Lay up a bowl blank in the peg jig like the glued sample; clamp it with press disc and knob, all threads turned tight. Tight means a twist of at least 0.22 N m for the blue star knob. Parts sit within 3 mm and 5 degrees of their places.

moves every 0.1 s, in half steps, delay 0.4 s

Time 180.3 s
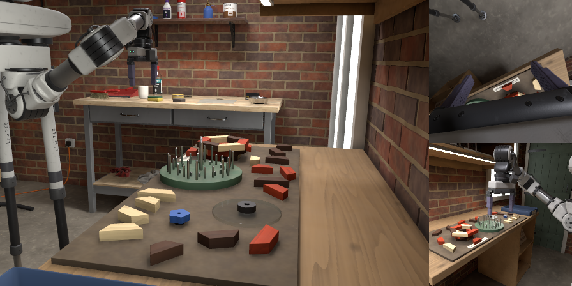C511 R437519612501600500549499587110e425488526

hold
B504500500
B513502500
B527504500
B541506500
B552507500
B559508500
B564508500
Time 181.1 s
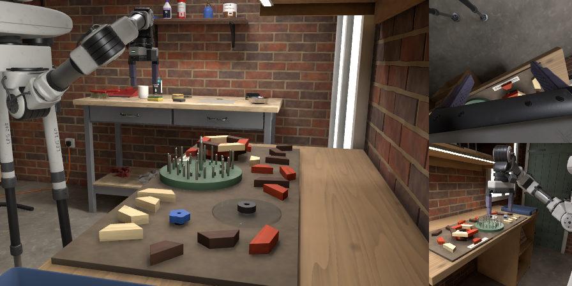C511 R441519610501600500549499587110e429488525

B566509500
B565509500
B560508500
B552507501
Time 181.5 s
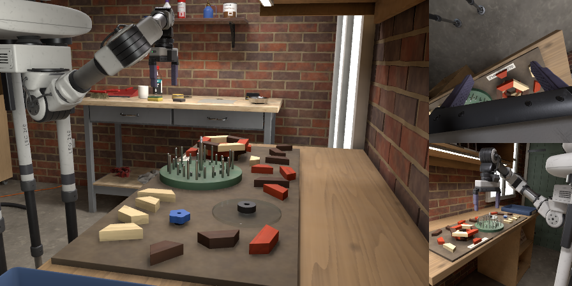C511 R463519602501600500549499587110e451488516

B541505501
B528504500
B515502500
hold
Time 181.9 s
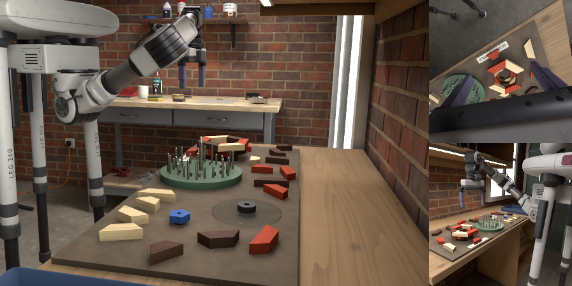C511 R487520592500600500549499587110e475488507

hold
hold
hold
hold
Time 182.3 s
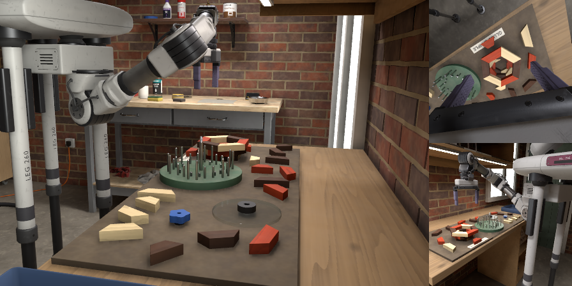C511 R494520589500600500549499587110e482488504

hold
R500502500500500500460
R504516501500498500460
R516536503500496500460
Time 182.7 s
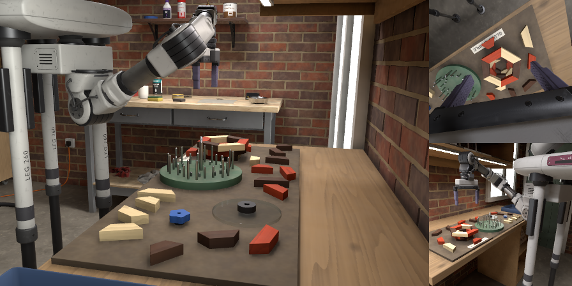C511 R494519590500600500549499587110e482488504

R547562511500488500500
R580576520500478500460
R611566528500468500466
R630546532500462500500
R640540536500460498500
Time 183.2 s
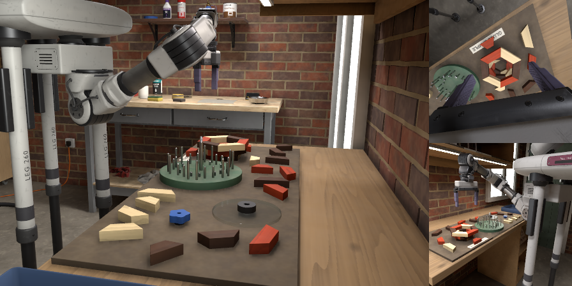C511 R496524590501600500547500588089e484492504

R642550537500460498500
R642574535500460498500
R642594535500460498500
R638604534500462498500
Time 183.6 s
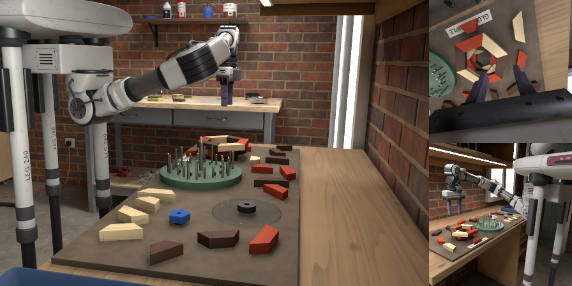C511 R519536596500600500526500597048e493502514

R630600532500464498500
R599576524500472498500
R566550517501482496500
R533522509
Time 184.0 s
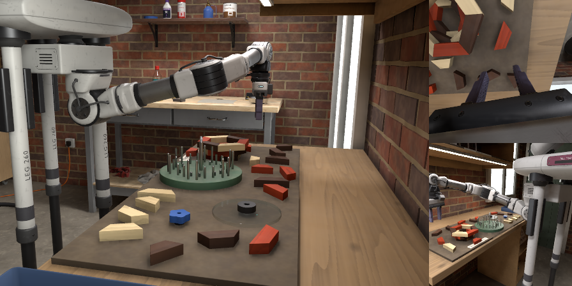C511 R548552603499600500498500600048e499513532

hold
R502500498500498498500
hold
hold
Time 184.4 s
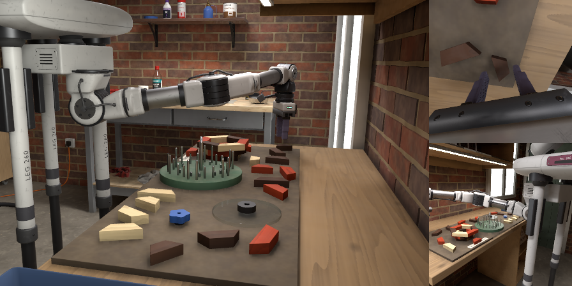C511 R566567607500600500481500598048e500520546

R496510501502502500500
R493522503
R493528503
R498526502
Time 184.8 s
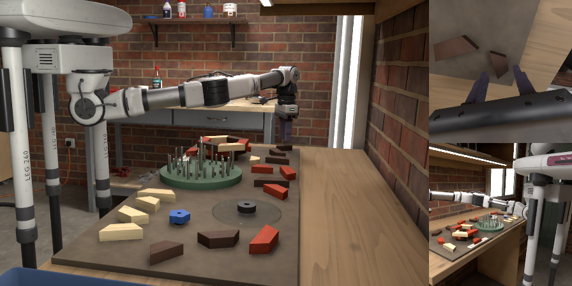C511 R566567607501600500480500598048e500520546

R500520500
R500516500
hold
R500504500
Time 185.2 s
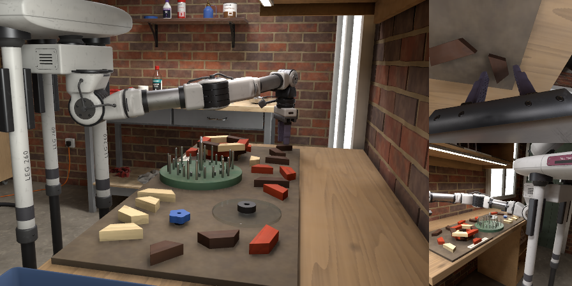C511 R565571607500600501480499598048e501522544

hold
hold
R500500500500500500473
hold
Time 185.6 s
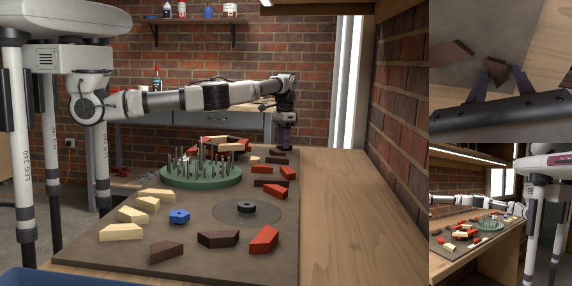C511 R565574607500600501480499598048e501523544

hold
hold
hold
hold
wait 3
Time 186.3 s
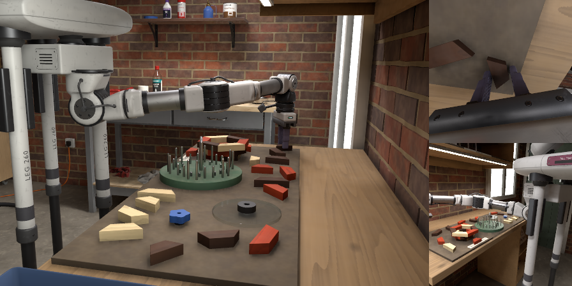C511 R565574607500600501480499598029e501523544

hold
R498484498
R495464495500504500500
R480430478500524500500
R460410455500548502500
R437412428500574502500
R416432410500594502500
R406460399500606502500
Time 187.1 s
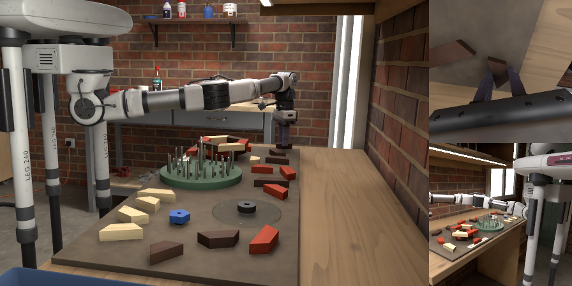C511 R565569607501600501483499599029e500519541

R403484397500610502500
R403498395499612504500
R403500397499612504500
R403500397500610502500
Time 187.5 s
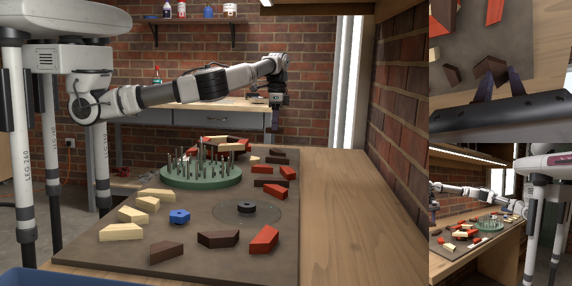C511 R551553592501600501537499593029e496511516

R403500397500610502500
R403500397500612502500
R403500397500612502500
R404500397500610502500
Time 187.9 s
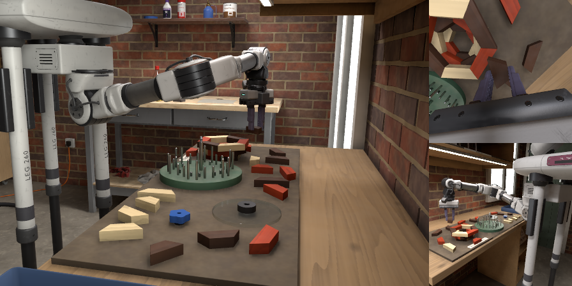C511 R531552571501600500592499540029e483506491

R404500397502610502500e370480419
R406500401502608502500e373508423
R412502409500600502500e374512436
R433504429500576502500
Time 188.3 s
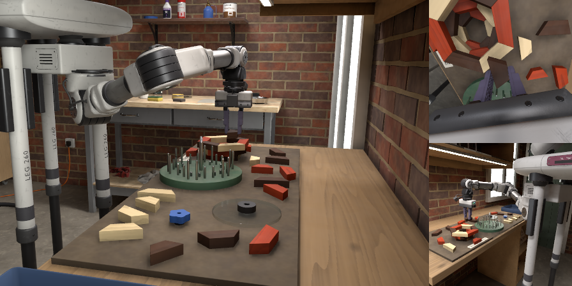C511 R512552550501600500593499464029e460500471

R457506452500552502500
R478504477500526502500
hold
hold
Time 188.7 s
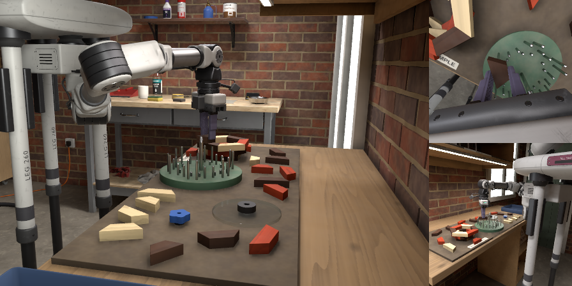C511 R493553530501600501546500411029e435501458

hold
R500520500500500498500
R502538500
R502546500498500498500
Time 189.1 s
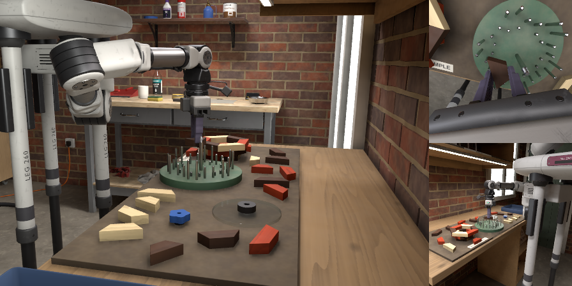C511 R489553526500600500531501405029e431500457

R500544500
R500536498
R501526496
R500520498
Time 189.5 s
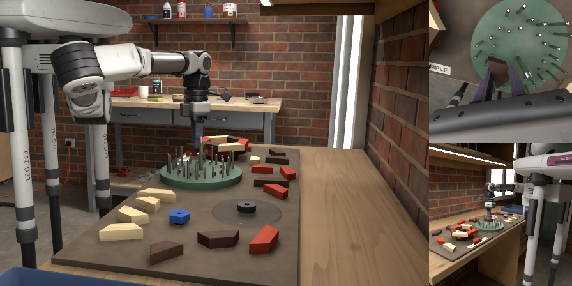C511 R489559526501600500531500405029e431502456

R500520500
R500518500
R500516500
hold
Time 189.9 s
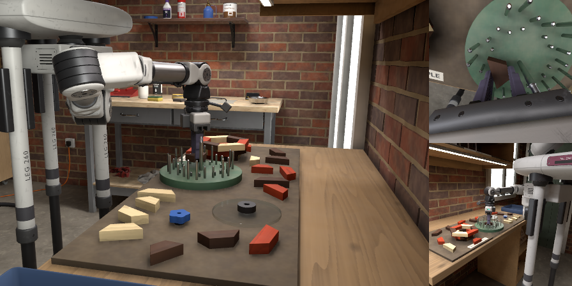C511 R489566526501600500531499405029e432504456

R500502500
hold
hold
R500500500500500500510
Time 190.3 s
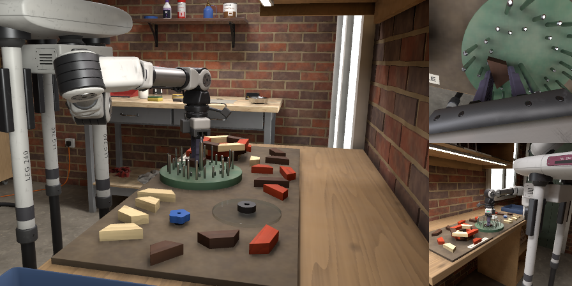C511 R489569526501600500531499405029e432506455

hold
hold
hold
hold
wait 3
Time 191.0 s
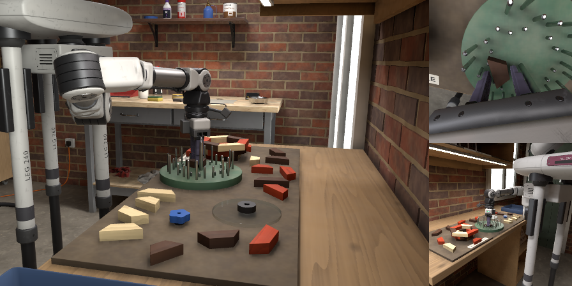C511 R489569526501600500531499405039e432506455

R500486500
R500470500
R500442500
R502422498
R502420498
R500434500
R504462503500498500500
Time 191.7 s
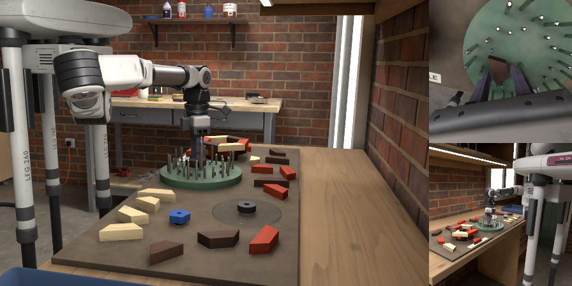C511 R489565526501600500531499405039e431503456

R513486509500492500500
R534508523500476502500
R560518539500458502500
R585526556500440500500
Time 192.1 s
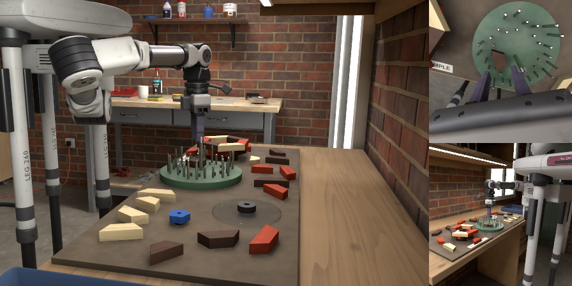C511 R490550526502600500531499405039e430498458

R601528567500428498500
R610530573500422498500
R611530576500422500500
R606530572500424498500
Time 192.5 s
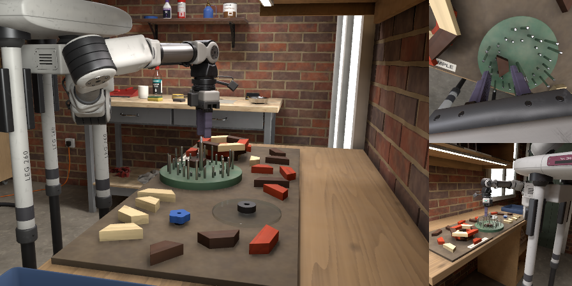C511 R498551531500600500550500414039e445500462

R597528565500430498500
R574520548500448498500
R549514532500466498500
R524506515
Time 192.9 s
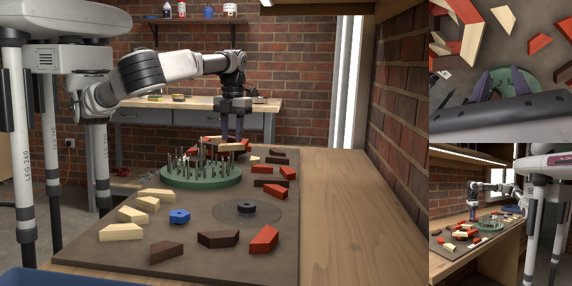C511 R520557546500600500588500452039e469507475

R507502504500494498500
hold
hold
R500520500500502500509
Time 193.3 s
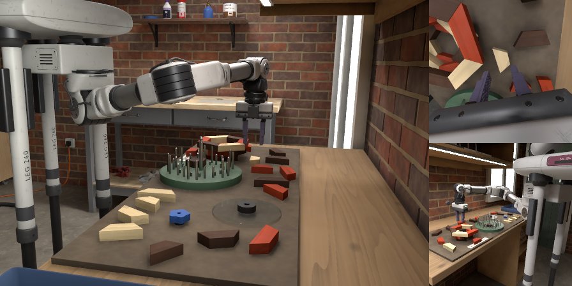C511 R534561555500600500599500484039e479511484

R500542500
R500554500
R500550500
R500538500
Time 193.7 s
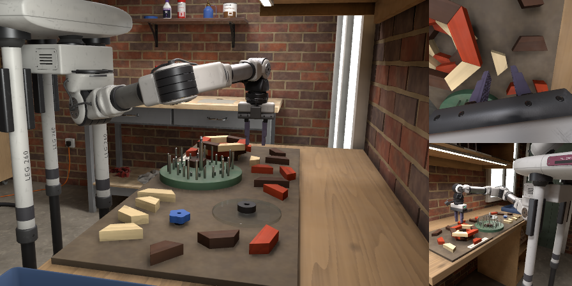C511 R534561555501600500599499484039e479511483

R500526500
R500514500
hold
hold
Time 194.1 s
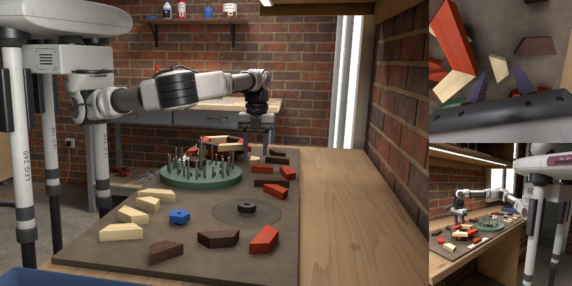C511 R534572555501600500599499484048e479516483

hold
R500500500500500500473
hold
hold
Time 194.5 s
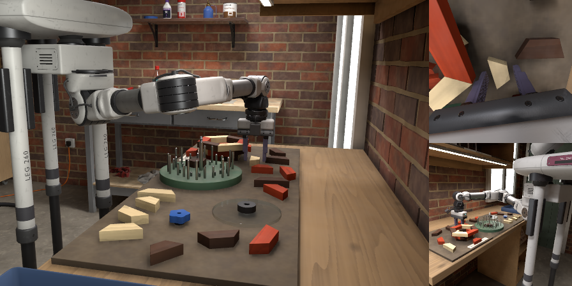C511 R534574555501600500599499484048e479517482

hold
hold
hold
hold
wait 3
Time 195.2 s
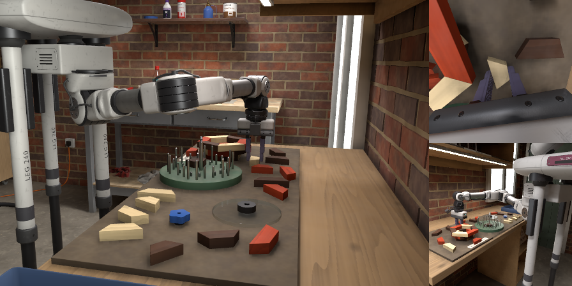C511 R534574555501600500599499484029e479517482

R500484500
R500464500
R496434497
R489408492e488462498
R466392475
R437390457500502500500
R411408435
R395430424500502500500
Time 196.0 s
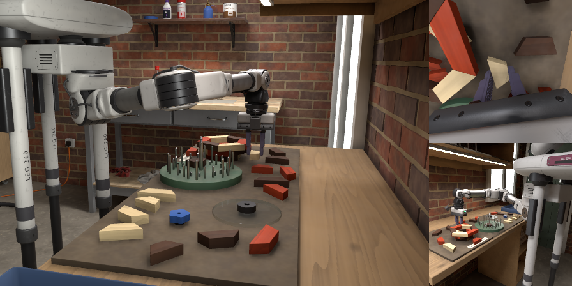C511 R534565555501600500599499484029e478511482

R386462418500504502500
R384486419
R384500419500504502500e377512432
R388504420e359498443
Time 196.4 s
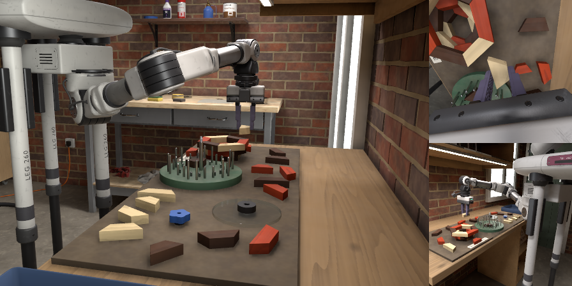C511 R520544545502600500598498483029e463503471

R400510429500502502500
R418516443500502502500
R450526465e426510483
R477532483e450488496
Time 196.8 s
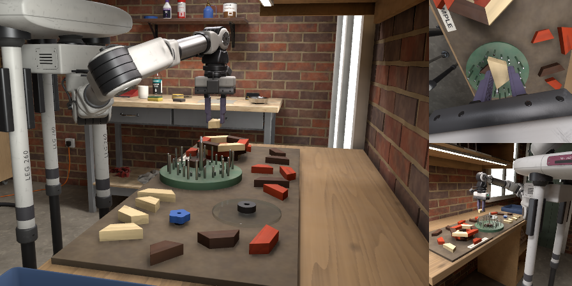C511 R497541529502600500598498480029e437503458

R493534496e475486501
R498534500
R500534500
R500532500
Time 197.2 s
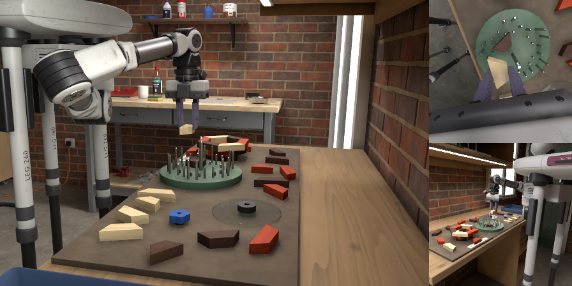C511 R482545519502600500598498479029e421504454

R500532500
R500528500
R500522500
R500514500
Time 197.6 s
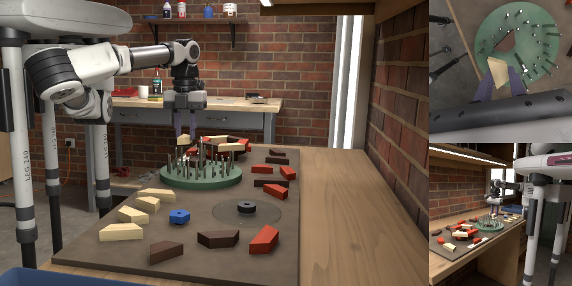C511 R482552518501600500598498479029e420506453

hold
R500502500
hold
hold
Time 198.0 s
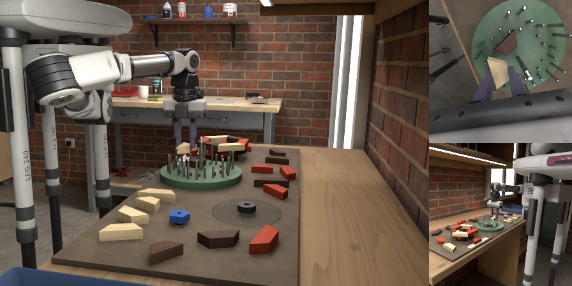C511 R482557518502600500598498479029e420508453

R500512500502502500500
R500522498
R502526498
R502526500
R502524500
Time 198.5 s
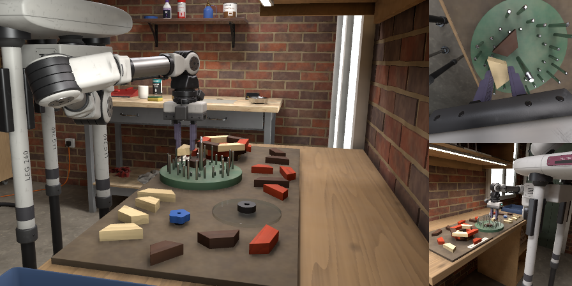C511 R482558518501600500598499479029e420509452

R502522498
R502520498
R502520500
R502518500
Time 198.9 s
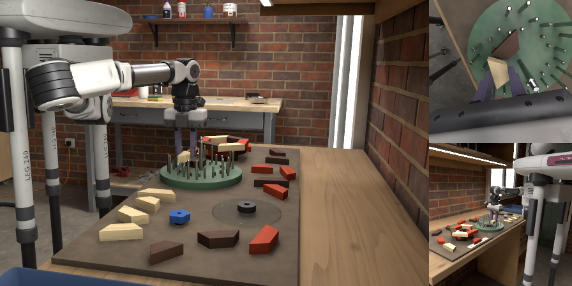C511 R482564518501600501598499478029e420511452

R500514500
R500508500
hold
hold
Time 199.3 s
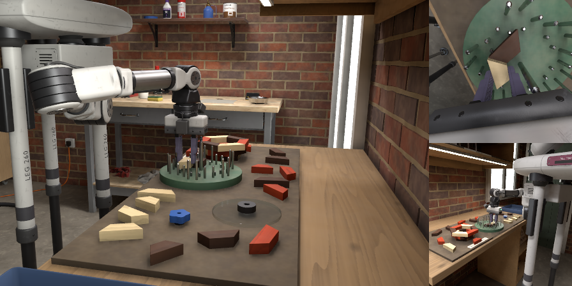C511 R483568518501600501598499478029e420513451

hold
R500500500500500500510
hold
hold
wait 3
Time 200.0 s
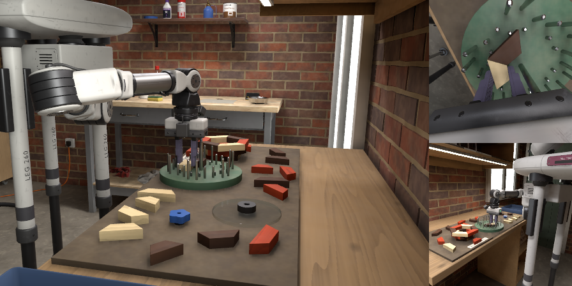C511 R483569518501600501598499478029e420513451

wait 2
R500486500
R500468500
R500440500
R500420500
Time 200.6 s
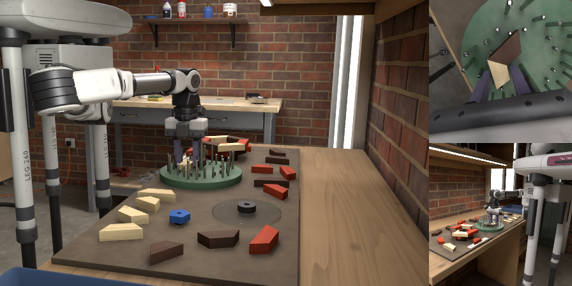C511 R483569518501600501598499478039e420513451

R500418500
R500436500
R501462506
R501484516
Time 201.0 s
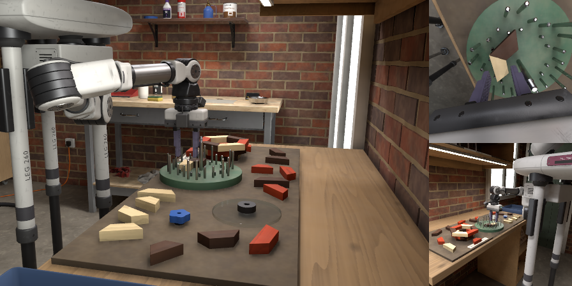C511 R483558518502600501598499478039e420509452

R501496547
R500500580500502500500
R500504610
R499506626500502500500e623474547
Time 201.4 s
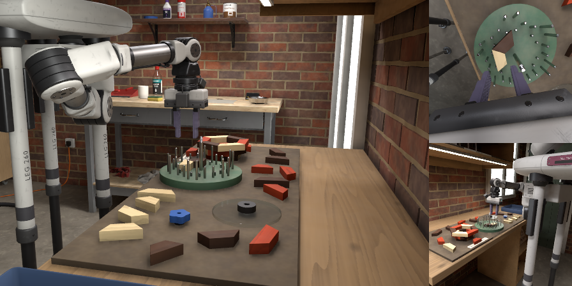C511 R483549520502600501598499478039e421504454

R498512632500502500500e650508557
R499520635500504500500e650508573
R499526635e647512591
R500528633500502500500e630504602
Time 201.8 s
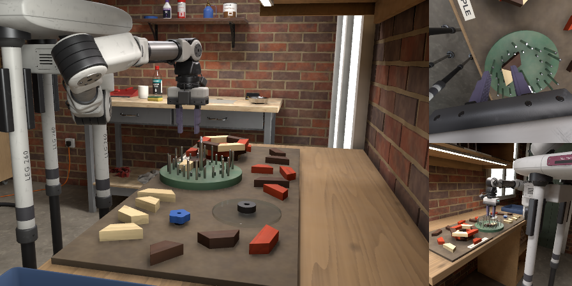C511 R483549540502600500597499477039e439497461

R500530622502502500500e616520603
R501530604e593526594
R502528572e560522567
R501526537500502500500e529512537
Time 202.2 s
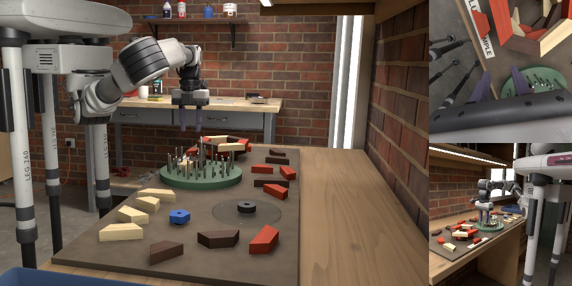C511 R483554568501600500597499475039e469499478

R502518513
R501512504
hold
hold
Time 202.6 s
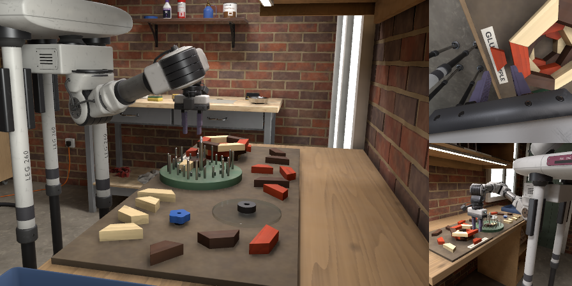C511 R483560583501600500597499474039e483502493

R500500498
hold
R500500500500500500461
R500500500
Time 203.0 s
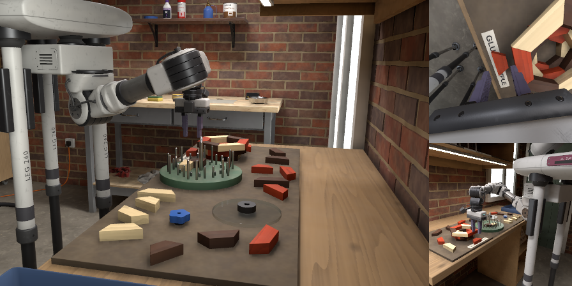C511 R483561584501600500597499474039e483503494

hold
hold
hold
hold
R500502500500498500500
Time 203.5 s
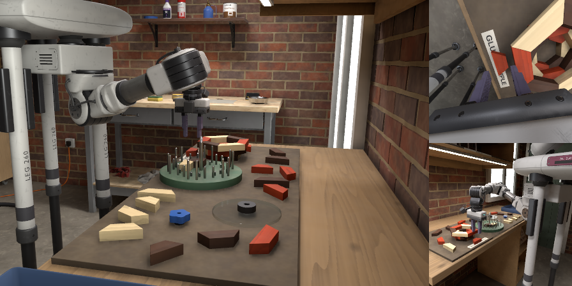C511 R483561584501600500597499474031e483503493

R500512500500496500500
R502524502500492500500
R502532502
R500536502
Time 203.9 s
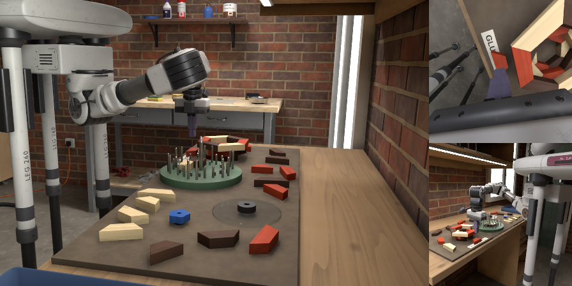C511 R483561584501600500597499474000e483503493

R500532500
R500528500
R500520500
R500514500
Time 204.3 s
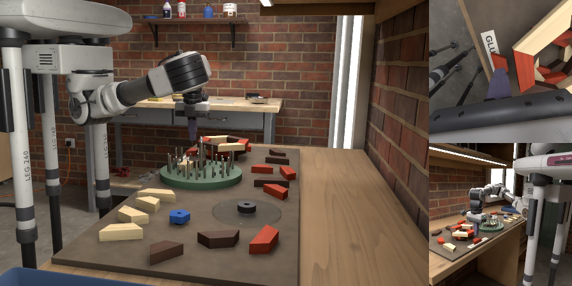C511 R483566584501600500597499478000e485506494

hold
hold
hold
R500500500
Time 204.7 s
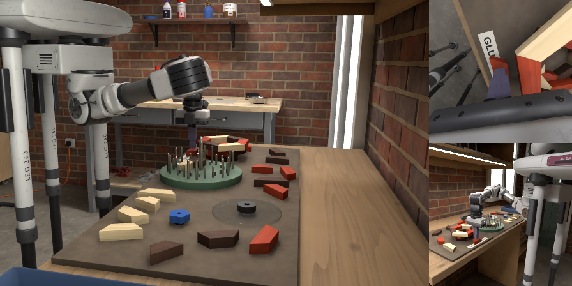C511 R483572584501600500597499478000e485507494

R500502500
R500504500
R500504500
R501504504
R502504509
R504504519
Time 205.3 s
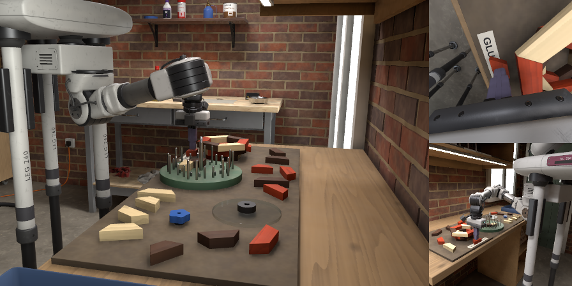C511 R483572584501600500597499478000e485508494

R505504527
R508504532
R507504534
R507504534
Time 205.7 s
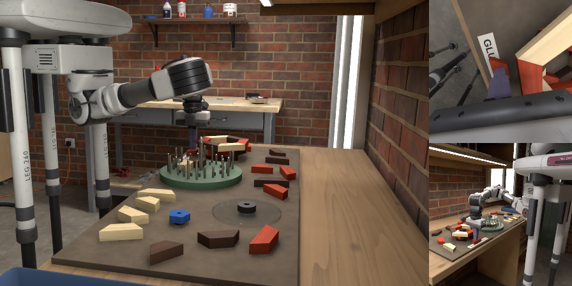C511 R484572586501600500597499478000e486508496

R507504534
R507504534
R509504535
R508504532
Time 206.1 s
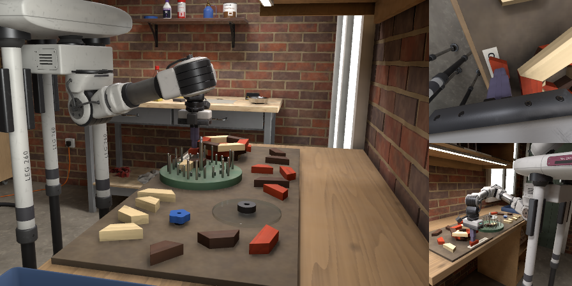C511 R485572593501600500597499478000e490507503

R505504526
R503502517
hold
hold
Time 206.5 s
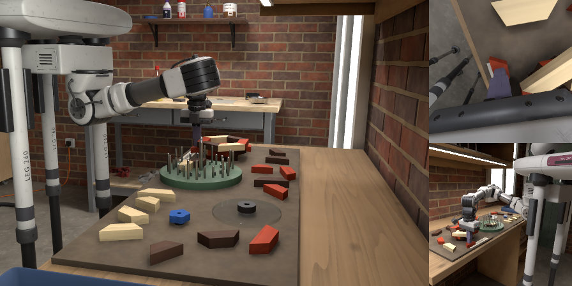C511 R487572599501600500597499478000e493507509

hold
R500492500500500500540
R500482500500498498500
R500474500
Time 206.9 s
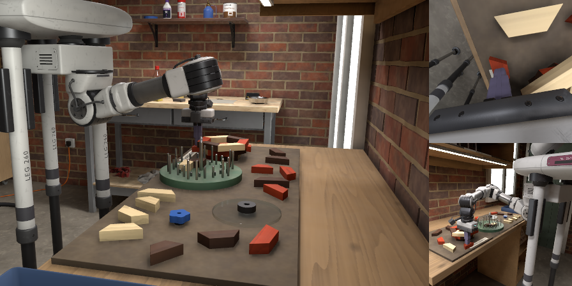C511 R487572601501600500597499478000e493507511

R500474500
R500484500
hold
hold
hold
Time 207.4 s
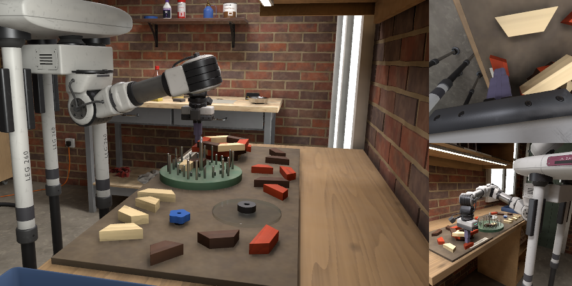C511 R487568601502600500598498479009e492505511

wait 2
R500510498500502500508
R499522496
R499530496
R500528498
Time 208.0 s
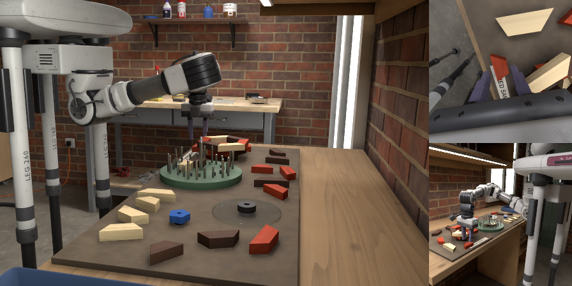C511 R487567601502600500598498479040e492504511

R500522500
R500516500
hold
hold
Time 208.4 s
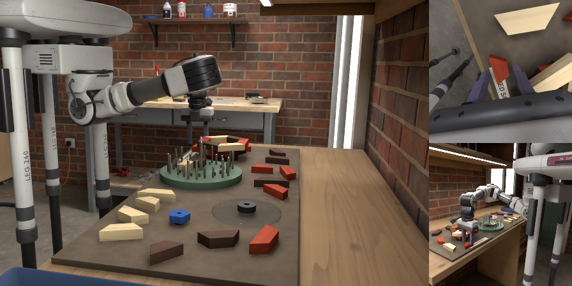C511 R487572601502600500597498478048e493507511

hold
R500500500500500502473
hold
R500500500500500500500
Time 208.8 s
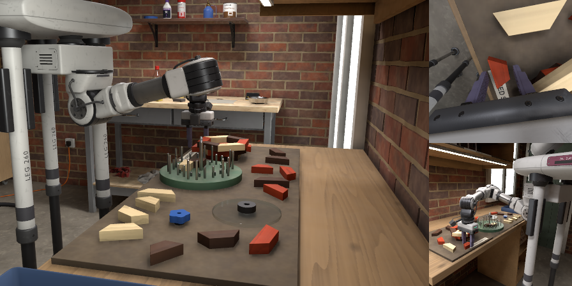C511 R487574601502600500597498478048e493507511

hold
hold
hold
hold
hold
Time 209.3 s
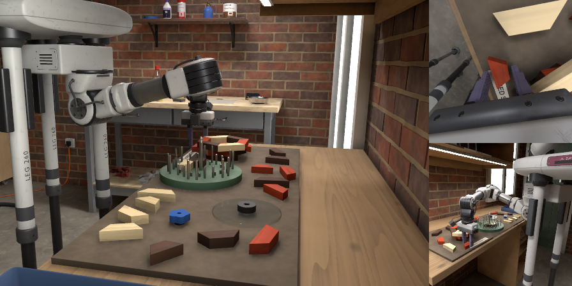C511 R487574601501600500597499478030e493508511

R500486500
R500468500
R502440500
R501418496500504500500
R504414478500518500500
R507424455500536502500e471472453
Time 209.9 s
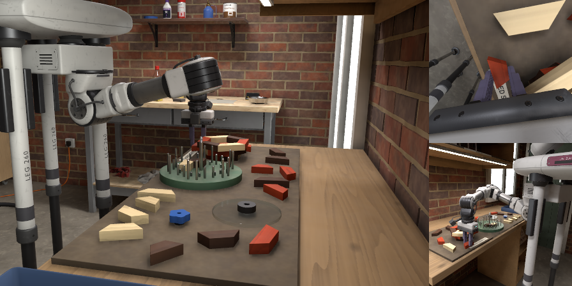C511 R487571601501600500597499478029e493506511

R514452419500562502500e466506424
R520478392500582502500e451514398
R521494376500596500500e428502383
R522498372500600500500
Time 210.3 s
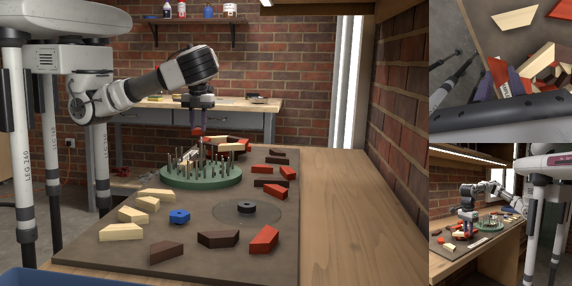C511 R488555596501600500594499466029e488499506

R520500369500602502500
R522502370500602502500
R522502370498602502500
R522500372498600500500e406520428
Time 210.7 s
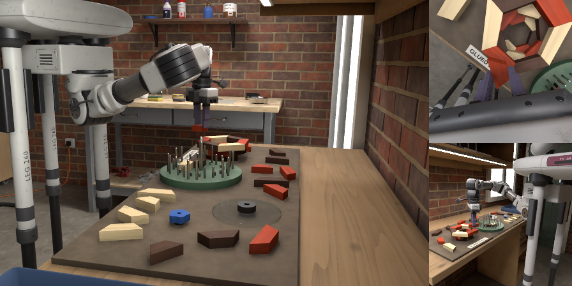C511 R492552573501600501555500416029e474500483

R521502374500598500500e413532437
R522506382500594500500e414518450
R517510406500576500500
R511514435498552500500
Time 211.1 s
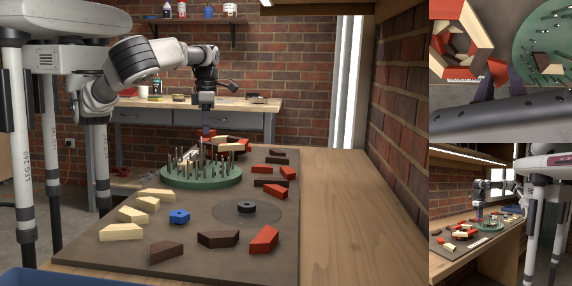C511 R496552546501600500485500401029e452499466

R507520467498526500500
R504520489
R500516500
R500510500500500500500
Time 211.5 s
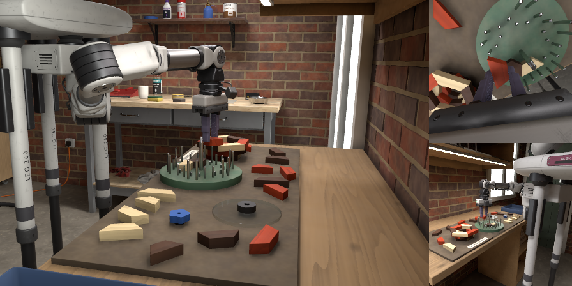C511 R499554526501600501436501423029e438501459

hold
hold
hold
R500510502
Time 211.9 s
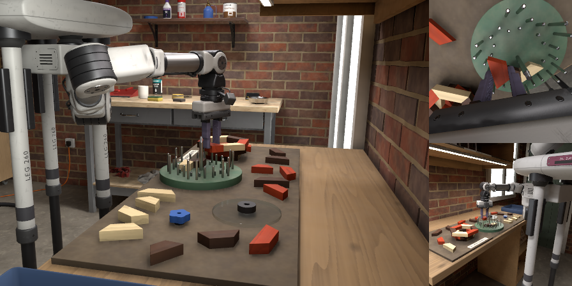C511 R500557524501600500433501426029e437502458

R500522502
R500528502
R500526500498500500500
R500524498
R498522498
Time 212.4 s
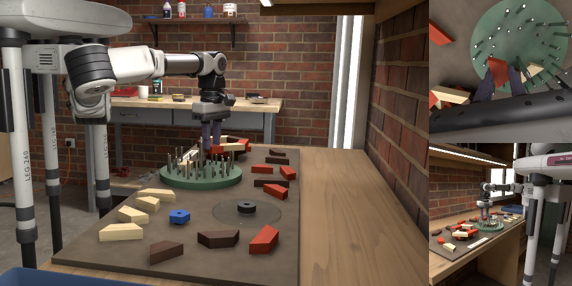C511 R500559524501600500433501426029e437503458

R498522498
R498522500
R500518500
R500514500
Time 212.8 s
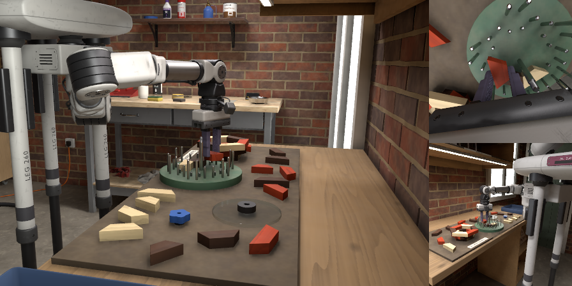C511 R500564524501600499433500426029e438505458

hold
R500502500
hold
hold
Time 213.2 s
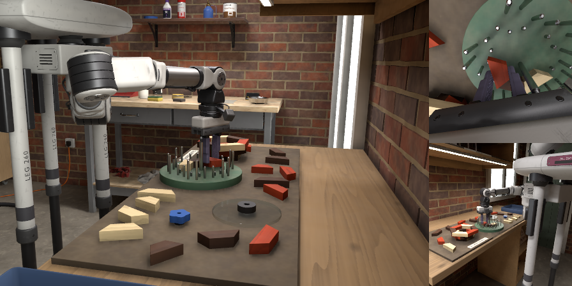C511 R500568524501600499433500426029e438506457

R500500500500500500510
hold
hold
hold
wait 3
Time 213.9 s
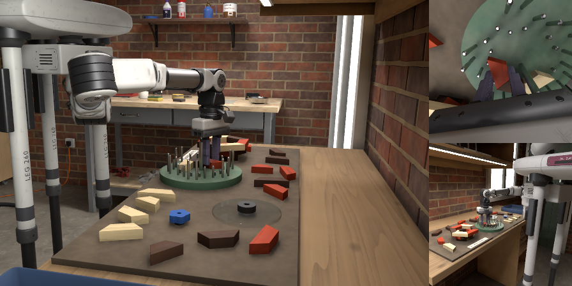C511 R500569524501600499433500426030e438506457

hold
R500486500
R500470500
R502448500500498500500
R510438502500496500500
R533448507500486500500
R560470514500474500500
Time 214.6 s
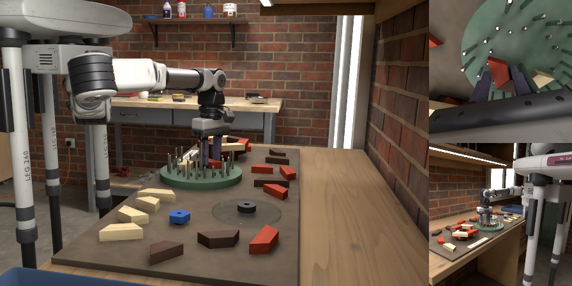C511 R500567524501600499433500426039e438505457

R594488521500462500500e585516532
R615500527500452500500
R623510529500450500500
R615516527500452500500
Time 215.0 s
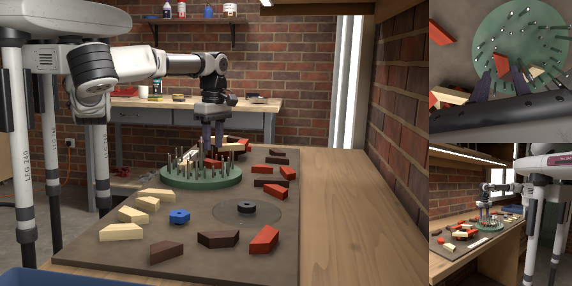C511 R504556525501600500438500422039e443501460

R590522520500462498500
R561526512500474498500
R529528506500488498500
R510528502
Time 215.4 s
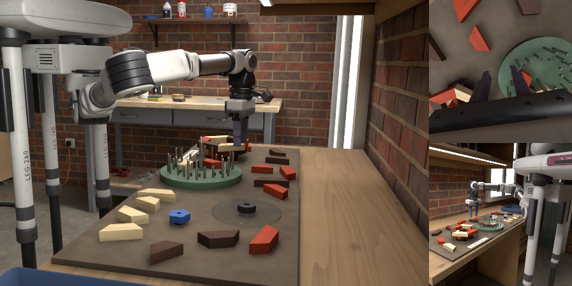C511 R527556530500600500466500406039e463506470

R500526500
R500524500
R500518500
R500512500
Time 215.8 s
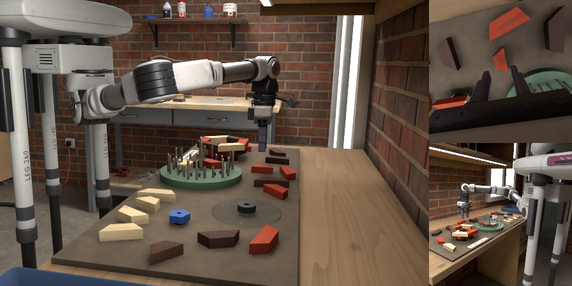C511 R537561532500600500482500402039e469510473

hold
hold
hold
R500512502500500500509
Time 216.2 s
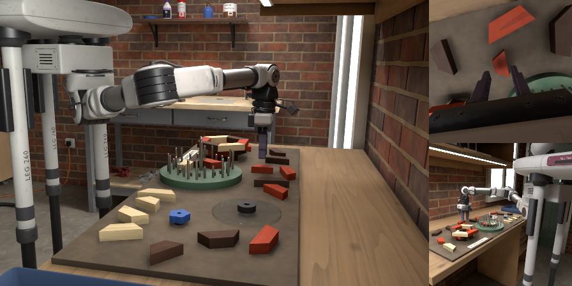C511 R537566532501600500481500402039e469512473

R500526502
R500532502
R500530500
R500522500
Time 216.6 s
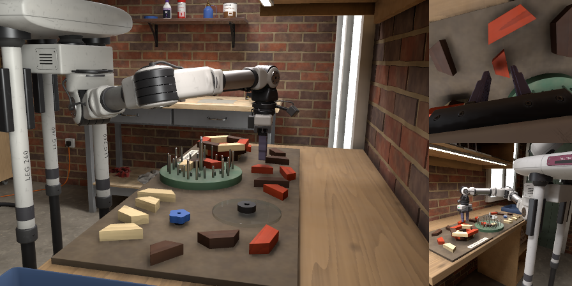C511 R537567532501600500481500402039e469512473

R500516500
R500508500
R500504500
hold
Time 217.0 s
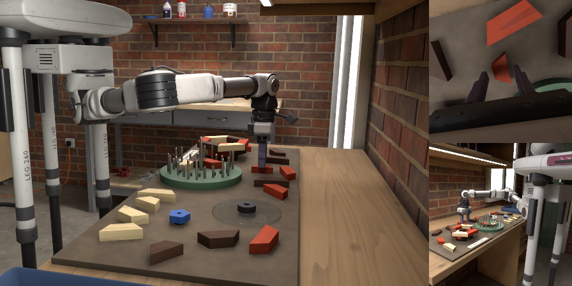C511 R537573533501600500481500402048e469515472

hold
R500500500500500500473
hold
hold
hold
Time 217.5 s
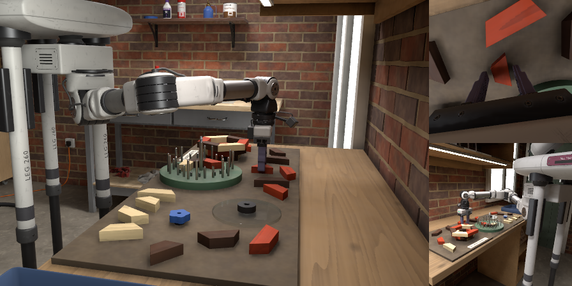C511 R537574533501600500481500402048e469516472

hold
hold
hold
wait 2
R500500500500500500490
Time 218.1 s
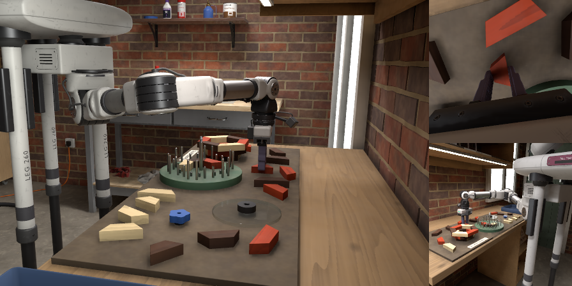C511 R537574533501600500481500402029e469516472

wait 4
R500482500
R498462498500502500500
R482430490500506500500
R459406481500512500500
R426388465500522500500e431446466
R396388450500532502500
R377408441500538502500
R370434437500538502500
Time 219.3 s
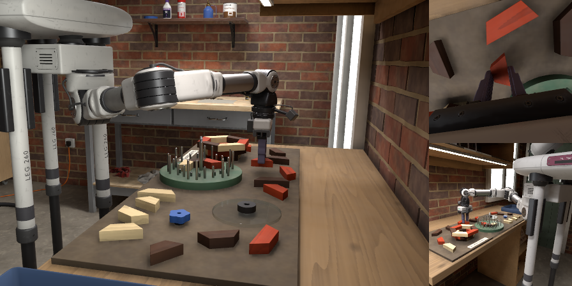C511 R535564531501600500479501402029e465509471

R368466437502538502500
R371488439502538502500
R390506449502534502500e380516470
R416516461500526502500
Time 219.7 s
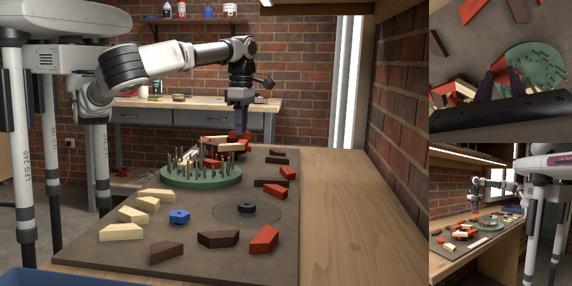C511 R514544521502600500457501410029e442499461

R452524476500516502500
R480530490
R495534497
R498536500
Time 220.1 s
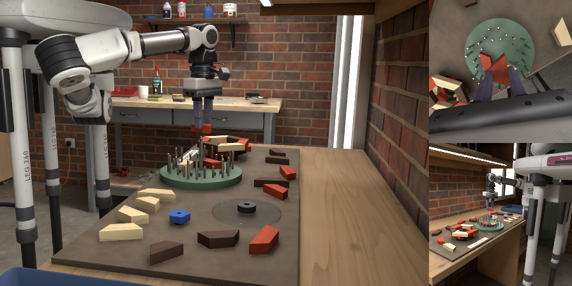C511 R490541510502600500437501423029e417500455

R500534500
R500534500
R500532500
R500530500
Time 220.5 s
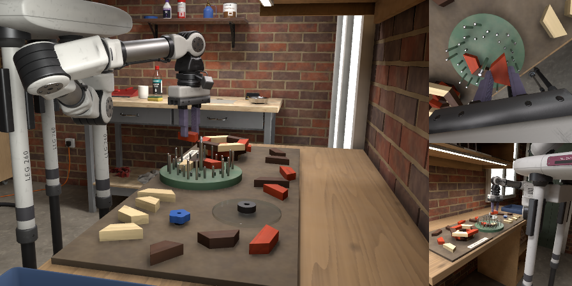C511 R485548508501600500433500426029e414503454

R500522500
R500516500
hold
hold
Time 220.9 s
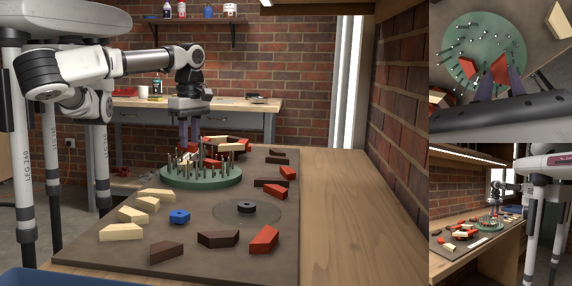C511 R485555508501600500433501426029e414506453

hold
R500510500
R500522500498500500500
R500528500
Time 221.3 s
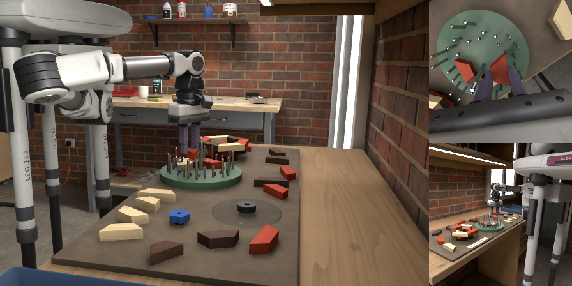C511 R485557508501600500433501426029e414507452

R500526500
R500522502
R502520502
R502522502
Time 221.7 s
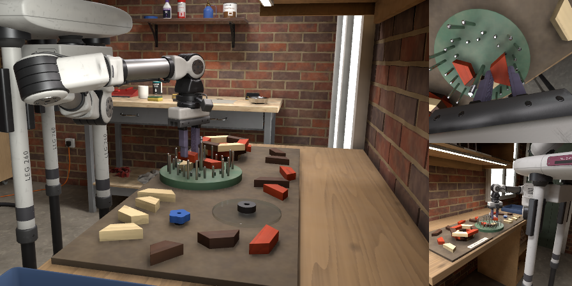C511 R485561508501600499433500426029e414508452

R502522500
R500518500
R500514500
R500508500
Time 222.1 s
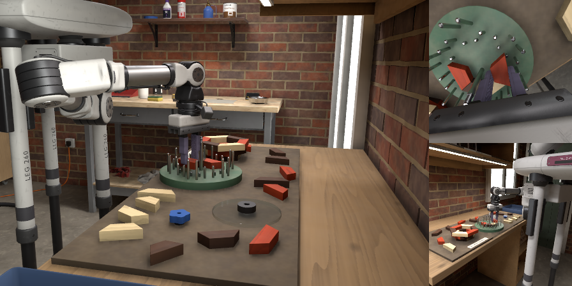C511 R485566508501600499433500426029e415510452

hold
hold
R500500500500500500510
hold
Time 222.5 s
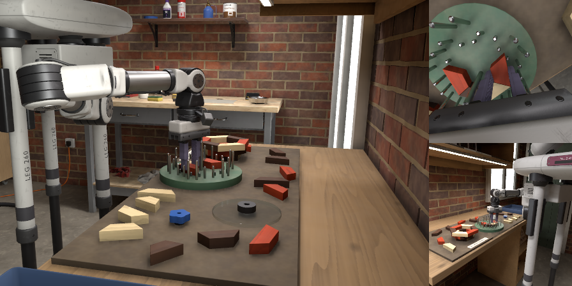C511 R486569508501600499433500426029e415511451

hold
hold
hold
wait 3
R500484500
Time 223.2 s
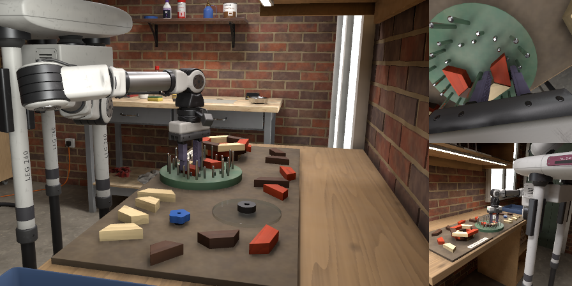C511 R486569508501600499433500426039e415511451

R500466500
R499446496
R495436485e483484503
R484450458500498500500
R474474427
R462496396502496500500
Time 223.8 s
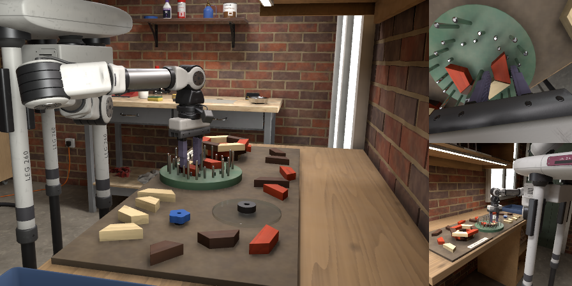C511 R486564508501600499433500426039e414508452

R455508379502494500500
R451520370500494500500e393524515
R451526370e402508523
R453528378500496500500
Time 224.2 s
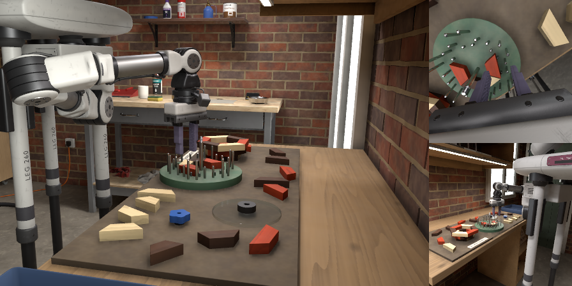C511 R482555498501600499434500425039e401511452

R461530392500494500500
R472530425
R484526458
R495520485
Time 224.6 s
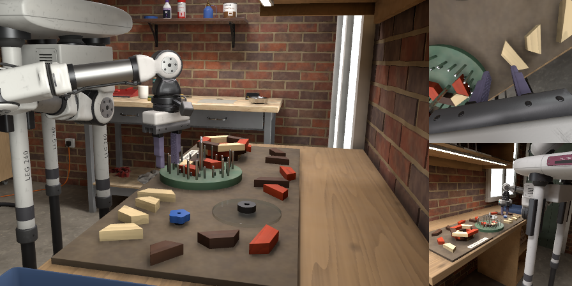C511 R471559471501600500436501423039e381516456

R499514494
hold
hold
hold
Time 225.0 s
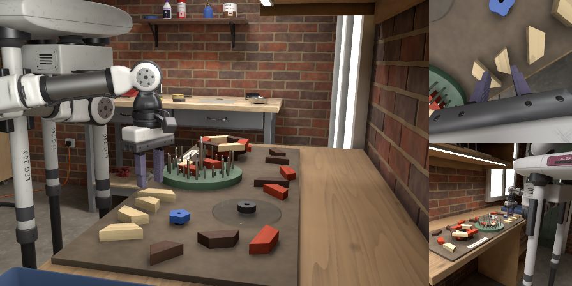C511 R466565458501600500438501421039e376520457

R502512500500500500509
R500524500
R500532502
R500530502
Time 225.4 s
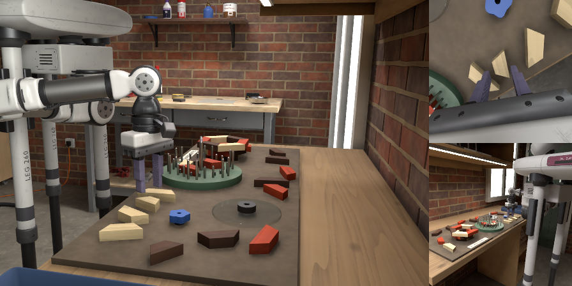C511 R466566457501600500438501421039e376520457

R500524500
R500516500
hold
hold
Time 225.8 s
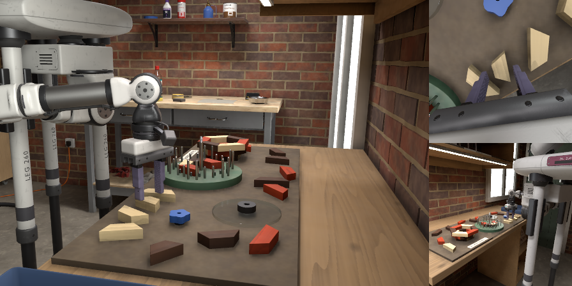C511 R466572458501600500438501421048e375523457

hold
R500500500500500500473
hold
hold
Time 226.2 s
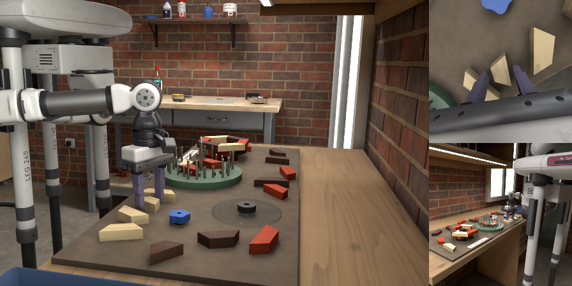C511 R466574458501600500438501421048e375524457

hold
hold
hold
hold
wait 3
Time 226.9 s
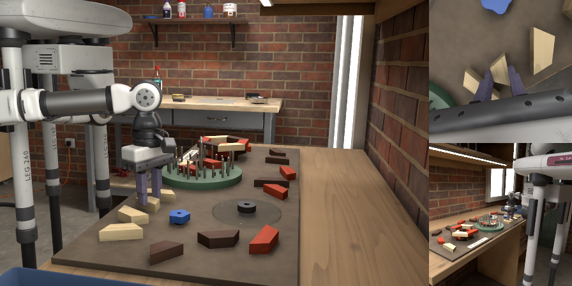C511 R466574458501600500438501421029e375524457

R502486500
R504468503500496500500
R513438519500480500500
R525412538500460500500
R542398564500434502500e554422495
R555400582500412502500e575422493
R562418596500400500500
R564444599500398500500e593458492
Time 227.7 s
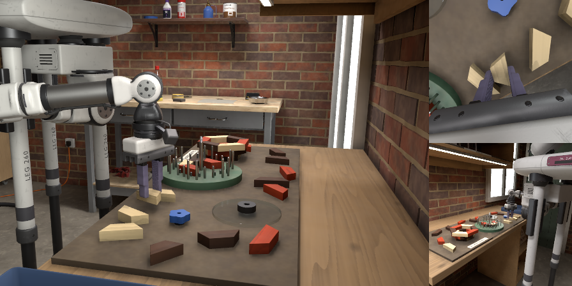C511 R468565460501600500446501416029e379518456

R566472599500398500500e597466495
R565488601500398500500
R565498601502396500500
R564502597502398500500
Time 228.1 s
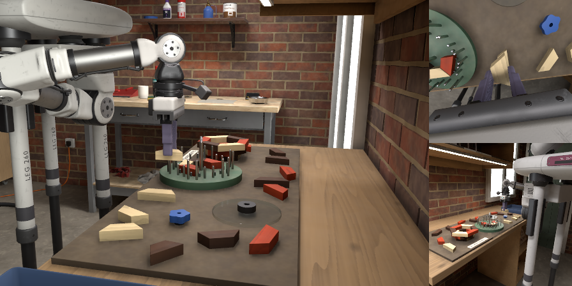C511 R479546477501600500505500400029e396506454

R561504592500404498500
R553506582500414498500
R537514559500438498500
R522522535500464500500
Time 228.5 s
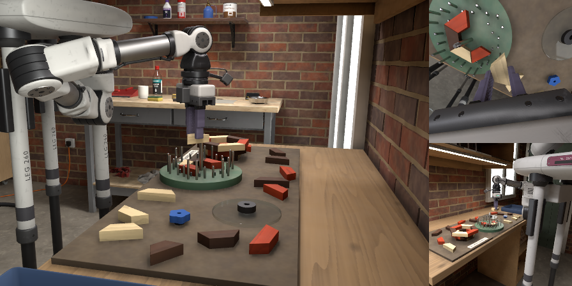C511 R493544498500600500571500430029e420505453

R509526514500486498500
R503528505
R500528500500500500500
R500530500
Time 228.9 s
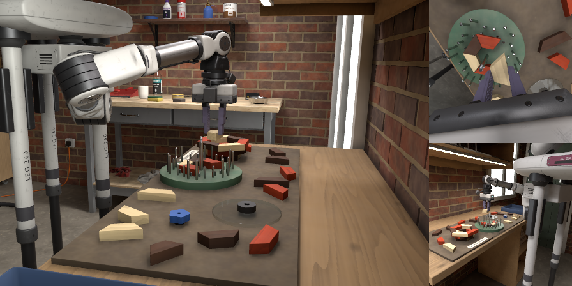C511 R502546513501600500597499475029e436508456

R500528500
R498526498
R498520498
R500512500
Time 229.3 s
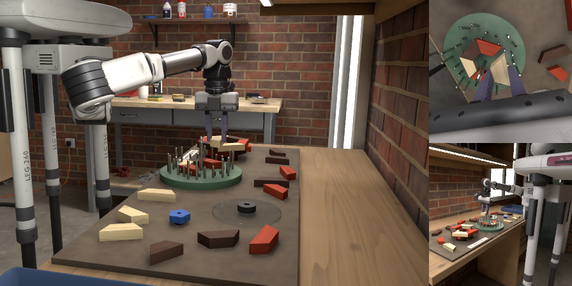C511 R503552514501600500598499479029e436511455

hold
hold
R500500500
hold
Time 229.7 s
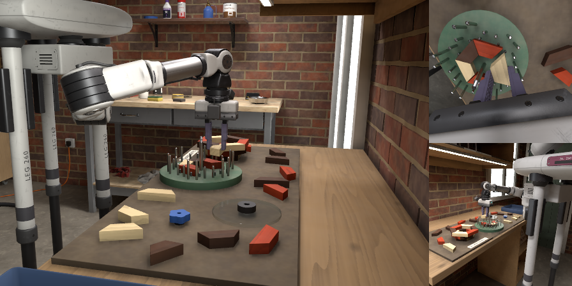C511 R503557514501600500598499479029e436513455

R500502500
R500512498
R500522498502500500500
R500526500
R500524500
R498524500
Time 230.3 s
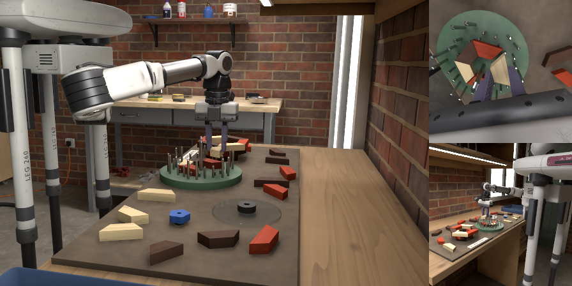C511 R503558514501600500598499479029e436514454

R496522501
R498522502
R500520502
R500518500
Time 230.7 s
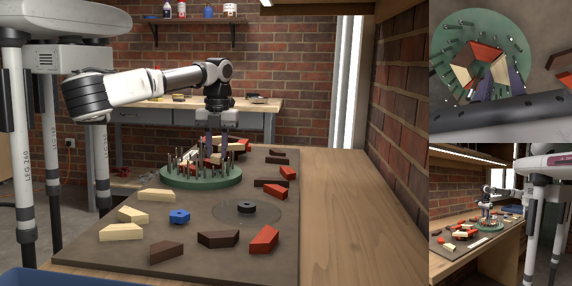C511 R503563513501600500598499479029e436517454

R500516500
R500510500
hold
hold
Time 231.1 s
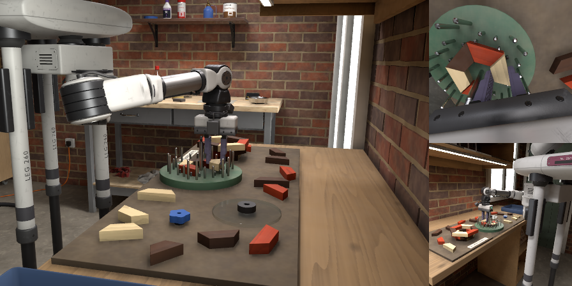C511 R503567514501600500598499479029e435519453

R500500500500500500510
hold
hold
hold
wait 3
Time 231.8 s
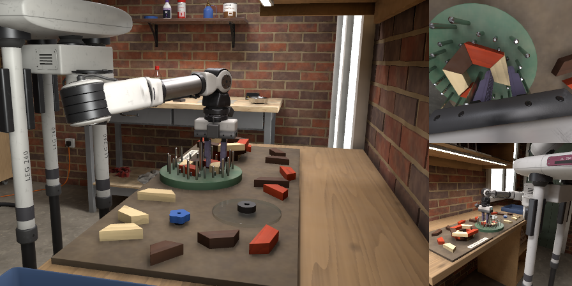C511 R503568514501600500598499479029e435519453

hold
R500486500
R500468500
R500438500
R500416498
R502408500
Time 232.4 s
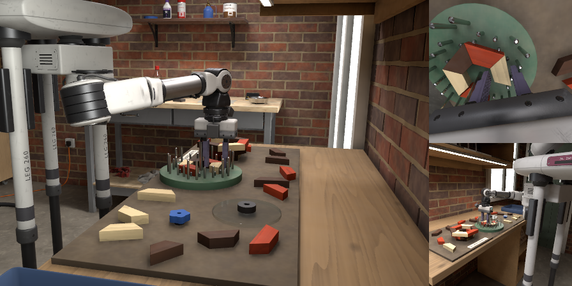C511 R503568514501600500598499479039e435519453

R500418498e495444513
R498444487500502500500e480444510
R494468470500506500500e467460503
R488488440500510500500
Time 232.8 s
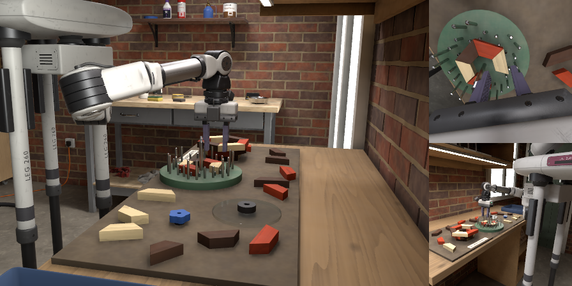C511 R503552514501600500598499479039e435511455

R482498409500516500500
R477504383500520500500
R475506372500520500500e419516486
R476514369500522500500e417492497
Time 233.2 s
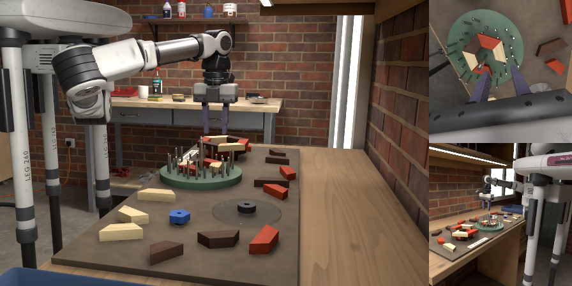C511 R502544508501600500597499476039e429503455

R476524369500522500500e424492501
R473530370500522500500e437512498
R473534370500522500500
R476536369498522500500
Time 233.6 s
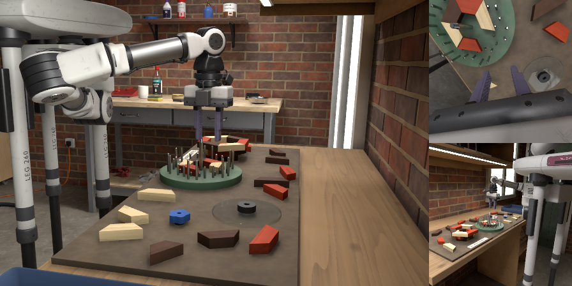C511 R497545482501600501592499462039e412506453

R476536369498522500500
R476536369498522500500
R476536369498522500500
R476534369498522500500
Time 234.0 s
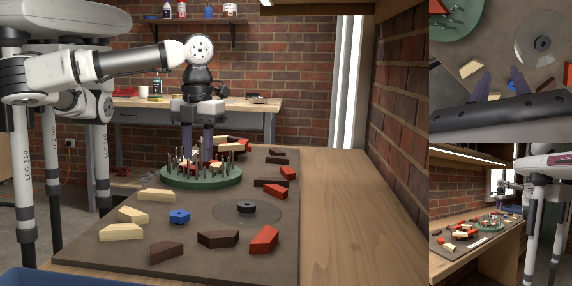C511 R491552455501600501585500448039e401510452

R475534371500522500500
R476534375500520502500
R480532386498518502500
R487524414498514500500
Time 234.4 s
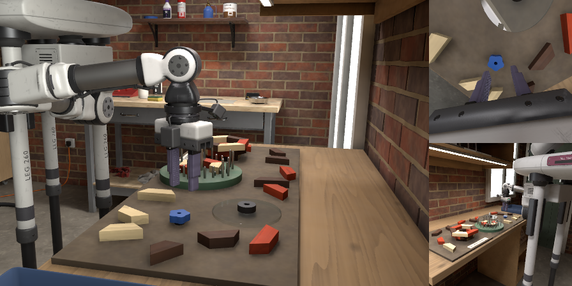C511 R485559428501600501576499435039e398514452

R491514443498510500500
R499506473
R502502492498502500500
R502500500
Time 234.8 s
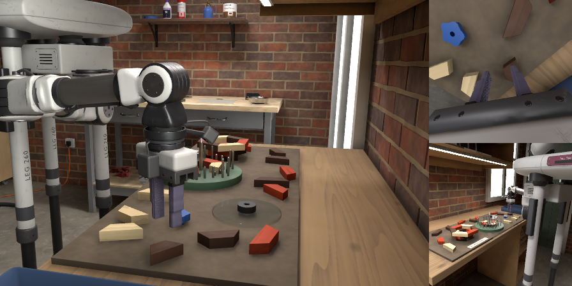C511 R480566405501600501567500425039e403518450

hold
hold
hold
R502512502500502500509
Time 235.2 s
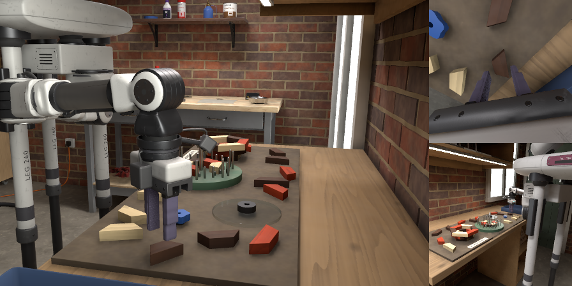C511 R480566402501600500565500424039e404518450

R502524502500506500500
R500532502
R500528500
R500522500
R502514500
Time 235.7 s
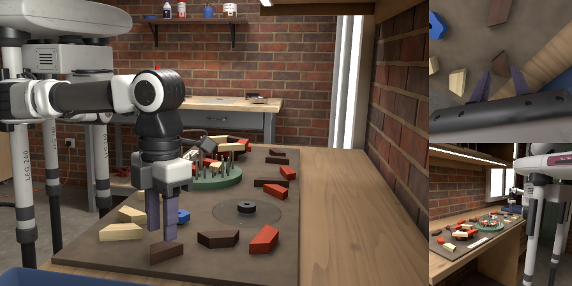C511 R480569402501600500564499423046e404519450

R500508500
hold
hold
hold
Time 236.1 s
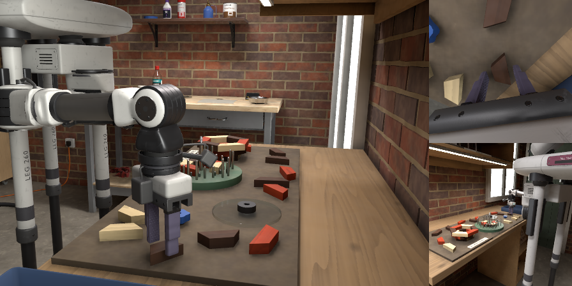C511 R480573402501600500563499422048e403522450

R500500500500500500473
hold
hold
hold
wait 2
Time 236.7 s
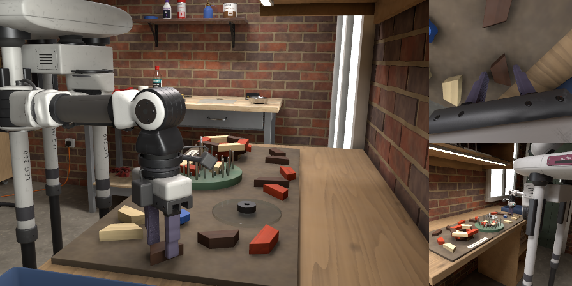C511 R480574402501600500563499422046e403522450

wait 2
R500484502
R500464508
R506430532500504500500
R510410561500506500500
R515412599500510500500
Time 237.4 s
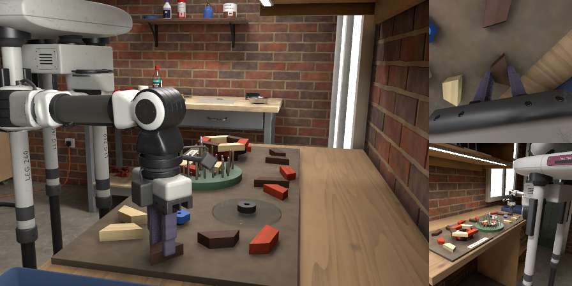C511 R480574402501600500563499422029e403522450

R518430624500512500500
R519460638502514500500
R520484643502514500500
R520498645502516500500
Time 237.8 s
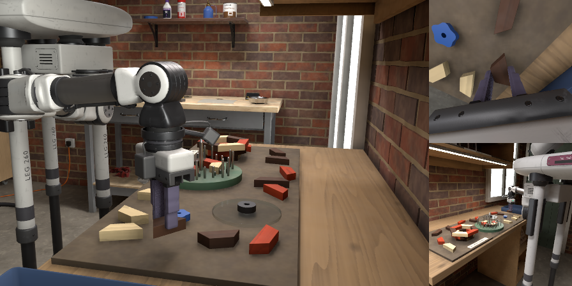C511 R482559411501600499561499420029e400513452

R522500645502516500500
R522500645502514500500
R522500643502514500500
R520500643502514500500
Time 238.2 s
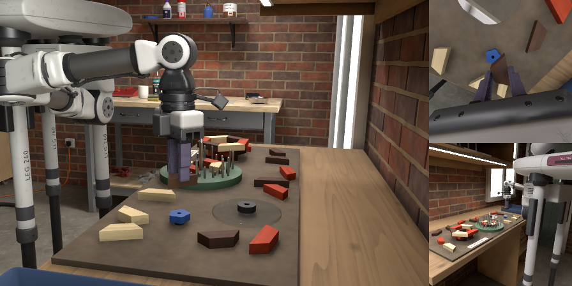C511 R486552439501600499552499415029e397507453

R522502643502514500500
R522502643502514498500
R521504639502514498500e571494502
R517508618502512500500e574514497
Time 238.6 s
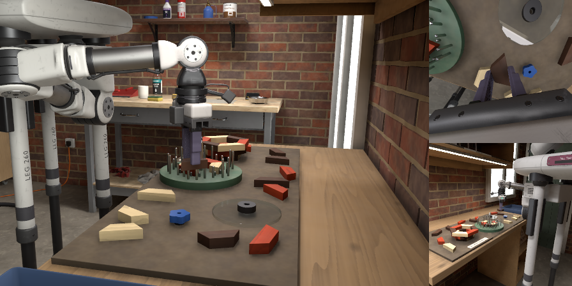C511 R490552468501600499543499410029e402502454

R513514588502510500500e564516499
R509518549
R502522521
R501518504
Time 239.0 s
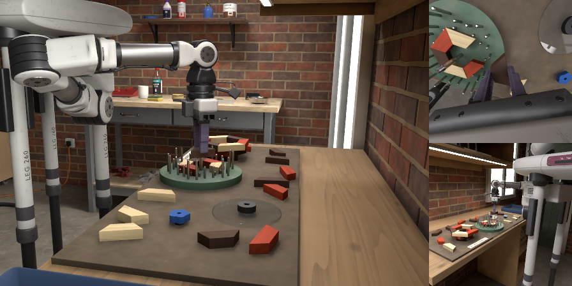C511 R494552497501600499534499406029e416500455

R500512500
hold
hold
hold
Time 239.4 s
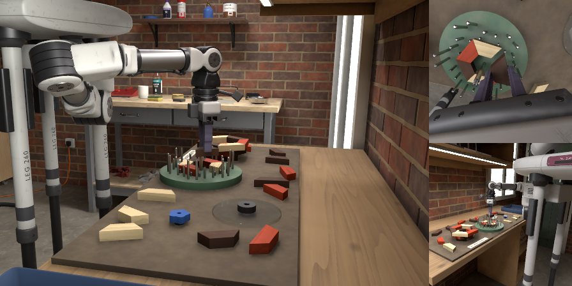C511 R496556506501600500531500405029e421502455

R500512500
R500522500
R500528500
R502526500
R500524502
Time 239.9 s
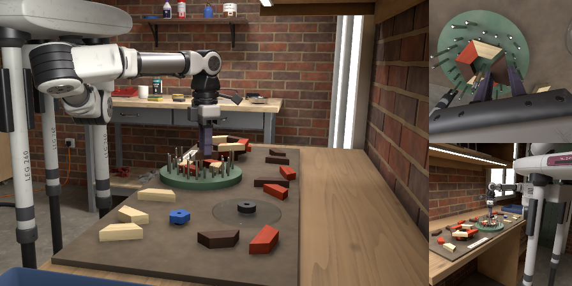C511 R496557506501600500531500405029e421502454

R500520502
R500520502
R500522502
R500520502
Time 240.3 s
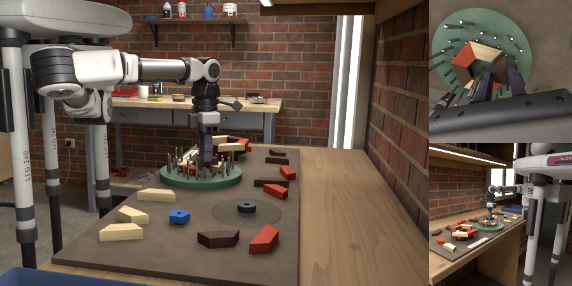C511 R496563506501600500531500405029e421504454

R500514500
hold
R500502500
hold
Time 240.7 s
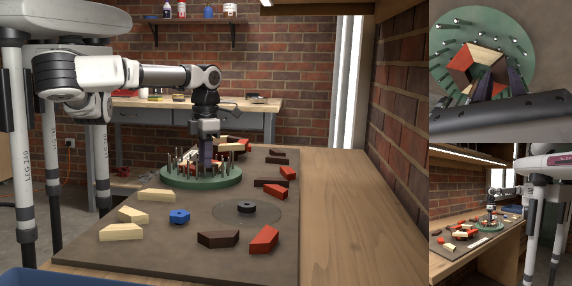C511 R496567506501600500531500405029e422506453

hold
R500500500500500500510
hold
hold
hold
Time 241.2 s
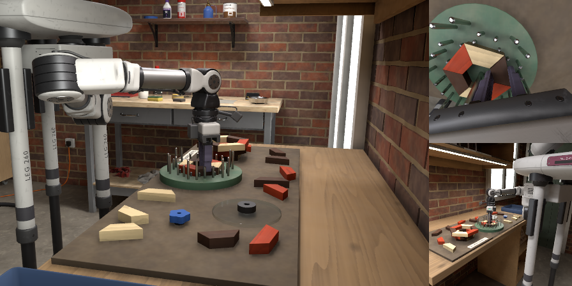C511 R496568506501600500531500405029e422507453

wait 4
R500486500
R500470498
R499448496
R496438491
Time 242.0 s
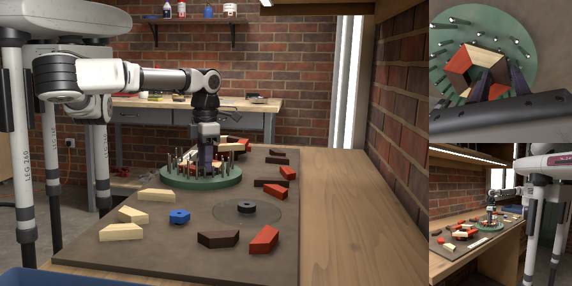C511 R496568506501600500531500405039e422507453

R488448469500502500500
R477470442500504500500
R463488411500504500500
R453498390500504500500
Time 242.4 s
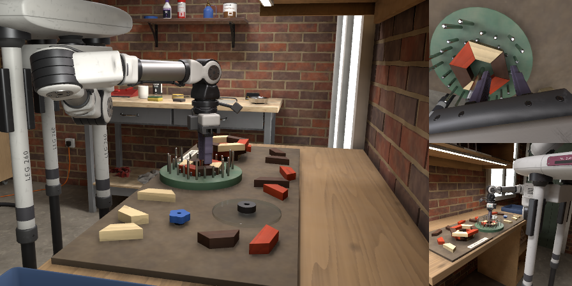C511 R495559505501600500531500405039e420503454

R448502381500506500500
R449504379500506500500
R449508379500506502500
R449514378500506502500
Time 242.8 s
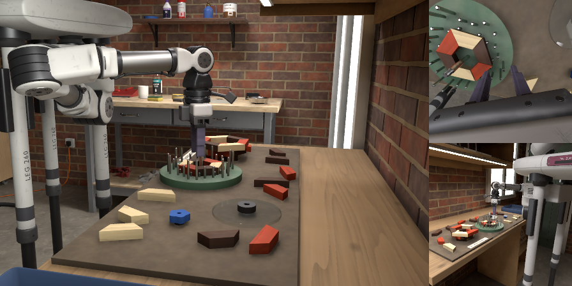C511 R489555489502600500528500404039e405505453

R447520377498506500500
R447526379498506500500
R449528379498506500500
R451528380500506500500
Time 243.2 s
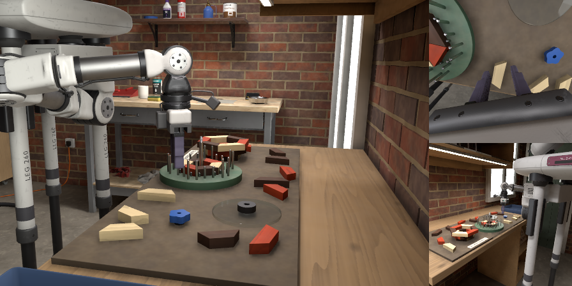C511 R478557464501600501524500403039e388510455

R452526384500506500500
R454524393
R468518418498504502500
R480512449
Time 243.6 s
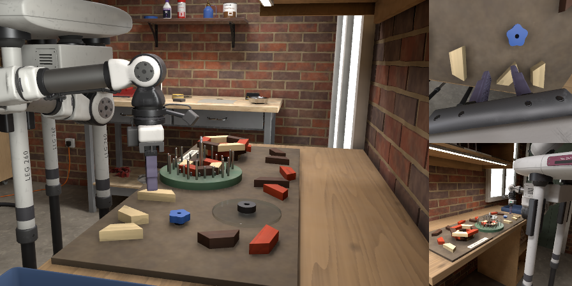C511 R467562439501600500520500402039e378516457

R493506476
hold
hold
hold
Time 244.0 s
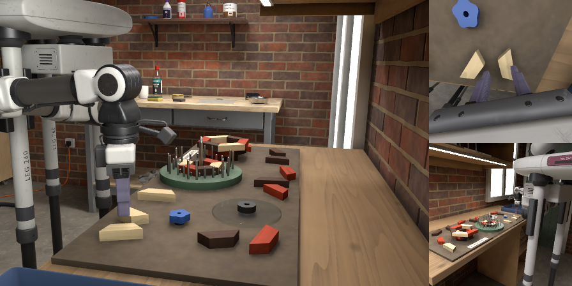C511 R459566422501600500517500401039e376519457

hold
R500514500500500500509
R500528498
R500536498
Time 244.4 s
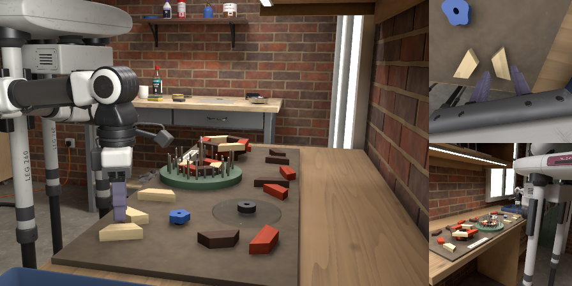C511 R459566421501600500517500401039e376519457

R500534500
R500526500
R500520500
hold
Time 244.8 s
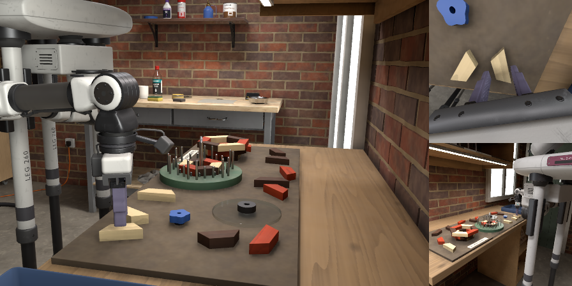C511 R459571420501600500517500401048e376521457

hold
hold
R500500500500500500473
R500500500
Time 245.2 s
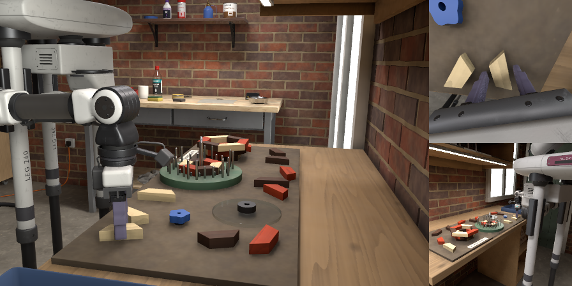C511 R459575421501600500517500401048e376523457

hold
hold
hold
hold
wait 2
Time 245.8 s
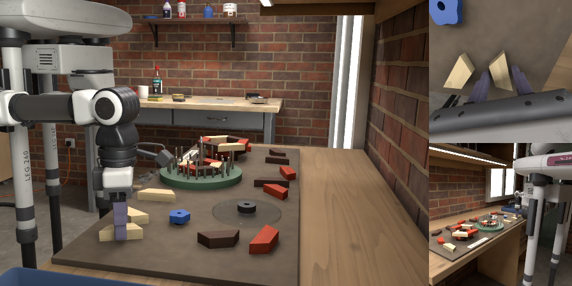C511 R459575421501600500517500401030e376523457

R500486500
R501468504500502500490
R505438524500510500500
R510418549500522500500e499462506
R518414583500536500500
R523428609500548500500
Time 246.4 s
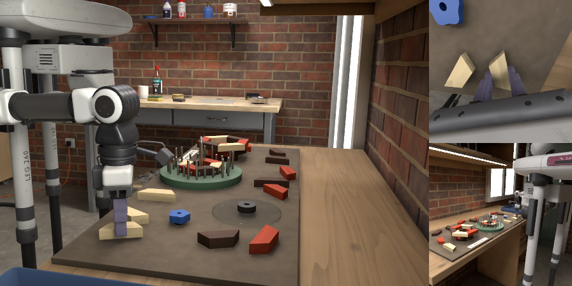C511 R459572421501600500517500401029e376522457

R526454626502556500500
R529476630502560500500
R528492632502560500500
R528498632502560500500
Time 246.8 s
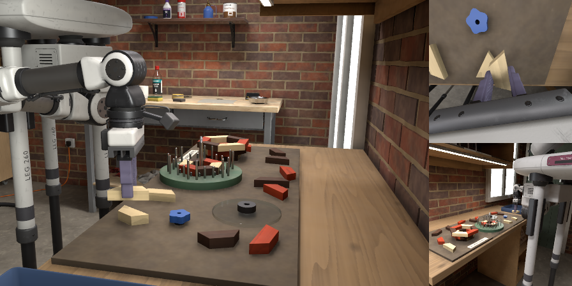C511 R462556436501600499493499400029e375513458

R528502632502560500500
R528502632502558500500e544468497
R528502632502558500500e558492483
R531500631502560498500e574502478
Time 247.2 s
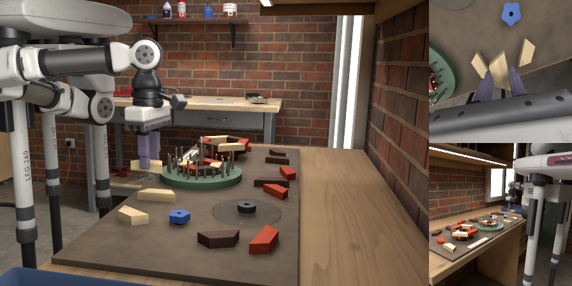C511 R468553463501600499453499412029e378503460

R529502628502558498500e588504477
R528504622502556500500e598506479
R521510600502544500500e591512484
R516514571502532500500e566500495
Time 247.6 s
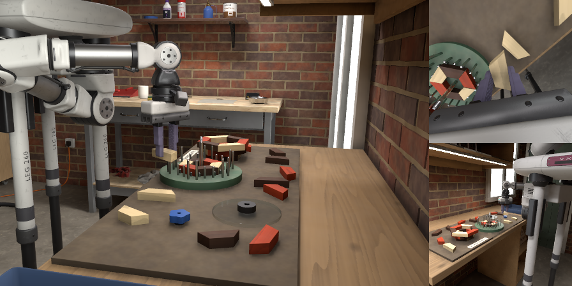C511 R474553489501600499421500438029e389499458

R509512536500518498500e533496500
R503508515
hold
R500502500
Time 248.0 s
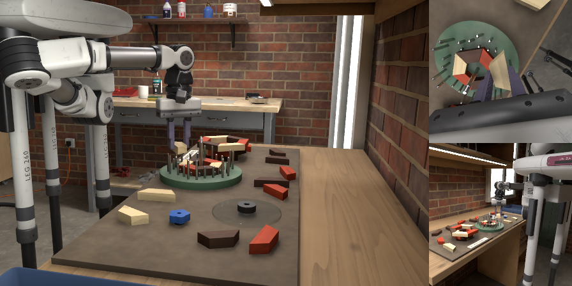C511 R479555510501600500406501466029e407499455

hold
hold
R500512498
R502522498498500502500
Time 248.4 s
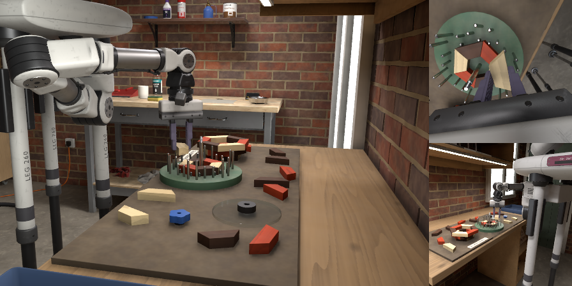C511 R479556512501600500405501469029e408499455

R502526500
R504522501
R502522500
R502522500
R500518500
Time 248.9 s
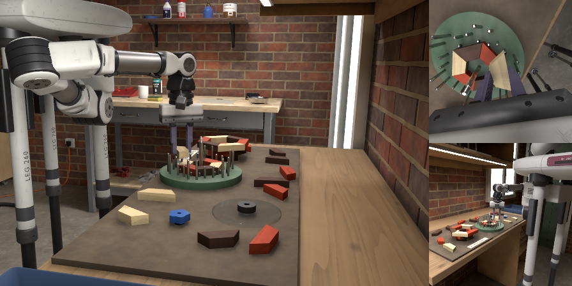C511 R480560512501600499405500469029e409500455

R500514500
hold
hold
hold
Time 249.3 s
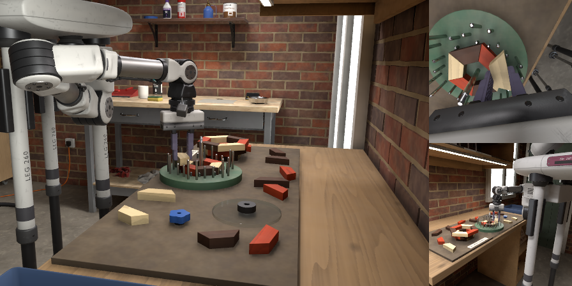C511 R480564512501600499405500469029e410501454

R500502500500500500510
hold
hold
hold
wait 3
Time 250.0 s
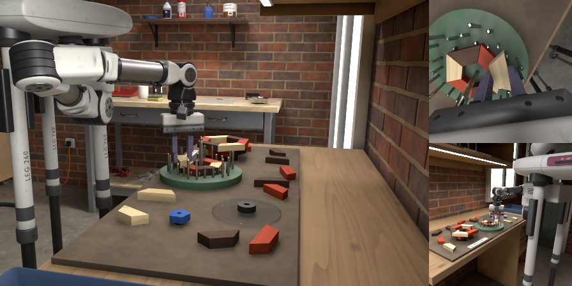C511 R480565512501600499405500469029e410501454

hold
R500486500
R500468500
R500440500
R500420498
R502418498e494476509
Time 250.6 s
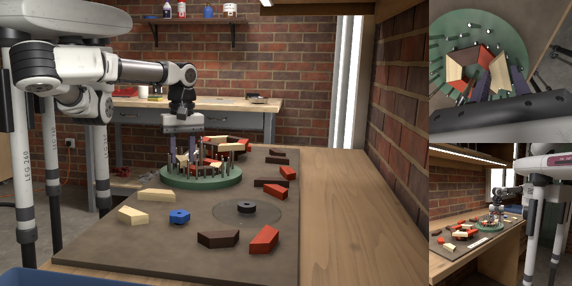C511 R480565512501600499405500469039e410501454

R507432495
R529462486500498500500
R554488474500496500500
R584510460502492500500
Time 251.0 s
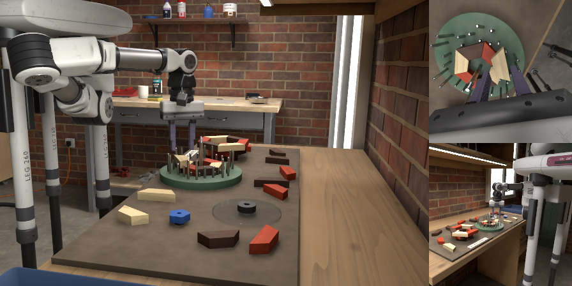C511 R480552512501600498405501469039e409496456

R604524448502490500500
R616536442500488500500e580532496
R620542443498488500500
R620544443498490498500
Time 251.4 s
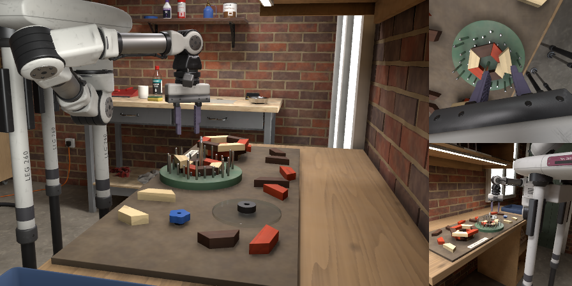C511 R488545508501600499406501467039e415495457

R620544441500490498500
R618544440500488498500
R613544445498488498500
R591542455498492498500
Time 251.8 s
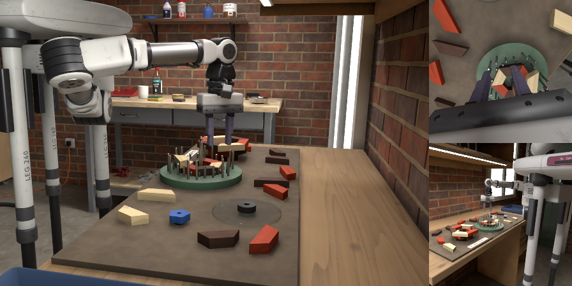C511 R511552496500600500408500460039e432502457

R566540468498494498500
R536530483
R513520495
R502508498
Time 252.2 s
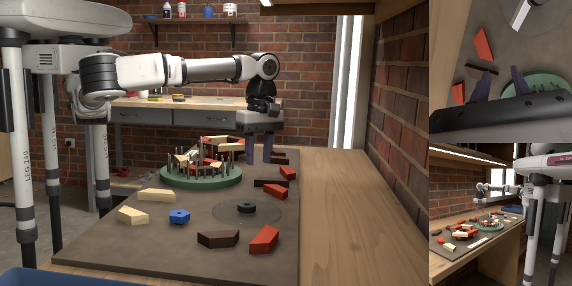C511 R534561485500600500412500453039e448509461

hold
hold
R500514500500500500509
R502530502
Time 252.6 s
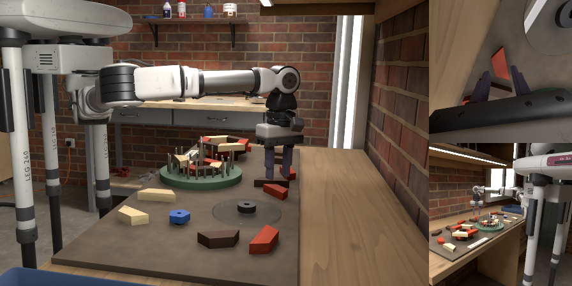C511 R540566481501600500413500451039e452511461

R502538502
R500536500
R500528500
R500520500
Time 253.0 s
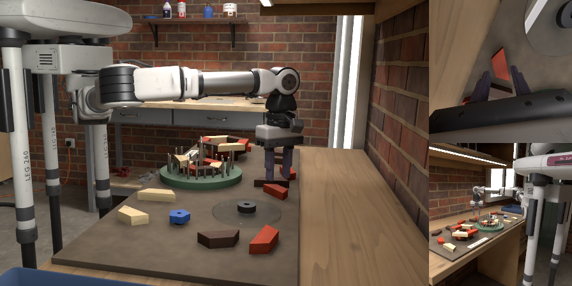C511 R541568481501600499413501451039e452513461

R500510500
hold
R500500500
hold
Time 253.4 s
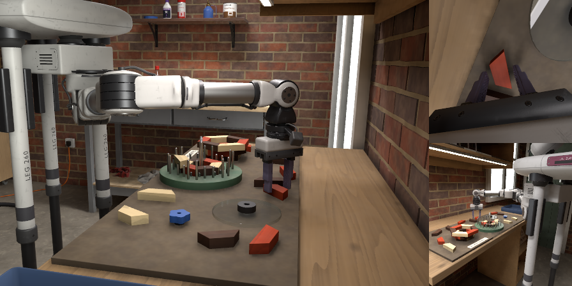C511 R541575482501600500413501451048e452515461

R500500500500500500473
hold
hold
hold
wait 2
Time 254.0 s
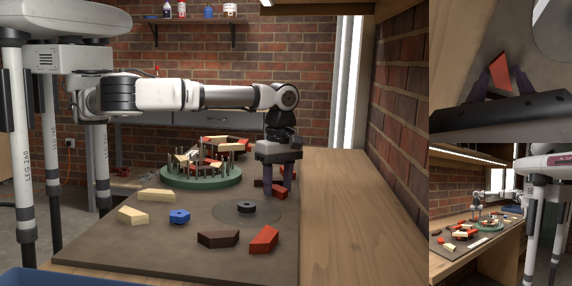C511 R541576482501600500413501451048e452516461

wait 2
R500484500
R493464503500498500500
R471432511500486500500
R442410523500474500500e454464487
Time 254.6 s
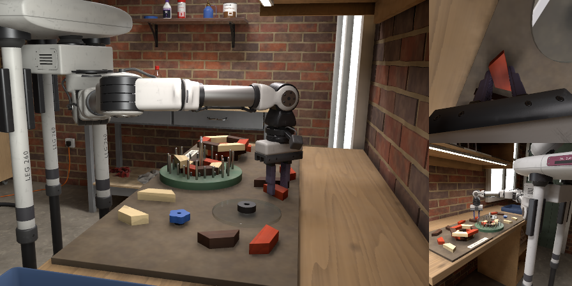C511 R541576482501600500413501451029e452516461

R409408537500458500500e431462480
R385428546502444502500
R371458552502438502500
R367484553502436502500
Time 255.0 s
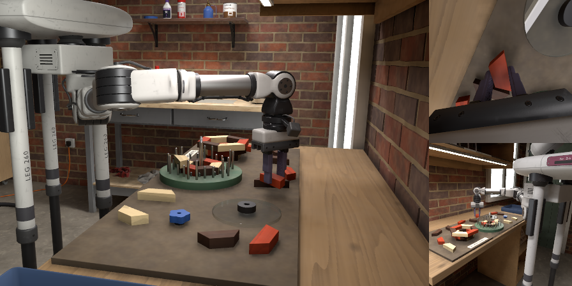C511 R535563484501600499418501443029e447510460

R369504553500438502500
R378512549500442502500
R407512538502456502500
R438510526502470502500e465522491
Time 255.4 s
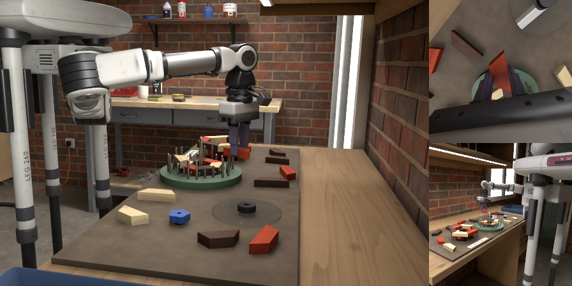C511 R510553494502600499447500415029e429506455

R471506512
R491504504
hold
hold
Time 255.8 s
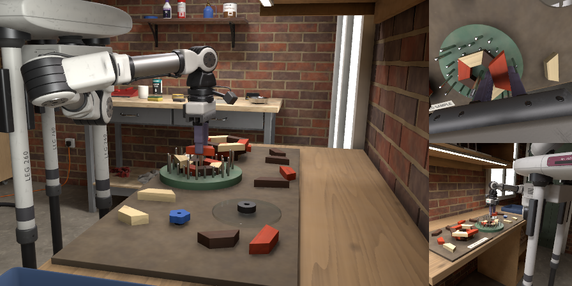C511 R491555502501600499477500403029e416509452

R500514500
R500528500
R500530502500498498500
R499524504
R500522502500500500500
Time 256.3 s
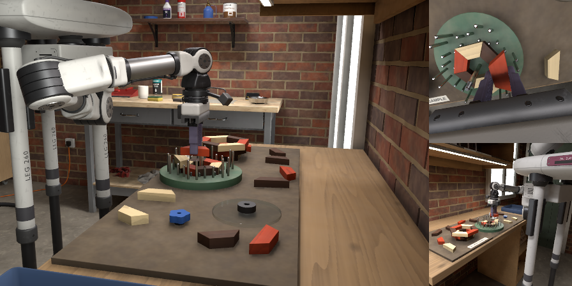C511 R490556502501600499478500402029e416511452

R502522502
R502518500
R500514500
R498508500
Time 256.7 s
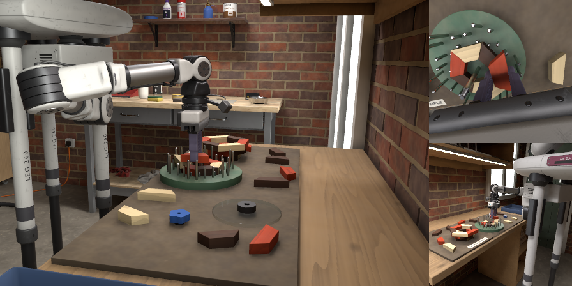C511 R490562503501600500479500402029e415513451

hold
hold
R500500500500500500510
hold
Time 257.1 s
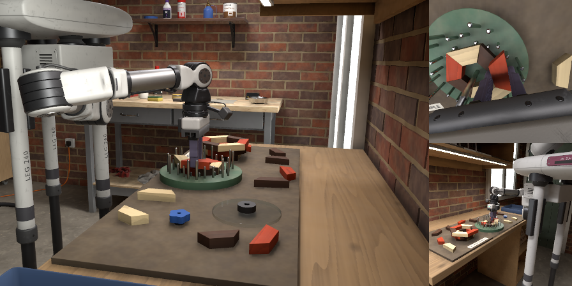C511 R490565503501600500479500402029e416514451

hold
hold
hold
hold
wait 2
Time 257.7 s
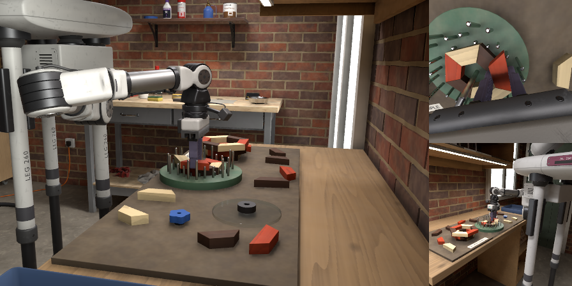C511 R490565503501600500479500402039e416514451

R500484500
R500468500
R500454500
R500452498
R502466490500498500500
R505486475500496500500
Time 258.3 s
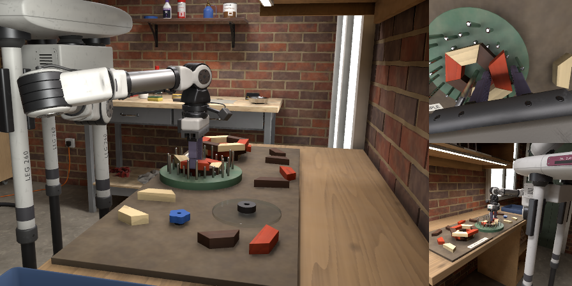C511 R490563503501600500479500402039e415513451

R512498441500494500500
R517500407500490500500
R520500380500486500500e461498500
R523502368500482500500e467494502
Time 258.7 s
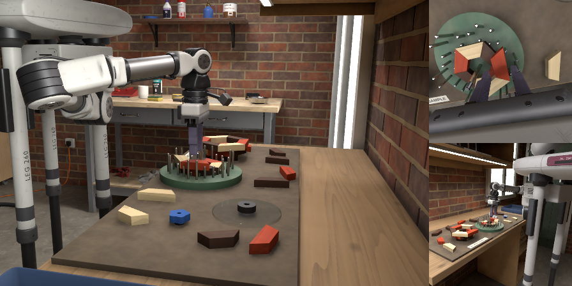C511 R490555502501600499480500402039e415510452

R524506362500482500500
R524512362498482500500
R524520362498482500500
R524526362498482500500
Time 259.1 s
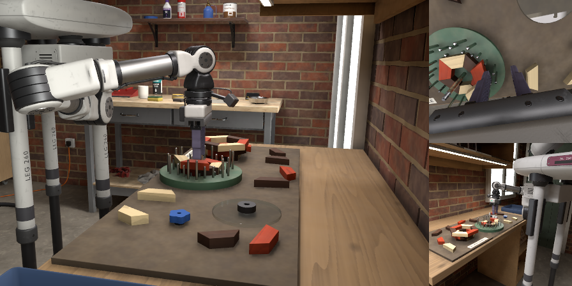C511 R493555482501600500488500401039e408511451

R524530360498484500500
R526530362498484500500
R525528366498482500500
R523526376498484500500
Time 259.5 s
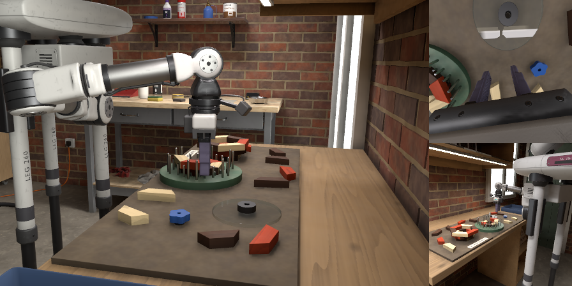C511 R498558453501600500501500400039e409516450

R519520406498488498500
R513514437498492498500
R508506471
R504502491
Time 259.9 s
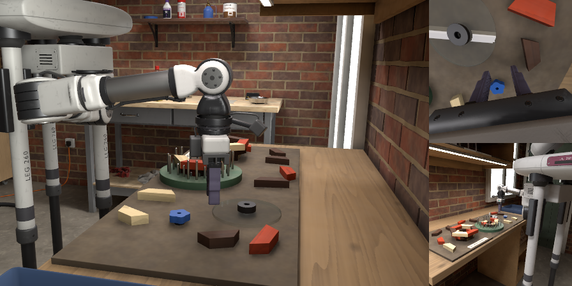C511 R502564425500600500512500401039e417519450

hold
hold
R500500500
hold
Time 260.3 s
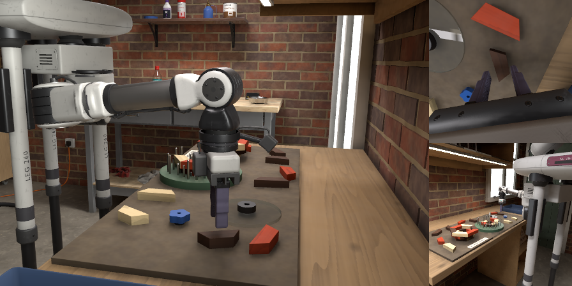C511 R504566414501600500517500401039e421520450

R500508500500498500509
R502522500
R502532500
R500536500
R500532500
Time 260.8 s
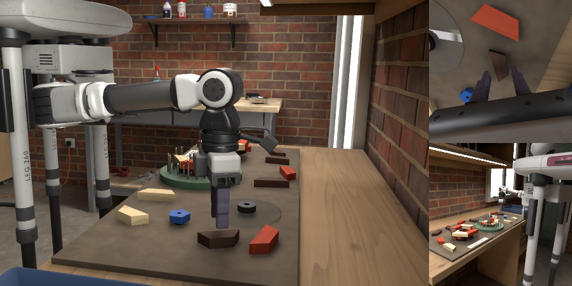C511 R504566414501600500517500401039e421521450

R500524500
R500512500
hold
hold
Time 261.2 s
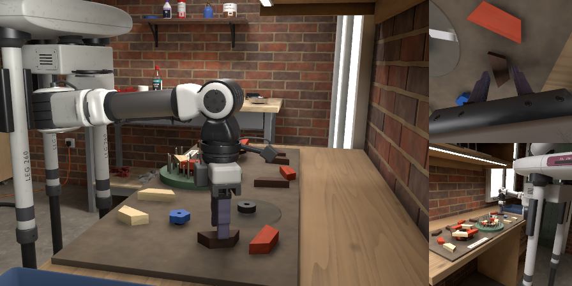C511 R504573414501600500518500402048e421524450

hold
R500500500500500500473
hold
hold
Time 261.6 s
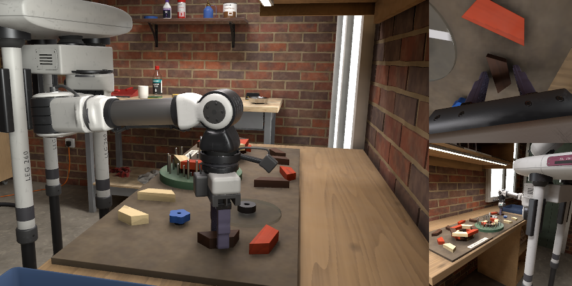C511 R504575414501600500518500402048e421525450

hold
hold
hold
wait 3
R500500500500500500490
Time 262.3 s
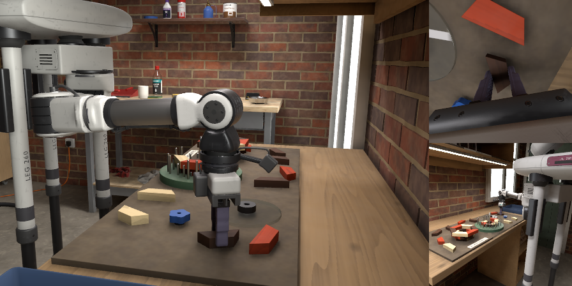C511 R504575414501600500518500402029e421525450

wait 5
R500486500
R499466506500498500500
R494434527500494500500
R489408555500490500500
R482392590500486500500
R476390618500480500500e455426511
R471408633500478502500e454426515
R470430639502478502500
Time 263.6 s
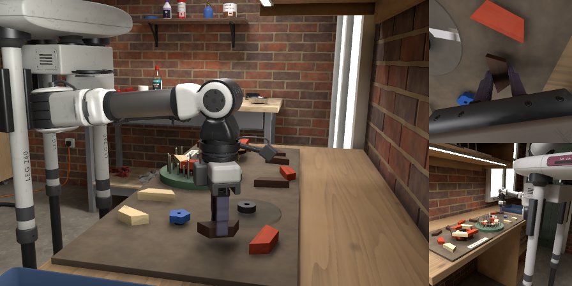C511 R504566418501600500521499402029e418519450

R472462639504478503500
R472484637502476500500
R470498637502476500500
R470500639502476500500
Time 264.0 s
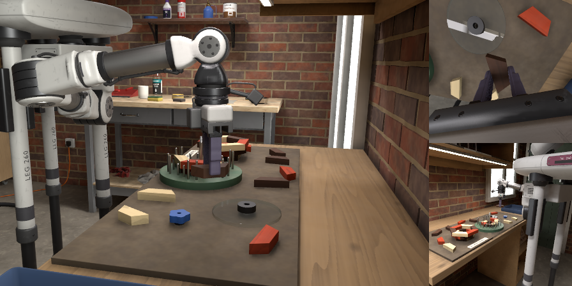C511 R499546442501600498534498406029e409505453

R472500639502478500500
R474500640502478500500
R472500639502476500500
R472502637502476502500e543494500
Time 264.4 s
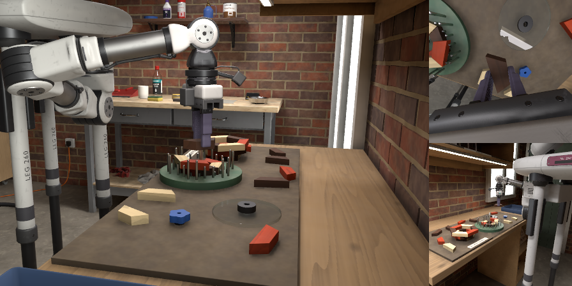C511 R493542470501600499549498413029e405503454

R472504637502476500500e558494504
R474508629502478500500e564488509
R479514606502482500500
R484522578502488500500
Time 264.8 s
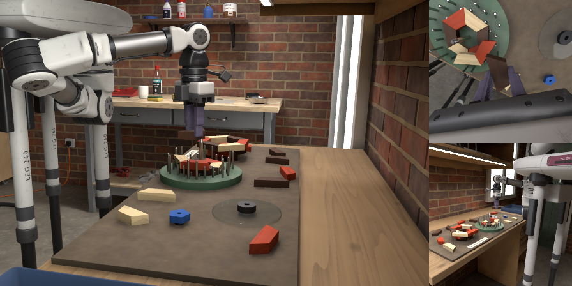C511 R488542498502600499562498422029e411500455

R491528543502494500500
R496530518
R499530504
R502530500
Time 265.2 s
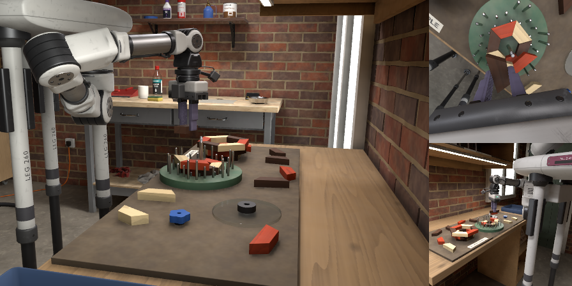C511 R483544521501600499573498431029e422497457

R500530500500498500500
R500526500
R500520500
R500512500
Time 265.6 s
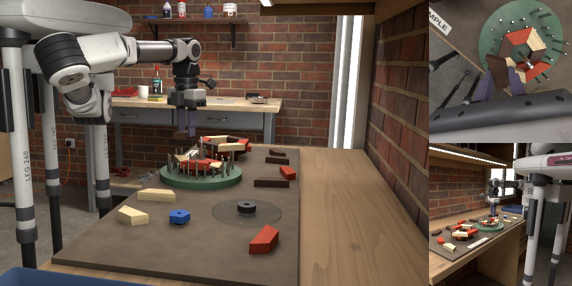C511 R482551525501600500574499432029e424499456

R500506500
R500502500
hold
hold
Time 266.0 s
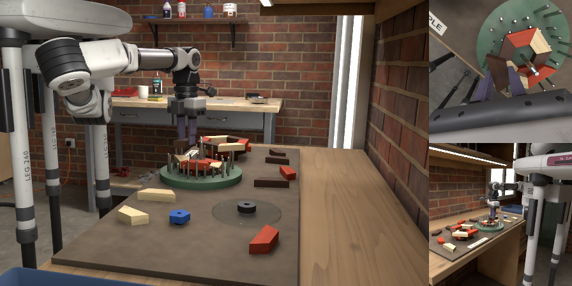C511 R482556525501600500574499433029e424500456

R500512500502500500500
R502524500502500498500
R502526498
R503522496
R502520498
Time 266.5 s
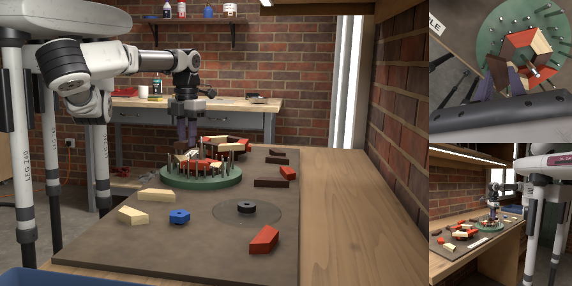C511 R482556525501600500574499433029e424501455

R502522498
R500520500
R500514500
hold
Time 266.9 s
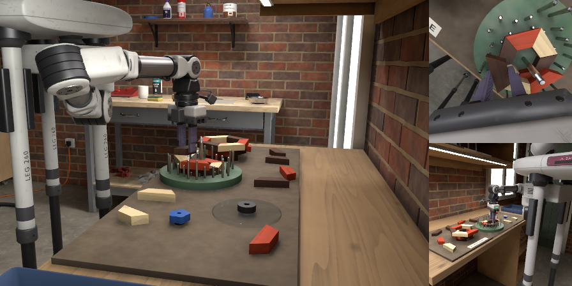C511 R483561525502600500574499433029e424503455

R500502500
hold
hold
R500500500500500500510
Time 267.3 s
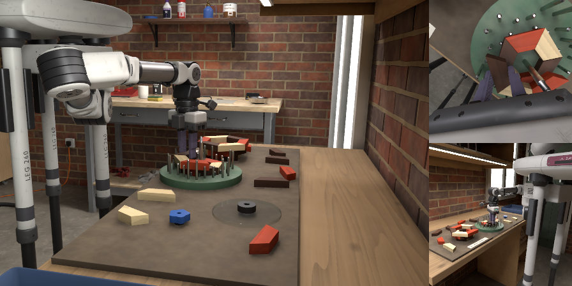C511 R483565525502600500574499433029e425504454

hold
hold
hold
hold
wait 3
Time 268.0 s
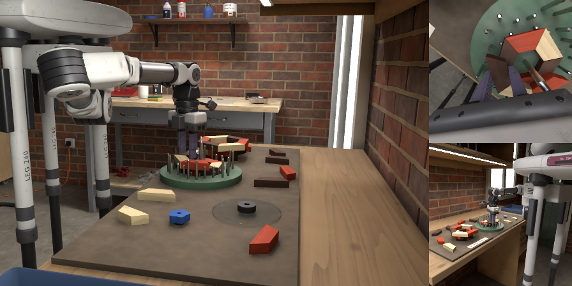C511 R483565525502600500574499433039e425504454

R500484500
R500468500
R500456500
R502454502500498500500
R506468509500494500500
R515488526500486500500
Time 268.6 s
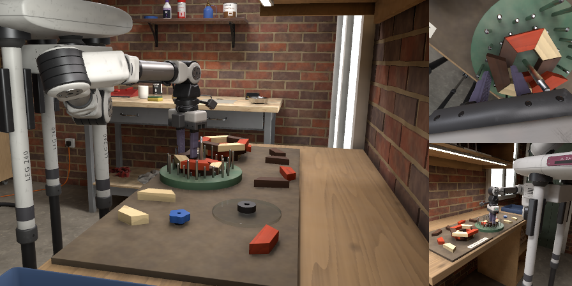C511 R483562525502600500574499433039e424503455

R534500556500466502500
R550500588500448502500
R563500611500436500500
R568500620500430500500
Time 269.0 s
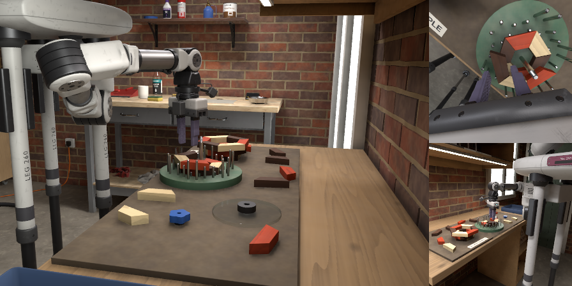C511 R484555527502600501577499437039e427500456

R571500624500426500500
R570500626500426500500
R571502624500426498500
R571502624500426498500
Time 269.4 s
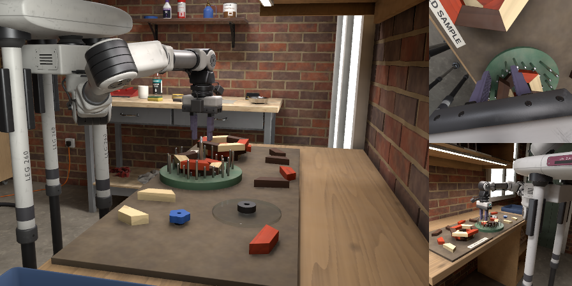C511 R496555548501600501597500474039e454500467

R573506625500426498500
R571512624500426498500
R570520620500428498500
R567526613500434498500
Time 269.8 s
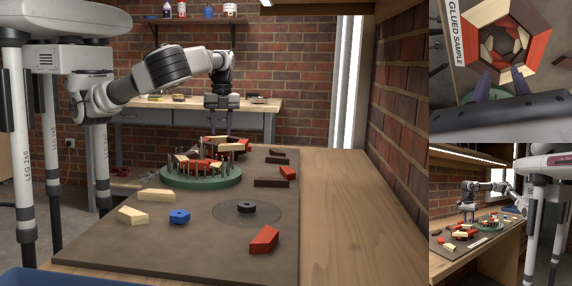C511 R511555573500600500596500526039e479502488

R552530588500448498500
R535532558500464498500
R519530526500482498500
R509526508
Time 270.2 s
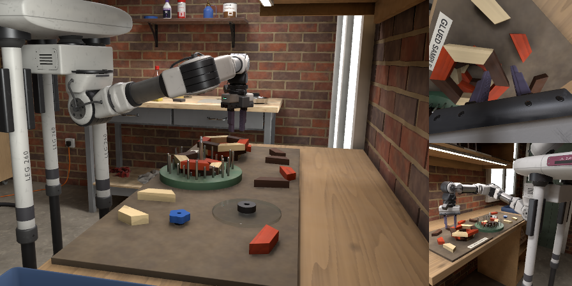C511 R525559598500600500572500570039e494508513

R502520498
R500514498
hold
hold
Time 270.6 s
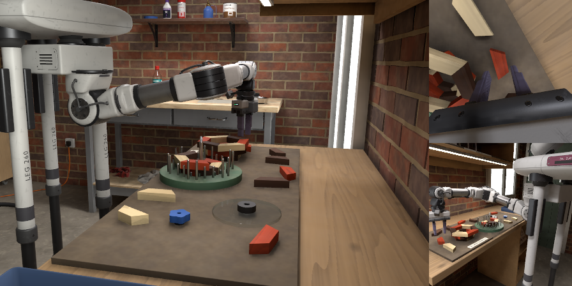C511 R529565606501600500559500581039e497512522

R500500500
hold
R500502500500500500509
R500514500
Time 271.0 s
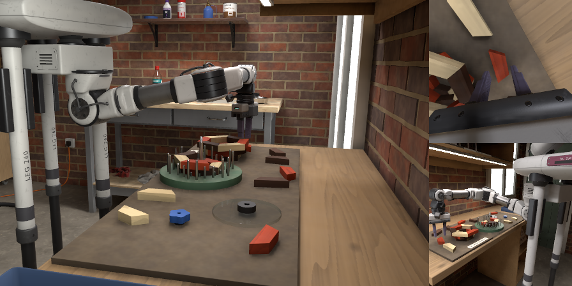C511 R529567606501600500559499580039e497513521

R500528500
R500536500
R500534500
R500526500
R500518498
R500510498
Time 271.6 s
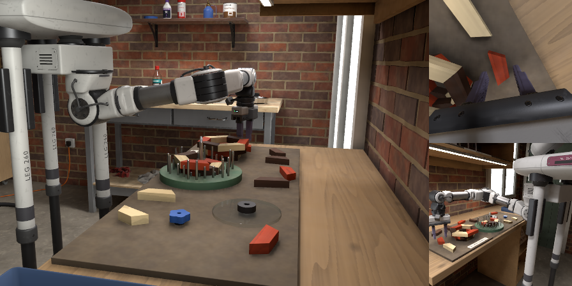C511 R529571606501600500559500581048e498515521

R500504500
hold
hold
R500500500500498500473
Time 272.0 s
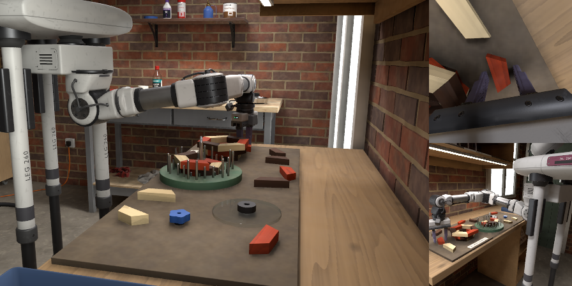C511 R530575606501600500559499580048e498517521

hold
hold
hold
hold
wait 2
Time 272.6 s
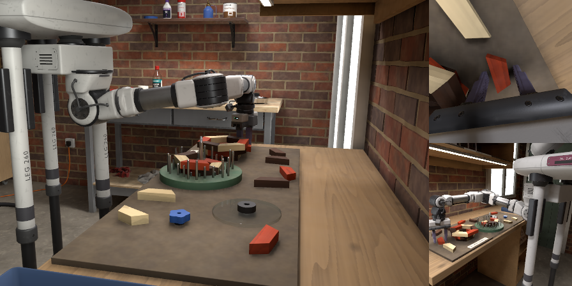C511 R530575606501600500559499581048e498517521

hold
R500486500
R500466498500502500500
R497436493500508500500
R493416484500518500500
R484412460500540500500
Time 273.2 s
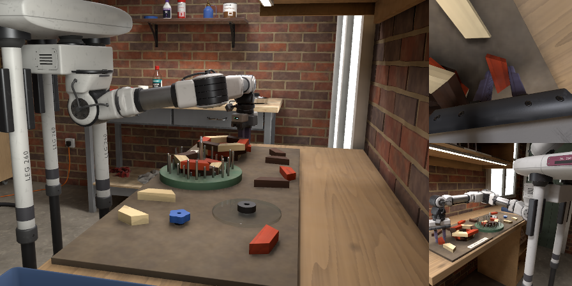C511 R529575606501600500559499581029e498517521

R472426435500564502500
R463454413500586502500
R456480403500598502500
R455494399500604500500
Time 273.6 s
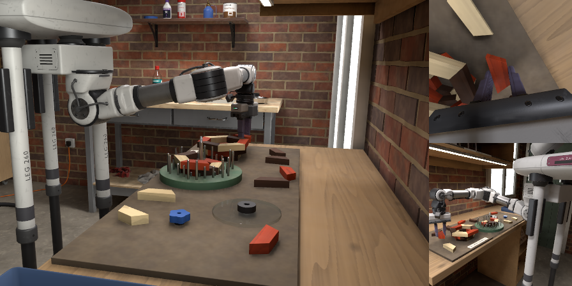C511 R528562604501600500566499575029e496509518

R455498399500604500500e440480404
R455500399500604502500e441502407
R455502399500604502500e435504409
R457502400500604502500e422490413
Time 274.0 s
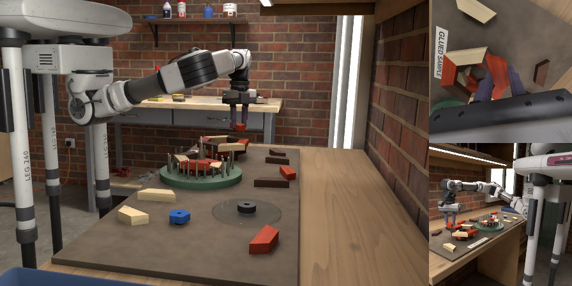C511 R521553586501600500597499523029e486501499

R455500399500604500500e419502416
R455498399500604500500e414510419
R457500400500604500500
R457500401500602500500e396488438
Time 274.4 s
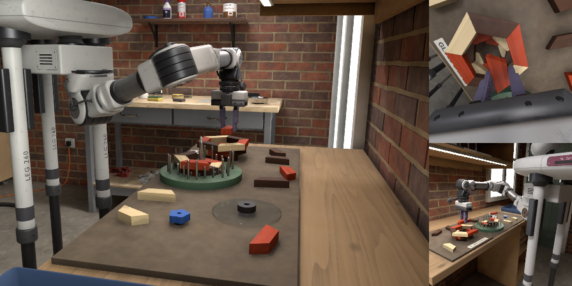C511 R511554565501600500588500452029e472499481

R458502406500598500500e405512444
R467508422500580502500e423520456
R477514444500558502500e442510472
R488512471498532500500
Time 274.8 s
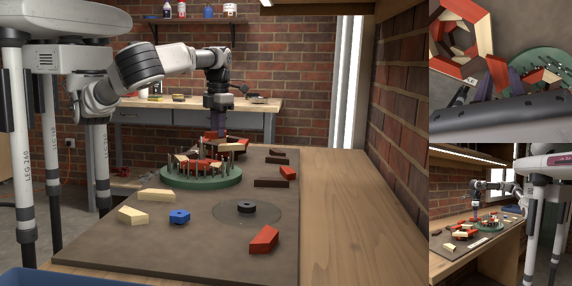C511 R502553544501600500532500405029e452499465

R496508489498512500500
hold
hold
R500500502
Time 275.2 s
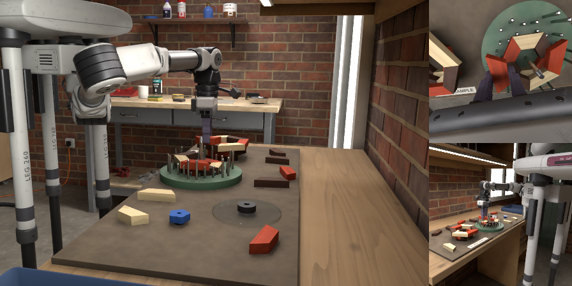C511 R496555530501600500481500402029e439502459

hold
hold
hold
R500514500
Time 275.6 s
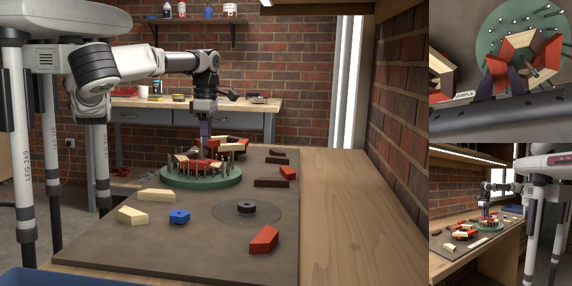C511 R495556530501600500479500402029e439502459

R500526498502500502500
R500528498
R501522496
R498522498
R498522500
R500518500
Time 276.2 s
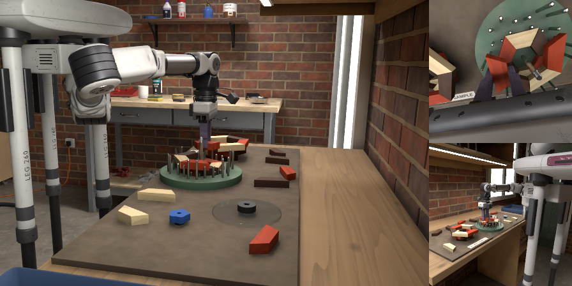C511 R495559529500600500479500402029e439504458

R500514500
hold
R500502500
hold
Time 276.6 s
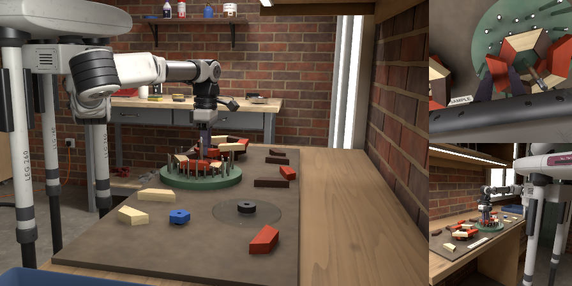C511 R495564529500600500479500402029e439505458

hold
R500502500500500500510
hold
hold
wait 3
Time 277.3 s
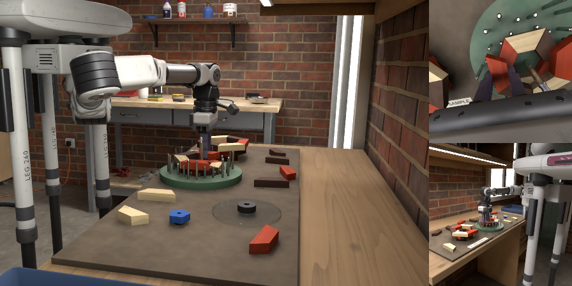C511 R495565529500600500479500402029e440506458

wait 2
R502486500
R502470500
R500454500
R500452500
R505466503
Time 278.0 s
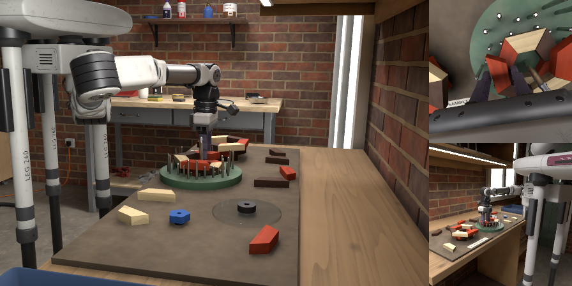C511 R495565529500600500479500402039e440505458

R515486507
R541498520500504500500
R570502537500506500500
R596508552500506500500e596498550
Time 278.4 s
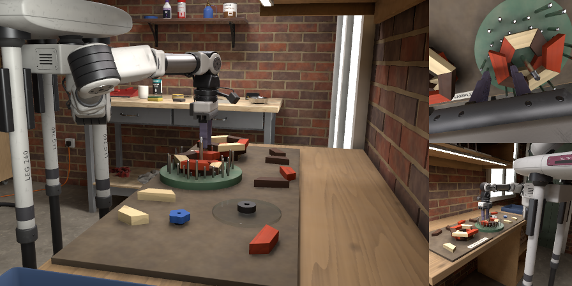C511 R496556529500600500479500402039e439501459

R610516559498508498500e606506560
R616522562498510498500
R618526563500510498500
R618528563500508498500
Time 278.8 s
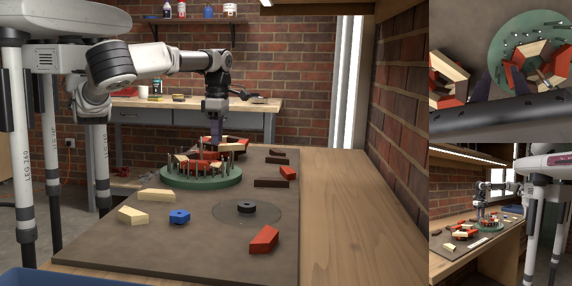C511 R509556536500600500476500403039e452500465

R618528563500508498500
R609528559500508498500
R594526552500508498500
R565520533
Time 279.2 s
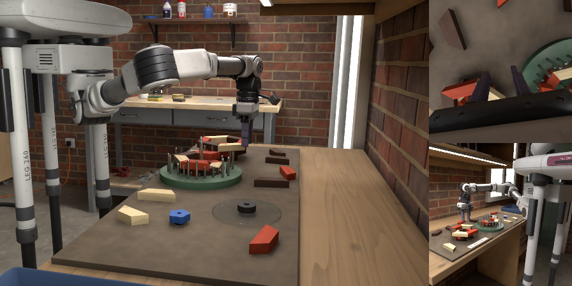C511 R533561548500600500470500405039e473503480

R535512519
R513506507
hold
hold
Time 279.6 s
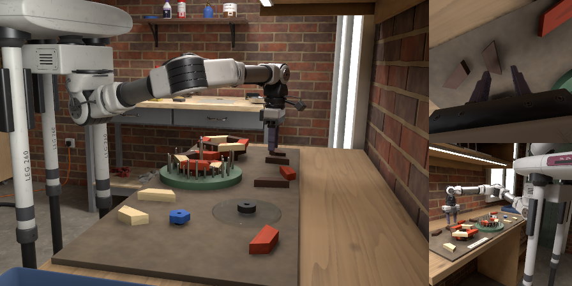C511 R551566559500600500465500406039e486507496

hold
R502514500500502498509
R502528500
R502538500
R500536500
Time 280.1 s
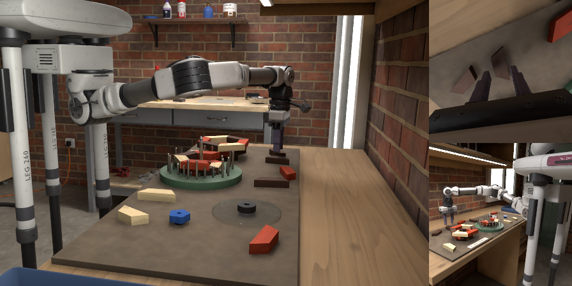C511 R553566559501600500465500406039e487508497

R500528500
R500518500
hold
hold
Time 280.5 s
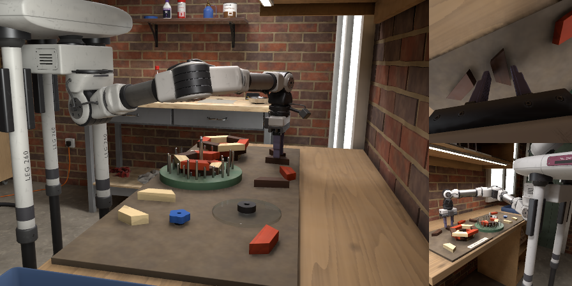C511 R553573560501600500464501407048e488511496

R500500500
hold
R500500500500500500473
hold
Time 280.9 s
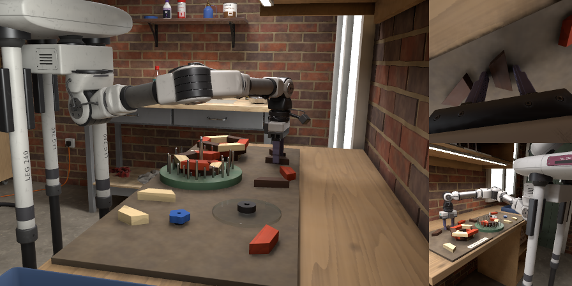C511 R553575560501600500464501407048e488512496

hold
hold
hold
hold
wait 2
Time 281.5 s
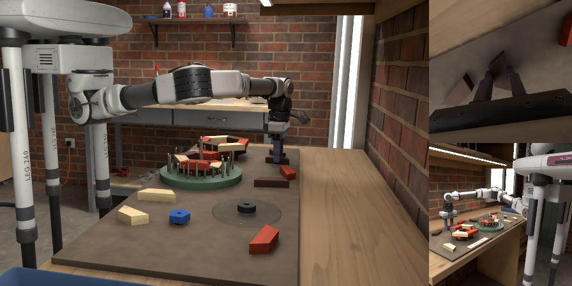C511 R553575560501600500464501407029e488512496

R500488500
R496470497500498500500
R485442483500490500500
R468420465500478502500
R446416442500464502500
R428424424500450500500
R416450410500442500500
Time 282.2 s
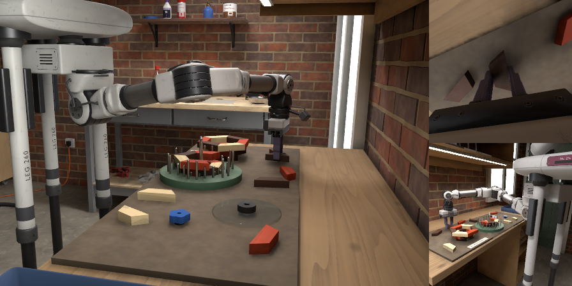C511 R552569559502600500467501406029e486509495

R413472407500440502500e418504412
R411490406500440502500
R411498406500440502500
R409502404498438502500
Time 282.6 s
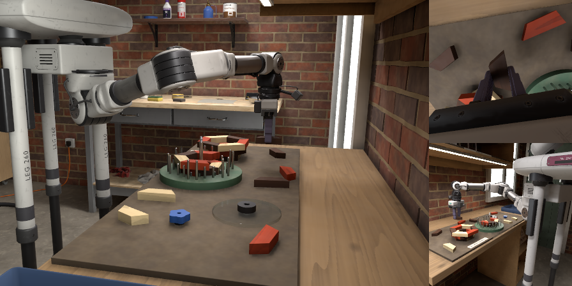C511 R539554544502600500498500400029e473502481

R411504406498438502500
R416510410500442502500
R423512417500448502500
R443512439500460500500
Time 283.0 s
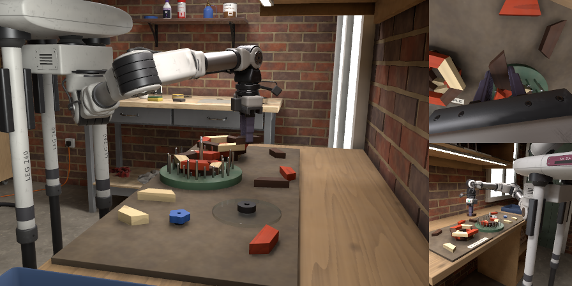C511 R520553525502600500540499408029e454506464

R463510462500474500500e446510483
R483506482500488502500e475494495
R495502493500496502500
hold
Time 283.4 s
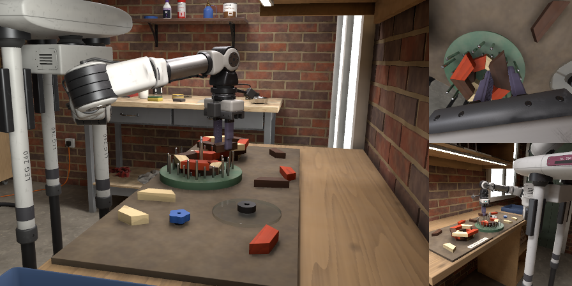C511 R505555509502600500570499429029e434513454

hold
R500514500
R500526500502500498500
R498530500
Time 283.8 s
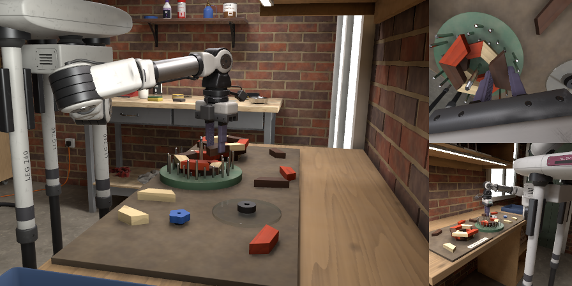C511 R503556507501600500574499433029e431512453

R498524502
R497522504
R500522502
R500518500
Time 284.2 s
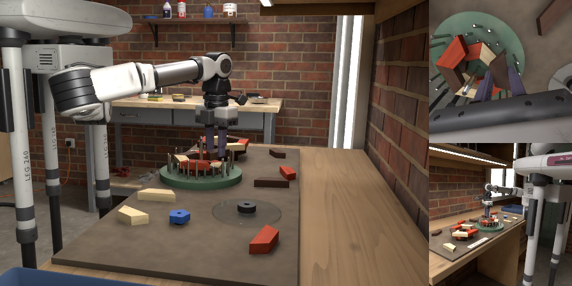C511 R503560506501600501574499433029e430514453

R500514500
hold
hold
R500502500500500500510
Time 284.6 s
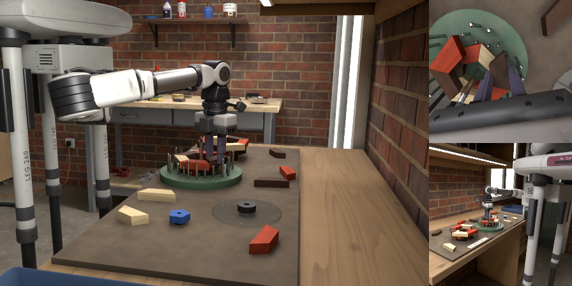C511 R502564507502600501574499433029e430516452

hold
hold
hold
hold
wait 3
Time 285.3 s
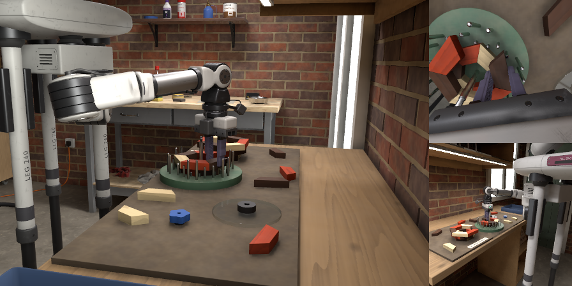C511 R502565507501600501574499433033e430517452

R500486500
R500472500
R500456500
R500452500
R499464496500504500500
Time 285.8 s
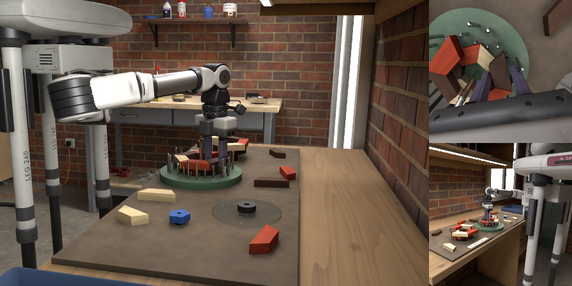C511 R502564507501600501574499433039e430517452

R492484488500508500500
R477496465500524500500
R462500437500540500500
R444500411500556502500
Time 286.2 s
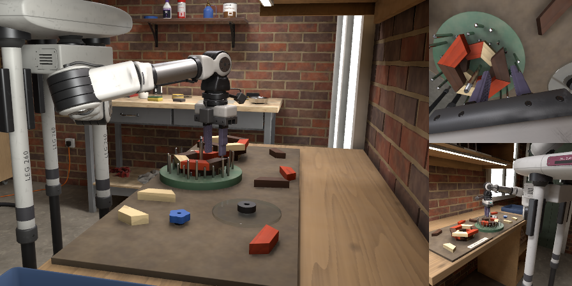C511 R502556507502600501574499432039e430512453

R435502397500566502500
R430508392500572500500
R430516390500572500500e387516506
R430522390500572500500
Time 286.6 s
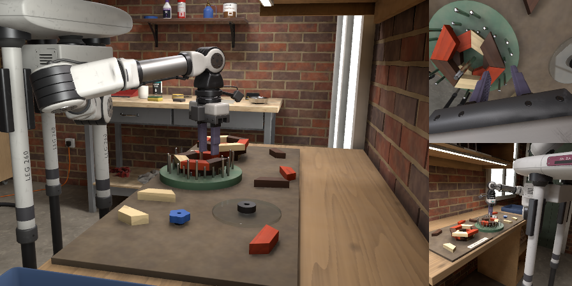C511 R495555495502600500554499416039e416512451

R430526390500572502500
R430526390500572502500
R430526392500570500500
R434526395500568500500
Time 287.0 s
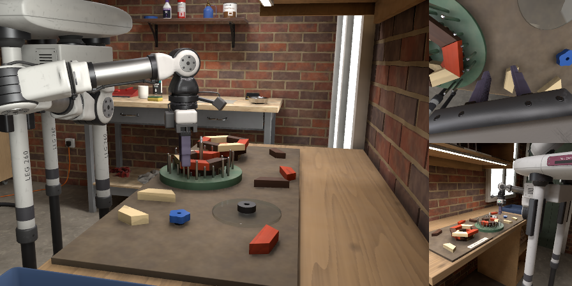C511 R481558473502600500506500400039e392514453

R440524404500562500500
R455518428500548502500
R471512453500530502500
R488504479498514500500
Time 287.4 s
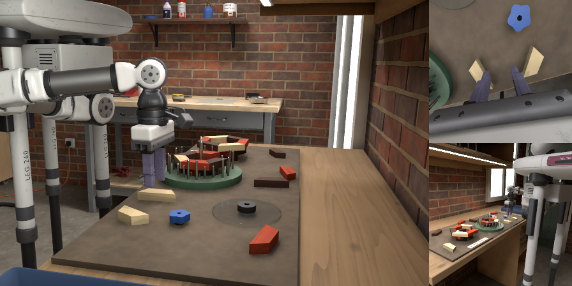C511 R466564450502600500456501410039e376517458

R495502493
R500500500
hold
hold
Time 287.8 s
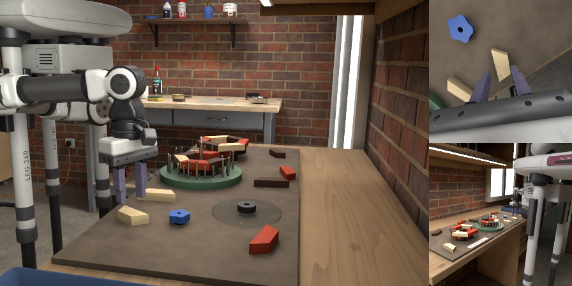C511 R459566439501600500435501424039e371517460

hold
R502514500500500500509
R502528500
R500536502
R500534500
R500528500
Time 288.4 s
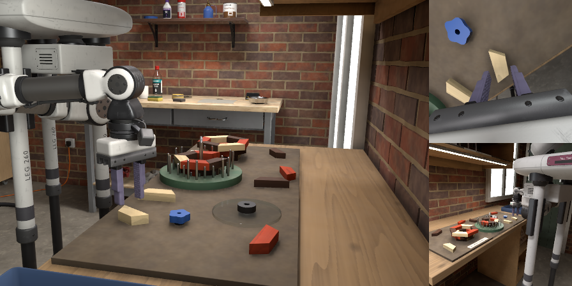C511 R459566439502600499435501424039e370518460

R500520500
hold
R500502500
hold
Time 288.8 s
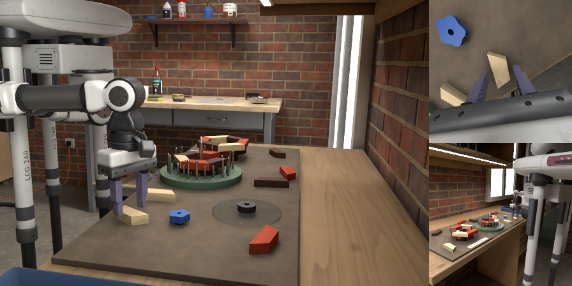C511 R459574439501600500435501424048e370521459

hold
R500500500500500500473
hold
hold
hold
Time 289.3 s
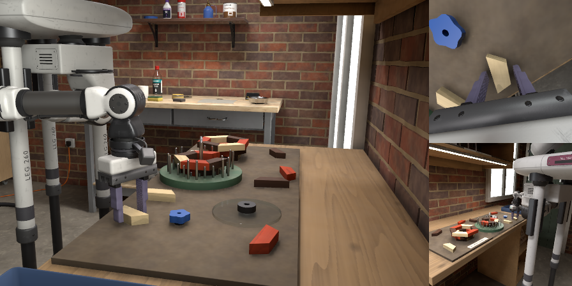C511 R459575439502600499435501424048e370521459

hold
hold
hold
hold
R500486500
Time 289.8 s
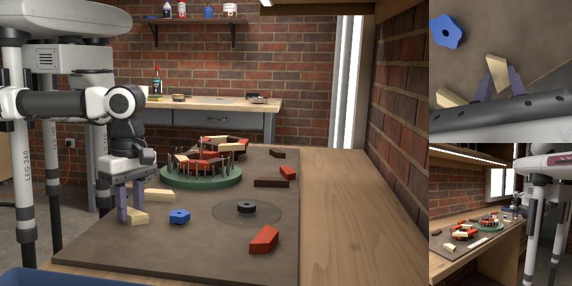C511 R459575439502600499435501424029e370521459

R503468505
R512438523500504500500
R525414546500510500500e525456497
R544396574500516502500
R557394599502520502500
R563406613502522500500
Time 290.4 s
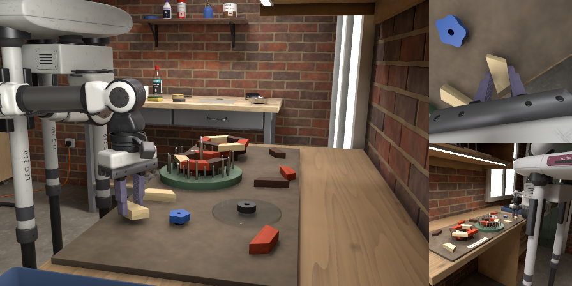C511 R460569441502600500434501425029e371518459

R564428617502522500500
R566456617502522500500
R568480618500522500500e584456497
R568496618500524498500e596486489
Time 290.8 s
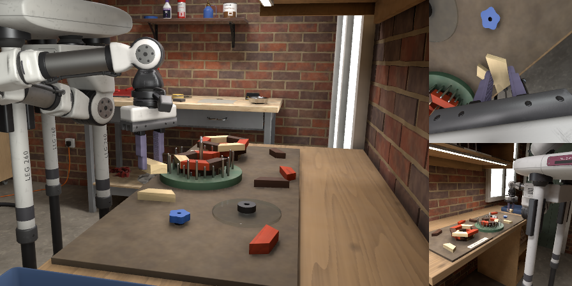C511 R471548460501600499425500434029e381504459

R568500616500524498500e609508483
R566500615502524500500e618506491
R566500615502522500500e624502501
R565504613500522500500e624500511
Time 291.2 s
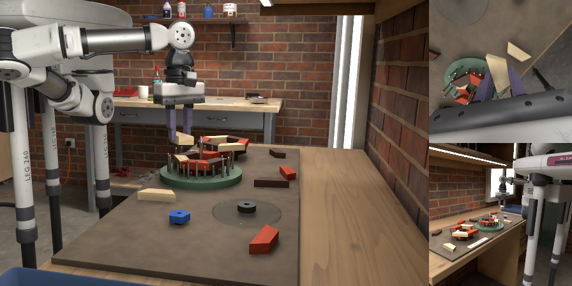C511 R485542484501600499415500447029e398495458

R560510606500522498500e619508518
R547518583500518498500e595520515
R532522555502512498500e565522511
R515526527
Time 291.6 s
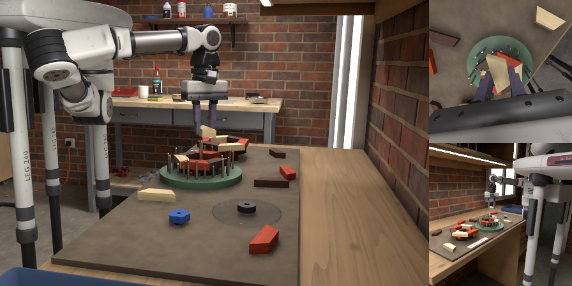C511 R499542507501600499408500461029e424496457

R504528509
R500530500500500500500
R500530498
R500528500
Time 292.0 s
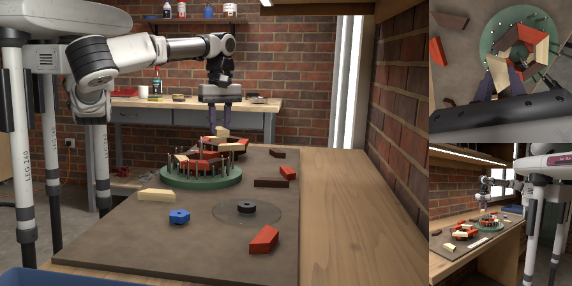C511 R506547520501600500405501470029e439499460

R500526502
R500520500
R500512498
R500504500
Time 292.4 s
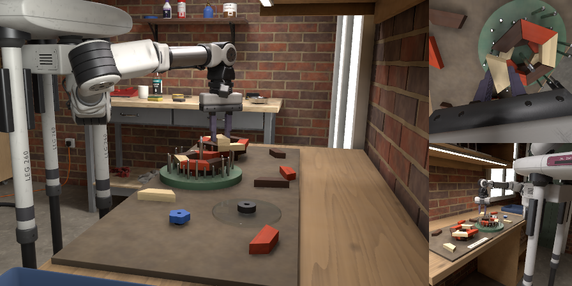C511 R506553520501600500405501470029e439501459

hold
hold
R500500500
R500502500
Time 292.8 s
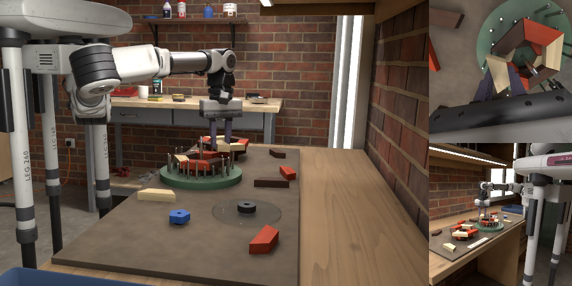C511 R506556520501600500405501470029e439502459

R500514500
R500524500
R498528498498498500500
R496524497
R496522499
R498520500
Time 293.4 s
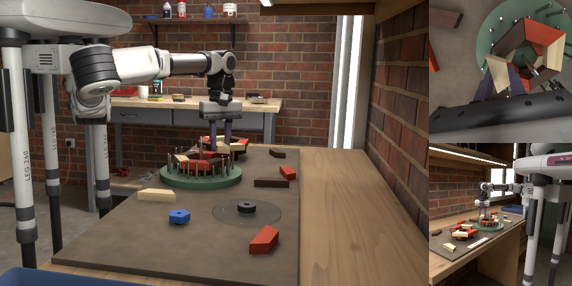C511 R506558520501600500405501470029e439503458

R500518500
R500514500
R500508500
hold
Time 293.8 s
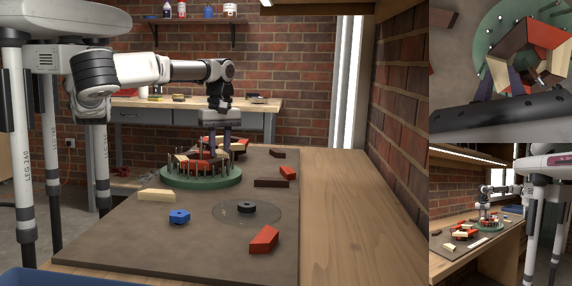C511 R505563520501600499405501469029e439505458

hold
R500502500500500502510
hold
R500502500500500500500
hold
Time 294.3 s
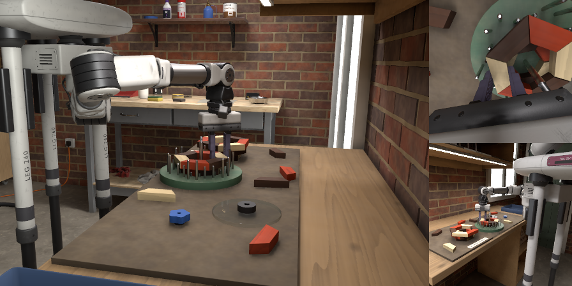C511 R505565520501600499405501469029e440506458

hold
hold
hold
hold
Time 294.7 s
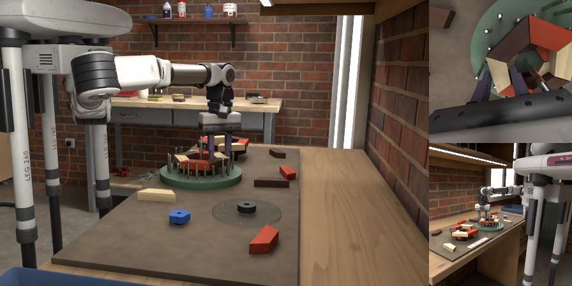C511 R505565520501600499405501469039e440506458

R500486500
R500472500
R500458500
R502454500e499486504
R505466497500496500500
R512484492500490500500
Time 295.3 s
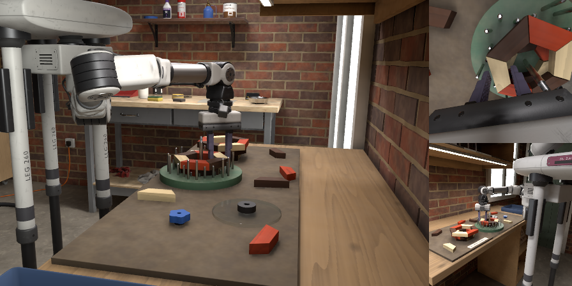C511 R505562520501600499405501469039e439504458

R532498482500468500500
R555502468500446500500
R579510455500424502500
R593518445500410500500
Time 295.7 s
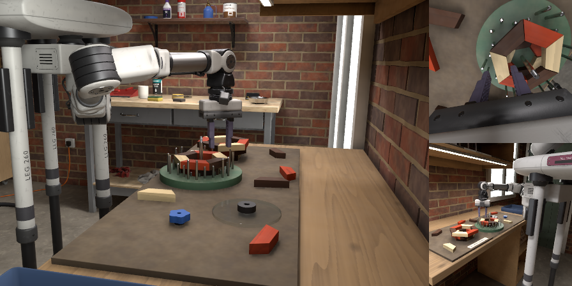C511 R506556519501600499406501466039e439503459

R599524444500402500500
R597526444500404500500
R581526453498418498500
R562528464498438498500
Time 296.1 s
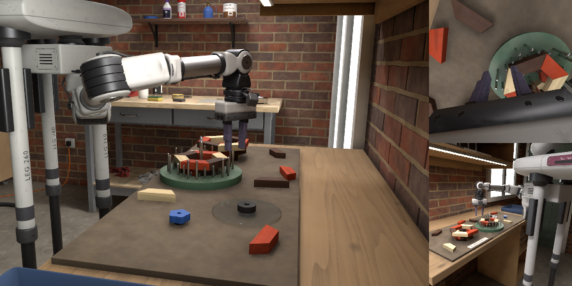C511 R521557511501600500433500425039e447510460

R535526478498462498500
R516524491
R504518499500496498500
R502510500
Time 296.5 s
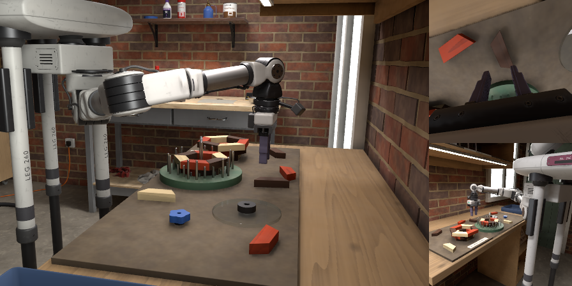C511 R537563501500600500485500401039e456516463

R500504500
hold
hold
R498514500500500500509
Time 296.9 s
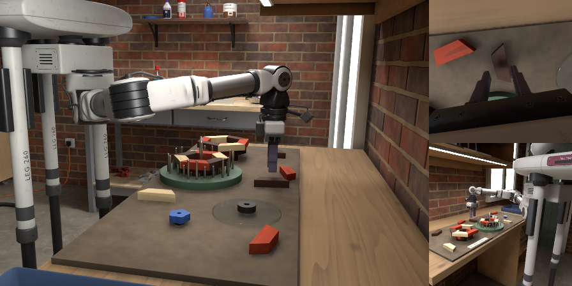C511 R540566500501600500493500400039e457518463

R498530498
R498538498
R500534500
R500526500
R500518500
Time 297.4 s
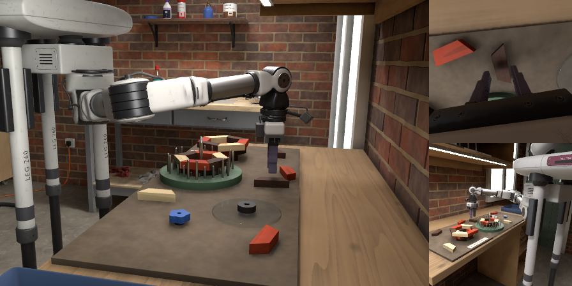C511 R539568500501600500492500400039e457520462

R500510500
hold
hold
hold
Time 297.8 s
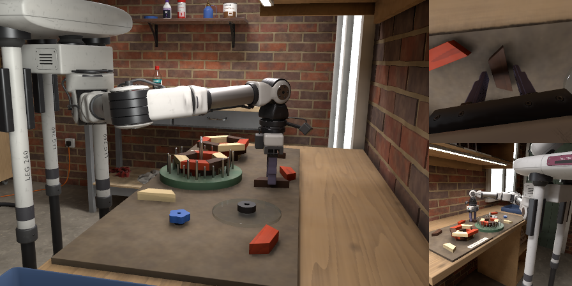C511 R539575500501600500492500400048e457523462

R500500500500500500473
hold
hold
hold
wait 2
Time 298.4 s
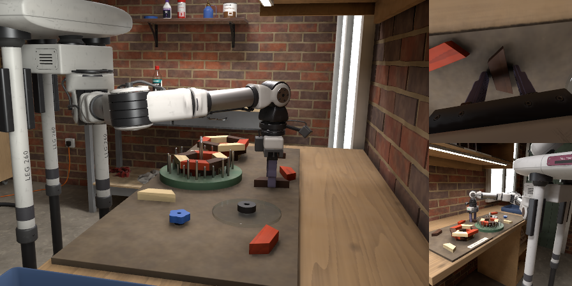C511 R539575500501600500492500400048e457523462

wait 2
R500484500500500500490
R500464500e502488502
R496432501500502500500e501474504
R485410501500506500500
R455408501500514500500
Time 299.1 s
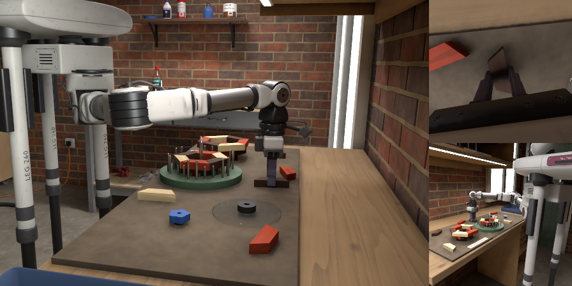C511 R539575500501600500492500400029e457522462

R422424505500526502500
R389454506500536502500
R368478506500542502500
R358496508502546500500
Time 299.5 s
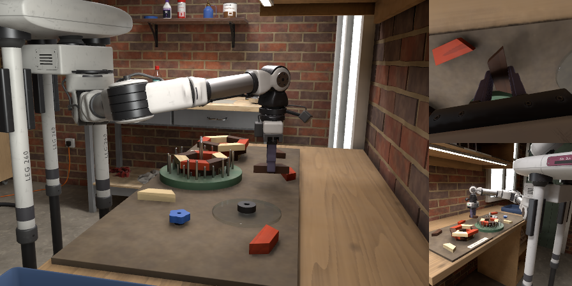C511 R537561500502600500489500401029e454515462

R356500508502546500500
R360502508502546502500e382498478
R372500509502542502500e391502486
R401502506502532502500e413500495
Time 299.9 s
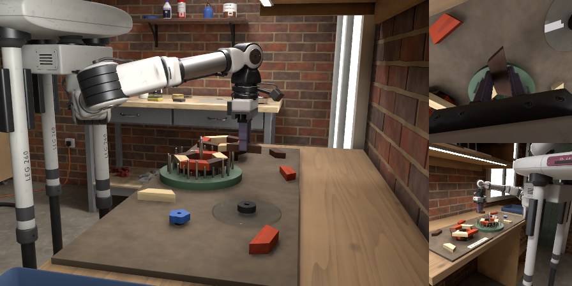C511 R514552501502600499465500406029e434510455

R434502505502522502500
R469502504
R489500502
hold
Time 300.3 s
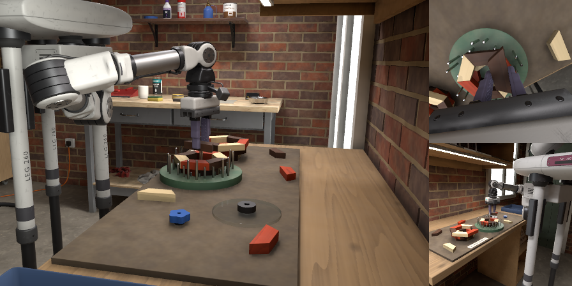C511 R487552503502600499438501421029e412509452

hold
R500508500
R500518500500502500500
R502522500
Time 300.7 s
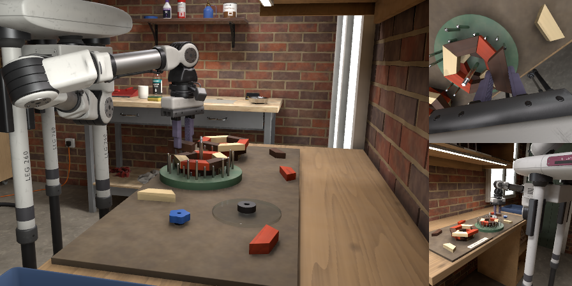C511 R481552504501600500433500426029e408509452

R502520500
R502520502
R502522502
R502520500
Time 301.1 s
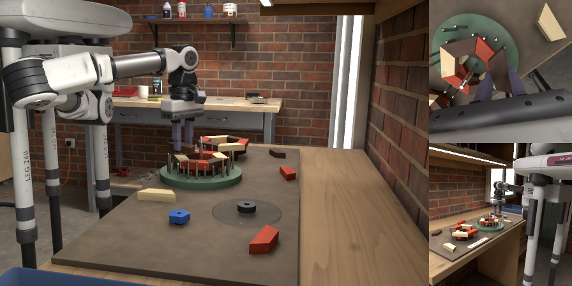C511 R481555504501600500432500426029e408510452

R500514500
R500506500
hold
R500502500
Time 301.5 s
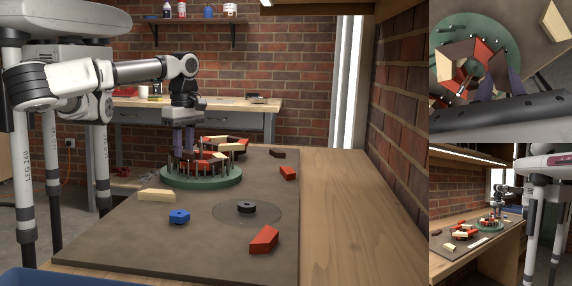C511 R482560504501600500432500426029e408512451

hold
R500502500500500500519
hold
hold
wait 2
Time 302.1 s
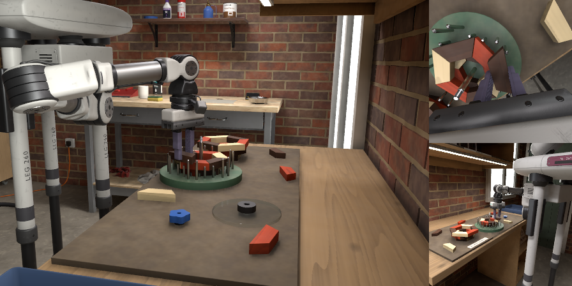C511 R482560504501600500432501426029e408512451

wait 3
R500484500
R498470498
R496466491500496500500
R490472478500488502500
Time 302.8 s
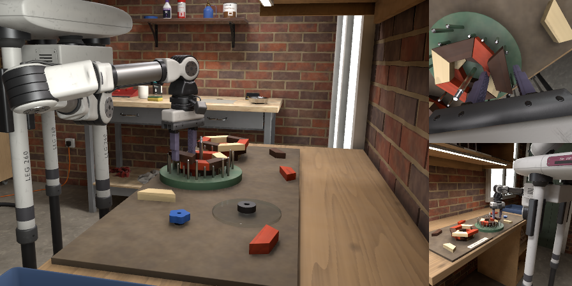C511 R482560504501600500432500426048e408512451

R480484447500472500500e449506502
R466498414500456500500e415508507
R457510391500444500500e393506515
R454518385500440500500e396504522
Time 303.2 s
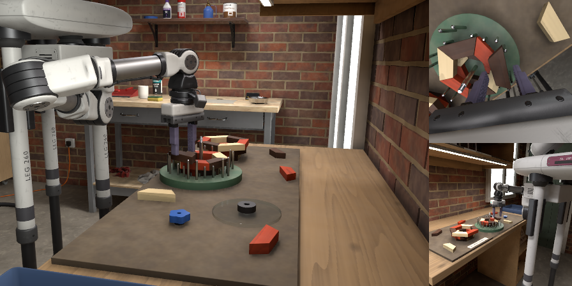C511 R481555503501600500434500425048e406510452

R461526402500448500500e416508520
R471528429498462500500e444514513
R485530462498478500500
R495530485
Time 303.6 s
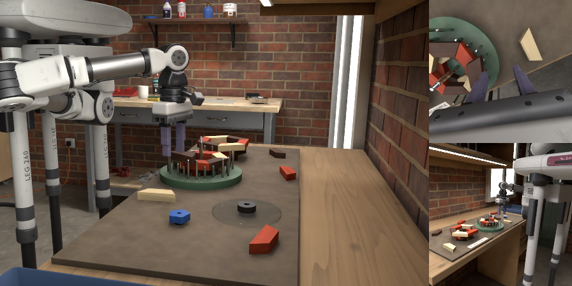C511 R474555485501600500461500408048e387512454

R500530498
R500528500
R500520502
R500512500
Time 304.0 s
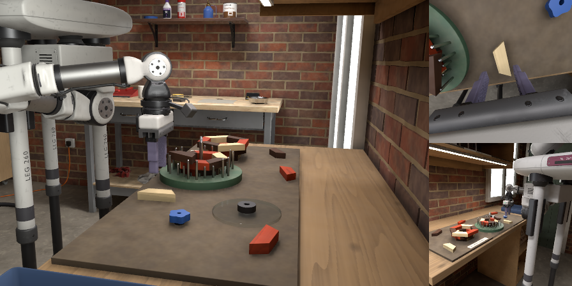C511 R468561472501600500483500401048e380515456

hold
R502502500
hold
hold
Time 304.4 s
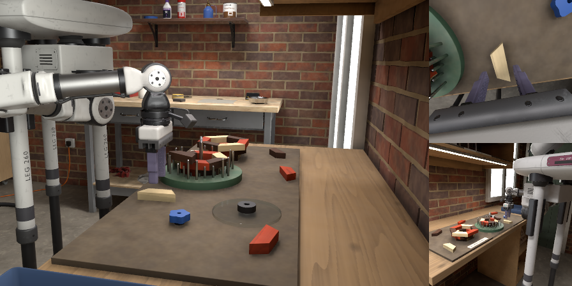C511 R468566472501600500483500401048e380517456

R500514500
R500528500
R500536500
R500534500
R500528500
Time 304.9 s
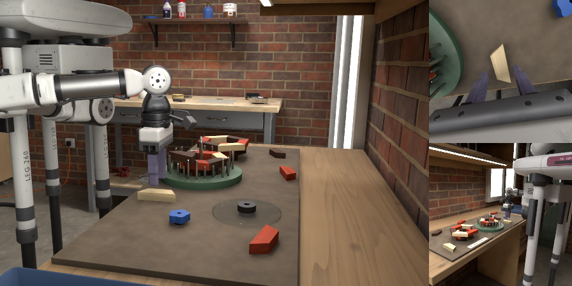C511 R469566472501600499483500401048e380518456

R500518500
R500510500
hold
hold
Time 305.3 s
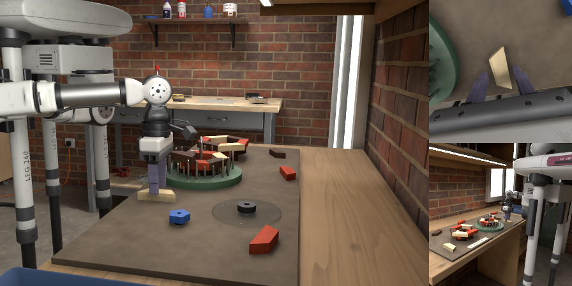C511 R469573472501600500483500401048e380521455

hold
R500498500500500500473
hold
R500500500
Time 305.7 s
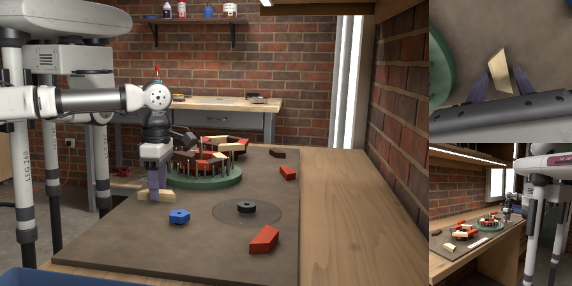C511 R469575472501600499483500401048e379522455

hold
hold
hold
hold
hold
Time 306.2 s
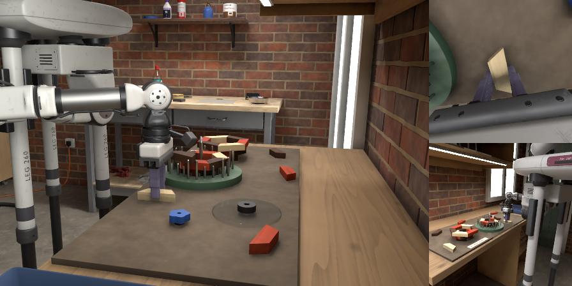C511 R469575472501600499483500401029e379522455

R500488500
R500470500
R505442503500498500500
R512420513500494500500
R532412531500484500500
R554418554500474500500
R575442572500464500500
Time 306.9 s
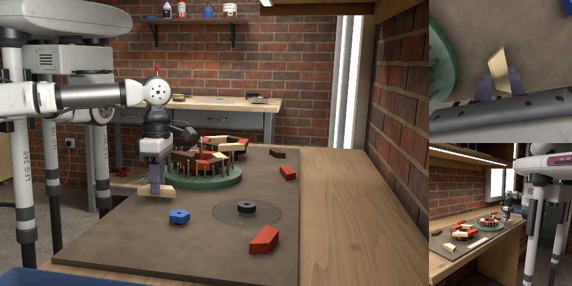C511 R469569472501600499484500401029e380518456

R587466585500460500500
R587488585500458500500
R580498579500462500500
R560504559500470500500
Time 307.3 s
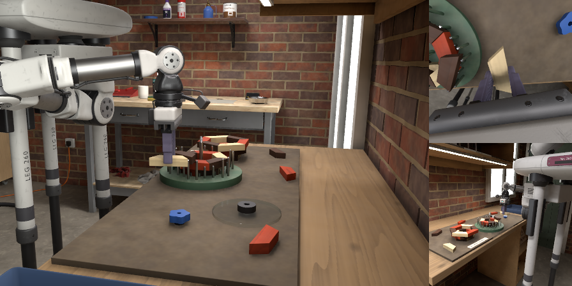C511 R479553482501600499501499400029e394509454

R539506539500482498500
R519504518500492498500
hold
hold
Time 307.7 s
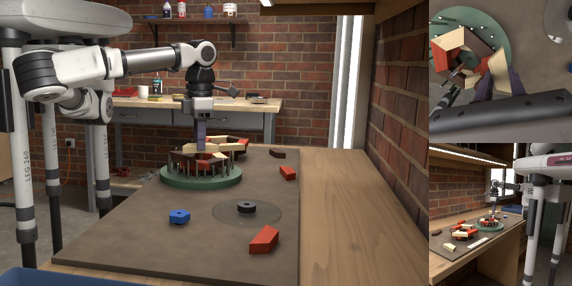C511 R495552498500600499527499404029e417506453

hold
R500508498
R500514500
R500518502
R500520502
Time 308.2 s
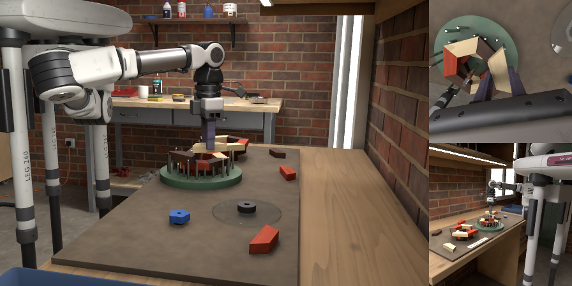C511 R498552500501600499530499405029e421506453

R500522502
R500522502
R500518500e503516496
R500514500
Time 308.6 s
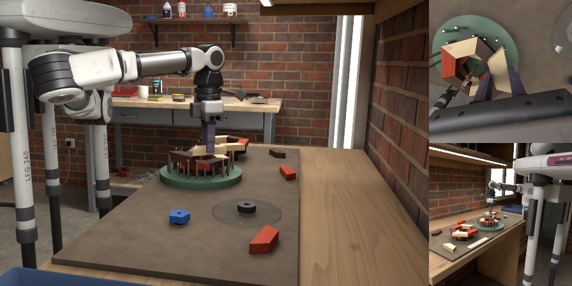C511 R498555500501600499530499405029e421507453

R500508500
hold
hold
R500502500500498500519
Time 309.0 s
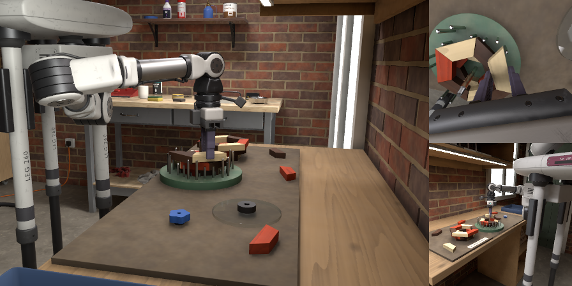C511 R498559500501600499530499405029e421510452

hold
hold
hold
hold
hold
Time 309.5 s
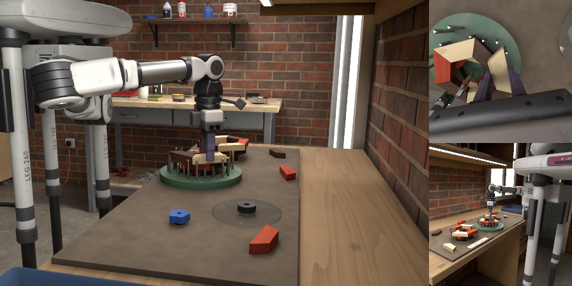C511 R498560500501600499531499405029e421510452

hold
hold
hold
hold
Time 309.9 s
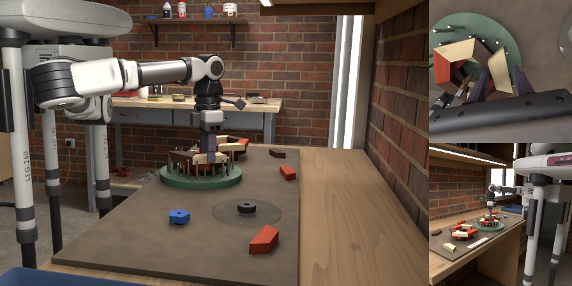C511 R498560500501600499531499405048e421510452

R500484500
R500470498500502500500
R502466490500508500500
R507472475500520500500
R518484440500546502500
R529496408502570502500
R538502383502590500500
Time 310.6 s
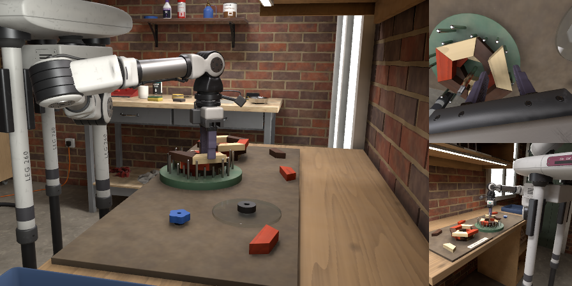C511 R498556500501600499530499405048e421508453

R542506372500600500500
R543512366498604500500
R543520366498604500500
R544526364498604500500
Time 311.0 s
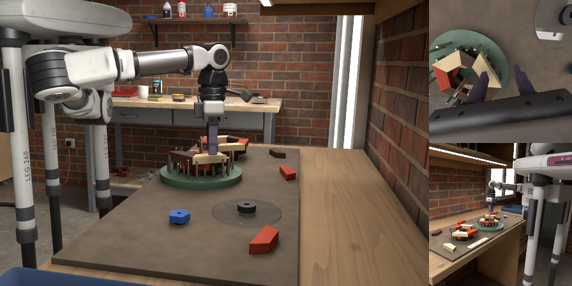C511 R502553486500600500494500400048e418505453

R546530364500604500500
R546532364498604500500
R545532366498604500500
R543530370498602500500
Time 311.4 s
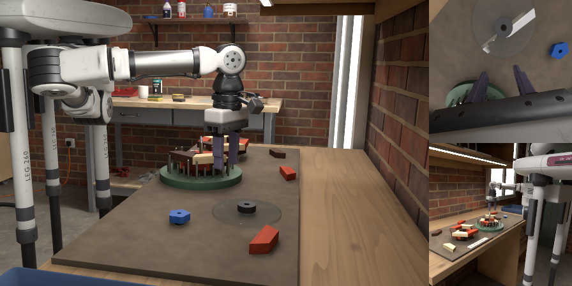C511 R510556459500600500428500430048e421504454

R541530380498594498500
R531524408496572499500
R522516441496548499500
R512506472498524500500
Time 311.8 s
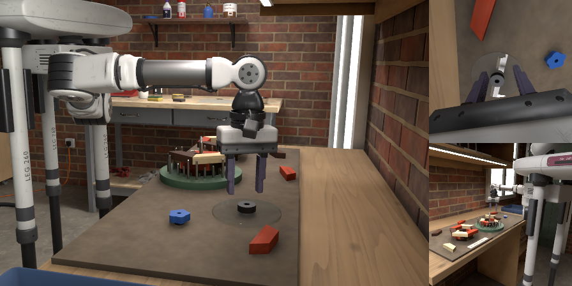C511 R519562431500600501400500497048e434508455

hold
hold
hold
hold
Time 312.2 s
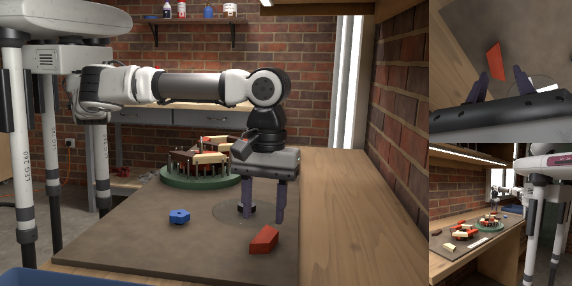C511 R524566414501600500409501542048e445513458

R502516500
R504532501
R504540501
R504536501
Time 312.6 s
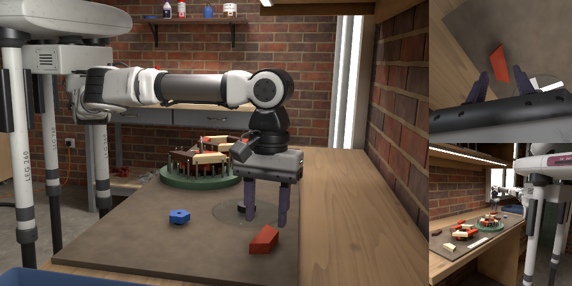C511 R525566414501600500410501543048e445513458

R500526500
R500520500
hold
hold
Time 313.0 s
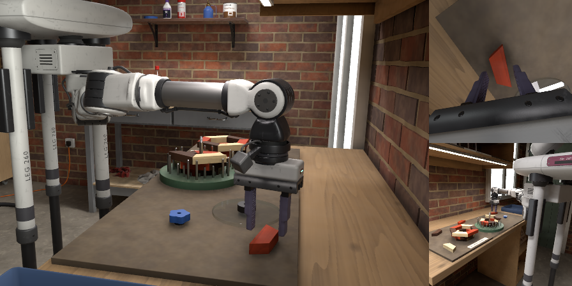C511 R525572414501600500410501543048e445516457

hold
R500500500500500498473
hold
R500500500500500500500
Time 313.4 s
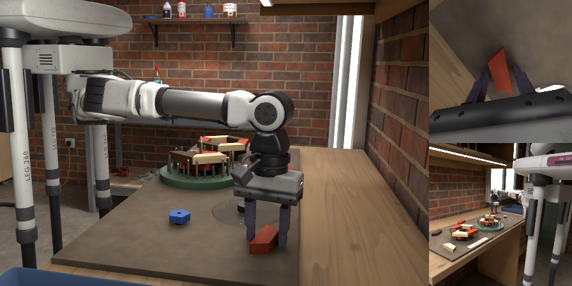C511 R525576414501600500410501543048e445517457

hold
hold
hold
hold
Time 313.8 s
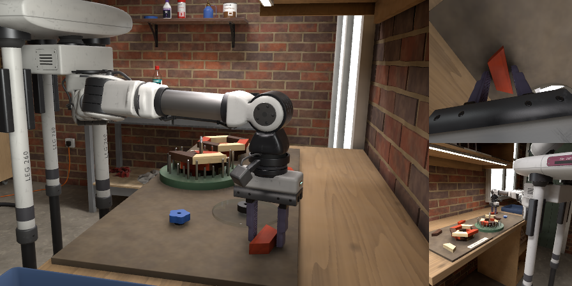C511 R525576414501600500410501543030e445517457

hold
R500484502
R499464506500494500500
R495432524500476500500
R491410545500454500500
R487404575500428500500
R485418597502406500500
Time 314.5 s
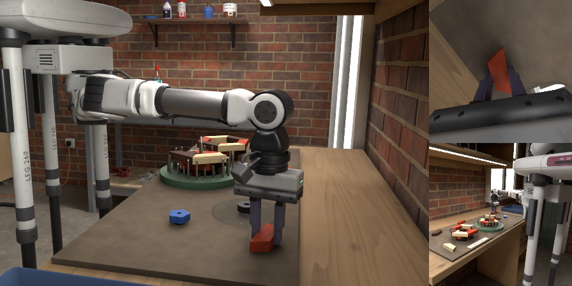C511 R525572414501600500409501542029e445515457

R481448606502396502500e455474493
R480474608502392502500
R482494611502392500500
R482500611502392500500
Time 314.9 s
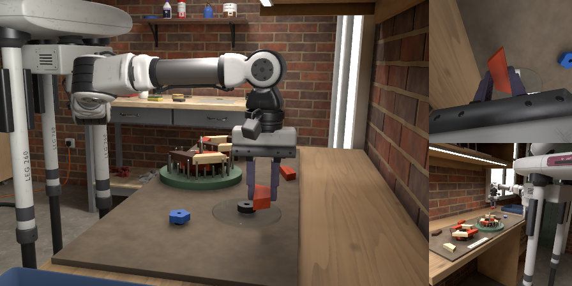C511 R523555428501600500400501496029e437505457

R480502610502392500500
R480502610502390500500
R482502611500390500500
R482500611500392500500
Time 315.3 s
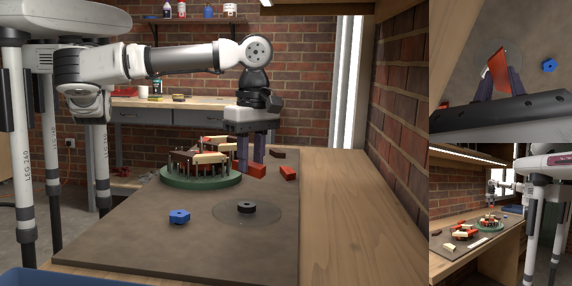C511 R519551450500600500430500428029e429503455

R482500611500392500500
R482500609502392500500
R482502609502392502500
R482500609500392500500
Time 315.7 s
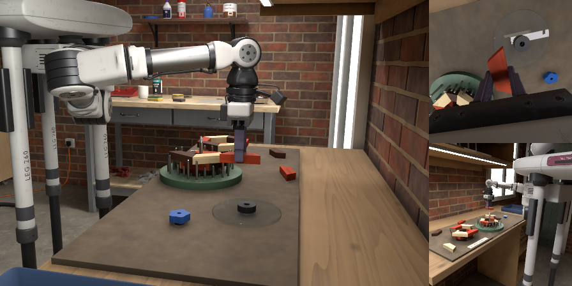C511 R515551473500600499501499400029e427505455

R483502607500396500500
R484502599502404500500
R487504575502426500500e529504508
R492504547502452500500e514486509
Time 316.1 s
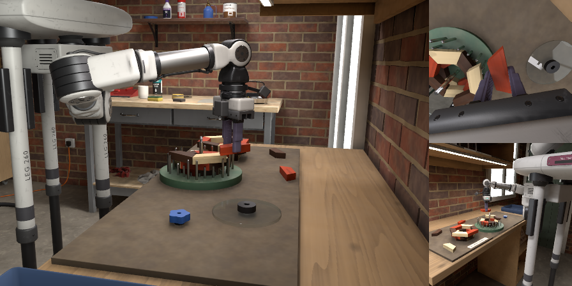C511 R512551495501600499570499429029e432508455

R496502522500476500500e503480507
hold
R500502500
hold
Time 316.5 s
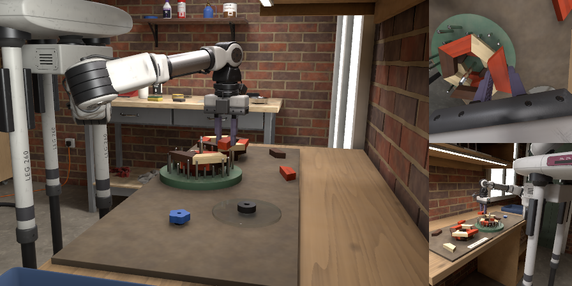C511 R509552511501600500597499475029e438508457

hold
hold
R500508500
R500516498
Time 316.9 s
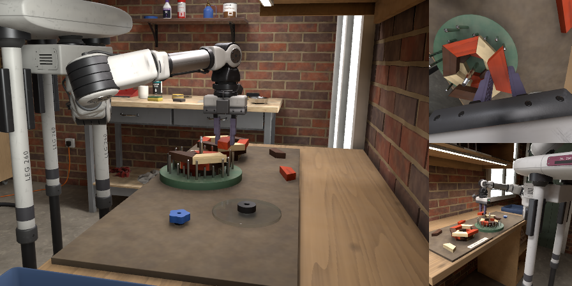C511 R509552512501600499598499479029e438507457

R500520500
R498520500
R498522502
R498522500
R500518500
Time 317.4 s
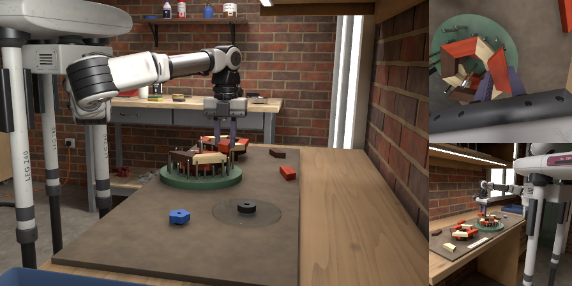C511 R509555512501600499598499479029e438508457

R500514500
R500508500
hold
hold
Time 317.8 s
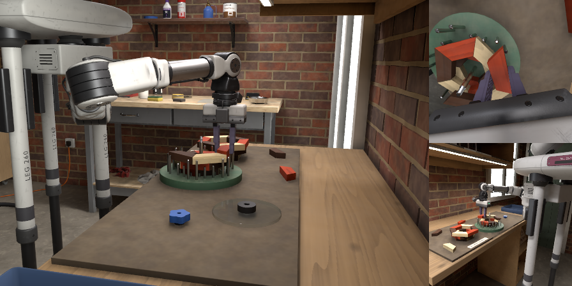C511 R509559512501600499598499479029e438510456

hold
R500500500500500500519
hold
hold
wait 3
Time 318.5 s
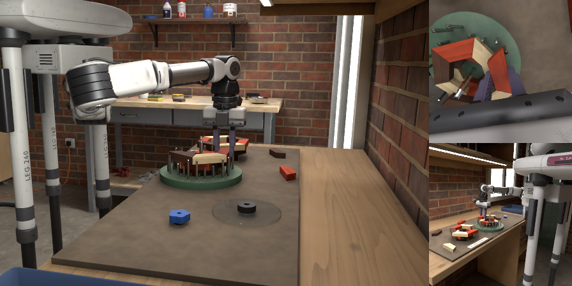C511 R509560512501600499598499479029e438511456

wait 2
R500486500
R500472500
R502466500
R506468501
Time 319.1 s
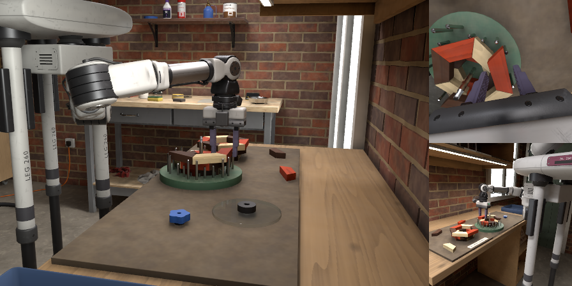C511 R509560512501600499598499479048e438511456

R522480504500496500500
R545492509500492500500
R578504516500488500500
R606510521500482500500
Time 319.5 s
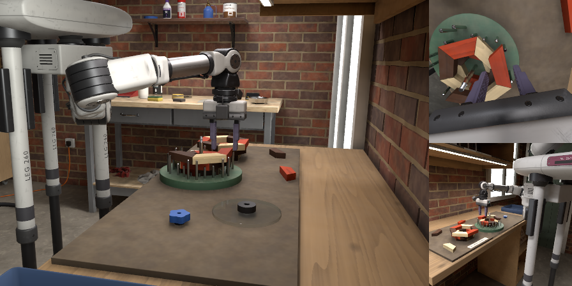C511 R509554512501600499598499479048e438508457

R624518525500478500500
R627524526500478500500
R623528527500480500500
R609530524498482498500
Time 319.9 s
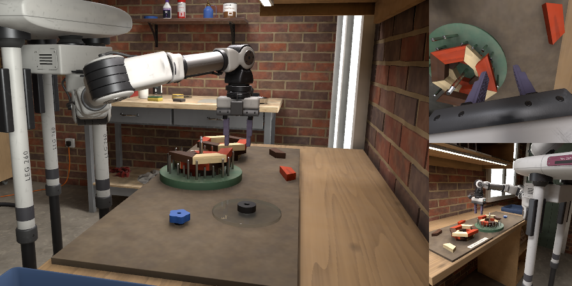C511 R523554515501600500599499487048e451508462

R580530516498486498500
R549530508500492498500
R522528502
R506526501
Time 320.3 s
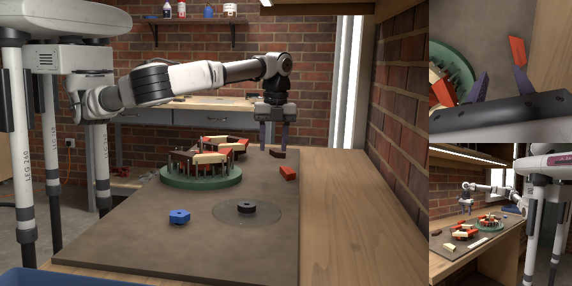C511 R548559520500600500600500502048e471512475

R500520500
R500514500
hold
hold
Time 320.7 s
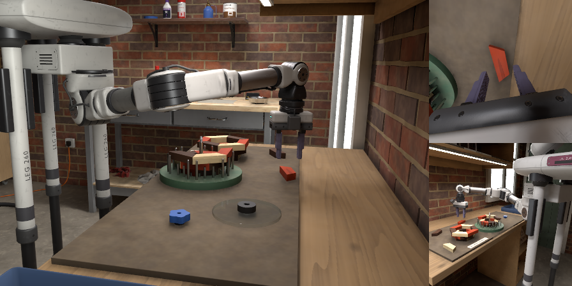C511 R555565521500600500600500505048e475515478

hold
R500514500
R500528498
R500538498
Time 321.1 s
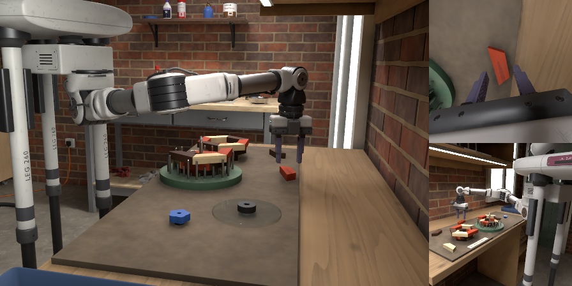C511 R555567521501600500600499505048e475516478

R500534498
R500528500
R500520500
hold
hold
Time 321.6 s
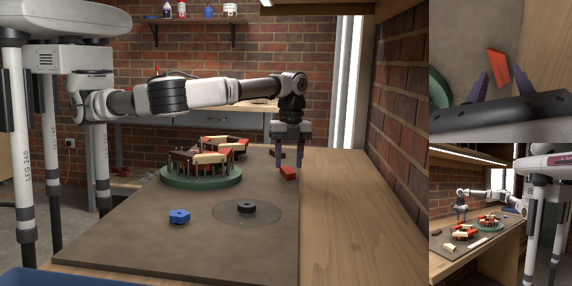C511 R555572521501600500600499505048e475519477

hold
R500500500500500500473
hold
hold
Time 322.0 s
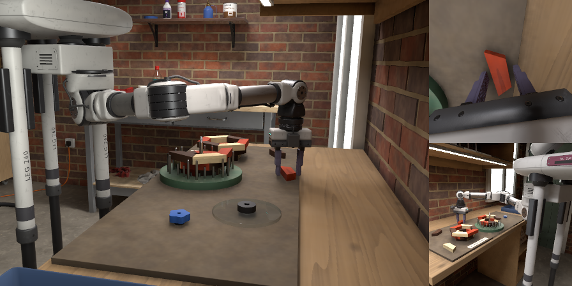C511 R555575521501600500600499505048e475520477

hold
hold
hold
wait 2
R500486500500500500490
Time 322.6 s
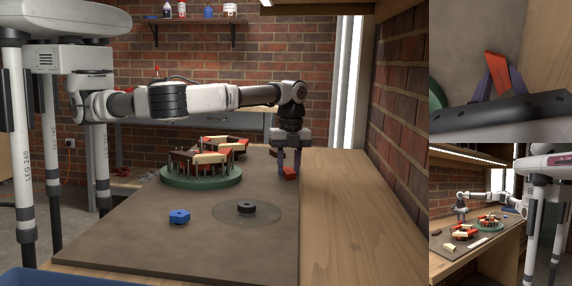C511 R555576521501600500600499505029e475520477

R496468499
R476438499500502500500
R449414498500504500500
R415396497500508500500
R387394495500512500500
R370404496500512500500
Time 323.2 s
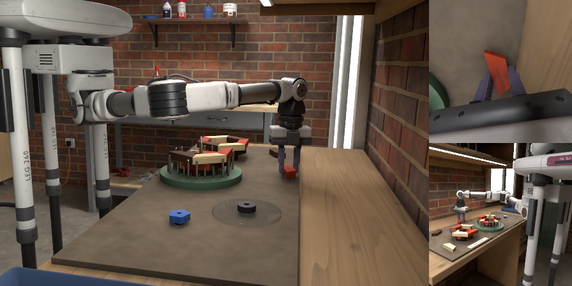C511 R554571521501600500600499505029e474517476

R366422495500512502500
R364452495499514504500
R364478497502514502500
R364494497502512502500
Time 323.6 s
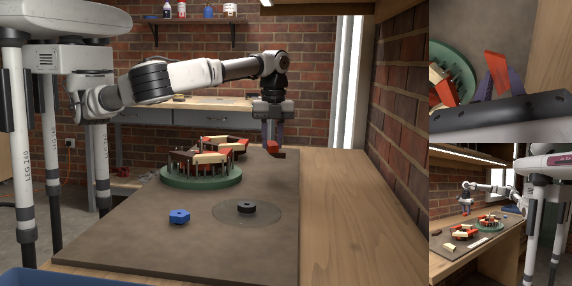C511 R535551521502600500600498498029e459505468

R366500495502512502500e400508461
R368506496502514502500e402514468
R376512497502512502500
R402518499500510502500
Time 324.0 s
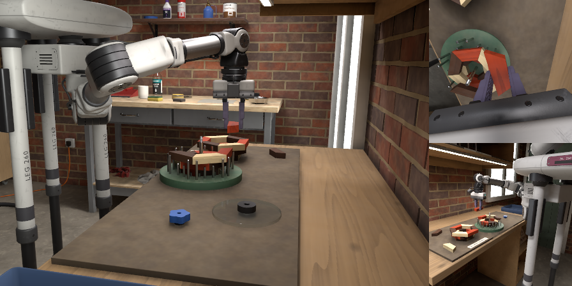C511 R508542520502600499599498490029e439501459

R435524499
R467528500502504502500
R488528500
R498526500
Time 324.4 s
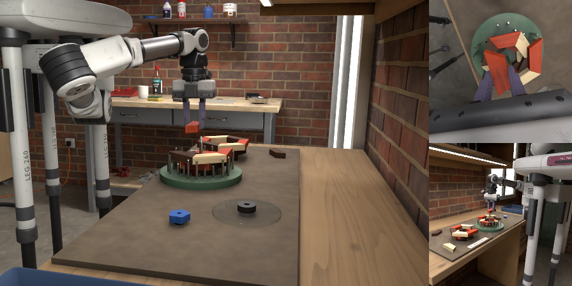C511 R482544520502600500598498481029e420504454

R500524500
R502518500
R502510500
R500504500
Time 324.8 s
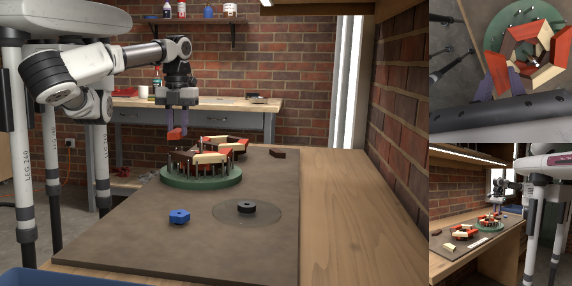C511 R476549519501600500598499479029e417507453

hold
hold
R500500500
R500502500
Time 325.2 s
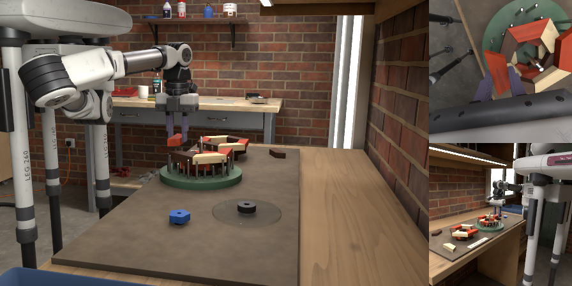C511 R476552519501600500598499479029e417508452

R500508500
R502516498500502500500
R504520499
R504520499
R502520500
R500520500
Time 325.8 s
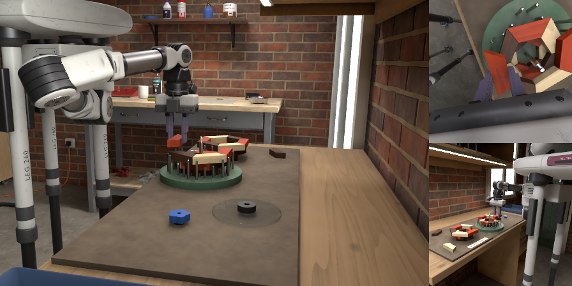C511 R476554519501600500598499479029e417509452

R500518500
R500514500
R500508500
hold
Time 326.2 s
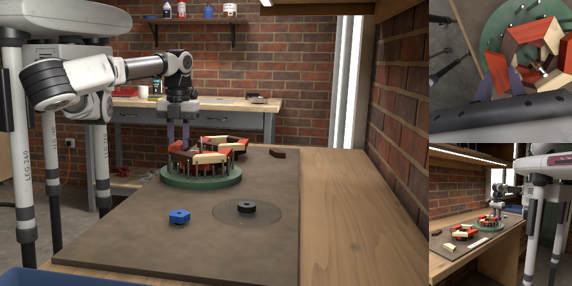C511 R477558519501600500598499478029e417511452

hold
R500500500502500500519
hold
hold
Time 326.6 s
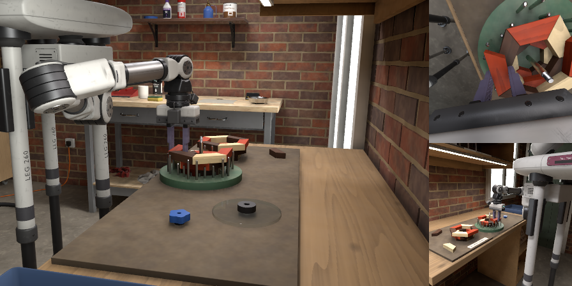C511 R477560519501600500598499478029e417512451

hold
hold
hold
hold
hold
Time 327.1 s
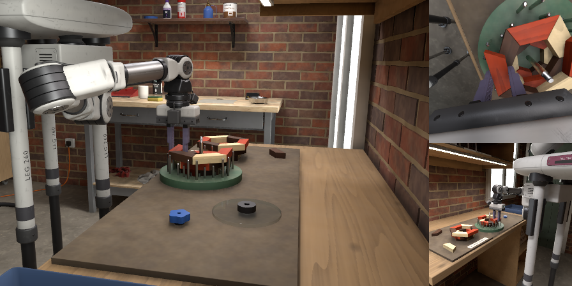C511 R477560519501600501598499478037e417512451

R500486500
R500468500
R502442500
R505426503
R521436517498498500500
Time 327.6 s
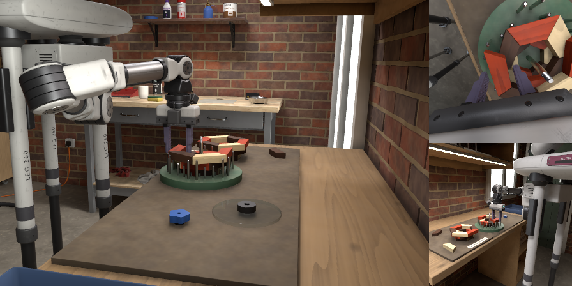C511 R477560519501600501598500478048e417512451

R542460535498494500500
R572484559500488500500
R593498576500484500500
R603510586500482500500
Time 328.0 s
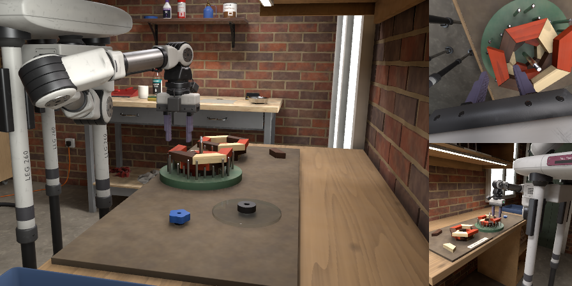C511 R477548520501600501598499478048e419505453

R607520589500482500500
R607528589500482498500
R608534589500482498500
R608538589500482498500
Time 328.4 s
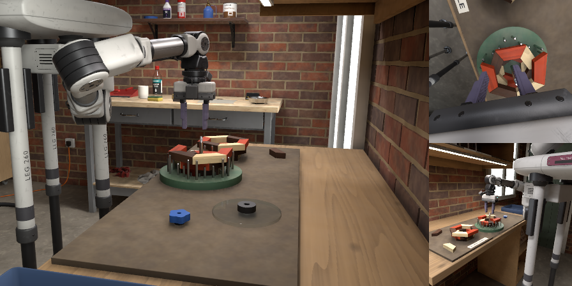C511 R493545532501600500599499487048e443499462

R608540589500482498500
R609538587500482498500
R609538587500480498500
R607538589498480498500
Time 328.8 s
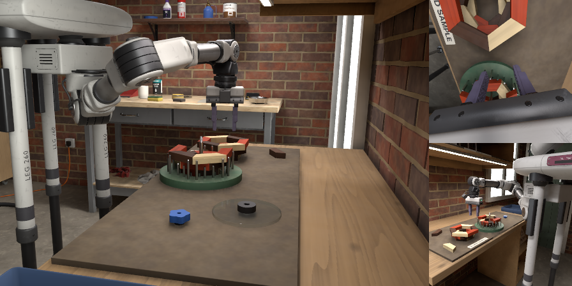C511 R515550550500600500600500499048e468500477

R605538586498482498500
R593538576500484498500
R576536560500488498500
R548528536500492498500
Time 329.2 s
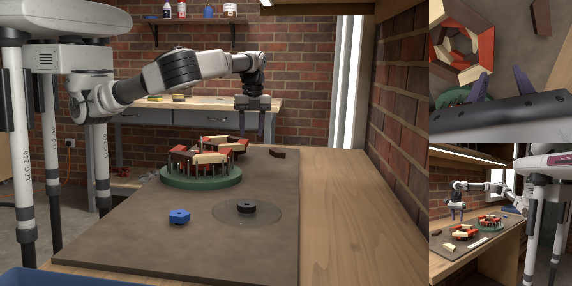C511 R537558568500600500599500513048e487505498

R523518517
R507508504
R502504500
hold
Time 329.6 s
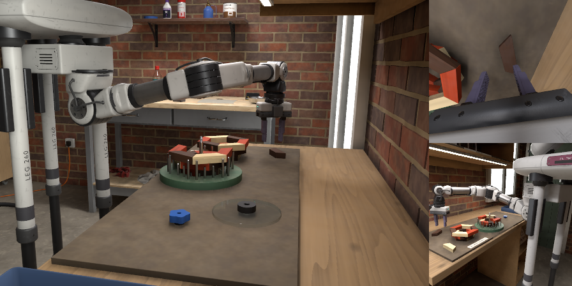C511 R554565583500600500597500522048e496511515

hold
R500514498
R498530498
R498538498
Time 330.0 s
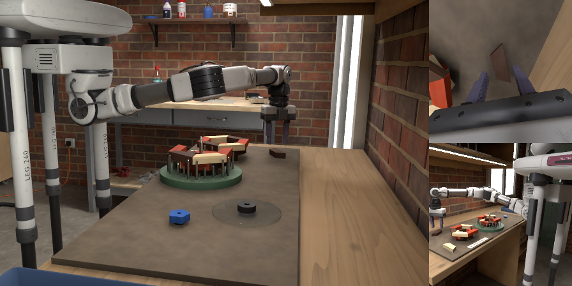C511 R556566584501600500597499523048e496512516

R500536500500498500500
R502526500
R500520500
R500510500
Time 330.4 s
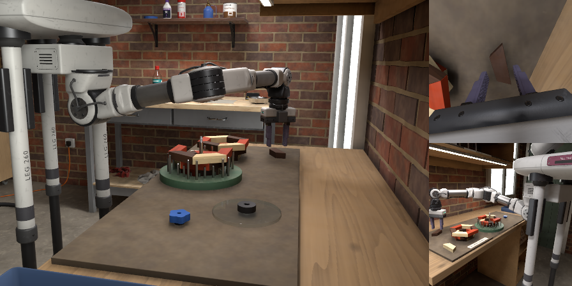C511 R556570584501600500597499523048e496514515

hold
hold
hold
R500500500500500500473
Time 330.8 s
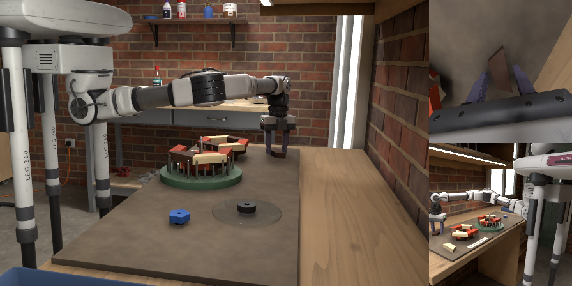C511 R556575584501600500597499524048e497516515

hold
hold
hold
hold
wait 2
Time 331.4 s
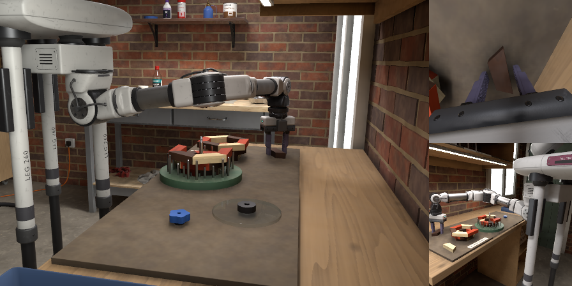C511 R556576584501600500597499524036e497516515

hold
R500486498
R497468495
R485438483500496500500
R466418465500490500500
R443408439500480500500
R424416419500474502500
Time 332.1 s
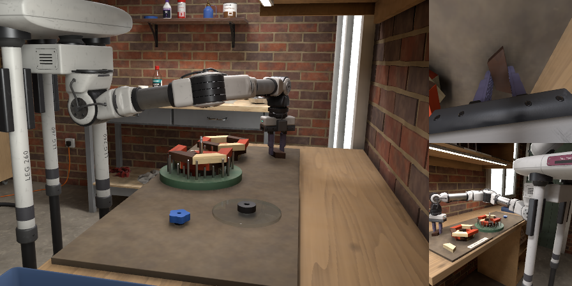C511 R556574584501600500597499524029e496515515

R415440407500472502500
R410466402500472502500
R410486402500470502500
R410496402500470502500
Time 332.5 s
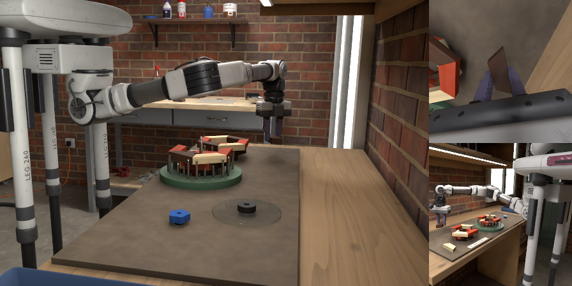C511 R547558575502600500594499533029e489505502

R410500402500470502500
R410502402500470502500
R413502407500470502500
R419504414500474502500
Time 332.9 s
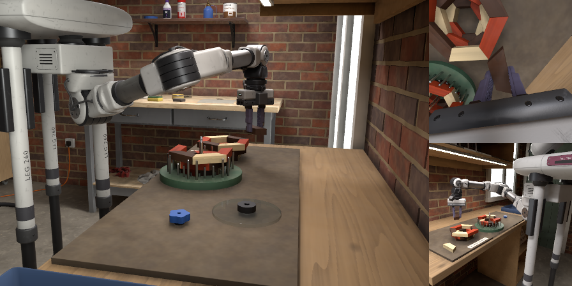C511 R529551555502600500585499552029e473504480

R440506435500480502500
R462506458500486502500
R481506482
R493502494
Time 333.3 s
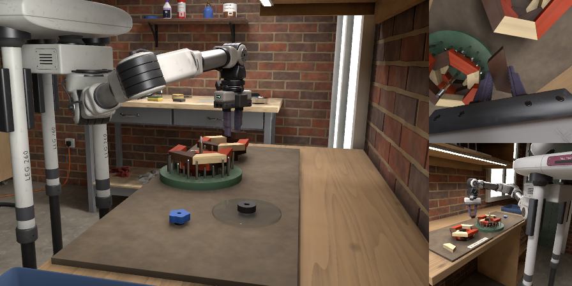C511 R511551536502600500573499568029e454508463

hold
hold
R502510500
R502518498498500498500
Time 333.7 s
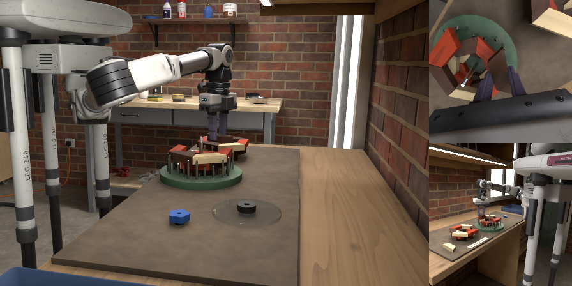C511 R504552528501600500567500574029e447510460

R500522498
R498522498
R498522498
R498522500
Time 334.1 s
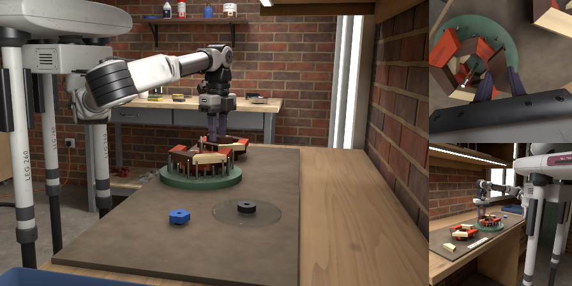C511 R504554528501600499567500574029e447511459

R500518500
R500516500
hold
hold
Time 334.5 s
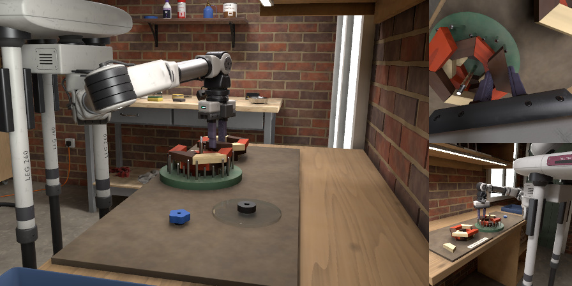C511 R504558528502600499567500574029e447513459

hold
R500502500500500500519
hold
hold
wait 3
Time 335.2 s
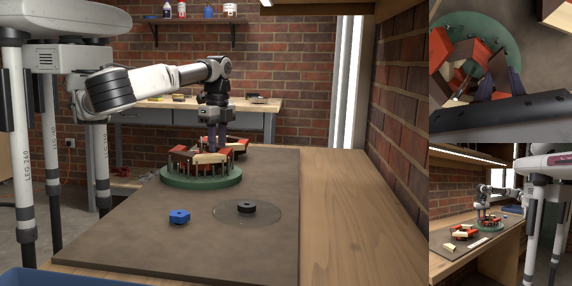C511 R504560528502600499567500574029e447514459

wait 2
R500486500
R500472502
R500464508500498500500
R500466520500496500500
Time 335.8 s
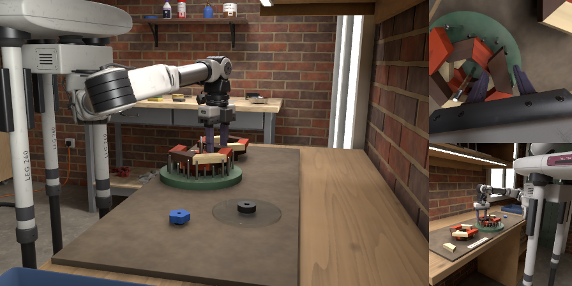C511 R504561528502600499567500574048e447514458

R500478551500492500500
R501492586500488500500
R501500615500484500500
R501502627500482502500
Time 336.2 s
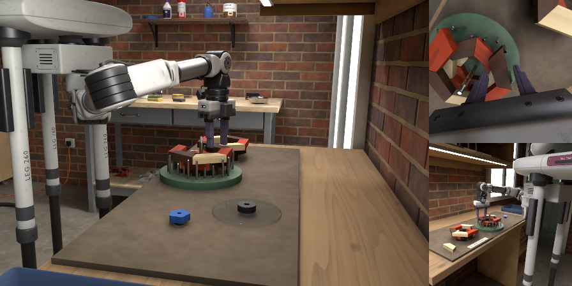C511 R504555529502600499567500575048e448510460

R500500633500480500500
R499500635502480500500
R499504635502480500500
R501508635502480500500
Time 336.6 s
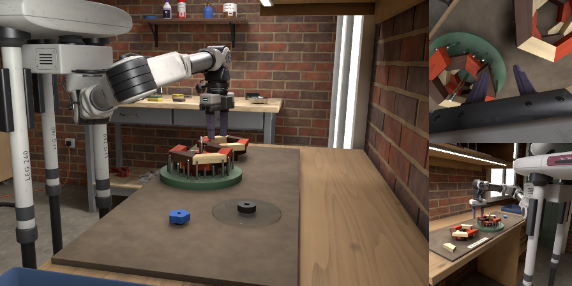C511 R504553548502600499559500580048e464506471

R501514635500480500500
R499522635500482500500
R500528633500482500500
R501530625502482500500
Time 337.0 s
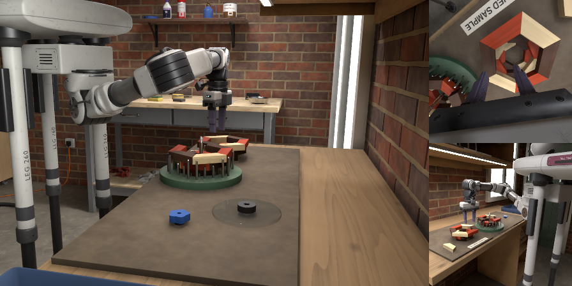C511 R504554575501600499547500588048e482503492

R503530598502486500500
R501530567502490500500
R501528535502494498500
R500526512
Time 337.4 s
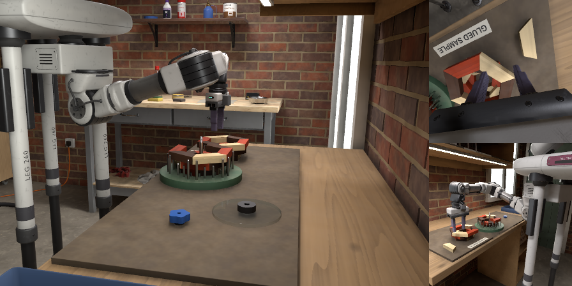C511 R504558603501600499535501594048e494504517

R502520502
R502512500500500500500
R500506500
hold
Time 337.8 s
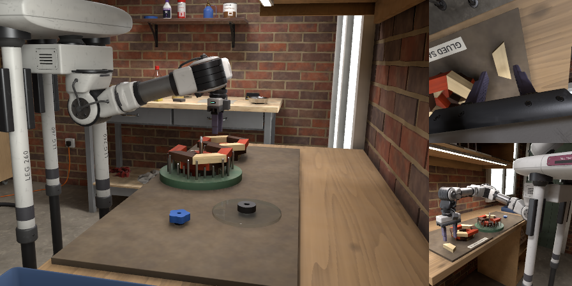C511 R504564615501600500529500596048e497507525

hold
hold
R500514500
R500528498
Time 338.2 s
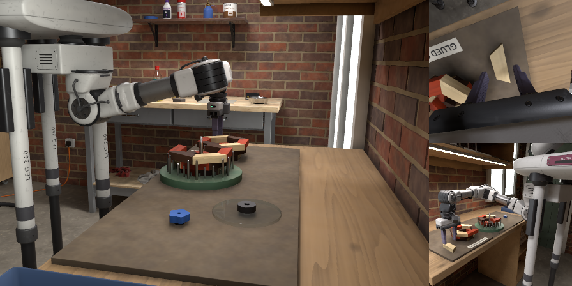C511 R505567615501600500529500596048e497508525

R500536498
R500534500
R500526500
R500518500
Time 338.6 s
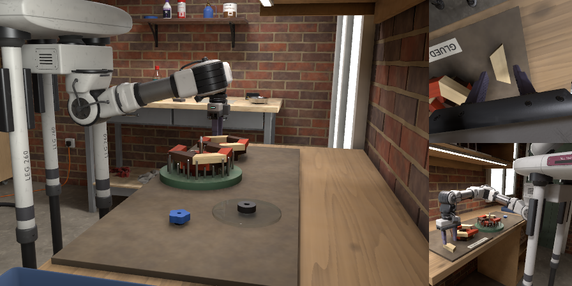C511 R505569615501600500529500596048e497510525

hold
R500504500
hold
hold
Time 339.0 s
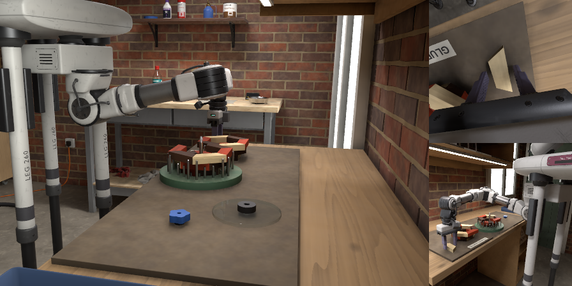C511 R505575615501600500529500596048e498512525

R500500500500500500473
hold
hold
hold
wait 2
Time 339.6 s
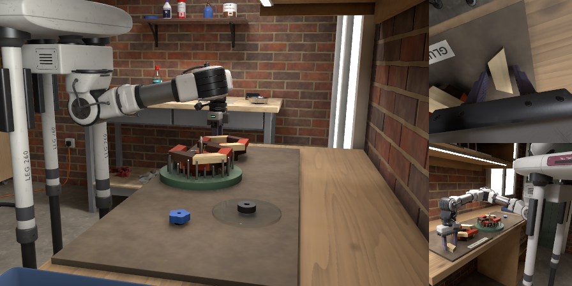C511 R505575615501600500529500596047e498512525

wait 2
R500486500
R500468498
R498440487500498500500
R494420470500494500500
R488410436500486500500
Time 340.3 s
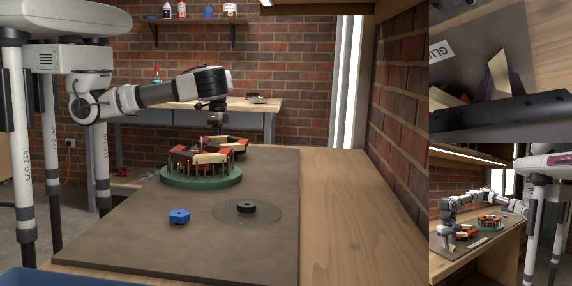C511 R505575615501600500529500596029e498512525

R482416407500480500500
R477442383500476502500
R474468374498474502500
R473488370498474502500
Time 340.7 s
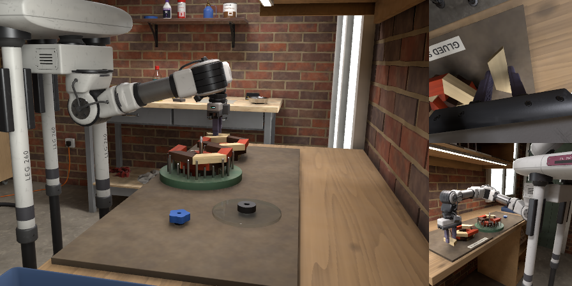C511 R504562611501600500526500597029e495505519

R473496370500474502500
R473500370500472502500
R475502371500472500500e406512389
R475502371498472500500e393504395
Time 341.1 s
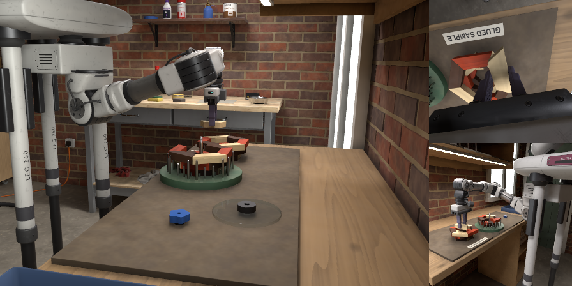C511 R499551588501600500509500600029e485504495

R473500372498474502500e379496402
R474502378500474502500e378506416
R478504387500476500500e375496432
R483506415500482500500e403500454
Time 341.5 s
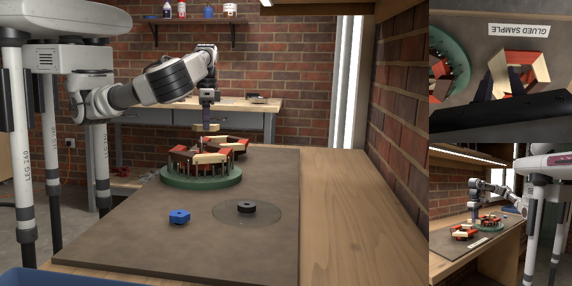C511 R494551561502600500490500599029e467508472

R489506445498490502500
R495504474498494502500
R500502492
hold
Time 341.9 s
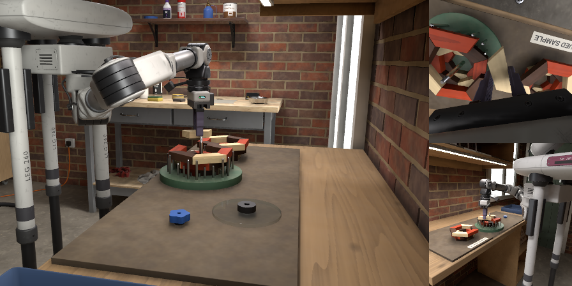C511 R489552537502600500473500596029e442508458

hold
R502508500
R502514500
R502518500
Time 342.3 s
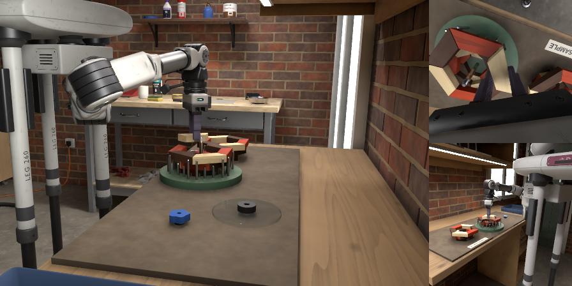C511 R487552532501600499469501595029e440510457

R500520498
R500522498
R500522498
R500518500
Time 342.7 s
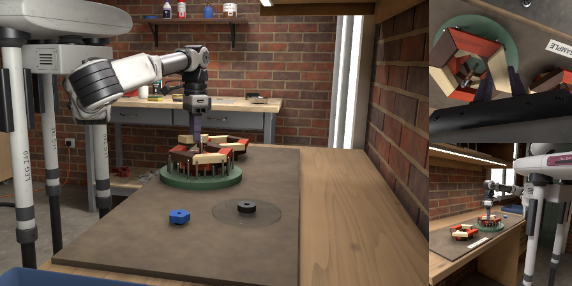C511 R488554532501600499469501595029e440511456

R500514500
hold
hold
R500500500
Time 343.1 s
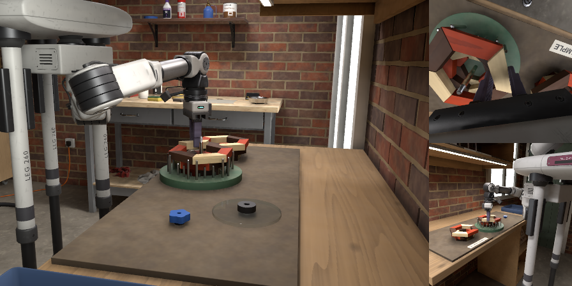C511 R488559532501600499469501595029e440513456

hold
R500500500502500500529
hold
hold
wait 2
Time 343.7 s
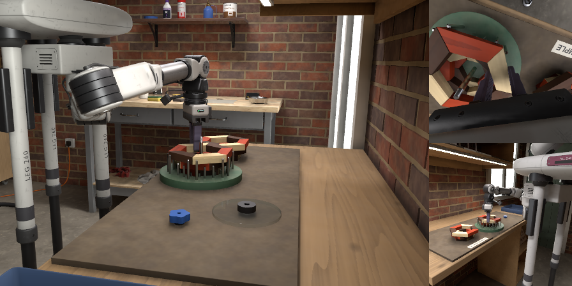C511 R488560532501600499469501595029e440514456

hold
hold
hold
R500484500
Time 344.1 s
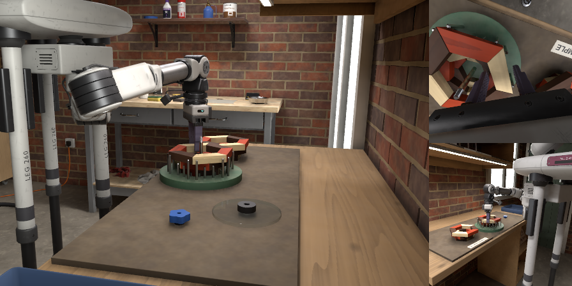C511 R488560532501600500469500595058e440514456

R500466500
R500440500
R501426496
R508438481500506500500
R517462456500512500500e470482496
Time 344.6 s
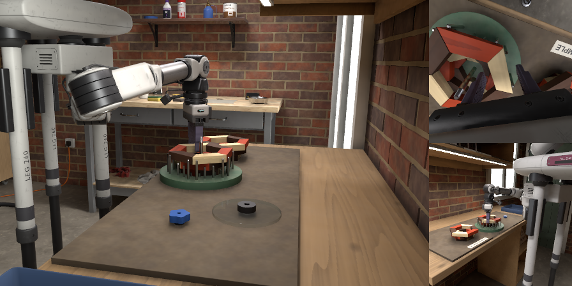C511 R488558532501600500469500595058e440513456

R532484421500522500500e438470492
R545496391500532500500e431478488
R550506373500538500500e442500486
R553516368500540500500
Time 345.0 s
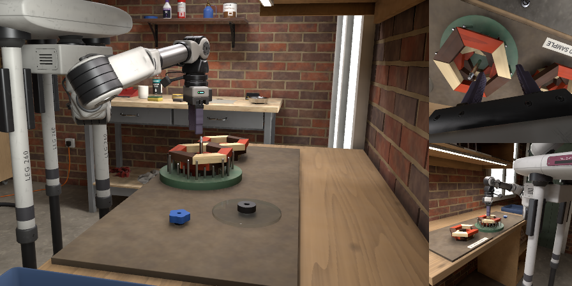C511 R489545529501600500472500596058e437507456

R554526366498540500500
R554532366498538500500
R554538366498538500500
R554540366498540500500
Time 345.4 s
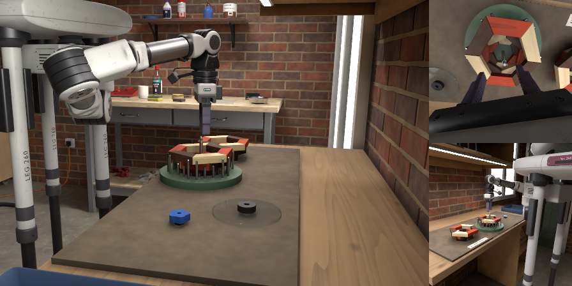C511 R498545507501600501494499600058e425506454

R556540366498540498500
R555538370498538498500
R545540391498532500500
R533540419500524500500
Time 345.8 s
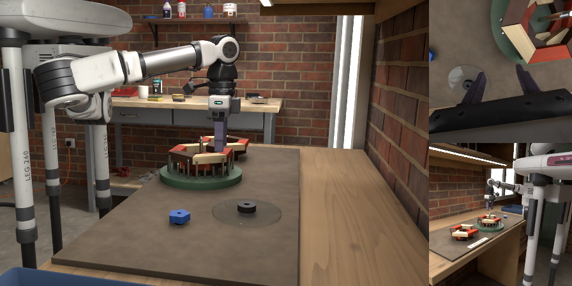C511 R508551479500600500521500598058e424511452

R521538455498514500500
R510534482
R504528499
R502518502
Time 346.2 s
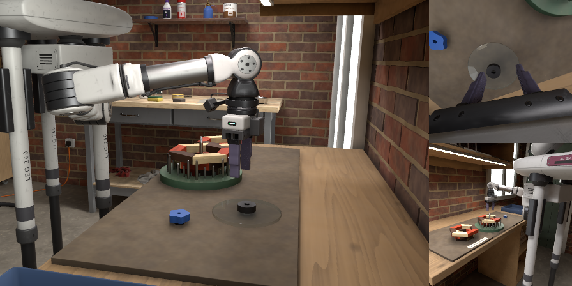C511 R517559455500600500545500589058e429515452

hold
R500502500
hold
hold
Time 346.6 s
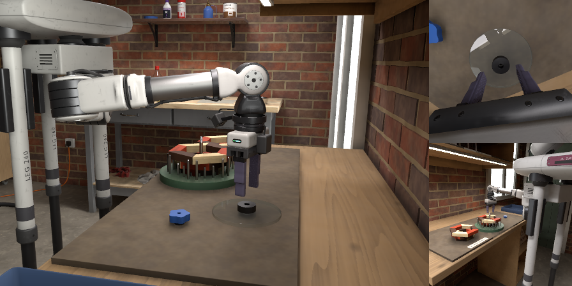C511 R519565451500600500548500588058e429518452

R500514500
R500528500
R500536498
R500534500
R500526500
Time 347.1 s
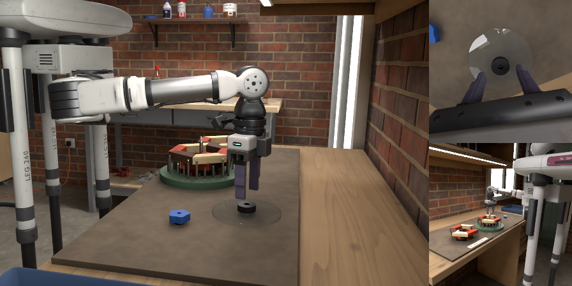C511 R519566451501600499548500588058e429518452

R500518500
hold
hold
R500500500
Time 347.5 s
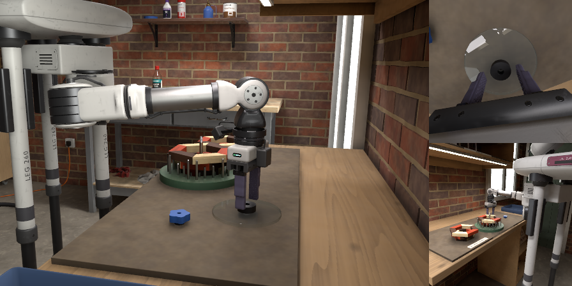C511 R519573451501600499548500588058e429522451

hold
R500500500502500500473
hold
hold
hold
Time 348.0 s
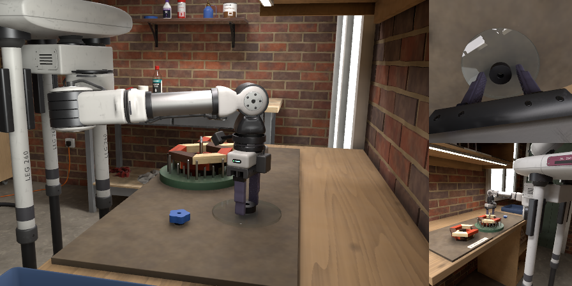C511 R520574450501600499548500588058e429522451

hold
hold
hold
hold
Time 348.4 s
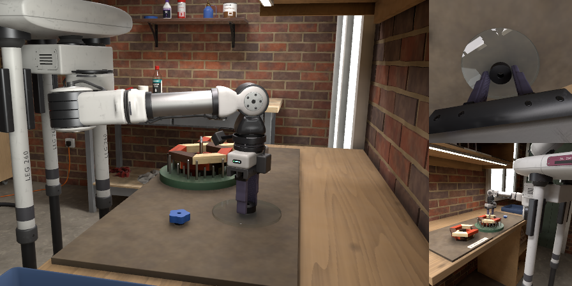C511 R520574450500600500548500588038e429522451

R500484502500500500490
R496464507
R488430528
R476402556
R461386590
R450386616500500500500
R445406630
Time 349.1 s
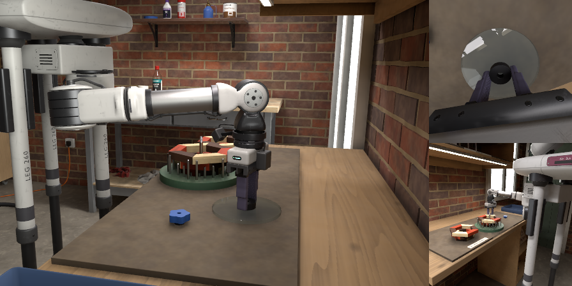C511 R519570452500600500548500588038e428519452

R444434634
R444466634
R442486633e494470509
R445496630e502470511
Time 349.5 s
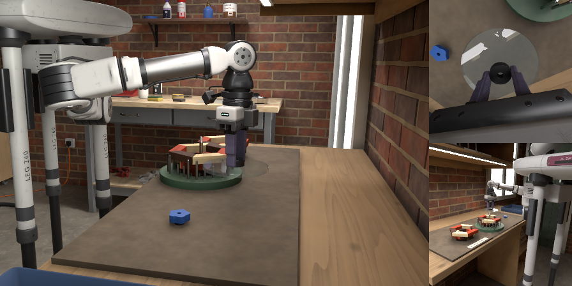C511 R511548471501600499548500588038e423507453

R449500622
R461502594
R473504562
R488502530
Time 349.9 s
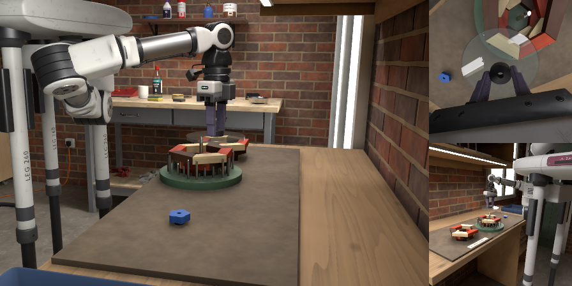C511 R500541498501600499548500588038e422500456

hold
hold
R500500500
hold
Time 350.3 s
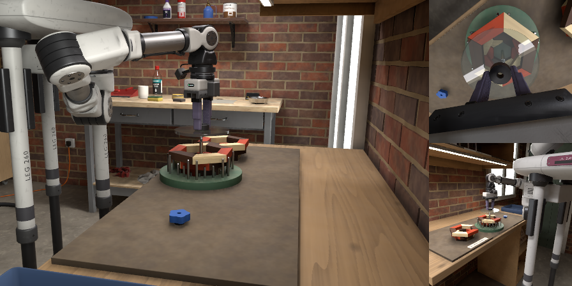C511 R492542515501600500548500588038e424497457

R500506502498500498500
R502512502
R502518500498500498500
R502522500
R500528500
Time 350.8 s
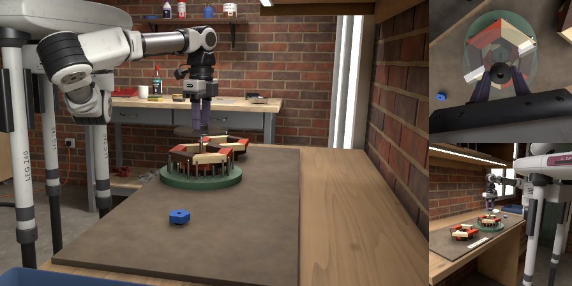C511 R492542516501600500548499588038e424497457

R500530500
R498530500
R500528500
R500522500
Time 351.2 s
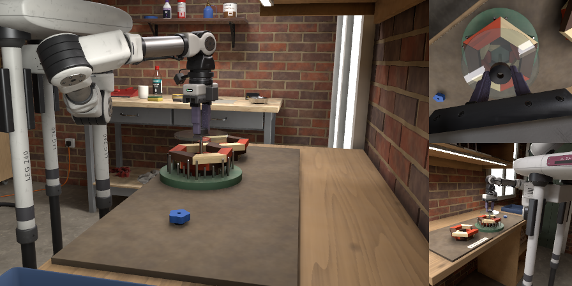C511 R493546516502600499548500588038e425499456

R500516500
hold
hold
hold
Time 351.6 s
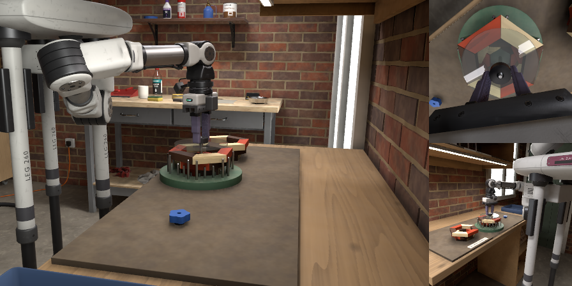C511 R493553516502600499548500588038e425501455

R500500500498500500522
hold
hold
hold
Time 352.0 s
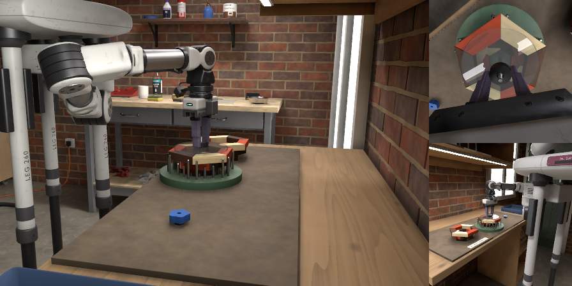C511 R493554516502600499548499588038e425502455

hold
hold
hold
hold
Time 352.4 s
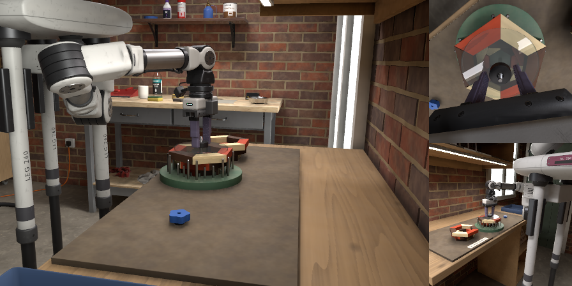C511 R493554516502600499548500588060e425502455

R500488500
R500472500
R499456494
R498452481
R495466452502502500500e464496497
R493488423
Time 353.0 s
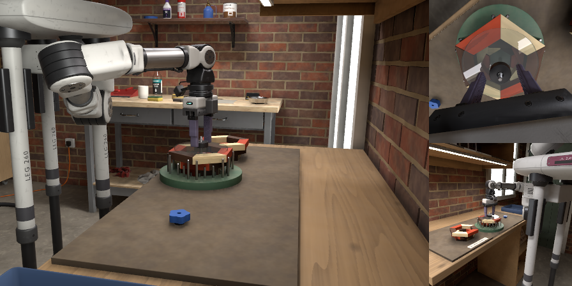C511 R493551516502600499548500588060e425501456

R488508396500504502500
R488520379500504502500
R487528371500506500500
R487534371
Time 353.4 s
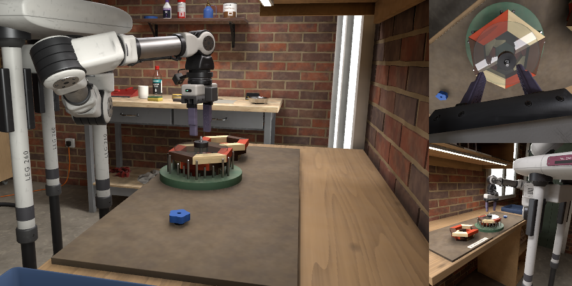C511 R492545507502600499549499587060e418500455

R487536371500504500500
R487536371500506502500e456532497
R488536369e465526499
R487534371498504500500e471522500
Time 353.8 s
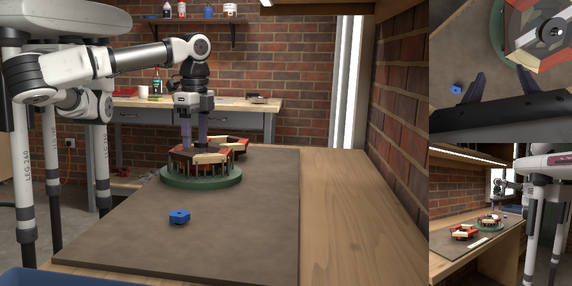C511 R489550482502600500552499585060e404510452

R488536377498504500500
R490536390498504500500
R494534419500504500500
R498530451
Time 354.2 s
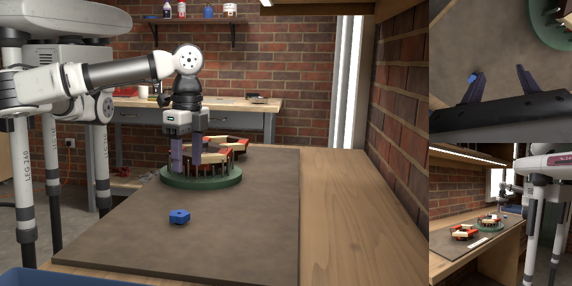C511 R486557455501600500555499584060e397516452

R500522478
R501514494
hold
R502502500
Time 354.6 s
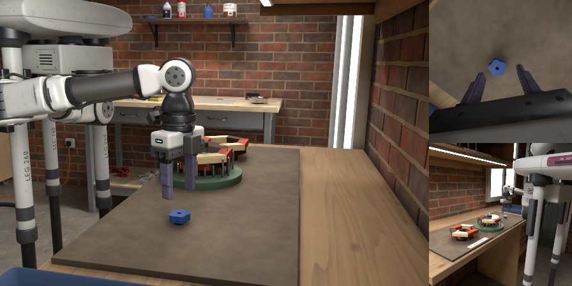C511 R484564437501600501557499582060e395520451

hold
hold
R500516500
R502532500
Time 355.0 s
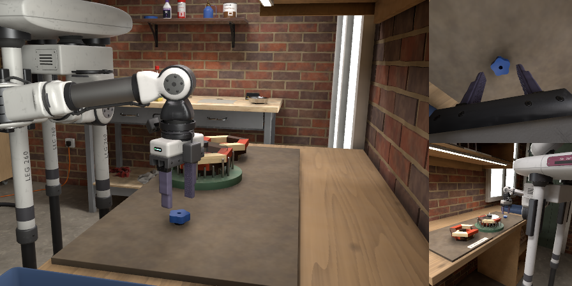C511 R484566437501600500557499582060e395521451

R502542500
R500538500
R500530500
R500522500
R500512500
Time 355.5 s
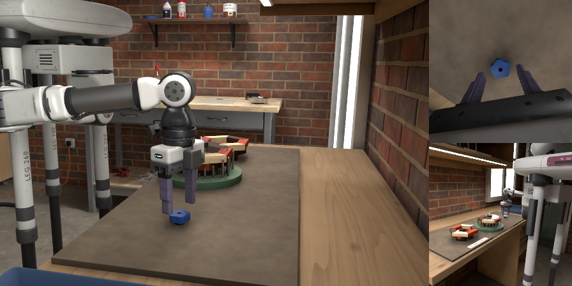C511 R484571437501600500557499582060e395524451

hold
hold
R500498500500502500473
hold
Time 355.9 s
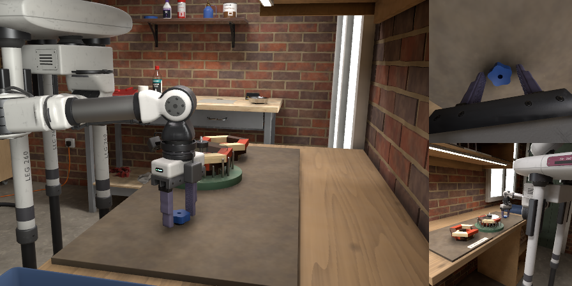C511 R484576437501600500557499582060e395526451

hold
hold
hold
hold
hold
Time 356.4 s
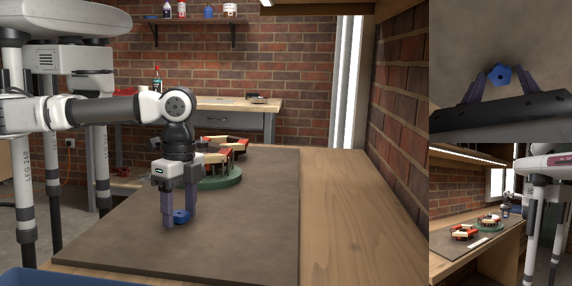C511 R484576437501600500557499582045e395526451

R500500500500500500491
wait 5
R500486500
R501468506500496500500
R503436527498488500500
R505412554500478500500
R509394587500464500500
R512392615500452502500e516422511
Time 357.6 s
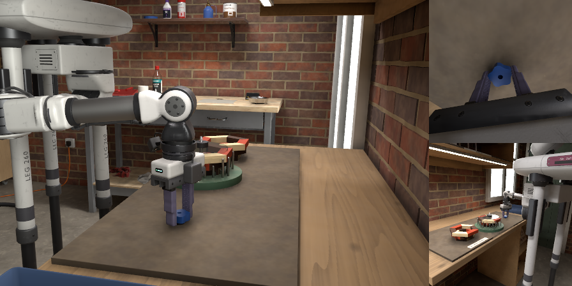C511 R484574437501600500557499582039e395525451

R512408633500446502500e524422513
R513428637502444500500e533442511
R513458637502444500500
R513482637502444500500
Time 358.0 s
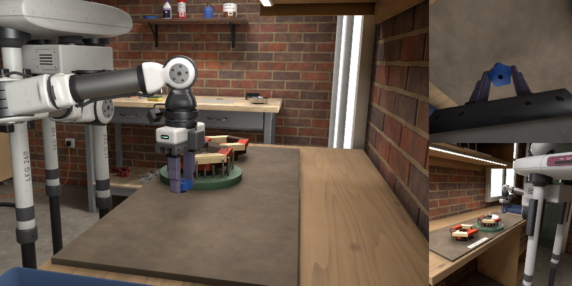C511 R486556450501600500541500591039e397513452

R513496637500444500500
R513500635502444500500
R514500631502446500500e580488506
R512502623502452500500e584490511
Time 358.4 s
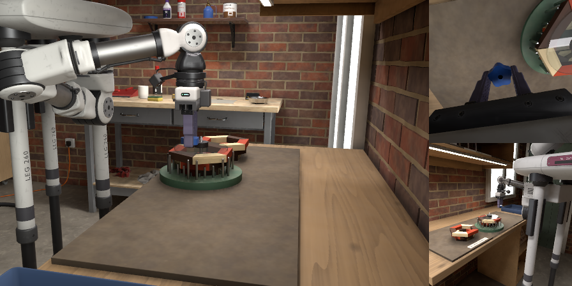C511 R489543478501600499502501600039e405505453

R510502594500462500500e574502509
R506504560500476500500e554514505
R503504527502488500500
hold
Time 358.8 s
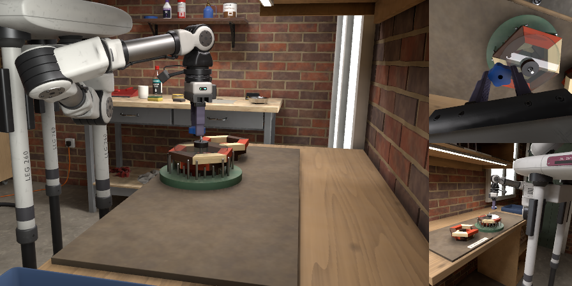C511 R492543505501600500464501593039e421503454

hold
hold
R500502500
R500508500
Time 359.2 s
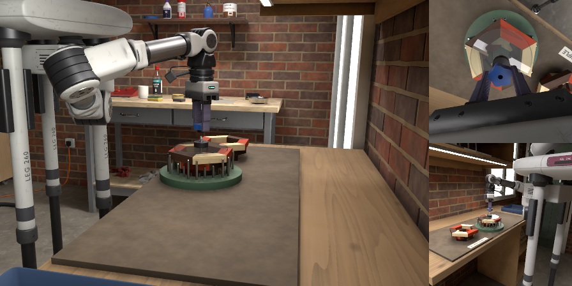C511 R493543516501600500450500587039e428505455

R500512500
R500512500
R500510500
R502510500
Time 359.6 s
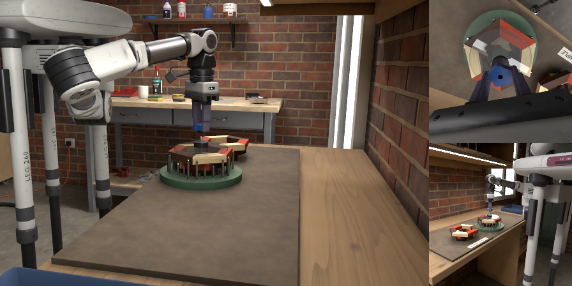C511 R493544516501600500450500587039e428505455

R502510500
R500510500
R498508500
R500508500
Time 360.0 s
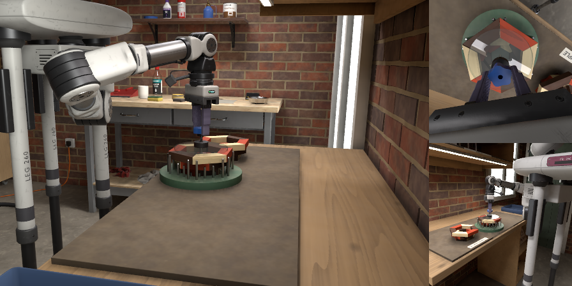C511 R493546516500600500450500587039e428506455

R500510500
R500508500
R500500500
hold
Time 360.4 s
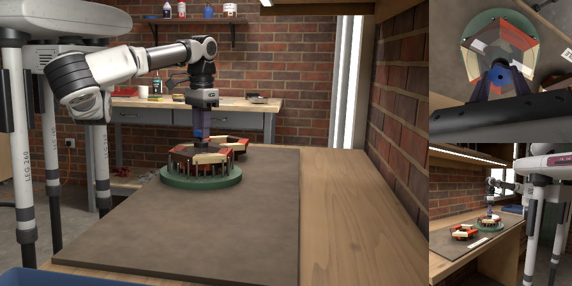C511 R493548516501600500450500587039e428507454

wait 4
R500500500500506500500
R498500500498532500500
R498500500498564500500
R498500500500590500500
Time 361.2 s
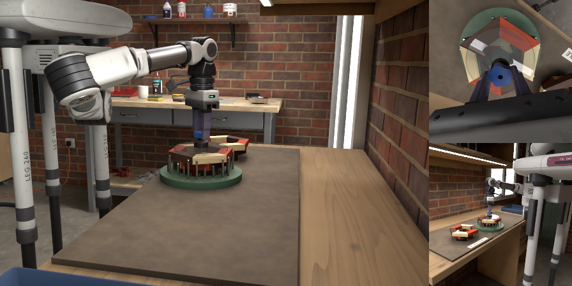C511 R493549516500600500450500587039e429508454

R498500500500604500500
R498500500500610500500e488470510
R498500500500612502500e495484505
R500502500500612502500e498496500
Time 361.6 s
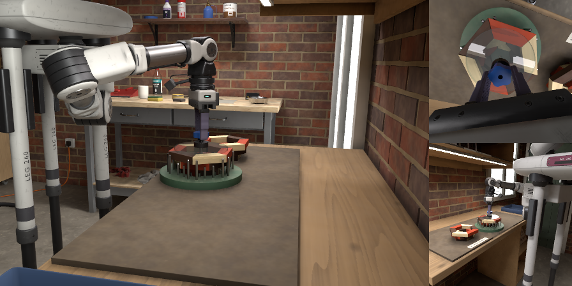C511 R493549516501600500487500599039e426502455

R500502500500612500500e502502500
R500502500500610500500e498498500
R500502500500610500500e502506498
R500500502500612500500e500500500
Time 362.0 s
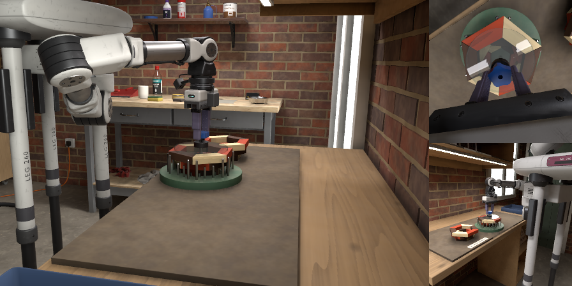C511 R493549516500600500560500580039e425498457

R500500502500612500500e502502500
R500500502500610500500e500504498
R500500500500610500500e504500503
R500500500500610500500e502506498
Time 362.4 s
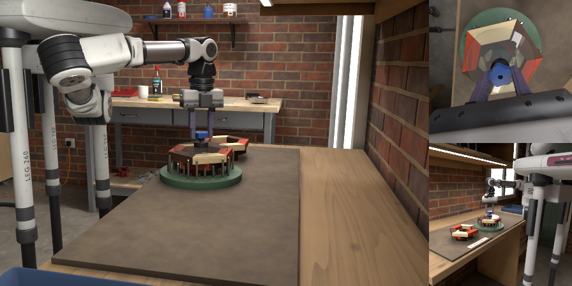C511 R493549516500600500599500514039e425499457

R500500500500612500500e502498502
R500500500500610500500e502502500
R502500500500610500500e499490504
R502500500500610502500e502494502
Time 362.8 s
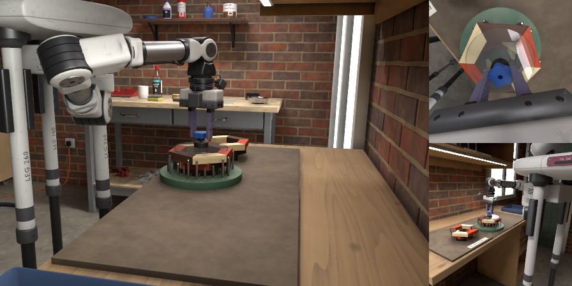C511 R493549516501600500580499440039e425499456

R502500500500612500500e502500500
R502500500500612500500e500500500
R502500500500610500500e502504498
R500500500500610500500e498500500
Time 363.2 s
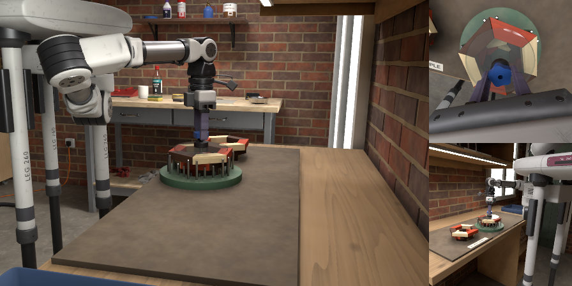C511 R493549516500600500514500401039e424498457

R500500500500612500500e500502500
R500500500498612500500e502500500
R500500500498610500500e500498500
R500500500500610500500e502504498
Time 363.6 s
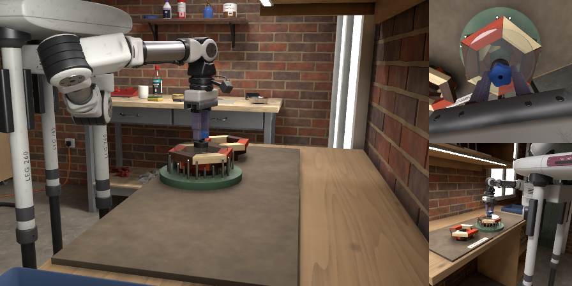C511 R493549516500600500440500420039e425498457

R500500500500610500500e497490504
R500500500500600502500
R500500500500584502500
R500500500500552500500
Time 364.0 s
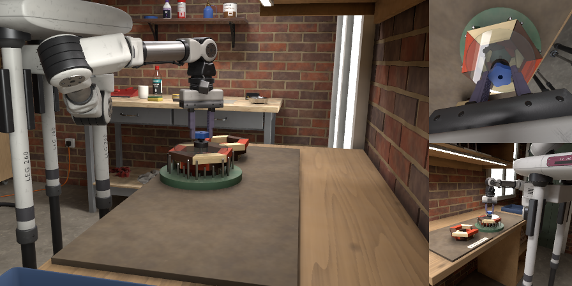C511 R493549516501600500401501486039e425499456

hold
hold
hold
R500500500500500500514
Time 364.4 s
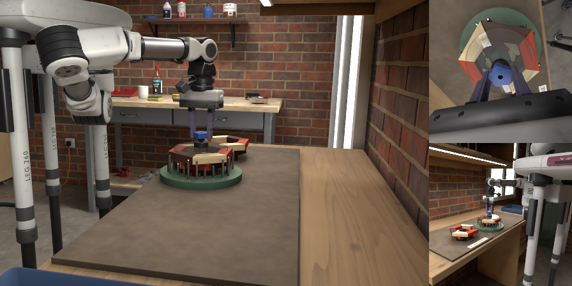C511 R493549516501600500409501542039e422492459

hold
hold
hold
hold
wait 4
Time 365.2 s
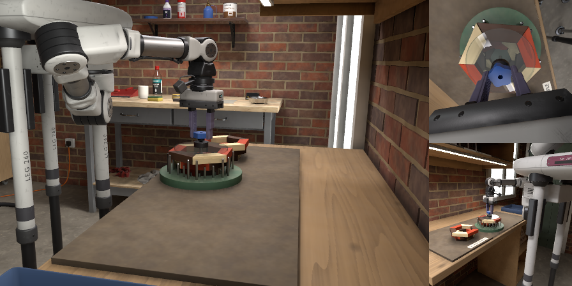C511 R493549516500600500410500543048e422492459

hold
R500500500500468500500e508522491
R500500500500432500500
R500500500500406500500
R500500500500396500500e524556482
R500500500500392500500
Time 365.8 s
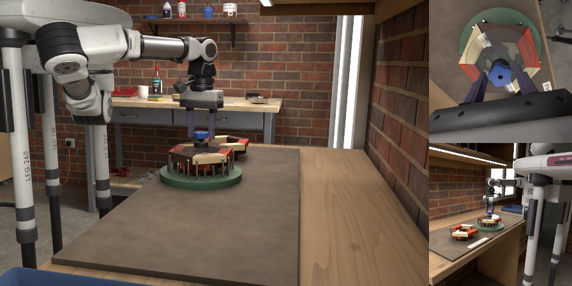C511 R493549516500600500407500537053e423493458

R500500502500390500500
R500500502500390500500e511520496
R500500502500388500500e504508499
R500500500500388500500e498498500
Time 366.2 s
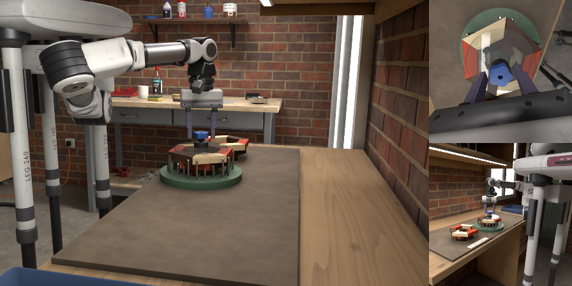C511 R493549516500600500405500468053e427504455

R500500500500388500500e498494502
R500500500500390500500e500498500
R500500500500390500500e500500500
R500500500500390500500e502506498
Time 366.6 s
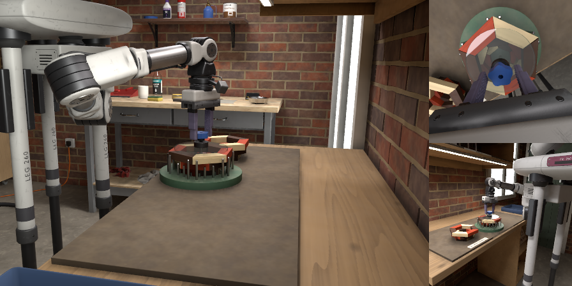C511 R493549516500600500457500410053e429508454

R500500500500390500500e498494502
R500500500500388500500e502506498
R500500500500388500500e498498500
R500500500502388500500e500502500
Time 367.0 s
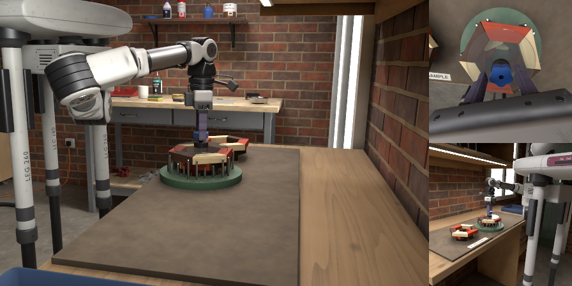C511 R493549516500600500532499405053e429507454

R500500500500390500500e498494502
R500500500500390500500e504504501
R500500500500390500500e500500500
R500500500500388500500e500496502
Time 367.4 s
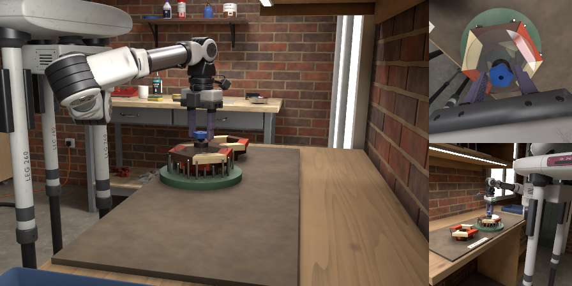C511 R493549516500600500590500457053e429507454

R500500500500388500500e498498500
R500500500500390500500e500500500
R500500500500390500500e502506498
R500500500500390500500e498494502
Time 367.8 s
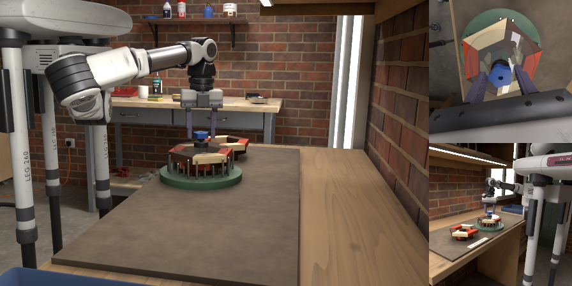C511 R493549516501600500594500533053e429507454

R500500500500388502500e502504498
R500500498500388502500e500498500
R500500500500390500500e506510499
R500500500500400500500
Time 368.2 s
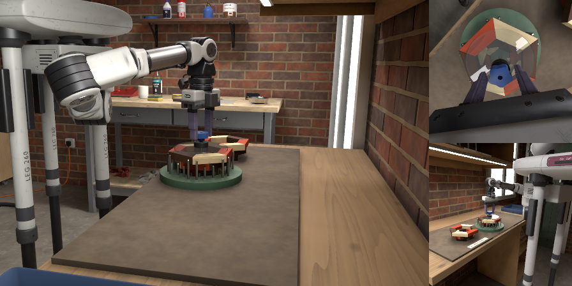C511 R493549516501600500543500590053e429507454

R500500500500416500500
R502502500500450500500
R500500500500480500500
hold
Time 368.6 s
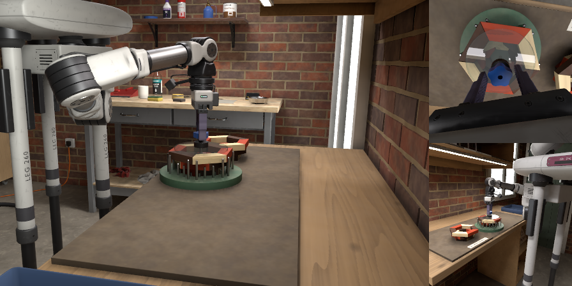C511 R492549516500600500469501595053e430510454

R500500500
R500500500500500500480
hold
R500500500
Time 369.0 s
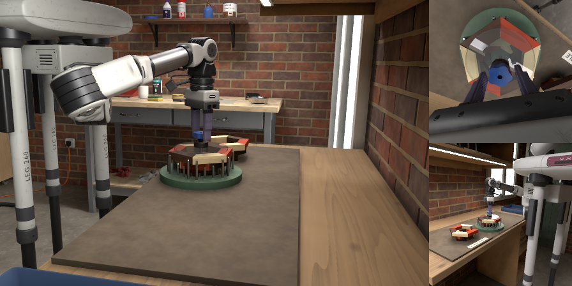C511 R493549516500600500448501586053e432513453

hold
hold
hold
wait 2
R500500502500534500500
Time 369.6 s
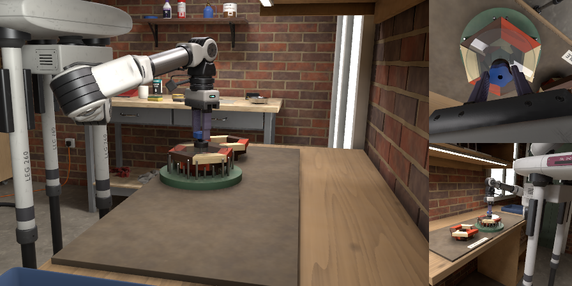C511 R493549516500600500448501586041e432513453

R500500500500568500500e483464505
R500500500500592500500
R500500500500604500500
R500500502500610500500
R500500502500610500500e474442515
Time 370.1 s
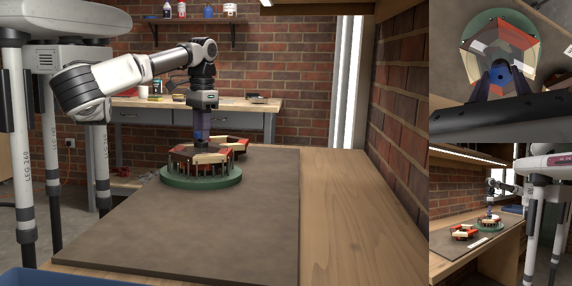C511 R493549516500600499468501595041e430510454

R500500502500610500500e488468510
R500500502500610500500e493488503
R500500502500610500500e498502498
R500500502500610500500e502506498
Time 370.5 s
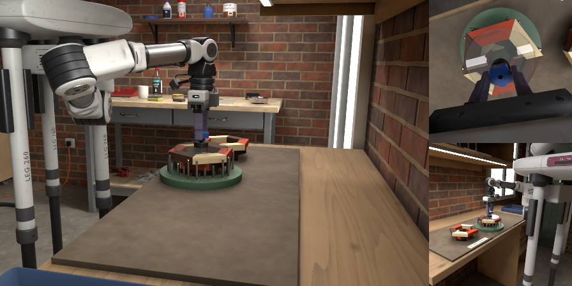C511 R493549516500600500542500591041e426500456

R500500502500610500500e500500500
R500500502500610500500e502506498
R500500502500610500500e502502500
R500500502500610500500e502504498
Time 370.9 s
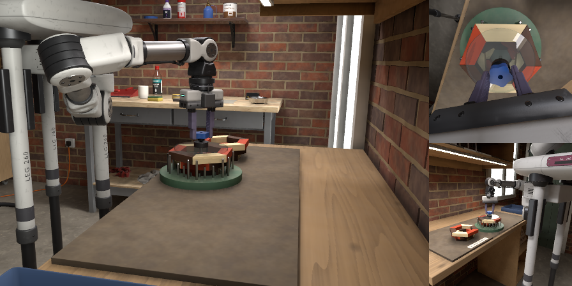C511 R493549516500600500594500535041e425498457

R500500502500612500500e499492504
R500500502500612500500e500496502
R500500502500610500500e502502500
R500502502500610500500e502500500
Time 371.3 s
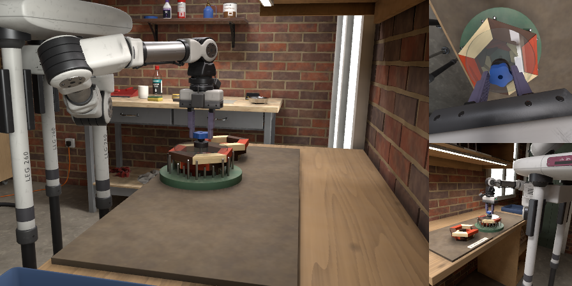C511 R493549516500600500591500459041e425499457

R500502502500610500500e504506499
R500502502500610502500e504500501
R500502500500610502500e504504499
R500502500500610500500e504506499
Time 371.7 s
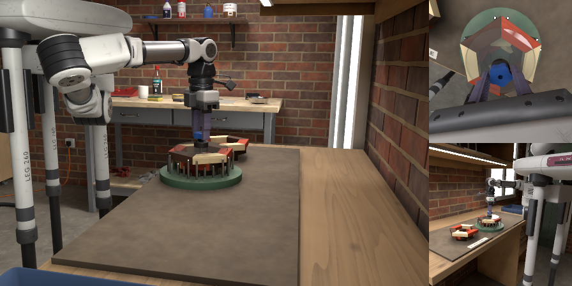C511 R493549516501600500535500406041e424498457

R500502500500610500500e500502500
R500502500500610500500e504504501
R500502500500610500500e501492506
R500502500500610500500e502498502
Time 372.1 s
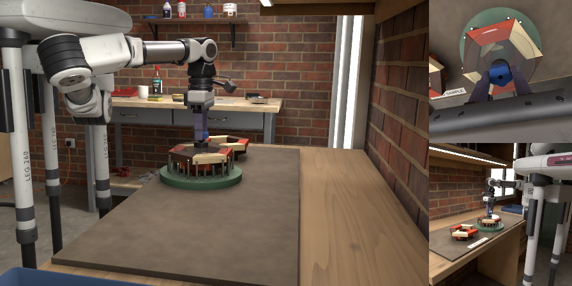C511 R493549516501600500459500409041e425499456

R500502500500612502500e502496502
R500502500500610502500e504504499
R500502500500600500500
R500502500500584500500e492474511
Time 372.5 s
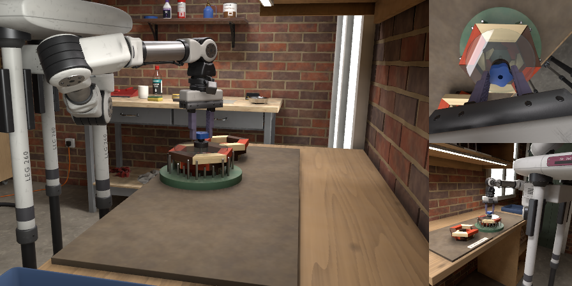C511 R493549516501600500407501464041e424498457

R500502500500552502500
hold
hold
hold
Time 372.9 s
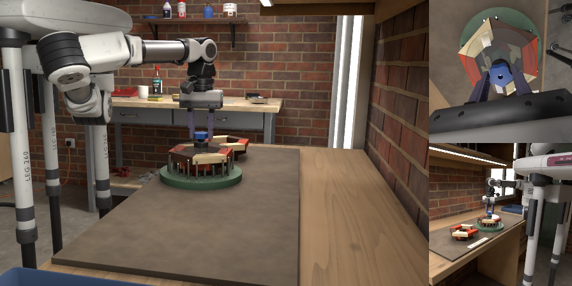C511 R493549516501600500405501532041e423495458

R500500500500500500500
hold
hold
hold
R500500500500500500512
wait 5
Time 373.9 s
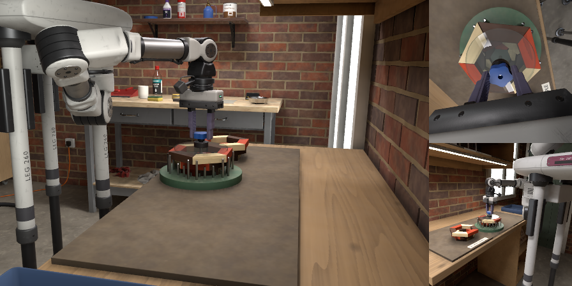C511 R493549516501600500409501541041e423494458

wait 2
R500500500500464500500
R500500500500426500500
R500502500500400502500
R500502500500390500500e527558485
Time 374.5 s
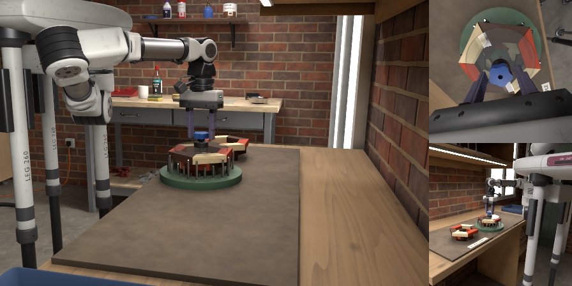C511 R493549516501600500409501541053e423494458

R500500500500384500500
R500500500500382500500e514530493
R500500500500382500500e509516498
R500500502500382500500e504502501
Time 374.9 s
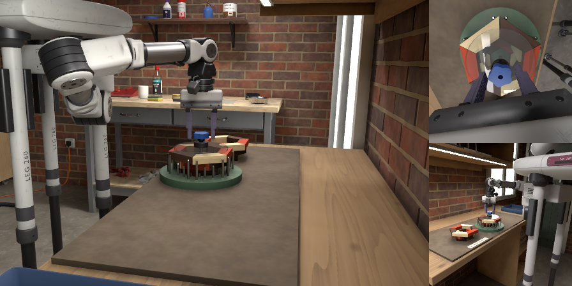C511 R493549516500600500402500480053e427503455

R500500500500382500500e502502500
R500500500500382500500e498496500
R500500500500382500500e496496499
R500500500500382500500e500500500
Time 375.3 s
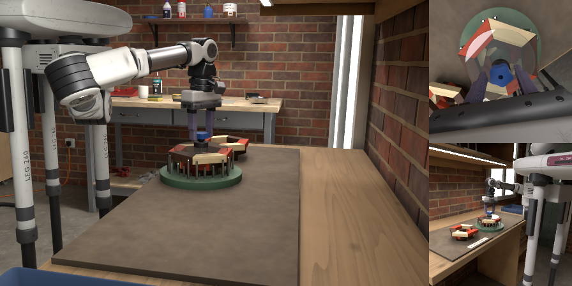C511 R493549516500600500449500414053e429508454

R500500500500382500500e498494502
R500500500502382500500e498500500
R498500500500382500500e496498499
R500500500500382500500e504508499
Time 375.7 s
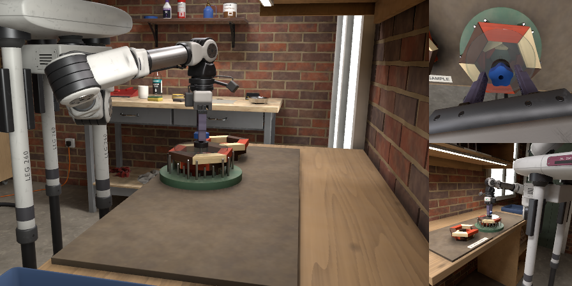C511 R493549516500600499530499405053e429507454

R500500500500382500500e500504498
R500500500502382500500e498500500
R500500500500382500500e500502500
R500500500500382500500e500496502
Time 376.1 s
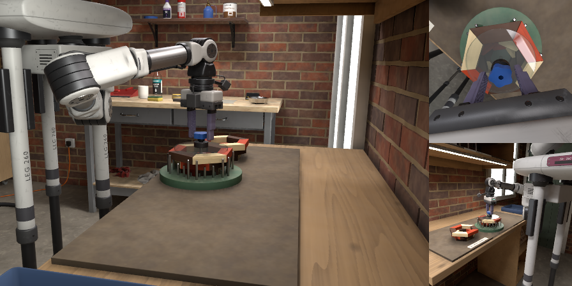C511 R492549516500600499591499459053e429507454

R500500500500382500500e500500500
R500500498500382500500e498498500
R500500500500382500500e504508499
R500500500500382500500e502502500
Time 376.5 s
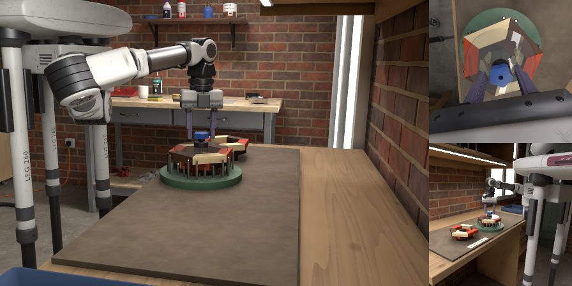C511 R493549516501600500592500540053e429508454

R500500500500382500500e500496502
R500500500500384502500e502500500
R500500500500394502500
R502500500500410500500e515532495
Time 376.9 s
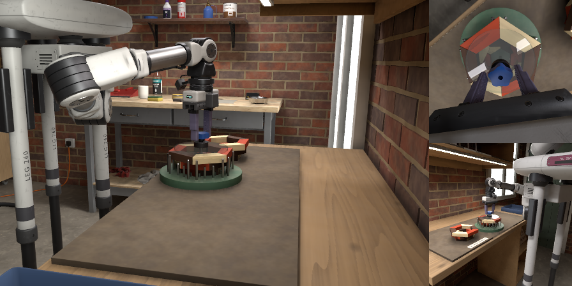C511 R493549516501600500532500595053e429508454

R500502500500446500500
R498500500500478500500
R500500500
hold
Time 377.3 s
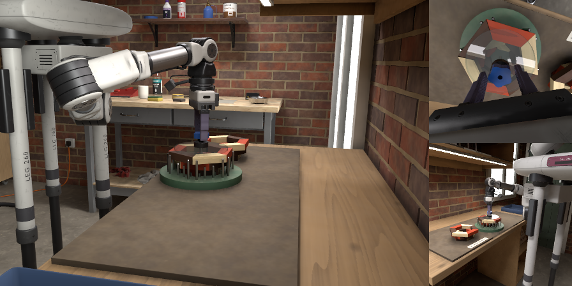C511 R493549516500600500459500591053e431512454

R500500500500502500480
hold
hold
hold
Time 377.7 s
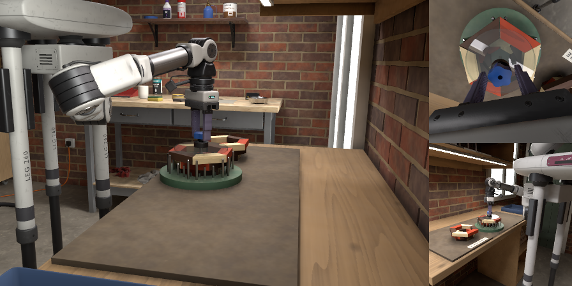C511 R493549516500600500450500587053e431513453

hold
hold
hold
hold
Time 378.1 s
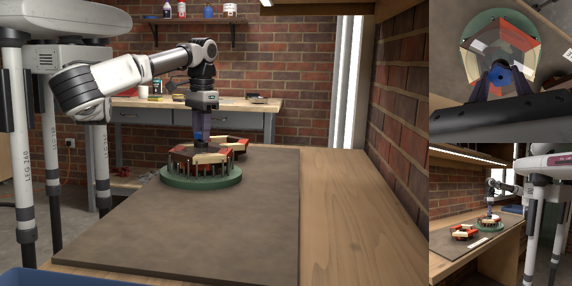C511 R493549516500600500451501587041e431513453

R500500500500534500500
R500500500500572500500
R500500500500600500500
R500500500500610500500e475444511
R500500500500616500500
R500500500500618500500e482460511
R500500500500618500500e491480506
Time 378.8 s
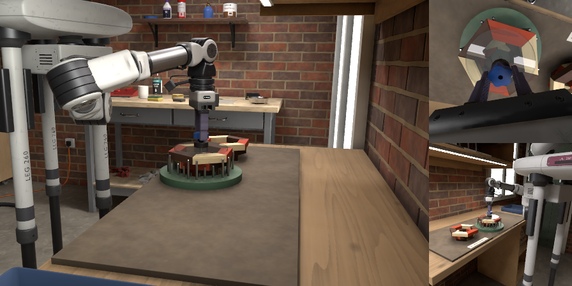C511 R493549516500600500491500600041e429507454

R500500500500618500500e498496502
R500500500500618500500e498496502
R500500500500618500500e500500500
R500500500500618500500e502502500
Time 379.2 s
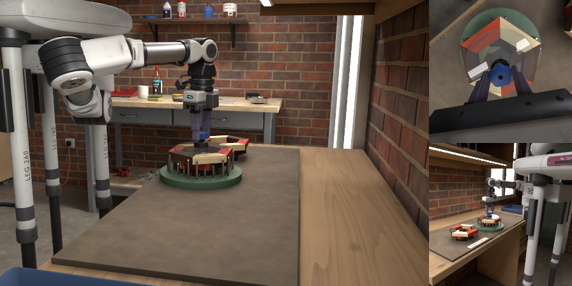C511 R493549516500600500567500574041e425499456

R500500500500618500500e500496502
R500500500500618500500e502502500
R500500500500618502500e500494502
R500500500500618502500e500498500
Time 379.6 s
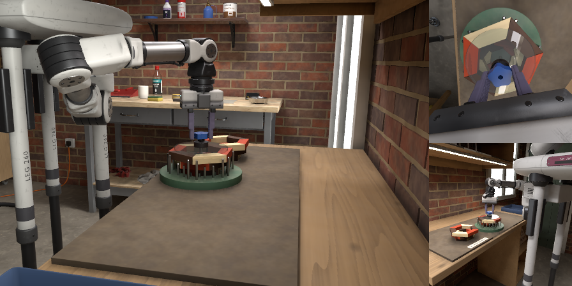C511 R493549516501600500600499500041e425499456

R500500500500618502500e502500500
R500500500500618502500e502504498
R500500500500618500500e502504498
R500500500500618500500e504506499
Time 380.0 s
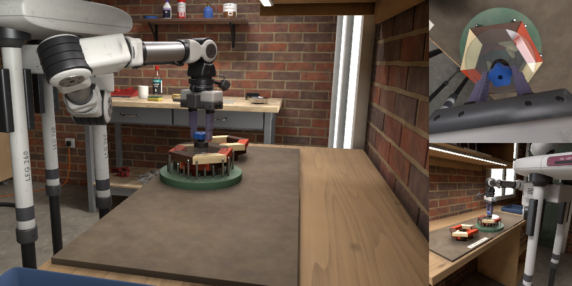C511 R493549516501600500567500426041e424498457

R500500500500618500500e500496502
R500500500500620500500e502502500
R500500500500620500500e500496502
R500500500500618500500e500500500
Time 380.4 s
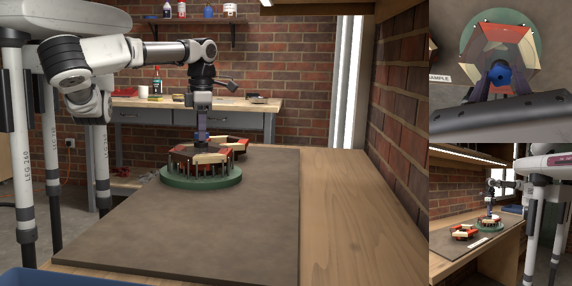C511 R493549516501600500490500400041e425499456

R500500500500618500500e500500500
R500500500500618500500e500496502
R500500500500616500500e502500500
R500502500500606500500e497492504
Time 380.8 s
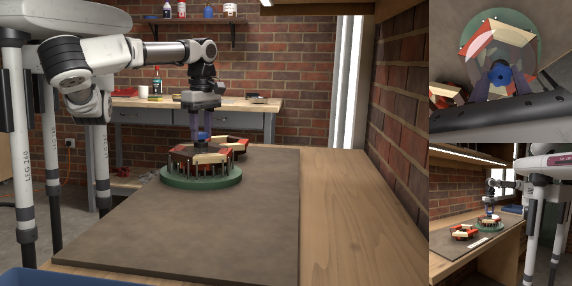C511 R493549516501600500419500441041e425498457

R500502500500590500500
R500500500500556500500
hold
hold
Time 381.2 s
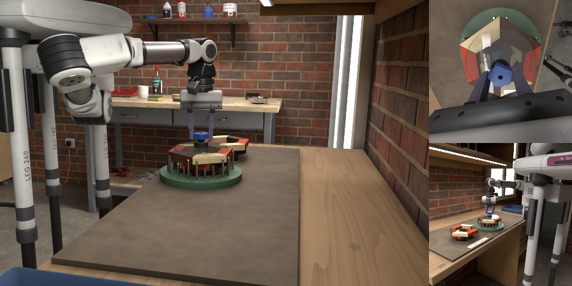C511 R493549516501600500401501517041e424498457

R500500500500500500500
R500500500500500500512
hold
hold
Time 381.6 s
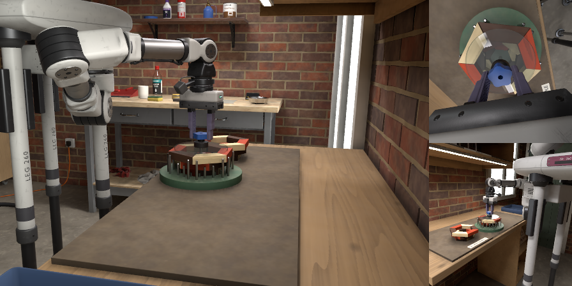C511 R493549516501600500409501541041e423494458

hold
hold
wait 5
R500500500500468500500
R500500500500434500500e517542485
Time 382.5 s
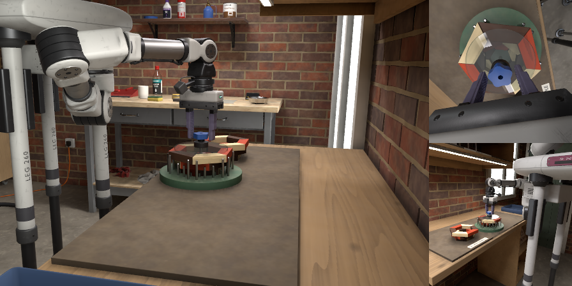C511 R493549516501600500409501541053e423494458

R500502500500408500500
R500502500500396500500
R500500502500390500500
R500500502500390500500e517530495
R500500500500390500500e509516498
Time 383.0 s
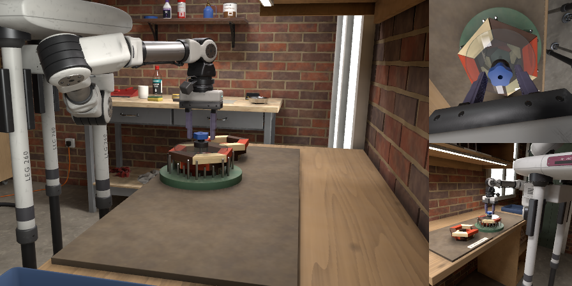C511 R493549516501600500400501503053e426501456

R500500500500390500500e500494502
R500500500500390500500e502502500
R500500500500390500500e500496502
R500500500500390500500e504508499
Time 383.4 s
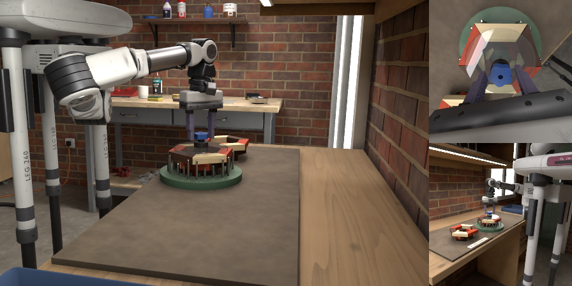C511 R493550516500600500427500432053e429508454

R500500500500390500500e500498500
R500500500500390500500e500500500
R500500500500390500500e496492501
R500500500500390500500e500504498
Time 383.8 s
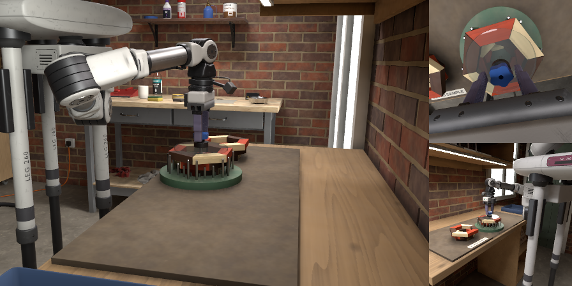C511 R493550516500600500496500400053e429508454

R500500500500390500500e500500500
R500500500500390500500e502506498
R500500500500390500500e500500500
R500500500502390500500e498494502
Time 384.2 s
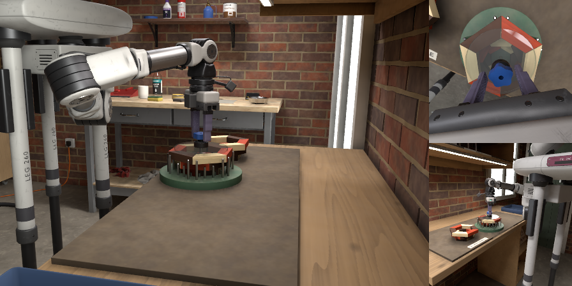C511 R493550516500600499567499426053e429508454

R500500500502390500500e500498502
R500500500500390500500e500500500
R500500500500390500500e502502500
R500500500500390500500e498492502
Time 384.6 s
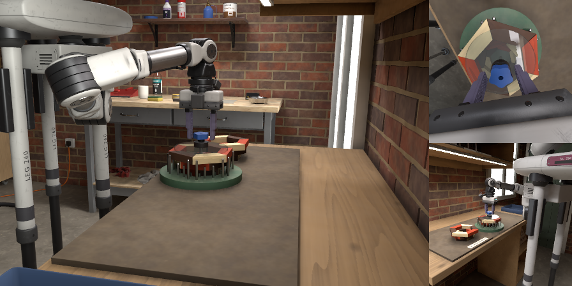C511 R493550516500600500600500495053e429508454

R500500500500390500500e504504501
R500500500500390500500e500500500
R500500500500390500500e502508498
R500500498500390500500e498496502
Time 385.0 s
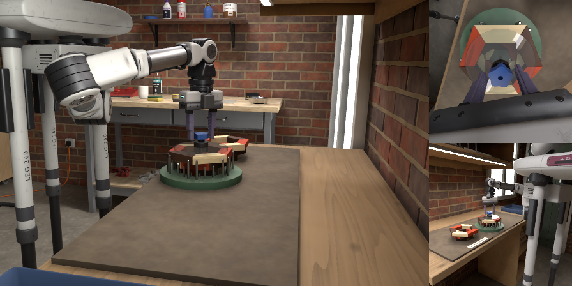C511 R493550516500600500574500567053e429507454

R500500500500392500500e504508499
R500500500500402500500
R500500500500416500500
R500502500500448500500
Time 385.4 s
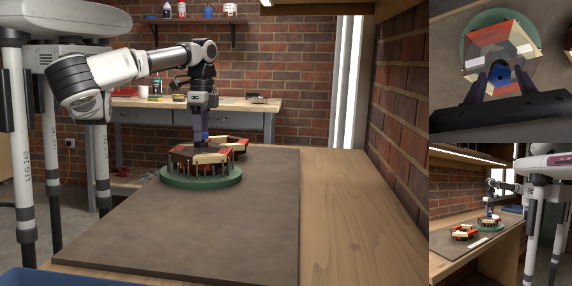C511 R493550516501600500506500600053e429508454

hold
hold
hold
R500500500500500502480
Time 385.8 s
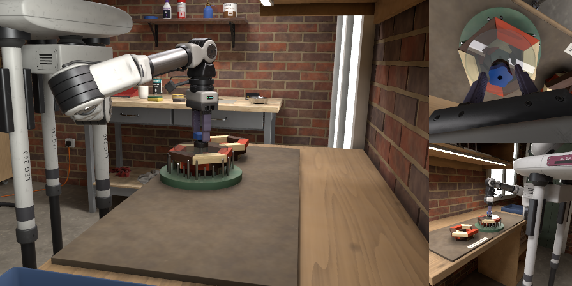C511 R493550516501600500451500587053e431514453

hold
R500500500500500500500
hold
hold
hold
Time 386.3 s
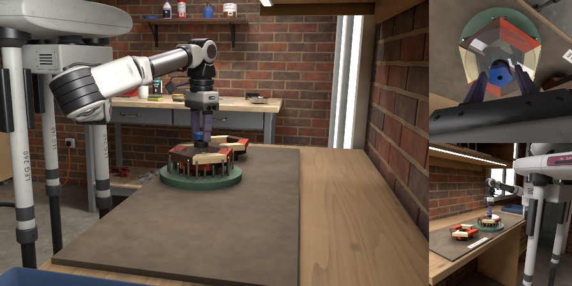C511 R493550516500600500449500586053e432514453

hold
hold
R500500502500500500490
hold
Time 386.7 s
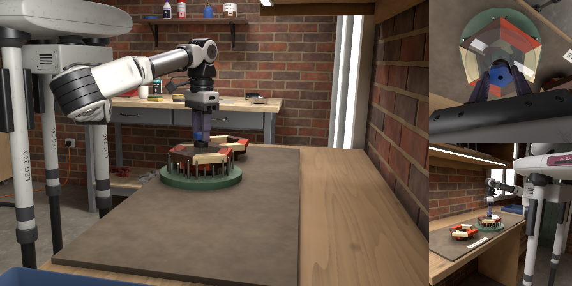C511 R493550516500600500450501586041e431514453

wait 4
R500500502500532500500
R500500500500568500500e483464505
R500500500500594500500
R500500500500604500500
R500500500500608500500
R500500500500610500500
R500500500500610500500e488472508
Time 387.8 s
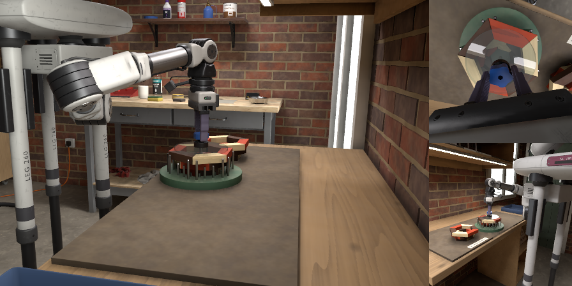C511 R493550516500600500487500599041e429508454

R500500500500610500500e495486505
R500500502500610500500e500498500
R500500502500610500500e497492504
R500500500500610500500e500496502
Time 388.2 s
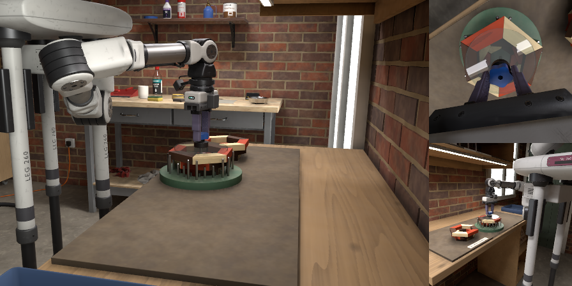C511 R493550516500600500560500580041e425499456

R500500500500610500500e502502500
R500500500500610500500e500500500
R500500500500610500500e504504501
R500500502500610500500e502500500
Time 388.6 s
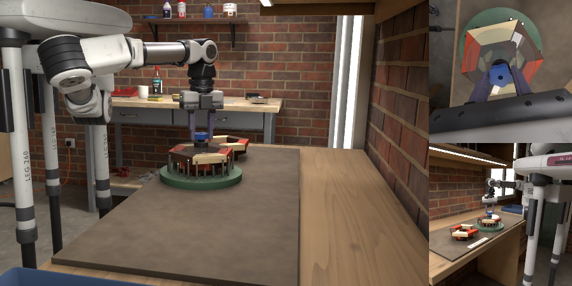C511 R493550516500600500599500515041e424498457

R500500500500610500500e502502500
R500500500500610502500e499492504
R500500500500610502500e502496502
R500500500500610500500e500504498
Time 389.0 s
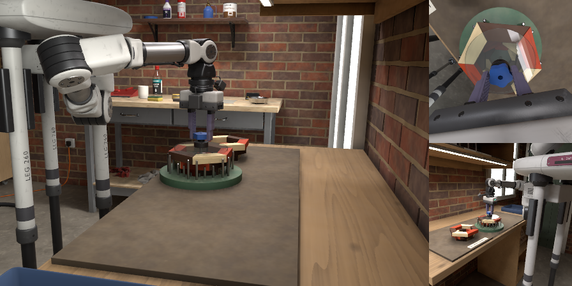C511 R493550516501600500581500442041e425499456

R500500500500610500500e502500500
R500500500500610500500e504504501
R500500500500612500500e502502500
R500500500500612500500e502502500
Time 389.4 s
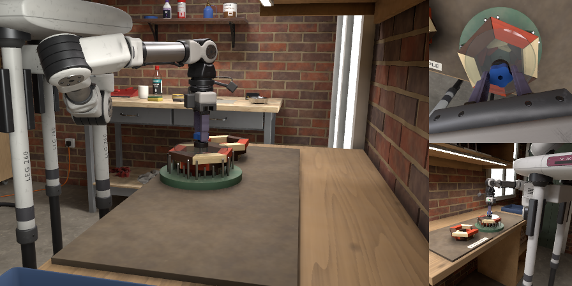C511 R493550516500600500517500401041e425498456

R500500500500610500500e502502500
R500500500500610502500e500498500
R500500500500610502500e500498500
R500500500500610502500e499490504
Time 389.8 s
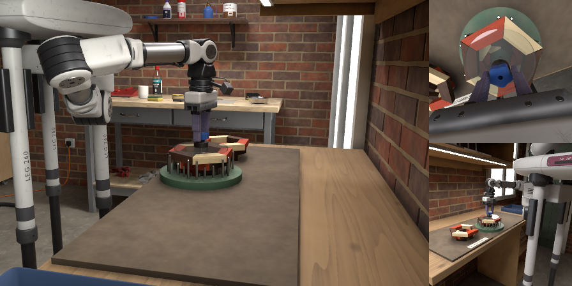C511 R493550516501600500442500419041e425499456

R500500500500608502500e500494502
R500500500500600502500e500494502
R500500500500584502500
R500500500500552502500
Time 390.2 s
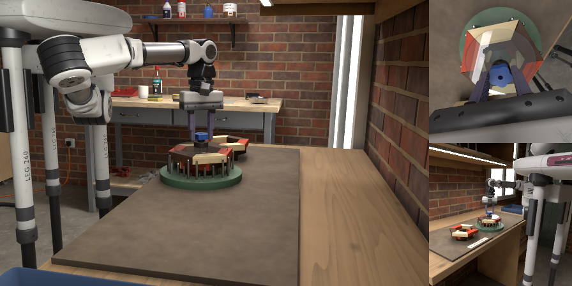C511 R493550516501600500402501482041e424498457

hold
hold
hold
R500500500500500502512
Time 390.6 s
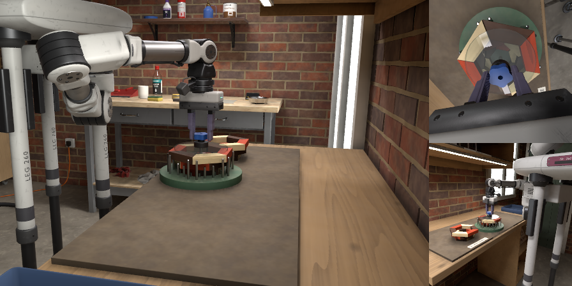C511 R493550516501600500408501539041e423495458

Re505506497
hold
hold
hold
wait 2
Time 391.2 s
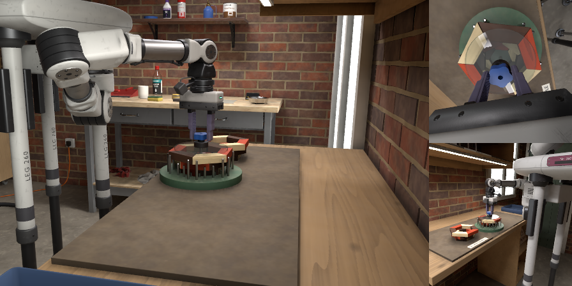C511 R493550516501600500409501541041e424496457

hold
R500500500500464500500
R500500500500428500500
R500500502500402500500
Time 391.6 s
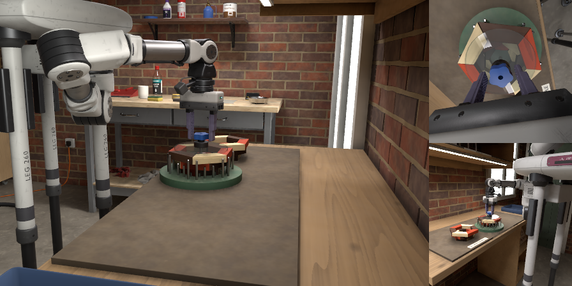C511 R493550516500600500409500541053e424496458

R500500502500390500500e524558484
R500500500500384500500e523552488
R500500500502382500500e509526494
R500500500500382500500e505512497
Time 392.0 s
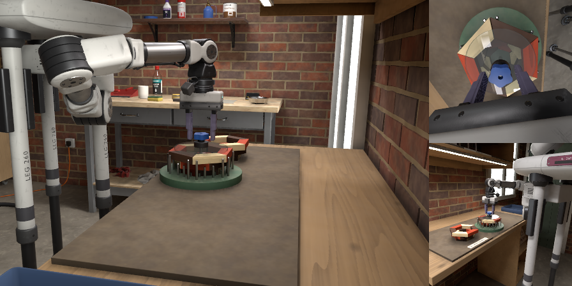C511 R493550516500600500400500500053e426501456

R500500500500382500500e500500500
R500500500500382500500e498494502
R500500500500382500500e500500500
R500500500500382500500e498496500
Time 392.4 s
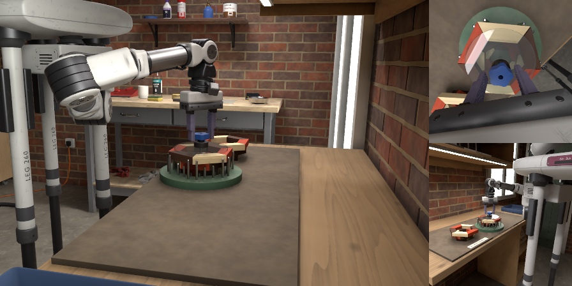C511 R493550516500600500433500426053e429508454

R500500500500382500500e498500500
R500500500500382500500e494496499
R500500500502382500500e502508498
R500500500500382500500e500504498
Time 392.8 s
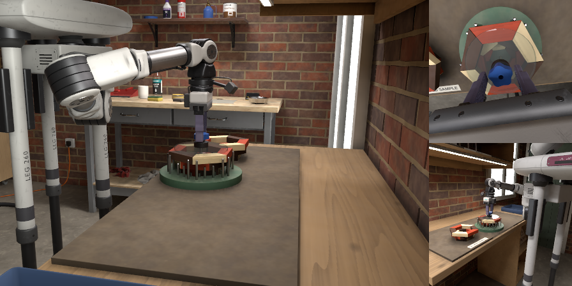C511 R493550516500600499510499400053e429508454

R500500500500382500500e500500500
R500500500500382500500e502498502
R500500500500382500500e497490504
R500500500500382500500e502506498
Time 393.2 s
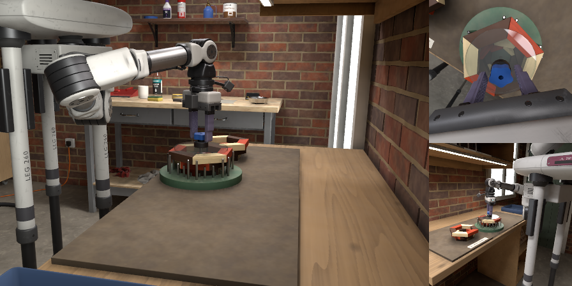C511 R493550516500600500580499441053e429508454

R500500500500384500500e500500500
R500500500502394500500e500508498
R500500500500410502500e494488501
R500500500500446500500e495482505
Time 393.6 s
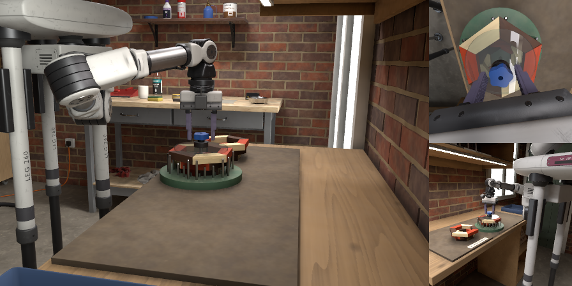C511 R493550516501600499598499520053e429508454

R500500500500480500500
hold
R500500498500500500500
hold
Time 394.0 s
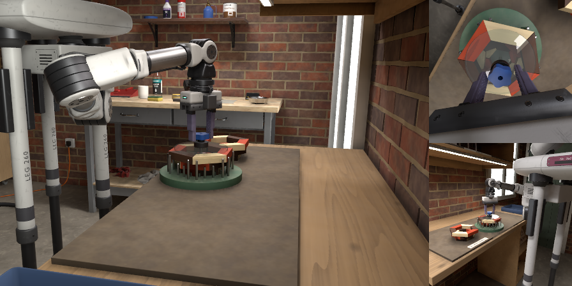C511 R493550516500600500568500573053e428506454

R500500500
R500500500500500500476
hold
hold
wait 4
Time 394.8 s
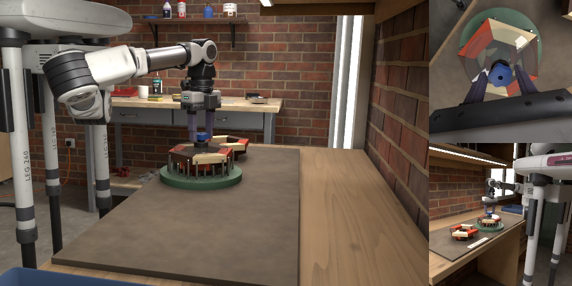C511 R493550516501600500567500574053e428506454

hold
R500500500500534500500
R500502500500570500500
R500502500500596500500
R500502500500606500500e486466509
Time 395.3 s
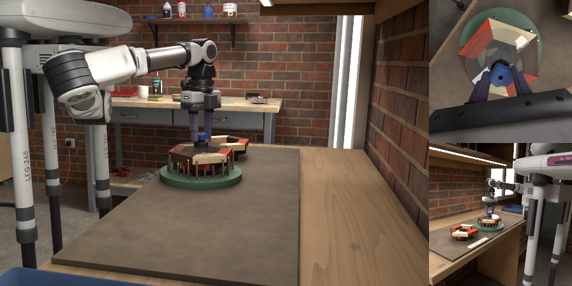C511 R493550516501600500567500574041e428506454

R500502500500612500500e491478506
R500502500500612500500e500500500
R500502500500612500500e500502500
R498502500500614500500e500504500
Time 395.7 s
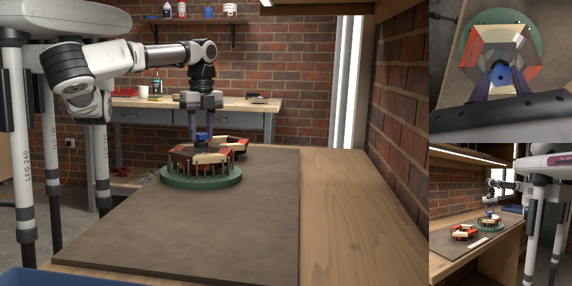C511 R493550516500600500595500532041e425499456

R498502500500614500500e502504500
R498502500500614500500e500500500
R498502500500614500500e504504501
R498502500500614500500e502500502
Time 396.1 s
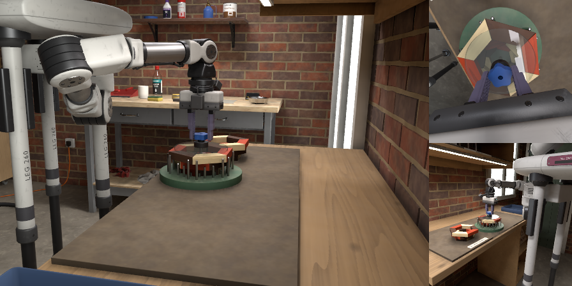C511 R493550516501600500589499455041e425498457

R498502500500612500500e502504500
R498502500500610500500e502502500
R498502500500592500500e504508499
R498502500500570500500
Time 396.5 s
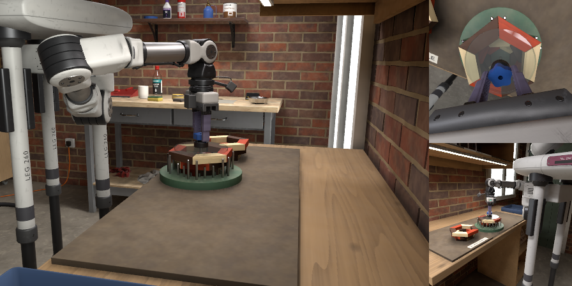C511 R493550516501600500529500404041e425499456

R498502502500550500500
R498502502500540500500
R498502502500528502500e500498500
R498502500500518502500
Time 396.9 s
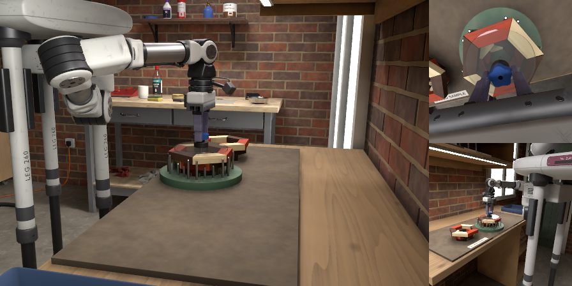C511 R493550516501600500461500408041e425499456

R498502500500512500500e505512497
R498502500500512500500e505516495
R500502500500512500500
R500502500500512502500e505508497
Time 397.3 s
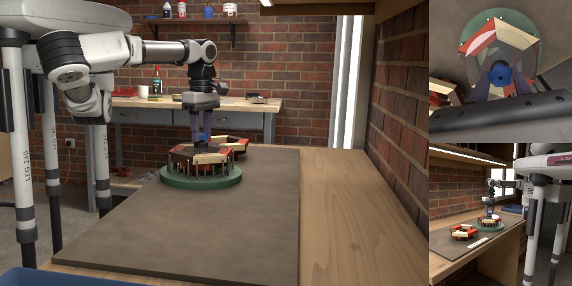C511 R493550516501600500439500421041e424497457

R500502500500512500500
R500502500500512500500
R500502500500512500500
R500502500500514500500
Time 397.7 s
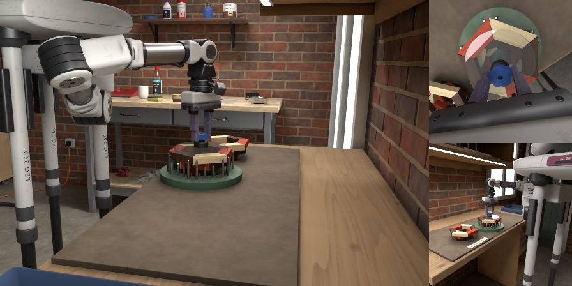C511 R493550516501600500433500426041e425499456

R500502500500514500500
R500502500500512500500
R500502500500512500500
R500502500500512500500
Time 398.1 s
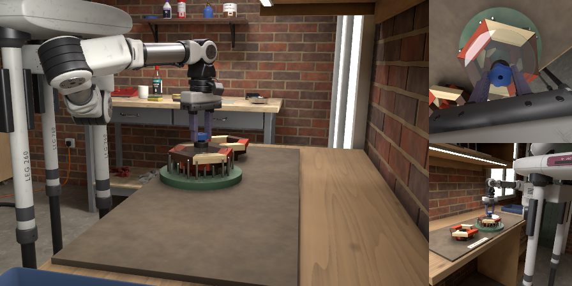C511 R493550516501600500428500431041e425499456

R500502500500514500500
R500500500500514500500e502504498
R500500500500512500500
R500500500500514500500e505514495
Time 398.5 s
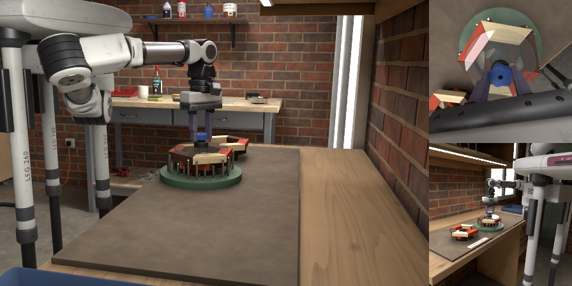C511 R493550516501600500422500437041e424497457

R500500500500522500500e507518495
R500500500500530500500
R500500500500534500500
R500500500500534500500
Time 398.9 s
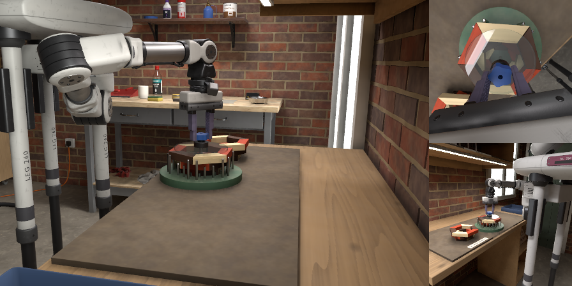C511 R493550516501600500417500444040e425498456

R500500500500536500500e495488503
R500500500500536500500e500504498
R500500500500492500500e500500500
hold
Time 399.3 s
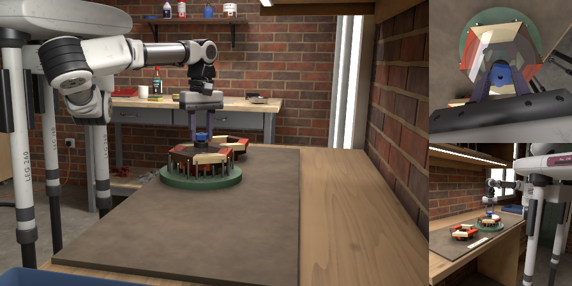C511 R493550516501600500408500461038e424498457

hold
hold
hold
R500500500500498500524
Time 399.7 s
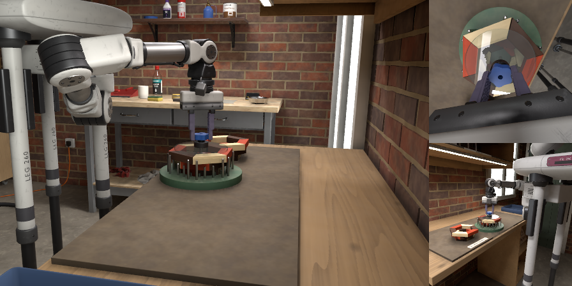C511 R493550516500600500405500468038e424497457

hold
hold
hold
hold
hold
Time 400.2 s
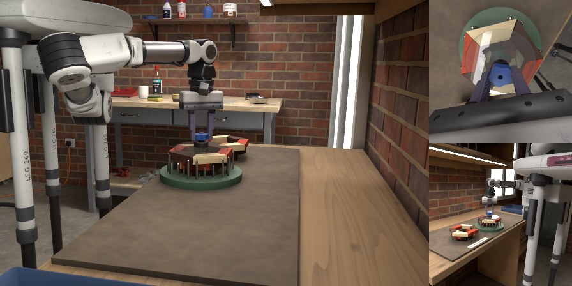C511 R493550516500600500406500467038e424497457

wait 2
R493488503500500500528
R483472505
R464444509
R448422514
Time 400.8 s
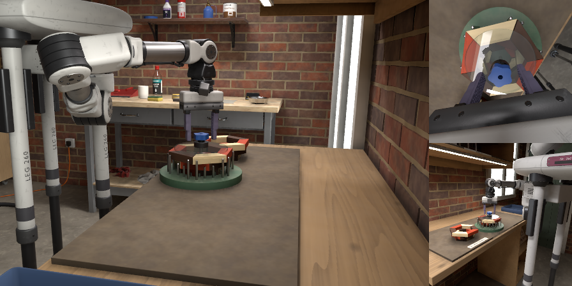C511 R493550516500600500406500467062e424497457

R457412512
R476414505e487472514
R493434503e500480510
R500458502e503486507
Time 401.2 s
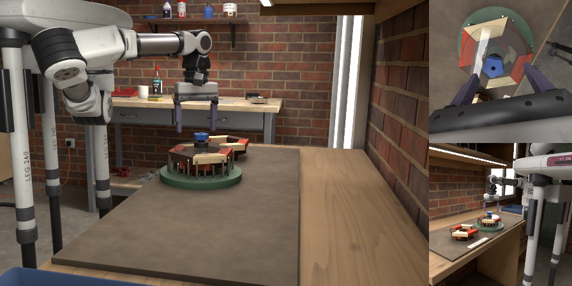C511 R486540518501600500406501467090e419493458

R500480500e503492505
hold
hold
hold
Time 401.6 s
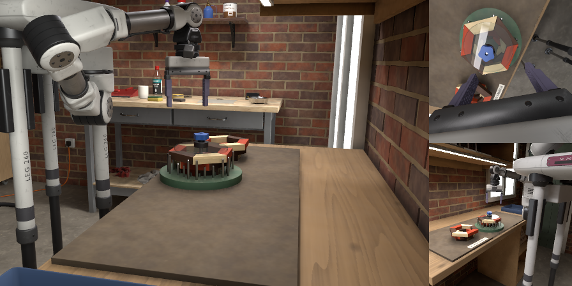C511 R483526519501600500406500467090e417489460

hold
hold
hold
hold
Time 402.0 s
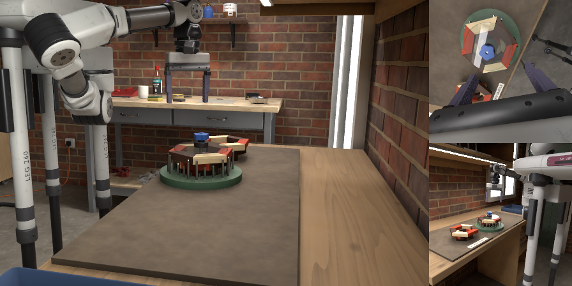C511 R483525519500600500406500467090e417488460

hold
hold
hold
hold
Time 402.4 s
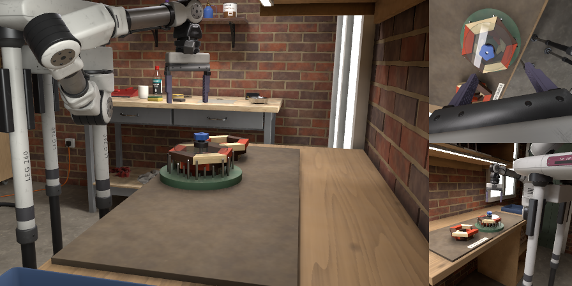C511 R483525519500600500406500467090e417488460

hold
hold
hold
hold
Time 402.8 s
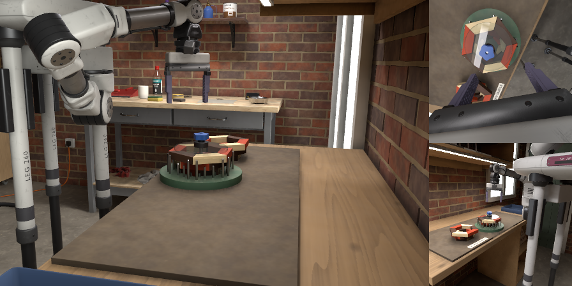C511 R483525519500600500406500467090e417488460

done
